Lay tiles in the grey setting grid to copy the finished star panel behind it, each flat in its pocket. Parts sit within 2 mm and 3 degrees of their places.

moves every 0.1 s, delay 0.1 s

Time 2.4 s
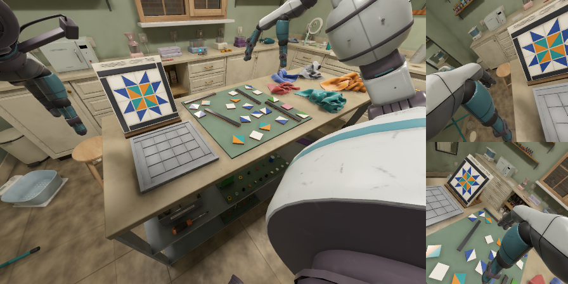C544 R547538400500600500422500562119t521486652i530630654m506630655e636560337 L405553328500600500579500438119t522514652i530370654m506370654e368521214 E449544

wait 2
B499498500
B498495500
B498492500
B497490500
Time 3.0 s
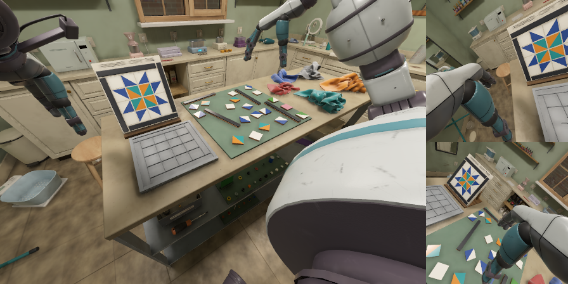C544 R547537400500600500422500562119t521486652i530630654m506630655e636560337 L405553328500600500579500438119t522514652i530370654m506370654e368521214 E449544

B496487500
B495485500
B494483500
B494481500
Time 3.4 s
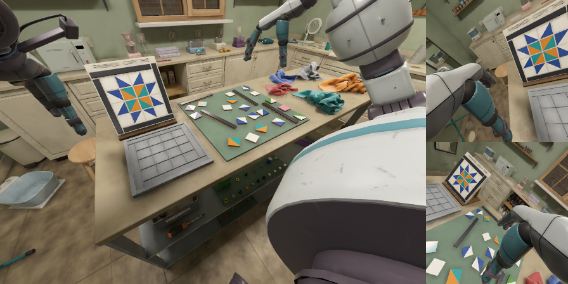C544 R547538400500600500422500562119t521486652i530630654m506630655e635560337 L405553328500600500579500438119t522514652i530370654m506370654e368521213 E449544

B493478500
B492476500
B492474500
B491472500
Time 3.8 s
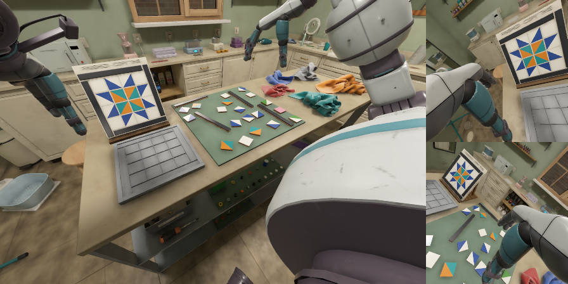C544 R547538400500600500422500562119t521486652i530630654m506630655e635560336 L405553328500600500579500438119t522514652i530370654m506370654e367521213 E449544

B491471500
B490469500
B489467500
B489466500
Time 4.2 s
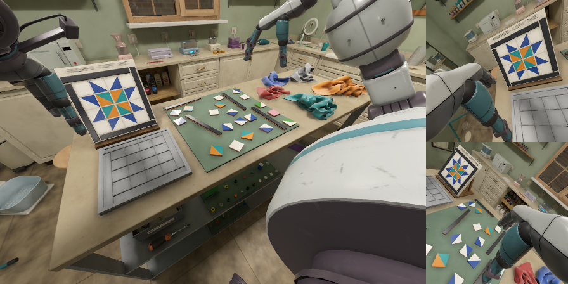C544 R547538400500600500422500562119t521486652i530630654m506630655e635560336 L405553328500600500579500438119t522514652i530370654m506370654e367521213 E449544

B489464500
B488463500
B488462500
B487462500
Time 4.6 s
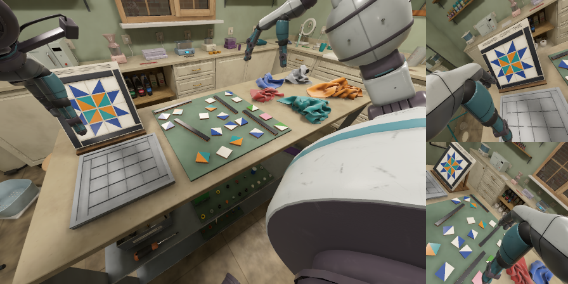C544 R547538400500600500422500562119t521486652i530630654m506630655e634560336 L405553328500600500579500438119t522514652i530370654m506370654e367521213 E449544

B487461500
B487460500
B487459500
B487459500
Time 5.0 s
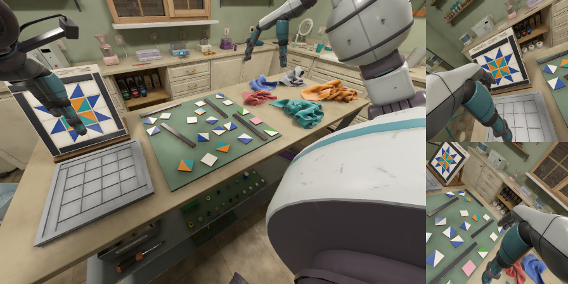C544 R547538400500600500422500562119t521486652i530630654m506630655e634560336 L405553328500600500579500438119t522514652i530370654m506370654e366521213 E449544

B487459500
B487459500
B487459500
B487459500
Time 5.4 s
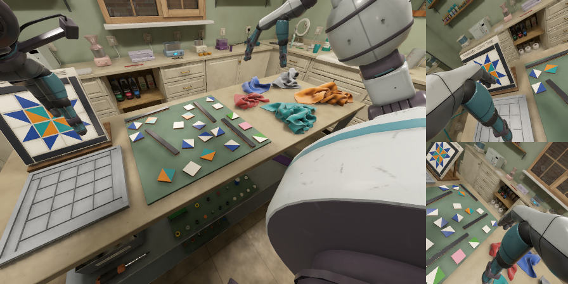C544 R547538400500600500422500562119t521486652i530630654m506630655e634560336 L405553328500600500579500438119t522514652i530370654m506370654e366521213 E449544

B487459500
B487460500
B487461500
B488462499
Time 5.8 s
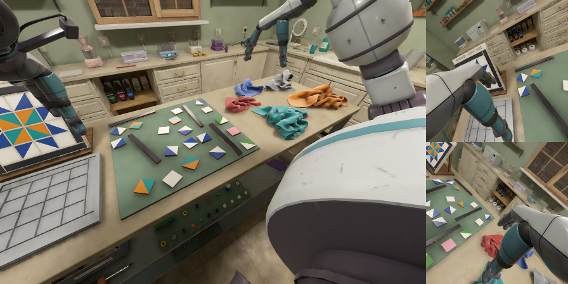C544 R547538400500600500422500562119t521486652i530630654m506630655e634560336 L405553328500600500579500438119t522514652i530370654m506370654e366521213 E449544

B488463500
B488465500
B489466500
B490467500
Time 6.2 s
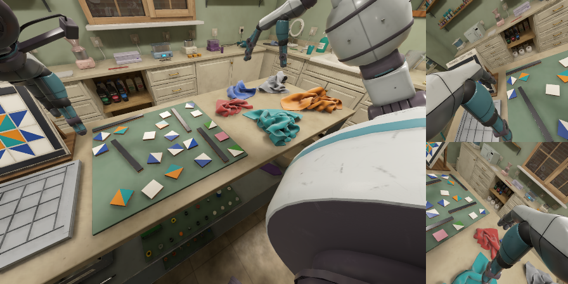C544 R547538400500600500422500562119t521486652i530630654m506630655e634560336 L405553328500600500579500438119t522514652i530370654m506370654e366521213 E449544

B490469500
B490471500
B491472500
B492474500
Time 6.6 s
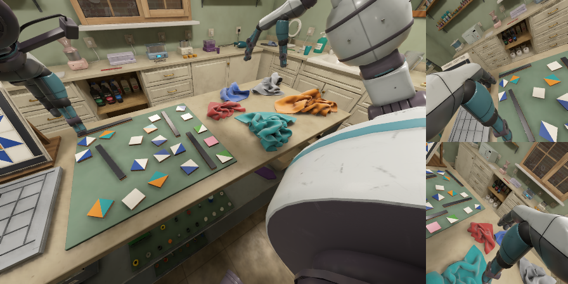C544 R547538400500600500422500562119t521486652i530630654m506630655e635560336 L405553328500600500579500438119t522514652i530370654m506370654e367521213 E449544

B492476500
B493478500
B494480500
B495483500
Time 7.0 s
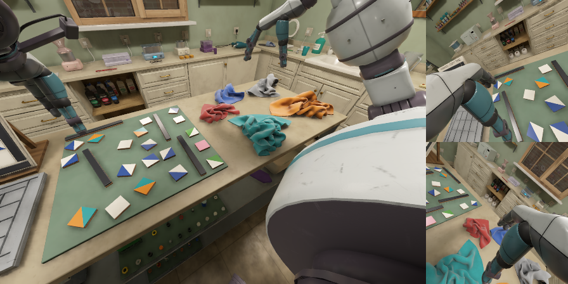C544 R547538400500600500422500562119t521486652i530630654m506630655e635560336 L405553328500600500579500438119t522514652i530370654m506370654e367521213 E449544

B495485500
B496488500
B497490500
B497492500
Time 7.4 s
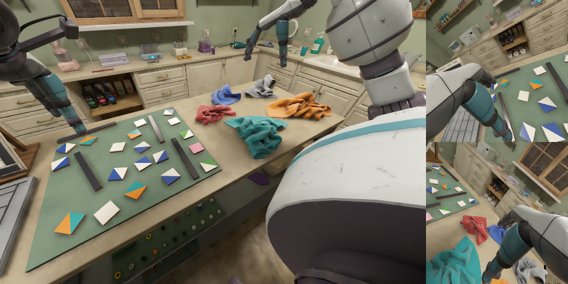C544 R547538400500600500422500562119t521486652i530630654m506630655e635560337 L405553328500600500579500438119t522514652i530370654m506370654e368521214 E449544

B498495500
B499498500
hold
hold
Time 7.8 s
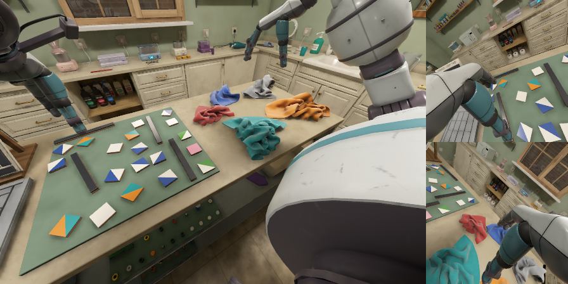C544 R547538400500600500422500562119t521486652i530630654m506630655e636560337 L405553328500600500579500438119t522514652i530370654m506370654e368521214 E449544

hold
hold
hold
E510500
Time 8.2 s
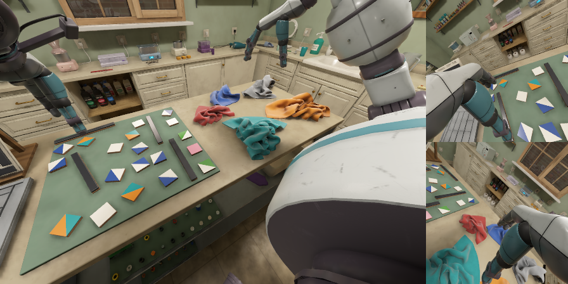C544 R547538400500600500422500562119t521486652i530630654m506630655e636560337 L405553328500600500579500438119t522514652i530370654m506370654e368521214 E449544

E534500
E567500
E600500
E623500
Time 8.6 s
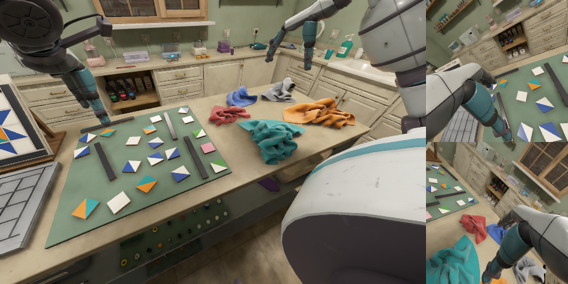C544 R574538390500600500433500574119t521486652i530630654m506630655e652560313 L423553342500600500567500426119t522514652i530370654m506370654e367521236 E458544

E632500
E623500
E598500
E562500
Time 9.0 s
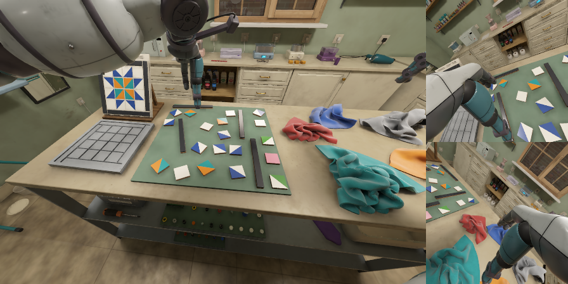C544 R645538329500600500480500598119t521486652i530630654m506630655e673560224 L491553366500600500520500402119t522514652i530370654m506370654e389521302 E489544

hold
hold
hold
hold
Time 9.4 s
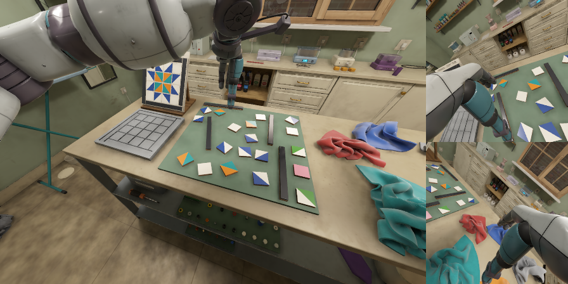C544 R659538305500600500496500600119t521486652i530630654m506630655e670560197 L512553365500600500505500400119t522514652i530370654m506370654e401521319 E498544

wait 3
Li499500500m500506500
Li496500500m500535495
Li494500499m501565471
Li493500499m502564449
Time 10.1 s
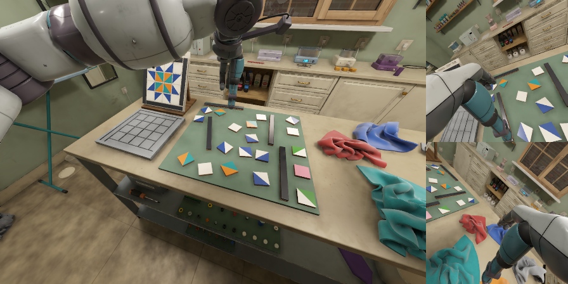C544 R659538305500600500496500600119t521486652i530630654m506630655e670560197 L512553365500600500505500400112t522514652i528371653m506391653e402521319 E498544

Lm503540446
Lm502514465
hold
hold
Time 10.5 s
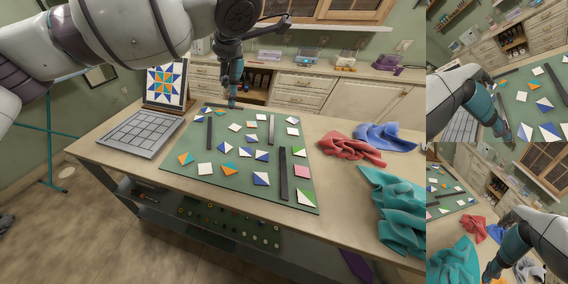C544 R659538305500600500496500600119t521486652i530630654m506630655e670560197 L512553365500600500505500400086t522514652i522370653m509445595e402521319 E498544

hold
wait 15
L509505501500501500500t500498501i500510502
L520511503500502500500t500494501i500513502
L532519505500504500500t500491501i500515501
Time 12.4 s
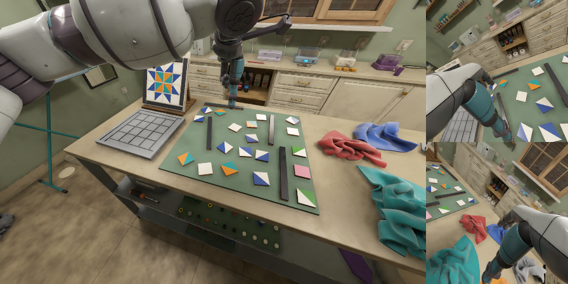C544 R659538305500600500496500600119t521486652i530630654m506630655e670560197 L514554366500600500504500400084t522514652i522372653m509446593e403522319 E498544

L541523506500504500500t500489501i500512500e531508512
L545526505500505500500t500489501i500511500
L545524506501505500500i500511497
L544525506501505500500t499496498i500511491
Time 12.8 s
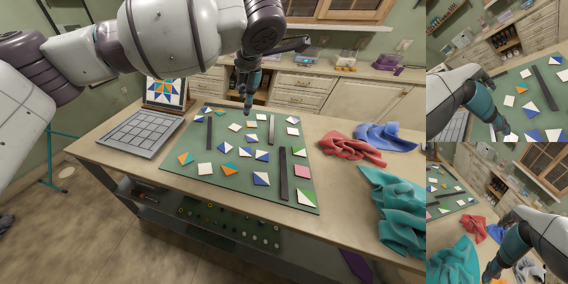C544 R659538305500600500496500600119t521486652i530630654m506630655e670560197 L529563368500600500498500400062t522501655i522390654m509446593e415525324 E498544

L544525506501505499500t500494499i502511486e535511508
L545525505501505499500t500491500i502508486e537512507
L545524506501505499500t500491499i501503492e538513506
L545526506500505499500t501490493i501502494e536513504
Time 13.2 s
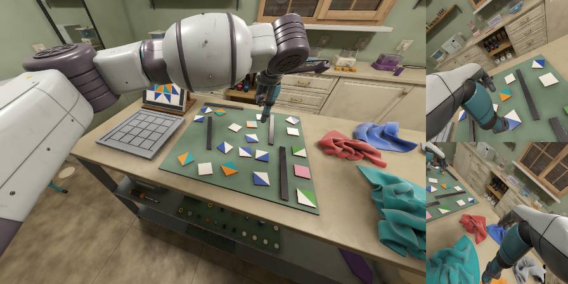C544 R659538305500600500496500600119t521486652i530630654m506630655e670560197 L548573371499600500491500400048t522494653i524405641m509446593e432531328 E498544

L544525506501505499500t502488485
L544525506501505499500t502489483i500501500
L545526505501505499500t500491496i500504499m500500498e538515500
L545525506501505499500t499503503i500500499m500500499e540513499
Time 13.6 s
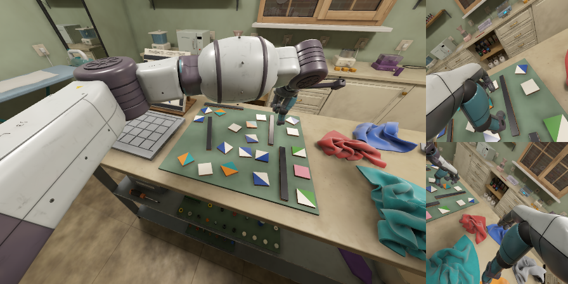C544 R659538305500600500496500600119t521486652i530630654m506630655e670560197 L567585373499600500483500401032t524479641i524407635m509446593e448537329 E498544

L544524506501505499500t500500497i500500499e539513497
L538521505501504499500t502500493m500500501e534512496
L531517504501503499500t501498493e529509496
L521513503501502499500t500499496
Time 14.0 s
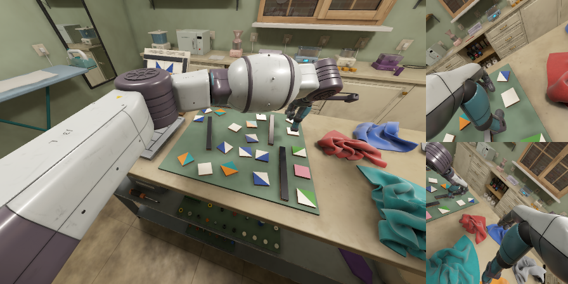C544 R659538305500600500496500600119t521486652i530630654m506630655e670560197 L585594375499600500477500403030t524477637i524408635m509446592e465541328 E498544

L514508502
L506503502501501499500
L502501500
hold
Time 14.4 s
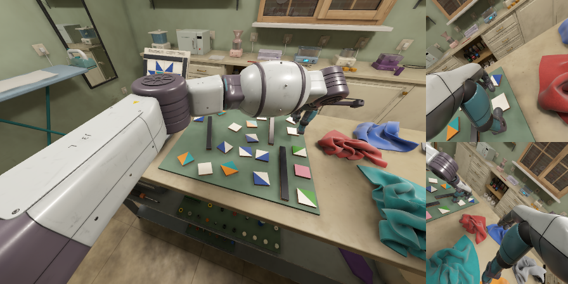C544 R659537305500600500496500600119t521486652i530630654m506630655e670560197 L592598376500600500474500403029t524476633i524408635m509446593e471543327 E498544

hold
L500504501
L501508501
L501510501
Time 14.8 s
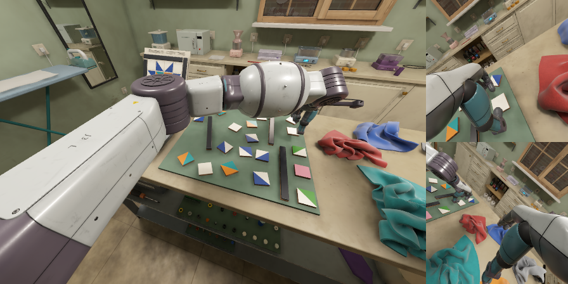C544 R659537305500600500496500600119t521486652i530630654m506630655e670560197 L592598376500600501474501403029t524476633i524408635m509446593e471544327 E498544

L501510501
L500513501
L500515500
L500513500e500504499
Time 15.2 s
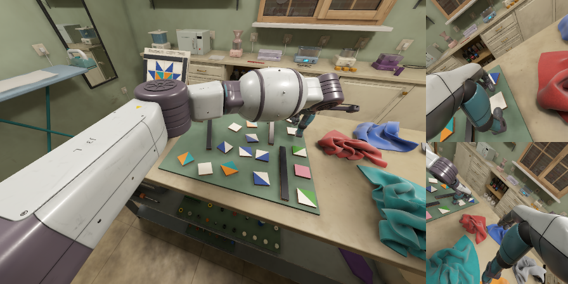C544 R659537305500600500496500600119t521486652i530630654m506630655e670560197 L592603377500600501474501403029t524476633i524408635m509446593e471547327 E498544

L500509500
hold
hold
hold
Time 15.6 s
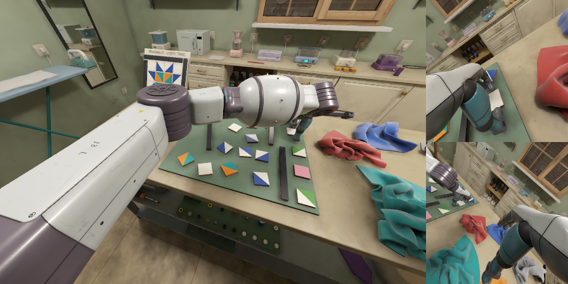C544 R659538305500600500496500600119t521486652i530630654m506630655e670560197 L592608377500600501474501403029t524476633i524408635m509446593e472549326 E498544

L500498501
L499496501t500499500i500502500
Lt500496500i500505500
L500498500i501505500
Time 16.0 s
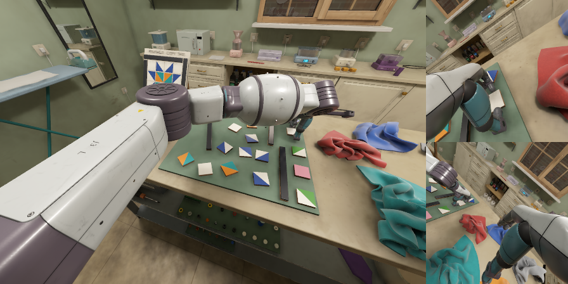C544 R659538305500600500496500600119t521486652i530630654m506630655e670560197 L592607377500600501474501403028t524475633i525409635m509446593e471548326 E498544

Lt501495500i501505500
Lt500499499i500501499
Lt501496499i501504499m500500498
Lt501493498i501507498m500501496
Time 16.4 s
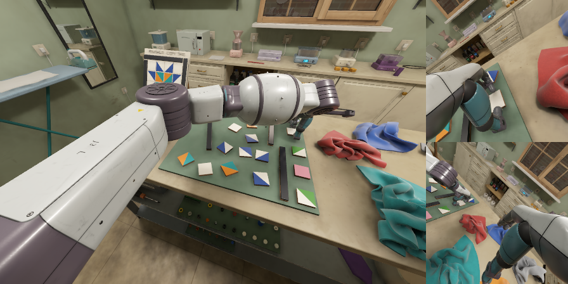C544 R659538305500600500496500600119t521486652i530630654m506630655e670560197 L592606377500600501474501403025t524474634i525411635m509446593e471548327 E498544

Lt501492498i501508498
L500500500t501491497i501509497m500500496
L500496500m500500496
L499491500m500500496
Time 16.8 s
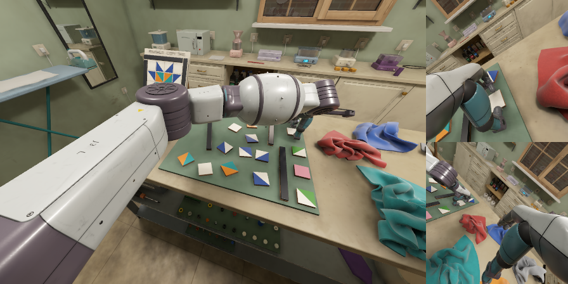C544 R659538305500600500496500600119t521486652i530630654m506630655e670560197 L592606377500600501474501403024t524473634i525412635m509446588e471548327 E498544

L494485501m500500496
L486482502
L470481503t500491497m500500496e471488506
L455483505500501500500e457488507
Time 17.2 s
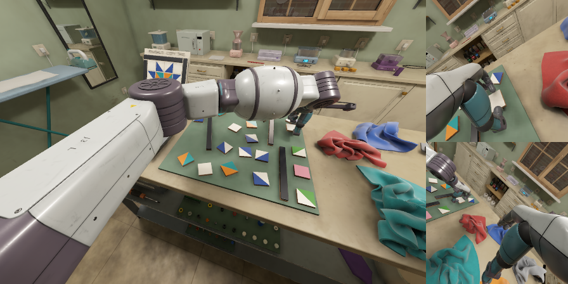C544 R659538305500600500496500600119t521486652i530630654m506630655e670560197 L588600377500600501474501403024t525473634i525412635m509446584e468546327 E498544

L447485507m500500496e448492505
L446489506499501500500e448495502
L446492506m500499498e449496500
L446494506499501501500e447497497
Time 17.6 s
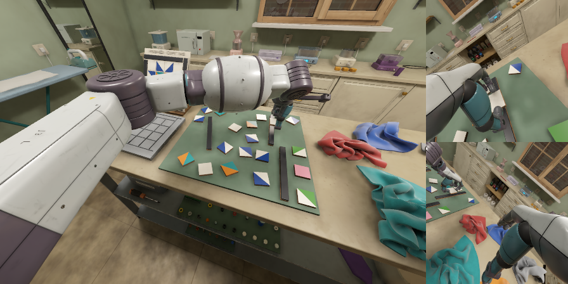C544 R659538305500600500496500600119t521486652i530630654m506630655e670560197 L566594380501600501473501404024t525473634i525412635m509446580e448542329 E498544

L446495506e449498495
L445495506e448498492
L445497506499501500500e449499490
L446497506e450499488
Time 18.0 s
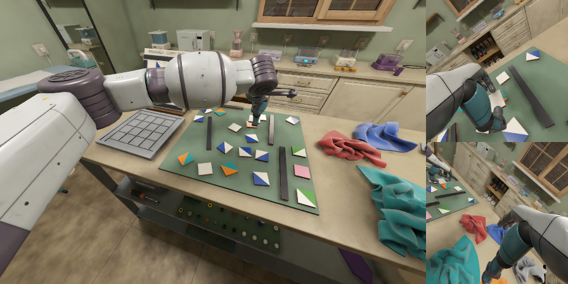C544 R659538305500600500496500600119t521486652i530630654m506630655e670560197 L543592382500600501472501404024t525473634i525412635m509445579e426541327 E498544

L446498506e454500487
L446498507500501501500e455500485
L446498507e456499483
L446498506499501500500e457500481
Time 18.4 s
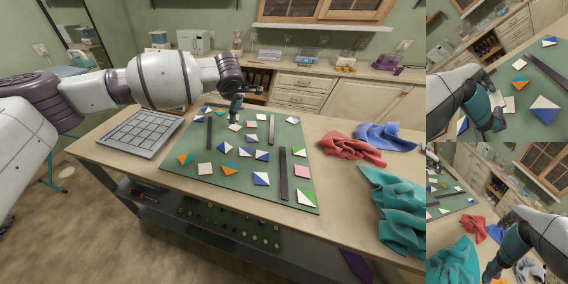C544 R659538305500600500496500600119t521486652i530630654m506630655e670560197 L520591385500600502470501404024t525473634i525412635m509445579e405541321 E498544

L446499506499501500500e457500479
L446501506e460501478
L446502506e460501476
L446501506500501500500e462501475
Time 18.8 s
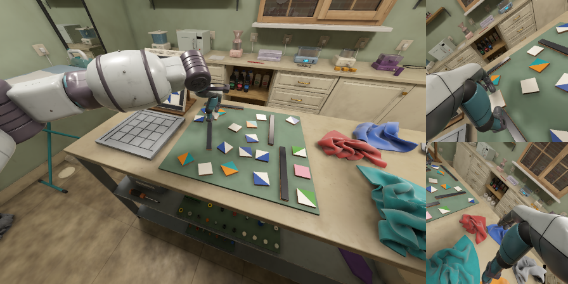C544 R659538305500600500496500600119t521486652i530630654m506630655e670560197 L497591388500600501469501405024t525473634i525412635m509445579e387541313 E498544

L446503505e464502474
L447502506e468502475
L447504506499501500500e469502474
L446506506e470502473
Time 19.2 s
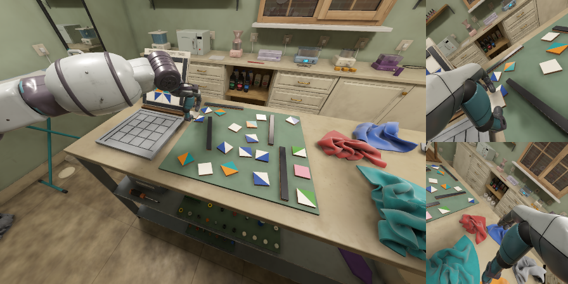C544 R659538305500600500496500600119t521486652i530630654m506630655e670560197 L474591390500600501468501405024t525473634i525412635m509445579e371542302 E498544

L446506506e471502472
L448509506500501500500e475503474
L456512505
L467514504
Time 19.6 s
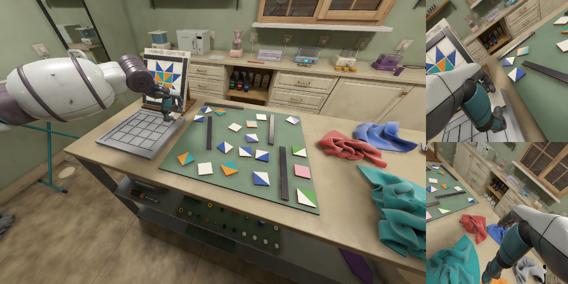C544 R659537305500600500496500600119t521486652i530630654m506630655e670560197 L452595392500600501467501406024t525473634i525412635m509445579e359543290 E498544

L481515502
L491512501
L497507501
hold
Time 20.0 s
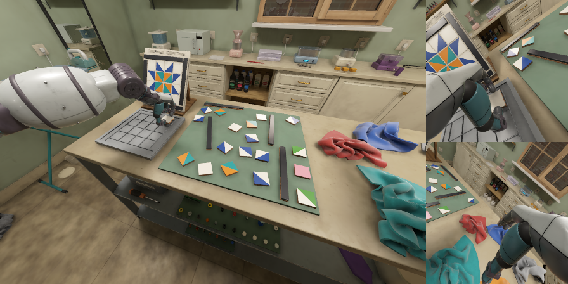C544 R659537305500600500496500600119t521486652i530630654m506630655e670560197 L444600393500600501467501406024t525473634i525412635m509445579e355546285 E498544

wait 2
L500501499
L500503498
L500504499
L500505500
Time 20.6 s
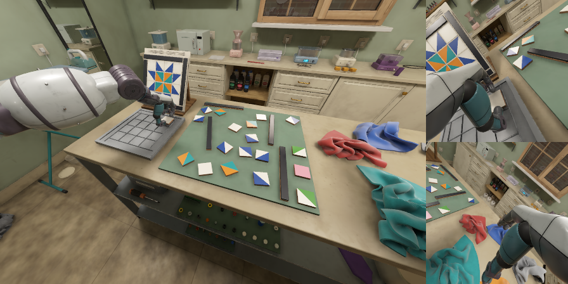C544 R659537305500600500496500600119t521486652i530630654m506630655e670560197 L444601393500600501467501406024t525473634i525412635m509445579e355546285 E498544

L500505501
L499504502t499491497m500499499
L499503501
L500503500
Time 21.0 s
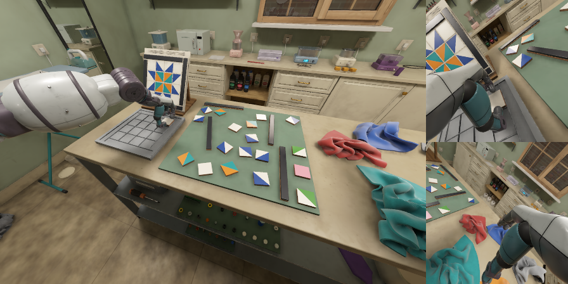C544 R659537305500600500496500600119t521486652i530630654m506630655e670560197 L444603393500600501467501406025t524473634i525412635m509445579e355547285 E498544

hold
hold
hold
L500501500
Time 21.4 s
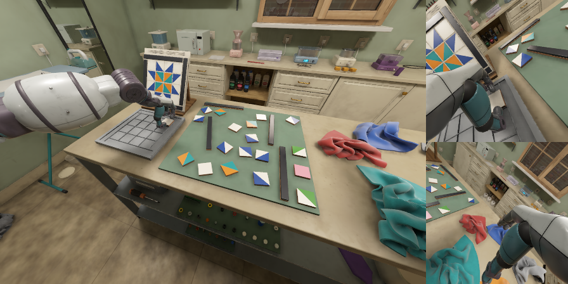C544 R659537305500600500496500600119t521486652i530630654m506630655e670560197 L444604393500600501467501406025t524473634i525411635m509444578e355548285 E498544

L500502500500501500500
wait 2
Lt500493498i501507498
Lt500498499i500503499
Lt500501500i500499500
hold
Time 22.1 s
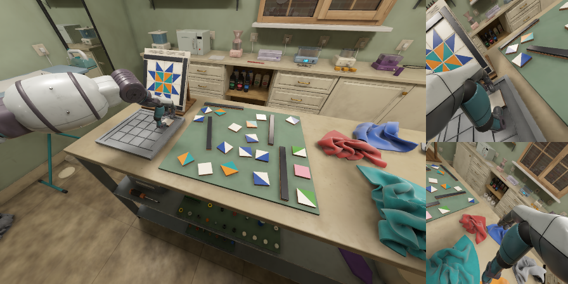C544 R659537305500600500496500600119t521486652i530630654m506630655e670560197 L444604394500600501466501406025t524473634i525411635m509444578e355548285 E498544

hold
L500496500
L501489500t500502500i500498500
L506482498500499500500t500503500i499497500m500501502e501490502
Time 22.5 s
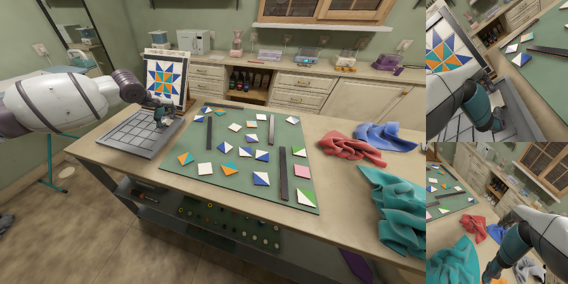C544 R659537305500600500496500600119t521486652i530630654m506630655e670560197 L444604393500600501466501406026t524474634i525410635m509444578e355548285 E498544

L514478495500497500500m500501507e504487506
L529479492500495500500
L542484492500493501500t501500500m500500507
L548489499500492501500m500500508
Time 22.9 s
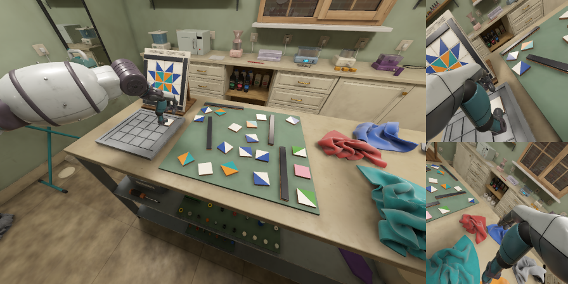C544 R659537305500600500496500600119t521486652i530630654m506630655e670560197 L450596391501600501470501405030t523477634i524408635m509446584e357544288 E498544

L549493507500492500500m500500507e532495532
L547498517500492500500m500500505e537496534
L543502523500493500500e541499534
L535508524500494501500m500500501e537503528
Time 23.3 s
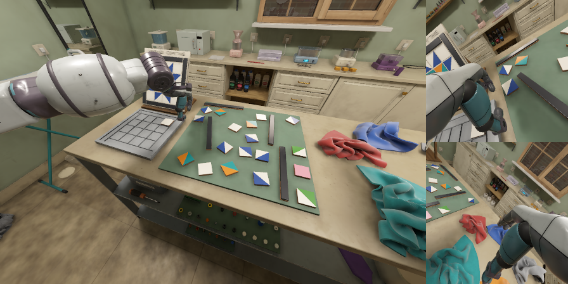C544 R659537305500600500496500600119t521486652i530630654m506630655e670560197 L470592394500600501481501402030t524477634i524407635m509446592e370542301 E498544

L525511521501496501500e530504521
L514512513501498500500
L506511506
L501506502
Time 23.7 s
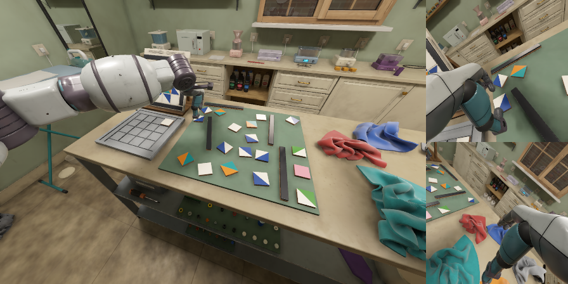C544 R659538305500600500496500600119t521486652i530630654m506630655e670560197 L482597402499600500488500401030t524477634i524407635m509446593e383544310 E498544

hold
L500501500
hold
hold
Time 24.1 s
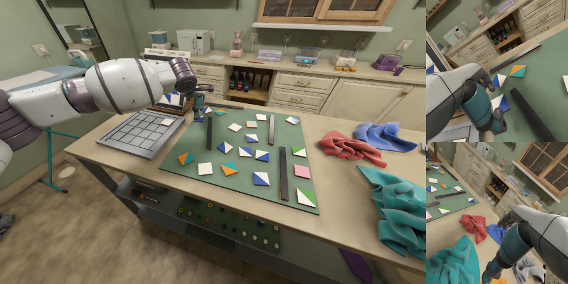C544 R659538305500600500496500600119t521486652i530630654m506630655e670560197 L482598403500600501488501401030t524477634i524407635m509446593e383545311 E498544

hold
L500507500
L500514500
L501517501
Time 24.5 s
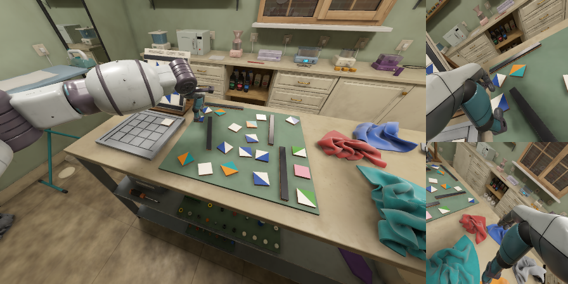C544 R659538305500600500496500600119t521486652i530630654m506630655e670560197 L482600403500600501488501401030t524477634i524407635m509446593e383546311 E498544

L501513501500501500500
L500509500
L499506499
L500503500
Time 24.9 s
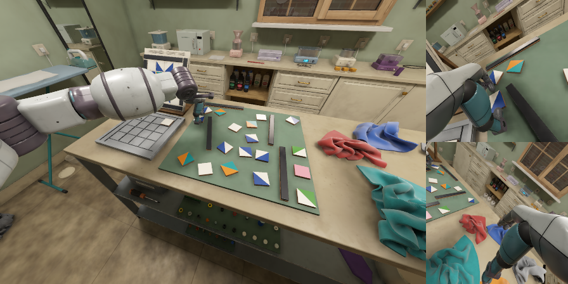C544 R659538305500600500496500600119t521486652i530630654m506630655e670560197 L482605403500600501487501401030t524477634i524407635m509446593e384549310 E498544

hold
hold
Lt500498500i500502500
L500500499t500495500i501505500
hold
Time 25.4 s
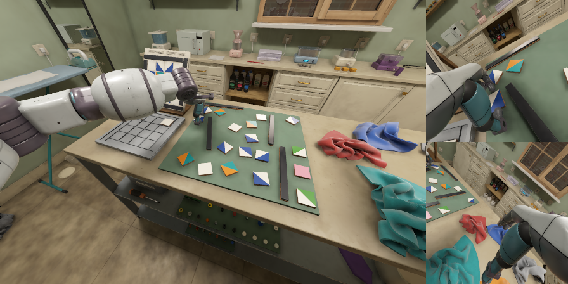C544 R659538305500600500496500600119t521486652i530630654m506630655e670560197 L482606403500600501487501401029t524476634i524408635m509446593e384549310 E498544

Lt500496500i501505500
Lt500501500i500501500
Lt500498499i500504499m500500499
Lt500494498i501507498m500501496
Lt500491497i501508497
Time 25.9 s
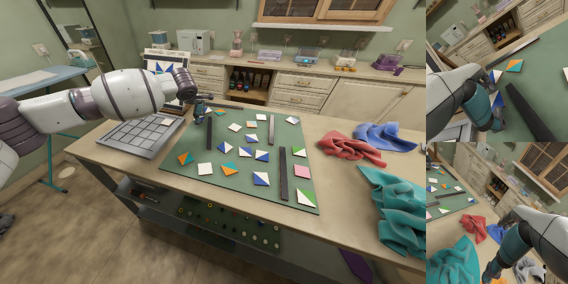C544 R659538305500600500496500600119t521486652i530630654m506630655e670560197 L482606403500600501487501401025t524474634i525412635m509446592e383549310 E498544

L500500500m500500496
L500496500i501509497m500500496
L499491500m500500496e499492500
L497483498m500500496e497489499
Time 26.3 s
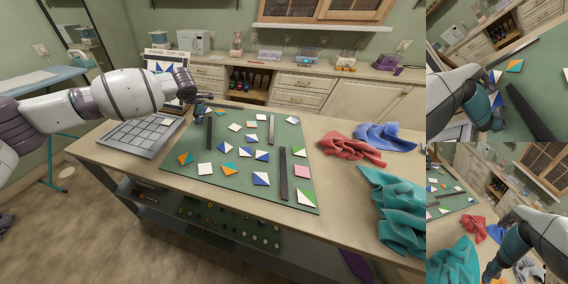C544 R659538305500600500496500600119t521486652i530630654m506630655e670560197 L482605403500600501487501401024t524473634i525411636m509446587e384549310 E498544

L491477494500501500500e492487496
L477474487500503500500m500500496e478487486
L463474481500504500500e466488476
L453480480500505500500m500500496e460491469
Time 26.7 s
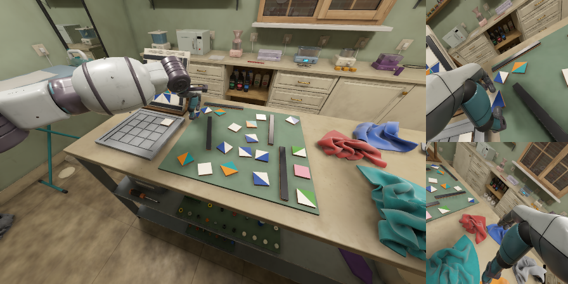C544 R659538305500600500496500600119t521486652i530630654m506630655e670560197 L476595399499600501484501401024t524473634i525411636m509446582e378544307 E498544

L448487483499506500500e459494465
L446494489499507500500m500499498e463498465
L445498496499507500500e467500466
L445504504499507500500e474502471
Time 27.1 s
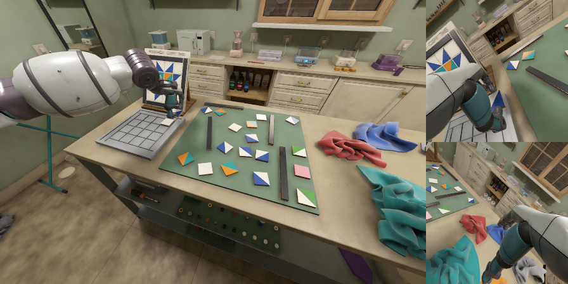C544 R659538305500600500496500600119t521486652i530630654m506630655e670560197 L454590393499600501475501403024t524473634i525411636m509446579e362542294 E498544

L448510509499506500500e479504475
L458516511499505499500
L470521510500503500500
L484520507
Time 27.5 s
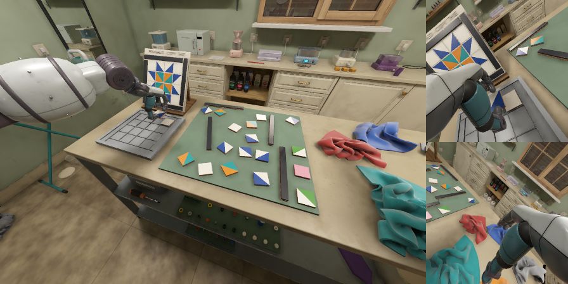C544 R659538305500600500496500600119t521486652i530630654m506630655e670560197 L434595397500600500467500406024t524473634i525411636m509445579e353543283 E498544

L495515503500500500500
L499507500
hold
L500500500
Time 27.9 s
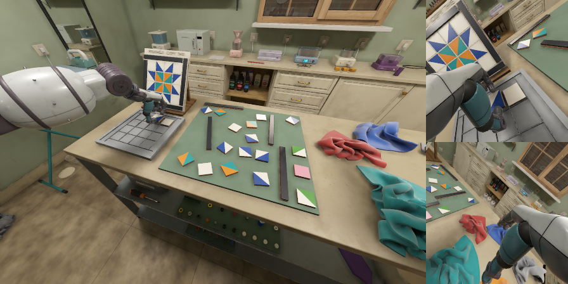C544 R659538305500600500496500600119t521486652i530630654m506630655e670560197 L432601398500600500467500406024t524473634i525411636m509445579e352546282 E498544

hold
hold
hold
L501502499
L502504498500499500500
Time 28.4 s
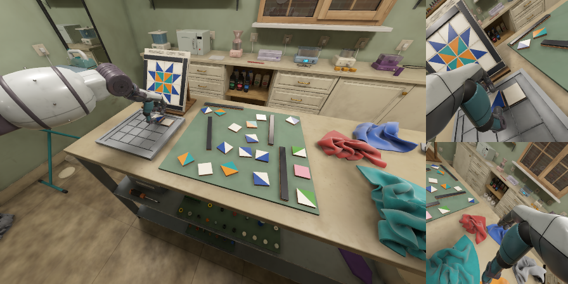C544 R659538305500600500496500600119t521486652i530630654m506630655e670560197 L432601398500600500467500406024t524473634i525411636m509445579e352546282 E498544

L502505498
L501505500
L499504502
L499504502
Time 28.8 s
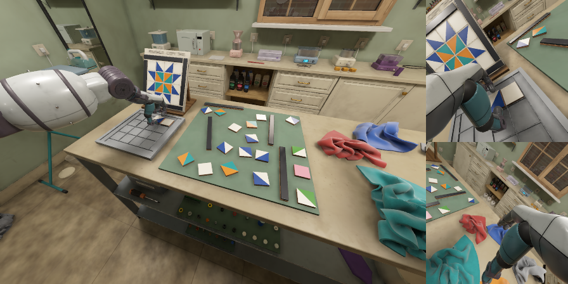C544 R659538305500600500496500600119t521486652i530630654m506630655e670560197 L432603397500600500468500405024t524473634i525411636m509445579e352547282 E498544

L500503501
hold
L500501500
hold
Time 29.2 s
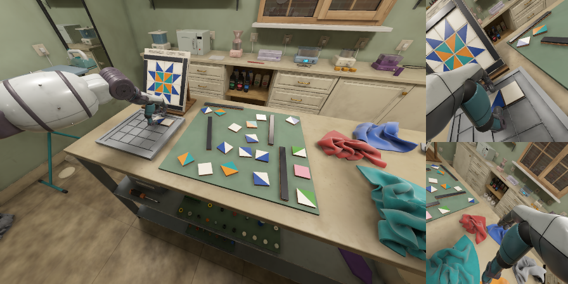C544 R659538305500600500496500600119t521486652i530630654m506630655e670560197 L432604398500600500468500405024t524473634i525411636m509445579e353548282 E498544

hold
hold
Lt501495499i501505499
Lt499500500i500501500
Lt500501500i500499500
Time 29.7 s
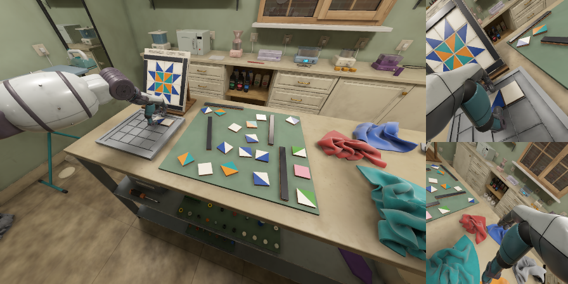C544 R659538305500600500496500600119t521486652i530630654m506630655e670560197 L432604398500600500468500405024t524473634i525411636m509445579e353548282 E498544

hold
Lt500502500i500498500
Lt500501500m500501505
L500497500t500502500i499497500m500501508
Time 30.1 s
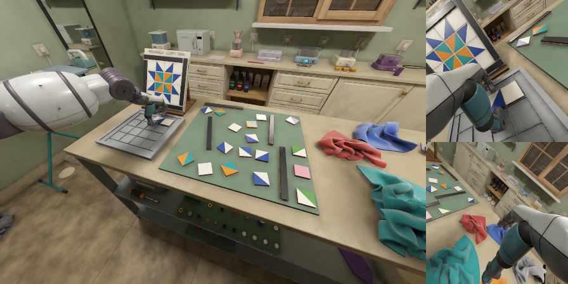C544 R659538305500600500496500600119t521486652i530630654m506630655e670560197 L432604398500600500468500405027t524475634i525410636m509445579e353548282 E498544

L500492500m500500510
L506487499m500500508e500492501
L515483497m500499506e503490505
L529482496500499500500i500500499e509492512
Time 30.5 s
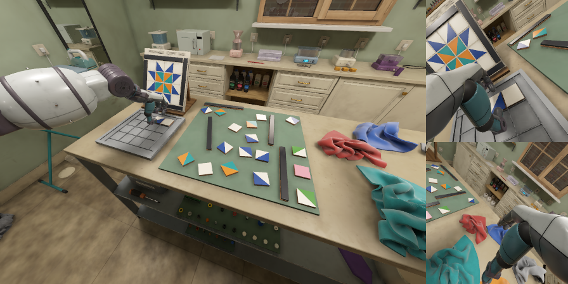C544 R659538305500600500496500600119t521486652i530630654m506630655e670560197 L434600397500600501468501405029t524476634i524408636m509446590e353546283 E498544

L543486495500498500500e515495519
L552489494500498500500m500500501e520495524
L555492494500498501500e524498526
L555493496500498500500e528498528
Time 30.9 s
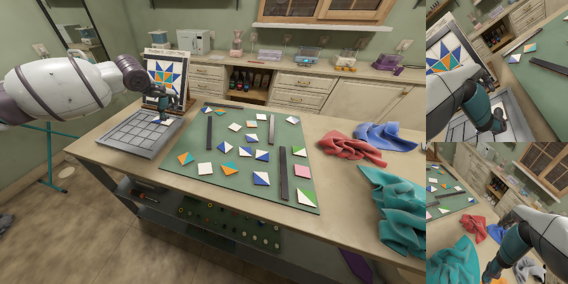C544 R659537305500600500496500600119t521486652i530630654m506630655e670560197 L452594395500600501470501405029t524476634i524408635m509445592e358543290 E498544

L555495497500498500500e529497528
L555497497500498500500e532497529
L556497498500498500500e535498529
L555497500500498500500e537498528
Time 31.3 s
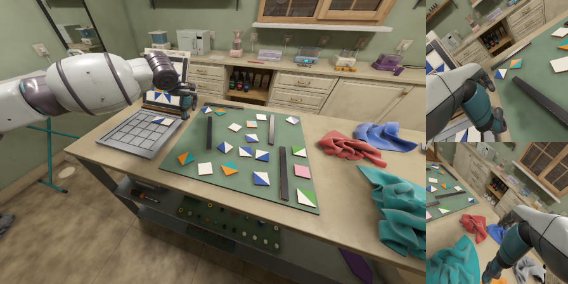C544 R659537305500600500496500600119t521486652i530630654m506630655e670560197 L476592394500600501473501404029t524476634i524408635m509446593e371542302 E498544

L555498501500498500500e541498528
L555498503500498500500e543498527
L556499503500498500500e544499525
L555500504501498500500e546499523
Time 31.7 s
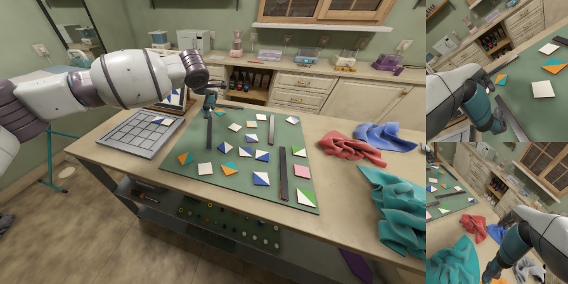C544 R659537305500600500496500600119t521486652i530630654m506630655e670560197 L499591395500600500476500403029t524476634i524408635m509446593e388541314 E498544

L555499506501498500500e547499521
L555500507501498500500e551499520
L555501508501498500500e551500517
L555500509501498500500e553499515
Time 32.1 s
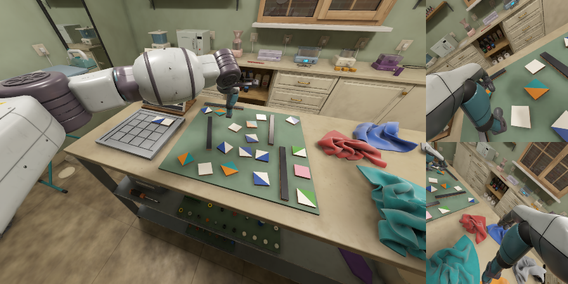C544 R659538305500600500496500600119t521486652i530630654m506630655e670560197 L523592397500600500479500402029t524476634i524408635m509446593e409541323 E498544

L554502510501498500500e553501512
L554504511501498500500e556501510
L554505512501498500500e557501507
L549507512501498499500e552503504
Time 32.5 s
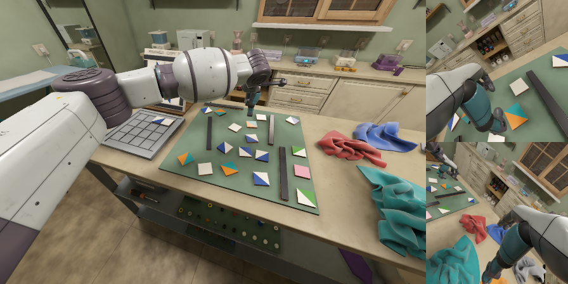C544 R659538305500600500496500600119t521486652i530630654m506630655e670560197 L546593402499600500482500402029t524476634i524408635m509446593e432541328 E498544

L541508511501498499500
L528510508
L516511505
L506509503
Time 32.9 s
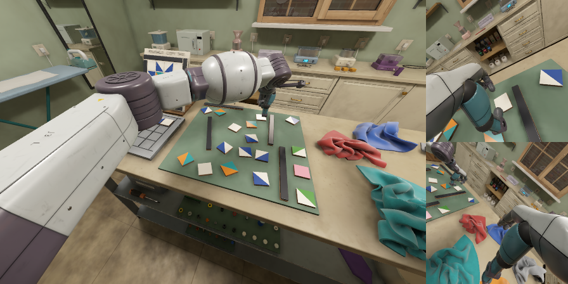C544 R659538305500600500496500600119t521486652i530630654m506630655e670560197 L562597405499600500485500401029t524476634i524408635m509446593e452543329 E498544

L501505501
hold
hold
hold
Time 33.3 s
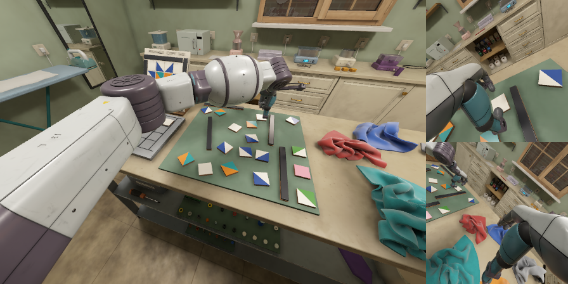C544 R659538305500600500496500600119t521486652i530630654m506630655e670560197 L563599406500600500485500401029t524476634i524408635m509446593e454545329 E498544

L500507500
L500514501
L500516501
L500513500e500503500
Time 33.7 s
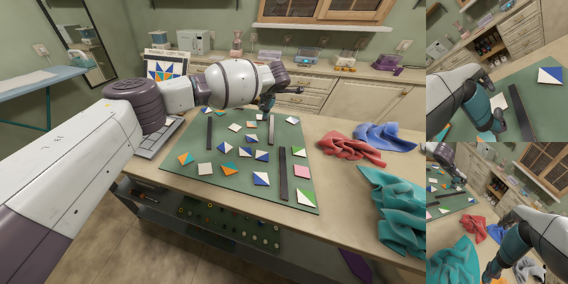C544 R659538305500600500496500600119t521486652i530630654m506630655e670560197 L563602406500600501485501401029t524476634i524408635m509446593e454546329 E498544

L500510499
L500506500
hold
hold
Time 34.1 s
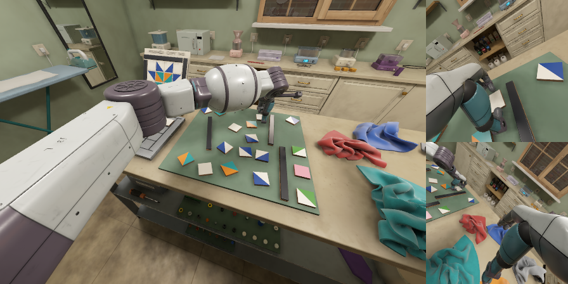C544 R659538305500600500496500600119t521486652i530630654m506630655e670560197 L563606406500600501485501401029t524476634i524408635m509446593e454548329 E498544

Lt500499499i500501500
Lt500496499i500505500
Lt500496500
Lt500495500i501505500
Lt500499500i500500501
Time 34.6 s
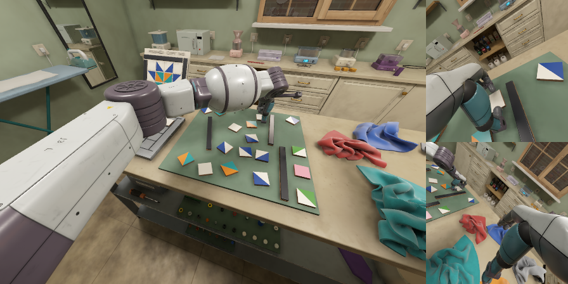C544 R659538305500600500496500600119t521486652i530630654m506630655e670560197 L563606406500600501485501401025t524473633i525411635m509446593e454548329 E498544

Lt500498499i500503499m500500499
Lt501495499i501506498m500500496
Lt501492498i502509497
Lm500500496
L500496500t500491498i501510497m500500496
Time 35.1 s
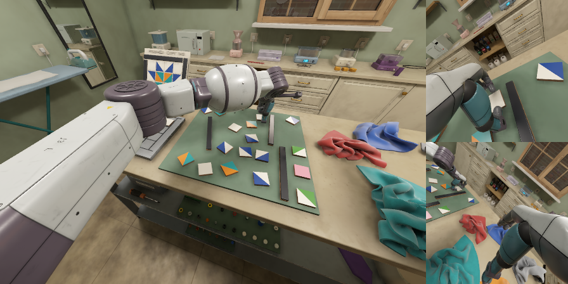C544 R659538305500600500496500600119t521486652i530630654m506630655e670560197 L563606406500600501485501401024t524473633i525411635m509445589e454548329 E498544

L499491500500499500500m500500496
L493485499500498500500m500500496
L484481497500496500500m500500496
L468480495500492500500
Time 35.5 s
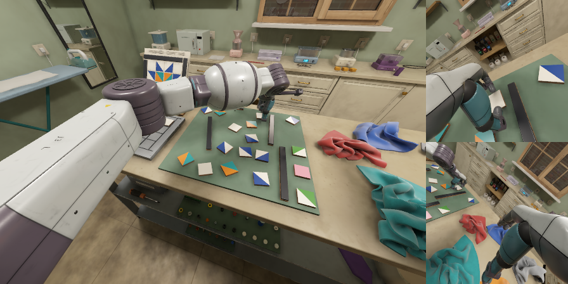C544 R659538305500600500496500600119t521486652i530630654m506630655e670560197 L561602406500600501486501401024t524473634i525412636m509445585e453546329 E498544

L454482493500488500500m500500496e462488500
L445487492500486500500e458488499
L444490492499486501500e457491496
L444492493499486501500m500499498e460495495
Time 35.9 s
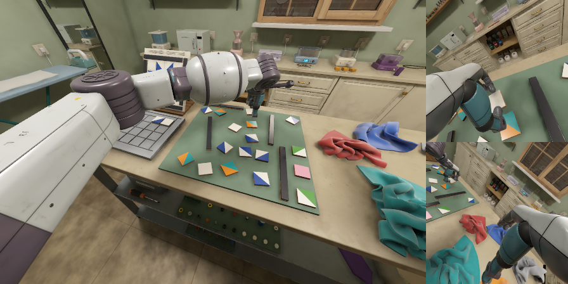C544 R659538305500600500496500600119t521486652i530630654m506630655e670560197 L544595403501600502502502400024t524473634i525412636m509445580e438542329 E498544

L444493495499485501500e459496493
L443495495499485501500e461496492
L443496496499486501500e463496491
L443496497499486500500e464497490
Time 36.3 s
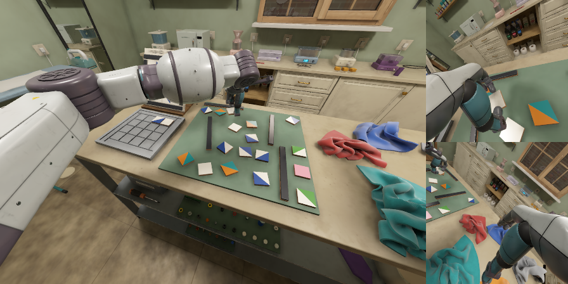C544 R659538305500600500496500600119t521486652i530630654m506630655e670560197 L520592400500600502523501403025t524473634i525412636m509444578e420540326 E498544

L442498498499485500500e465498489
L442498499499485501500e466498488
L443498499499485501500e469498488
L443499500499485501500e468500486
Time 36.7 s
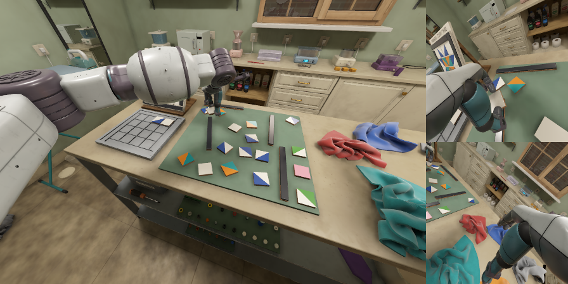C544 R659538305500600500496500600119t521486652i530630654m506630655e670560197 L496591400501600502543501410025t524473634i525412636m509444578e404540321 E498544

L442499501499485501500e470500486
L442501502499485501500e472500486
L443501503499486501500e474500486
L443501504500486500500e474500485
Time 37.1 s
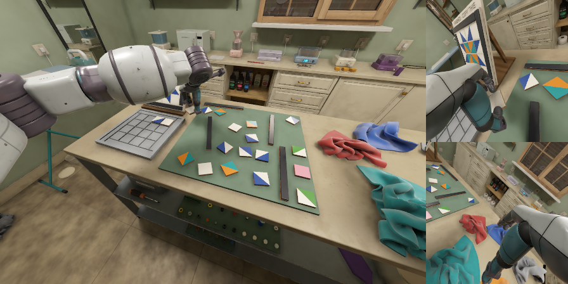C544 R659538305500600500496500600119t521486652i530630654m506630655e670560197 L472590400500600501561501421025t524473634i525412636m509444578e391540315 E498544

L443501504500485500500e477500486
L443502505500485501500e480501487
L444502506500486501500e481501487
L444504507500486501500e482501487
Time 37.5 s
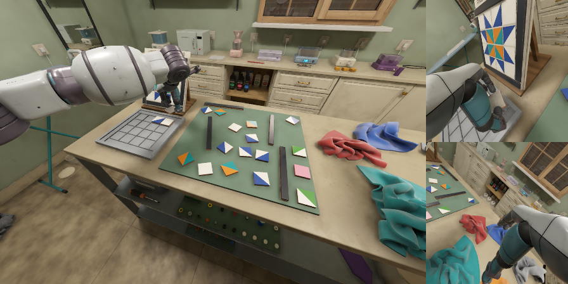C544 R659537305500600500496500600119t521486652i530630654m506630655e670560197 L447591401500600501577500436025t524473634i525412636m509444578e380540309 E498544

L444505508500486500500e484502488
L444507509500486500500e486503489
L446510509500486501500e489504491
L454512508500488501500e492506493
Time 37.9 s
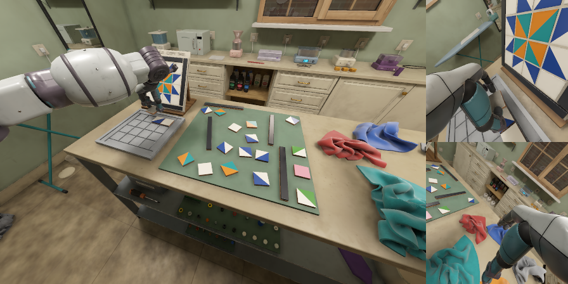C544 R659538305500600500496500600119t521486652i530630654m506630655e670560197 L423593405501600501588500453025t524473634i525412636m509444578e373541303 E498544

L465514506500491501500e495505496
L479514504500495500500
L491512502500498500500
L497507501
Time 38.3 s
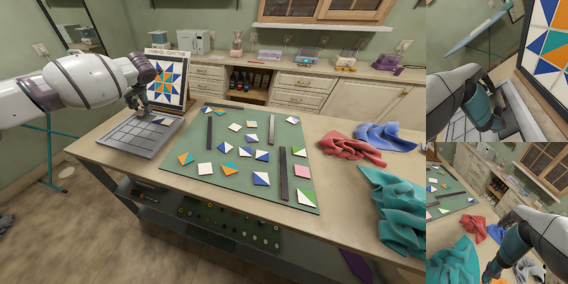C544 R659537305500600500496500600119t521486652i530630654m506630655e670560197 L408599407500600500594500466025t524473634i525412636m509444578e370543301 E498544

hold
L500500500501500501500
hold
hold
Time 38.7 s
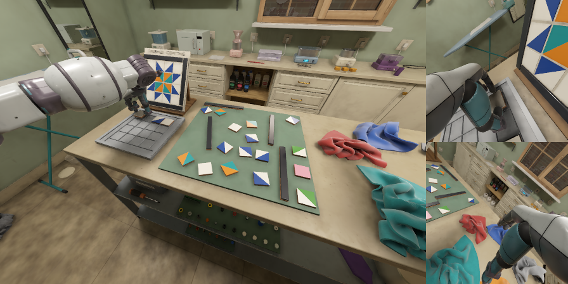C544 R659537305500600500496500600119t521486652i530630654m506630655e670560197 L407600408500600501594500466025t524473634i525412636m509444578e370544301 E498544

L501501500500499500500
L502503500
L501505501
L500505500
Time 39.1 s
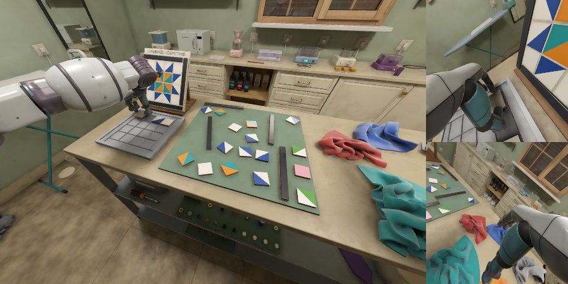C544 R659537305500600500496500600119t521486652i530630654m506630655e670560197 L407601407500600501594501467025t524473634i525412636m509444578e370544301 E498544

L499504500
L498504499
hold
L500502500
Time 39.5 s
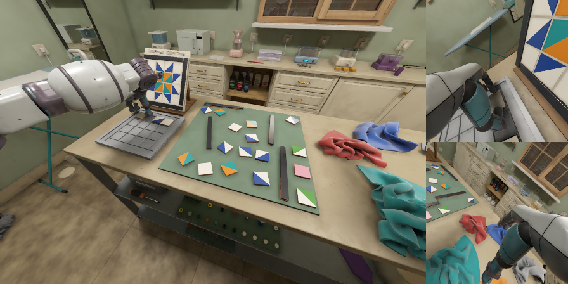C544 R659537305500600500496500600119t521486652i530630654m506630655e670560197 L407603408500600501594501467025t524473634i525412636m509444578e370545301 E498544

hold
L500501500
hold
hold
Lt500493498i501507498
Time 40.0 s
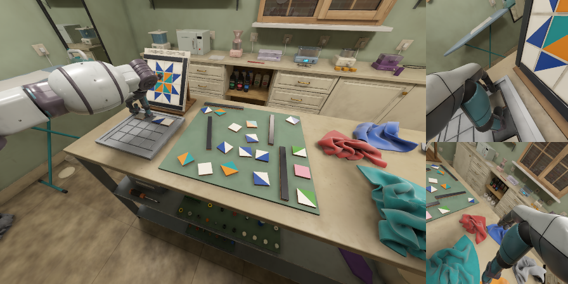C544 R659537305500600500496500600119t521486652i530630654m506630655e670560197 L407604408500600501594501467025t524473634i525412636m509444578e370546301 E498544

Lt500498499i500502499
Lt500501500i500499500
hold
Lt500502500i500499500
Li500498500m500501504
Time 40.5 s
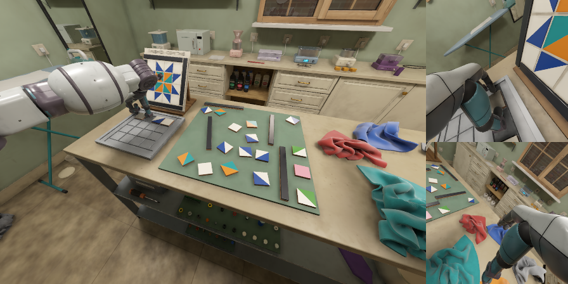C544 R659537305500600500496500600119t521486652i530630654m506630655e670560197 L407604408500600501594501467026t524474634i525411636m509444578e370546301 E498544

L500499500m500502508
L500495500t500501500i500497500m500502509
L501489499i500499500m500501509
L507484493500502500500t500501499i499498499m500499507
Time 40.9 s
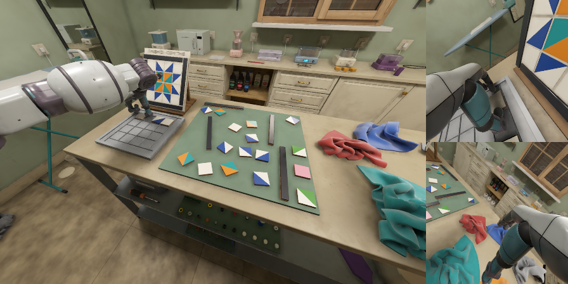C544 R659537305500600500496500600119t521486652i530630654m506630655e670560197 L407602407500600501594501467028t524475634i525409636m509447587e370545301 E498544

L515481485500504500500
L525482474500506500500i500499500e491491492
L534485465499509500500e490491491
L539490460499511500500e491494492
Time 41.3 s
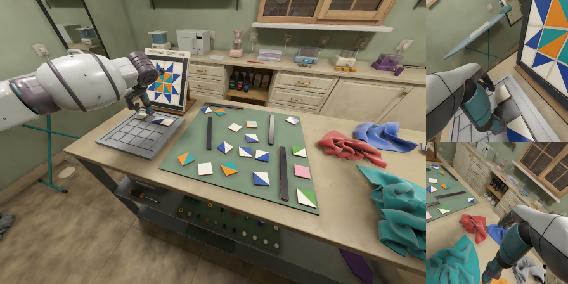C544 R659538305500600500496500600119t521486652i530630654m506630655e670560197 L415595399499600502592501460030t524476633i524407635m509445592e368543299 E498544

L539494459499511500500e492498493
L539495460499510499500m500500501e496499496
L539496460499510499500e497499497
L540497459499511500500e500491500
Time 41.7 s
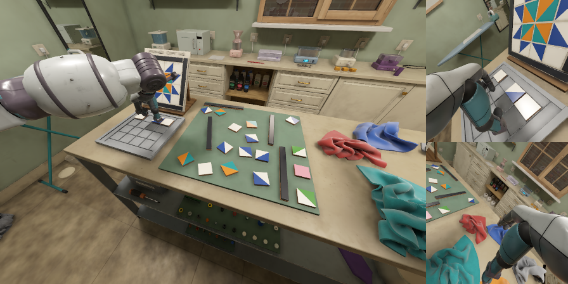C544 R659538305500600500496500600119t521486652i530630654m506630655e670560197 L431592382499600502584502446030t524476633i525407635m509445593e364541296 E498544

L540499458498511500500e502485502
L540498459498511499500e505479504
L540500459498511499500e508478506
L540502459499511499500e511478508
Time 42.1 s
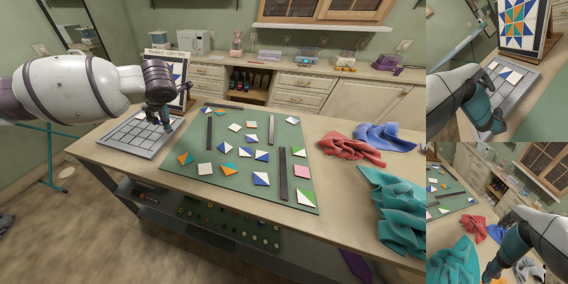C544 R659538305500600500496500600119t521486652i530630654m506630655e670560197 L448592365499600502575502433030t524476633i525407635m509445593e365536296 E498544

L540502459499510499500e513478510
L539504459498510500500e516486513
Re500501502 L539505461498511500500e520480514
L534510466499509500500e518483514
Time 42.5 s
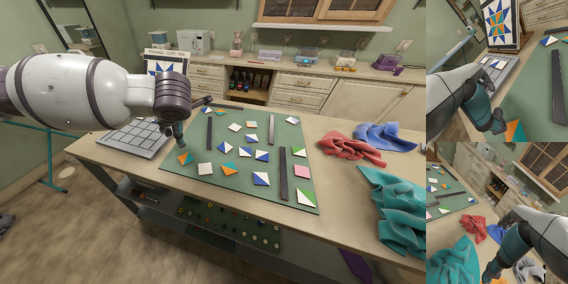C544 R659537305500600500496500600119t521486652i530630654m506630655e670560197 L464593348499600501564501423030t524476633i525407635m509445593e370527300 E498544

L527510473499507499500
L516513483499504499500
L508511492499502499500
L503507497499501500500
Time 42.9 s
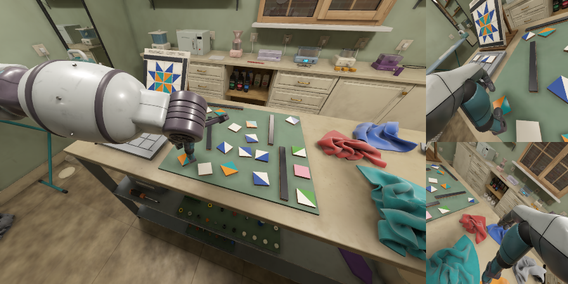C544 R659538305500600500496500600119t521486652i530630654m506630655e670560197 L474597338500600501556501417030t524476633i525407635m509445593e377525305 E498544

hold
hold
hold
L499507501
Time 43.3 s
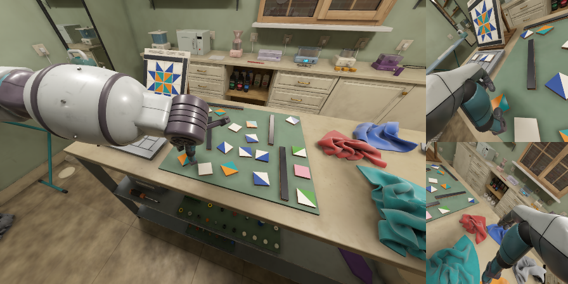C544 R659538305500600500496500600119t521486652i530630654m506630655e670560197 L475598337499600501556501417030t524476633i525407635m509445593e377526306 E498544

L499515501
L499517501
L500513500e500504501
L500509500
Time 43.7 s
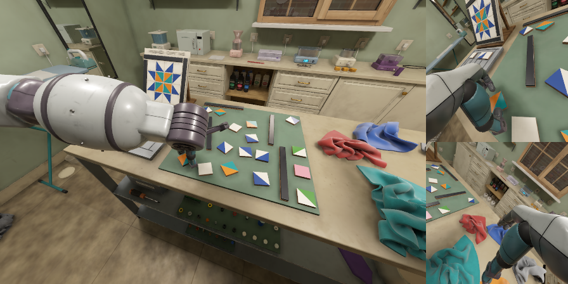C544 R659538305500600500496500600119t521486652i530630654m506630655e670560197 L474604338500600500556501417030t524476633i525407635m509445593e378529306 E498544

L500506500
L500504500
hold
hold
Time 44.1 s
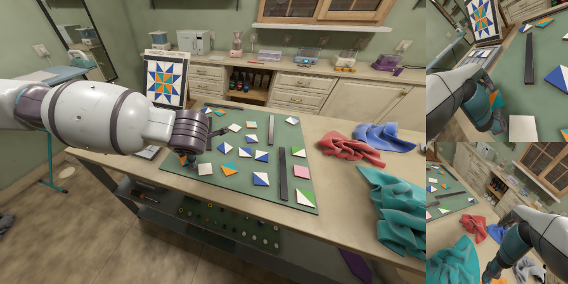C544 R659538305500600500496500600119t521486652i530630654m506630655e670561197 L474607338500600501556501417030t524476633i525407635m509445593e378531307 E498544

Lt500497501i500504500
Lt500495501i500505500
hold
Lt500497500i501505500
Lt500499499i500502499m500500499
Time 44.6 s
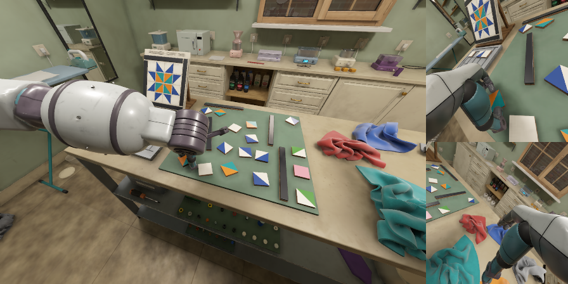C544 R659538305500600500496500600119t521486652i530630654m506630655e670561197 L474607338500600501556501417025t524473634i525411635m509445593e378531307 E498544

Lt501496498i501505498m500500497
Lt501492497i501507497m500501496
Li501508497m500501496
L500498500t500491497i501509497m500500496
L500493500m500500496
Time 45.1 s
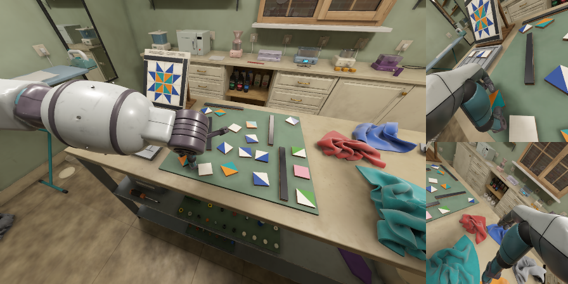C544 R659538305500600500496500600119t521486652i530630654m506630655e670561197 L474607338500600501556501417024t525473634i525412635m509446589e378531307 E498544

L498487501500501500500m500500496
L496480504500503500500m500500496
L489477512500507500500e482485485
L478477523500513500500m500500496e469485473
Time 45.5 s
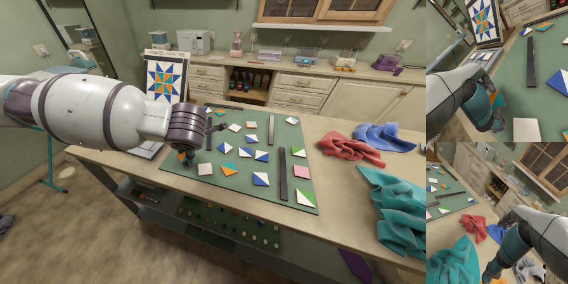C544 R659538305500600500496500600119t521486652i530630654m506630655e670561197 L474602339500600501554501416024t524473634i525412635m509446585e376528305 E498544

L470480530500517500500e461489464
L466483533500518499500m500500497
L466491533500518499500m500499498
L467493534500518499500
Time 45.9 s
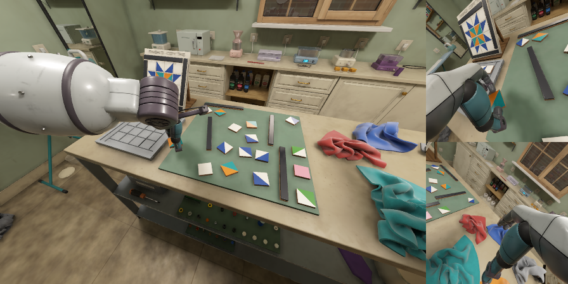C544 R659538305500600500496500600119t521486652i530630654m506630655e670560197 L463593350499600500535500406024t524473634i525412635m509446581e362523293 E498544

L467496534501519499500e473505467
L467497534501519499500e478504471
L466499533501519499500e482506475
L466501534501519499500e485507479
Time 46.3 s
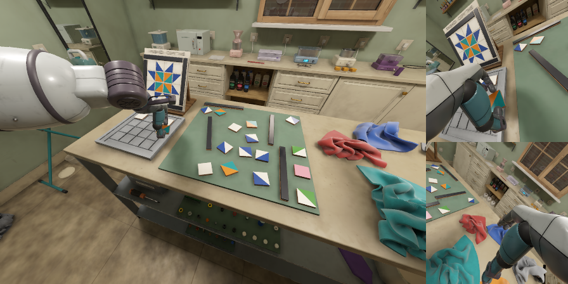C544 R659537305500600500496500600119t521486652i530630654m506630655e670560197 L449590364499600500508500400025t524473634i525412635m509445579e351524279 E498544

L466505534501518499500e489507484
L467510534501518499500
L470514531501517499500
L476518525501514499500
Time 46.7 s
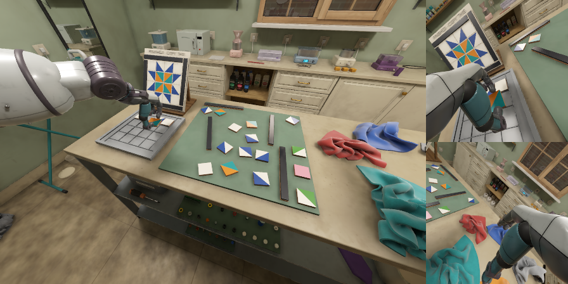C544 R659538305500600500496500600119t521486652i530630654m506630655e670560197 L435592378499600500481500402025t524473634i525412635m509445579e346527273 E498544

L484519516501509499500
L492517508
L498511502500501500500
L500505500
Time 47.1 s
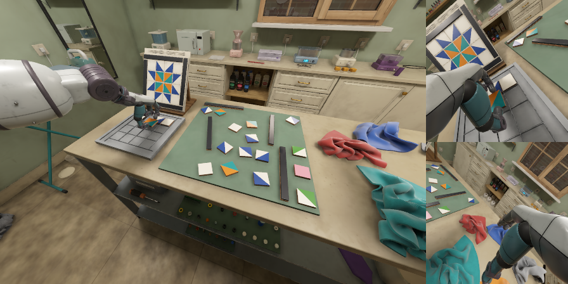C544 R659538305500600500496500600119t521486652i530630654m506630655e670560197 L427599386500600500467500406025t524473634i525412635m509445579e346531273 E498544

hold
L500499500501500500500
hold
L500500500
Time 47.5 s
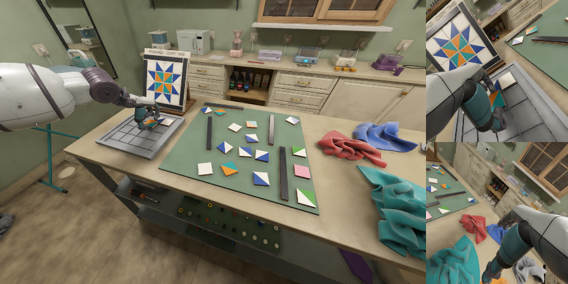C544 R659538305500600500496500600119t521486652i530630654m506630655e670560197 L427601386500600501466500406025t524473634i525412635m509445579e346532273 E498544

L500501499
L501503498500500499500
L501504498
L500504500
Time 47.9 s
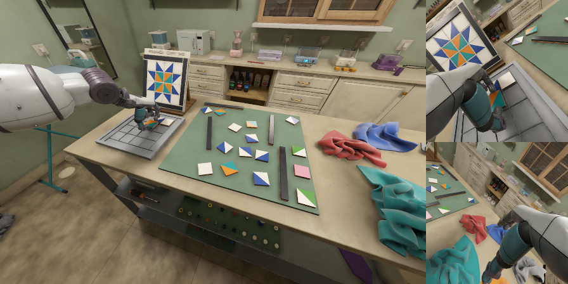C544 R659538305500600500496500600119t521486652i530630654m506630655e670560197 L427601385500600501466501406025t524473634i525412635m509445579e346532272 E498544

L500505501e500498500
L500505502
L500503501
L499503500
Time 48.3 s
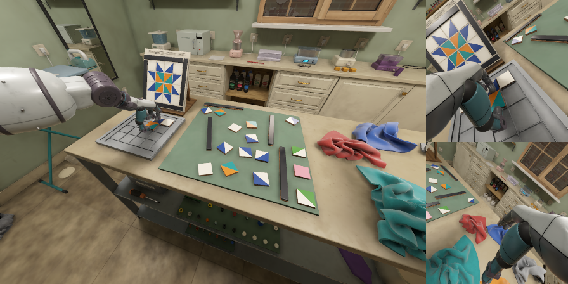C544 R659538305500600500496500600119t521486652i530630654m506630655e670560197 L428603386501600501466501406025t524473634i525412635m509445579e346533273 E498544

hold
L500500500
hold
Lt500495499i501505499
Lt500499500i500501500
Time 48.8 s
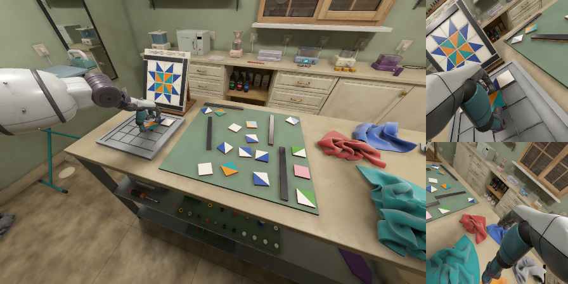C544 R659538305500600500496500600119t521486652i530630654m506630655e670561197 L427604386500600501466501406025t524473634i525412635m509445579e346533273 E498544

Lt500501500i500499500
hold
Lt500502500i500498500
Lt500501500
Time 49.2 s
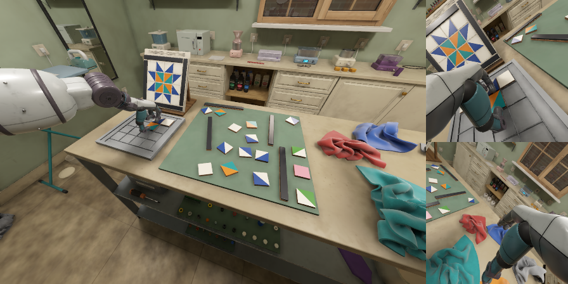C544 R659538305500600500496500600119t521486652i530630654m506630655e670561197 L427604386500600501466501406026t524474634i525411635m509445579e346533273 E498544

L500497500t500502500i499497500
L500492500i499497500
L505487500500499500500m500501504
L515483501i500499500m500500507
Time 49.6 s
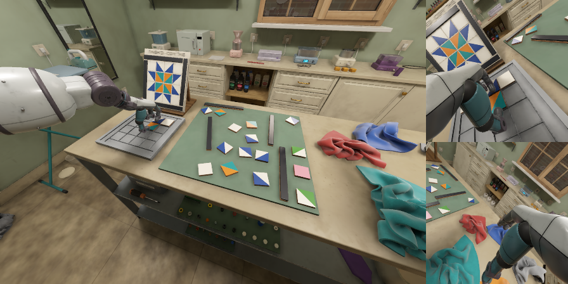C544 R659538305500600500496500600119t521486652i530630654m506630655e670560197 L427603386500600501466501406029t524476634i524408635m509445579e346532273 E498544

L529483502500498500500m500502509e511490516
L544486503500497500500m500500508e519489526
L552490503499497500500m500500506e524490532
Re500498498 L556491503500497500500m500499504e527492533
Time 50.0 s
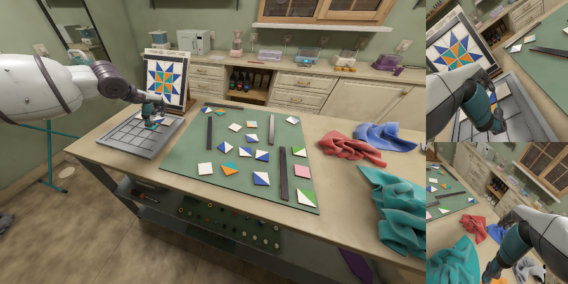C544 R659537305500600500496500600119t521486652i530630654m506630655e670560197 L439596386501600501469501405029t524476634i524408635m509447588e350528279 E498544

L555494502500496500500e529492533
L555495502500496500500e533493534
L555498502500497501500m500500501e534495533
L556498503500497500500e537496533
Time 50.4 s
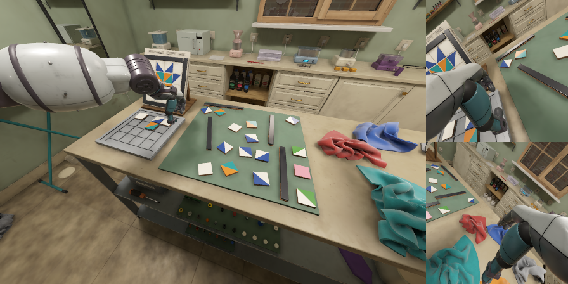C544 R659538305500600500496500600119t521486652i530630654m506630655e670560197 L462593387501600500474500403029t524476634i524408635m509446592e363525293 E498544

L555498503500497500500e540494532
L555498502500496500500e541496530
L555498502501496500500e543496529
L555499502501497500500e544498527
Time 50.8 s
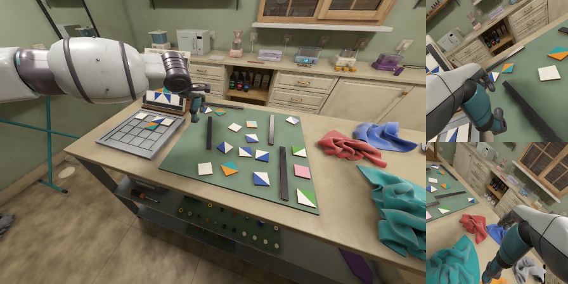C544 R659538305500600500496500600119t521486652i530630654m506630655e670560197 L486592388500600500479500402029t524476634i524408635m509446593e379523307 E498544

L556500503501497500500e547499526
L556501503501496500500e549498524
L555501503500497500500e551498522
L555501502500497501500e551499519
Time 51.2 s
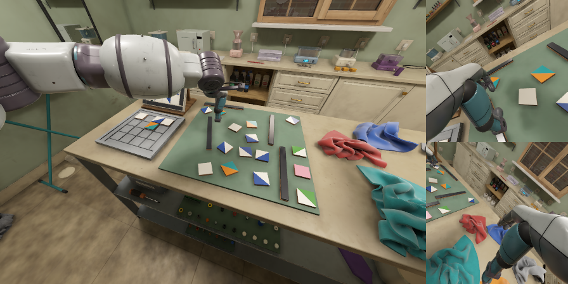C544 R659538305500600500496500600119t521486652i530630654m506630655e670560197 L510592390501600500485500401029t524476634i524408635m509446593e399522318 E498544

L555503502501497500500e552502517
L555505502501496500500e554504515
L550508502e550507512
L543510502501498500500e541507508
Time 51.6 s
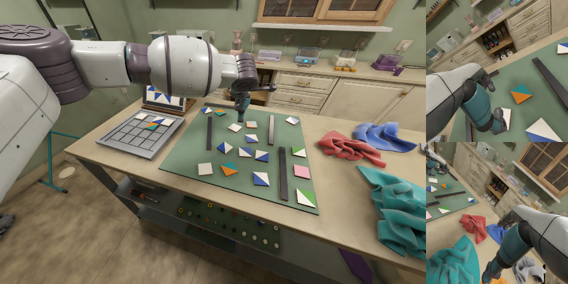C544 R659538305500600500496500600119t521486652i530630654m506630655e670560197 L533593391500600500490500401029t524476634i524407635m509446593e422523326 E498544

L530509502501498500500
L516511500
L506509500
hold
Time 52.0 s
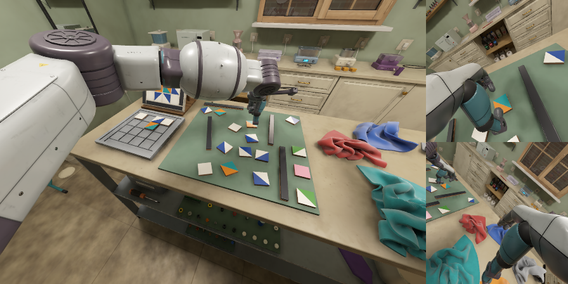C544 R659538305500600500496500600119t521486652i530630654m506630655e670560197 L547597391499600500492500400029t524476634i524407635m509446593e436525328 E498544

L500501500
hold
hold
L500508500
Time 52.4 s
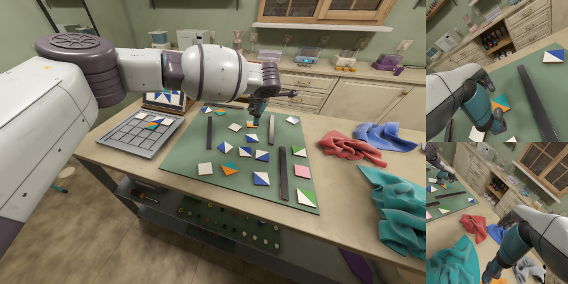C544 R659537305500600500496500600119t521486652i530630654m506630655e670560197 L547598391500600500492500400029t524476634i524407635m509446593e436526328 E498544

L500515500
L500517500
L500513500e500503500
L500509500e500503500
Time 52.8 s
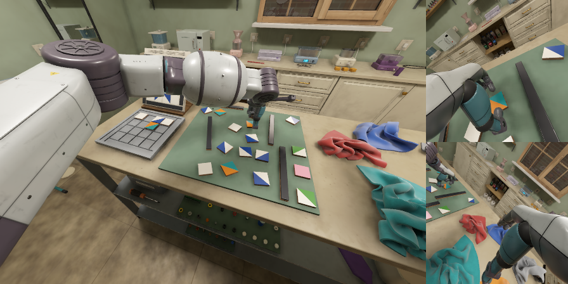C544 R659537305500600500496500600119t521486652i530630654m506630655e670560197 L547603391500600500492500400029t524476634i524407635m509446593e437529328 E498544

L501505500e500503500
L500503500e500501500
hold
L500500500
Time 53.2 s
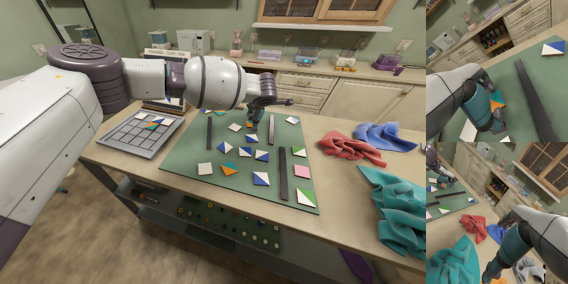C544 R659538305500600500496500600119t521486652i530630654m506630655e670560197 L547606392500600501492500400029t524476634i524407635m509446593e437530329 E498544

Lt500499500i500502500
Lt500495500i501505500
hold
Li501505500
Lt500500499i500501499
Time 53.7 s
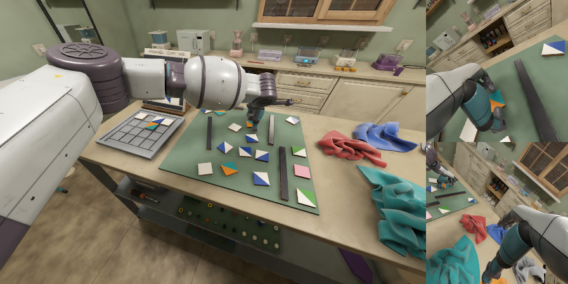C544 R659538305500600500496500600119t521486652i530630654m506630655e670560197 L547606391500600501492501400025t524474634i525411635m509446593e437530329 E498544

Lt500497499i500504499m500500498
Lt501494498i501506498m500501496
Lt501491498i501508498
L500500500m500500496
L500496500t500490497i501509497m500500496
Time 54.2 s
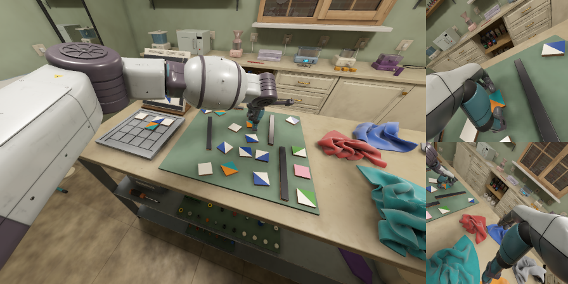C544 R659538305500600500496500600119t521486652i530630654m506630655e670560197 L547606391500600501492501400024t524474634i525412635m509447589e437530329 E498544

L499491500m500500496
L495485500m500500496
L487481500m500500496
L471479500500501500500e471488495
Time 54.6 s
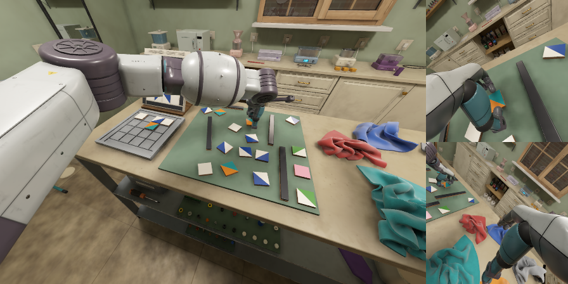C544 R659538305500600500496500600119t521486652i530630654m506630655e670560197 L546602391500600501492501400024t524473634i525412635m509446584e436529328 E498544

L457481500500503500500m500500496e458487492
L449486500500503500500e451490489
L447490500499503500500e448493486
L448491500499503500500m500498498e449496484
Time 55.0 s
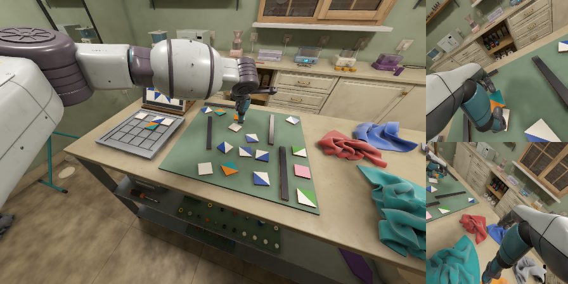C544 R659537305500600500496500600119t521486652i530630654m506630655e670560197 L528594391500600501489501401024t524473634i525412635m509446580e420524325 E498544

Re500498498 L448494499499503500500e451497482
L448495500499503500500e454496481
L447496500499503500500e454500479
L447495500500503500500e455499477
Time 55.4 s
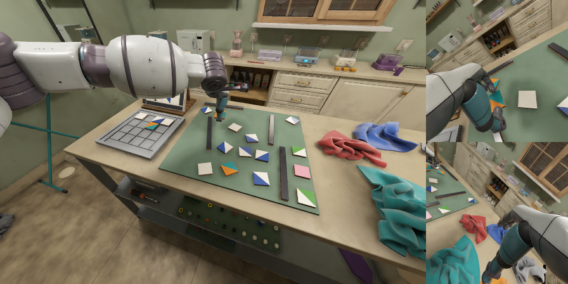C544 R659538305500600500496500600119t521486652i530630654m506630655e670559196 L506592391500600501484501401025t524473634i525412635m509444578e399522318 E498544

L447497499500503500500e456500475
L447497499499503500500e458502474
L448499499499503500500e461504474
L448499500500503500500e464502472
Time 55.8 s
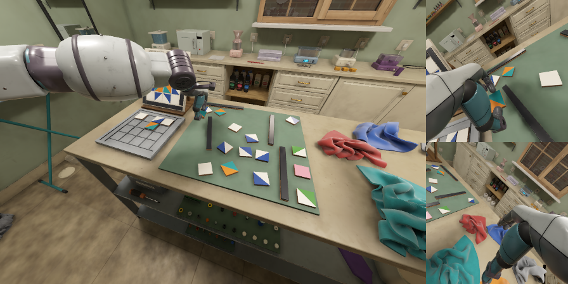C544 R659538305500600500496500600119t521486652i530630654m506630655e670560196 L483590391500600501479501402025t524473634i525412635m509444578e380523307 E498544

L448499500500503500500e465503471
L447500500499503500500e467505472
L447502500499503500500e469506472
L447502500500503500500e471505471
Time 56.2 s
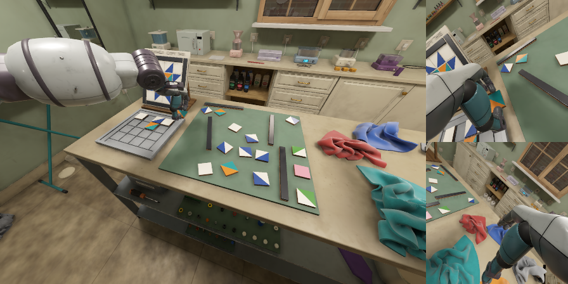C544 R659538305500600500496500600119t521486652i530630654m506630655e670560196 L461591391500600501475501403025t524473634i525412635m509444578e365524295 E498544

L447502499500502500500e473504471
L448503499500502500500e476505472
L448505499499503500500e478505473
L448508500499503500500
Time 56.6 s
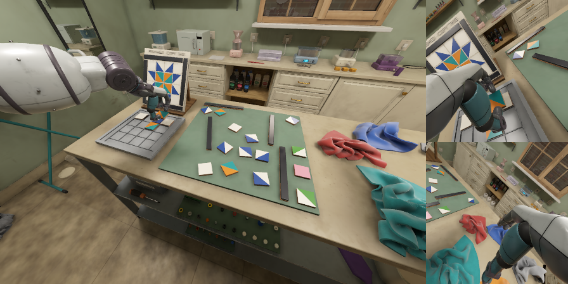C544 R659538305500600500496500600119t521486652i530630654m506630655e670560196 L438592390500600501471501404025t524473634i525412635m509444578e353526283 E498544

L450509501500503500500
L458513500
L467515500500502500500
L481515499e495503492
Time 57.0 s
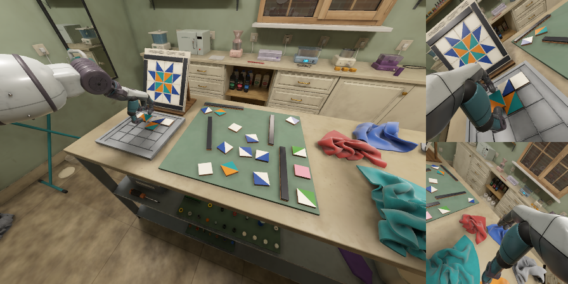C544 R659538305500600500496500600119t521486652i530630654m506630655e670560196 L419596390500600501467501405025t524473634i525412635m509444578e346531272 E498544

L492512500
L498506500
L500503500
hold
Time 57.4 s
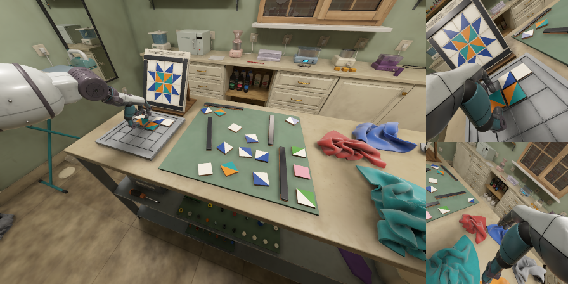C544 R659538305500600500496500600119t521486652i530630654m506630655e670560196 L415601390500600500466500406025t524473634i525412635m509444578e344532270 E498544

hold
L501502499
L502504498
L501505499
L500504501
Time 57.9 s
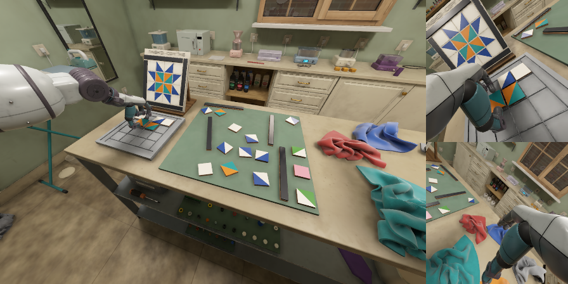C544 R659538305500600500496500600119t521486652i530630654m506630655e670560196 L415602390500600500467500406025t524473634i525412635m509444578e344533270 E498544

L500504502
L500504502
L500503501
L500502500
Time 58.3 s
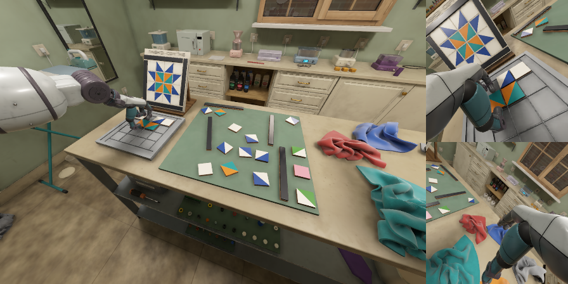C544 R659538305500600500496500600119t521486652i530630654m506630655e670560196 L415604390500600500467500406025t524473634i525412635m509444578e344533271 E498544

hold
hold
hold
Lt501495499i501505499
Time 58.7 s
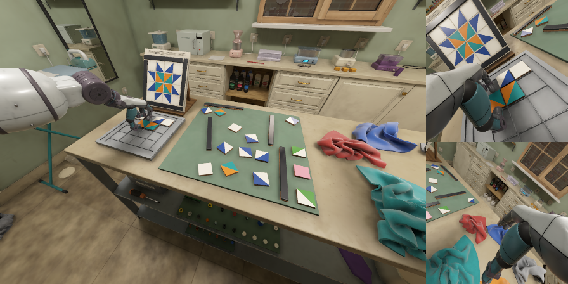C544 R659538305500600500496500600119t521486652i530630654m506630655e670560196 L415604390500600500467500406025t524473634i525412635m509444578e344534271 E498544

L500500500t500499500i500501500
Lt500501500i500499500
hold
Lt500502500i500498500
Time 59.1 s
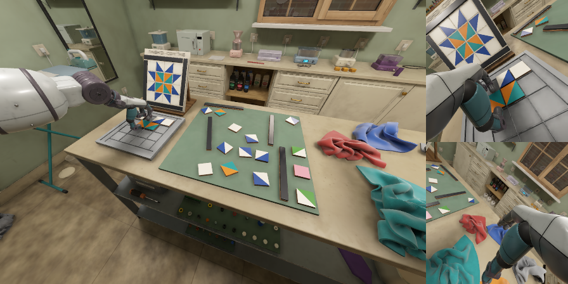C544 R659538305500600500496500600119t521486652i530630654m506630655e670560196 L415604390500600500467500406026t524474634i525411635m509444578e344534271 E498544

Lt500501500m500501505
L500497500t500502500i500497500m500500507
L500492500t500501499m500500507
L506487500m500500508
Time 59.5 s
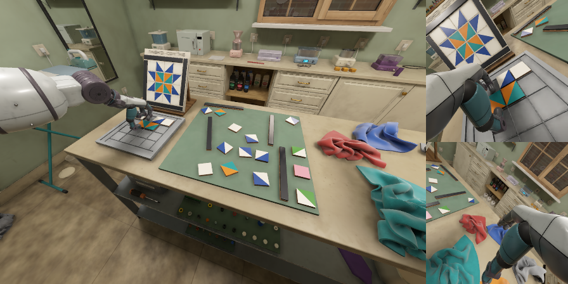C544 R659538305500600500496500600119t521486652i530630654m506630655e670560196 L415604390500600500467500406028t524476634i525409635m509445584e344534271 E498544

L517485501500501500500m500500506
L531485502500503500500m500501506e509492514
L545488502500504500500e515489522
L554491502500505501500
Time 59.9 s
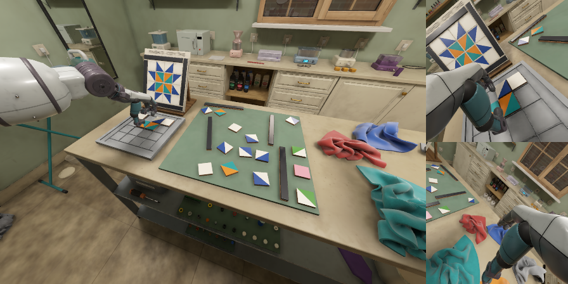C544 R659538305500600500496500600119t521486652i530630654m506630655e670559196 L425597391500600501464501407029t524476633i525408635m509445591e346531274 E498544

L557493502500505500500
L557495503500505500500e524494530
Re500502502 L556496503500505500500e526493530
L556496503500505500500e527496530
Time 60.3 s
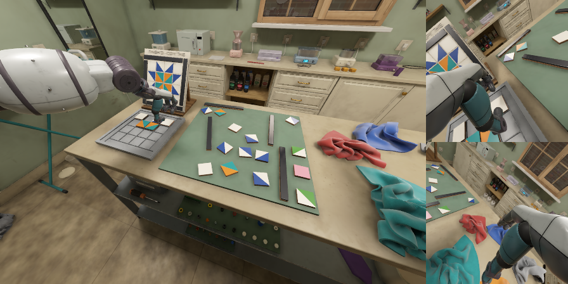C544 R659538305500600500496500600119t521486652i530630654m506630655e670560196 L449595392500600501457500410029t524476633i525408635m509446592e355529286 E498544

Re500502501 L556498502500504500500e529497529
L557496503500505500500e531495529
L557495503500505499500e534495529
L557500501500505499500e533499527
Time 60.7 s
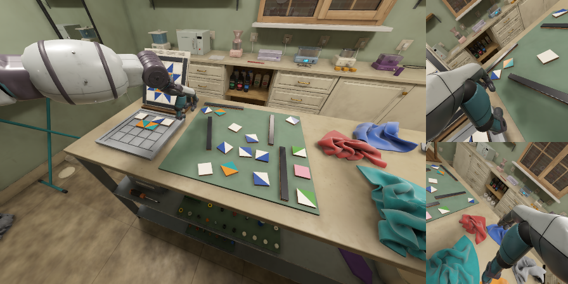C544 R659538305500600500496500600119t521486652i530630654m506630655e670560197 L473593393499600500451500413029t524476633i525408635m509446592e368525298 E498544

L557497503501505499500e535498526
L556500502500505500500e538499526
L557496503501505500500e539497524
L557499502501505500500e542500524
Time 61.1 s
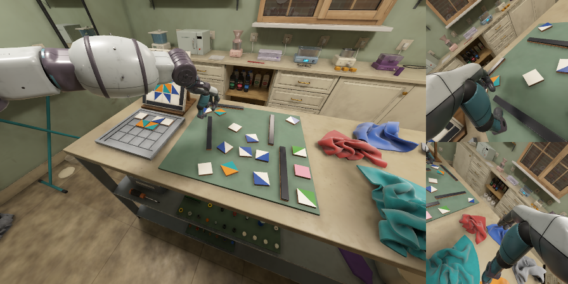C544 R659537305500600500496500600119t521486652i530630654m506630655e670560197 L497592394500600500445500417029t524476633i525408635m509446592e384524310 E498544

L557500502500505500500e541501521
L556500502500504499500e543502520
L556499503501504499500e544501518
L556501502501505500500e547502517
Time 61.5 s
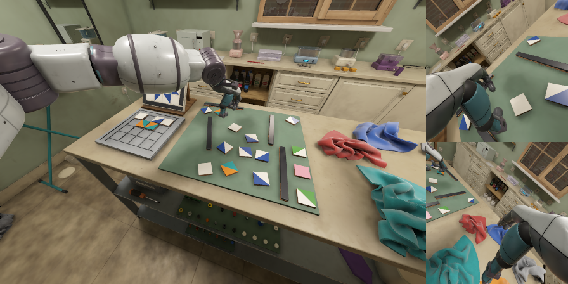C544 R659538305500600500496500600119t521486652i530630654m506630655e670560197 L521592395500600500439500421029t524476633i525408635m509446592e402524319 E498544

L557499503501505500500e548503515
L557499503501505499500e549502513
L557502502500505499500
L557502502501505500500
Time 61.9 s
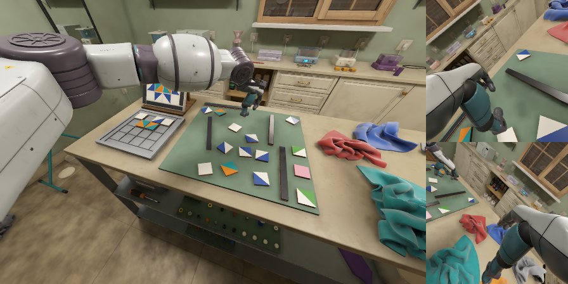C544 R659538305500600500496500600119t521486652i530630654m506630655e670560197 L546592396500600500433500425029t524476633i525408635m509446592e423525326 E498544

L556502502501505500500e551507506
L556502503501505499500e553506504
L557502503501504499500e553511501
L557504503501504500500e556523499
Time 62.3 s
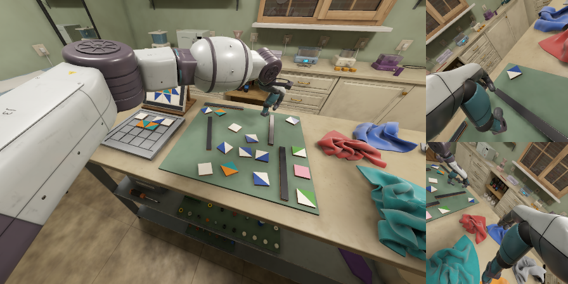C544 R659538305500600500496500600119t521486652i530630654m506630655e670560197 L570593397500600500428500431029t524476633i525408635m509446592e446529329 E498544

L557505503501505500500
L552507503501505499500
L543508502
L530509502502502500500
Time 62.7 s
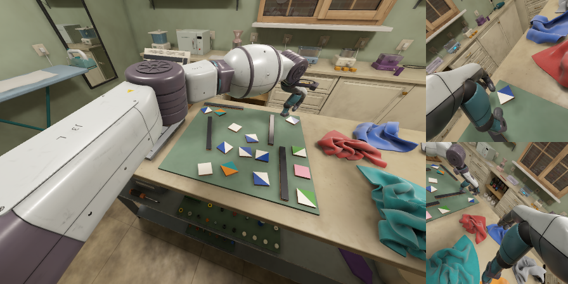C544 R659538305500600500496500600119t521486652i530630654m506630655e670560197 L593595398500600499423499436029t524476633i525408635m509446592e470537327 E498544

L518509502
L508508502
L502505501
hold
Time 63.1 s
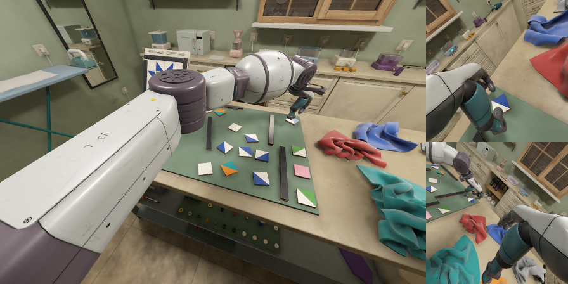C544 R659538305500600500496500600119t521486652i530630654m506630655e670560197 L600598399499600500423500437029t524476633i525408635m509446592e481541324 E498544

hold
hold
L500507500
L500514500e501505500
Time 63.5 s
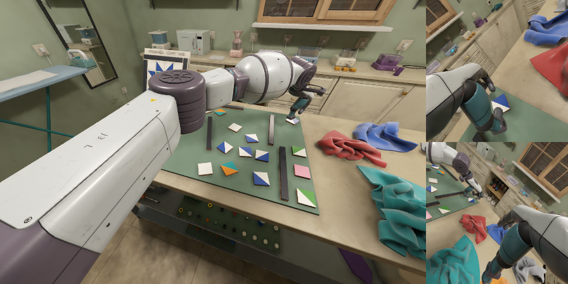C544 R659538305500600500496500600119t521486652i530630654m506630655e670560197 L600598399500600501423500437029t524476633i525408635m509446592e481541324 E498544

L500516500e499506499
L500513500e501505500
L500510500
L500506499
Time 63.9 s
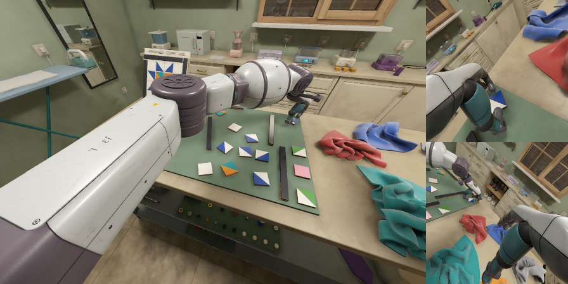C544 R659538305500600500496500600119t521486652i530630654m506630655e670560197 L600605399500600501423500437029t524476633i525408635m509446592e482543324 E498544

L500503500
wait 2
Lt500499500i500501500
Lt500496500i500504500
hold
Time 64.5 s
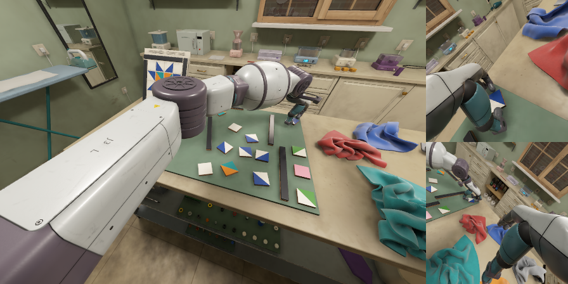C544 R659538305500600500496500600119t521486652i530630654m506630655e670560197 L600606399500600501423500437029t524476633i525408635m509446592e482544324 E498544

Lt500495500i500505500
Lt500501500i500501500
Lt500498499i500503499m500500499
Lt500494498i501506497m500500496
hold
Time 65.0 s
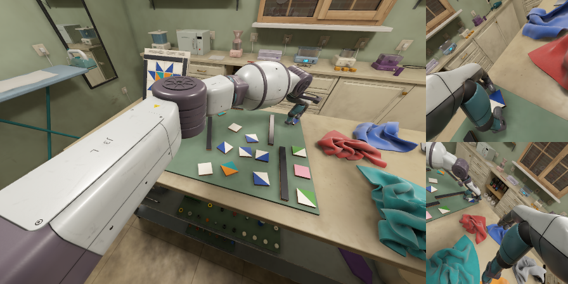C544 R659538305500600500496500600119t521486652i530630654m506630655e670560197 L600606399500600501423500437025t524474633i525411635m509446592e482544324 E498544

Lt500493498i501508497m500500496
L500496500t500492498m500500496
L499491500t501492498m500500496
L493485500i502509497m500500496
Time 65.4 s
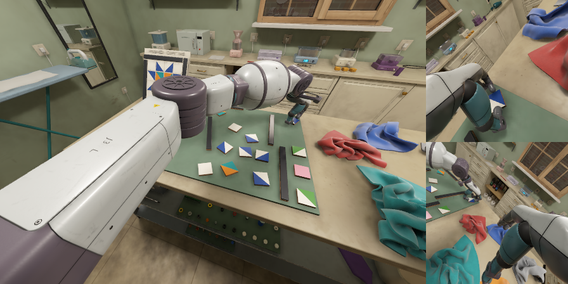C544 R659538305500600500496500600119t521486652i530630654m506630655e670560197 L600605399500600501423500437024t524473633i525411635m509446586e482544324 E498544

L484482499500499500500
L468482499499497500500t500491497m500500496e461485508
L454484500499496500500e447484509
L446487500499496500500e442487508
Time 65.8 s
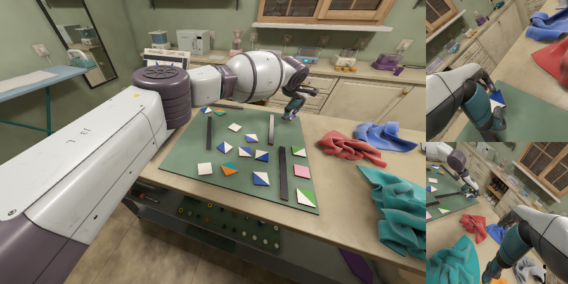C544 R659538305500600500496500600119t521486652i530630654m506630655e670560197 L590598398500600501425500434024t524473634i526411635m509445582e472539327 E498544

L445490499499496500500m500499497e442490505
L445493498499496500500e443492502
L445495499499496500500e447492500
L445495499499496500500e448491497
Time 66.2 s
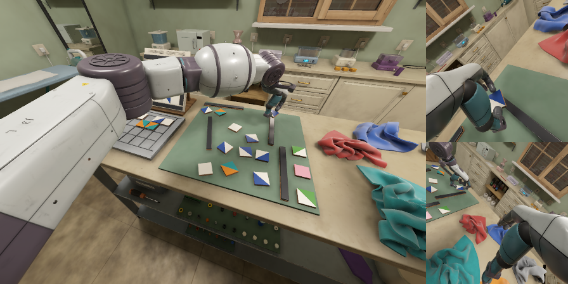C544 R659538305500600500496500600119t521486652i530630654m506630655e670560197 L568594398500600501429501430025t524473634i526411635m509445579e448534329 E498544

L445496499499496500500
L445496499499496501500
L444497499499495501500e453495491
L445497499499495500500e454493489
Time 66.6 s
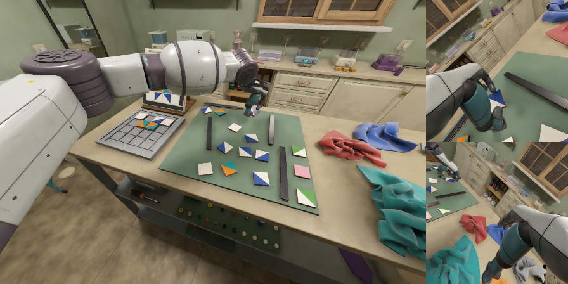C544 R659538305500600500496500600119t521486652i530630654m506630655e670560197 L545592397500600501433501426025t524473634i526411635m509445579e426532327 E498544

L445497499499496500500
L444497499499496501500
L444499499499496501500e457500484
L445499499499496500500e458498482
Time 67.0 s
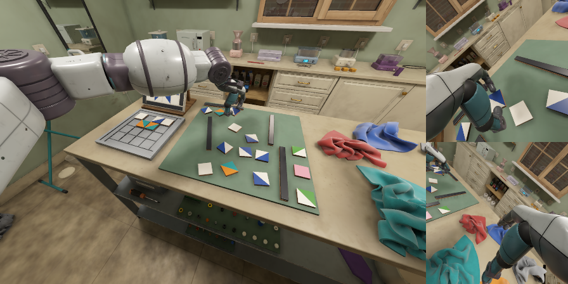C544 R659538305500600500496500600119t521486652i530630654m506630655e670560197 L521591397500600501438501421025t524473634i526411635m509445579e406531322 E498544

L446499499499496500500e459497480
L445498499499496500500e461498479
L445500499499495501500e464500479
L445500499500495501500e464500477
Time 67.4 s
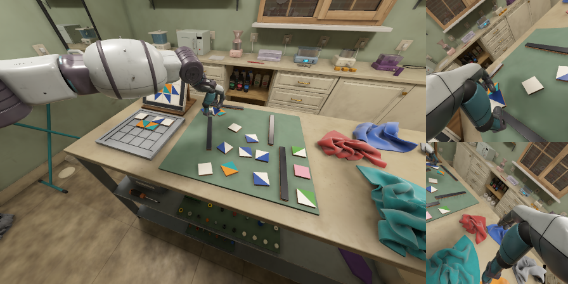C544 R659538305500600500496500600119t521486652i530630654m506630655e670560197 L497591396500600501443501418025t524473634i526411635m509445579e388530313 E498544

L446500499500496500500e465502476
L446500499499496500500e466503475
L446500499499496500500e468501474
L445501499499495501500e470502474
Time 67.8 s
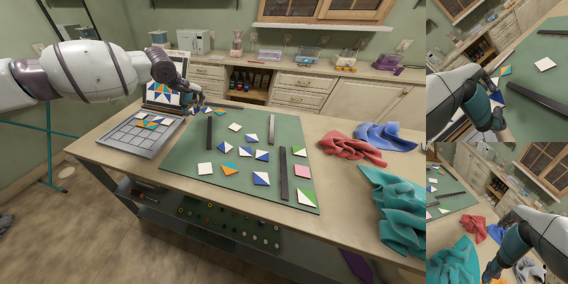C544 R659537305500600500496500600119t521486652i530630654m506630655e670560197 L474590396500600501449501414025t524473634i526411635m509445579e372530303 E498544

L445500500500495501500e472502474
L446503499500496500500t501491497e473503473
L446500499500496500500e476501474
L445502498499496500500e476502472
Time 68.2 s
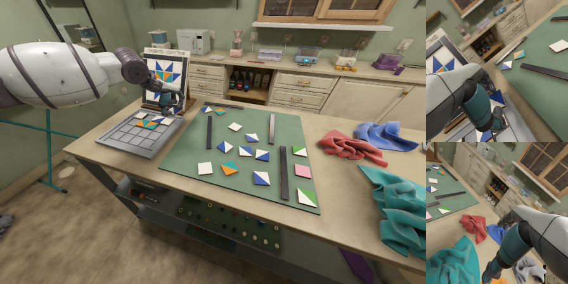C544 R659537305500600500496500600119t521486652i530630654m506630655e670560197 L451590395500600501454501411025t524473634i526411635m509445579e360531291 E498544

L446503499500496500500e479502474
L446504500500495501500
L446506499499495501500
L446508499499496500500
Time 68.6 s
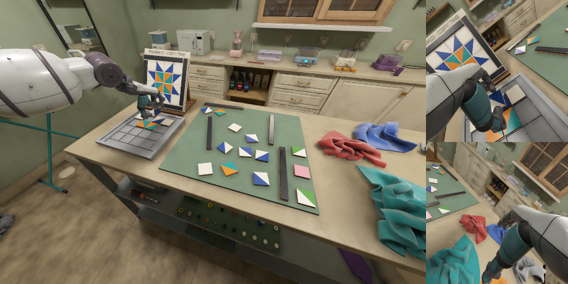C544 R659538305500600500496500600119t521486652i530630654m506630655e670560197 L427593395500600501460500408025t524473634i526411635m509445579e350533280 E498544

L448509499500496500500e485504477
L455511499500496501500e489502482
L465512499500497501500e491505485
L479513500e495506492
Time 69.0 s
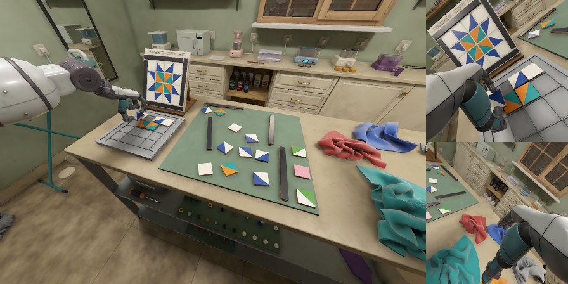C544 R659538305500600500496500600119t521486652i530630654m506630655e670560197 L407597395500600500465500406025t524473634i526411635m509445579e344536270 E498544

L489513500500499500500e498505497
L497505501e500500500
hold
hold
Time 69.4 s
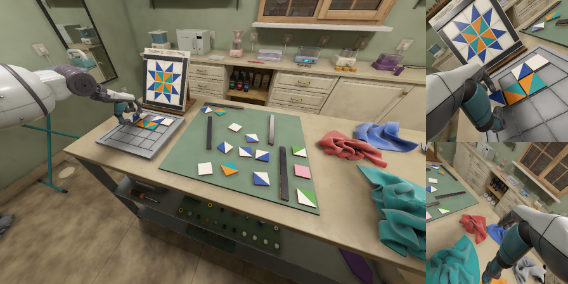C544 R659537305500600500496500600119t521486652i530630654m506630655e670560197 L403600394500600500467500406025t524473634i526411635m509445579e343537268 E498544

Lt501491497i500509498
L500501500
L500503499
L501504497500499500500
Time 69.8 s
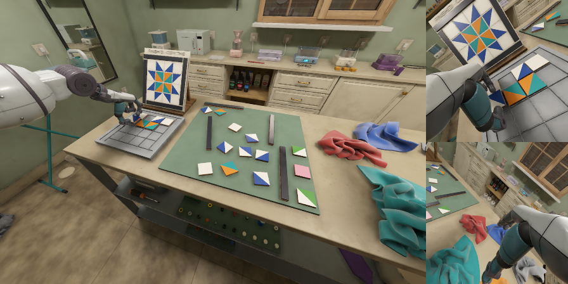C544 R659537305500600500496500600119t521486652i530630654m506630655e670560197 L403600394500600500467500406025t525473633i525411636m509445579e343537268 E498544

L501504498
L500504500
L499505502
L499504502
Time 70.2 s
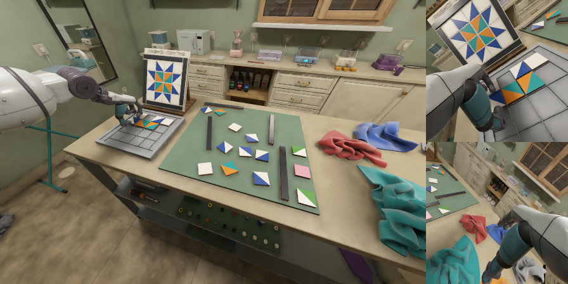C544 R659537305500600500496500600119t521486652i530630654m506630655e670560197 L403602394500600500467500405025t525473633i525411636m509445579e343537268 E498544

hold
L500501500
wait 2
Lt500496499i500505499
Lt500499500i500501500
Lt500501500i500499500
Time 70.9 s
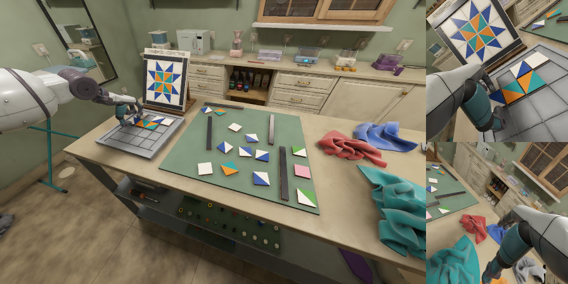C544 R659537305500600500496500600119t521486652i530630654m506630655e670560197 L403603394500600501467500405025t525473633i525411636m509445579e343538268 E498544

hold
Lt500502500i500498500
hold
L500498501t500502500i499496500
L500493501i499496500
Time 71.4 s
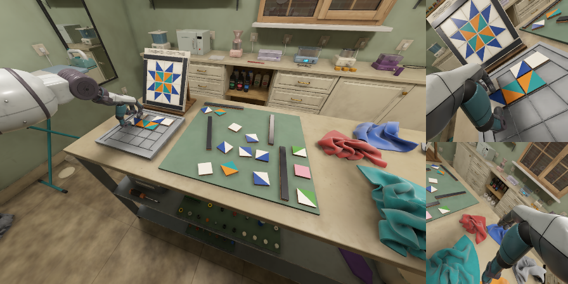C544 R659537305500600500496500600119t521486652i530630654m506630655e670560197 L403603394500600501467500405027t525475634i525410636m509445579e343538268 E498544

L506487499t500502500i499496500m500501502
L515483497500499500500t500501500i500499500m500501507
L529484494500497500500m500502509
L543487491500496500500t499500500m500501509e506491510
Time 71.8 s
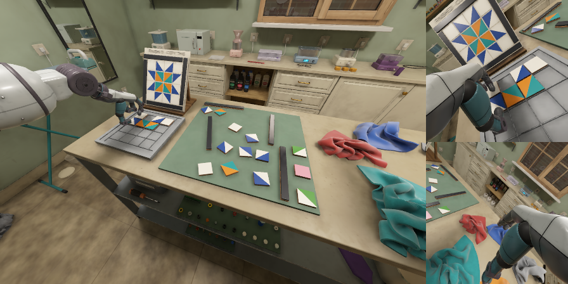C544 R659537305500600500496500600119t521486652i530630654m506630655e670560197 L405598394500600501468500405030t525477634i524406636m509445581e343536268 E498544

L551491490500496500500m500500507e510491516
L554492490500496500500i500501499m500499505e513492520
L554495489500495500500e514494521
L554496489500495500500e516495523
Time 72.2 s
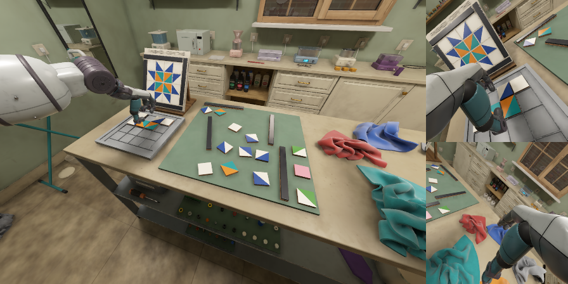C544 R659537305500600500496500600119t521486652i530630654m506630655e670560197 L425594390500600501474501403030t524476633i524407636m509446591e347533274 E498544

L553496489500496500500m500500501e519495525
L554496489500496500500e520496526
L554498489500496500500e523496528
L554500488499495500500e525497529
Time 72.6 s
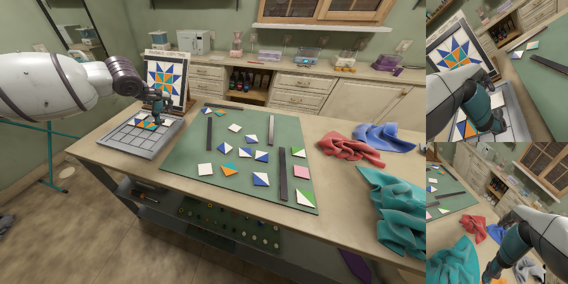C544 R659538305500600500496500600119t521486652i530630654m506630655e670560197 L448593386500600501481501402029t524476633i524407635m509446593e354532285 E498544

L554496490500495500500e529493530
L553499489500496500500
L554499489500496500500
L554501488499496500500e537498531
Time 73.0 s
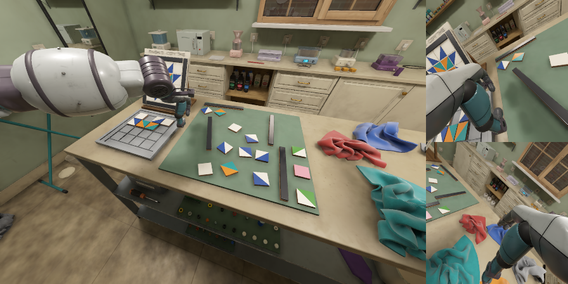C544 R659538305500600500496500600119t521486652i530630654m506630655e670560197 L471592381500600501488501401029t524476633i524407635m509446593e366530297 E498544

L554500489500495500500e542494531
L554500489500495501500e542494529
L554499489500496500500e546497528
L553502489500496500500e547498526
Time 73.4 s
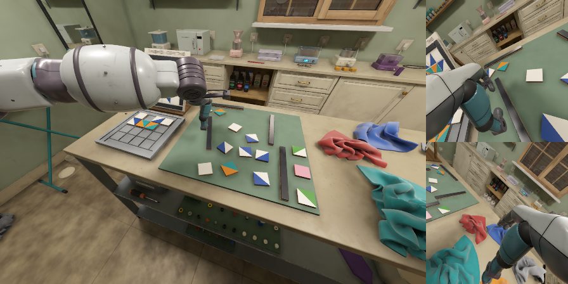C544 R659538305500600500496500600119t521486652i530630654m506630655e670560197 L494592376500600501495501400029t524476633i524407635m509446593e383528310 E498544

L553502489500495500500
L554502490500495500500
L554503489500496500500e553500520
L554505489501496500500e553498517
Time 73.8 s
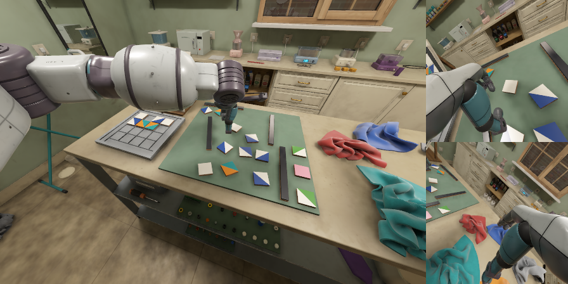C544 R659538305500600500496500600119t521486652i530630654m506630655e670560197 L517593371500600500502500400029t524476633i524407635m509446593e404529321 E498544

L549506490501496500500
L541508491500496500500
L529510494
L517511497500499500500
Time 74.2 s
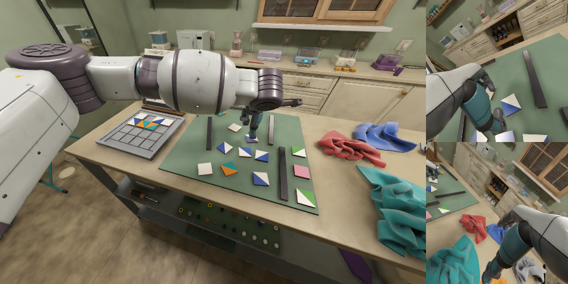C544 R659538305500600500496500600119t521486652i530630654m506630655e670560197 L538595367500600500508500400029t524476633i524407635m509446593e425530327 E498544

L507508499
hold
hold
hold
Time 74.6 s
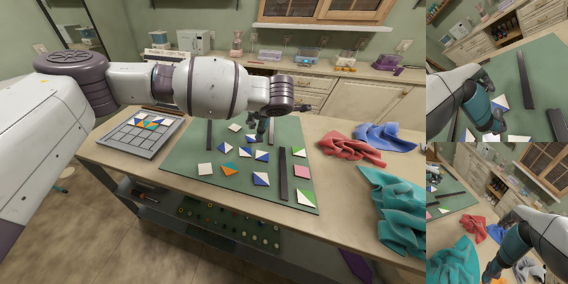C544 R659538305500600500496500600119t521486652i530630654m506630655e670560197 L543599366500600500509500400029t524476633i524407635m509446593e431532328 E498544

L500508500500501500500e499501500
L500515500500503500500e498505500
L499516500e497507500
L499513500
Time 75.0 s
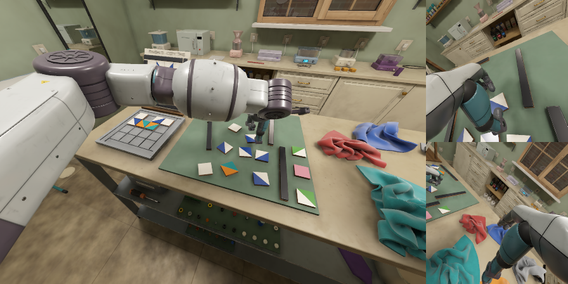C544 R659538305500600500496500600119t521486652i530630654m506630655e670560197 L543602366500600500507500400029t524476633i524407635m509446593e430533328 E498544

L500510499
L500506500
hold
L500501500
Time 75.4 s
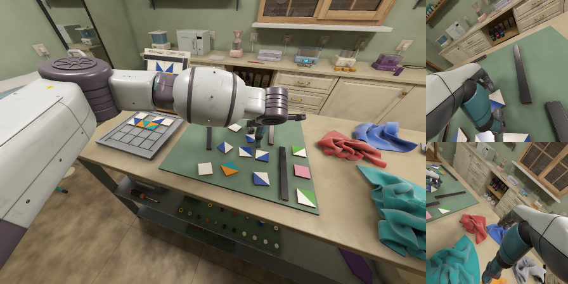C544 R659538305500600500496500600119t521486652i530630654m506630655e670560197 L543606366500600500506500400029t524476633i524407635m509446593e430536328 E498544

Lt500498500i500502500
L500500500t500495500i500505500
hold
Lt500496500i500505500
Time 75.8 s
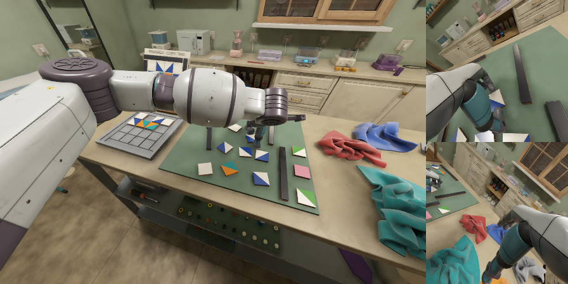C544 R659538305500600500496500600119t521486652i530630654m506630655e670560197 L543606366500600500506500400027t524475633i525409635m509446593e430536328 E498544

Lt500501500i500501500
Lt501497499i501503499m500500499
Lt501494498i501506498m500501496
Lt501492497i501508497
L500499500m500500496
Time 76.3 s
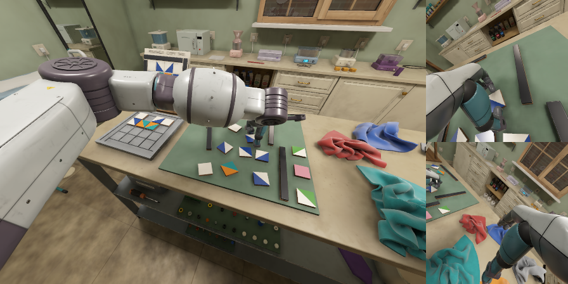C544 R659538305500600500496500600119t521486652i530630654m506630655e670560197 L543606366500600500506500400024t524473634i525411635m509446590e430536328 E498544

L500496500t500491497i501509497m500500496
L499491500m500500496
L495485500500501500500m500500496
L488480500500502500500m500500496e486487497
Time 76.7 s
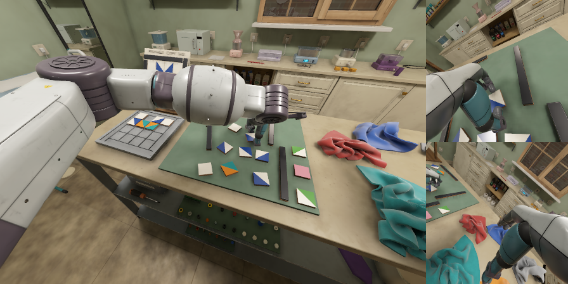C544 R659538305500600500496500600119t521486652i530630654m506630655e670560197 L542604366500600500506500400024t524473633i525411635m509446586e430535328 E498544

L473479501500503500500e469484493
L459481501500504500500m500500496e455486489
L451485502500505500500e446490485
L449489502499505500500e445495482
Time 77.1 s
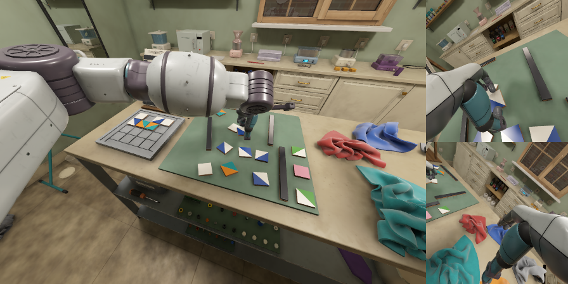C544 R659538305500600500496500600119t521486652i530630654m506630655e670560197 L529595366500600501501501400024t524473633i525411635m509446581e418529325 E498544

L449491502499505500500m500498498e445496479
L449494501500506500500e448499477
L448496501500506500500e448501474
L448495502499505500500e451500472
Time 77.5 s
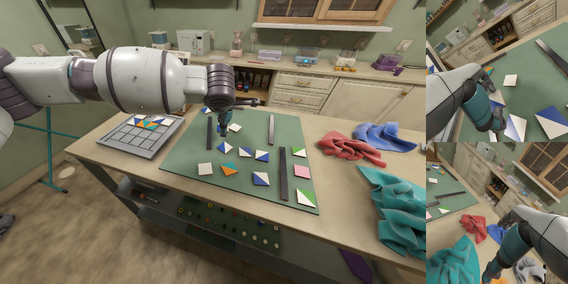C544 R659538305500600500496500600119t521486652i530630654m506630655e670560197 L508592367500600501492501400025t524473633i525411635m509444579e395527317 E498544

L448496502499505500500e454499470
L448498502500505500500e453502467
L448499501500506500500e456502465
L448500502499506500500e459502464
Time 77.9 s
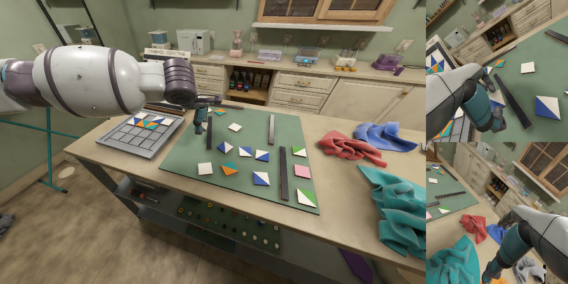C544 R659537305500600500496500600119t521486652i530630654m506630655e670560197 L485590368500600501485501401025t524473633i525411635m509444579e374527304 E498544

L449500502499505500500e461502463
L448503501500505500500e464505462
L448503502500505500500
L448505502500505500500
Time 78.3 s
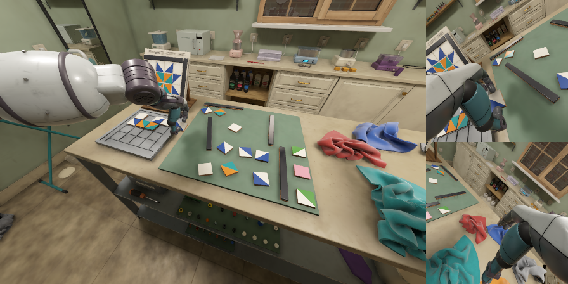C544 R659538305500600500496500600119t521486652i530630654m506630655e670560197 L463591368500600501476501403025t524473633i525411635m509444579e357530288 E498544

L449508502500505500500
L451510501500505500500e477505465
L459513501499504500500
L469515501499503500500
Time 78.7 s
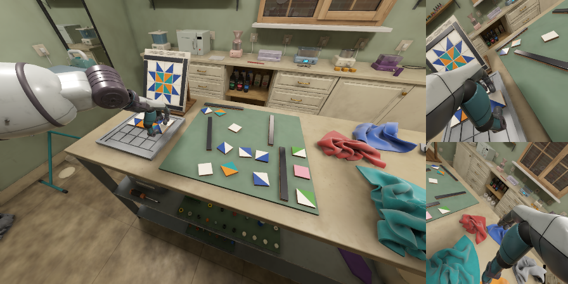C544 R659538305500600500496500600119t521486652i530630654m506630655e670561197 L442596369500600501469501405025t524473633i525411635m509444579e345534272 E498544

L482516501500502500500
L492513501
hold
L500502500
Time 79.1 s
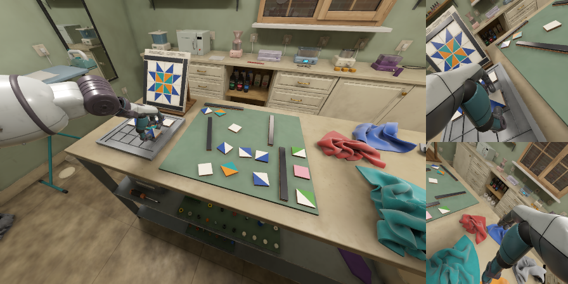C544 R659539305500600500496500600119t521486652i530630654m506630655e670560196 L435602369500600501467501406025t524473633i525411635m509444579e342536266 E498544

hold
hold
L501502499
L501504498
L501505498
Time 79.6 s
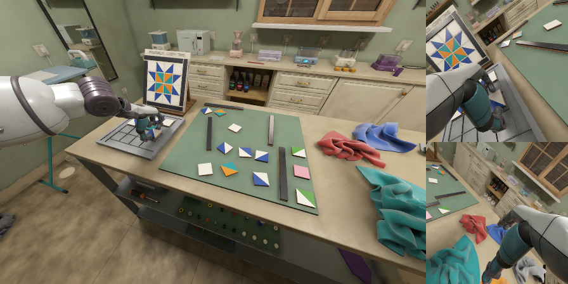C544 R659539305500600500496500600119t521486652i530630654m506630655e670560197 L435602369500600501467501406025t524473633i525411635m509444579e342537266 E498544

L500505500
L499505502
L499504502
L500503501
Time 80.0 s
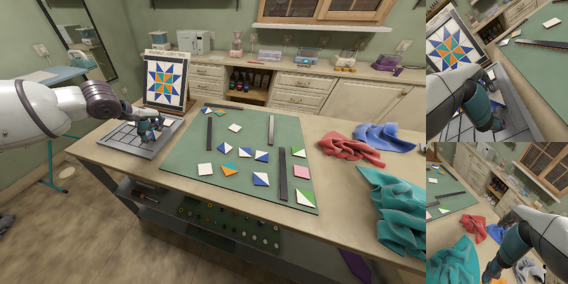C544 R659539305500600500496500600119t521486652i530630654m506630655e670560197 L435604369500600501467501406025t524473633i525411635m509444579e342538267 E498544

hold
hold
L500500500
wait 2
Lt500495499i501505499
Lt501500500i500501500
L500497500t500501500i500499500
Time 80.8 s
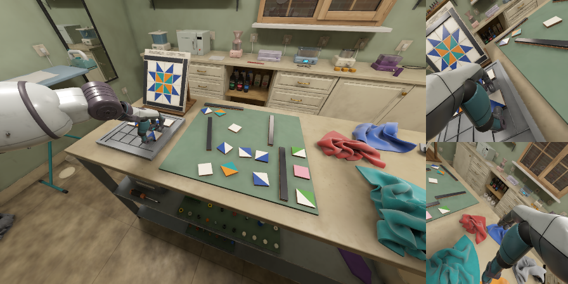C544 R659539305500600500496500600119t521486652i530630654m506630655e670560197 L435605370500600501467501406025t524473634i525411635m509444579e342538267 E498544

L500492500
L504486502500498500500
L511482507500496500500t500502500i500497500m500501505e506490511
L522482515500492501500t500502500m500500507e514490525
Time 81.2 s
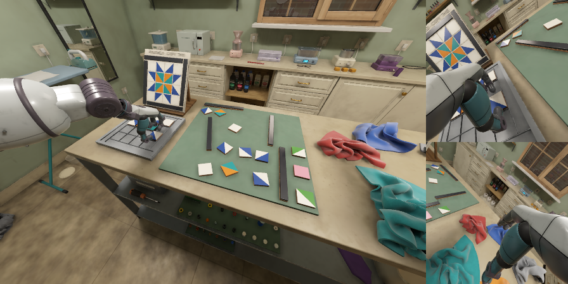C544 R659538305500600500496500600119t521486652i530630654m506630655e670560197 L436602370500600501468501405026t524474634i525411635m509444579e342537267 E498544

L533485522500488501500m500500507e526490540
L541489527500485500500m500500508e533492547
L544490529500484500500m500500507e537491548
L543495528500484501500m500501506e541494548
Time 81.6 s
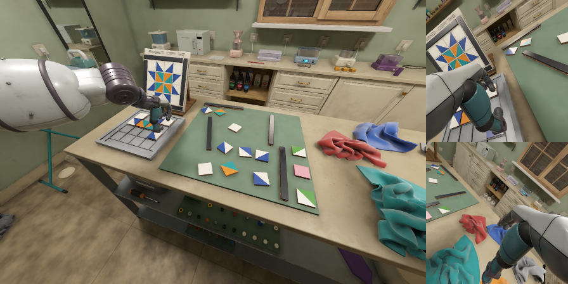C544 R659538305500600500496500600119t521486652i530630654m506630655e670560197 L448594378500600501484501401029t524476634i525408635m509445587e352532281 E498544

L544494529501484501500e547494548
L544497529501483501500e549496545
L544497529501483500500e552495542
L544500529500484500500e554497539
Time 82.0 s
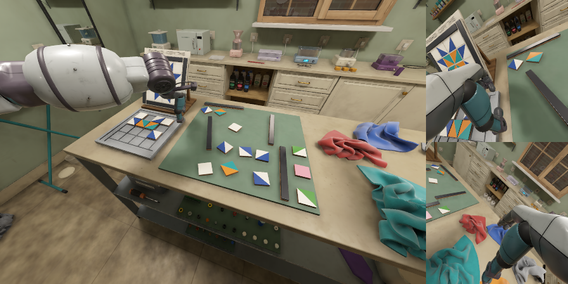C544 R659537305500600500496500600119t521486652i530630654m506630655e670560197 L467592390500600500508500400029t524476634i525408635m509446592e371529301 E498544

L544500529500484501500e556499536
L544501529501484501500e560500534
L544503529501483501500e561503530
L544503529501483501500e563503526
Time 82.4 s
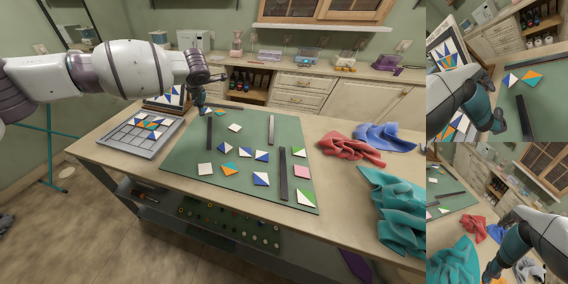C544 R659538305500600500496500600119t521486652i530630654m506630655e670560197 L485592402500600500531499405029t524476634i525408635m509446592e394529316 E498544

L544505529501484501500e567503523
L541507526501486501500e563506518
L534511521501488500500e554509513
L523512515501491500500
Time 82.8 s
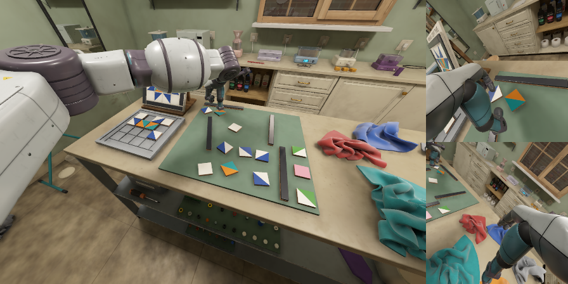C544 R659538305500600500496500600119t521486652i530630654m506630655e670560197 L503593414500600499552499415029t524476634i525408635m509446592e421530326 E498544

L512511509501495500500
L504510503
hold
L500501500501500500500
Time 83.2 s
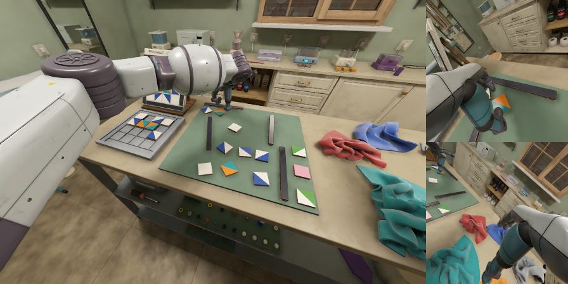C544 R659538305500600500496500600119t521486652i530630654m506630655e670560197 L510598418500600499560499420029t524476634i525408635m509446592e432534328 E498544

hold
hold
L500508501
L499515501
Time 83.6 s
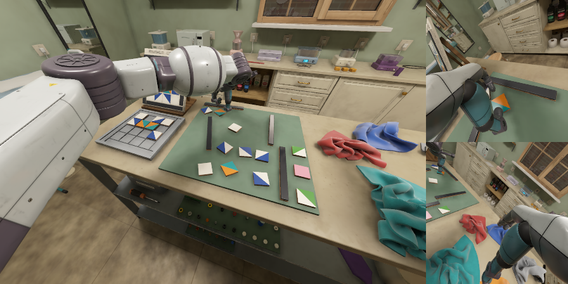C544 R659538305500600500496500600119t521486652i530630654m506630655e670560197 L510598419500600500560500420029t524476634i525408635m509446592e432534328 E498544

L499517500
L500513500
L501509500
L500506500
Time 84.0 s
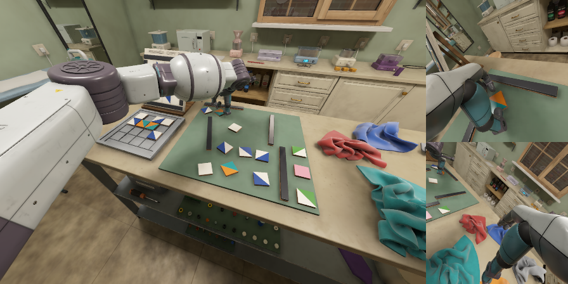C544 R659538305500600500496500600119t521486652i530630654m506630655e670560197 L509604419500600500560500420029t524476634i525408635m509446592e433538328 E498544

L500503500
Le500498500
hold
Lt500497500i500504500
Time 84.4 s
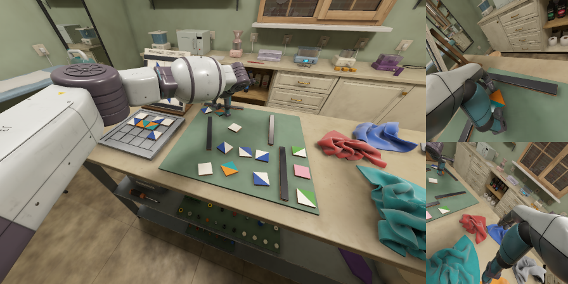C544 R659538305500600500496500600119t521486652i530630654m506630655e670560197 L509606419500600500560500420029t524476634i525408635m509446592e433538328 E498544

Lt500496500i500505500
Li500505500
Lt500496500i500501500
Lt500498499i501503499
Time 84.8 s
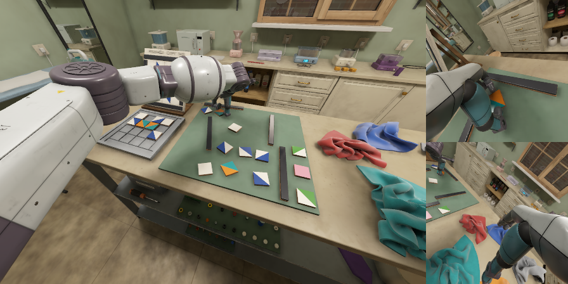C544 R659538305500600500496500600119t521486652i530630654m506630655e670560197 L510606419500600500560500420025t524474634i525412636m509446592e433538328 E498544

Lt500494498i501506498m500500496
Lt500492497i501509497
hold
L500498500t501491497m500500496
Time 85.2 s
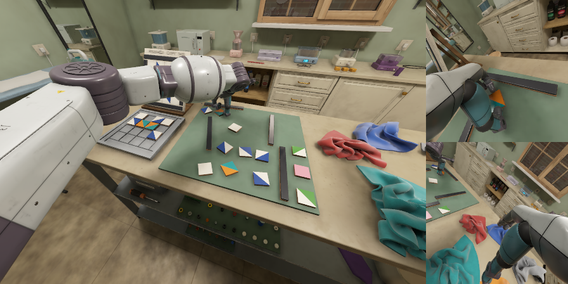C544 R659538305500600500496500600119t521486652i530630654m506630655e670560197 L509606419500600500560500420024t524473634i525412635m509446589e433538328 E498544

L500494500m500500496
L498487499m500500496
L493481497500502500500i501510497m500500496
L483479491500505500500e473485495
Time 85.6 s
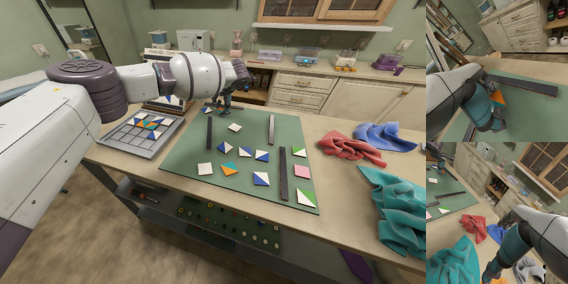C544 R659538305500600500496500600119t521486652i530630654m506630655e670560197 L509602418500600500559500420024t525473634i525411635m509446585e432537328 E498544

L468479484500510500500m500500496e452484490
L458482479500513500500e440486485
L453487476499515500500e435491480
L453490475499515500500m500499498e436492476
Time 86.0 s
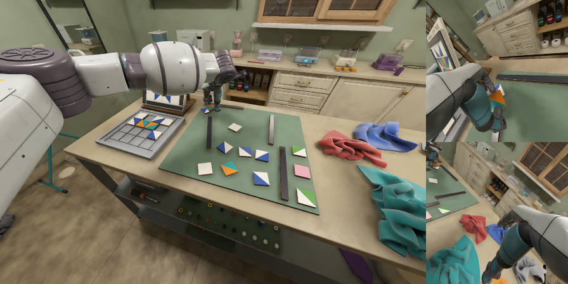C544 R659538305500600500496500600119t521486652i530630654m506630655e670560197 L495594411500600501547501412024t525473634i525412636m509446580e415531324 E498544

L453493475499515500500e437495472
L453494476499515499500e438498468
L453495476499515499500e442500466
L452498475499516500500e446501464
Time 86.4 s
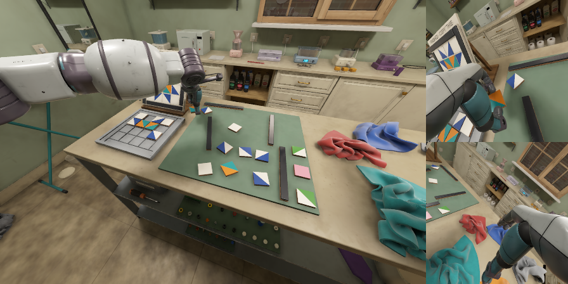C544 R659538305500600500496500600119t521486652i530630654m506630655e670560197 L476591401500600502526502403025t525473634i525412636m509445579e388529313 E498544

L452499475499516500500e447502460
L452499475499515499500e449504457
L453500475499515499500e454504456
L453503476499515500500e456506454
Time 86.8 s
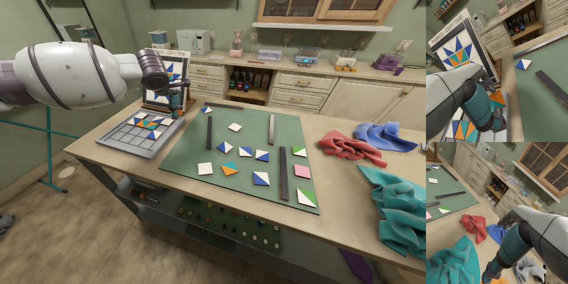C544 R659537305500600500496500600119t521486652i530630654m506630655e670560197 L456590390500600501503501400025t525473634i525412636m509445579e366529297 E498544

L453503476499515500500e460506453
L452509475499515500500e463510452
Re500497499 L453505477500515499500e468505451
L457513478499514499500e473508456
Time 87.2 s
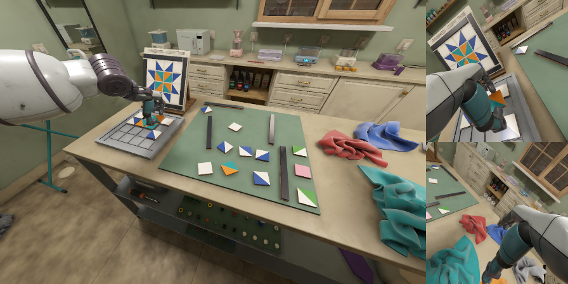C544 R659537305500600500496500600119t521486652i530630654m506630655e670559197 L436591380499600502481501402025t525473634i525412636m509445579e349530277 E498544

L467514483499511499500e481506466
L478519488499507500500
L489515495499504500500
L496511499
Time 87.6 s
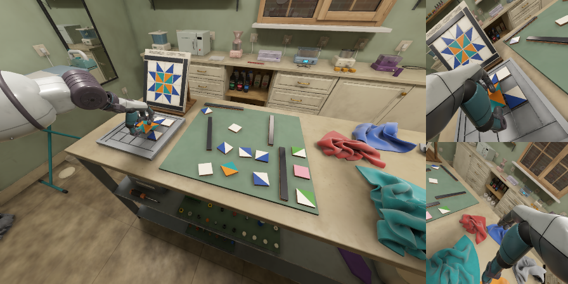C544 R659538305500600500496500600119t521486652i530630654m506630655e670560197 L423600374500600501467501406025t525473634i525412636m509445579e340536263 E498544

hold
hold
hold
hold
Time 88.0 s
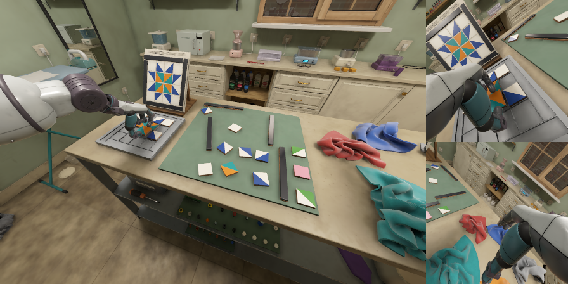C544 R659538305500600500496500600119t521486652i530630654m506630655e670560197 L423601374500600500466500406025t525473634i525412636m509445579e340537262 E498544

L501502498
L501504497
L500505498
L500505500
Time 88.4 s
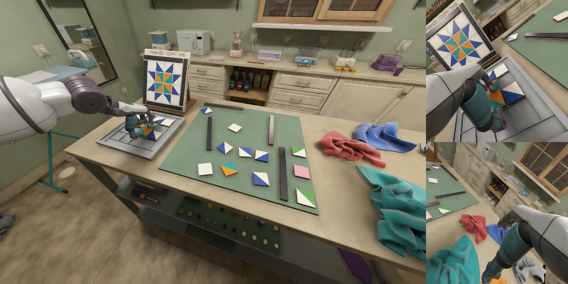C544 R659538305500600500496500600119t521486652i530630654m506630655e670560197 L423602373500600500466500406025t525473634i525412636m509445579e339537262 E498544

L500505501
L500504502
L499502502
hold
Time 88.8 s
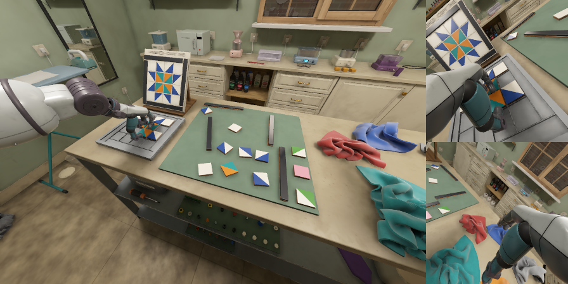C544 R659538305500600500496500600119t521486652i530630654m506630655e670560197 L423604374500600500466500406025t525473634i525412636m509445579e340538262 E498544

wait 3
Lt499493498i501507497
Lt500498499i501503499
Lt500501500i500499500
hold
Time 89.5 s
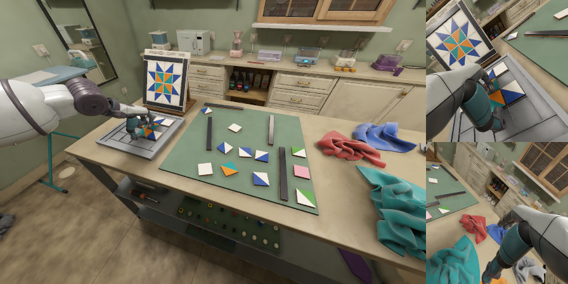C544 R659538305500600500496500600119t521486652i530630654m506630655e670560197 L423604374500600500466500406025t524473634i525411635m509445579e339538262 E498544

Lt500502500i499498500
hold
L500500500
L500495500t500501500i499497500
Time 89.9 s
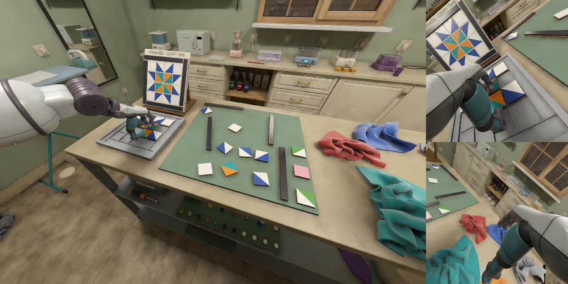C544 R659538305500600500496500600119t521486652i530630654m506630655e670560197 L423604374500600500466500406027t525475634i525410635m509445579e339538262 E498544

L502489499
L509484496500502500500t500501500i500497500m500501505
L518483491500505500500i500499500m500500507
L530485484500508500500m500499509e503494506
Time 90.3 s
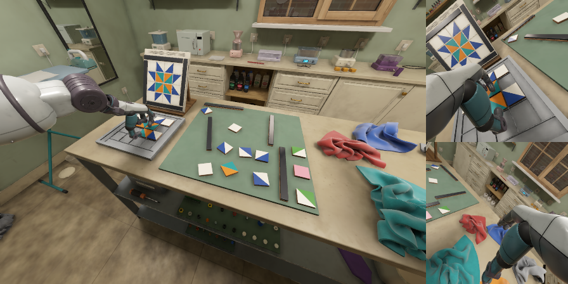C544 R659538305500600500496500600119t521486652i530630654m506630655e670560197 L424600373500600500465500406029t525476634i524407635m509445580e340537262 E498544

L540488479500511500500m500500508e504492508
L546491476500512500500m500501506e507495513
L548491476500512500500m500501504e508494515
L547497475499513500500e508497516
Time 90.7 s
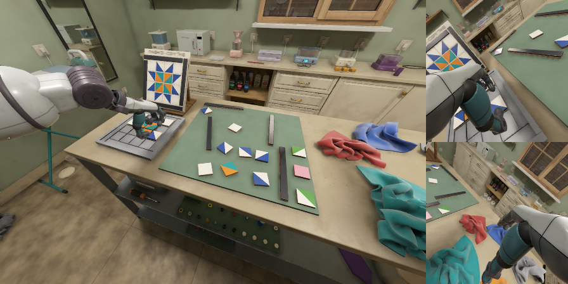C544 R659537305500600500496500600119t521486652i530630654m506630655e670560197 L440594365500600501452501412030t525476634i524407635m509445590e341533265 E498544

L547494476500513499500m500500502e511495518
L546499475499512500500
L547497476499512500500
L547500475499513499500
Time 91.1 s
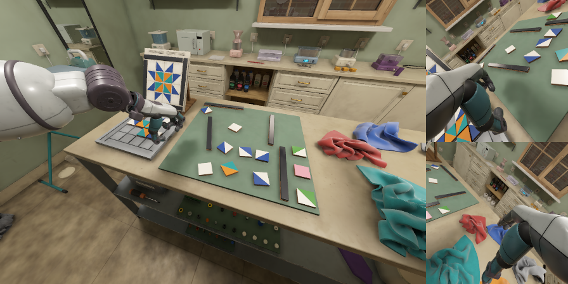C544 R659538305500600500496500600119t521486652i530630654m506630655e670560197 L460592354499600501437501422029t525476634i524407635m509446593e346532273 E498544

L547499476500513499500e517497524
L547499476500512499500e520495526
L547500475499512500500e522495528
L547502475499513500500e524500529
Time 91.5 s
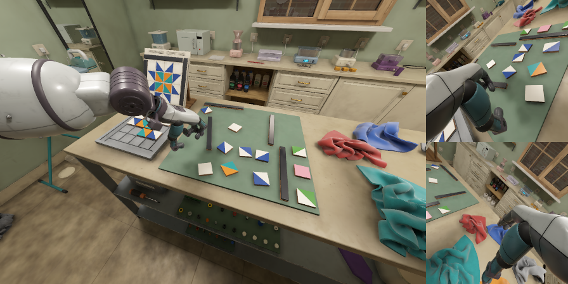C544 R659538305500600500496500600119t521486652i530630654m506630655e670560197 L480592344500600501424501435029t525476634i524407635m509446593e354531284 E498544

L547503476500513499500e527501529
L547504476500512499500e528502529
L545505476500512499500e530501528
L539508479500511500500e528502525
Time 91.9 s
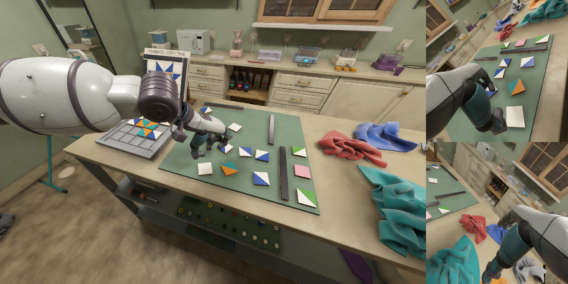C544 R659537305500600500496500600119t521486652i530630654m506630655e670560197 L500593333500600501413500450029t525476634i524407635m509446593e366530297 E498544

L531510484500508500500e523504520
L519511490499505499500
L509511495
L503506498500501499500
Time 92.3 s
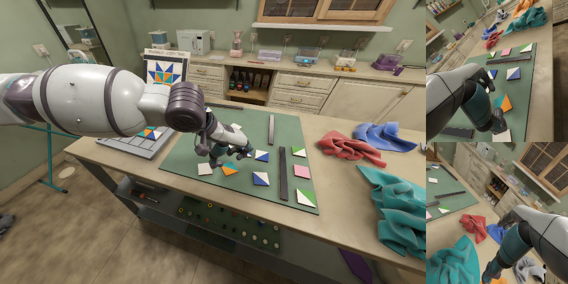C544 R659538305500600500496500600119t521486652i530630654m506630655e670560197 L514597326499600501408500462029t525476634i524407635m509446593e376532305 E498544

hold
L500500500
hold
hold
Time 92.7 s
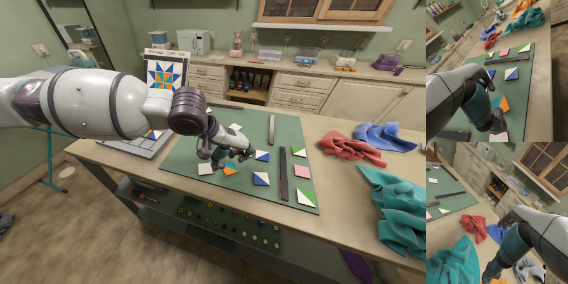C544 R659538305500600500496500600119t521486652i530630654m506630655e670560197 L515599326500600501407501462029t525476634i524407635m509446593e376533306 E498544

hold
L499500500
hold
hold
hold
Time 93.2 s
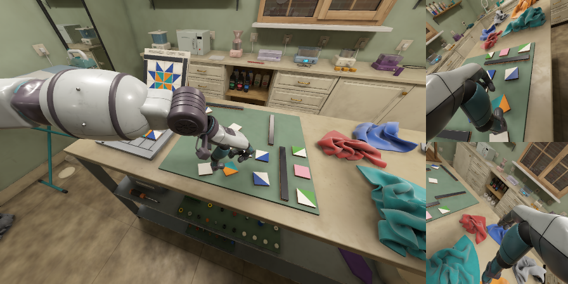C544 R659538305500600500496500600119t521486652i530630654m506630655e670560197 L515599326500600501407501462029t525476634i524407635m509446593e376533306 E498544

L500508500
L499515501
L499516501
L499513500
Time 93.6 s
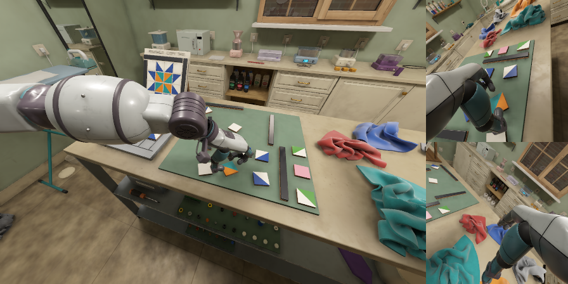C544 R659538305500600500496500600119t521486652i530630654m506630655e670560197 L514603326500600501407500462029t525476634i524407635m509446593e376536306 E498544

L500510499
L500507500
hold
hold
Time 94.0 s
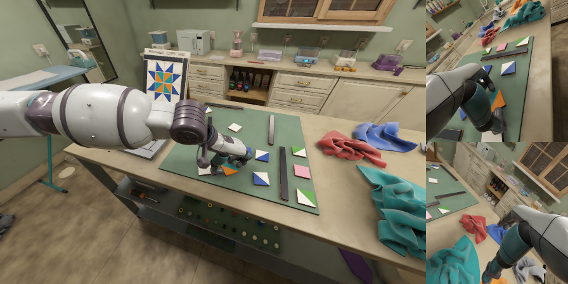C544 R659538305500600500496500600119t521486652i530630654m506630655e670560197 L514607326500600501407500462029t525476634i524407635m509446593e376539306 E498544

Lt499499500i500502500
Lt500495500i501505500
hold
Li501505500
Lt500500499i500501499
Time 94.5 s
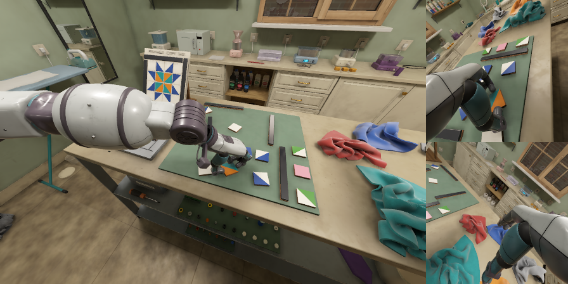C544 R659538305500600500496500600119t521486652i530630654m506630655e670560197 L514606326500600501407501462024t524473634i525411636m509446593e376539306 E498544

Lt500497499i500504499m500500498
Lt500496498i500504498m500501496
hold
L500500500t500494499i501505499m500500496
L500496500i501506499m500500496
L499491500t500493498i501507498m500500496e501489500
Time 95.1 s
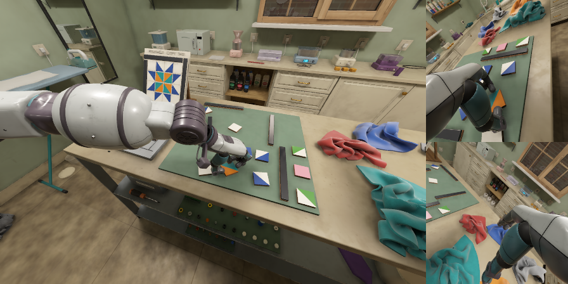C544 R659538305500600500496500600119t521486652i530630654m506630655e670560197 L514606326500600501407501462024t524473633i525411635m509447589e376539306 E498544

L495484502500499500500i501508498m500500496e495486496
L488480506500498500500t501492497m500500496
L474479514500494500500
L460482520500491500500t501491497i502509497m500499497
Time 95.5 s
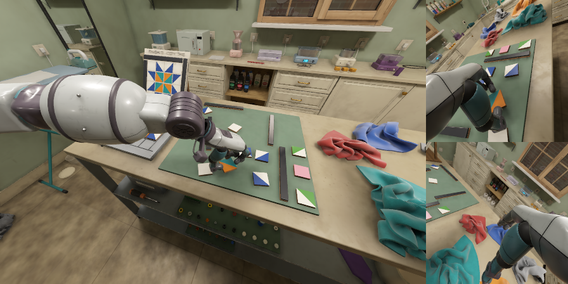C544 R659538305500600500496500600119t521486652i530630654m506630655e670560197 L512601327500600501408501461024t524473634i525411636m509446584e374534304 E498544

L452485524500489500500e465492468
L451488525500488500500e468494468
L452492525500488501500i501510496m500499498e472496470
L452494525500488501500e474499470
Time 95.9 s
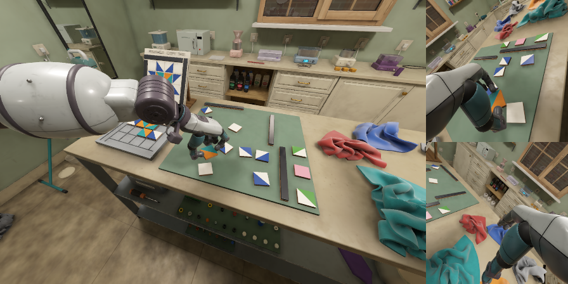C544 R659538305500600500496500600119t521486652i530630654m506630655e670560197 L493594337501600501415501447024t525473633i526411636m509445581e360531292 E498544

L451494525500489501500e476499470
L450496525500489501500e478501471
L450497525500488500500e482499473
L450499525500488500500
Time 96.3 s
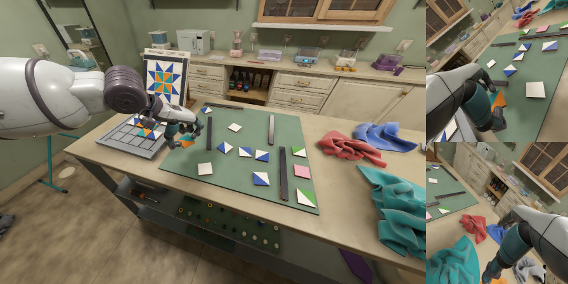C544 R659538305500600500496500600119t521486652i530630654m506630655e670560197 L472591347500600501425501434025t525473633i525411636m509444579e350531279 E498544

L451498525500488501500
L451500525500488501500
L451500525500488500500e488501479
L451502525500488500500e491500483
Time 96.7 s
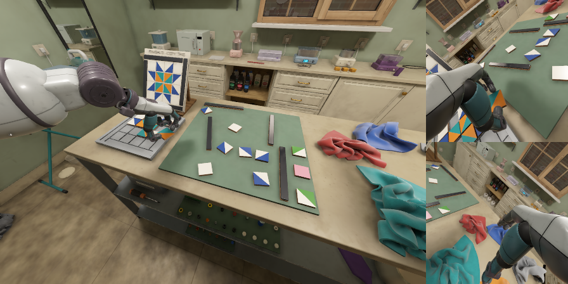C544 R659538305500600500496500600119t521486652i530630654m506630655e670560197 L451591358500600500438500422025t525473633i525411636m509444579e343533268 E498544

L451502525501489501500e492500484
L451505525501489501500
L451505525501488501500
L452512523500488501500
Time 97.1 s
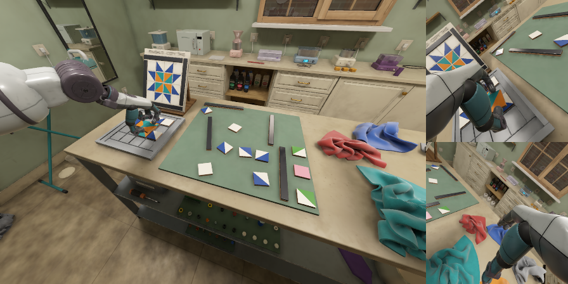C544 R659538305500600500496500600119t521486652i530630654m506630655e670560197 L430592369501600501452501412025t525473633i525411636m509444579e339533261 E498544

L460513521500490501500
L470516516500493500500
L482516509501496500500e499502498
L492513503501498501500
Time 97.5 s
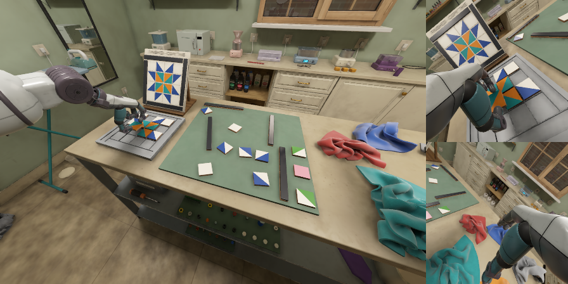C544 R659538305500600500496500600119t521486652i530630654m506630655e670560197 L413598377501600500465500406025t525473633i525411636m509444579e338536259 E498544

L498507501
hold
hold
L501500499
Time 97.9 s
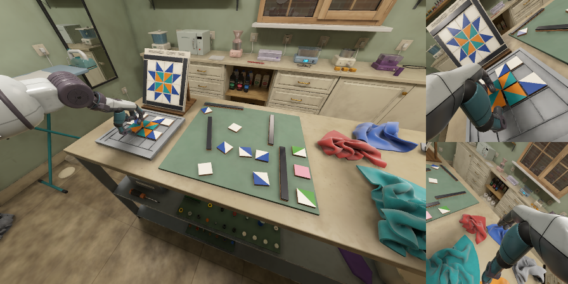C544 R659538305500600500496500600119t521486652i530630654m506630655e670560197 L410601378500600501467501406025t525473633i525411636m509444579e338536258 E498544

hold
L500502499500499500500
L500504498
L500505499500499500500
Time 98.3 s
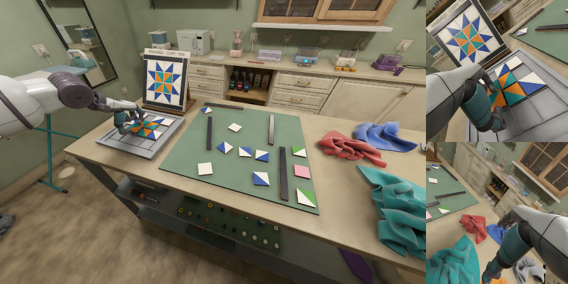C544 R659538305500600500496500600119t521486652i530630654m506630655e670560197 L410601378500600501467501406025t525473633i525411636m509444579e338536258 E498544

L500504500
L500504501
L499504502
L499503502
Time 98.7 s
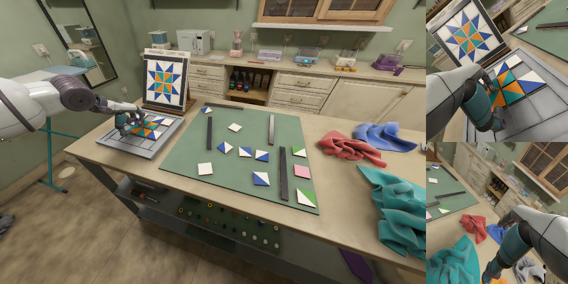C544 R659538305500600500496500600119t521486652i530630654m506630655e670560197 L410603378500600501468501405025t525473633i525411636m509444579e338537258 E498544

hold
hold
Lt500495499i501505499
Lt499500500i500501500
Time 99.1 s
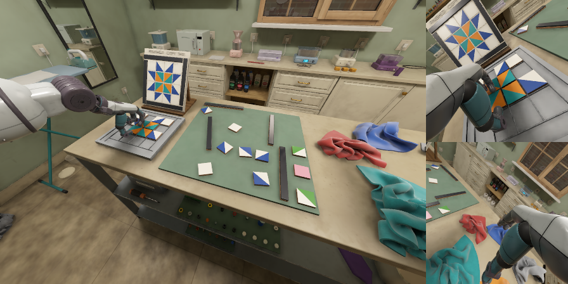C544 R659538305500600500496500600119t521486652i530630654m506630655e670560197 L410604378500600501468501405025t525473634i525411635m509444579e338537259 E498544

Lt500501500i500499500
hold
Lt501502500i500498500
Lt500501500
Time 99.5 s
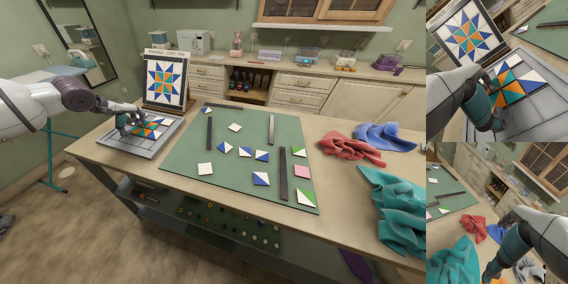C544 R659538305500600500496500600119t521486652i530630654m506630655e670560197 L410604378500600501468501405026t525474634i525411635m509444579e338537258 E498544

L500498500t500502500i499496500
L500493500
L505487497500502500500t500502500i499496500m500501503
L513482492500505500500i500499500m500501507
L524481485500509500500m500502509
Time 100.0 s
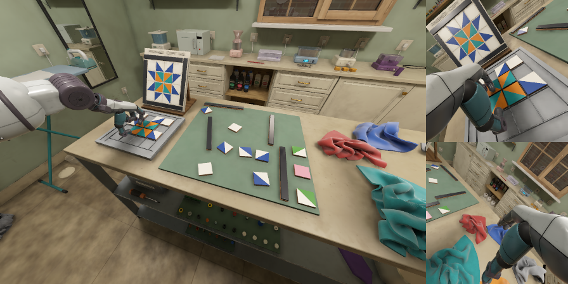C544 R659538305500600500496500600119t521486652i530630654m506630655e670560197 L411601378500600501467501406030t525476634i525407635m509445580e338536258 E498544

L537484477500514500500t499500500m500501509e501493502
L545489471499517500500m500500506
L547492470499518500500m500499504
L547494470499518500500
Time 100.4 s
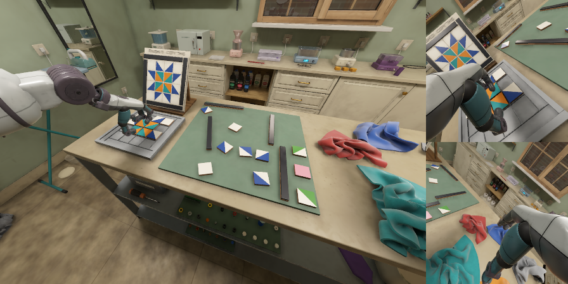C544 R659537305500600500496500600119t521486652i530630654m506630655e670560197 L425594369499600501450501413030t524477634i525407635m509446590e338534258 E498544

L547496470499518499500e506497512
L548498469499519499500e507495514
L548498469499519499500
L548499469499518499500
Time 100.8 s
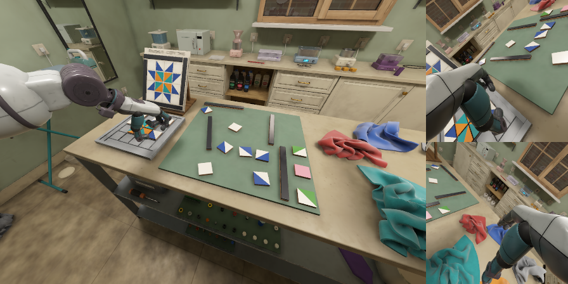C544 R659537305500600500496500600119t521486652i530630654m506630655e670560197 L445592356499600501429500430030t524477634i525407635m509446592e340533263 E498544

L548500470500518500500
L547501470500519500500e514499524
L547501470499519499500e515498525
L548503470499518499500e518499528
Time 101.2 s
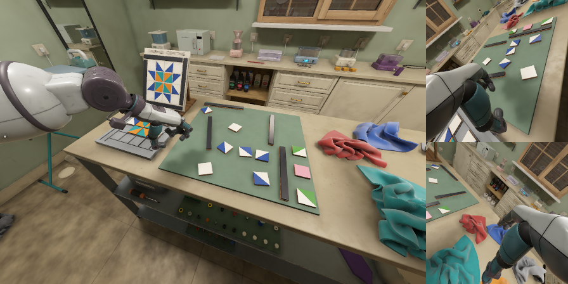C544 R659537305500600500496500600119t521486652i530630654m506630655e670560197 L465592343499600502413500452030t524477634i525407635m509446592e345533272 E498544

L548505470499518499500e522501531
L543507472499517500500m500500501
L536509477499514500500
L525512484500510499500
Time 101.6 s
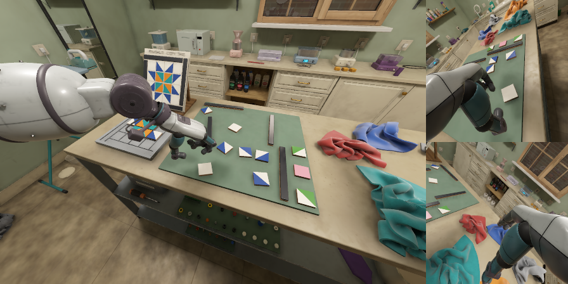C544 R659538305500600500496500600119t521486652i530630654m506630655e670560197 L485594330499600501403500476030t524477634i525407635m509446592e354533285 E498544

L514512491500506499500
L506509495
hold
hold
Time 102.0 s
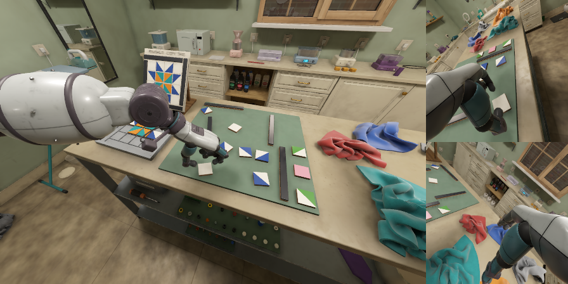C544 R659538305500600500496500600119t521486652i530630654m506630655e670560197 L492599325499600501401500486030t524477634i525407635m509446593e359536290 E498544

hold
L500507500
L500515500e501505501
L500517500e501506501
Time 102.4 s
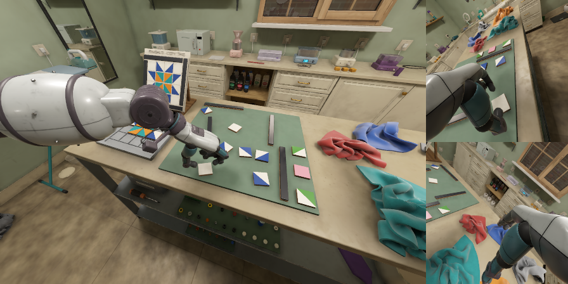C544 R659538305500600500496500600119t521486652i530630654m506630655e670560197 L492600325500600501401500486030t524477634i525407635m509446593e359537290 E498544

L500513500e499504500
L500510500
L500506500
L500502500
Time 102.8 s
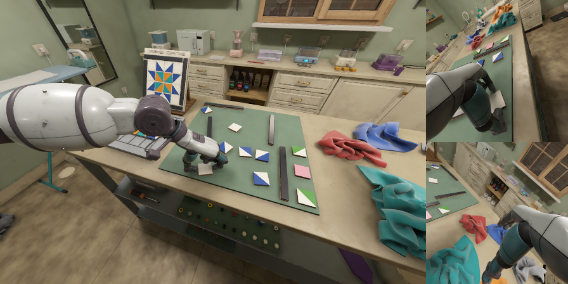C544 R659538305500600500496500600119t521486652i530630654m506630655e670560197 L493606325500600501401500486030t524477634i525407635m509446593e359538291 E498544

hold
Lt500498500i500502500
L500500500t500495500i500505500
hold
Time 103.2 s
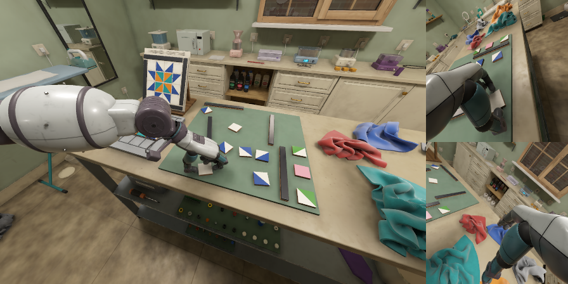C544 R659537305500600500496500600119t521486652i530630654m506630655e670560197 L492606325500600501401500486029t524476634i525408635m509446593e359538291 E498544

Li500505500
Lt500500499i500501500
Lt500497499i500503499m500500498
L500500500m500500496
L500496500t501496499i501504499
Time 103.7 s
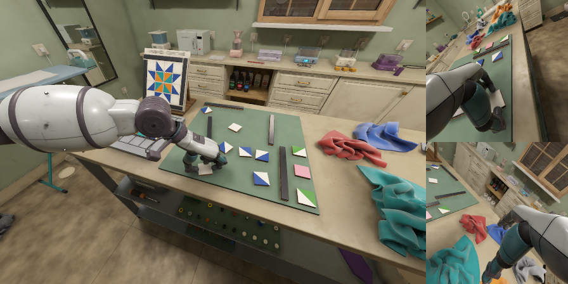C544 R659537305500600500496500600119t521486652i530630654m506630655e670560197 L492606325500600501401500486025t524473634i525411635m509446592e359538291 E498544

L499491500t501495499i501505499m500500496
L496484502500498500500m500500496
L491479505500496500500t500494498i501506498m500500496
L480477510500490500500t500493498i501507498m500500496
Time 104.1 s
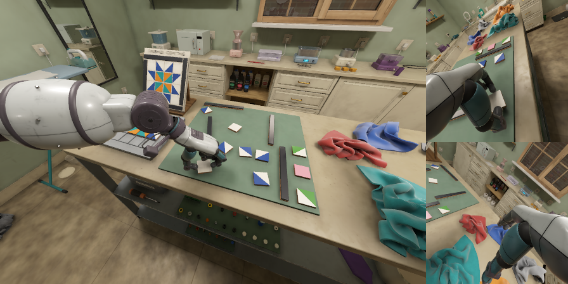C544 R659538305500600500496500600119t521486652i530630654m506630655e670560197 L491601326500600501401500484024t524473634i525411636m509445587e358537290 E498544

L470479516500484500500e480487475
L464484518499482500500t500492498i501508497m500500497e479489472
L463488519500482500500i501509497m500499497e480494472
L463492519500481500500t501491498m500499497e481497472
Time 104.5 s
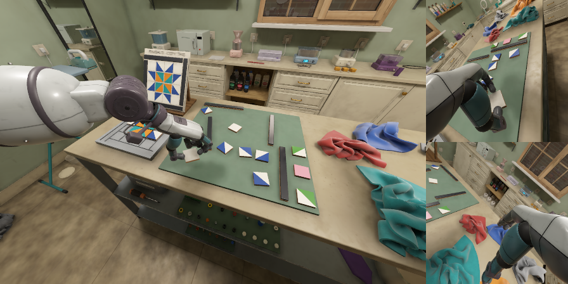C544 R659538305500600500496500600119t521486652i530630654m506630655e670560197 L479594333500600500407500462024t524473634i525411636m509445583e351533281 E498544

L463494519500481500500e483498473
L463495519500482501500m500500498e487498477
L464498519500482501500e488501479
L464499519501481501500e488502479
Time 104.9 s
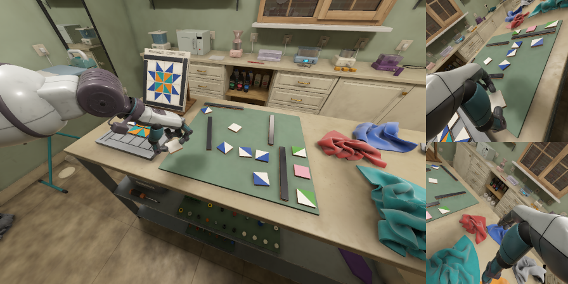C544 R659538305500600500496500600119t521486652i530630654m506630655e670560197 L463591341500600500421500439025t524473634i525412636m509444580e344532269 E498544

L463500519501481501500e491501481
L463501519501482500500e491500481
L464503519501482500500
L464507518500481501500
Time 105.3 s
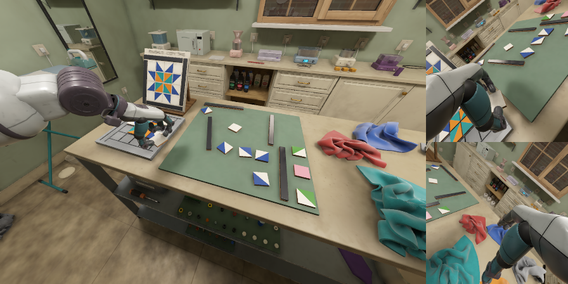C544 R659538305500600500496500600119t521486652i530630654m506630655e670560197 L447591349501600500441501419025t525473634i525412636m509445580e339532260 E498544

L465507519500482501500
L470514517500485501500
L477518512501488501500
L486517507501493501500
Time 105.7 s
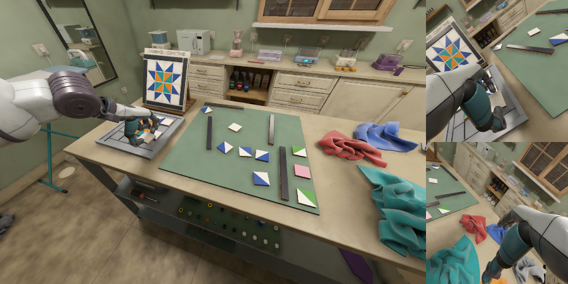C544 R659537305500600500496500600119t521486652i530630654m506630655e670560197 L433596356500600500462500407025t525473634i525412636m509445580e337534256 E498544

L494513503501497500500
L499508501
hold
hold
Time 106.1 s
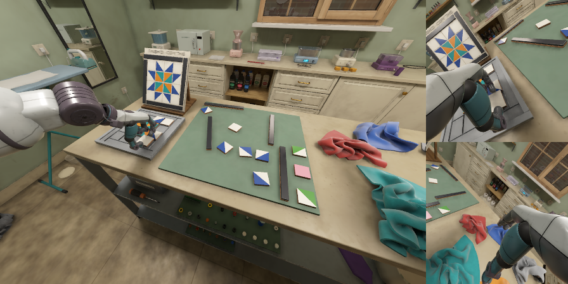C544 R659537305500600500496500600119t521486652i530630654m506630655e670560197 L430601357500600501467501406025t525473634i525412636m509445580e336537255 E498544

hold
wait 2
L501502499499500499500
L501503498499500497500e499499497
L500504499e499499497
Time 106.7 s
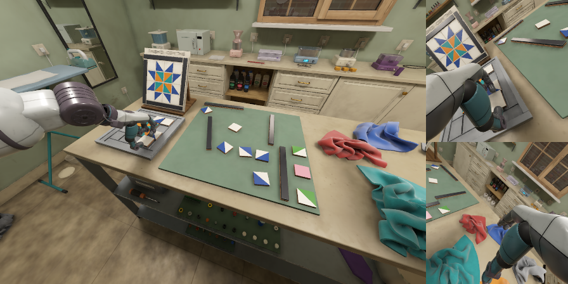C544 R659537305500600500496500600119t521486652i530630654m506630655e670560197 L431601357501600500467500406025t525473634i525412636m509445580e336537255 E498544

L499505500e501499501
L500506501
L500504502
hold
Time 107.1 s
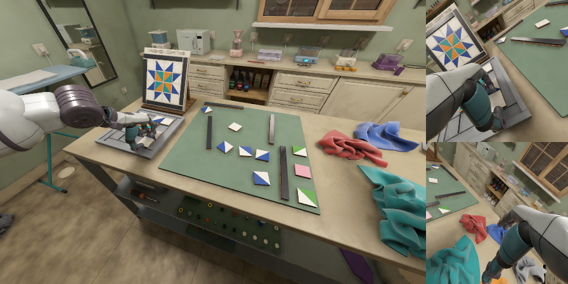C544 R659537305500600500496500600119t521486652i530630654m506630655e670560197 L431602357503600500467501406025t525473634i525412636m509445580e336536254 E498544

Lt500490497m500500499
hold
hold
Lt500493498i501507498
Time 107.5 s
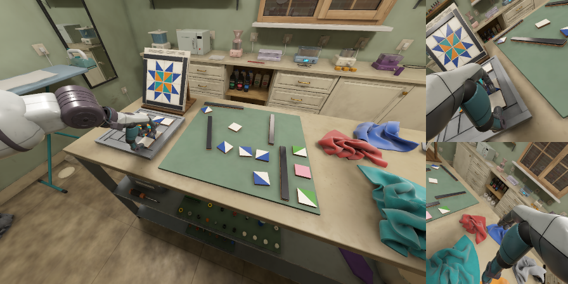C544 R659537305500600500496500600119t521486652i530630654m506630655e670560197 L431603357503600500467501406025t524473634i525412636m509445579e336536254 E498544

Lt500498499i500502499
Lt500501500i500499500
hold
Lt500502500i500498500
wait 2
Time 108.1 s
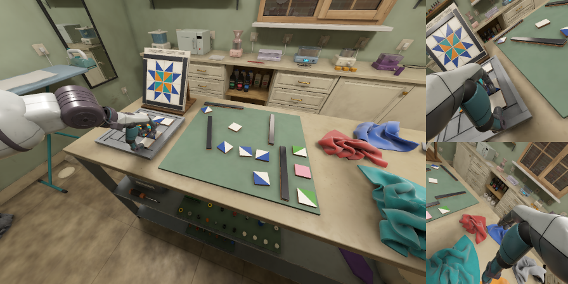C544 R659537305500600500496500600119t521486652i530630654m506630655e670560197 L431603357503600500467501406027t524474634i525411635m509445579e336536254 E498544

L500495500t500502500i499497500
L502490500
L509485499m500501505
L520482498500499500500i500499500m500502508
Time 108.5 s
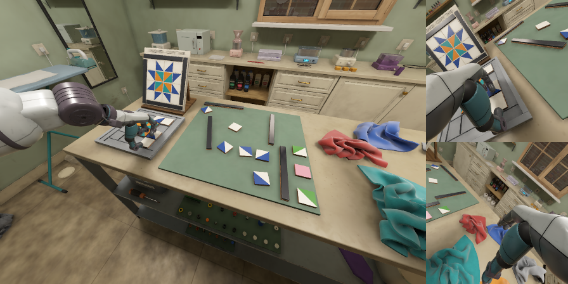C544 R659537305500600500496500600119t521486652i530630654m506630655e670560197 L431600357503600500467501406030t524476634i524408635m509445579e336536254 E498544

L534484497500497501500m500501511
L546488496500496501500t500500499e516491534
L552492495500497501500m500499506e521491540
L552493494500497500500e524494541
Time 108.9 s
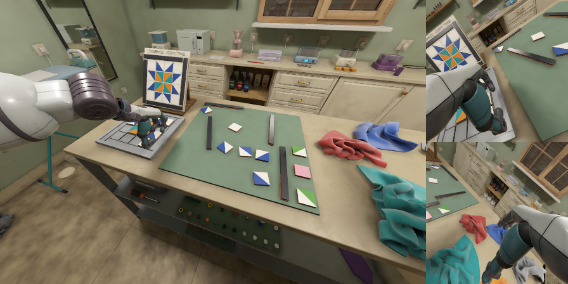C544 R659537305500600500496500600119t521486652i530630654m506630655e670560197 L447595356502600500471501404030t524477634i524407635m509446590e341534264 E498544

L552496493499496500500e526495542
L552495494500496501500e532494545
L552496495500496501500m499500501e535495545
L552499494500496501500e538496544
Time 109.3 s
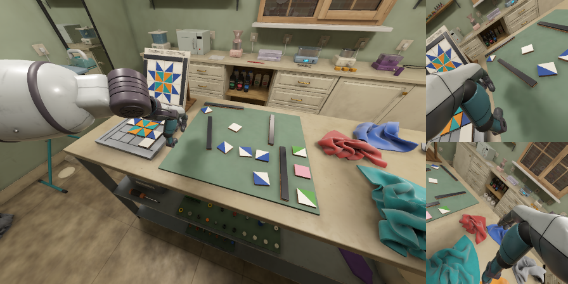C544 R659537305500600500496500600119t521486652i530630654m506630655e670559197 L469592353502600500476500403030t524476633i524407635m509446592e352530282 E498544

L552498495500496500500e541493542
L552499494500497500500e543495540
L552500494501497500500e548497539
L553501494501496501500e549497538
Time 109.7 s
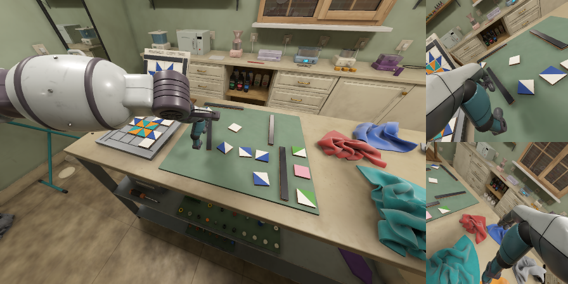C544 R659538305500600500496500600119t521486652i530630654m506630655e670560197 L491592351501600500481500402030t524476633i524407635m508446593e369529300 E498544

L552502495500496501500e551497535
L552502495500496500500e552499531
L552503494500496500500e556502529
L551505494501497500500e554502525
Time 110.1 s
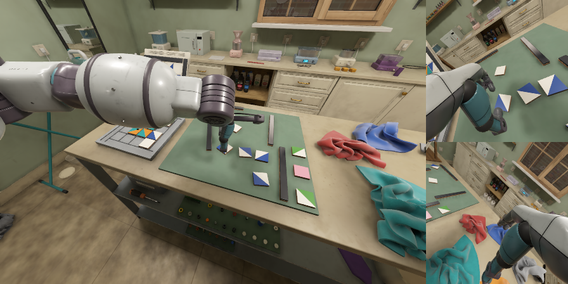C544 R659538305500600500496500600119t521486652i530630654m506630655e670560197 L514594349501600500488500401030t524476633i524407635m508446593e391529315 E498544

L543509495501497501500e549505520
L535508497e539503514
L521513497500499500500e524506508
L510509499e512506504
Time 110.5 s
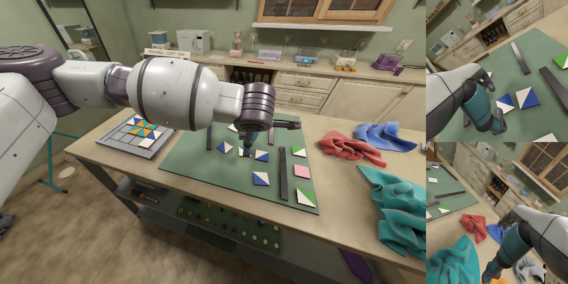C544 R659538305500600500496500600119t521486652i530630654m506630655e670560197 L531597347500600500491500400030t524476633i524407635m508446593e412530324 E498544

L503506499e504503501
Le501501500
hold
hold
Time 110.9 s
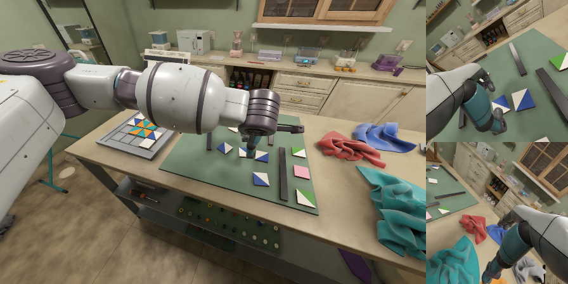C544 R659538305500600500496500600119t521486652i530630654m506630655e670560197 L532599347500600501492501400030t524476633i524407635m508446593e415531325 E498544

L500507500
L500515500500499500500
L500517499
L500514499
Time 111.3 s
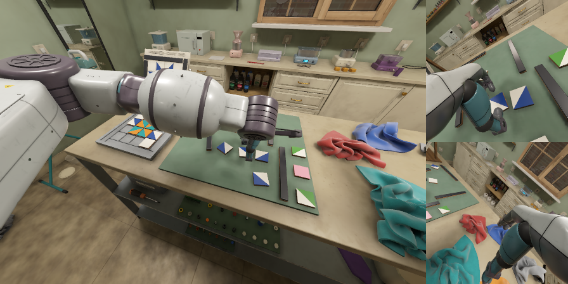C544 R659538305500600500496500600119t521486652i530630654m506630655e670560197 L532603346500600501493501400030t524476633i524407635m508446593e415534325 E498544

L500509500
L500506500
hold
hold
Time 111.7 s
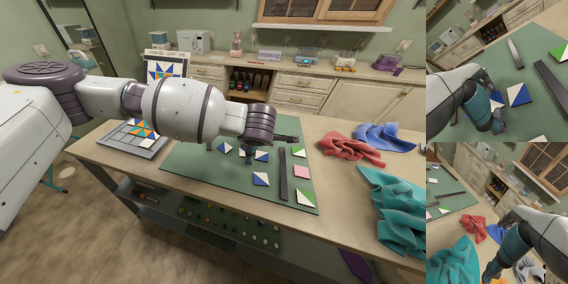C544 R659538305500600500496500600119t521486652i530630654m506630655e670560197 L532607346500600501493501400030t524476633i524407635m508446593e416537325 E498544

Lt500498500i500502500
Lt500495500i501505500
hold
Lt500495500i501505500
Lt500499500i500501499
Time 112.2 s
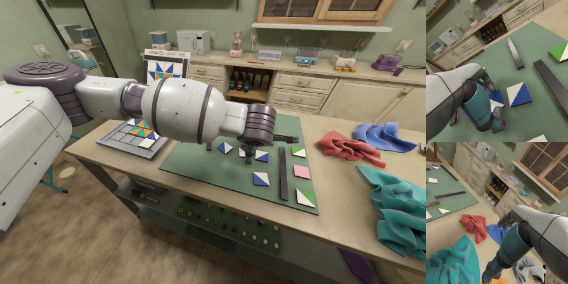C544 R659538305500600500496500600119t521486652i530630654m506630655e670560197 L532607346500600501493501400025t524473633i525410636m508446593e416537325 E498544

Lt500497499i500504498m501500498
Lt501493498i501507497m501501496
Lt501492498i501508498
Lt501491498i501509498m500500496
L500497500m500500496
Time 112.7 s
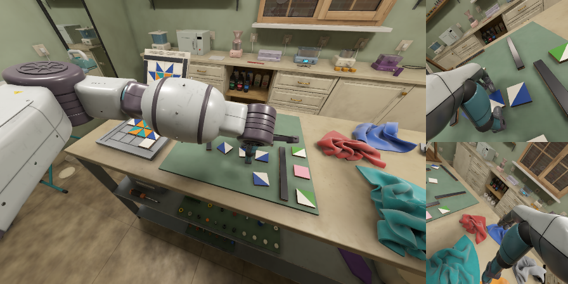C544 R659538305500600500496500600119t521486652i530630654m506630655e670560197 L532607346500600501493501400024t524473634i525411635m509446589e416537325 E498544

L499492501m500500496
L494484501500498500500m500500496e494489499
L486480502500496500500e488485496
L470479505500492500500m500500496e479487492
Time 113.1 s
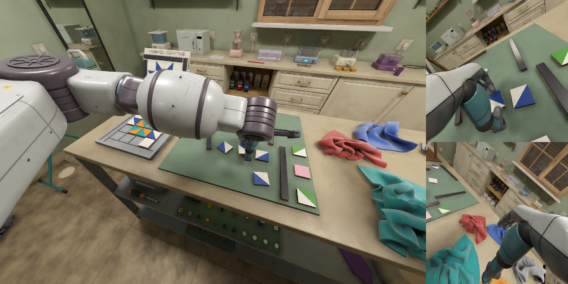C544 R659537305500600500496500600119t521486652i530630654m506630655e670559197 L531601346500600501494501400024t524473634i525412635m509446584e415533324 E498544

L456480508500487500500e467487488
L447488508499484500500m500500496e464495486
L446487509500484500500e464494484
L445493509499484501500m500499498e465496483
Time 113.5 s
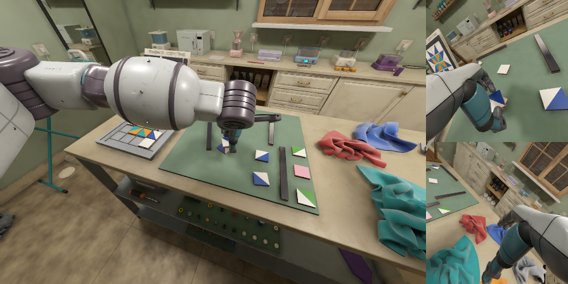C544 R659538305500600500496500600119t521486652i530630654m506630655e670560197 L512595349501600501514501401024t524473634i525412635m509446580e402529320 E498544

L446493509499484501500e466496482
L445494509500484501500e465496480
L444496509500483501500e468499480
L445497509500483501500e468498479
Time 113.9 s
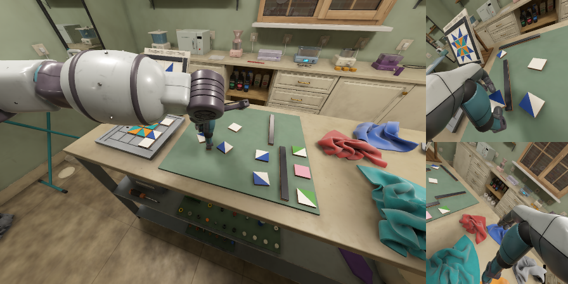C544 R659537305500600500496500600119t521486652i530630654m506630655e670560197 L489591353501600501536500407025t524473634i525412635m509445579e386528312 E498544

L445499509499484501500e469501478
L445497510500484501500e470500477
L445500509500483501500e471501477
L445500509500483501500e475502478
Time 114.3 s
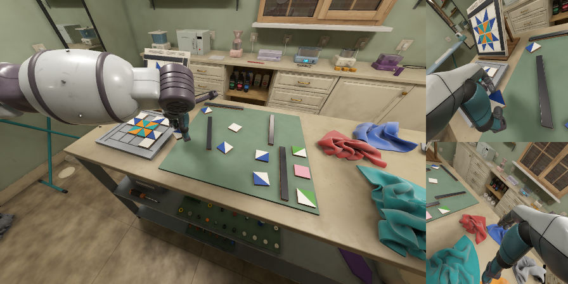C544 R659538305500600500496500600119t521486652i530630654m506630655e670560197 L465591357501600501558500418025t524473634i525412635m509445579e372528302 E498544

L446500509500484501500e477502478
L445501509500484501500e477502477
L445502509500484501500e478502477
L445504509500483501500e481504479
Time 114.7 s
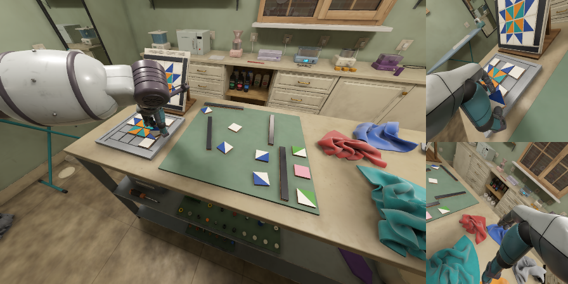C544 R659538305500600500496500600119t521486652i530630654m506630655e670560197 L442591361501600501576500434025t524473634i525412635m509445579e361529292 E498544

L446504509500483501500e484504481
L446508509500484501500e483505480
L448510509500485500500e487506483
L456513507500487500500e488507485
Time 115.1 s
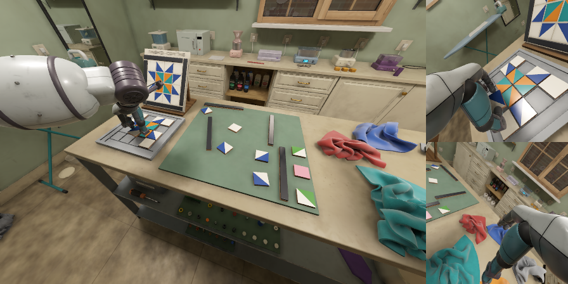C544 R659538305500600500496500600119t521486652i530630654m506630655e670560197 L418594364500600500589500454025t524473634i525412635m509445579e353531283 E498544

L466513506501490501500e493507491
L480515503500494501500e497506496
L492512502500497501500
L498507501
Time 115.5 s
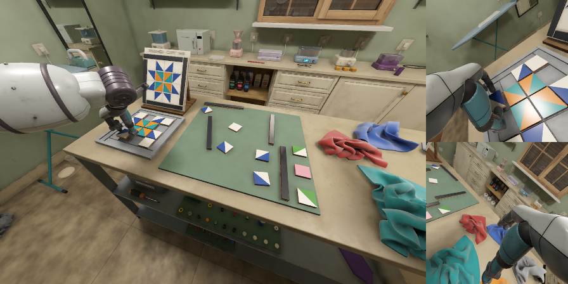C544 R659537305500600500496500600119t521486652i530630654m506630655e670560197 L406599366501600500594499466025t524473634i525412635m509445579e349534278 E498544

hold
hold
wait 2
L501502500
L502504501500499500500
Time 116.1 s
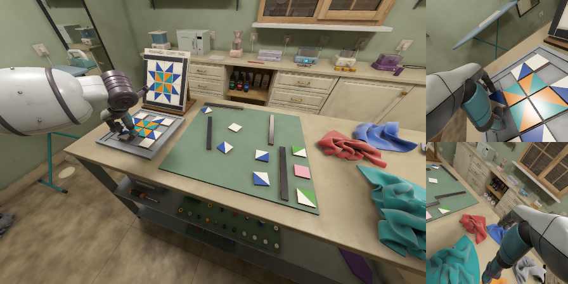C544 R659538305500600500496500600119t521486652i530630654m506630655e670560197 L406601367500600500594500467025t524473634i525412635m509445579e349535278 E498544

L502505501
L500505500
L499504499
L498504499
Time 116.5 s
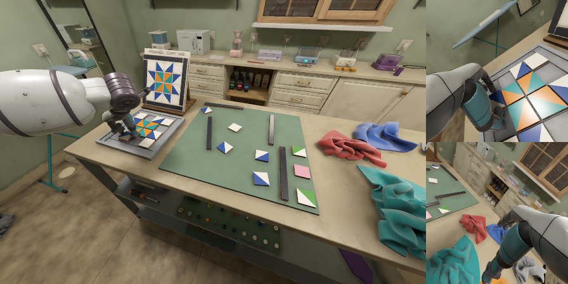C544 R659538305500600500496500600119t521486652i530630654m506630655e670560197 L406603367500600500595500467025t524473634i525412635m509445579e350536279 E498544

hold
L499502500
L500501500
hold
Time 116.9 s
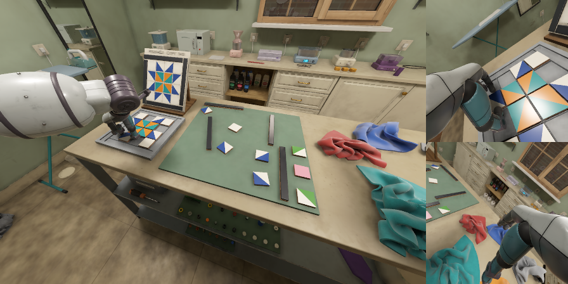C544 R659538305500600500496500600119t521486652i530630654m506630655e670560197 L406604367500600500595500467025t524473634i525412635m509445579e350536279 E498544

hold
Lt500493497i501506498m500499500
Lt500498499i500502499
Lt500501500i500499500m500501500
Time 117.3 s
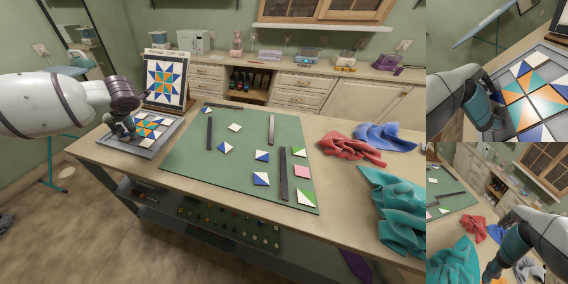C544 R659538305500600500496500600119t521486652i530630654m506630655e670560197 L406604367500600500595500467025t524473634i525412636m509445579e350536279 E498544

Lm500501500
Lt500502500i500499500
Li500498500m500500503
Lm500500507
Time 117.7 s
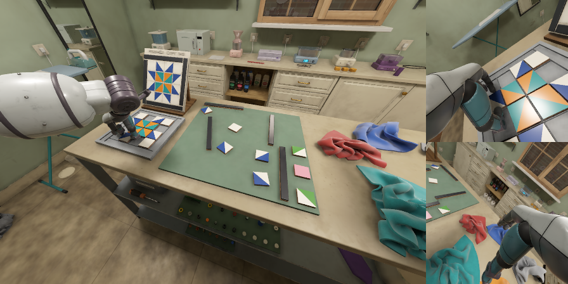C544 R659538305500600500496500600119t521486652i530630654m506630655e670560197 L406604367500600500595500467026t524474634i525411635m509445579e350536279 E498544

L500495500t500501500i500497500m500500510
L502489500i500498500m500501509
L510484502500501500500m500500507
L522483504500502500500e511491514
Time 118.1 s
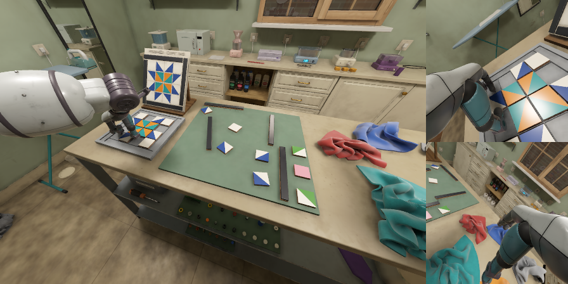C544 R659538305500600500496500600119t521486652i530630654m506630655e670560197 L406602367500600500595500468028t524476634i525408636m509446588e350536279 E498544

L537485506500503500500e518492523
L549488508500504500500m500500501e526490531
L555492509500505500500e531481534
L556492509500505500500e535472534
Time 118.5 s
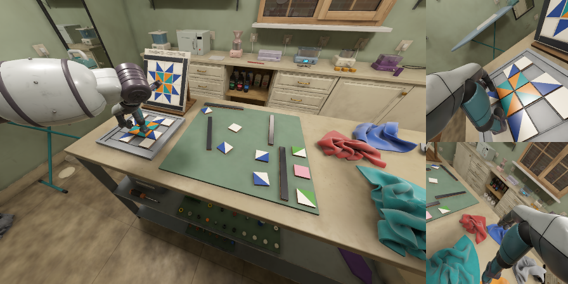C544 R659538305500600500496500600119t521486652i530630654m506630655e670560197 L420596369500600501593500464029t524476634i525408636m509446592e357532288 E498544

Re500499500 L555494508500505500500e538474532
Re500498499 L555494509500505500500e540474531
L554497509499505500500e542475529
L555497509500505500500e541484527
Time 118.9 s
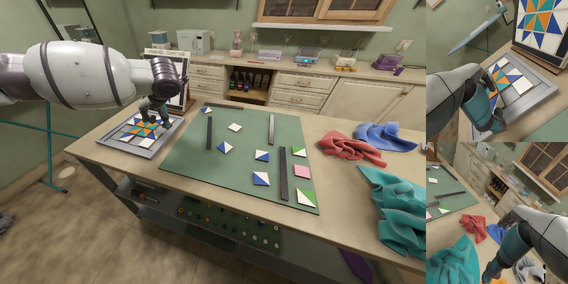C544 R659537305500600500496500600119t521486652i530630654m506630655e670560197 L444593373499600501590501457029t524476634i525408636m509446592e373521302 E498544

L555498509500505499500e542493526
L556499508500505499500
L555498509500505500500
L555499509500505500500e544498521
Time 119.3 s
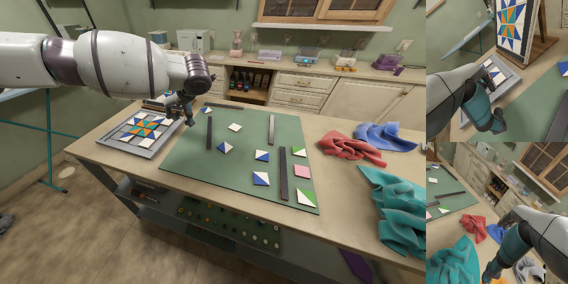C544 R659537305500600500496500600119t521486652i530630654m506630655e670559197 L467592376500600500587500450029t524476634i525408636m509446592e391516313 E498544

L555500508500505499500e549483517
L555501508501505499500e550484515
L556501508501505500500e548495514
L556502509500505500500e547503513
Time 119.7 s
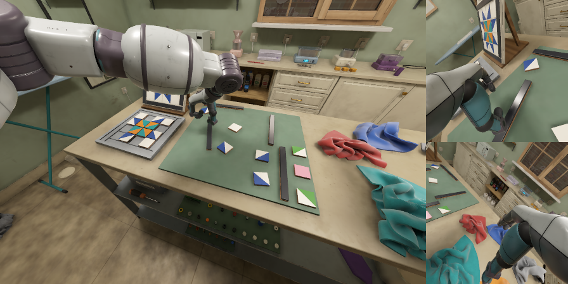C544 R659538305500600500496500600119t521486652i530630654m506630655e670560197 L491592380500600500583500444029t524476634i525408636m509446592e412513321 E498544

L555505509500505499500e546505511
L553506509501505499500e546506509
L546507507501504500500
L536509505501504500500
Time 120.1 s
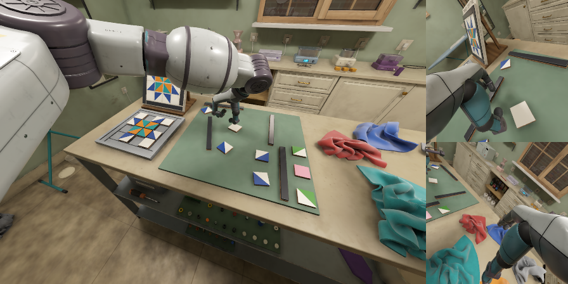C544 R659537305500600500496500600119t521486652i530630654m506630655e670559196 L515593384500600500579500439029t524476634i525408636m509446592e433514326 E498544

L523509504
L511511502
L503507501
hold
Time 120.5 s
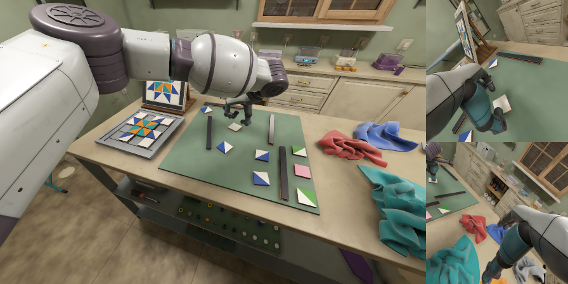C544 R659537305500600500496500600119t521486652i530630654m506630655e670559197 L526597385499600500577501436029t524476634i525408636m509446592e443518327 E498544

hold
hold
L500507500
L500514500e502504501
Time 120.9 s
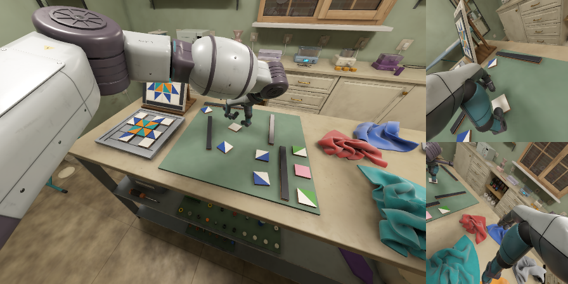C544 R659537305500600500496500600119t521486652i530630654m506630655e670559197 L526598386500600501577501436029t524476634i525408636m509446592e443518327 E498544

L500517500
L500513500
L500510499
L500506499
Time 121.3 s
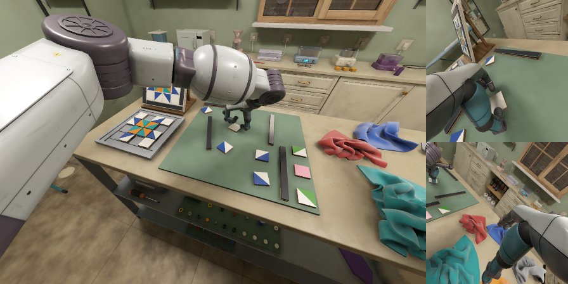C544 R659537305500600500496500600119t521486652i530630654m506630655e670559197 L526604386500600501577501436029t524476634i525408636m509446592e444521328 E498544

hold
hold
Lt500499499i500501499
Lt500496500i500504500
Li500504500
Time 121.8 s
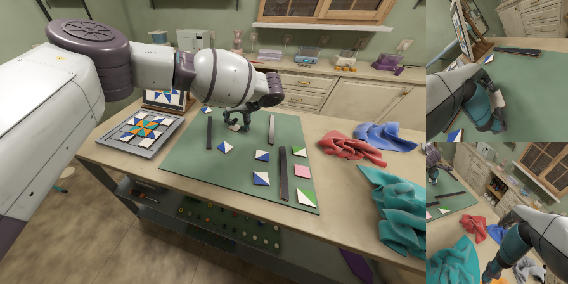C544 R659537305500600500496500600119t521486652i530630654m506630655e670559197 L526605385500600501577501436028t524476634i525408635m509446592e444522328 E498544

Lt500495500i500505500
Lt500501500i500502500
Lt500498499i500503499m500500499
Lt500495498i501506498m500500496
Lt500491497i501508497
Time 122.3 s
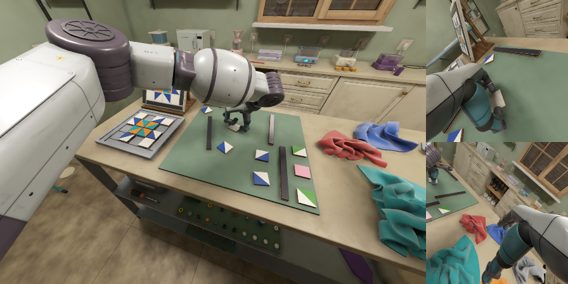C544 R659537305500600500496500600119t521486652i530630654m506630655e670559197 L526605385500600501577501436024t524474634i525412635m509446592e444522328 E498544

Lt501491497m500500496
L500496500t501490497i502509497m500500496
L499491500500501500500m500500496
L495485500500502500500m500500496
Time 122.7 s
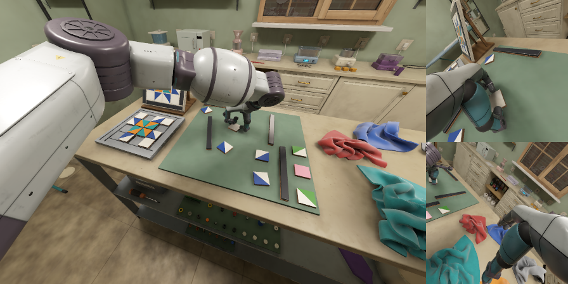C544 R659537305500600500496500600119t521486652i530630654m506630655e670559197 L526604385500600501577501436024t524473634i525412635m509446587e444522328 E498544

L487481499500504500500i501509497m500500496
L471480497500507499500e465482494
L457483495500511499500m500500496e448481490
L448486494500513500500e438484486
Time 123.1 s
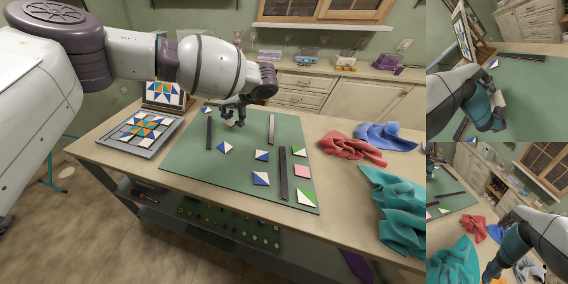C544 R659537305500600500496500600119t521486652i530630654m506630655e670559196 L517597384500600501571501430024t524473634i525411635m509446582e435516326 E498544

L447489493499513500500e437489483
L448492494499513500500m500498498e439491480
L448495494499514500500e440495477
L448494494500514500500e440495473
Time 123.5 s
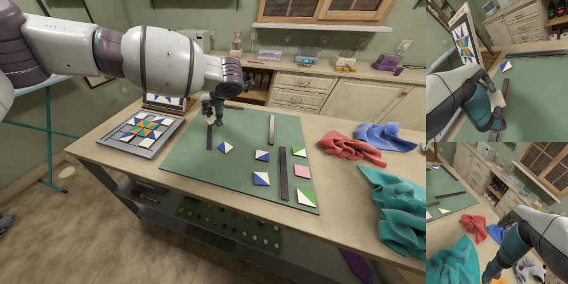C544 R659538305500600500496500600119t521486652i530630654m506630655e670560196 L495593382500600501556501417025t524473634i525411635m509445579e409511320 E498544

L447496493500513500500e440500470
L447496493499513500500e443500467
L447497494499514500500e445502464
L448498494500514499500e447505461
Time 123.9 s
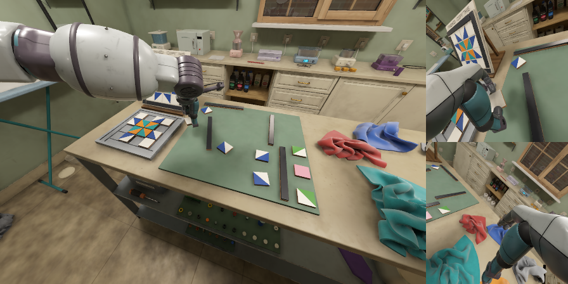C544 R659538305500600500496500600119t521486652i530630654m506630655e670560196 L473591379499600501537501407025t524473634i525411635m509444578e384510307 E498544

L448498494500513499500e448508458
L448499494500513500500e452509457
L448499494500514500500e455511455
L448500494499514499500e459511454
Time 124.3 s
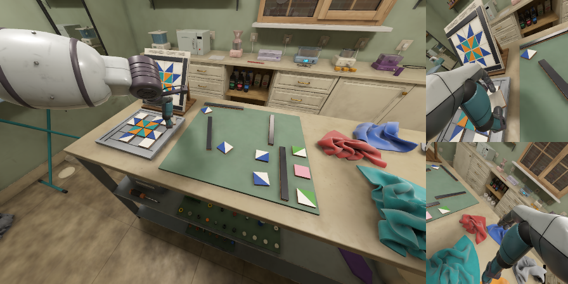C544 R659538305500600500496500600119t521486652i530630654m506630655e670560196 L451591377499600501518501402025t524473634i525411635m509444578e362513290 E498544

L447501494499513499500e462513453
L447501494500513500500e467512454
L447503494500514500500e470513454
L448503494500514499500e475514457
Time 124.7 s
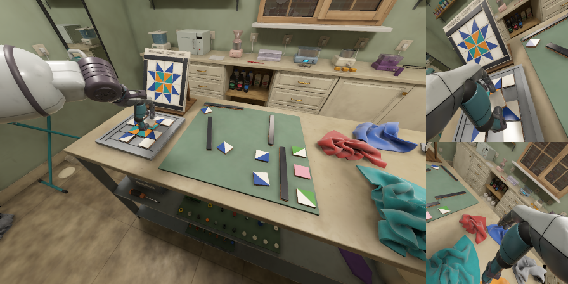C544 R659538305500600500496500600119t521486652i530630654m506630655e670560196 L428592374499600500497500400025t524473634i525411635m509444578e346518271 E498544

L448505494500513499500e479514460
L448507494500513500500e482515463
L450510495500513500500e485515467
L457512496500511500500e490511475
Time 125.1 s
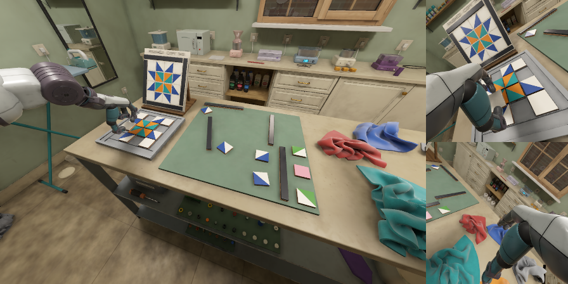C544 R659538305500600500496500600119t521486652i530630654m506630655e670560196 L406594372500600501477501403025t524473634i525411635m509444578e337524253 E498544

L467515496500508500500
L481514498500505500500
L492511499
L498507500
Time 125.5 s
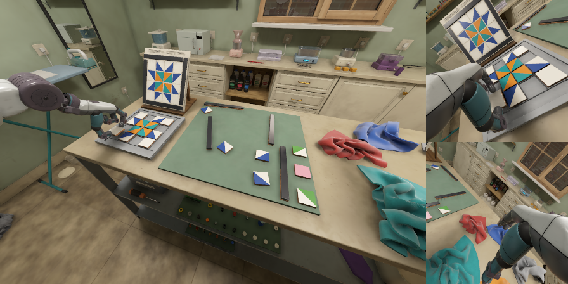C544 R659537305500600500496500600119t521486652i530630654m506630655e670559197 L394599370500600501467501406025t524473634i525411635m509444578e333528245 E498544

hold
hold
hold
L500502499
L500504499
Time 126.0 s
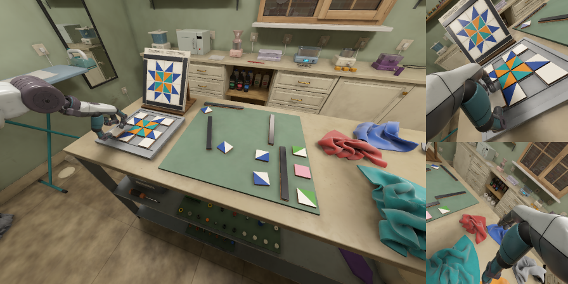C544 R659537305500600500496500600119t521486652i530630654m506630655e670559197 L394600370500600501467501406025t524473634i525411635m509444578e333529245 E498544

L500505499
L500505500
L500505501
L500504502
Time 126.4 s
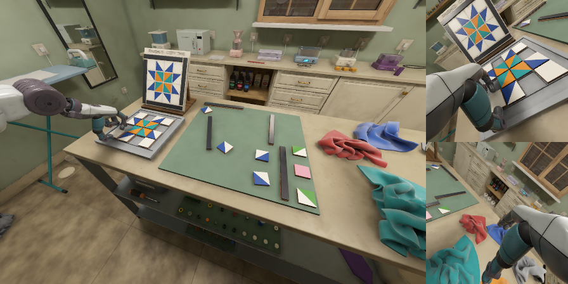C544 R659537305500600500496500600119t521486652i530630654m506630655e670559197 L394602370500600501467501406025t524473634i525411635m509444578e333529245 E498544

L500503501
hold
hold
L500500500
hold
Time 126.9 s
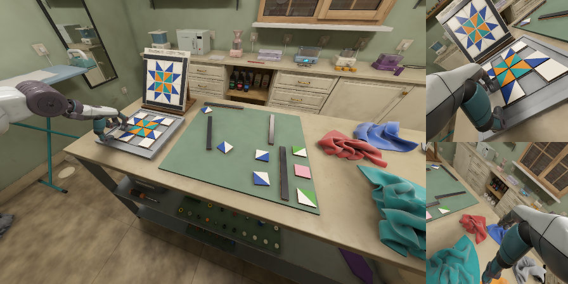C544 R659537305500600500496500600119t521486652i530630654m506630655e670559197 L394604370500600501467501406025t524473634i525411635m509444578e333529245 E498544

hold
Lt501493498i501507498
Lt500498499i500502499
Lt500501500i500499500
hold
Lt500502500i500499500
Li500498500m500501504
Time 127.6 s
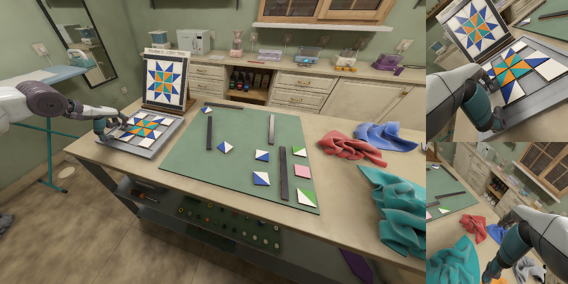C544 R659537305500600500496500600119t521486652i530630654m506630655e670559197 L394604370500600501467501406026t525474634i525411635m509444578e333530245 E498544

L500499500m500501507
L500495500t499501500i499498500m500500507
L501490500t500498500i500502500m500501511
L509485501500503500500t500494500i500505500
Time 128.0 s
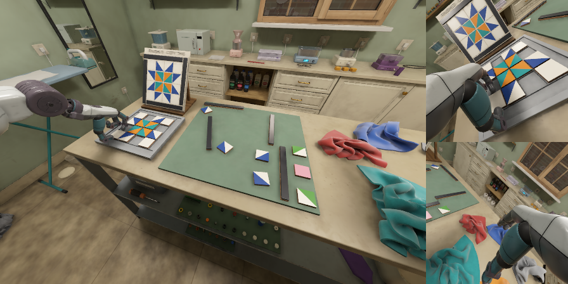C544 R659537305500600500496500600119t521486652i530630654m506630655e670559197 L394603370500600501467501406028t524475634i525409635m509445584e333529245 E498544

L520482502500507500500t500495500
L534484503500512500500t500496500i501505500e507490518
L545488504499516500500t500498500i501505500e510488525
L551491504500518500500t500498500e513489530
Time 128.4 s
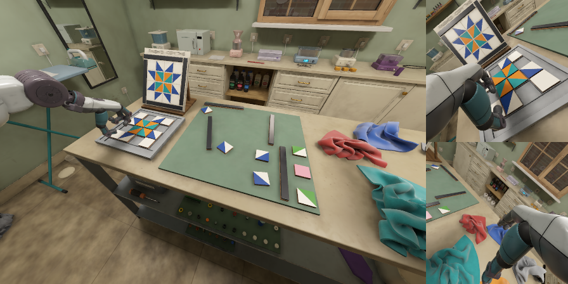C544 R659537305500600500496500600119t521486652i530630654m506630655e670560197 L402597371500600501458501409020t524470634i525414635m509446593e335528249 E498544

L552494504500518500500t500498500e514492531
L552494504500518500500t500497500e516494533
L552495504499518499500t500501499i500501499e519494536
L551497504499518499500t500499499i500504499m500500499e519496534
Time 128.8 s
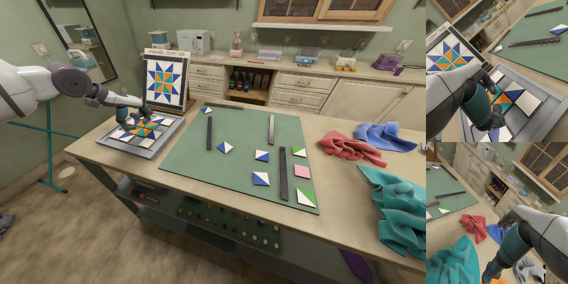C544 R659538305500600500496500600119t521486652i530630654m506630655e670560197 L424593373499600501436500424015t524468634i526418635m509446593e341523262 E498544

L552497505500518499500t500498500i499500500m499500500e522497536
L552499504500518500500t500498500i500501500e523501536
L552498505500518500500i500498500m500500501e525502536
L551500504500518499500i500499500e527503536
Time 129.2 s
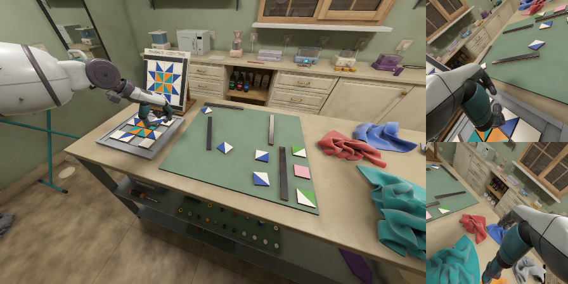C544 R659538305500600500496500600119t521486652i530630654m506630655e670560196 L446592375499600501418500443013t525466633i526419635m508446592e350522277 E498544

Re500502501 L551500505500518499500e529503535
L552500504500518499500e532504536
L551504503500518500500e534509534
L552501505501518500500e536507534
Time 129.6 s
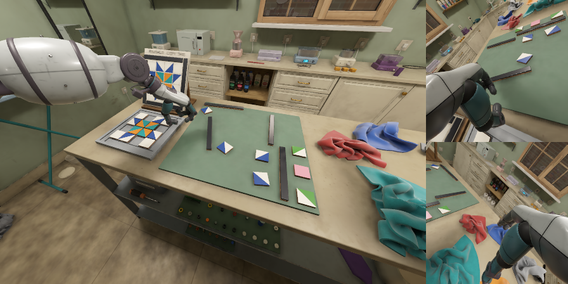C544 R659538305500600500496500600119t521486652i530630654m506630655e670560197 L468592376500600500405500468013t524466633i526418635m509446593e363523293 E498544

L550505504500518500500e539509534
L544507503500515499500e534511528
L534510503500512499500e529510522
L521510502500508500500e520507514
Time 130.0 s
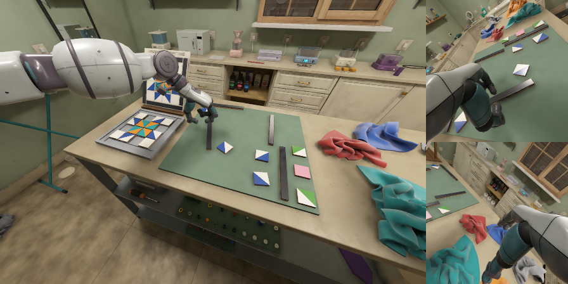C544 R659537305500600500496500600119t521486652i530630654m506630655e670560197 L489593378500600501400500493013t524466633i526418635m509446593e378526307 E498544

L511508501e510506507
L503508499500501500500e502508502
Le501503501
hold
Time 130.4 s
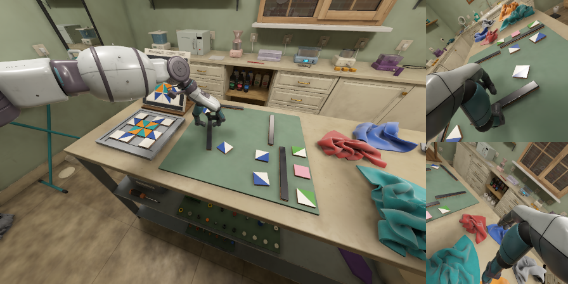C544 R659538305500600500496500600119t521486652i530630654m506630655e670560197 L495598378500600500400500500013t524466633i526418635m509446593e384530311 E498544

L500501500
hold
L500500500
L500502500
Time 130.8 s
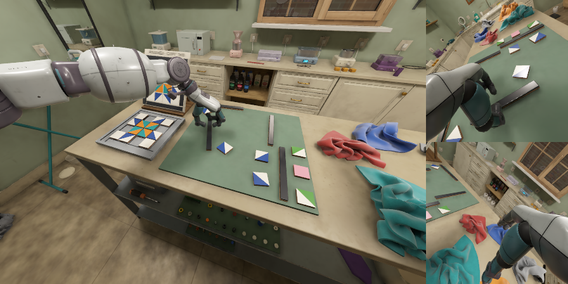C544 R659538305500600500496500600119t521486652i530630654m506630655e670560197 L495599379500600501400500500013t524466633i526418635m509446593e384531311 E498544

L500505500
L501509500
L501510500
L501511500
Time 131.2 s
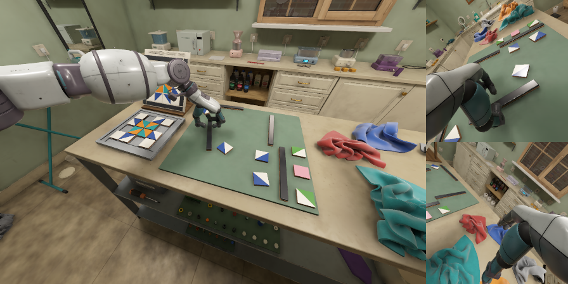C544 R659538305500600500496500600119t521486652i530630654m506630655e670560197 L495600379500600501400500500013t524466633i526418635m509446593e384532311 E498544

L500513500e501503501
L500514499
L500510500
L500505500
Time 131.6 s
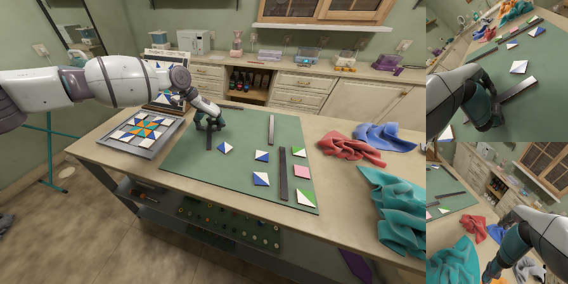C544 R659538305500600500496500600119t521486652i530630654m506630655e670560197 L495606378500600500400500500013t524466633i526418635m509446593e384534311 E498544

hold
hold
Lt500499500i500501500
L500501500t500495500i501505500
Lt500492500i501508500
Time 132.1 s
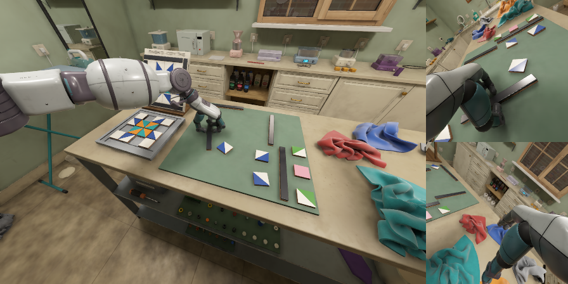C544 R659538305500600500496500600119t521486652i530630654m506630655e670560197 L495607378500600501400500500013t524466633i526418635m509446593e384534311 E498544

Lt499491500i500505500
Lt500503500i499500500
L500500500t500500498i500503498m500500498
Lt501496496i501507496m500501496
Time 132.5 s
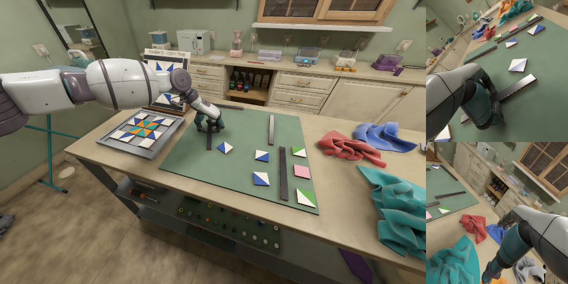C544 R659538305500600500496500600119t521486652i530630654m506630655e670560197 L495607378500600501400500500008t524462634i526422636m509446593e384535311 E498544

Lt501491496i502509495
L500499500i501508497m500500496
L500495500t501491497i502509497m500500496
L499490500m500500496
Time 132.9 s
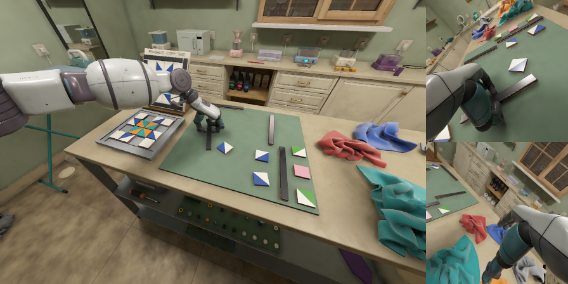C544 R659538305500600500496500600119t521486652i530630654m506630655e670560197 L495607378500600501400500500006t524462632i527424635m509446588e384535311 E498544

L498483500t501490497i502510496m500500496
L494477499500501500500m500500496
L481471499500504500500e489487492
L468469499500506500500t501489496i501510495m500500496e482489487
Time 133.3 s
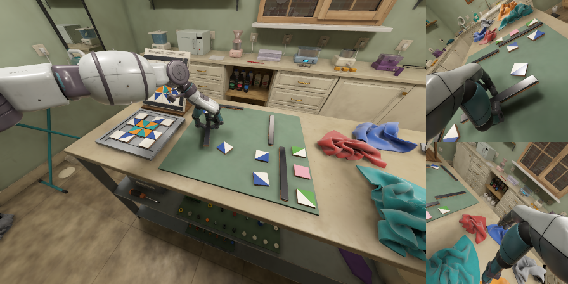C544 R659538305500600500496500600119t521486652i530630654m506630655e670560197 L493599378500600501400500502006t524461633i527425635m509446583e383532310 E498544

L457474498500508500500e478494484
L452481497500509500500e477499483
L449488498500509500500m500498498e478500483
L449494498499510500500e481503485
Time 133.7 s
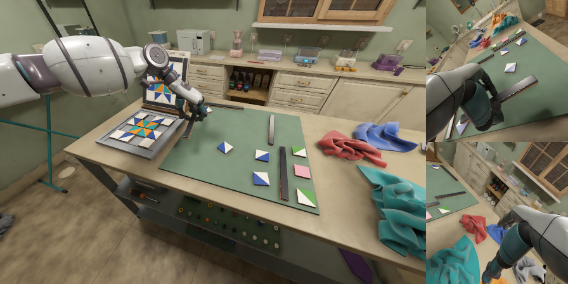C544 R659537305500600500496500600119t521486652i530630654m506630655e670560197 L475589377501600502401500513006t524461633i526424635m509446580e374529304 E498544

L449500498499510501500e483505486
L451507497499509501500e483507485
L459512498500508501500e486508487
L468518498500506501500e491510492
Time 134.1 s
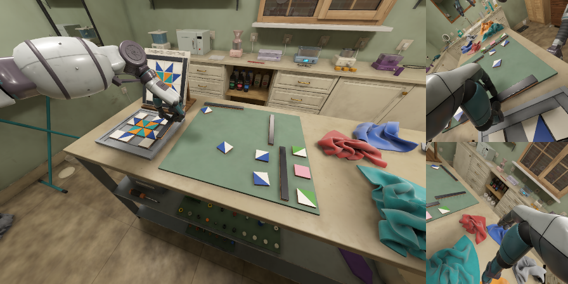C544 R659537305500600500496500600119t521486652i530630654m506630655e670560197 L454590376501600502404500526006t524461633i526424635m509444579e366531297 E498544

L481521499499504501500e495509495
L491518500e498507498
L497513500e500505500
L499507500e500503500
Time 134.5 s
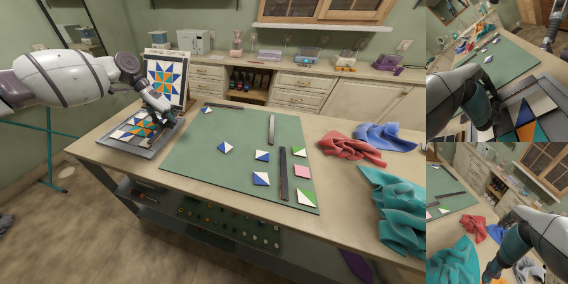C544 R659538305500600500496500600119t521486652i530630654m506630655e670560197 L447597375501600502405500531006t524461633i526424635m509444579e363535295 E498544

hold
hold
hold
hold
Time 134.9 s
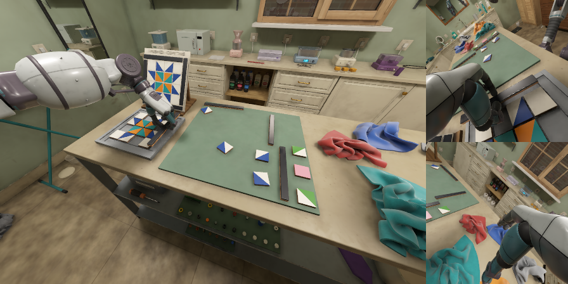C544 R659537305500600500496500600119t521486652i530630654m506630655e670560197 L447599375500600501405500531006t524461633i526424635m509444579e363536295 E498544

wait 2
L501502499501501500500
L502505499
L501507499502500499500
L500506499503500498500
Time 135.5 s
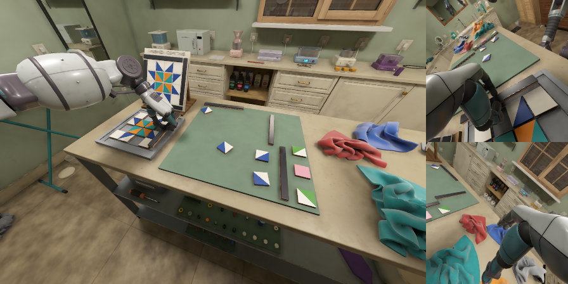C544 R659537305500600500496500600119t521486652i530630654m506630655e670560197 L448600375500600502405499532006t524461633i526424635m509444579e363536295 E498544

L499506499
L500505499
L500505500
L500504500
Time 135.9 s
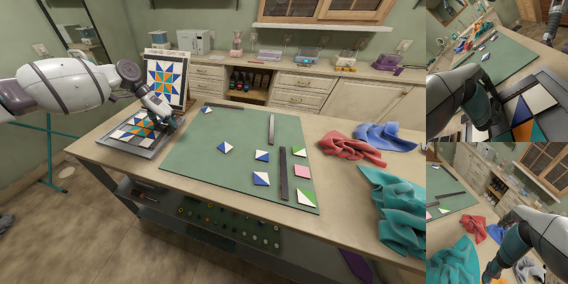C544 R659537305500600500496500600119t521486652i530630654m506630655e670560197 L448603375502600505405500532006t524461633i526424635m509444579e362538293 E498544

L500503499499500501500
L500502499497500501500
L500502500497500501500
L500502501497500501500e505496505
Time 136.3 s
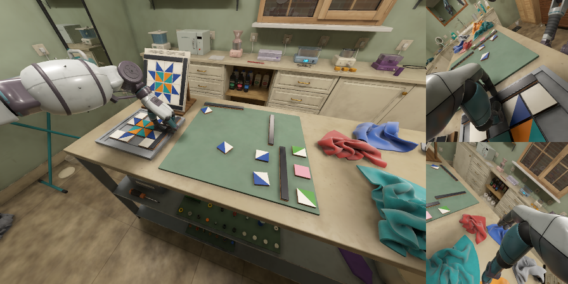C544 R659537305500600500496500600119t521486652i530630654m506630655e670560197 L447604375501600502405500532007t524461633i526425635m509444579e363539294 E498544

hold
hold
hold
hold
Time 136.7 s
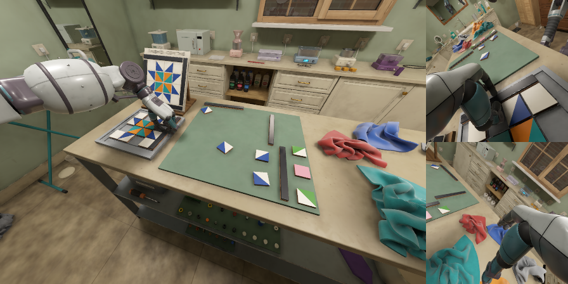C544 R659537305500600500496500600119t521486652i530630654m506630655e670560197 L447604375500600500405500532007t524461633i526425635m509444579e364538295 E498544

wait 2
Lt501495498i501506498
Lt500499500i500501500
Lt500501500i500499500
Lt500501500
Lt500501500i500499500
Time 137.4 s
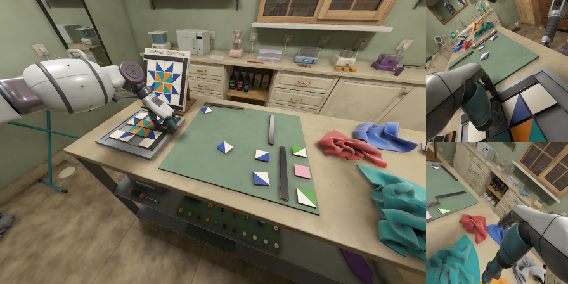C544 R659537305500600500496500600119t521486652i530630654m506630655e670560197 L447604375500600500405500532007t524462633i526424636m509444579e364538295 E498544

Lt500502500i500498500
Lt500502500
hold
L500498500t500502500i499497500m500501506
L500492500t500501500m500502509
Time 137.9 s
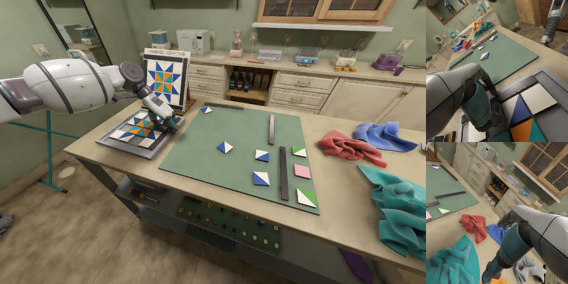C544 R659537305500600500496500600119t521486652i530630654m506630655e670560197 L447604375500600500405500532011t524464633i526421636m509444579e364538295 E498544

L505487498t500501500i499497499m500501510
L513484494m500500508
L525484489m500500505
L538485484m500500503e506490505
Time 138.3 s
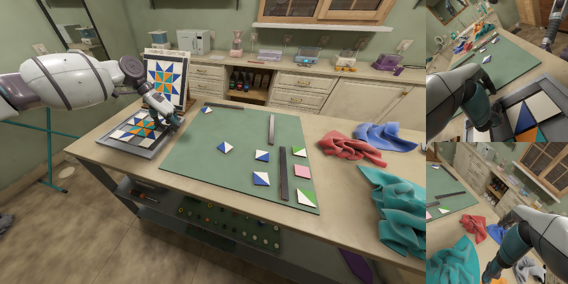C544 R659537305500600500496500600119t521486652i530630654m506630655e670560197 L451599373500600500405500532013t524465633i526418635m509446590e364536295 E498544

L546489480m500500502e509491508
L548492479e511493510
L547494479e513493511
L547494480e515492512
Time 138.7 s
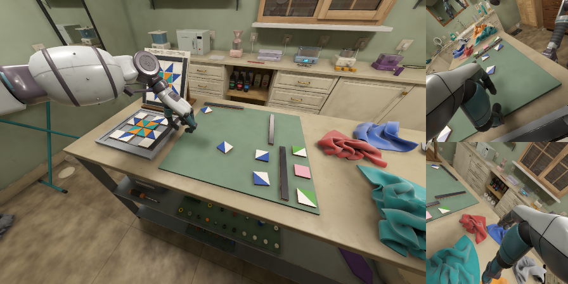C544 R659537305500600500496500600119t521486652i530630654m506630655e670560197 L470594365500600500405499532013t524465633i526418635m509446593e368532299 E498544

L548496479
L548498479
L548497479500499499500e519494514
L548497479e520492514
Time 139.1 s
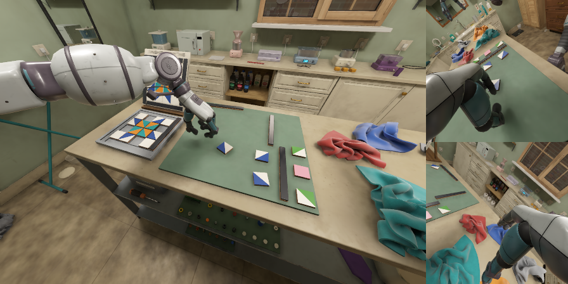C544 R659538305500600500496500600119t521486652i530630654m506630655e670560197 L491593357499600500405499532013t524465633i526418635m509446593e375531305 E498544

L547498479e523493515
L548498479e526493516
L548498479e528492516
L548500479e529495516
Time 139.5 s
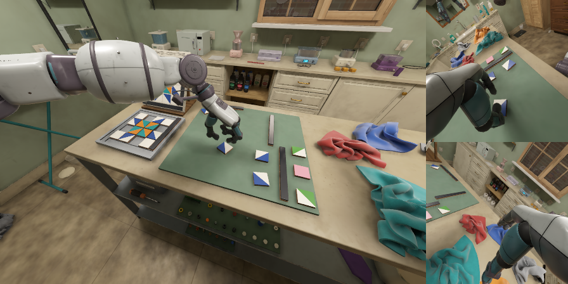C544 R659538305500600500496500600119t521486652i530630654m506630655e670560197 L511592347500600500405499531013t524465633i526418635m509446593e385527311 E498544

L547500480e532495516
L547501479e533493515
L548500479e535491514
L548502478
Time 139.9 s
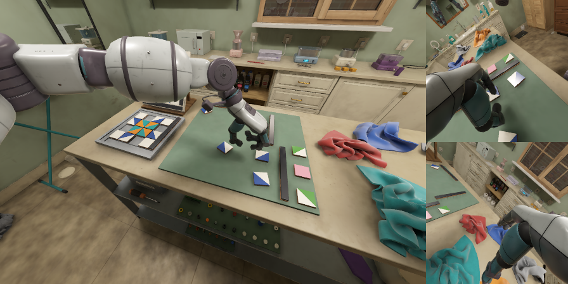C544 R659538305500600500496500600119t521486652i530630654m506630655e670560197 L532592338500600500405500531013t524465633i526418635m509446593e399523318 E498544

L548502479
L547506479500499499500e540494512
L543506481
L536508484
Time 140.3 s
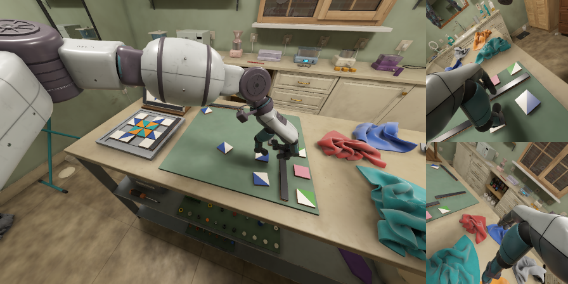C544 R659538305500600500496500600119t521486652i530630654m506630655e670560196 L552594329500600500405500530013t524465633i526418635m509446593e417521324 E498544

L526509489
L514510494
L506508498
hold
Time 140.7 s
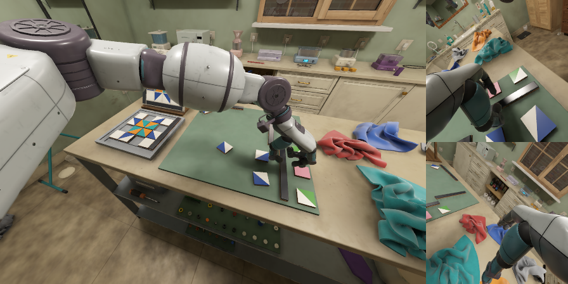C544 R659538305500600500496500600119t521486652i530630654m506630655e670560197 L562597325500600500405500530013t524465633i526418635m509446593e427521326 E498544

hold
hold
hold
L500508500e502498500
L501516500e505502501
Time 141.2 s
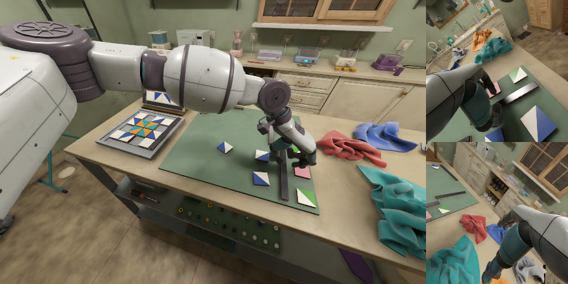C544 R659538305500600500496500600119t521486652i530630654m506630655e670560197 L562598325500600500405500530013t524465633i526418635m509446593e428522326 E498544

L501518500e505509502
L500516500
L500511500
L500506500501500500500
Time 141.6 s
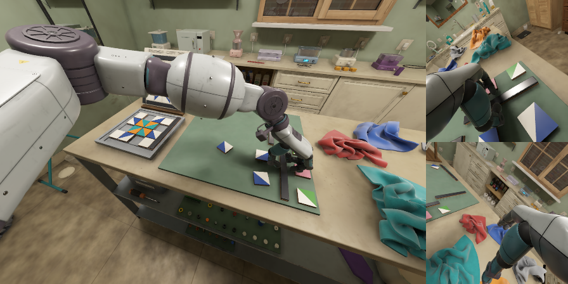C544 R659537305500600500496500600119t521486652i530630654m506630655e670560197 L562604325500600500405500530013t524465633i526418635m509446593e429524327 E498544

L500504500
L500501500
hold
Lt500498500i500501500
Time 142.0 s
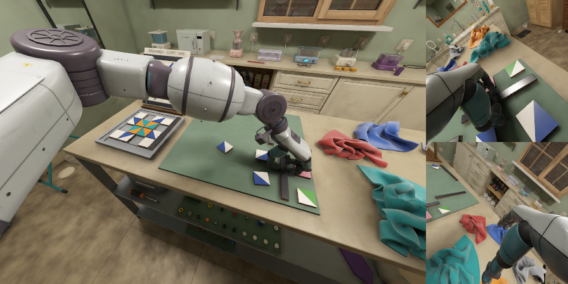C544 R659537305500600500496500600119t521486652i530630654m506630655e670559197 L562606325500600501405500530013t524465633i526418635m509446593e429525327 E498544

Lt500495500i500505500
Lt500492500i501508501
Lt500501500i500501500
Lt501498498i501502498m500500498
Lt501495496i501505496m500501496
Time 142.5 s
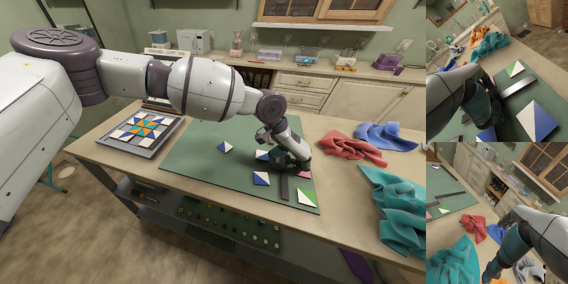C544 R659537305500600500496500600119t521486652i530630654m506630655e670559197 L562606325500600501405500530006t524461634i526423636m509446593e429525327 E498544

L500500500t501491496i501508496
L500496500t501494498i501506498m500500496
L499491500t501492497i501508497m500500496
L495484501500499500500t501491497i502509497m500500496
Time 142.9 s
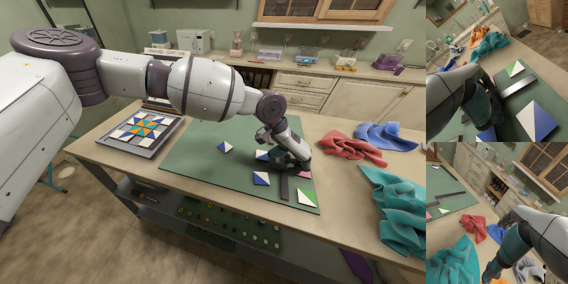C544 R659537305500600500496500600119t521486652i530630654m506630655e670559197 L562605325500600501405500530005t524460632i526423634m509447589e429524327 E498544

L487479502500496500500t501490497m500500496e486482495
L471477505500491500500t501490496m500500496e471475490
Re500499499 L456478508500487500500t501490496i501510496m500500496e456473485
L448483510499485500500t501490496m500500496e448475480
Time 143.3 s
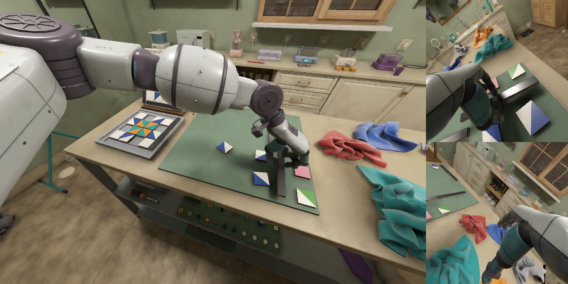C544 R659538305500600500496500600119t521486652i530630654m506630655e670560196 L556599327500600501403500524005t524460633i527423635m509446583e422519325 E498544

L446489510499485501500e449476477
L447488511500484500500m500499498e451477474
L447492509500484501500e450481472
L446493509500484501500t501489495m500498499e452484470
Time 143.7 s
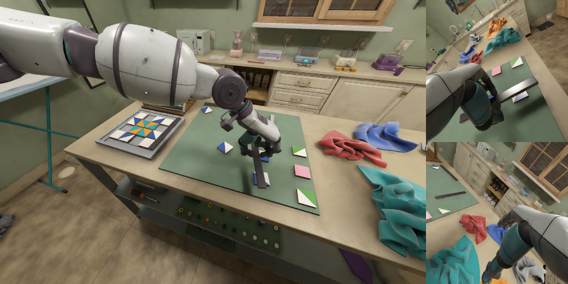C544 R659538305500600500496500600119t521486652i530630654m506630655e670560197 L534592331500600501400500501005t524460633i526424635m509446580e400508315 E498544

L446494510500484501500e455487469
L446494511500484501500e457488467
L446495511500484501500e459492466
L446496510500485501500e460496465
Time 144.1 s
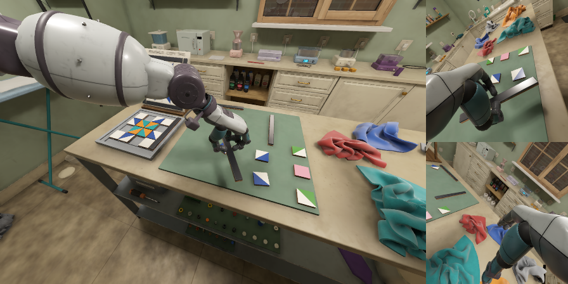C544 R659538305500600500496500600119t521486652i530630654m506630655e670560197 L510590335500600501403500477006t524460633i526424635m509444579e380503302 E498544

L447496510500485501500e458508465
L447497510500484501500e458518465
L446499510500484501500e461515463
L446498511500484500500
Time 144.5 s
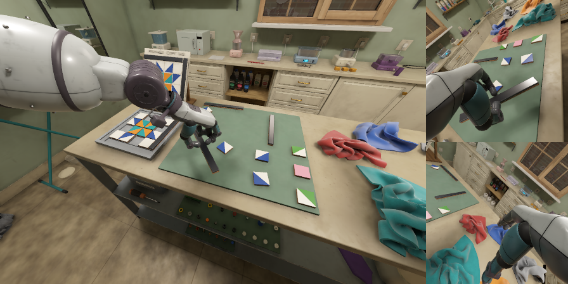C544 R659538305500600500496500600119t521486652i530630654m506630655e670560197 L487588339500600501411500455006t524460633i526424635m509444579e362506286 E498544

L446498511500484501500e467521463
L446499510500484501500
L446501510500484501500
L446502511500484501500
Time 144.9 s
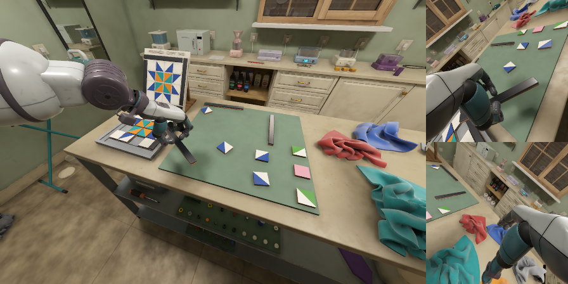C544 R659538305500600500496500600119t521486652i530630654m506630655e670560197 L464588344500600501424500435006t524460633i526423635m509444579e347514270 E498544

L446502511500484501500e481510465
L446503510501484501500e483509465
L447503510501484501500e485514468
L447505511500484501500e485522470
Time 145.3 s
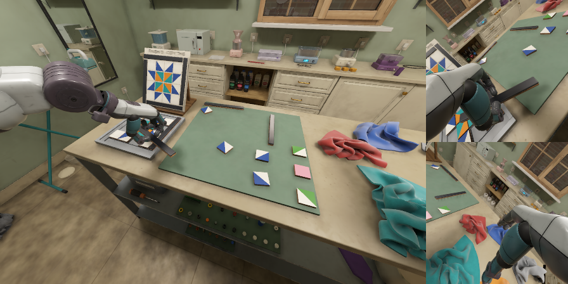C544 R659537305500600500496500600119t521486652i530630654m506630655e670560197 L441589348500600501441500419006t524460633i526423635m509444579e338519254 E498544

L447508511500484501500e488520473
L453512509500486501500
L463513508500489501500
L475514506500492501500
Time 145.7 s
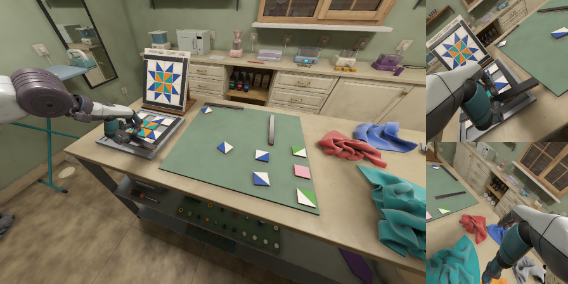C544 R659538305500600500496500600119t521486652i530630654m506630655e670560197 L419592352500600501461500408006t524460633i526423636m509444579e333527242 E498544

L486513504501495501500
L494511502
L498507500
hold
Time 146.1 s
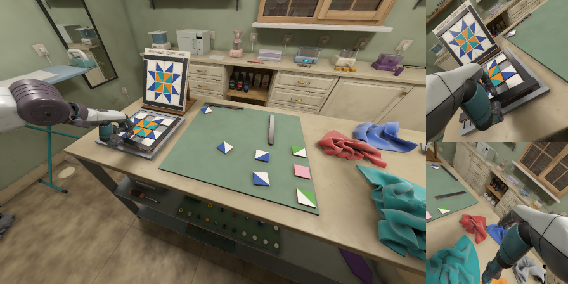C544 R659538305500600500496500600119t521486652i530630654m506630655e670560197 L411598354499600501469501405006t524460633i526423636m509444579e332530240 E498544

hold
L500500500
hold
L500500500500500499500
L499500500498500495500
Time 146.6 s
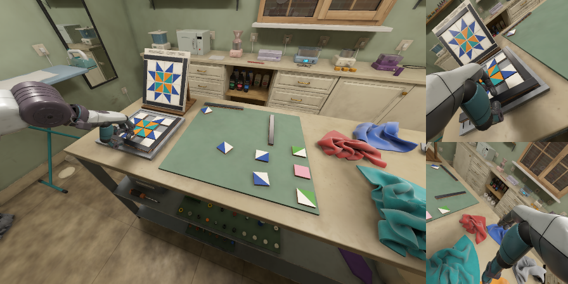C544 R659538305500600500496500600119t521486652i530630654m506630655e670560197 L411599354499600501469501405006t524460633i526423636m509444579e332530240 E498544

L499501500497499492500
hold
L500501500500500500500
L501502500501500503500
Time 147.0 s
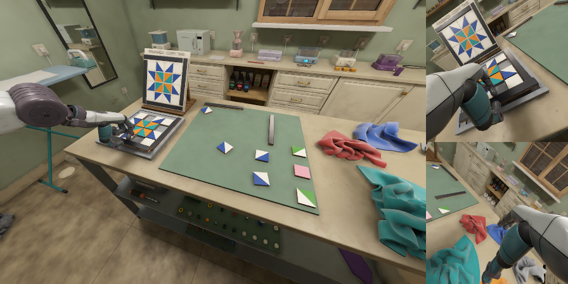C544 R659538305500600500496500600119t521486652i530630654m506630655e670560197 L411600354506600498469500405006t524460633i526423636m509444579e331531238 E498544

L501505500501500503500
L501506500501500502500
L500505500
L500504499
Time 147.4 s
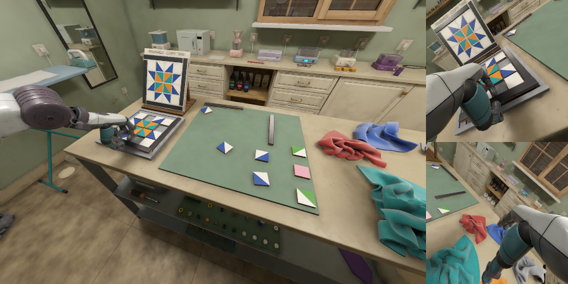C544 R659538305500600500496500600119t521486652i530630654m506630655e670560197 L411601354503600500469501405006t524460633i526423636m509444579e331531239 E498544

L501503499
L501503499499500498500
L500503500499500497500
L499504500499500497500
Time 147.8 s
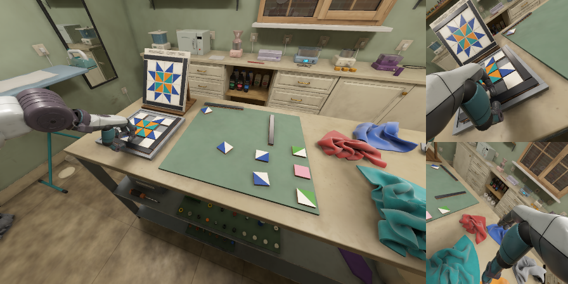C544 R659538305500600500496500600119t521486652i530630654m506630655e670560197 L411603354503600499469500405006t524460633i526423636m509444579e331532239 E498544

L500504500499500497500
hold
L500500500
L500500500
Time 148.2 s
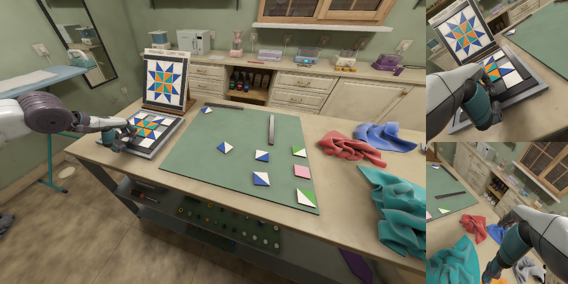C544 R659538305500600500496500600119t521486652i530630654m506630655e670560197 L411605354507600498469500405006t524460633i526423636m509444579e331533239 E498544

hold
Lt502492497i502508496
Lt500497499i500503499
Lt500501500i500499500
hold
Lt500502500i500498500
L500501500
Lt500502500i500498500
Lm500501504
L500499500m500501506
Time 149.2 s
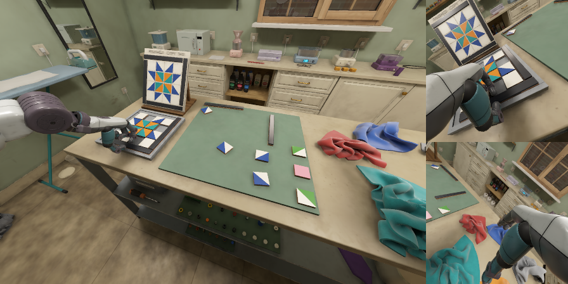C544 R659538305500600500496500600119t521486652i530630654m506630655e670560197 L411605354507600498469500405009t524462633i526421636m509444579e331533239 E498544

L500494500t500502500i499498500m500502509
L502489501500501500500i500499500m500501509e501494500
L511485502500503500500t501502500i500498500m500500507
L523484504500506500500m500499505
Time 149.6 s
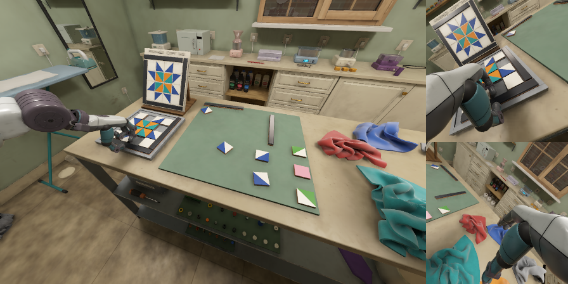C544 R659538305500600500496500600119t521486652i530630654m506630655e670560197 L412602354507600498469501405010t524464633i526419636m509446588e331532239 E498544

L538487507501511500500
L549490510501514501500t500501500e514487539
L554492511501516501500e517485543
L556493511501516500500e520484544
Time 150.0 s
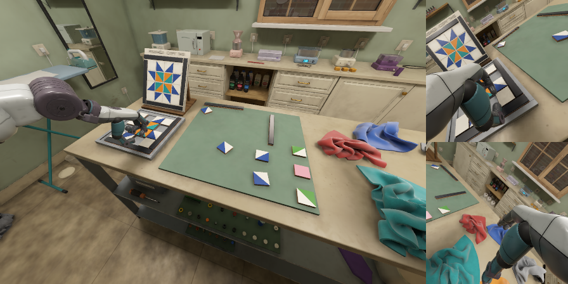C544 R659538305500600500496500600119t521486652i530630654m506630655e670560197 L426597356506600498455501410013t524465633i526418636m509445592e335527250 E498544

L555495510501516500500e522488544
L555495510502516500500e525490544
L555496511502516499500e527490543
L555498510501515500500
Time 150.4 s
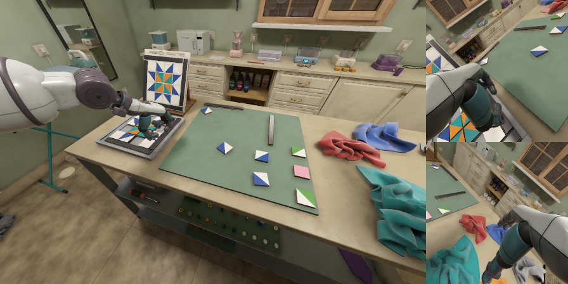C544 R659538305500600500496500600119t521486652i530630654m506630655e670560197 L450594361505600499435502424013t524465633i526418636m509445592e345522269 E498544

L556496511501515500500
L556498510501516500500e534498542
L555498511501516499500e537499541
L555498511501516500500e539502540
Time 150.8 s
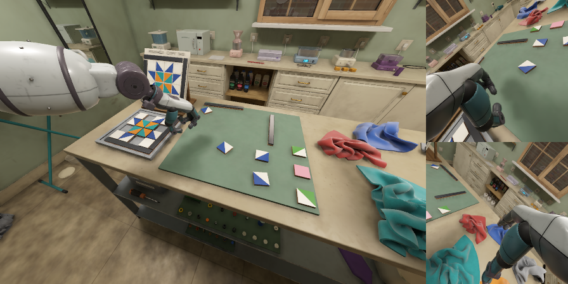C544 R659538305500600500496500600119t521486652i530630654m506630655e670560197 L474593365504600499420502441013t524465633i526418636m509445592e358519287 E498544

L555499511501516500500e540505538
L555499511501516500500e543507537
L555499511501515500500e543509534
L556499510501515500500e547511533
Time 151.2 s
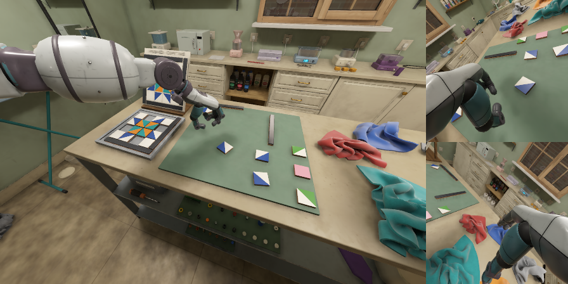C544 R659538305500600500496500600119t521486652i530630654m506630655e670560197 L497592370503600499408502462013t524465633i526418636m509445592e376520304 E498544

L556500510501516500500e549513531
L556500511501516500500e552515529
L555501511501515500500e553516526
L556501511502515500500e556514523
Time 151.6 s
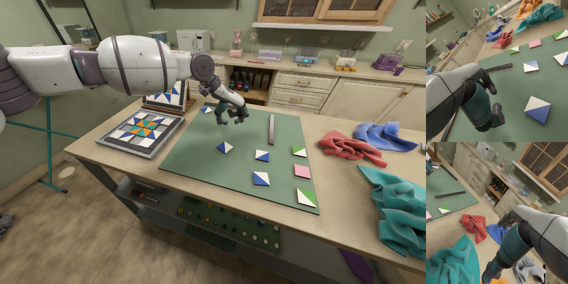C544 R659537305500600500496500600119t521486652i530630654m506630655e670560197 L521592375502600499401502484013t524465633i526418636m509445592e398526318 E498544

L556502510501516500500e561515521
L556501510501516500500e563512517
L555505510501516501500e567515514
L554505511502515501500e569514510
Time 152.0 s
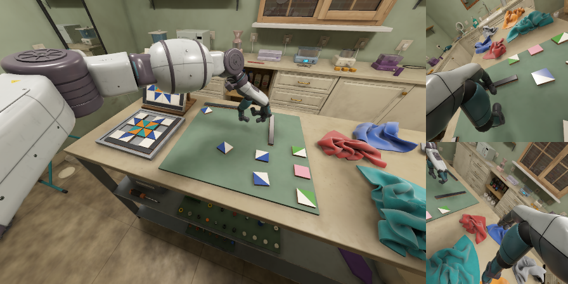C544 R659538305500600500496500600119t521486652i530630654m506630655e670560197 L545592379501600499400501508013t524465633i526418636m509445592e423532327 E498544

L548507509501513501500e564514505
L538507507501510500500e552509501
L524510504501506500500
L512509503501503500500
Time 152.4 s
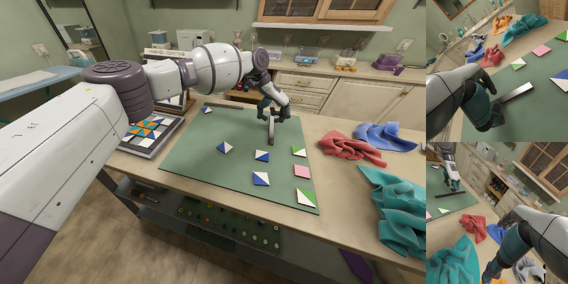C544 R659538305500600500496500600119t521486652i530630654m506630655e670560197 L565595383500600499404500528013t524465633i526418636m509445592e450538329 E498544

L503506502
L501502501
L500500500501500500500
hold
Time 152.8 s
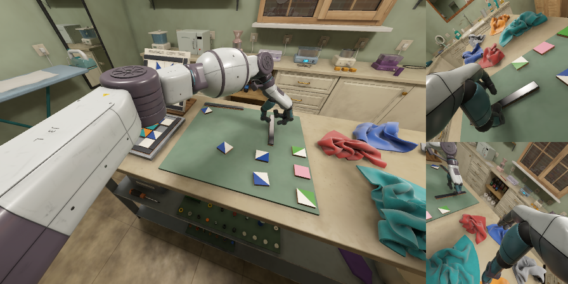C544 R659538305500600500496500600119t521486652i530630654m506630655e670560197 L569598384500600500405500530013t524465633i526418636m509445592e456540329 E498544

L500502500
L500509500
L500516500
L501517500
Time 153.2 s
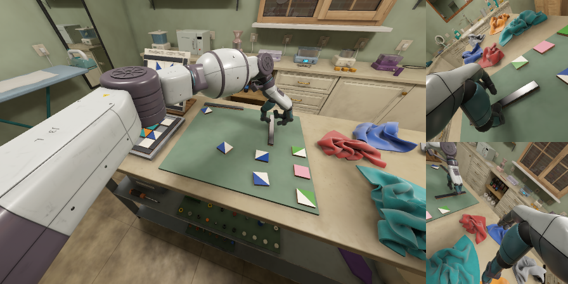C544 R659538305500600500496500600119t521486652i530630654m506630655e670560197 L569599384500600501405500530013t524465633i526418636m509445592e455541329 E498544

L501515500500501500500
L500511500
L500507500
L500503501
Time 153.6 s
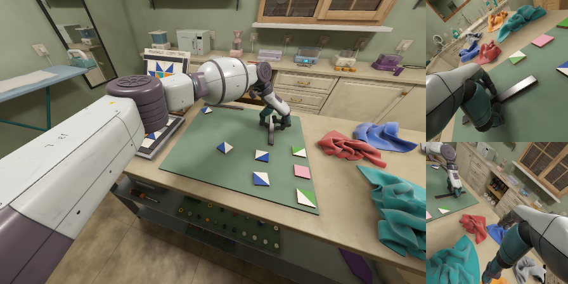C544 R659538305500600500496500600119t521486652i530630654m506630655e670560197 L569606384500600500405500531013t524465633i526418636m509445592e456545329 E498544

hold
hold
Lt500498500i500502499
Lt500495500i500506500
Lt500491500
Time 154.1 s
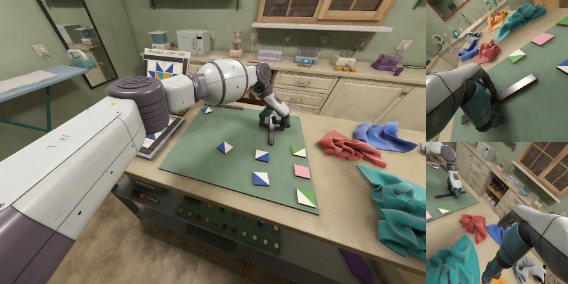C544 R659538305500600500496500600119t521486652i530630654m506630655e670560197 L569607384500600501405500531013t524465633i526418636m509445592e457546329 E498544

Lt500492500i501505500
Lt500503499i500501499
Lt500500498i501505497m500500499
Lt501496496i502508495m500501496
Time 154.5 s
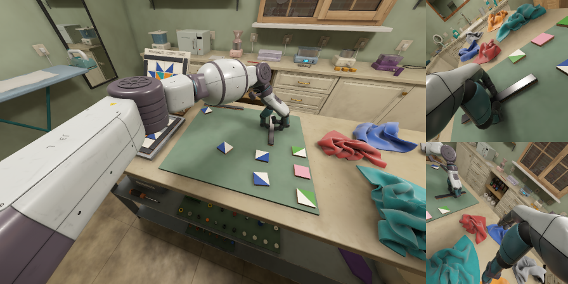C544 R659538305500600500496500600119t521486652i530630654m506630655e670560197 L569606384500600501405500531006t524460634i526422636m509445592e456546329 E498544

Lt501491496i502510495
L499499500i501508497m500500496
L499495499t501491497i501509497m500500496e499493501
L499490499m500500496
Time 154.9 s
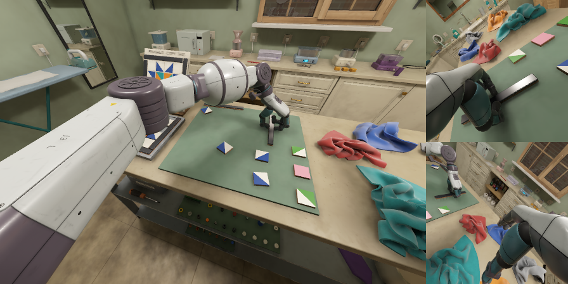C544 R659538305500600500496500600119t521486652i530630654m506630655e670560197 L569607384500600501405500531006t525462632i527424634m509446588e456546329 E498544

L495483499500498500500t501490496i502510496m500500496
L488479497500496500500t501489496i502510496m500500496
L473477495500491500500
L458479493500487500500m500500496e440479498
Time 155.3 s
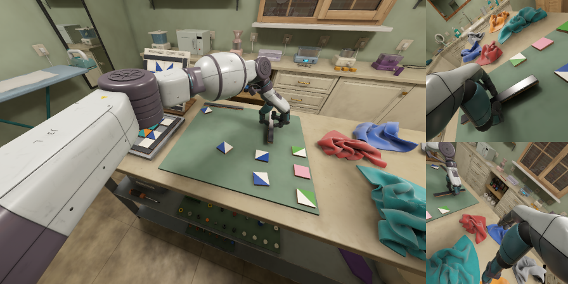C544 R659538305500600500496500600119t521486652i530630654m506630655e670560197 L566601383500600501404499528006t524462633i527425635m509446583e452541329 E498544

L448483492500484499500e431476494
L446486493499483499500e433479490
L447489495499483500500m500498498e440479487
L447493496499484500500e443481484
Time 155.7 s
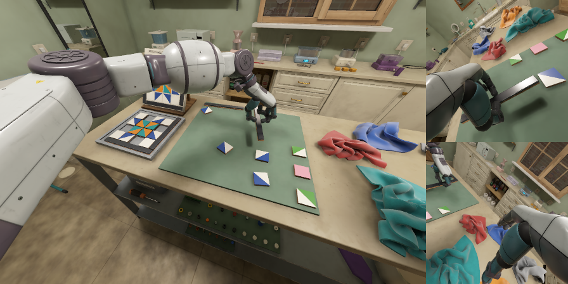C544 R659538305500600500496500600119t521486652i530630654m506630655e670560197 L547593380500600502400500507006t524461633i527425636m509446580e426531327 E498544

L447492498500484500500e445482481
L446495500499483500500e450484480
L446494502499483500500e453483478
L447495504499483500500e457485477
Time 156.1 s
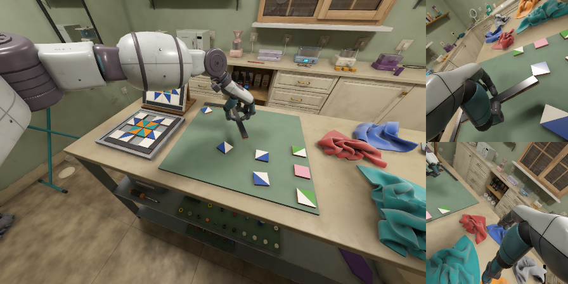C544 R659537305500600500496500600119t521486652i530630654m506630655e670560197 L524590379500600501402500482007t524461633i527425636m509444578e402523319 E498544

L447495506500483500500e460485476
L447498507500484501500e463488476
L447497510500484501500e466490476
L448498511500484501500e470490477
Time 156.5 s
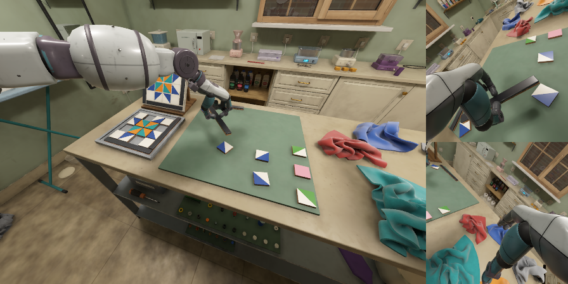C544 R659538305500600500496500600119t521486652i530630654m506630655e670560197 L501589382500600501409500458007t524461633i527425636m509444578e384518309 E498544

L448500512500484501500e473492478
L449497515500484500500e475492478
L449500515500484500500e478495480
L449500517500484501500
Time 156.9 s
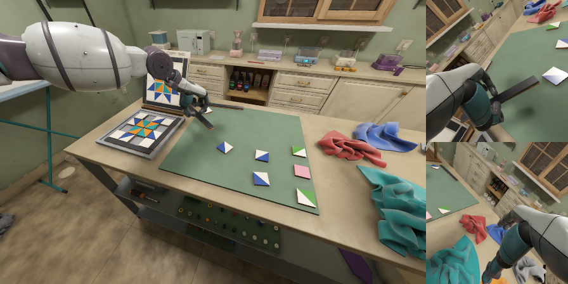C544 R659538305500600500496500600119t521486652i530630654m506630655e670560197 L479588387500600501422500438007t524461633i527425636m509444578e372514300 E498544

L450500519500484501500
L450503520500484501500e485499485
L451504521501485501500e488500488
L452504522501485501500e490501490
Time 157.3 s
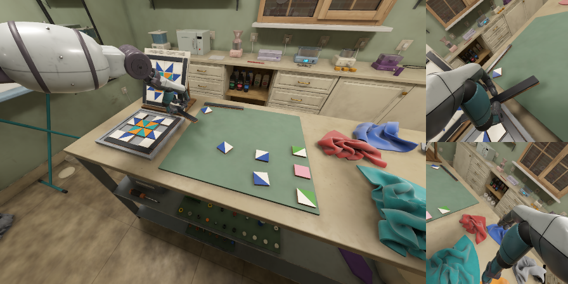C544 R659537305500600500496500600119t521486652i530630654m506630655e670560197 L457588395499600500439500421007t524461633i527425636m509444578e364514292 E498544

L452506524500485500500e493501493
L455507524500486500500e495502495
L460510522501487501500e497504498
L468512518501490501500e499506501
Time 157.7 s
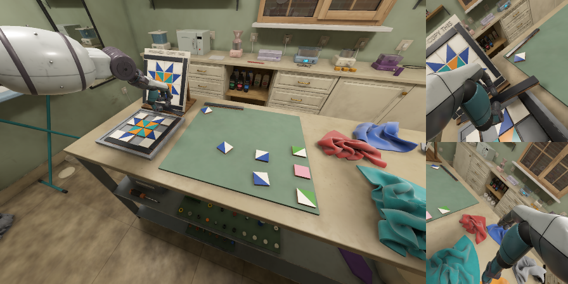C544 R659538305500600500496500600119t521486652i530630654m506630655e670560197 L437591404500600500457500410007t524461633i527425636m509444578e361515289 E498544

L479513513501493501500e500504501
L487513508501496501500
L495511503
L498506501
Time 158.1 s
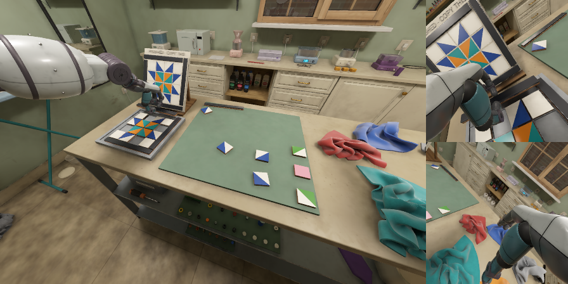C544 R659538305500600500496500600119t521486652i530630654m506630655e670560197 L426597410499600501468500405007t524461633i527425636m509444578e361518290 E498544

hold
L500500500500499500500
hold
Lt503489496
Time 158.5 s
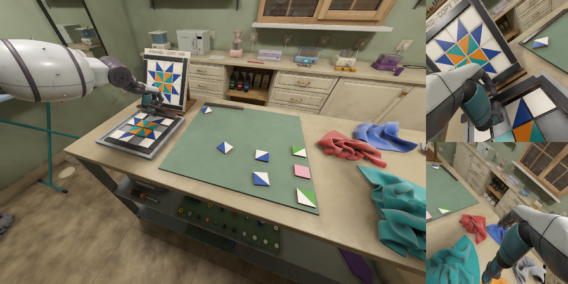C544 R659538305500600500496500600119t521486652i530630654m506630655e670560197 L426598411499600501469501405007t524461633i527425636m509444578e361518290 E498544

hold
hold
hold
hold
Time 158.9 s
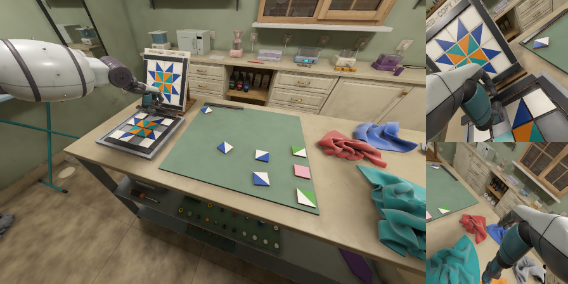C544 R659538305500600500496500600119t521486652i530630654m506630655e670560197 L426599411499600501469501405007t525461634i527425636m509444578e361518290 E498544

L501500499
hold
hold
L500499500
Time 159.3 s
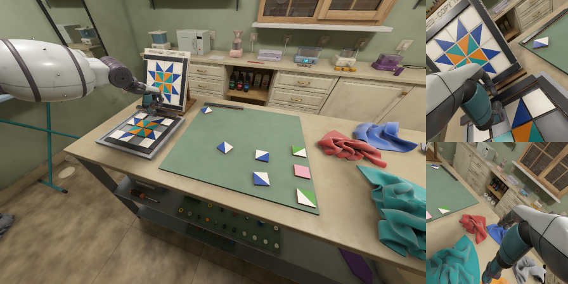C544 R659538305500600500496500600119t521486652i530630654m506630655e670560197 L426599410499600501469501405007t526461634i527425636m509444578e361518290 E498544

L498500501499502498500
L495500502498505495500
L493502502499506495500
L496501501500504499500
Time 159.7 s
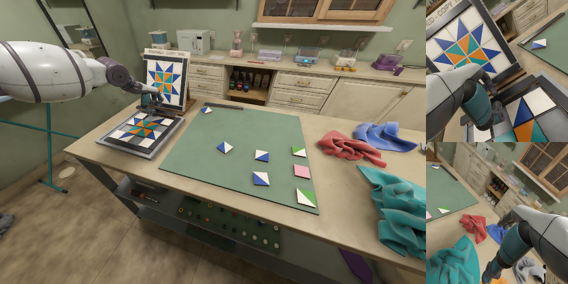C544 R659538305500600500496500600119t521486652i530630654m506630655e670560197 L425599411503600499465500406007t526461634i527425636m509444578e360520290 E498544

L500502500501501502500
L503503500501500503500
L502505500501500503500
L500505500
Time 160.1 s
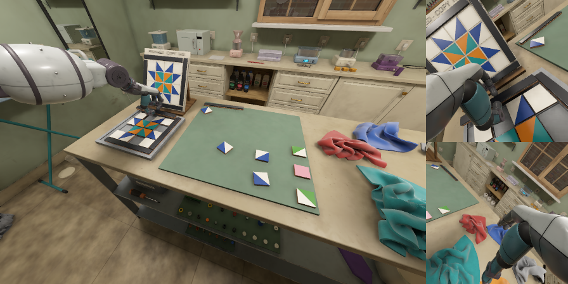C544 R659538305500600500496500600119t521486652i530630654m506630655e670560197 L425600411501600500463500407007t526461634i527425636m509444578e360522290 E498544

L500505500e502498502
L500505499
L501503500500500499500
L500503500499500498500
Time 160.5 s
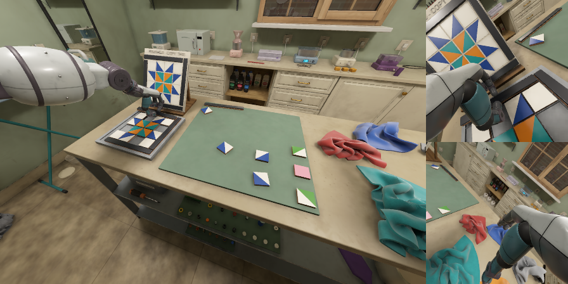C544 R659538305500600500496500600119t521486652i530630654m506630655e670560197 L425603411500600501463501407007t526461634i527425636m509444578e361521290 E498544

L500503500499500497500
L500504500499500497500
L500503500499500497500
hold
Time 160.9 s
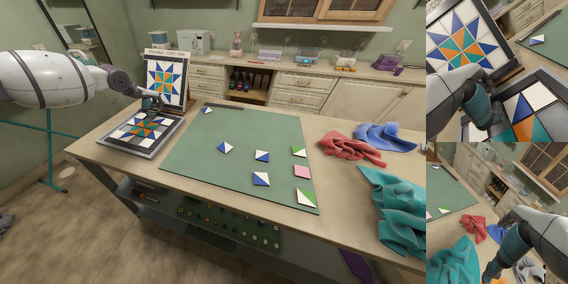C544 R659538305500600500496500600119t521486652i530630654m506630655e670560197 L425604411504600499463501407007t526461634i527425636m509444578e360523290 E498544

hold
Lt500492496i501508496
Lt500497499i500503499
Lt500501500i500499500
hold
Lt500501500i500499500
Lt500502500i500499500
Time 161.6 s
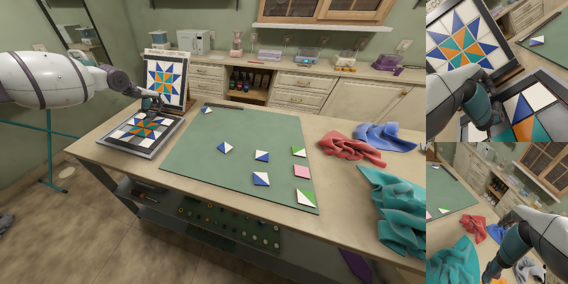C544 R659538305500600500496500600119t521486652i530630654m506630655e670560197 L425604411505600499463501407008t525462634i527424636m509444578e360524290 E498544

Lt501503500i500497500
hold
Lt500501500m500501503
Lt499499500m500502508
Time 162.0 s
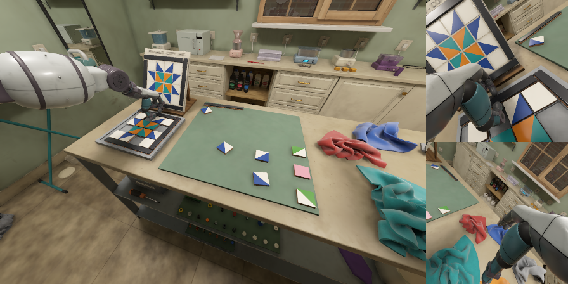C544 R659538305500600500496500600119t521486652i530630654m506630655e670560197 L425604411505600499463501407011t526464634i527421636m509444578e360524290 E498544

Lt498500499i499498499m500502509
L500495500m500501509
L501489499m500500507
L509484496500499501500t500501500i500499500
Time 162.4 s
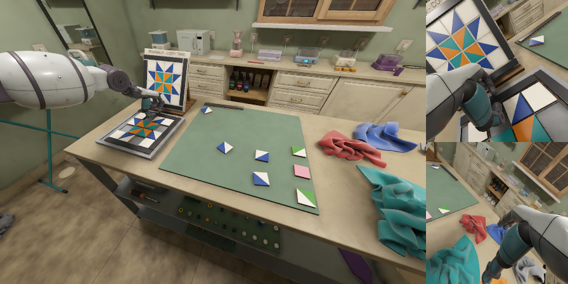C544 R659538305500600500496500600119t521486652i530630654m506630655e670560197 L425604411505600499463501407011t525464633i526419635m509446587e360524290 E498544

L521482493e504483500
L537483490500498501500m500500501e510480506
L548486488500498501500t500501500e514482510
L554489491500498501500e520482515
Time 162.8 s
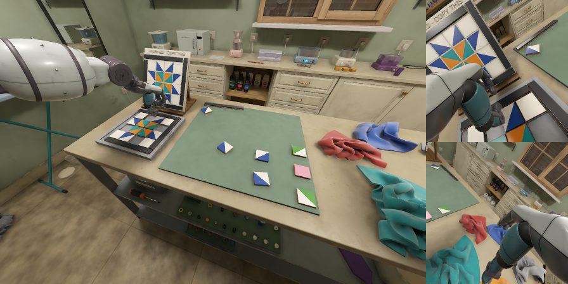C544 R659538305500600500496500600119t521486652i530630654m506630655e670560197 L433597408504600499464501407012t525465633i526419635m509446592e362518291 E498544

L555493494500497501500e525486520
L556495500500497501500e530487523
L556496504500497500500e536489527
L556497509500497501500e539490527
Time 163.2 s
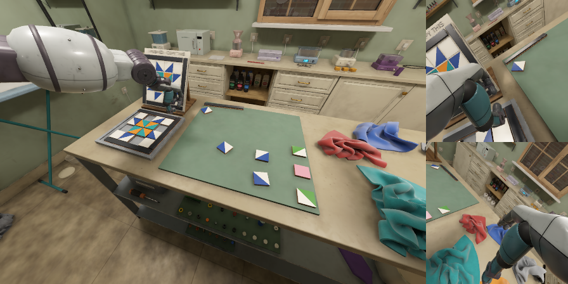C544 R659537305500600500496500600119t521486652i530630654m506630655e670560197 L457593406503600500468500405013t525466633i526419635m509446592e372511298 E498544

L555497514e542495528
L554498518501498501500e544498527
L551500522501497501500e548500527
L550500526501497500500e550503526
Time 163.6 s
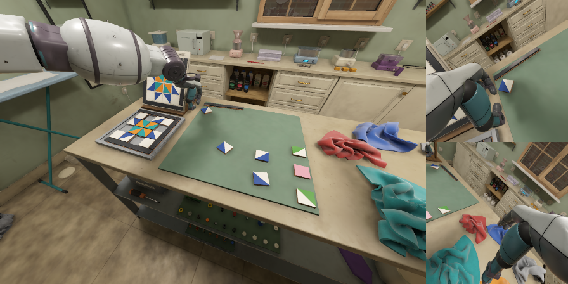C544 R659538305500600500496500600119t521486652i530630654m506630655e670560197 L480592411502600499472500404013t525466633i526419635m509446592e390509310 E498544

L549501528501498500500e553505525
L547503531501498501500e553510522
L544504533501497501500e554512519
L537508530e549515516
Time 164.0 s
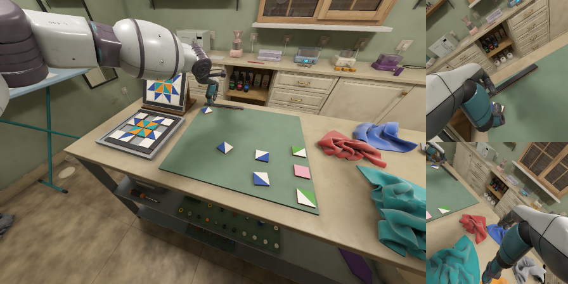C544 R659538305500600500496500600119t521486652i530630654m506630655e670560197 L501592423501600499475500403013t525466633i526419635m509446592e412512321 E498544

L529508525502499500500
L517510517502499500500
L507509510
L501506504
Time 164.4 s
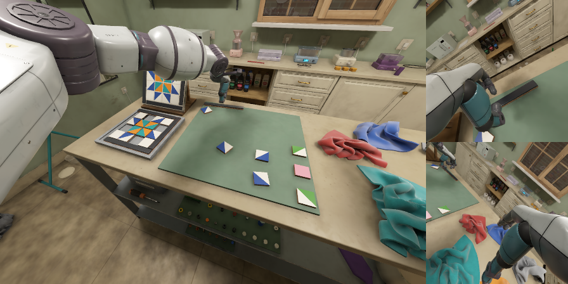C544 R659537305500600500496500600119t521486652i530630654m506630655e670560197 L514595433500600500478500403013t525466633i526418635m509446592e429517326 E498544

hold
L500500500
hold
L500500500
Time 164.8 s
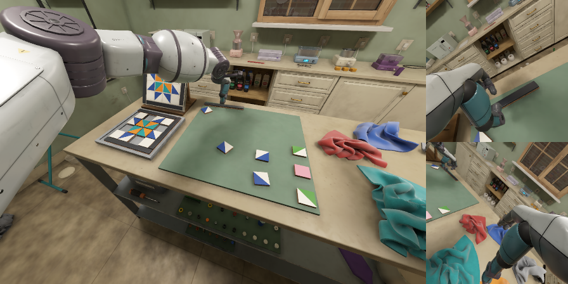C544 R659537305500600500496500600119t521486652i530630654m506630655e670560197 L514597434500600500478501402013t525466633i526418635m509446592e431519326 E498544

hold
hold
L499500501
hold
hold
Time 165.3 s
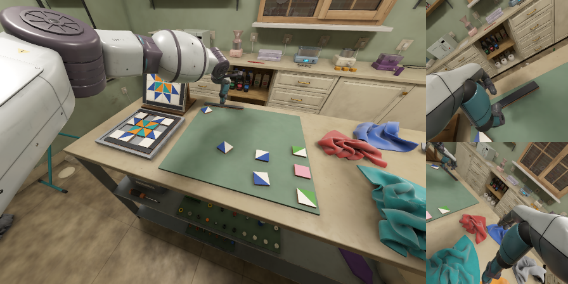C544 R659537305500600500496500600119t521486652i530630654m506630655e670560197 L514597435500600501478501402013t525466633i526418635m509446592e430519326 E498544

hold
L500503500
L500507500
L500510500
L500510501500500501500
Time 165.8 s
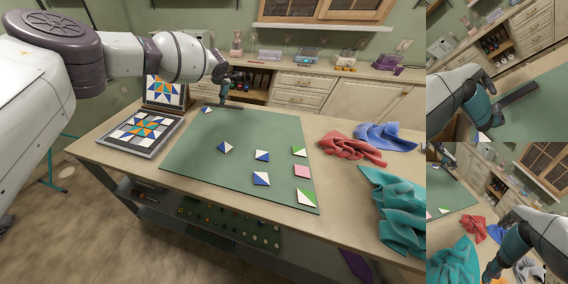C544 R659537305500600500496500600119t521486652i530630654m506630655e670560197 L514598435500600501478501402013t525466633i526418635m509446592e431520327 E498544

L500513500
L500515500e502504500
L500513500
L500507500
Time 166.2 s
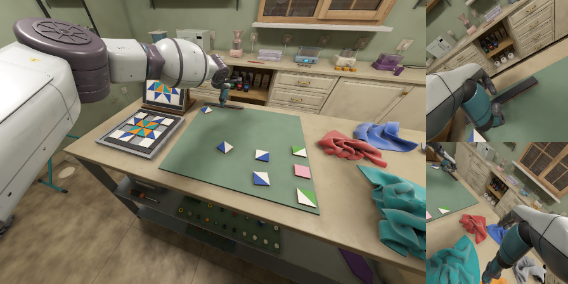C544 R659537305500600500496500600119t521486652i530630654m506630655e670560197 L514604435500600500478500402013t525466633i526418635m509446592e431522327 E498544

hold
hold
hold
Lt499497500i500503500
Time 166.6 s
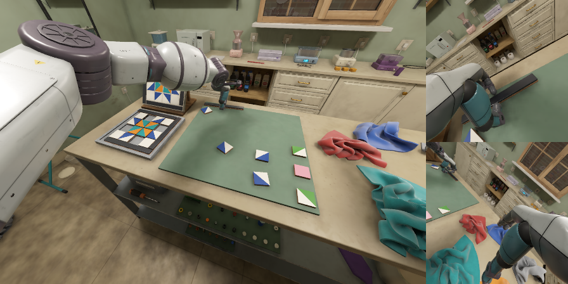C544 R659537305500600500496500600119t521486652i530630654m506630655e670560197 L514606435499600501478501402013t525466633i526418635m509446592e432523327 E498544

Lt499493500i500505500
Lt500490500
Li500505500
Lt500503499i500502499
Lt501500498i501506497m500500498
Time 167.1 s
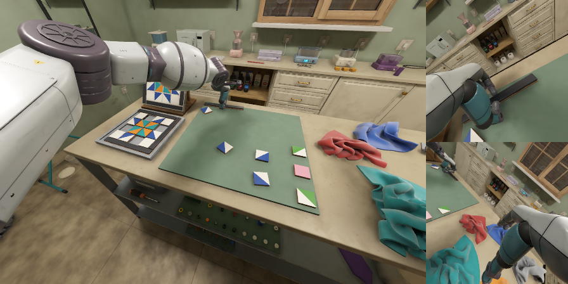C544 R659537305500600500496500600119t521486652i530630654m506630655e670560197 L514605435499600501478501402005t524460634i526422636m509446592e432523327 E498544

Lt501496496i502509495m500501496
Lt501492497i502509496
L501498500t501490496i502509496m500500496
L501493500m500500496
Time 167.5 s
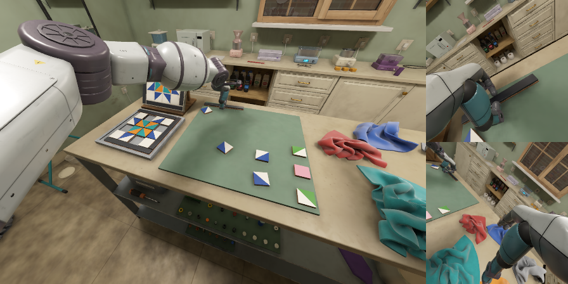C544 R659538305500600500496500600119t521486652i530630654m506630655e670560197 L514606435499600501478500402006t524461632i527424635m509447589e432523327 E498544

L498487497500498500500i501510496m500500496
L494482492500496500500m500500496
L487480482500492500500t501490496m500500496
L477481469500487500500e472467488
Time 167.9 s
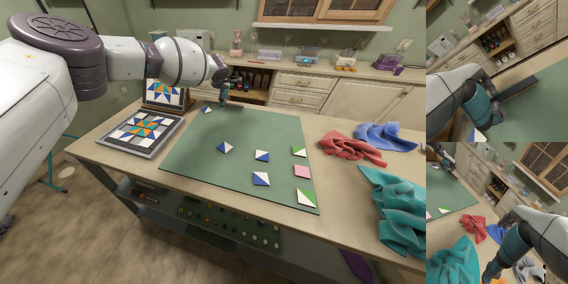C544 R659538305500600500496500600119t521486652i530630654m506630655e670560197 L513601433500600501481501402005t524461633i526424635m509447584e430520326 E498544

L470483461500483500500m500499497e468464485
L467486458499481500500e469468484
L466490459498481500500e472472484
L465492461498481501500m500499498e475475484
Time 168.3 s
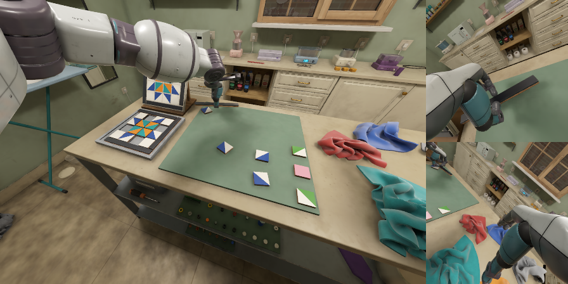C544 R659537305500600500496500600119t521486652i530630654m506630655e670560197 L502594419500600502503502400006t524461633i526424635m509446580e417506321 E498544

L465492462499481501500e477479485
L463494462499481501500
L462493464498481501500e470498487
L460495466498481501500e468504487
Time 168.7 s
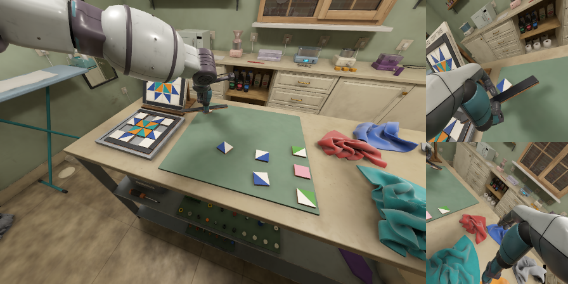C544 R659538305500600500496500600119t521486652i530630654m506630655e670560197 L487591402501600502531502405006t524461633i526424635m509445579e405497314 E498544

L458495468498481501500e471498485
L456496469499481501500e474492483
L455495471499481501500e471502484
L452497474498481501500e466513484
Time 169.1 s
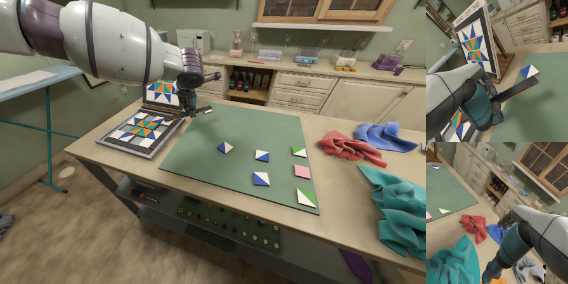C544 R659538305500600500496500600119t521486652i530630654m506630655e670560196 L470589388501600502556501417006t524461633i526425635m509445579e392497307 E498544

L449498478498482501500e467511482
L447499482498482501500e472504481
L447499486499483501500e474501480
L447499491499484501500e474504480
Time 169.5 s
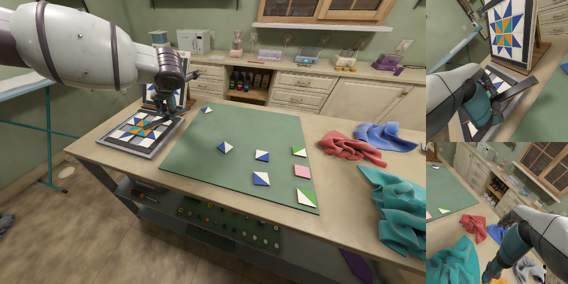C544 R659537305500600500496500600119t521486652i530630654m506630655e670560197 L449588379500600501576500435006t524461633i526424635m509445579e378500299 E498544

L446500496499486501500e476506481
L444501502499487501500e475514482
L445502507499488501500e475522484
L446504511499490501500e479520486
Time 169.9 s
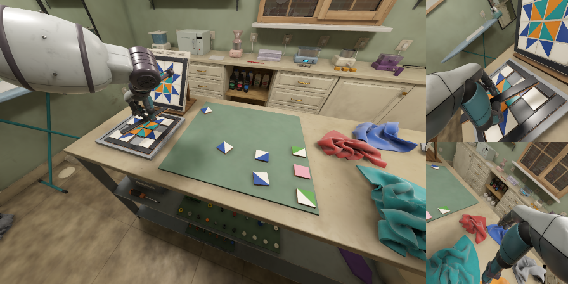C544 R659538305500600500496500600119t521486652i530630654m506630655e670560197 L426588377500600500588500452006t524461633i526424635m509445579e366504290 E498544

L448506515500491500500e486511489
L450507519500493500500e491506492
L455510520500494501500
L463512519500496501500
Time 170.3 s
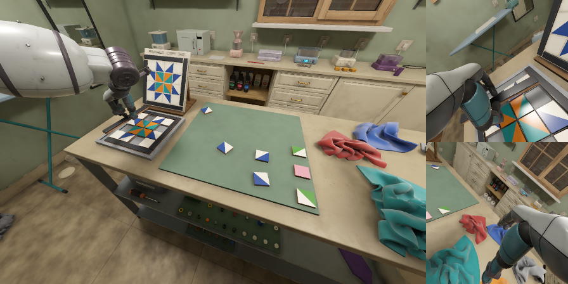C544 R659538305500600500496500600119t521486652i530630654m506630655e670560197 L403590383500600499593499464006t524461633i526424635m509445579e359510285 E498544

L473514516
L482514511501499501500
L491512506
L497508502
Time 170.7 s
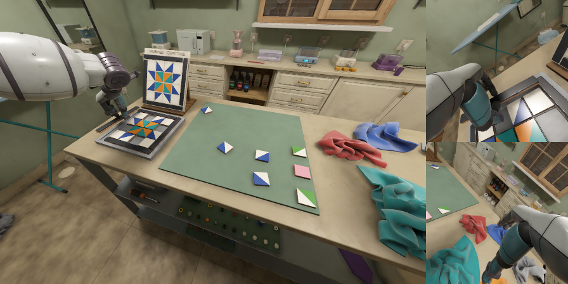C544 R659538305500600500496500600119t521486652i530630654m506630655e670560197 L391596389500600499595500468006t524461633i526424635m509445579e358514285 E498544

L500504500e501499501
hold
hold
hold
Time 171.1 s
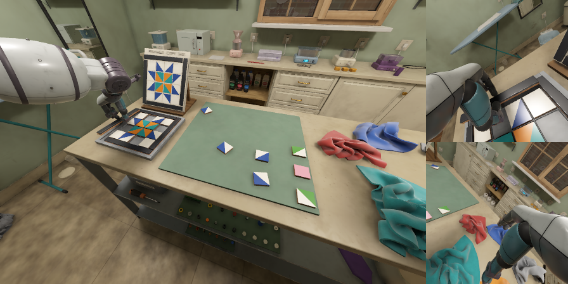C544 R659538305500600500496500600119t521486652i530630654m506630655e670560197 L390599390499600499595501468006t524461633i526425635m509445579e358515286 E498544

hold
hold
L501500500
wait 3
L499501497501500499500
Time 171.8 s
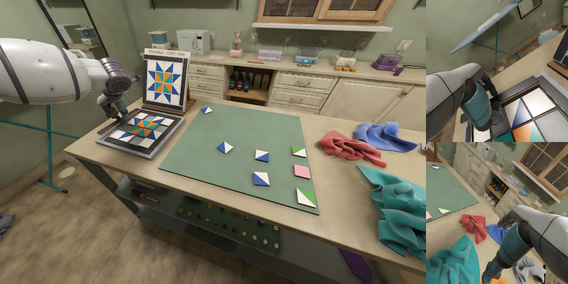C544 R659538305500600500496500600119t521486652i530630654m506630655e670560197 L390599390499600499595501468006t524461633i526424635m509445579e358515286 E498544

L498503494502500499500
L498505495501500499500
L500506499498500500500
L501506501
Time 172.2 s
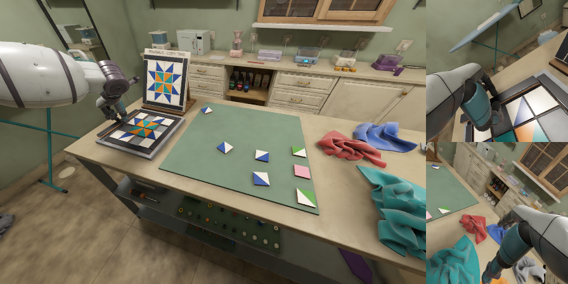C544 R659538305500600500496500600119t521486652i530630654m506630655e670560197 L389600388500600501595500468006t524461633i526425635m509445579e357516284 E498544

L501505501
L500504500
L500503500
L500503500502500500500
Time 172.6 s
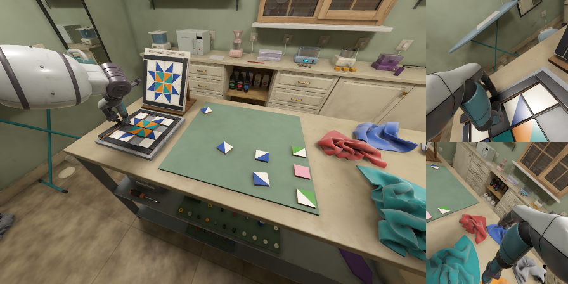C544 R659538305500600500496500600119t521486652i530630654m506630655e670560197 L389603389500600499595500468006t524461633i526425635m509445579e357517286 E498544

L500502500503500499500
L500503500503500499500
L500503500503500499500
hold
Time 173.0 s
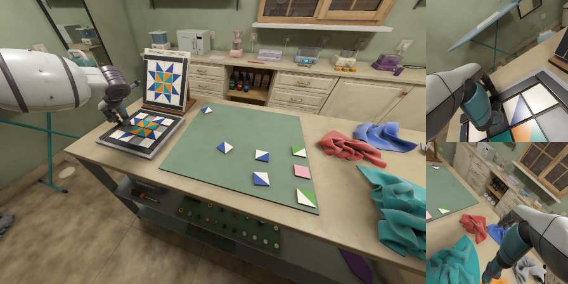C544 R659538305500600500496500600119t521486652i530630654m506630655e670560197 L389604389501600503595500469006t524461633i526424636m509445579e356518285 E498544

L500500500
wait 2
L500500500t501495498i501505498
Lt500501500i500501500
Li500499500
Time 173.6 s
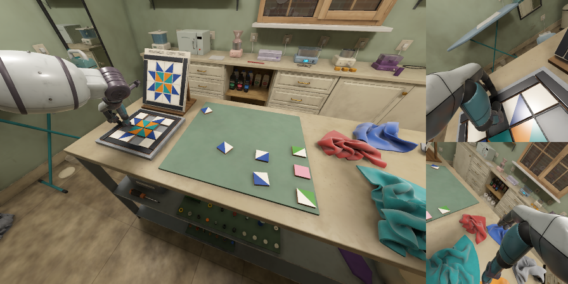C544 R659538305500600500496500600119t521486652i530630654m506630655e670560197 L389604389501600504595500469006t524461633i526424636m509445579e356518284 E498544

hold
Lt500501500i500498500
Lt500502500
Li500498500
Lt500501500m500501504
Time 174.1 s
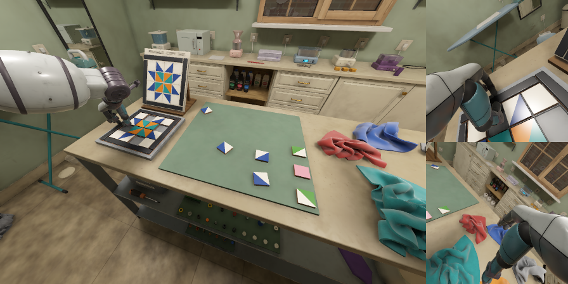C544 R659538305500600500496500600119t521486652i530630654m506630655e670560197 L389604389501600504595500469009t524463633i526422636m509445579e356518284 E498544

L500497500t500501500i499497499m500502508
L500492500m500502509e501493499
L505487498500502500500t500502501i499497500m500500508
L515484496500505500500t500506501i499494500m500499506
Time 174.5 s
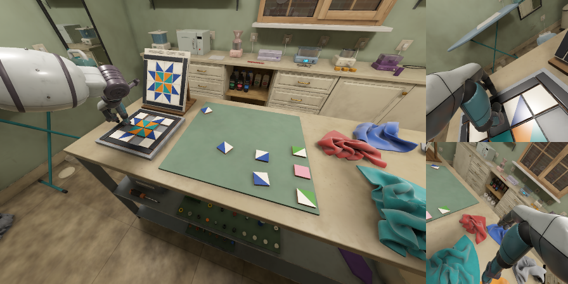C544 R659538305500600500496500600119t521486652i530630654m506630655e670560197 L390602389501600504595500468011t524464633i526419635m509447587e356517284 E498544

L529485492500508500500t501509500i499492500m500499505
L542487488500511501500t501509499i499490500e504491502
L550490485500513501500t500507500e507490505
L552493484499514500500t500504500e508489506
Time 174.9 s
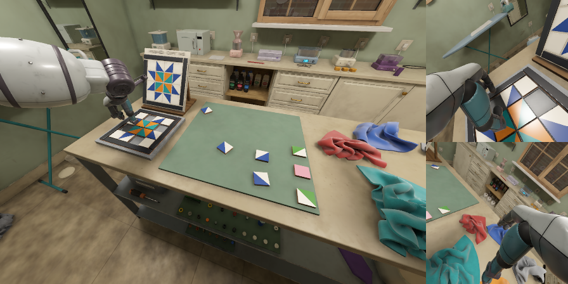C544 R659537305500600500496500600119t521486652i530630654m506630655e670560197 L403596385501600504590501456025t524473633i525410635m509446592e357514283 E498544

L552495484499515500500e509493508
L552495484499515500500e510493509
L552497484499515500500e512493511
L552496485500515500500e515493513
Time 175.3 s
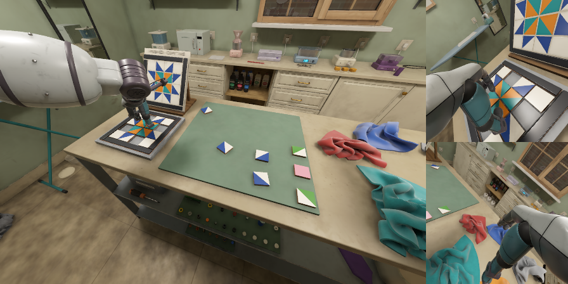C544 R659537305500600500496500600119t521486652i530630654m506630655e670560197 L426594378501600503578502438029t524476633i525408635m509446593e361510287 E498544

L552497484500514500500e516494514
L552498484499514500500e517494515
L552498484499515499500e518495515
L552498485499515499500e521494516
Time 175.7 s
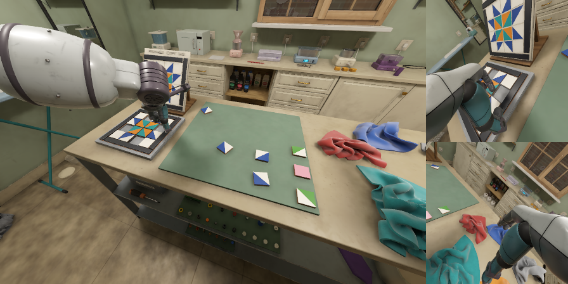C544 R659538305500600500496500600119t521486652i530630654m506630655e670560197 L448593371500600503563502422029t524476633i525408635m509446593e367507293 E498544

L552499484499515500500e522494517
L552498484500515500500e524494517
L552499484500514500500e526495518
L552499485500514499500e526495517
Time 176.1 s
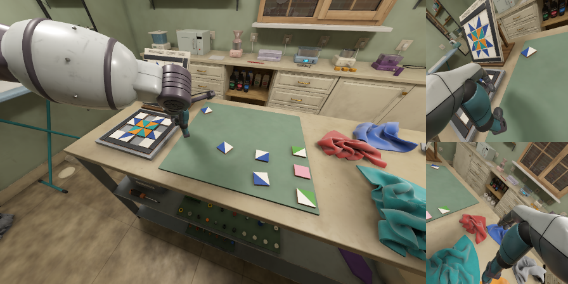C544 R659538305500600500496500600119t521486652i530630654m506630655e670560197 L470592364500600503545502410029t524476633i525408635m509446593e377504300 E498544

L552499485499515499500e528496517
L552500485499515500500e529499518
L552500484500515500500e530498517
L552501484500514499500e531498516
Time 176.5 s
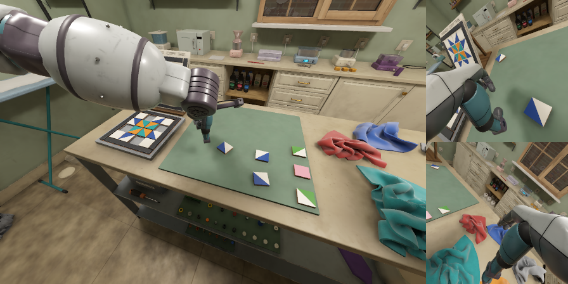C544 R659538305500600500496500600119t521486652i530630654m506630655e670560197 L493592358500600502524502403029t524476633i525408635m509446593e390503308 E498544

L552501484500514499500e531498515
L552501484499515500500e533499515
L552502484499515500500e534502515
L552502485500515499500e535501513
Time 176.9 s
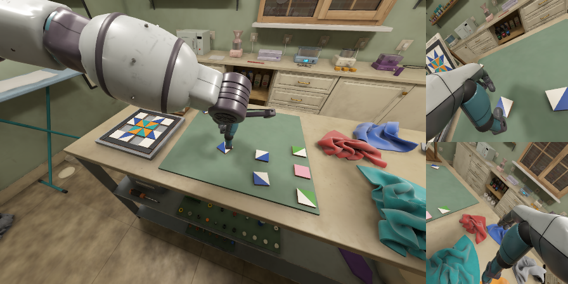C544 R659538305500600500496500600119t521486652i530630654m506630655e670560197 L515592351500600501503501400029t524476633i525408635m509446593e404501315 E498544

L551504485500514499500e535502512
L551505485500514500500e536505512
L548506486500513499500e533508511
L540508488499512499500e528507508
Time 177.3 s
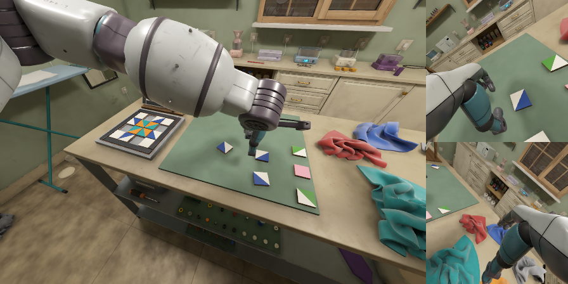C544 R659537305500600500496500600119t521486652i530630654m506630655e670560197 L537594344499600501482501402029t524476633i525408635m509446593e421502320 E498544

L528509491499508499500
L515510495500505499500
L507507498
L502504500
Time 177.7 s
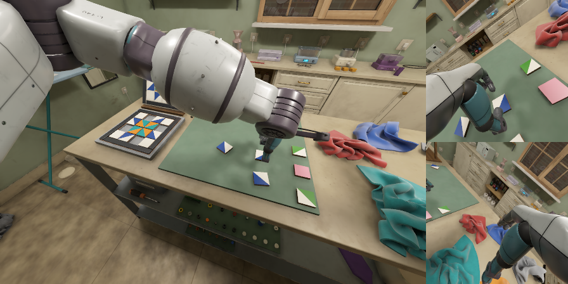C544 R659537305500600500496500600119t521486652i530630654m506630655e670560197 L548598341500600501471501404029t524476633i525408635m509446593e430505323 E498544

hold
hold
hold
L499507500
L499514500
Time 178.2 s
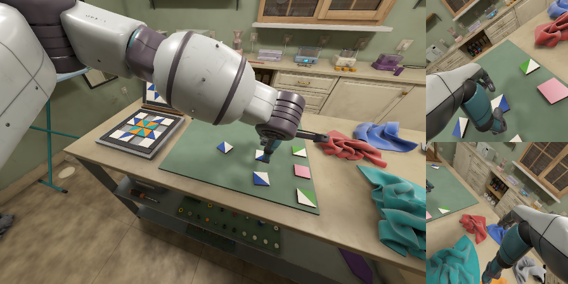C544 R659537305500600500496500600119t521486652i530630654m506630655e670560197 L548598341500600501471501404029t524476633i525408635m509446593e431506324 E498544

L500516501500499500500
L501513501e505505502
L501510500
L500506499
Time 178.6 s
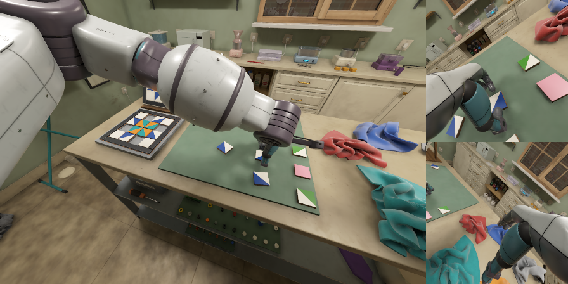C544 R659537305500600500496500600119t521486652i530630654m506630655e670560197 L548604341500600500472501404029t524476633i525408635m509446593e432510325 E498544

hold
L500501500
hold
Lt500497500i500503500
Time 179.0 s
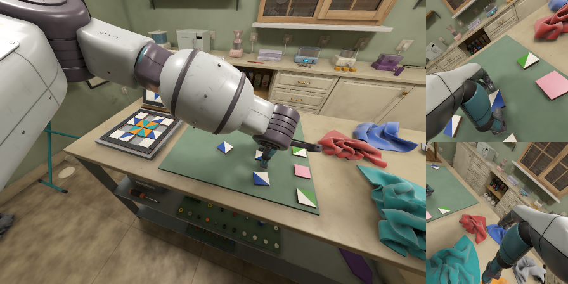C544 R659537305500600500496500600119t521486652i530630654m506630655e670560197 L548606341500600501472501404029t524476633i525408635m509446593e432510325 E498544

Lt500496500i500504500
Li500505500
Lt500496500i501505500
Lt500499500i500502499
Lt500496499i501505498m500500497
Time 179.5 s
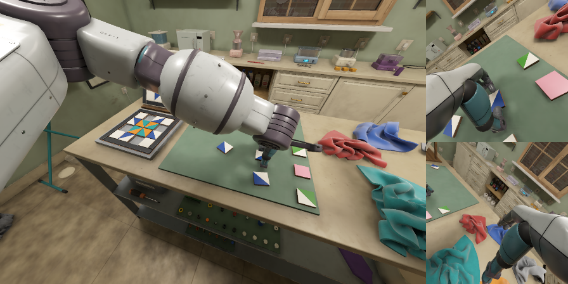C544 R659537305500600500496500600119t521486652i530630654m506630655e670560197 L548606341500600501472501404024t524473634i525411636m509446593e432510325 E498544

Lt500493498i501508497m500501496
Lt500492497
L499498500t501491497i502509497m500500496
L499494500m500500496
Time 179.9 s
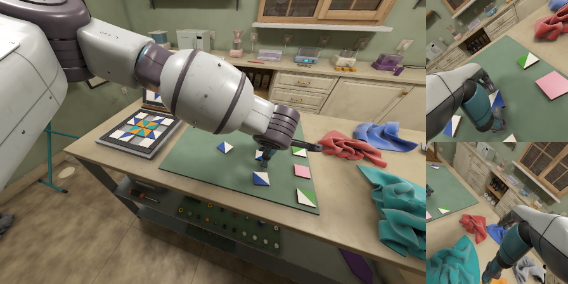C544 R659537305500600500496500600119t521486652i530630654m506630655e670560197 L548606341500600501472501404024t524473633i525411635m509447589e432510325 E498544

L497488501500499500500i501509497m500500496
L491482502500497500500m500500496
L477480504500493500500e482485493
L461481506500487500500m500500496e472483490
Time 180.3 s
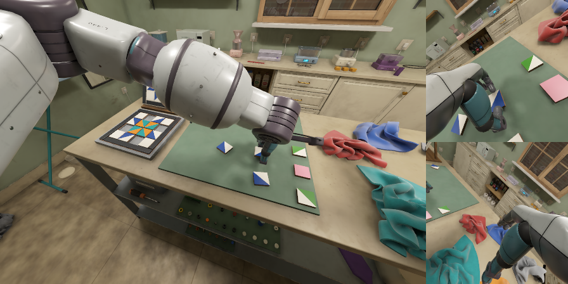C544 R659538305500600500496500600119t521486652i530630654m506630655e670560197 L545600341500600501475501403024t525473633i525411635m509446584e430508324 E498544

L449484508500483500500e466486488
L445488509500482501500m500499497e463492488
L445490510500481501500e464492487
L445494509499481501500e465493486
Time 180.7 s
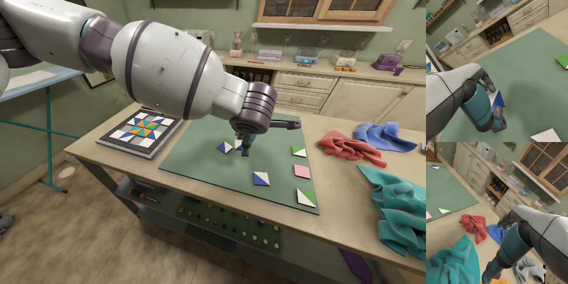C544 R659538305500600500496500600119t521486652i530630654m506630655e670560197 L524594345501600501499501400024t525473633i525411635m509446580e416503319 E498544

L444495509499481501500m500499499e465495485
L444495510500481501500e464496484
L443496509500481501500e466497483
L444497509500481501500e467499483
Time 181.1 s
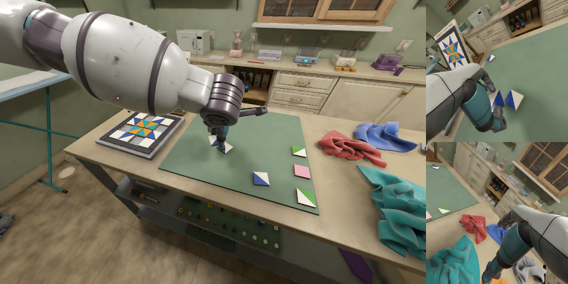C544 R659538305500600500496500600119t521486652i530630654m506630655e670560197 L500591349501600501527501404025t525473633i525411635m509444579e400501313 E498544

L444498510500481501500e467500482
L444499510499481501500e470503482
L444499510499481501500e470503481
L443500510500481501500e470503480
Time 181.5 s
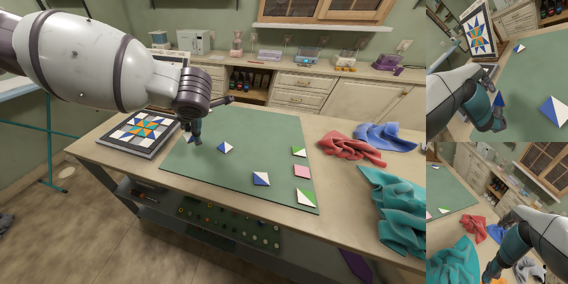C544 R659538305500600500496500600119t521486652i530630654m506630655e670560197 L477590353501600501552500415025t525473633i525411635m509444579e385501305 E498544

L443501509500481501500e472504480
L444501509500480501500e474505481
L444502510500480501500e475506481
L444503510500481501500e477506481
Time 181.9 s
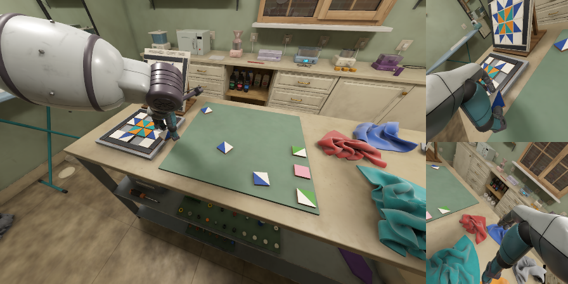C544 R659538305500600500496500600119t521486652i530630654m506630655e670560197 L453591356501600501574500432025t525473633i525411635m509444579e372504296 E498544

L444506510500481501500e478509482
L444508510500481501500e480509483
L449510508499483501500e483511486
L459513507500486501500e487511490
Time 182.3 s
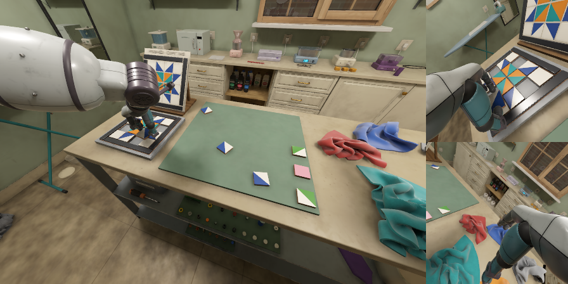C544 R659538305500600500496500600119t521486652i530630654m506630655e670560197 L429593361501600501589500455025t525473633i525411635m509444579e362507288 E498544

L472515505500491501500e493508495
L485514502500495501500
L494510501
hold
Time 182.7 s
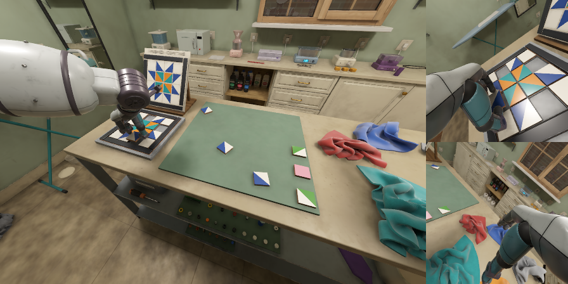C544 R659538305500600500496500600119t521486652i530630654m506630655e670560197 L418599362501600500594500466025t525473633i525411635m509444579e358511285 E498544

hold
hold
hold
L501502501
L502504501
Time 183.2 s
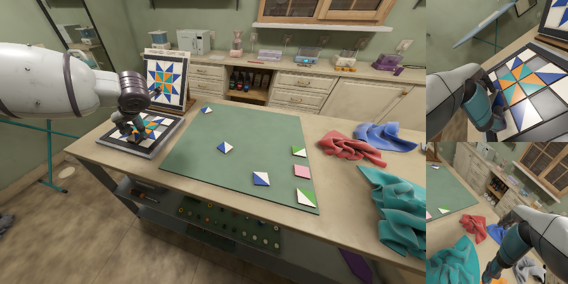C544 R659538305500600500496500600119t521486652i530630654m506630655e670560197 L418600362500600501594500466025t525473633i525411635m509444579e358512285 E498544

L501506501
L500506501
L499506500
L499505499
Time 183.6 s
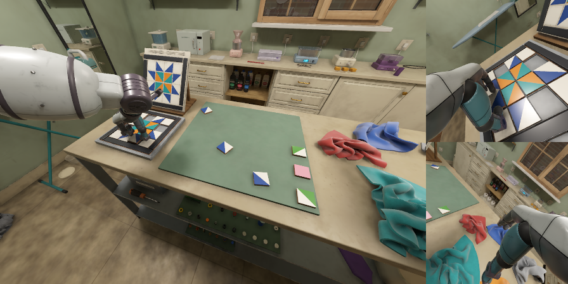C544 R659538305500600500496500600119t521486652i530630654m506630655e670560197 L419602363500600501594500466025t525473633i525411635m509444579e359513286 E498544

L499504499
L500501500
hold
hold
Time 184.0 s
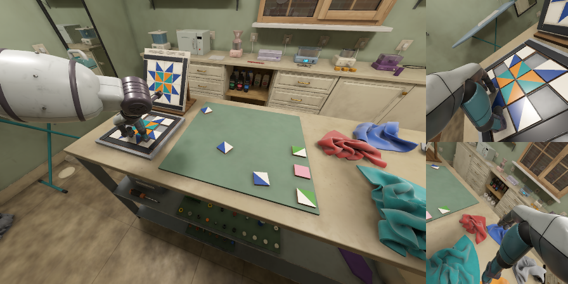C544 R659538305500600500496500600119t521486652i530630654m506630655e670560197 L418603363500600501594500466025t525473633i525411635m509444579e359513286 E498544

Lt499493498i501507498
Lt500498499i501502499
Lt500501500i500499500
hold
hold
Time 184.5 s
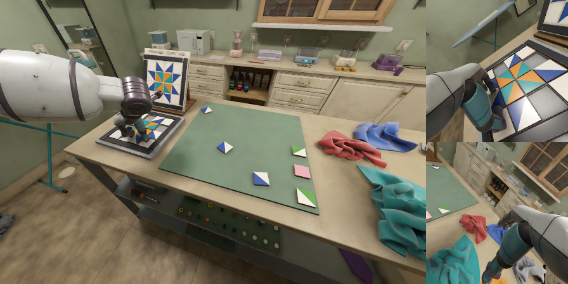C544 R659538305500600500496500600119t521486652i530630654m506630655e670560197 L418603363500600501594500466025t525473633i525411635m509444579e359513286 E498544

L500495500
L501489500t500502500i499498500
L509484499500501500500t500503500i499497500m500501505
L520483497500502500500t500502500m500502509e510488507
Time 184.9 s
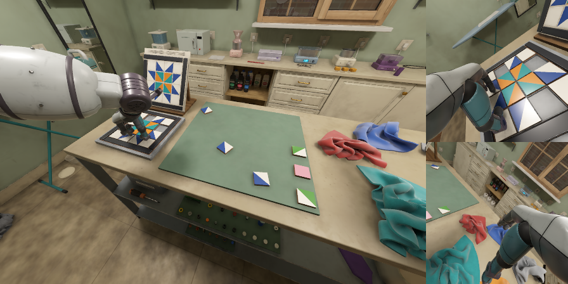C544 R659538305500600500496500600119t521486652i530630654m506630655e670560197 L419600363500600501594500466027t525475633i525410635m509444579e359513285 E498544

L536484496500505500500i500498500m500502509e519485515
L548487496500507500500m500500508e525486521
L553491495499507500500m500499505
L554494495499507500500m500499504
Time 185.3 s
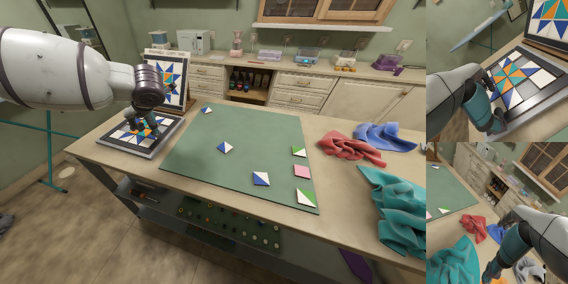C544 R659538305500600500496500600119t521486652i530630654m506630655e670560197 L435594361500600501591500459029t525476633i524407635m509446590e365507291 E498544

L554496494500507500500e533493526
L554496494500507500500e536490525
L554496495500508500500e537493524
L554498495500508500500e537495523
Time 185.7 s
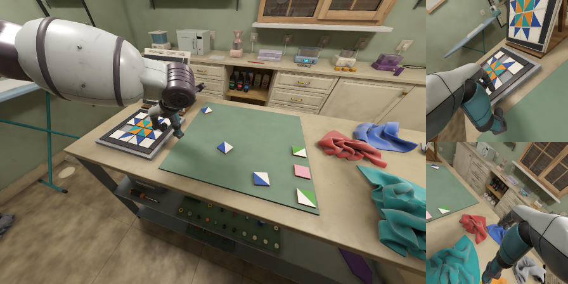C544 R659538305500600500496500600119t521486652i530630654m506630655e670560197 L458592358500600501586501450030t525476633i525407635m509446593e380504302 E498544

L554499494500507499500e538497522
L554500494500507499500e539498521
L553502494499508500500e540500520
L554502495500508500500e542501519
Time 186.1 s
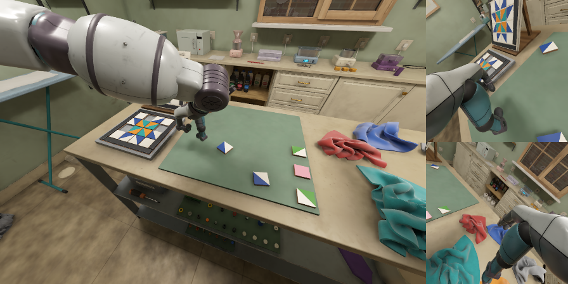C544 R659538305500600500496500600119t521486652i530630654m506630655e670560197 L481592356499600501580501441030t525476633i525407635m509446593e397503312 E498544

L554504495500507499500e543501517
L553505494500507499500
L545508495500506499500
L535510496500505499500
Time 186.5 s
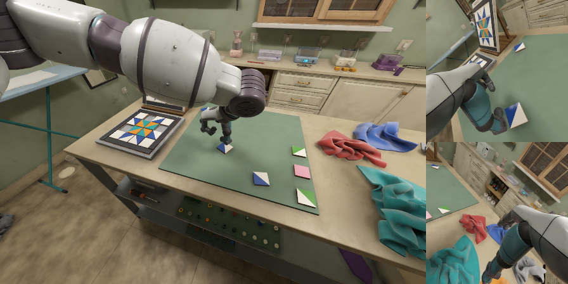C544 R659538305500600500496500600119t521486652i530630654m506630655e670560197 L504594354499600501574501432030t525476633i525407635m509446593e415503319 E498544

L521511498500503499500e518506506
L511510499500502500500e510502503
L504506499
L501502499
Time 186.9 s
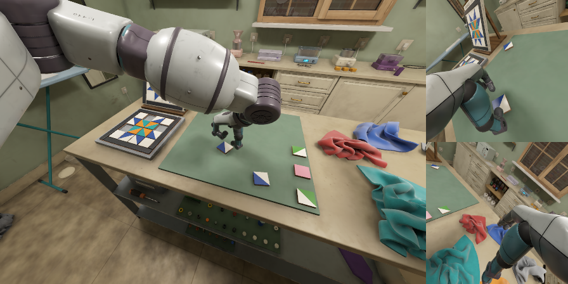C544 R659537305500600500496500600119t521486652i530630654m506630655e670560197 L512598353499600500571501429030t525476633i525407635m509446593e425506322 E498544

hold
hold
L499508500
L500515500
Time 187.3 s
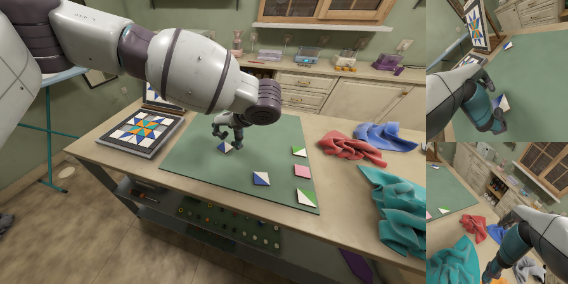C544 R659537305500600500496500600119t521486652i530630654m506630655e670560197 L512598353500600501571501429030t525476633i525407635m509446593e425506323 E498544

L500516500
L500512500
L500509500
L500506500
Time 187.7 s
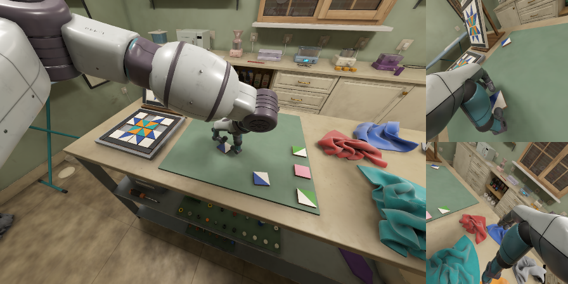C544 R659537305500600500496500600119t521486652i530630654m506630655e670560197 L512604352500600500571501429030t525476633i525407635m509446593e426510324 E498544

L500503500
hold
Lt499499500i500502500
Lt499495500i500505500
hold
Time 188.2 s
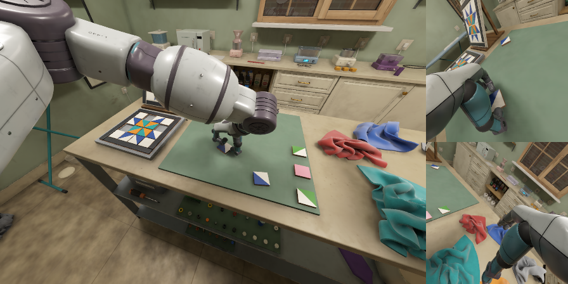C544 R659537305500600500496500600119t521486652i530630654m506630655e670560197 L512605353500600500571501429029t525476633i525407635m509446593e426511324 E498544

Lt500496500i501505500
Lt500501500i500501500
Lt501498499i501504499m500500499
Lt501494498i501506497m500501496
Li501506498
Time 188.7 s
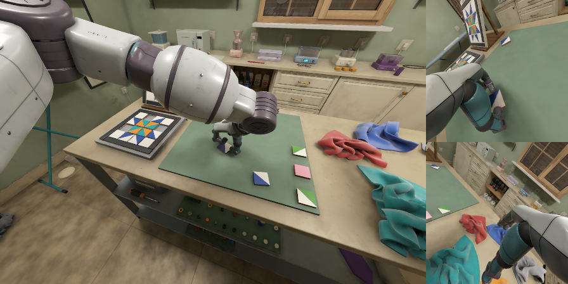C544 R659537305500600500496500600119t521486652i530630654m506630655e670560197 L512605353500600501571501429025t524474634i525412636m509446592e426511324 E498544

Lt500492498i501507498m500500496
L500496500i501508498m500500496
L499491501t500492498i501509497m500500496
L494484503t500491498m500500496e494489496
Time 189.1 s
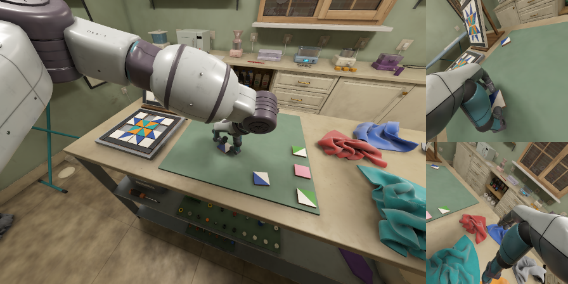C544 R659537305500600500496500600119t521486652i530630654m506630655e670560197 L512604353500600500571501429024t524473634i525412636m509446587e426510324 E498544

L487480506500498500500e487487494
L474479514500496499500t501491497i502510497m500500496e477488491
L461482522500495500500e466489488
L453485526500494500500e461491486
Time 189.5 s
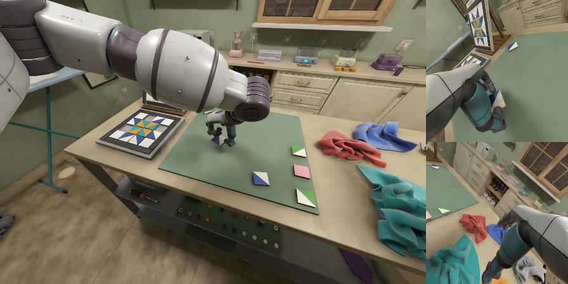C544 R659538305500600500496500600119t521486652i530630654m506630655e670560197 L504597357500600501573500432024t524473634i525412636m509446582e420506322 E498544

L451489527500493500500m500499498e462495486
L451492527500493500500e465500487
L451494527500493500500e468501487
L451496526500493501500m500499499e470501487
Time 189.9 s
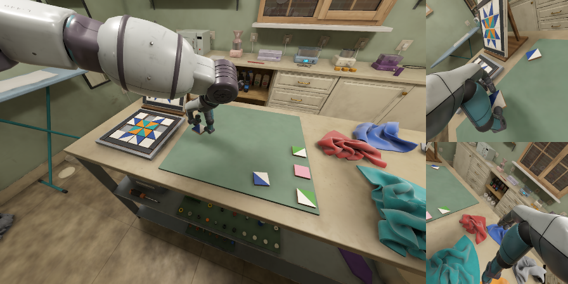C544 R659538305500600500496500600119t521486652i530630654m506630655e670560197 L484592368500600500580500439024t524473634i526412636m509445580e404504316 E498544

L451496527501493501500e473501487
L451497527501493500500e474502487
L451498527501493500500e476504488
L451498527501493500500e479504489
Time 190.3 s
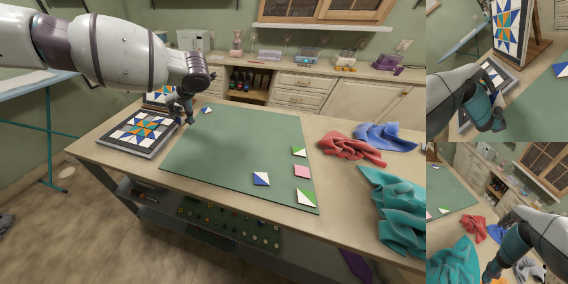C544 R659538305500600500496500600119t521486652i530630654m506630655e670560197 L462591380500600500585500448025t524473634i526412636m509444579e392505310 E498544

L451500527500493501500e481505490
L450502527500493501500e484504491
L451504527501494500500e485506492
L451506527501494500500e487509494
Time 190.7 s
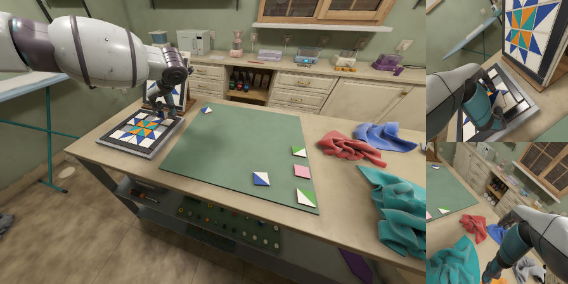C544 R659538305500600500496500600119t521486652i530630654m506630655e670560197 L441591391500600500590500457025t524473634i526412636m509444579e384507306 E498544

L453508525501493501500e490510496
L460512521501494501500e494510499
L470515517501496500500
L483515510
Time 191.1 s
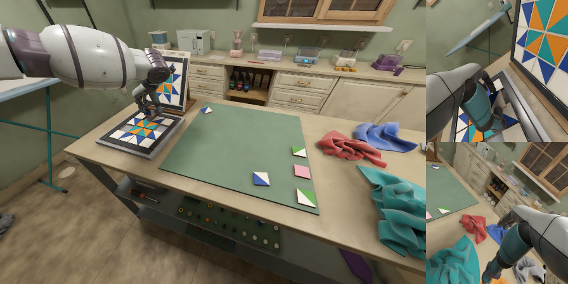C544 R659538305500600500496500600119t521486652i530630654m506630655e670560197 L423595401500600500594500465025t524473634i526412636m509444579e379511304 E498544

L493514504501499501500
hold
L500502500
L500500500500500500500
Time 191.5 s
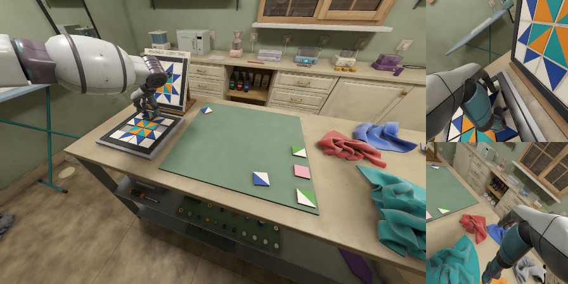C544 R659538305500600500496500600119t521486652i530630654m506630655e670560196 L419600403500600501594501467025t525473634i526412636m509444579e379515305 E498544

hold
hold
L501502499
L501505499500499500500
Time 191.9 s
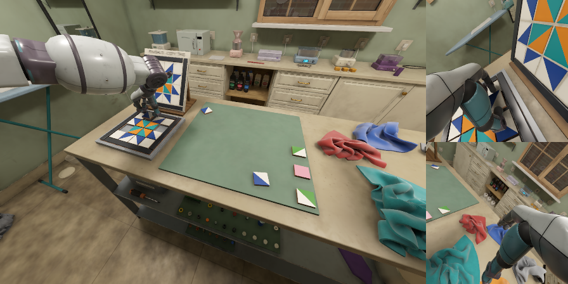C544 R659538305500600500496500600119t521486652i530630654m506630655e670560197 L419600403500600501594500467025t525473634i526412636m509444579e379515305 E498544

L500507499
L500507500
L499506500
L499504500
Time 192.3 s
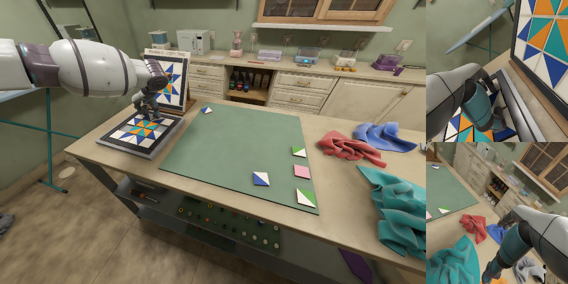C544 R659538305500600500496500600119t521486652i530630654m506630655e670560197 L419603403500600501595500467025t525473634i526412636m509444579e379516305 E498544

L499502500
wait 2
Lt500493498i500507498
Lt500498499i500502499
Lt500501500i500499500
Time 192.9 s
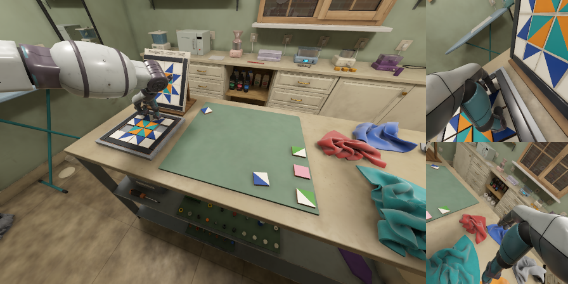C544 R659538305500600500496500600119t521486652i530630654m506630655e670560197 L419603403500600501595501467025t525473634i525412636m509444579e379517305 E498544

hold
Lt500502500i500499500
Lt500502500i500498500
L500500500
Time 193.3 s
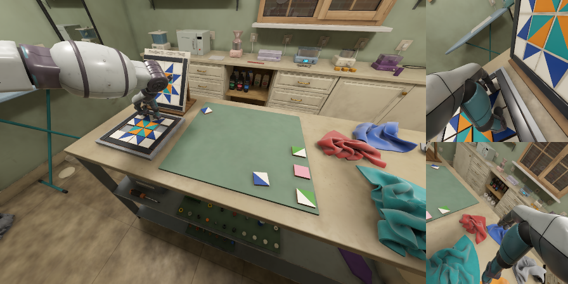C544 R659538305500600500496500600119t521486652i530630654m506630655e670560197 L419604403500600501595501467026t524475634i525412635m509444579e379517305 E498544

L500495500t500502500i500495501
L501490499t500501500e500492498
L506485492500502500500i499497500m500501505e497489495
L513484483500503500500m500500507e495488493
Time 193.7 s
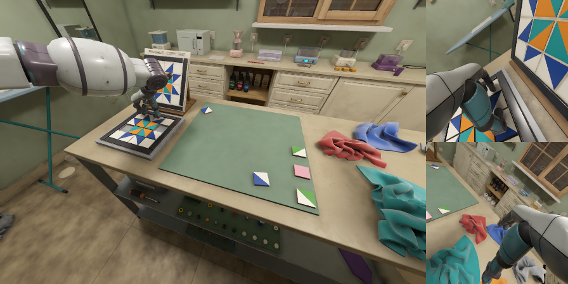C544 R659538305500600500496500600119t521486652i530630654m506630655e670560196 L419601403500600501594500467031t524477634i525407636m509444579e379516305 E498544

L522486473500506500500i499500499m500500507e493487491
L530487466500508500500i500501499m500500507
L536491464499510500500m500501506
L540493467499511500500t500500499m499501506e501492498
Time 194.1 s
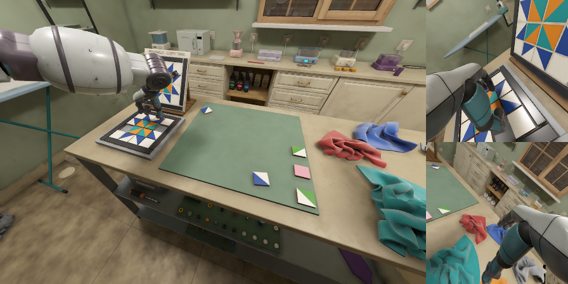C544 R659538305500600500496500600119t521486652i530630654m506630655e670560197 L430595391499600502591501458030t524477634i525407635m509445588e376510301 E498544

L545495474499512500500e508490503
L549495482499513499500e514492508
L551496494499514499500e520495513
L550498505499514500500e526497517
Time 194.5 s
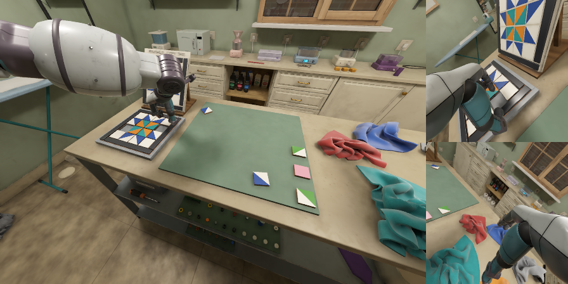C544 R659538305500600500496500600119t521486652i530630654m506630655e670560197 L449592381500600501582501442029t524477633i525408635m508446593e379506302 E498544

L548499517499513500500e532498520
L545500526500513499500e533501520
L540501534500512499500
L536502538500511499500
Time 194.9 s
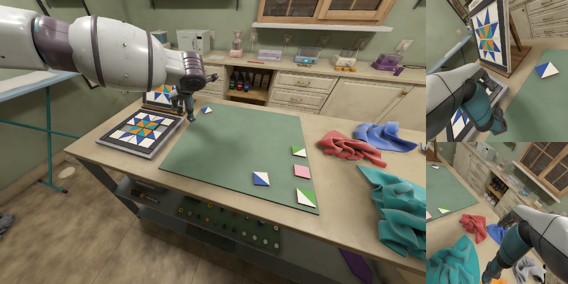C544 R659538305500600500496500600119t521486652i530630654m506630655e670560197 L469592389499600500569501428029t524477633i525408635m508446593e391505310 E498544

L532503541501510499500e533508518
L529503544501509499500
L527504545501508500500
L525506545501507500500e533515515
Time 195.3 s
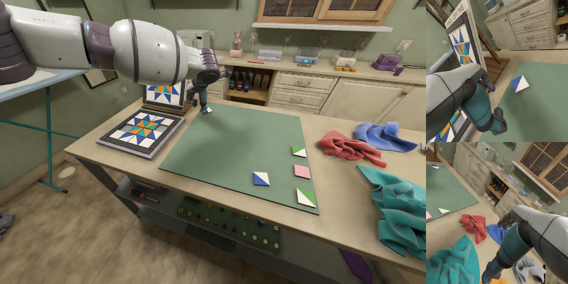C544 R659538305500600500496500600119t521486652i530630654m506630655e670560197 L482593406500600499558500419029t524477633i525408635m508446593e406509318 E498544

L520508540502506499500e529512512
L515508533502505499500
L508509522
L504509512
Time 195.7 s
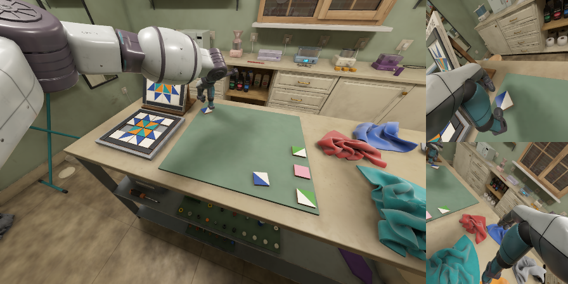C544 R659538305500600500496500600119t521486652i530630654m506630655e670560197 L491596421500600499551499414029t524477633i525408635m508446593e419515323 E498544

L501506505
L500502501501501500500
hold
hold
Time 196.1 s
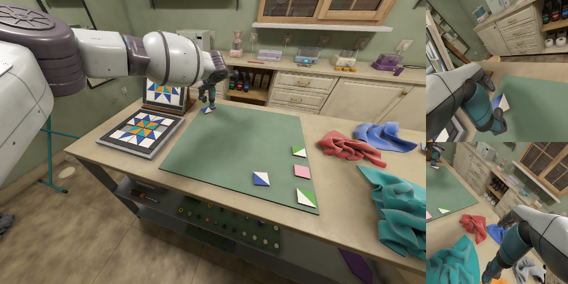C544 R659538305500600500496500600119t521486652i530630654m506630655e670560197 L491598424499600500550500414029t524477633i525408635m508446593e421517324 E498544

L500508500
L499514501
L499516501
L500512501
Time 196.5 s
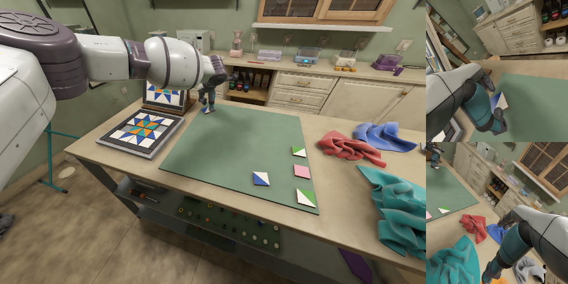C544 R659538305500600500496500600119t521486652i530630654m506630655e670560197 L491602424500600500550500414029t524477633i525408635m508446593e421519325 E498544

L500510499
L500506499
L500503500
L500501500e500497499
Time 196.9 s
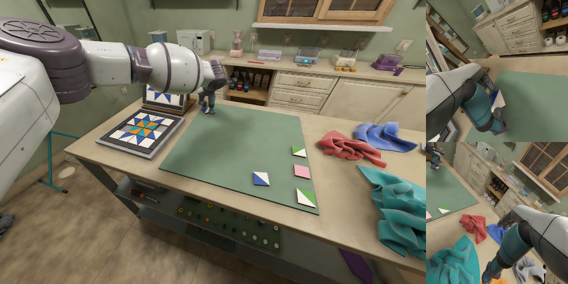C544 R659538305500600500496500600119t521486652i530630654m506630655e670560197 L491605424500600500550501414029t524477633i525408635m508446593e421522325 E498544

hold
Lt500498500i500502500
L500501500500501500500t500495500i501505500
hold
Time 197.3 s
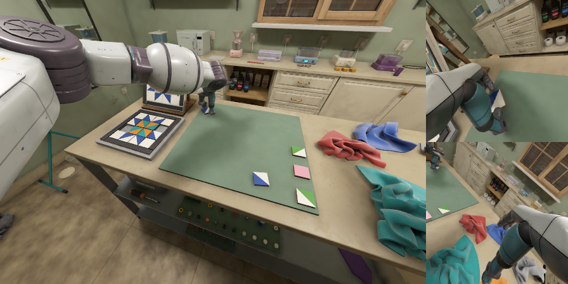C544 R659538305500600500496500600119t521486652i530630654m506630655e670560197 L491606424500600501550501413028t524476633i525408635m508446593e421521325 E498544

L500500500t500495500i501505500
Lt500501500i499500500
Lt500498499i500503499m501500498
Lt500494499i500506498m501501496
Lt500492498i501508497
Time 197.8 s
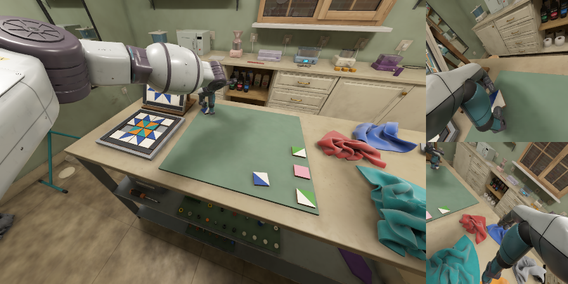C544 R659538305500600500496500600119t521486652i530630654m506630655e670560197 L491606424500600501549501413025t524474633i525411635m508446593e421521325 E498544

L500499500m500500496
L500496500t500491497i501509497m500500496
L500491499m500500496
L497485495500501500500m500500496
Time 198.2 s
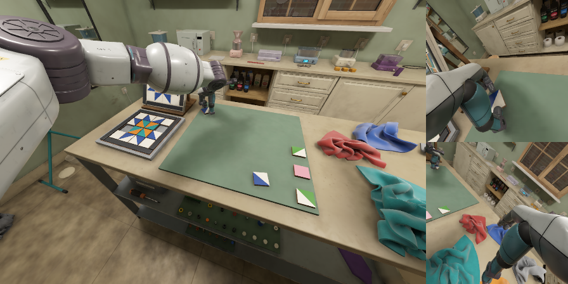C544 R659538305500600500496500600119t521486652i530630654m506630655e670560196 L491605424500600501549501413024t524473633i525411635m509446587e421521325 E498544

L493480487500503500500m500500496
L485479473500507500500e467480487
L478480461500510500500m500500496e452477479
L473484455499513500500e445480474
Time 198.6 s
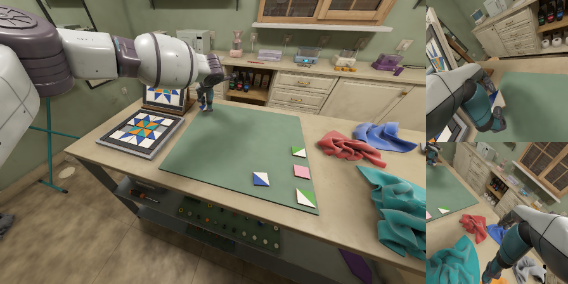C544 R659538305500600500496500600119t521486652i530630654m506630655e670560196 L488598418499600501545501411024t524473633i525411635m509446583e413515322 E498544

L471488454499514500500e443486471
L468491455499515500500m500498498e441491467
L466493457499517499500e442495464
L463496460498518500500e443499461
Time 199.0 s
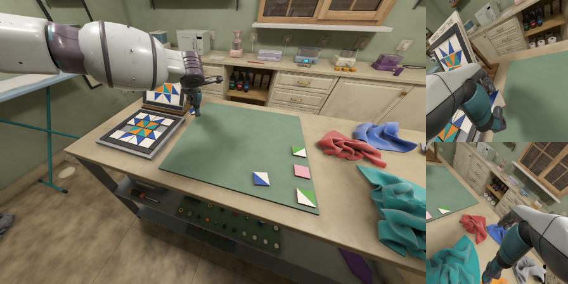C544 R659538305500600500496500600119t521486652i530630654m506630655e670560197 L476592399499600502526502404024t524473633i525411635m509446579e390509310 E498544

L461496465498519500500e446503459
L460499472498519500500e449507458
L459501479499519499500e454509458
L459505487499519499500e460512461
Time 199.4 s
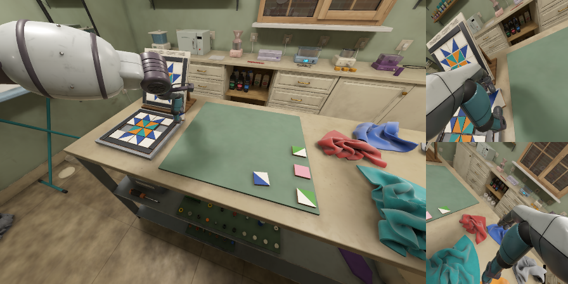C544 R659538305500600500496500600119t521486652i530630654m506630655e670560197 L460590384499600501499501400025t524473633i525411635m509444578e367509293 E498544

L460509494499519499500e468512466
L465514501499516500500
L472518504499512500500
L484517504500507499500
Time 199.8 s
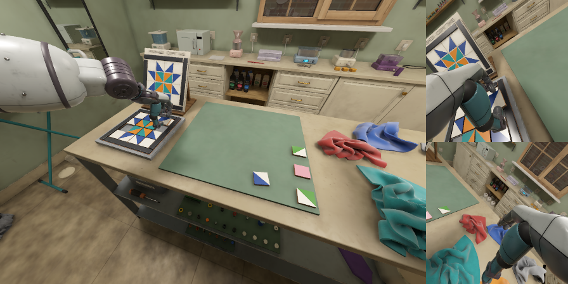C544 R659537305500600500496500600119t521486652i530630654m506630655e670560197 L444594381499600501473501404025t524473633i525411635m509444578e353514280 E498544

L493514502500503499500
L498507500
hold
L500500500
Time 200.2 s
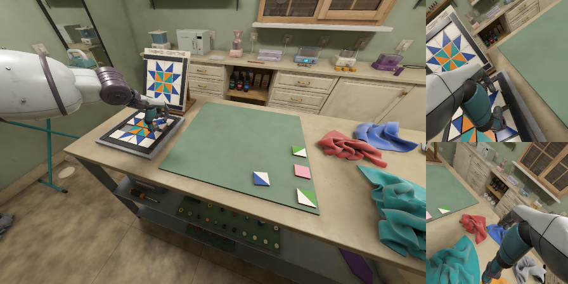C544 R659537305500600500496500600119t521486652i530630654m506630655e670560197 L440600381500600501467501406025t524473633i525411635m509444578e351518277 E498544

hold
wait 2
L500502499500501500500
L500505499500502500500
L500507499
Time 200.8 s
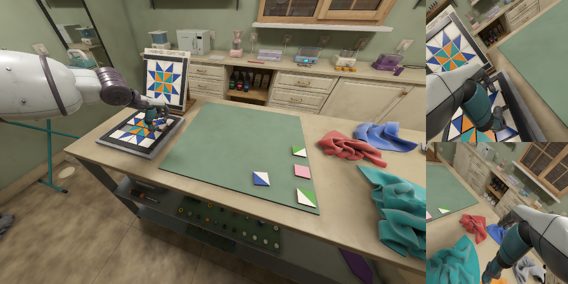C544 R659537305500600500496500600119t521486652i530630654m506630655e670560197 L440600381500600501466501406025t524473633i525411635m509444578e351518278 E498544

L500506500
L500505501
L500505502
hold
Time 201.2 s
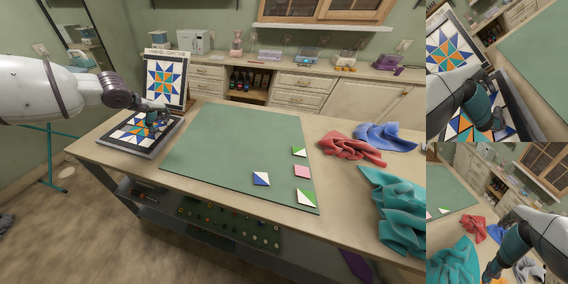C544 R659537305500600500496500600119t521486652i530630654m506630655e670560197 L440603381500600500465501406025t524473633i525411635m509444578e351519278 E498544

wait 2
Lt500493498i501507498
Lt500498499i500502499
L500500500t500501500i500499500
L500495500
L502489499e501492499
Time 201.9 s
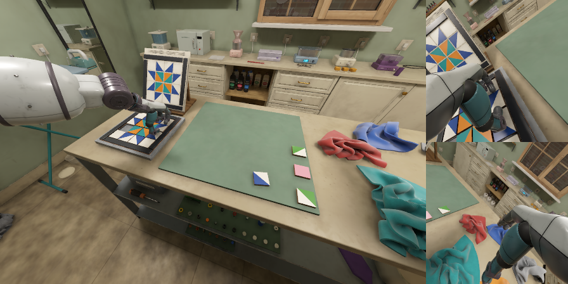C544 R659537305500600500496500600119t521486652i530630654m506630655e670560197 L440603382500600501465501406025t524473633i525411635m509444578e351520278 E498544

L509484494500503500500t500502500i500498500m500501504
L518482488500507500500t500503500i500497500m500502508
L530485480500512500500t500502500m500501510
L541488474500515500500m500501509e506492506
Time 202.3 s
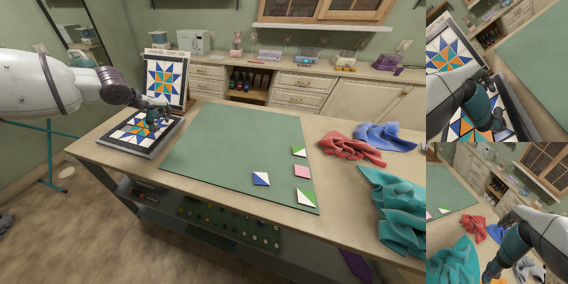C544 R659538305500600500496500600119t521486652i530630654m506630655e670560197 L443598379500600501461501408028t524475633i525409635m509445582e351517278 E498544

L545492470500517500500m500500506e509491509
L546493469499517500500m500500504e510493511
L546496469499517500500e513494514
L546497470499518500500e515493516
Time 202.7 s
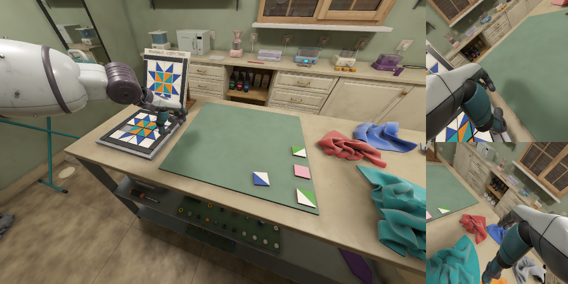C544 R659538305500600500496500600119t521486652i530630654m506630655e670560197 L461594367500600501441501420029t524476633i525408635m509446591e354514281 E498544

L547497469499518500500e515495517
L547497469500517499500e517496518
L546499469499517499500e520497520
L546499470499518499500e521498521
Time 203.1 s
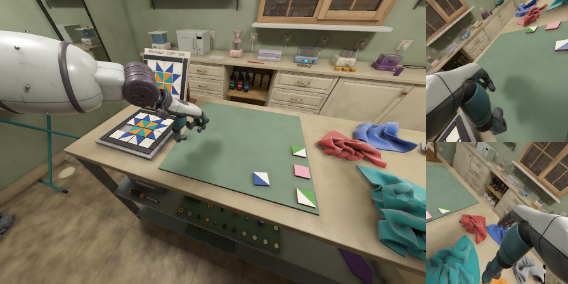C544 R659538305500600500496500600119t521486652i530630654m506630655e670560197 L481592354499600501422500437029t524476633i525408635m509446592e361511288 E498544

L547499469499518499500e525498523
L546500469500517500500e528497524
L546501470500517500500e530499525
L546501470499517499500e531502525
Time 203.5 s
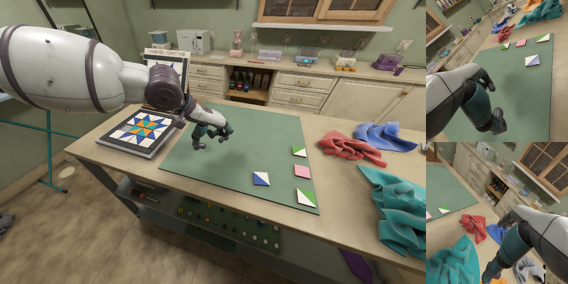C544 R659537305500600500496500600119t521486652i530630654m506630655e670560197 L501592341499600501409500459029t524476633i525408635m509446592e372509298 E498544

L546502469499517499500e534502525
L546503469500518499500e536503525
L546505470500518500500e540506526
L545506471499517500500e541509525
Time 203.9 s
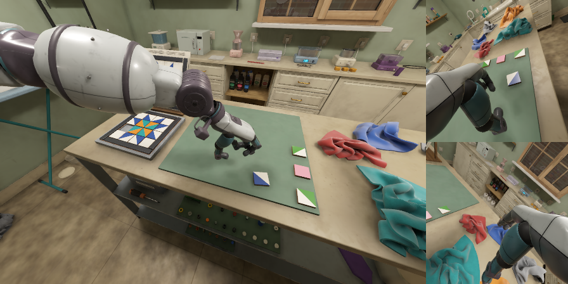C544 R659538305500600500496500600119t521486652i530630654m506630655e670560197 L521593328500600501401500484029t524476633i525408635m509446592e386509308 E498544

L539508474499514499500e537511521
L530509480500511499500e530511516
L518510487500507499500e520509510
L509511493499504499500e511509506
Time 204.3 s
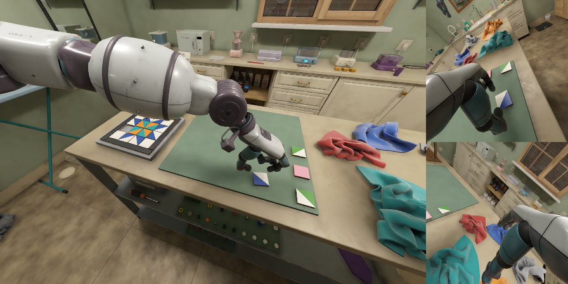C544 R659539305500600500496500600119t521486652i530630654m506630655e670560196 L537597317499600501400499506029t524476633i525407635m509446592e402514318 E498544

L503506498e502505502
L501501500e499500500
Le499502500
hold
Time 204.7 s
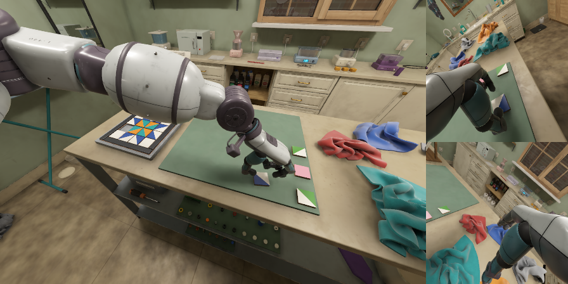C544 R659538305500600500496500600119t521486652i530630654m506630655e670560197 L540599315500600500400500509029t524476633i525407635m509446592e405515319 E498544

L500502500
L500508501
L500514500
L500515500
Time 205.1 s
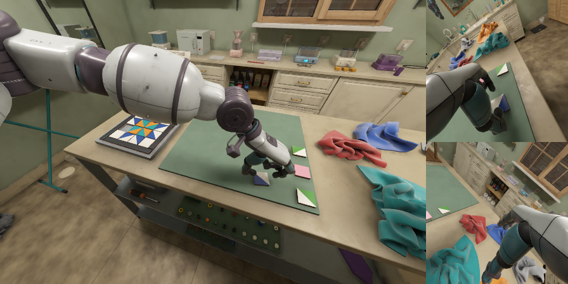C544 R659537305500600500496500600119t521486652i530630654m506630655e670560197 L540600315500600500400500509029t524476633i525407635m509446592e405516319 E498544

L500513500
L500509500
L500506500
hold
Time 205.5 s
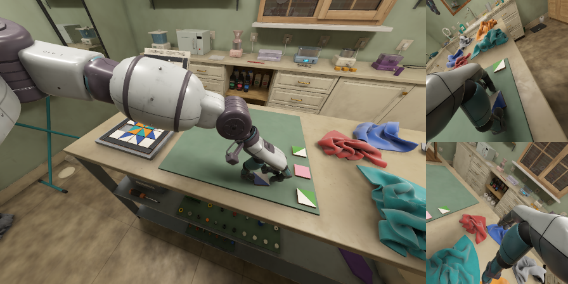C544 R659537305500600500496500600119t521486652i530630654m506630655e670560197 L540605315500600500400500509029t524476633i525407635m509446592e406519320 E498544

L500501500
Lt500499500i500502500
Lt500495500i500505500
hold
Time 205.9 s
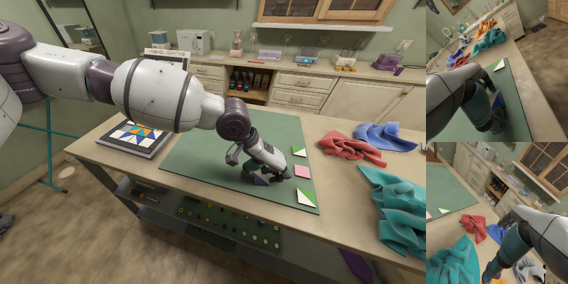C544 R659537305500600500496500600119t521486652i530630654m506630655e670560197 L540606315500600500400500509028t524476633i525408635m509446592e406520320 E498544

Lt500495500i500505500
Lt500501500i500501500
Lt500497499i500504499m500500499
Lt500494498i501506498m500500496
Lt500492497i501508497
L500500500m500500496
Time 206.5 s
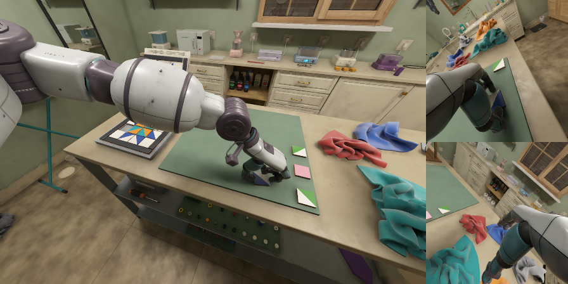C544 R659537305500600500496500600119t521486652i530630654m506630655e670560197 L540606315500600500400500509024t524473634i525412635m509446591e406519320 E498544

L500496500t501491497i502509497m500500496e501493499
L499491501m500500496e499491498
L494485503501498500500m500500496
L486482506500496500500m500500496
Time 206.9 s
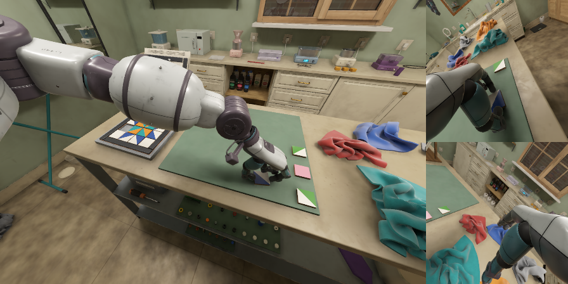C544 R659538305500600500496500600119t521486652i530630654m506630655e670560197 L540604315500600501400500509024t524473633i525411635m509446586e405518320 E498544

L471481513500492500500
L457483520500489500500m500500496e458491477
L450486524500487500500e452491472
L449490524499487500500e455494471
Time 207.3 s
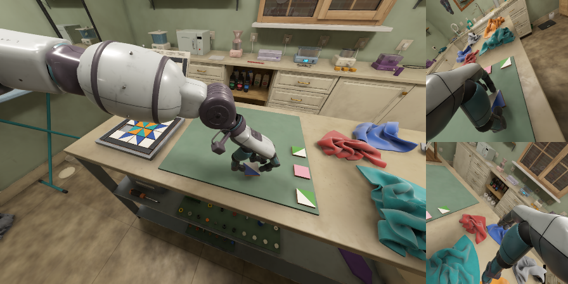C544 R659538305500600500496500600119t521486652i530630654m506630655e670560197 L528597321500600501400500498024t525473633i526411635m509446581e393514313 E498544

L450492524499486500500m500498499e455496469
L450494524500486501500e459499469
L449495524500486501500e461501468
L449495524500487501500e464501468
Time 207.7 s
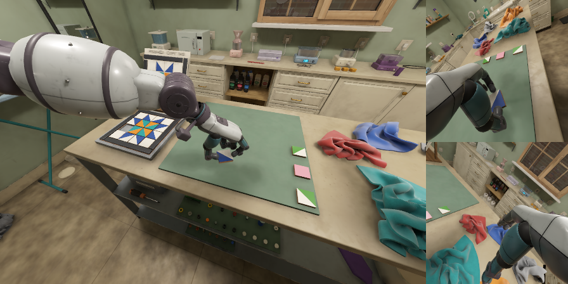C544 R659538305500600500496500600119t521486652i530630654m506630655e670560197 L507593331501600501402501478025t525473633i526411635m509444579e374512300 E498544

L449496524500487501500e466503468
L449497524500486501500e471502469
L449497525500486501500e472504469
L450497525500486501500e474505470
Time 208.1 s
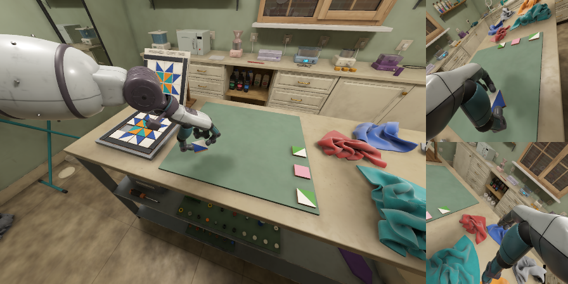C544 R659538305500600500496500600119t521486652i530630654m506630655e670560197 L485591341501600500409501459025t525473633i526411635m509444579e359514286 E498544

L449498525500486501500e478505472
L449499524500486501500e480505473
L449499524501486501500e482506474
L449500524501487501500e484506476
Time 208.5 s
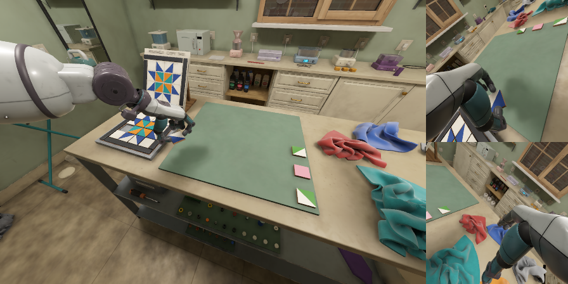C544 R659538305500600500496500600119t521486652i530630654m506630655e670560197 L463591352500600500419500441025t525473633i526411635m509444579e349517274 E498544

L449501525500487500500e487506479
L450501525500486500500e489504481
L449502525500486501500e491505484
L449501525501486501500e492504485
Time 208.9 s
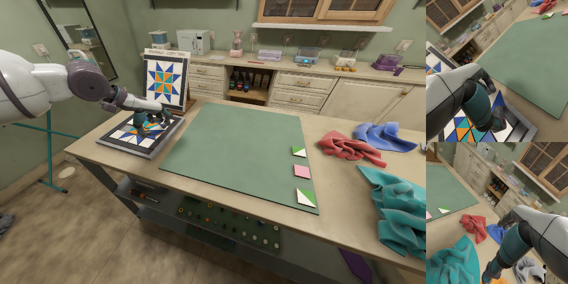C544 R659538305500600500496500600119t521486652i530630654m506630655e670560197 L441591362501600500433501426025t525473633i526411635m509444579e343519264 E498544

L449502524501486501500e493505487
L449504524500486501500e494504489
L450507524500486501500e496505493
L451509524501487501500e497506495
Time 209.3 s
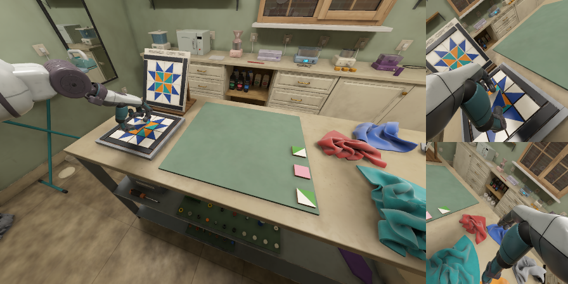C544 R659538305500600500496500600119t521486652i530630654m506630655e670560197 L419592373501600500449500414025t525473633i526411635m509444579e339521259 E498544

L458511520501489501500e498505497
L467513516500491501500e499503499
L481514510500494501500e500502501
L492512505
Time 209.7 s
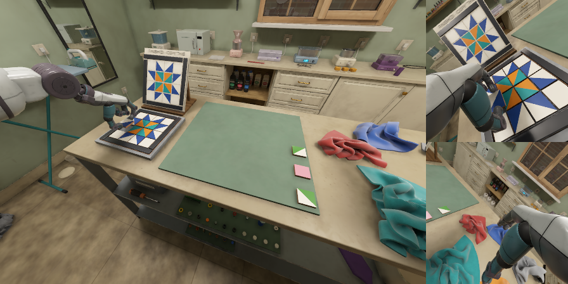C544 R659537305500600500496500600119t521486652i530630654m506630655e670560197 L401596381500600500464500407025t525473633i526411635m509444579e339523257 E498544

L498507501
hold
L500500500501500500500
hold
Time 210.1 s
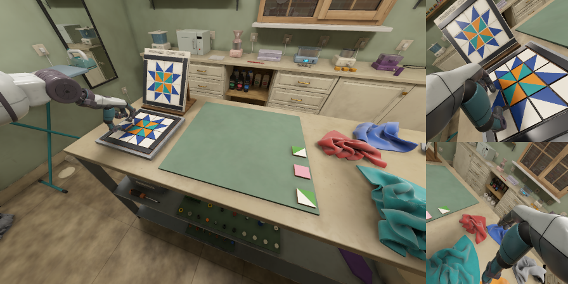C544 R659538305500600500496500600119t521486652i530630654m506630655e670560197 L398600382500600500466500406025t525473633i526411635m509444579e339524258 E498544

hold
L501502499
L500505498
L500506499500499500500
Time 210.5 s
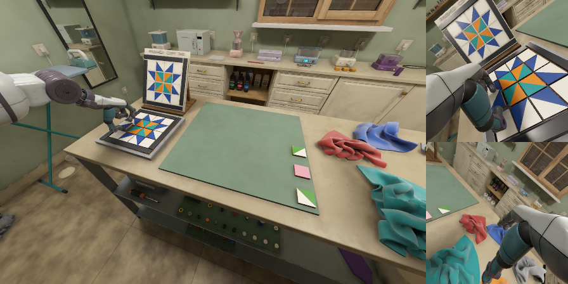C544 R659538305500600500496500600119t521486652i530630654m506630655e670560197 L398600382500600501466501406025t525473633i526411635m509444579e338525257 E498544

L500507500
L500506501
L500505501
L500502501
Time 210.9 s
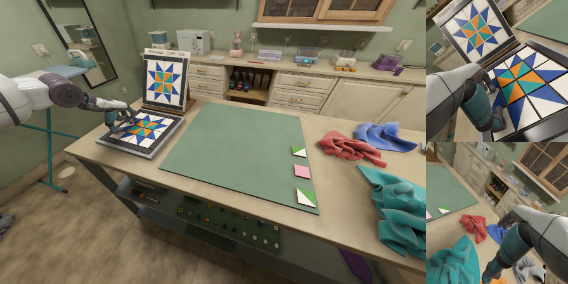C544 R659538305500600500496500600119t521486652i530630654m506630655e670560197 L398603382500600501467501406025t525473633i526411635m509444579e338525258 E498544

hold
L500501500
hold
Lt501493499i500507498
Lt500498499i500503499
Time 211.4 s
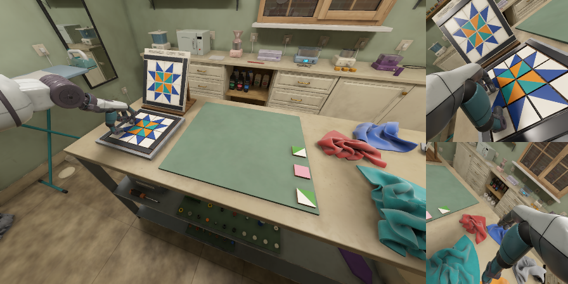C544 R659538305500600500496500600119t521486652i530630654m506630655e670560197 L398604382500600501467501406025t525473633i526411635m509444579e338526258 E498544

Lt500501500i500499500
hold
Lt500502500i500498500
Lt500501500
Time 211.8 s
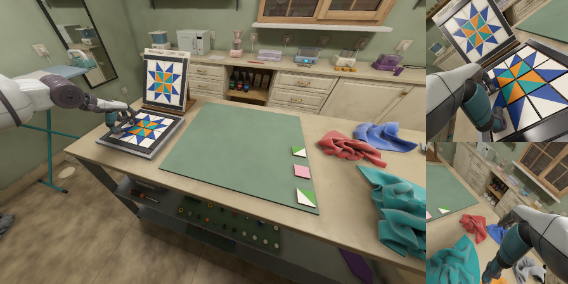C544 R659538305500600500496500600119t521486652i530630654m506630655e670560197 L398604382500600501467501406026t525474634i526411635m509444579e338526258 E498544

L500500500t500501500
L500495500t500502500i500497501
L500489500t500501500i500497501
L497481500500499500500t499504505i499495505m500501505
L494474499500497500500t497505508i497493509m500502509e498492493
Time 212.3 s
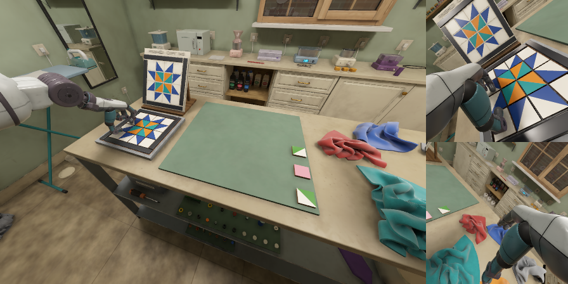C544 R659538305500600500496500600119t521486652i530630654m506630655e670560197 L398602382500600501467501406030t525476634i525408636m509444579e338525257 E498544

L491465497500495500500t496504508m500502509e498488491
L489459496499495500500t497502504m500500507
L490461497499495500500t498501502m500500505
L492467498500496500500m500500504
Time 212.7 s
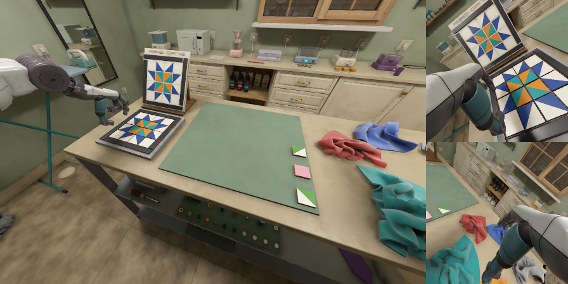C544 R659538305500600500496500600119t521486652i530630654m506630655e670560197 L395588381500600501473501404037t521481642i523401645m509446589e337521254 E498544

L494478499500497500500t501501501
L496486500499498500500t502501501
L498494500
hold
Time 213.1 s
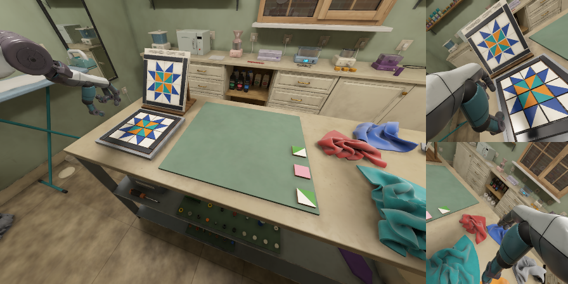C544 R659537305500600500496500600119t521486652i530630654m506630655e670560197 L392577380501600500478500403038t521482643i523401645m509446592e337520251 E498544

hold
hold
hold
L500500500
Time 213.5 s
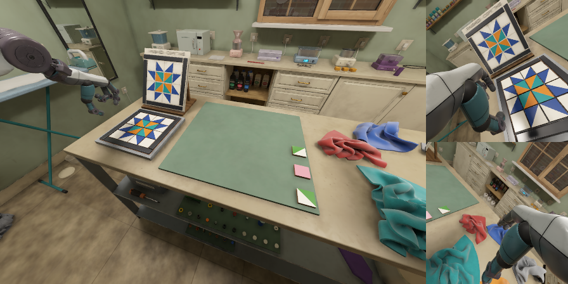C544 R659538305500600500496500600119t521486652i530630654m506630655e670560197 L392577380500600500478500403038t522482644i523401645m509446592e337520252 E498544

hold
hold
hold
hold
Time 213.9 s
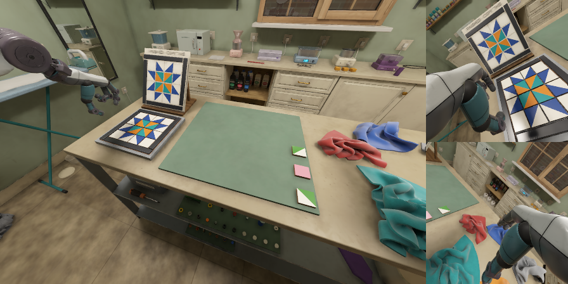C544 R659538305500600500496500600119t521486652i530630654m506630655e670560197 L392577380500600500478500403038t522482644i523401645m509446592e337520252 E498544

done
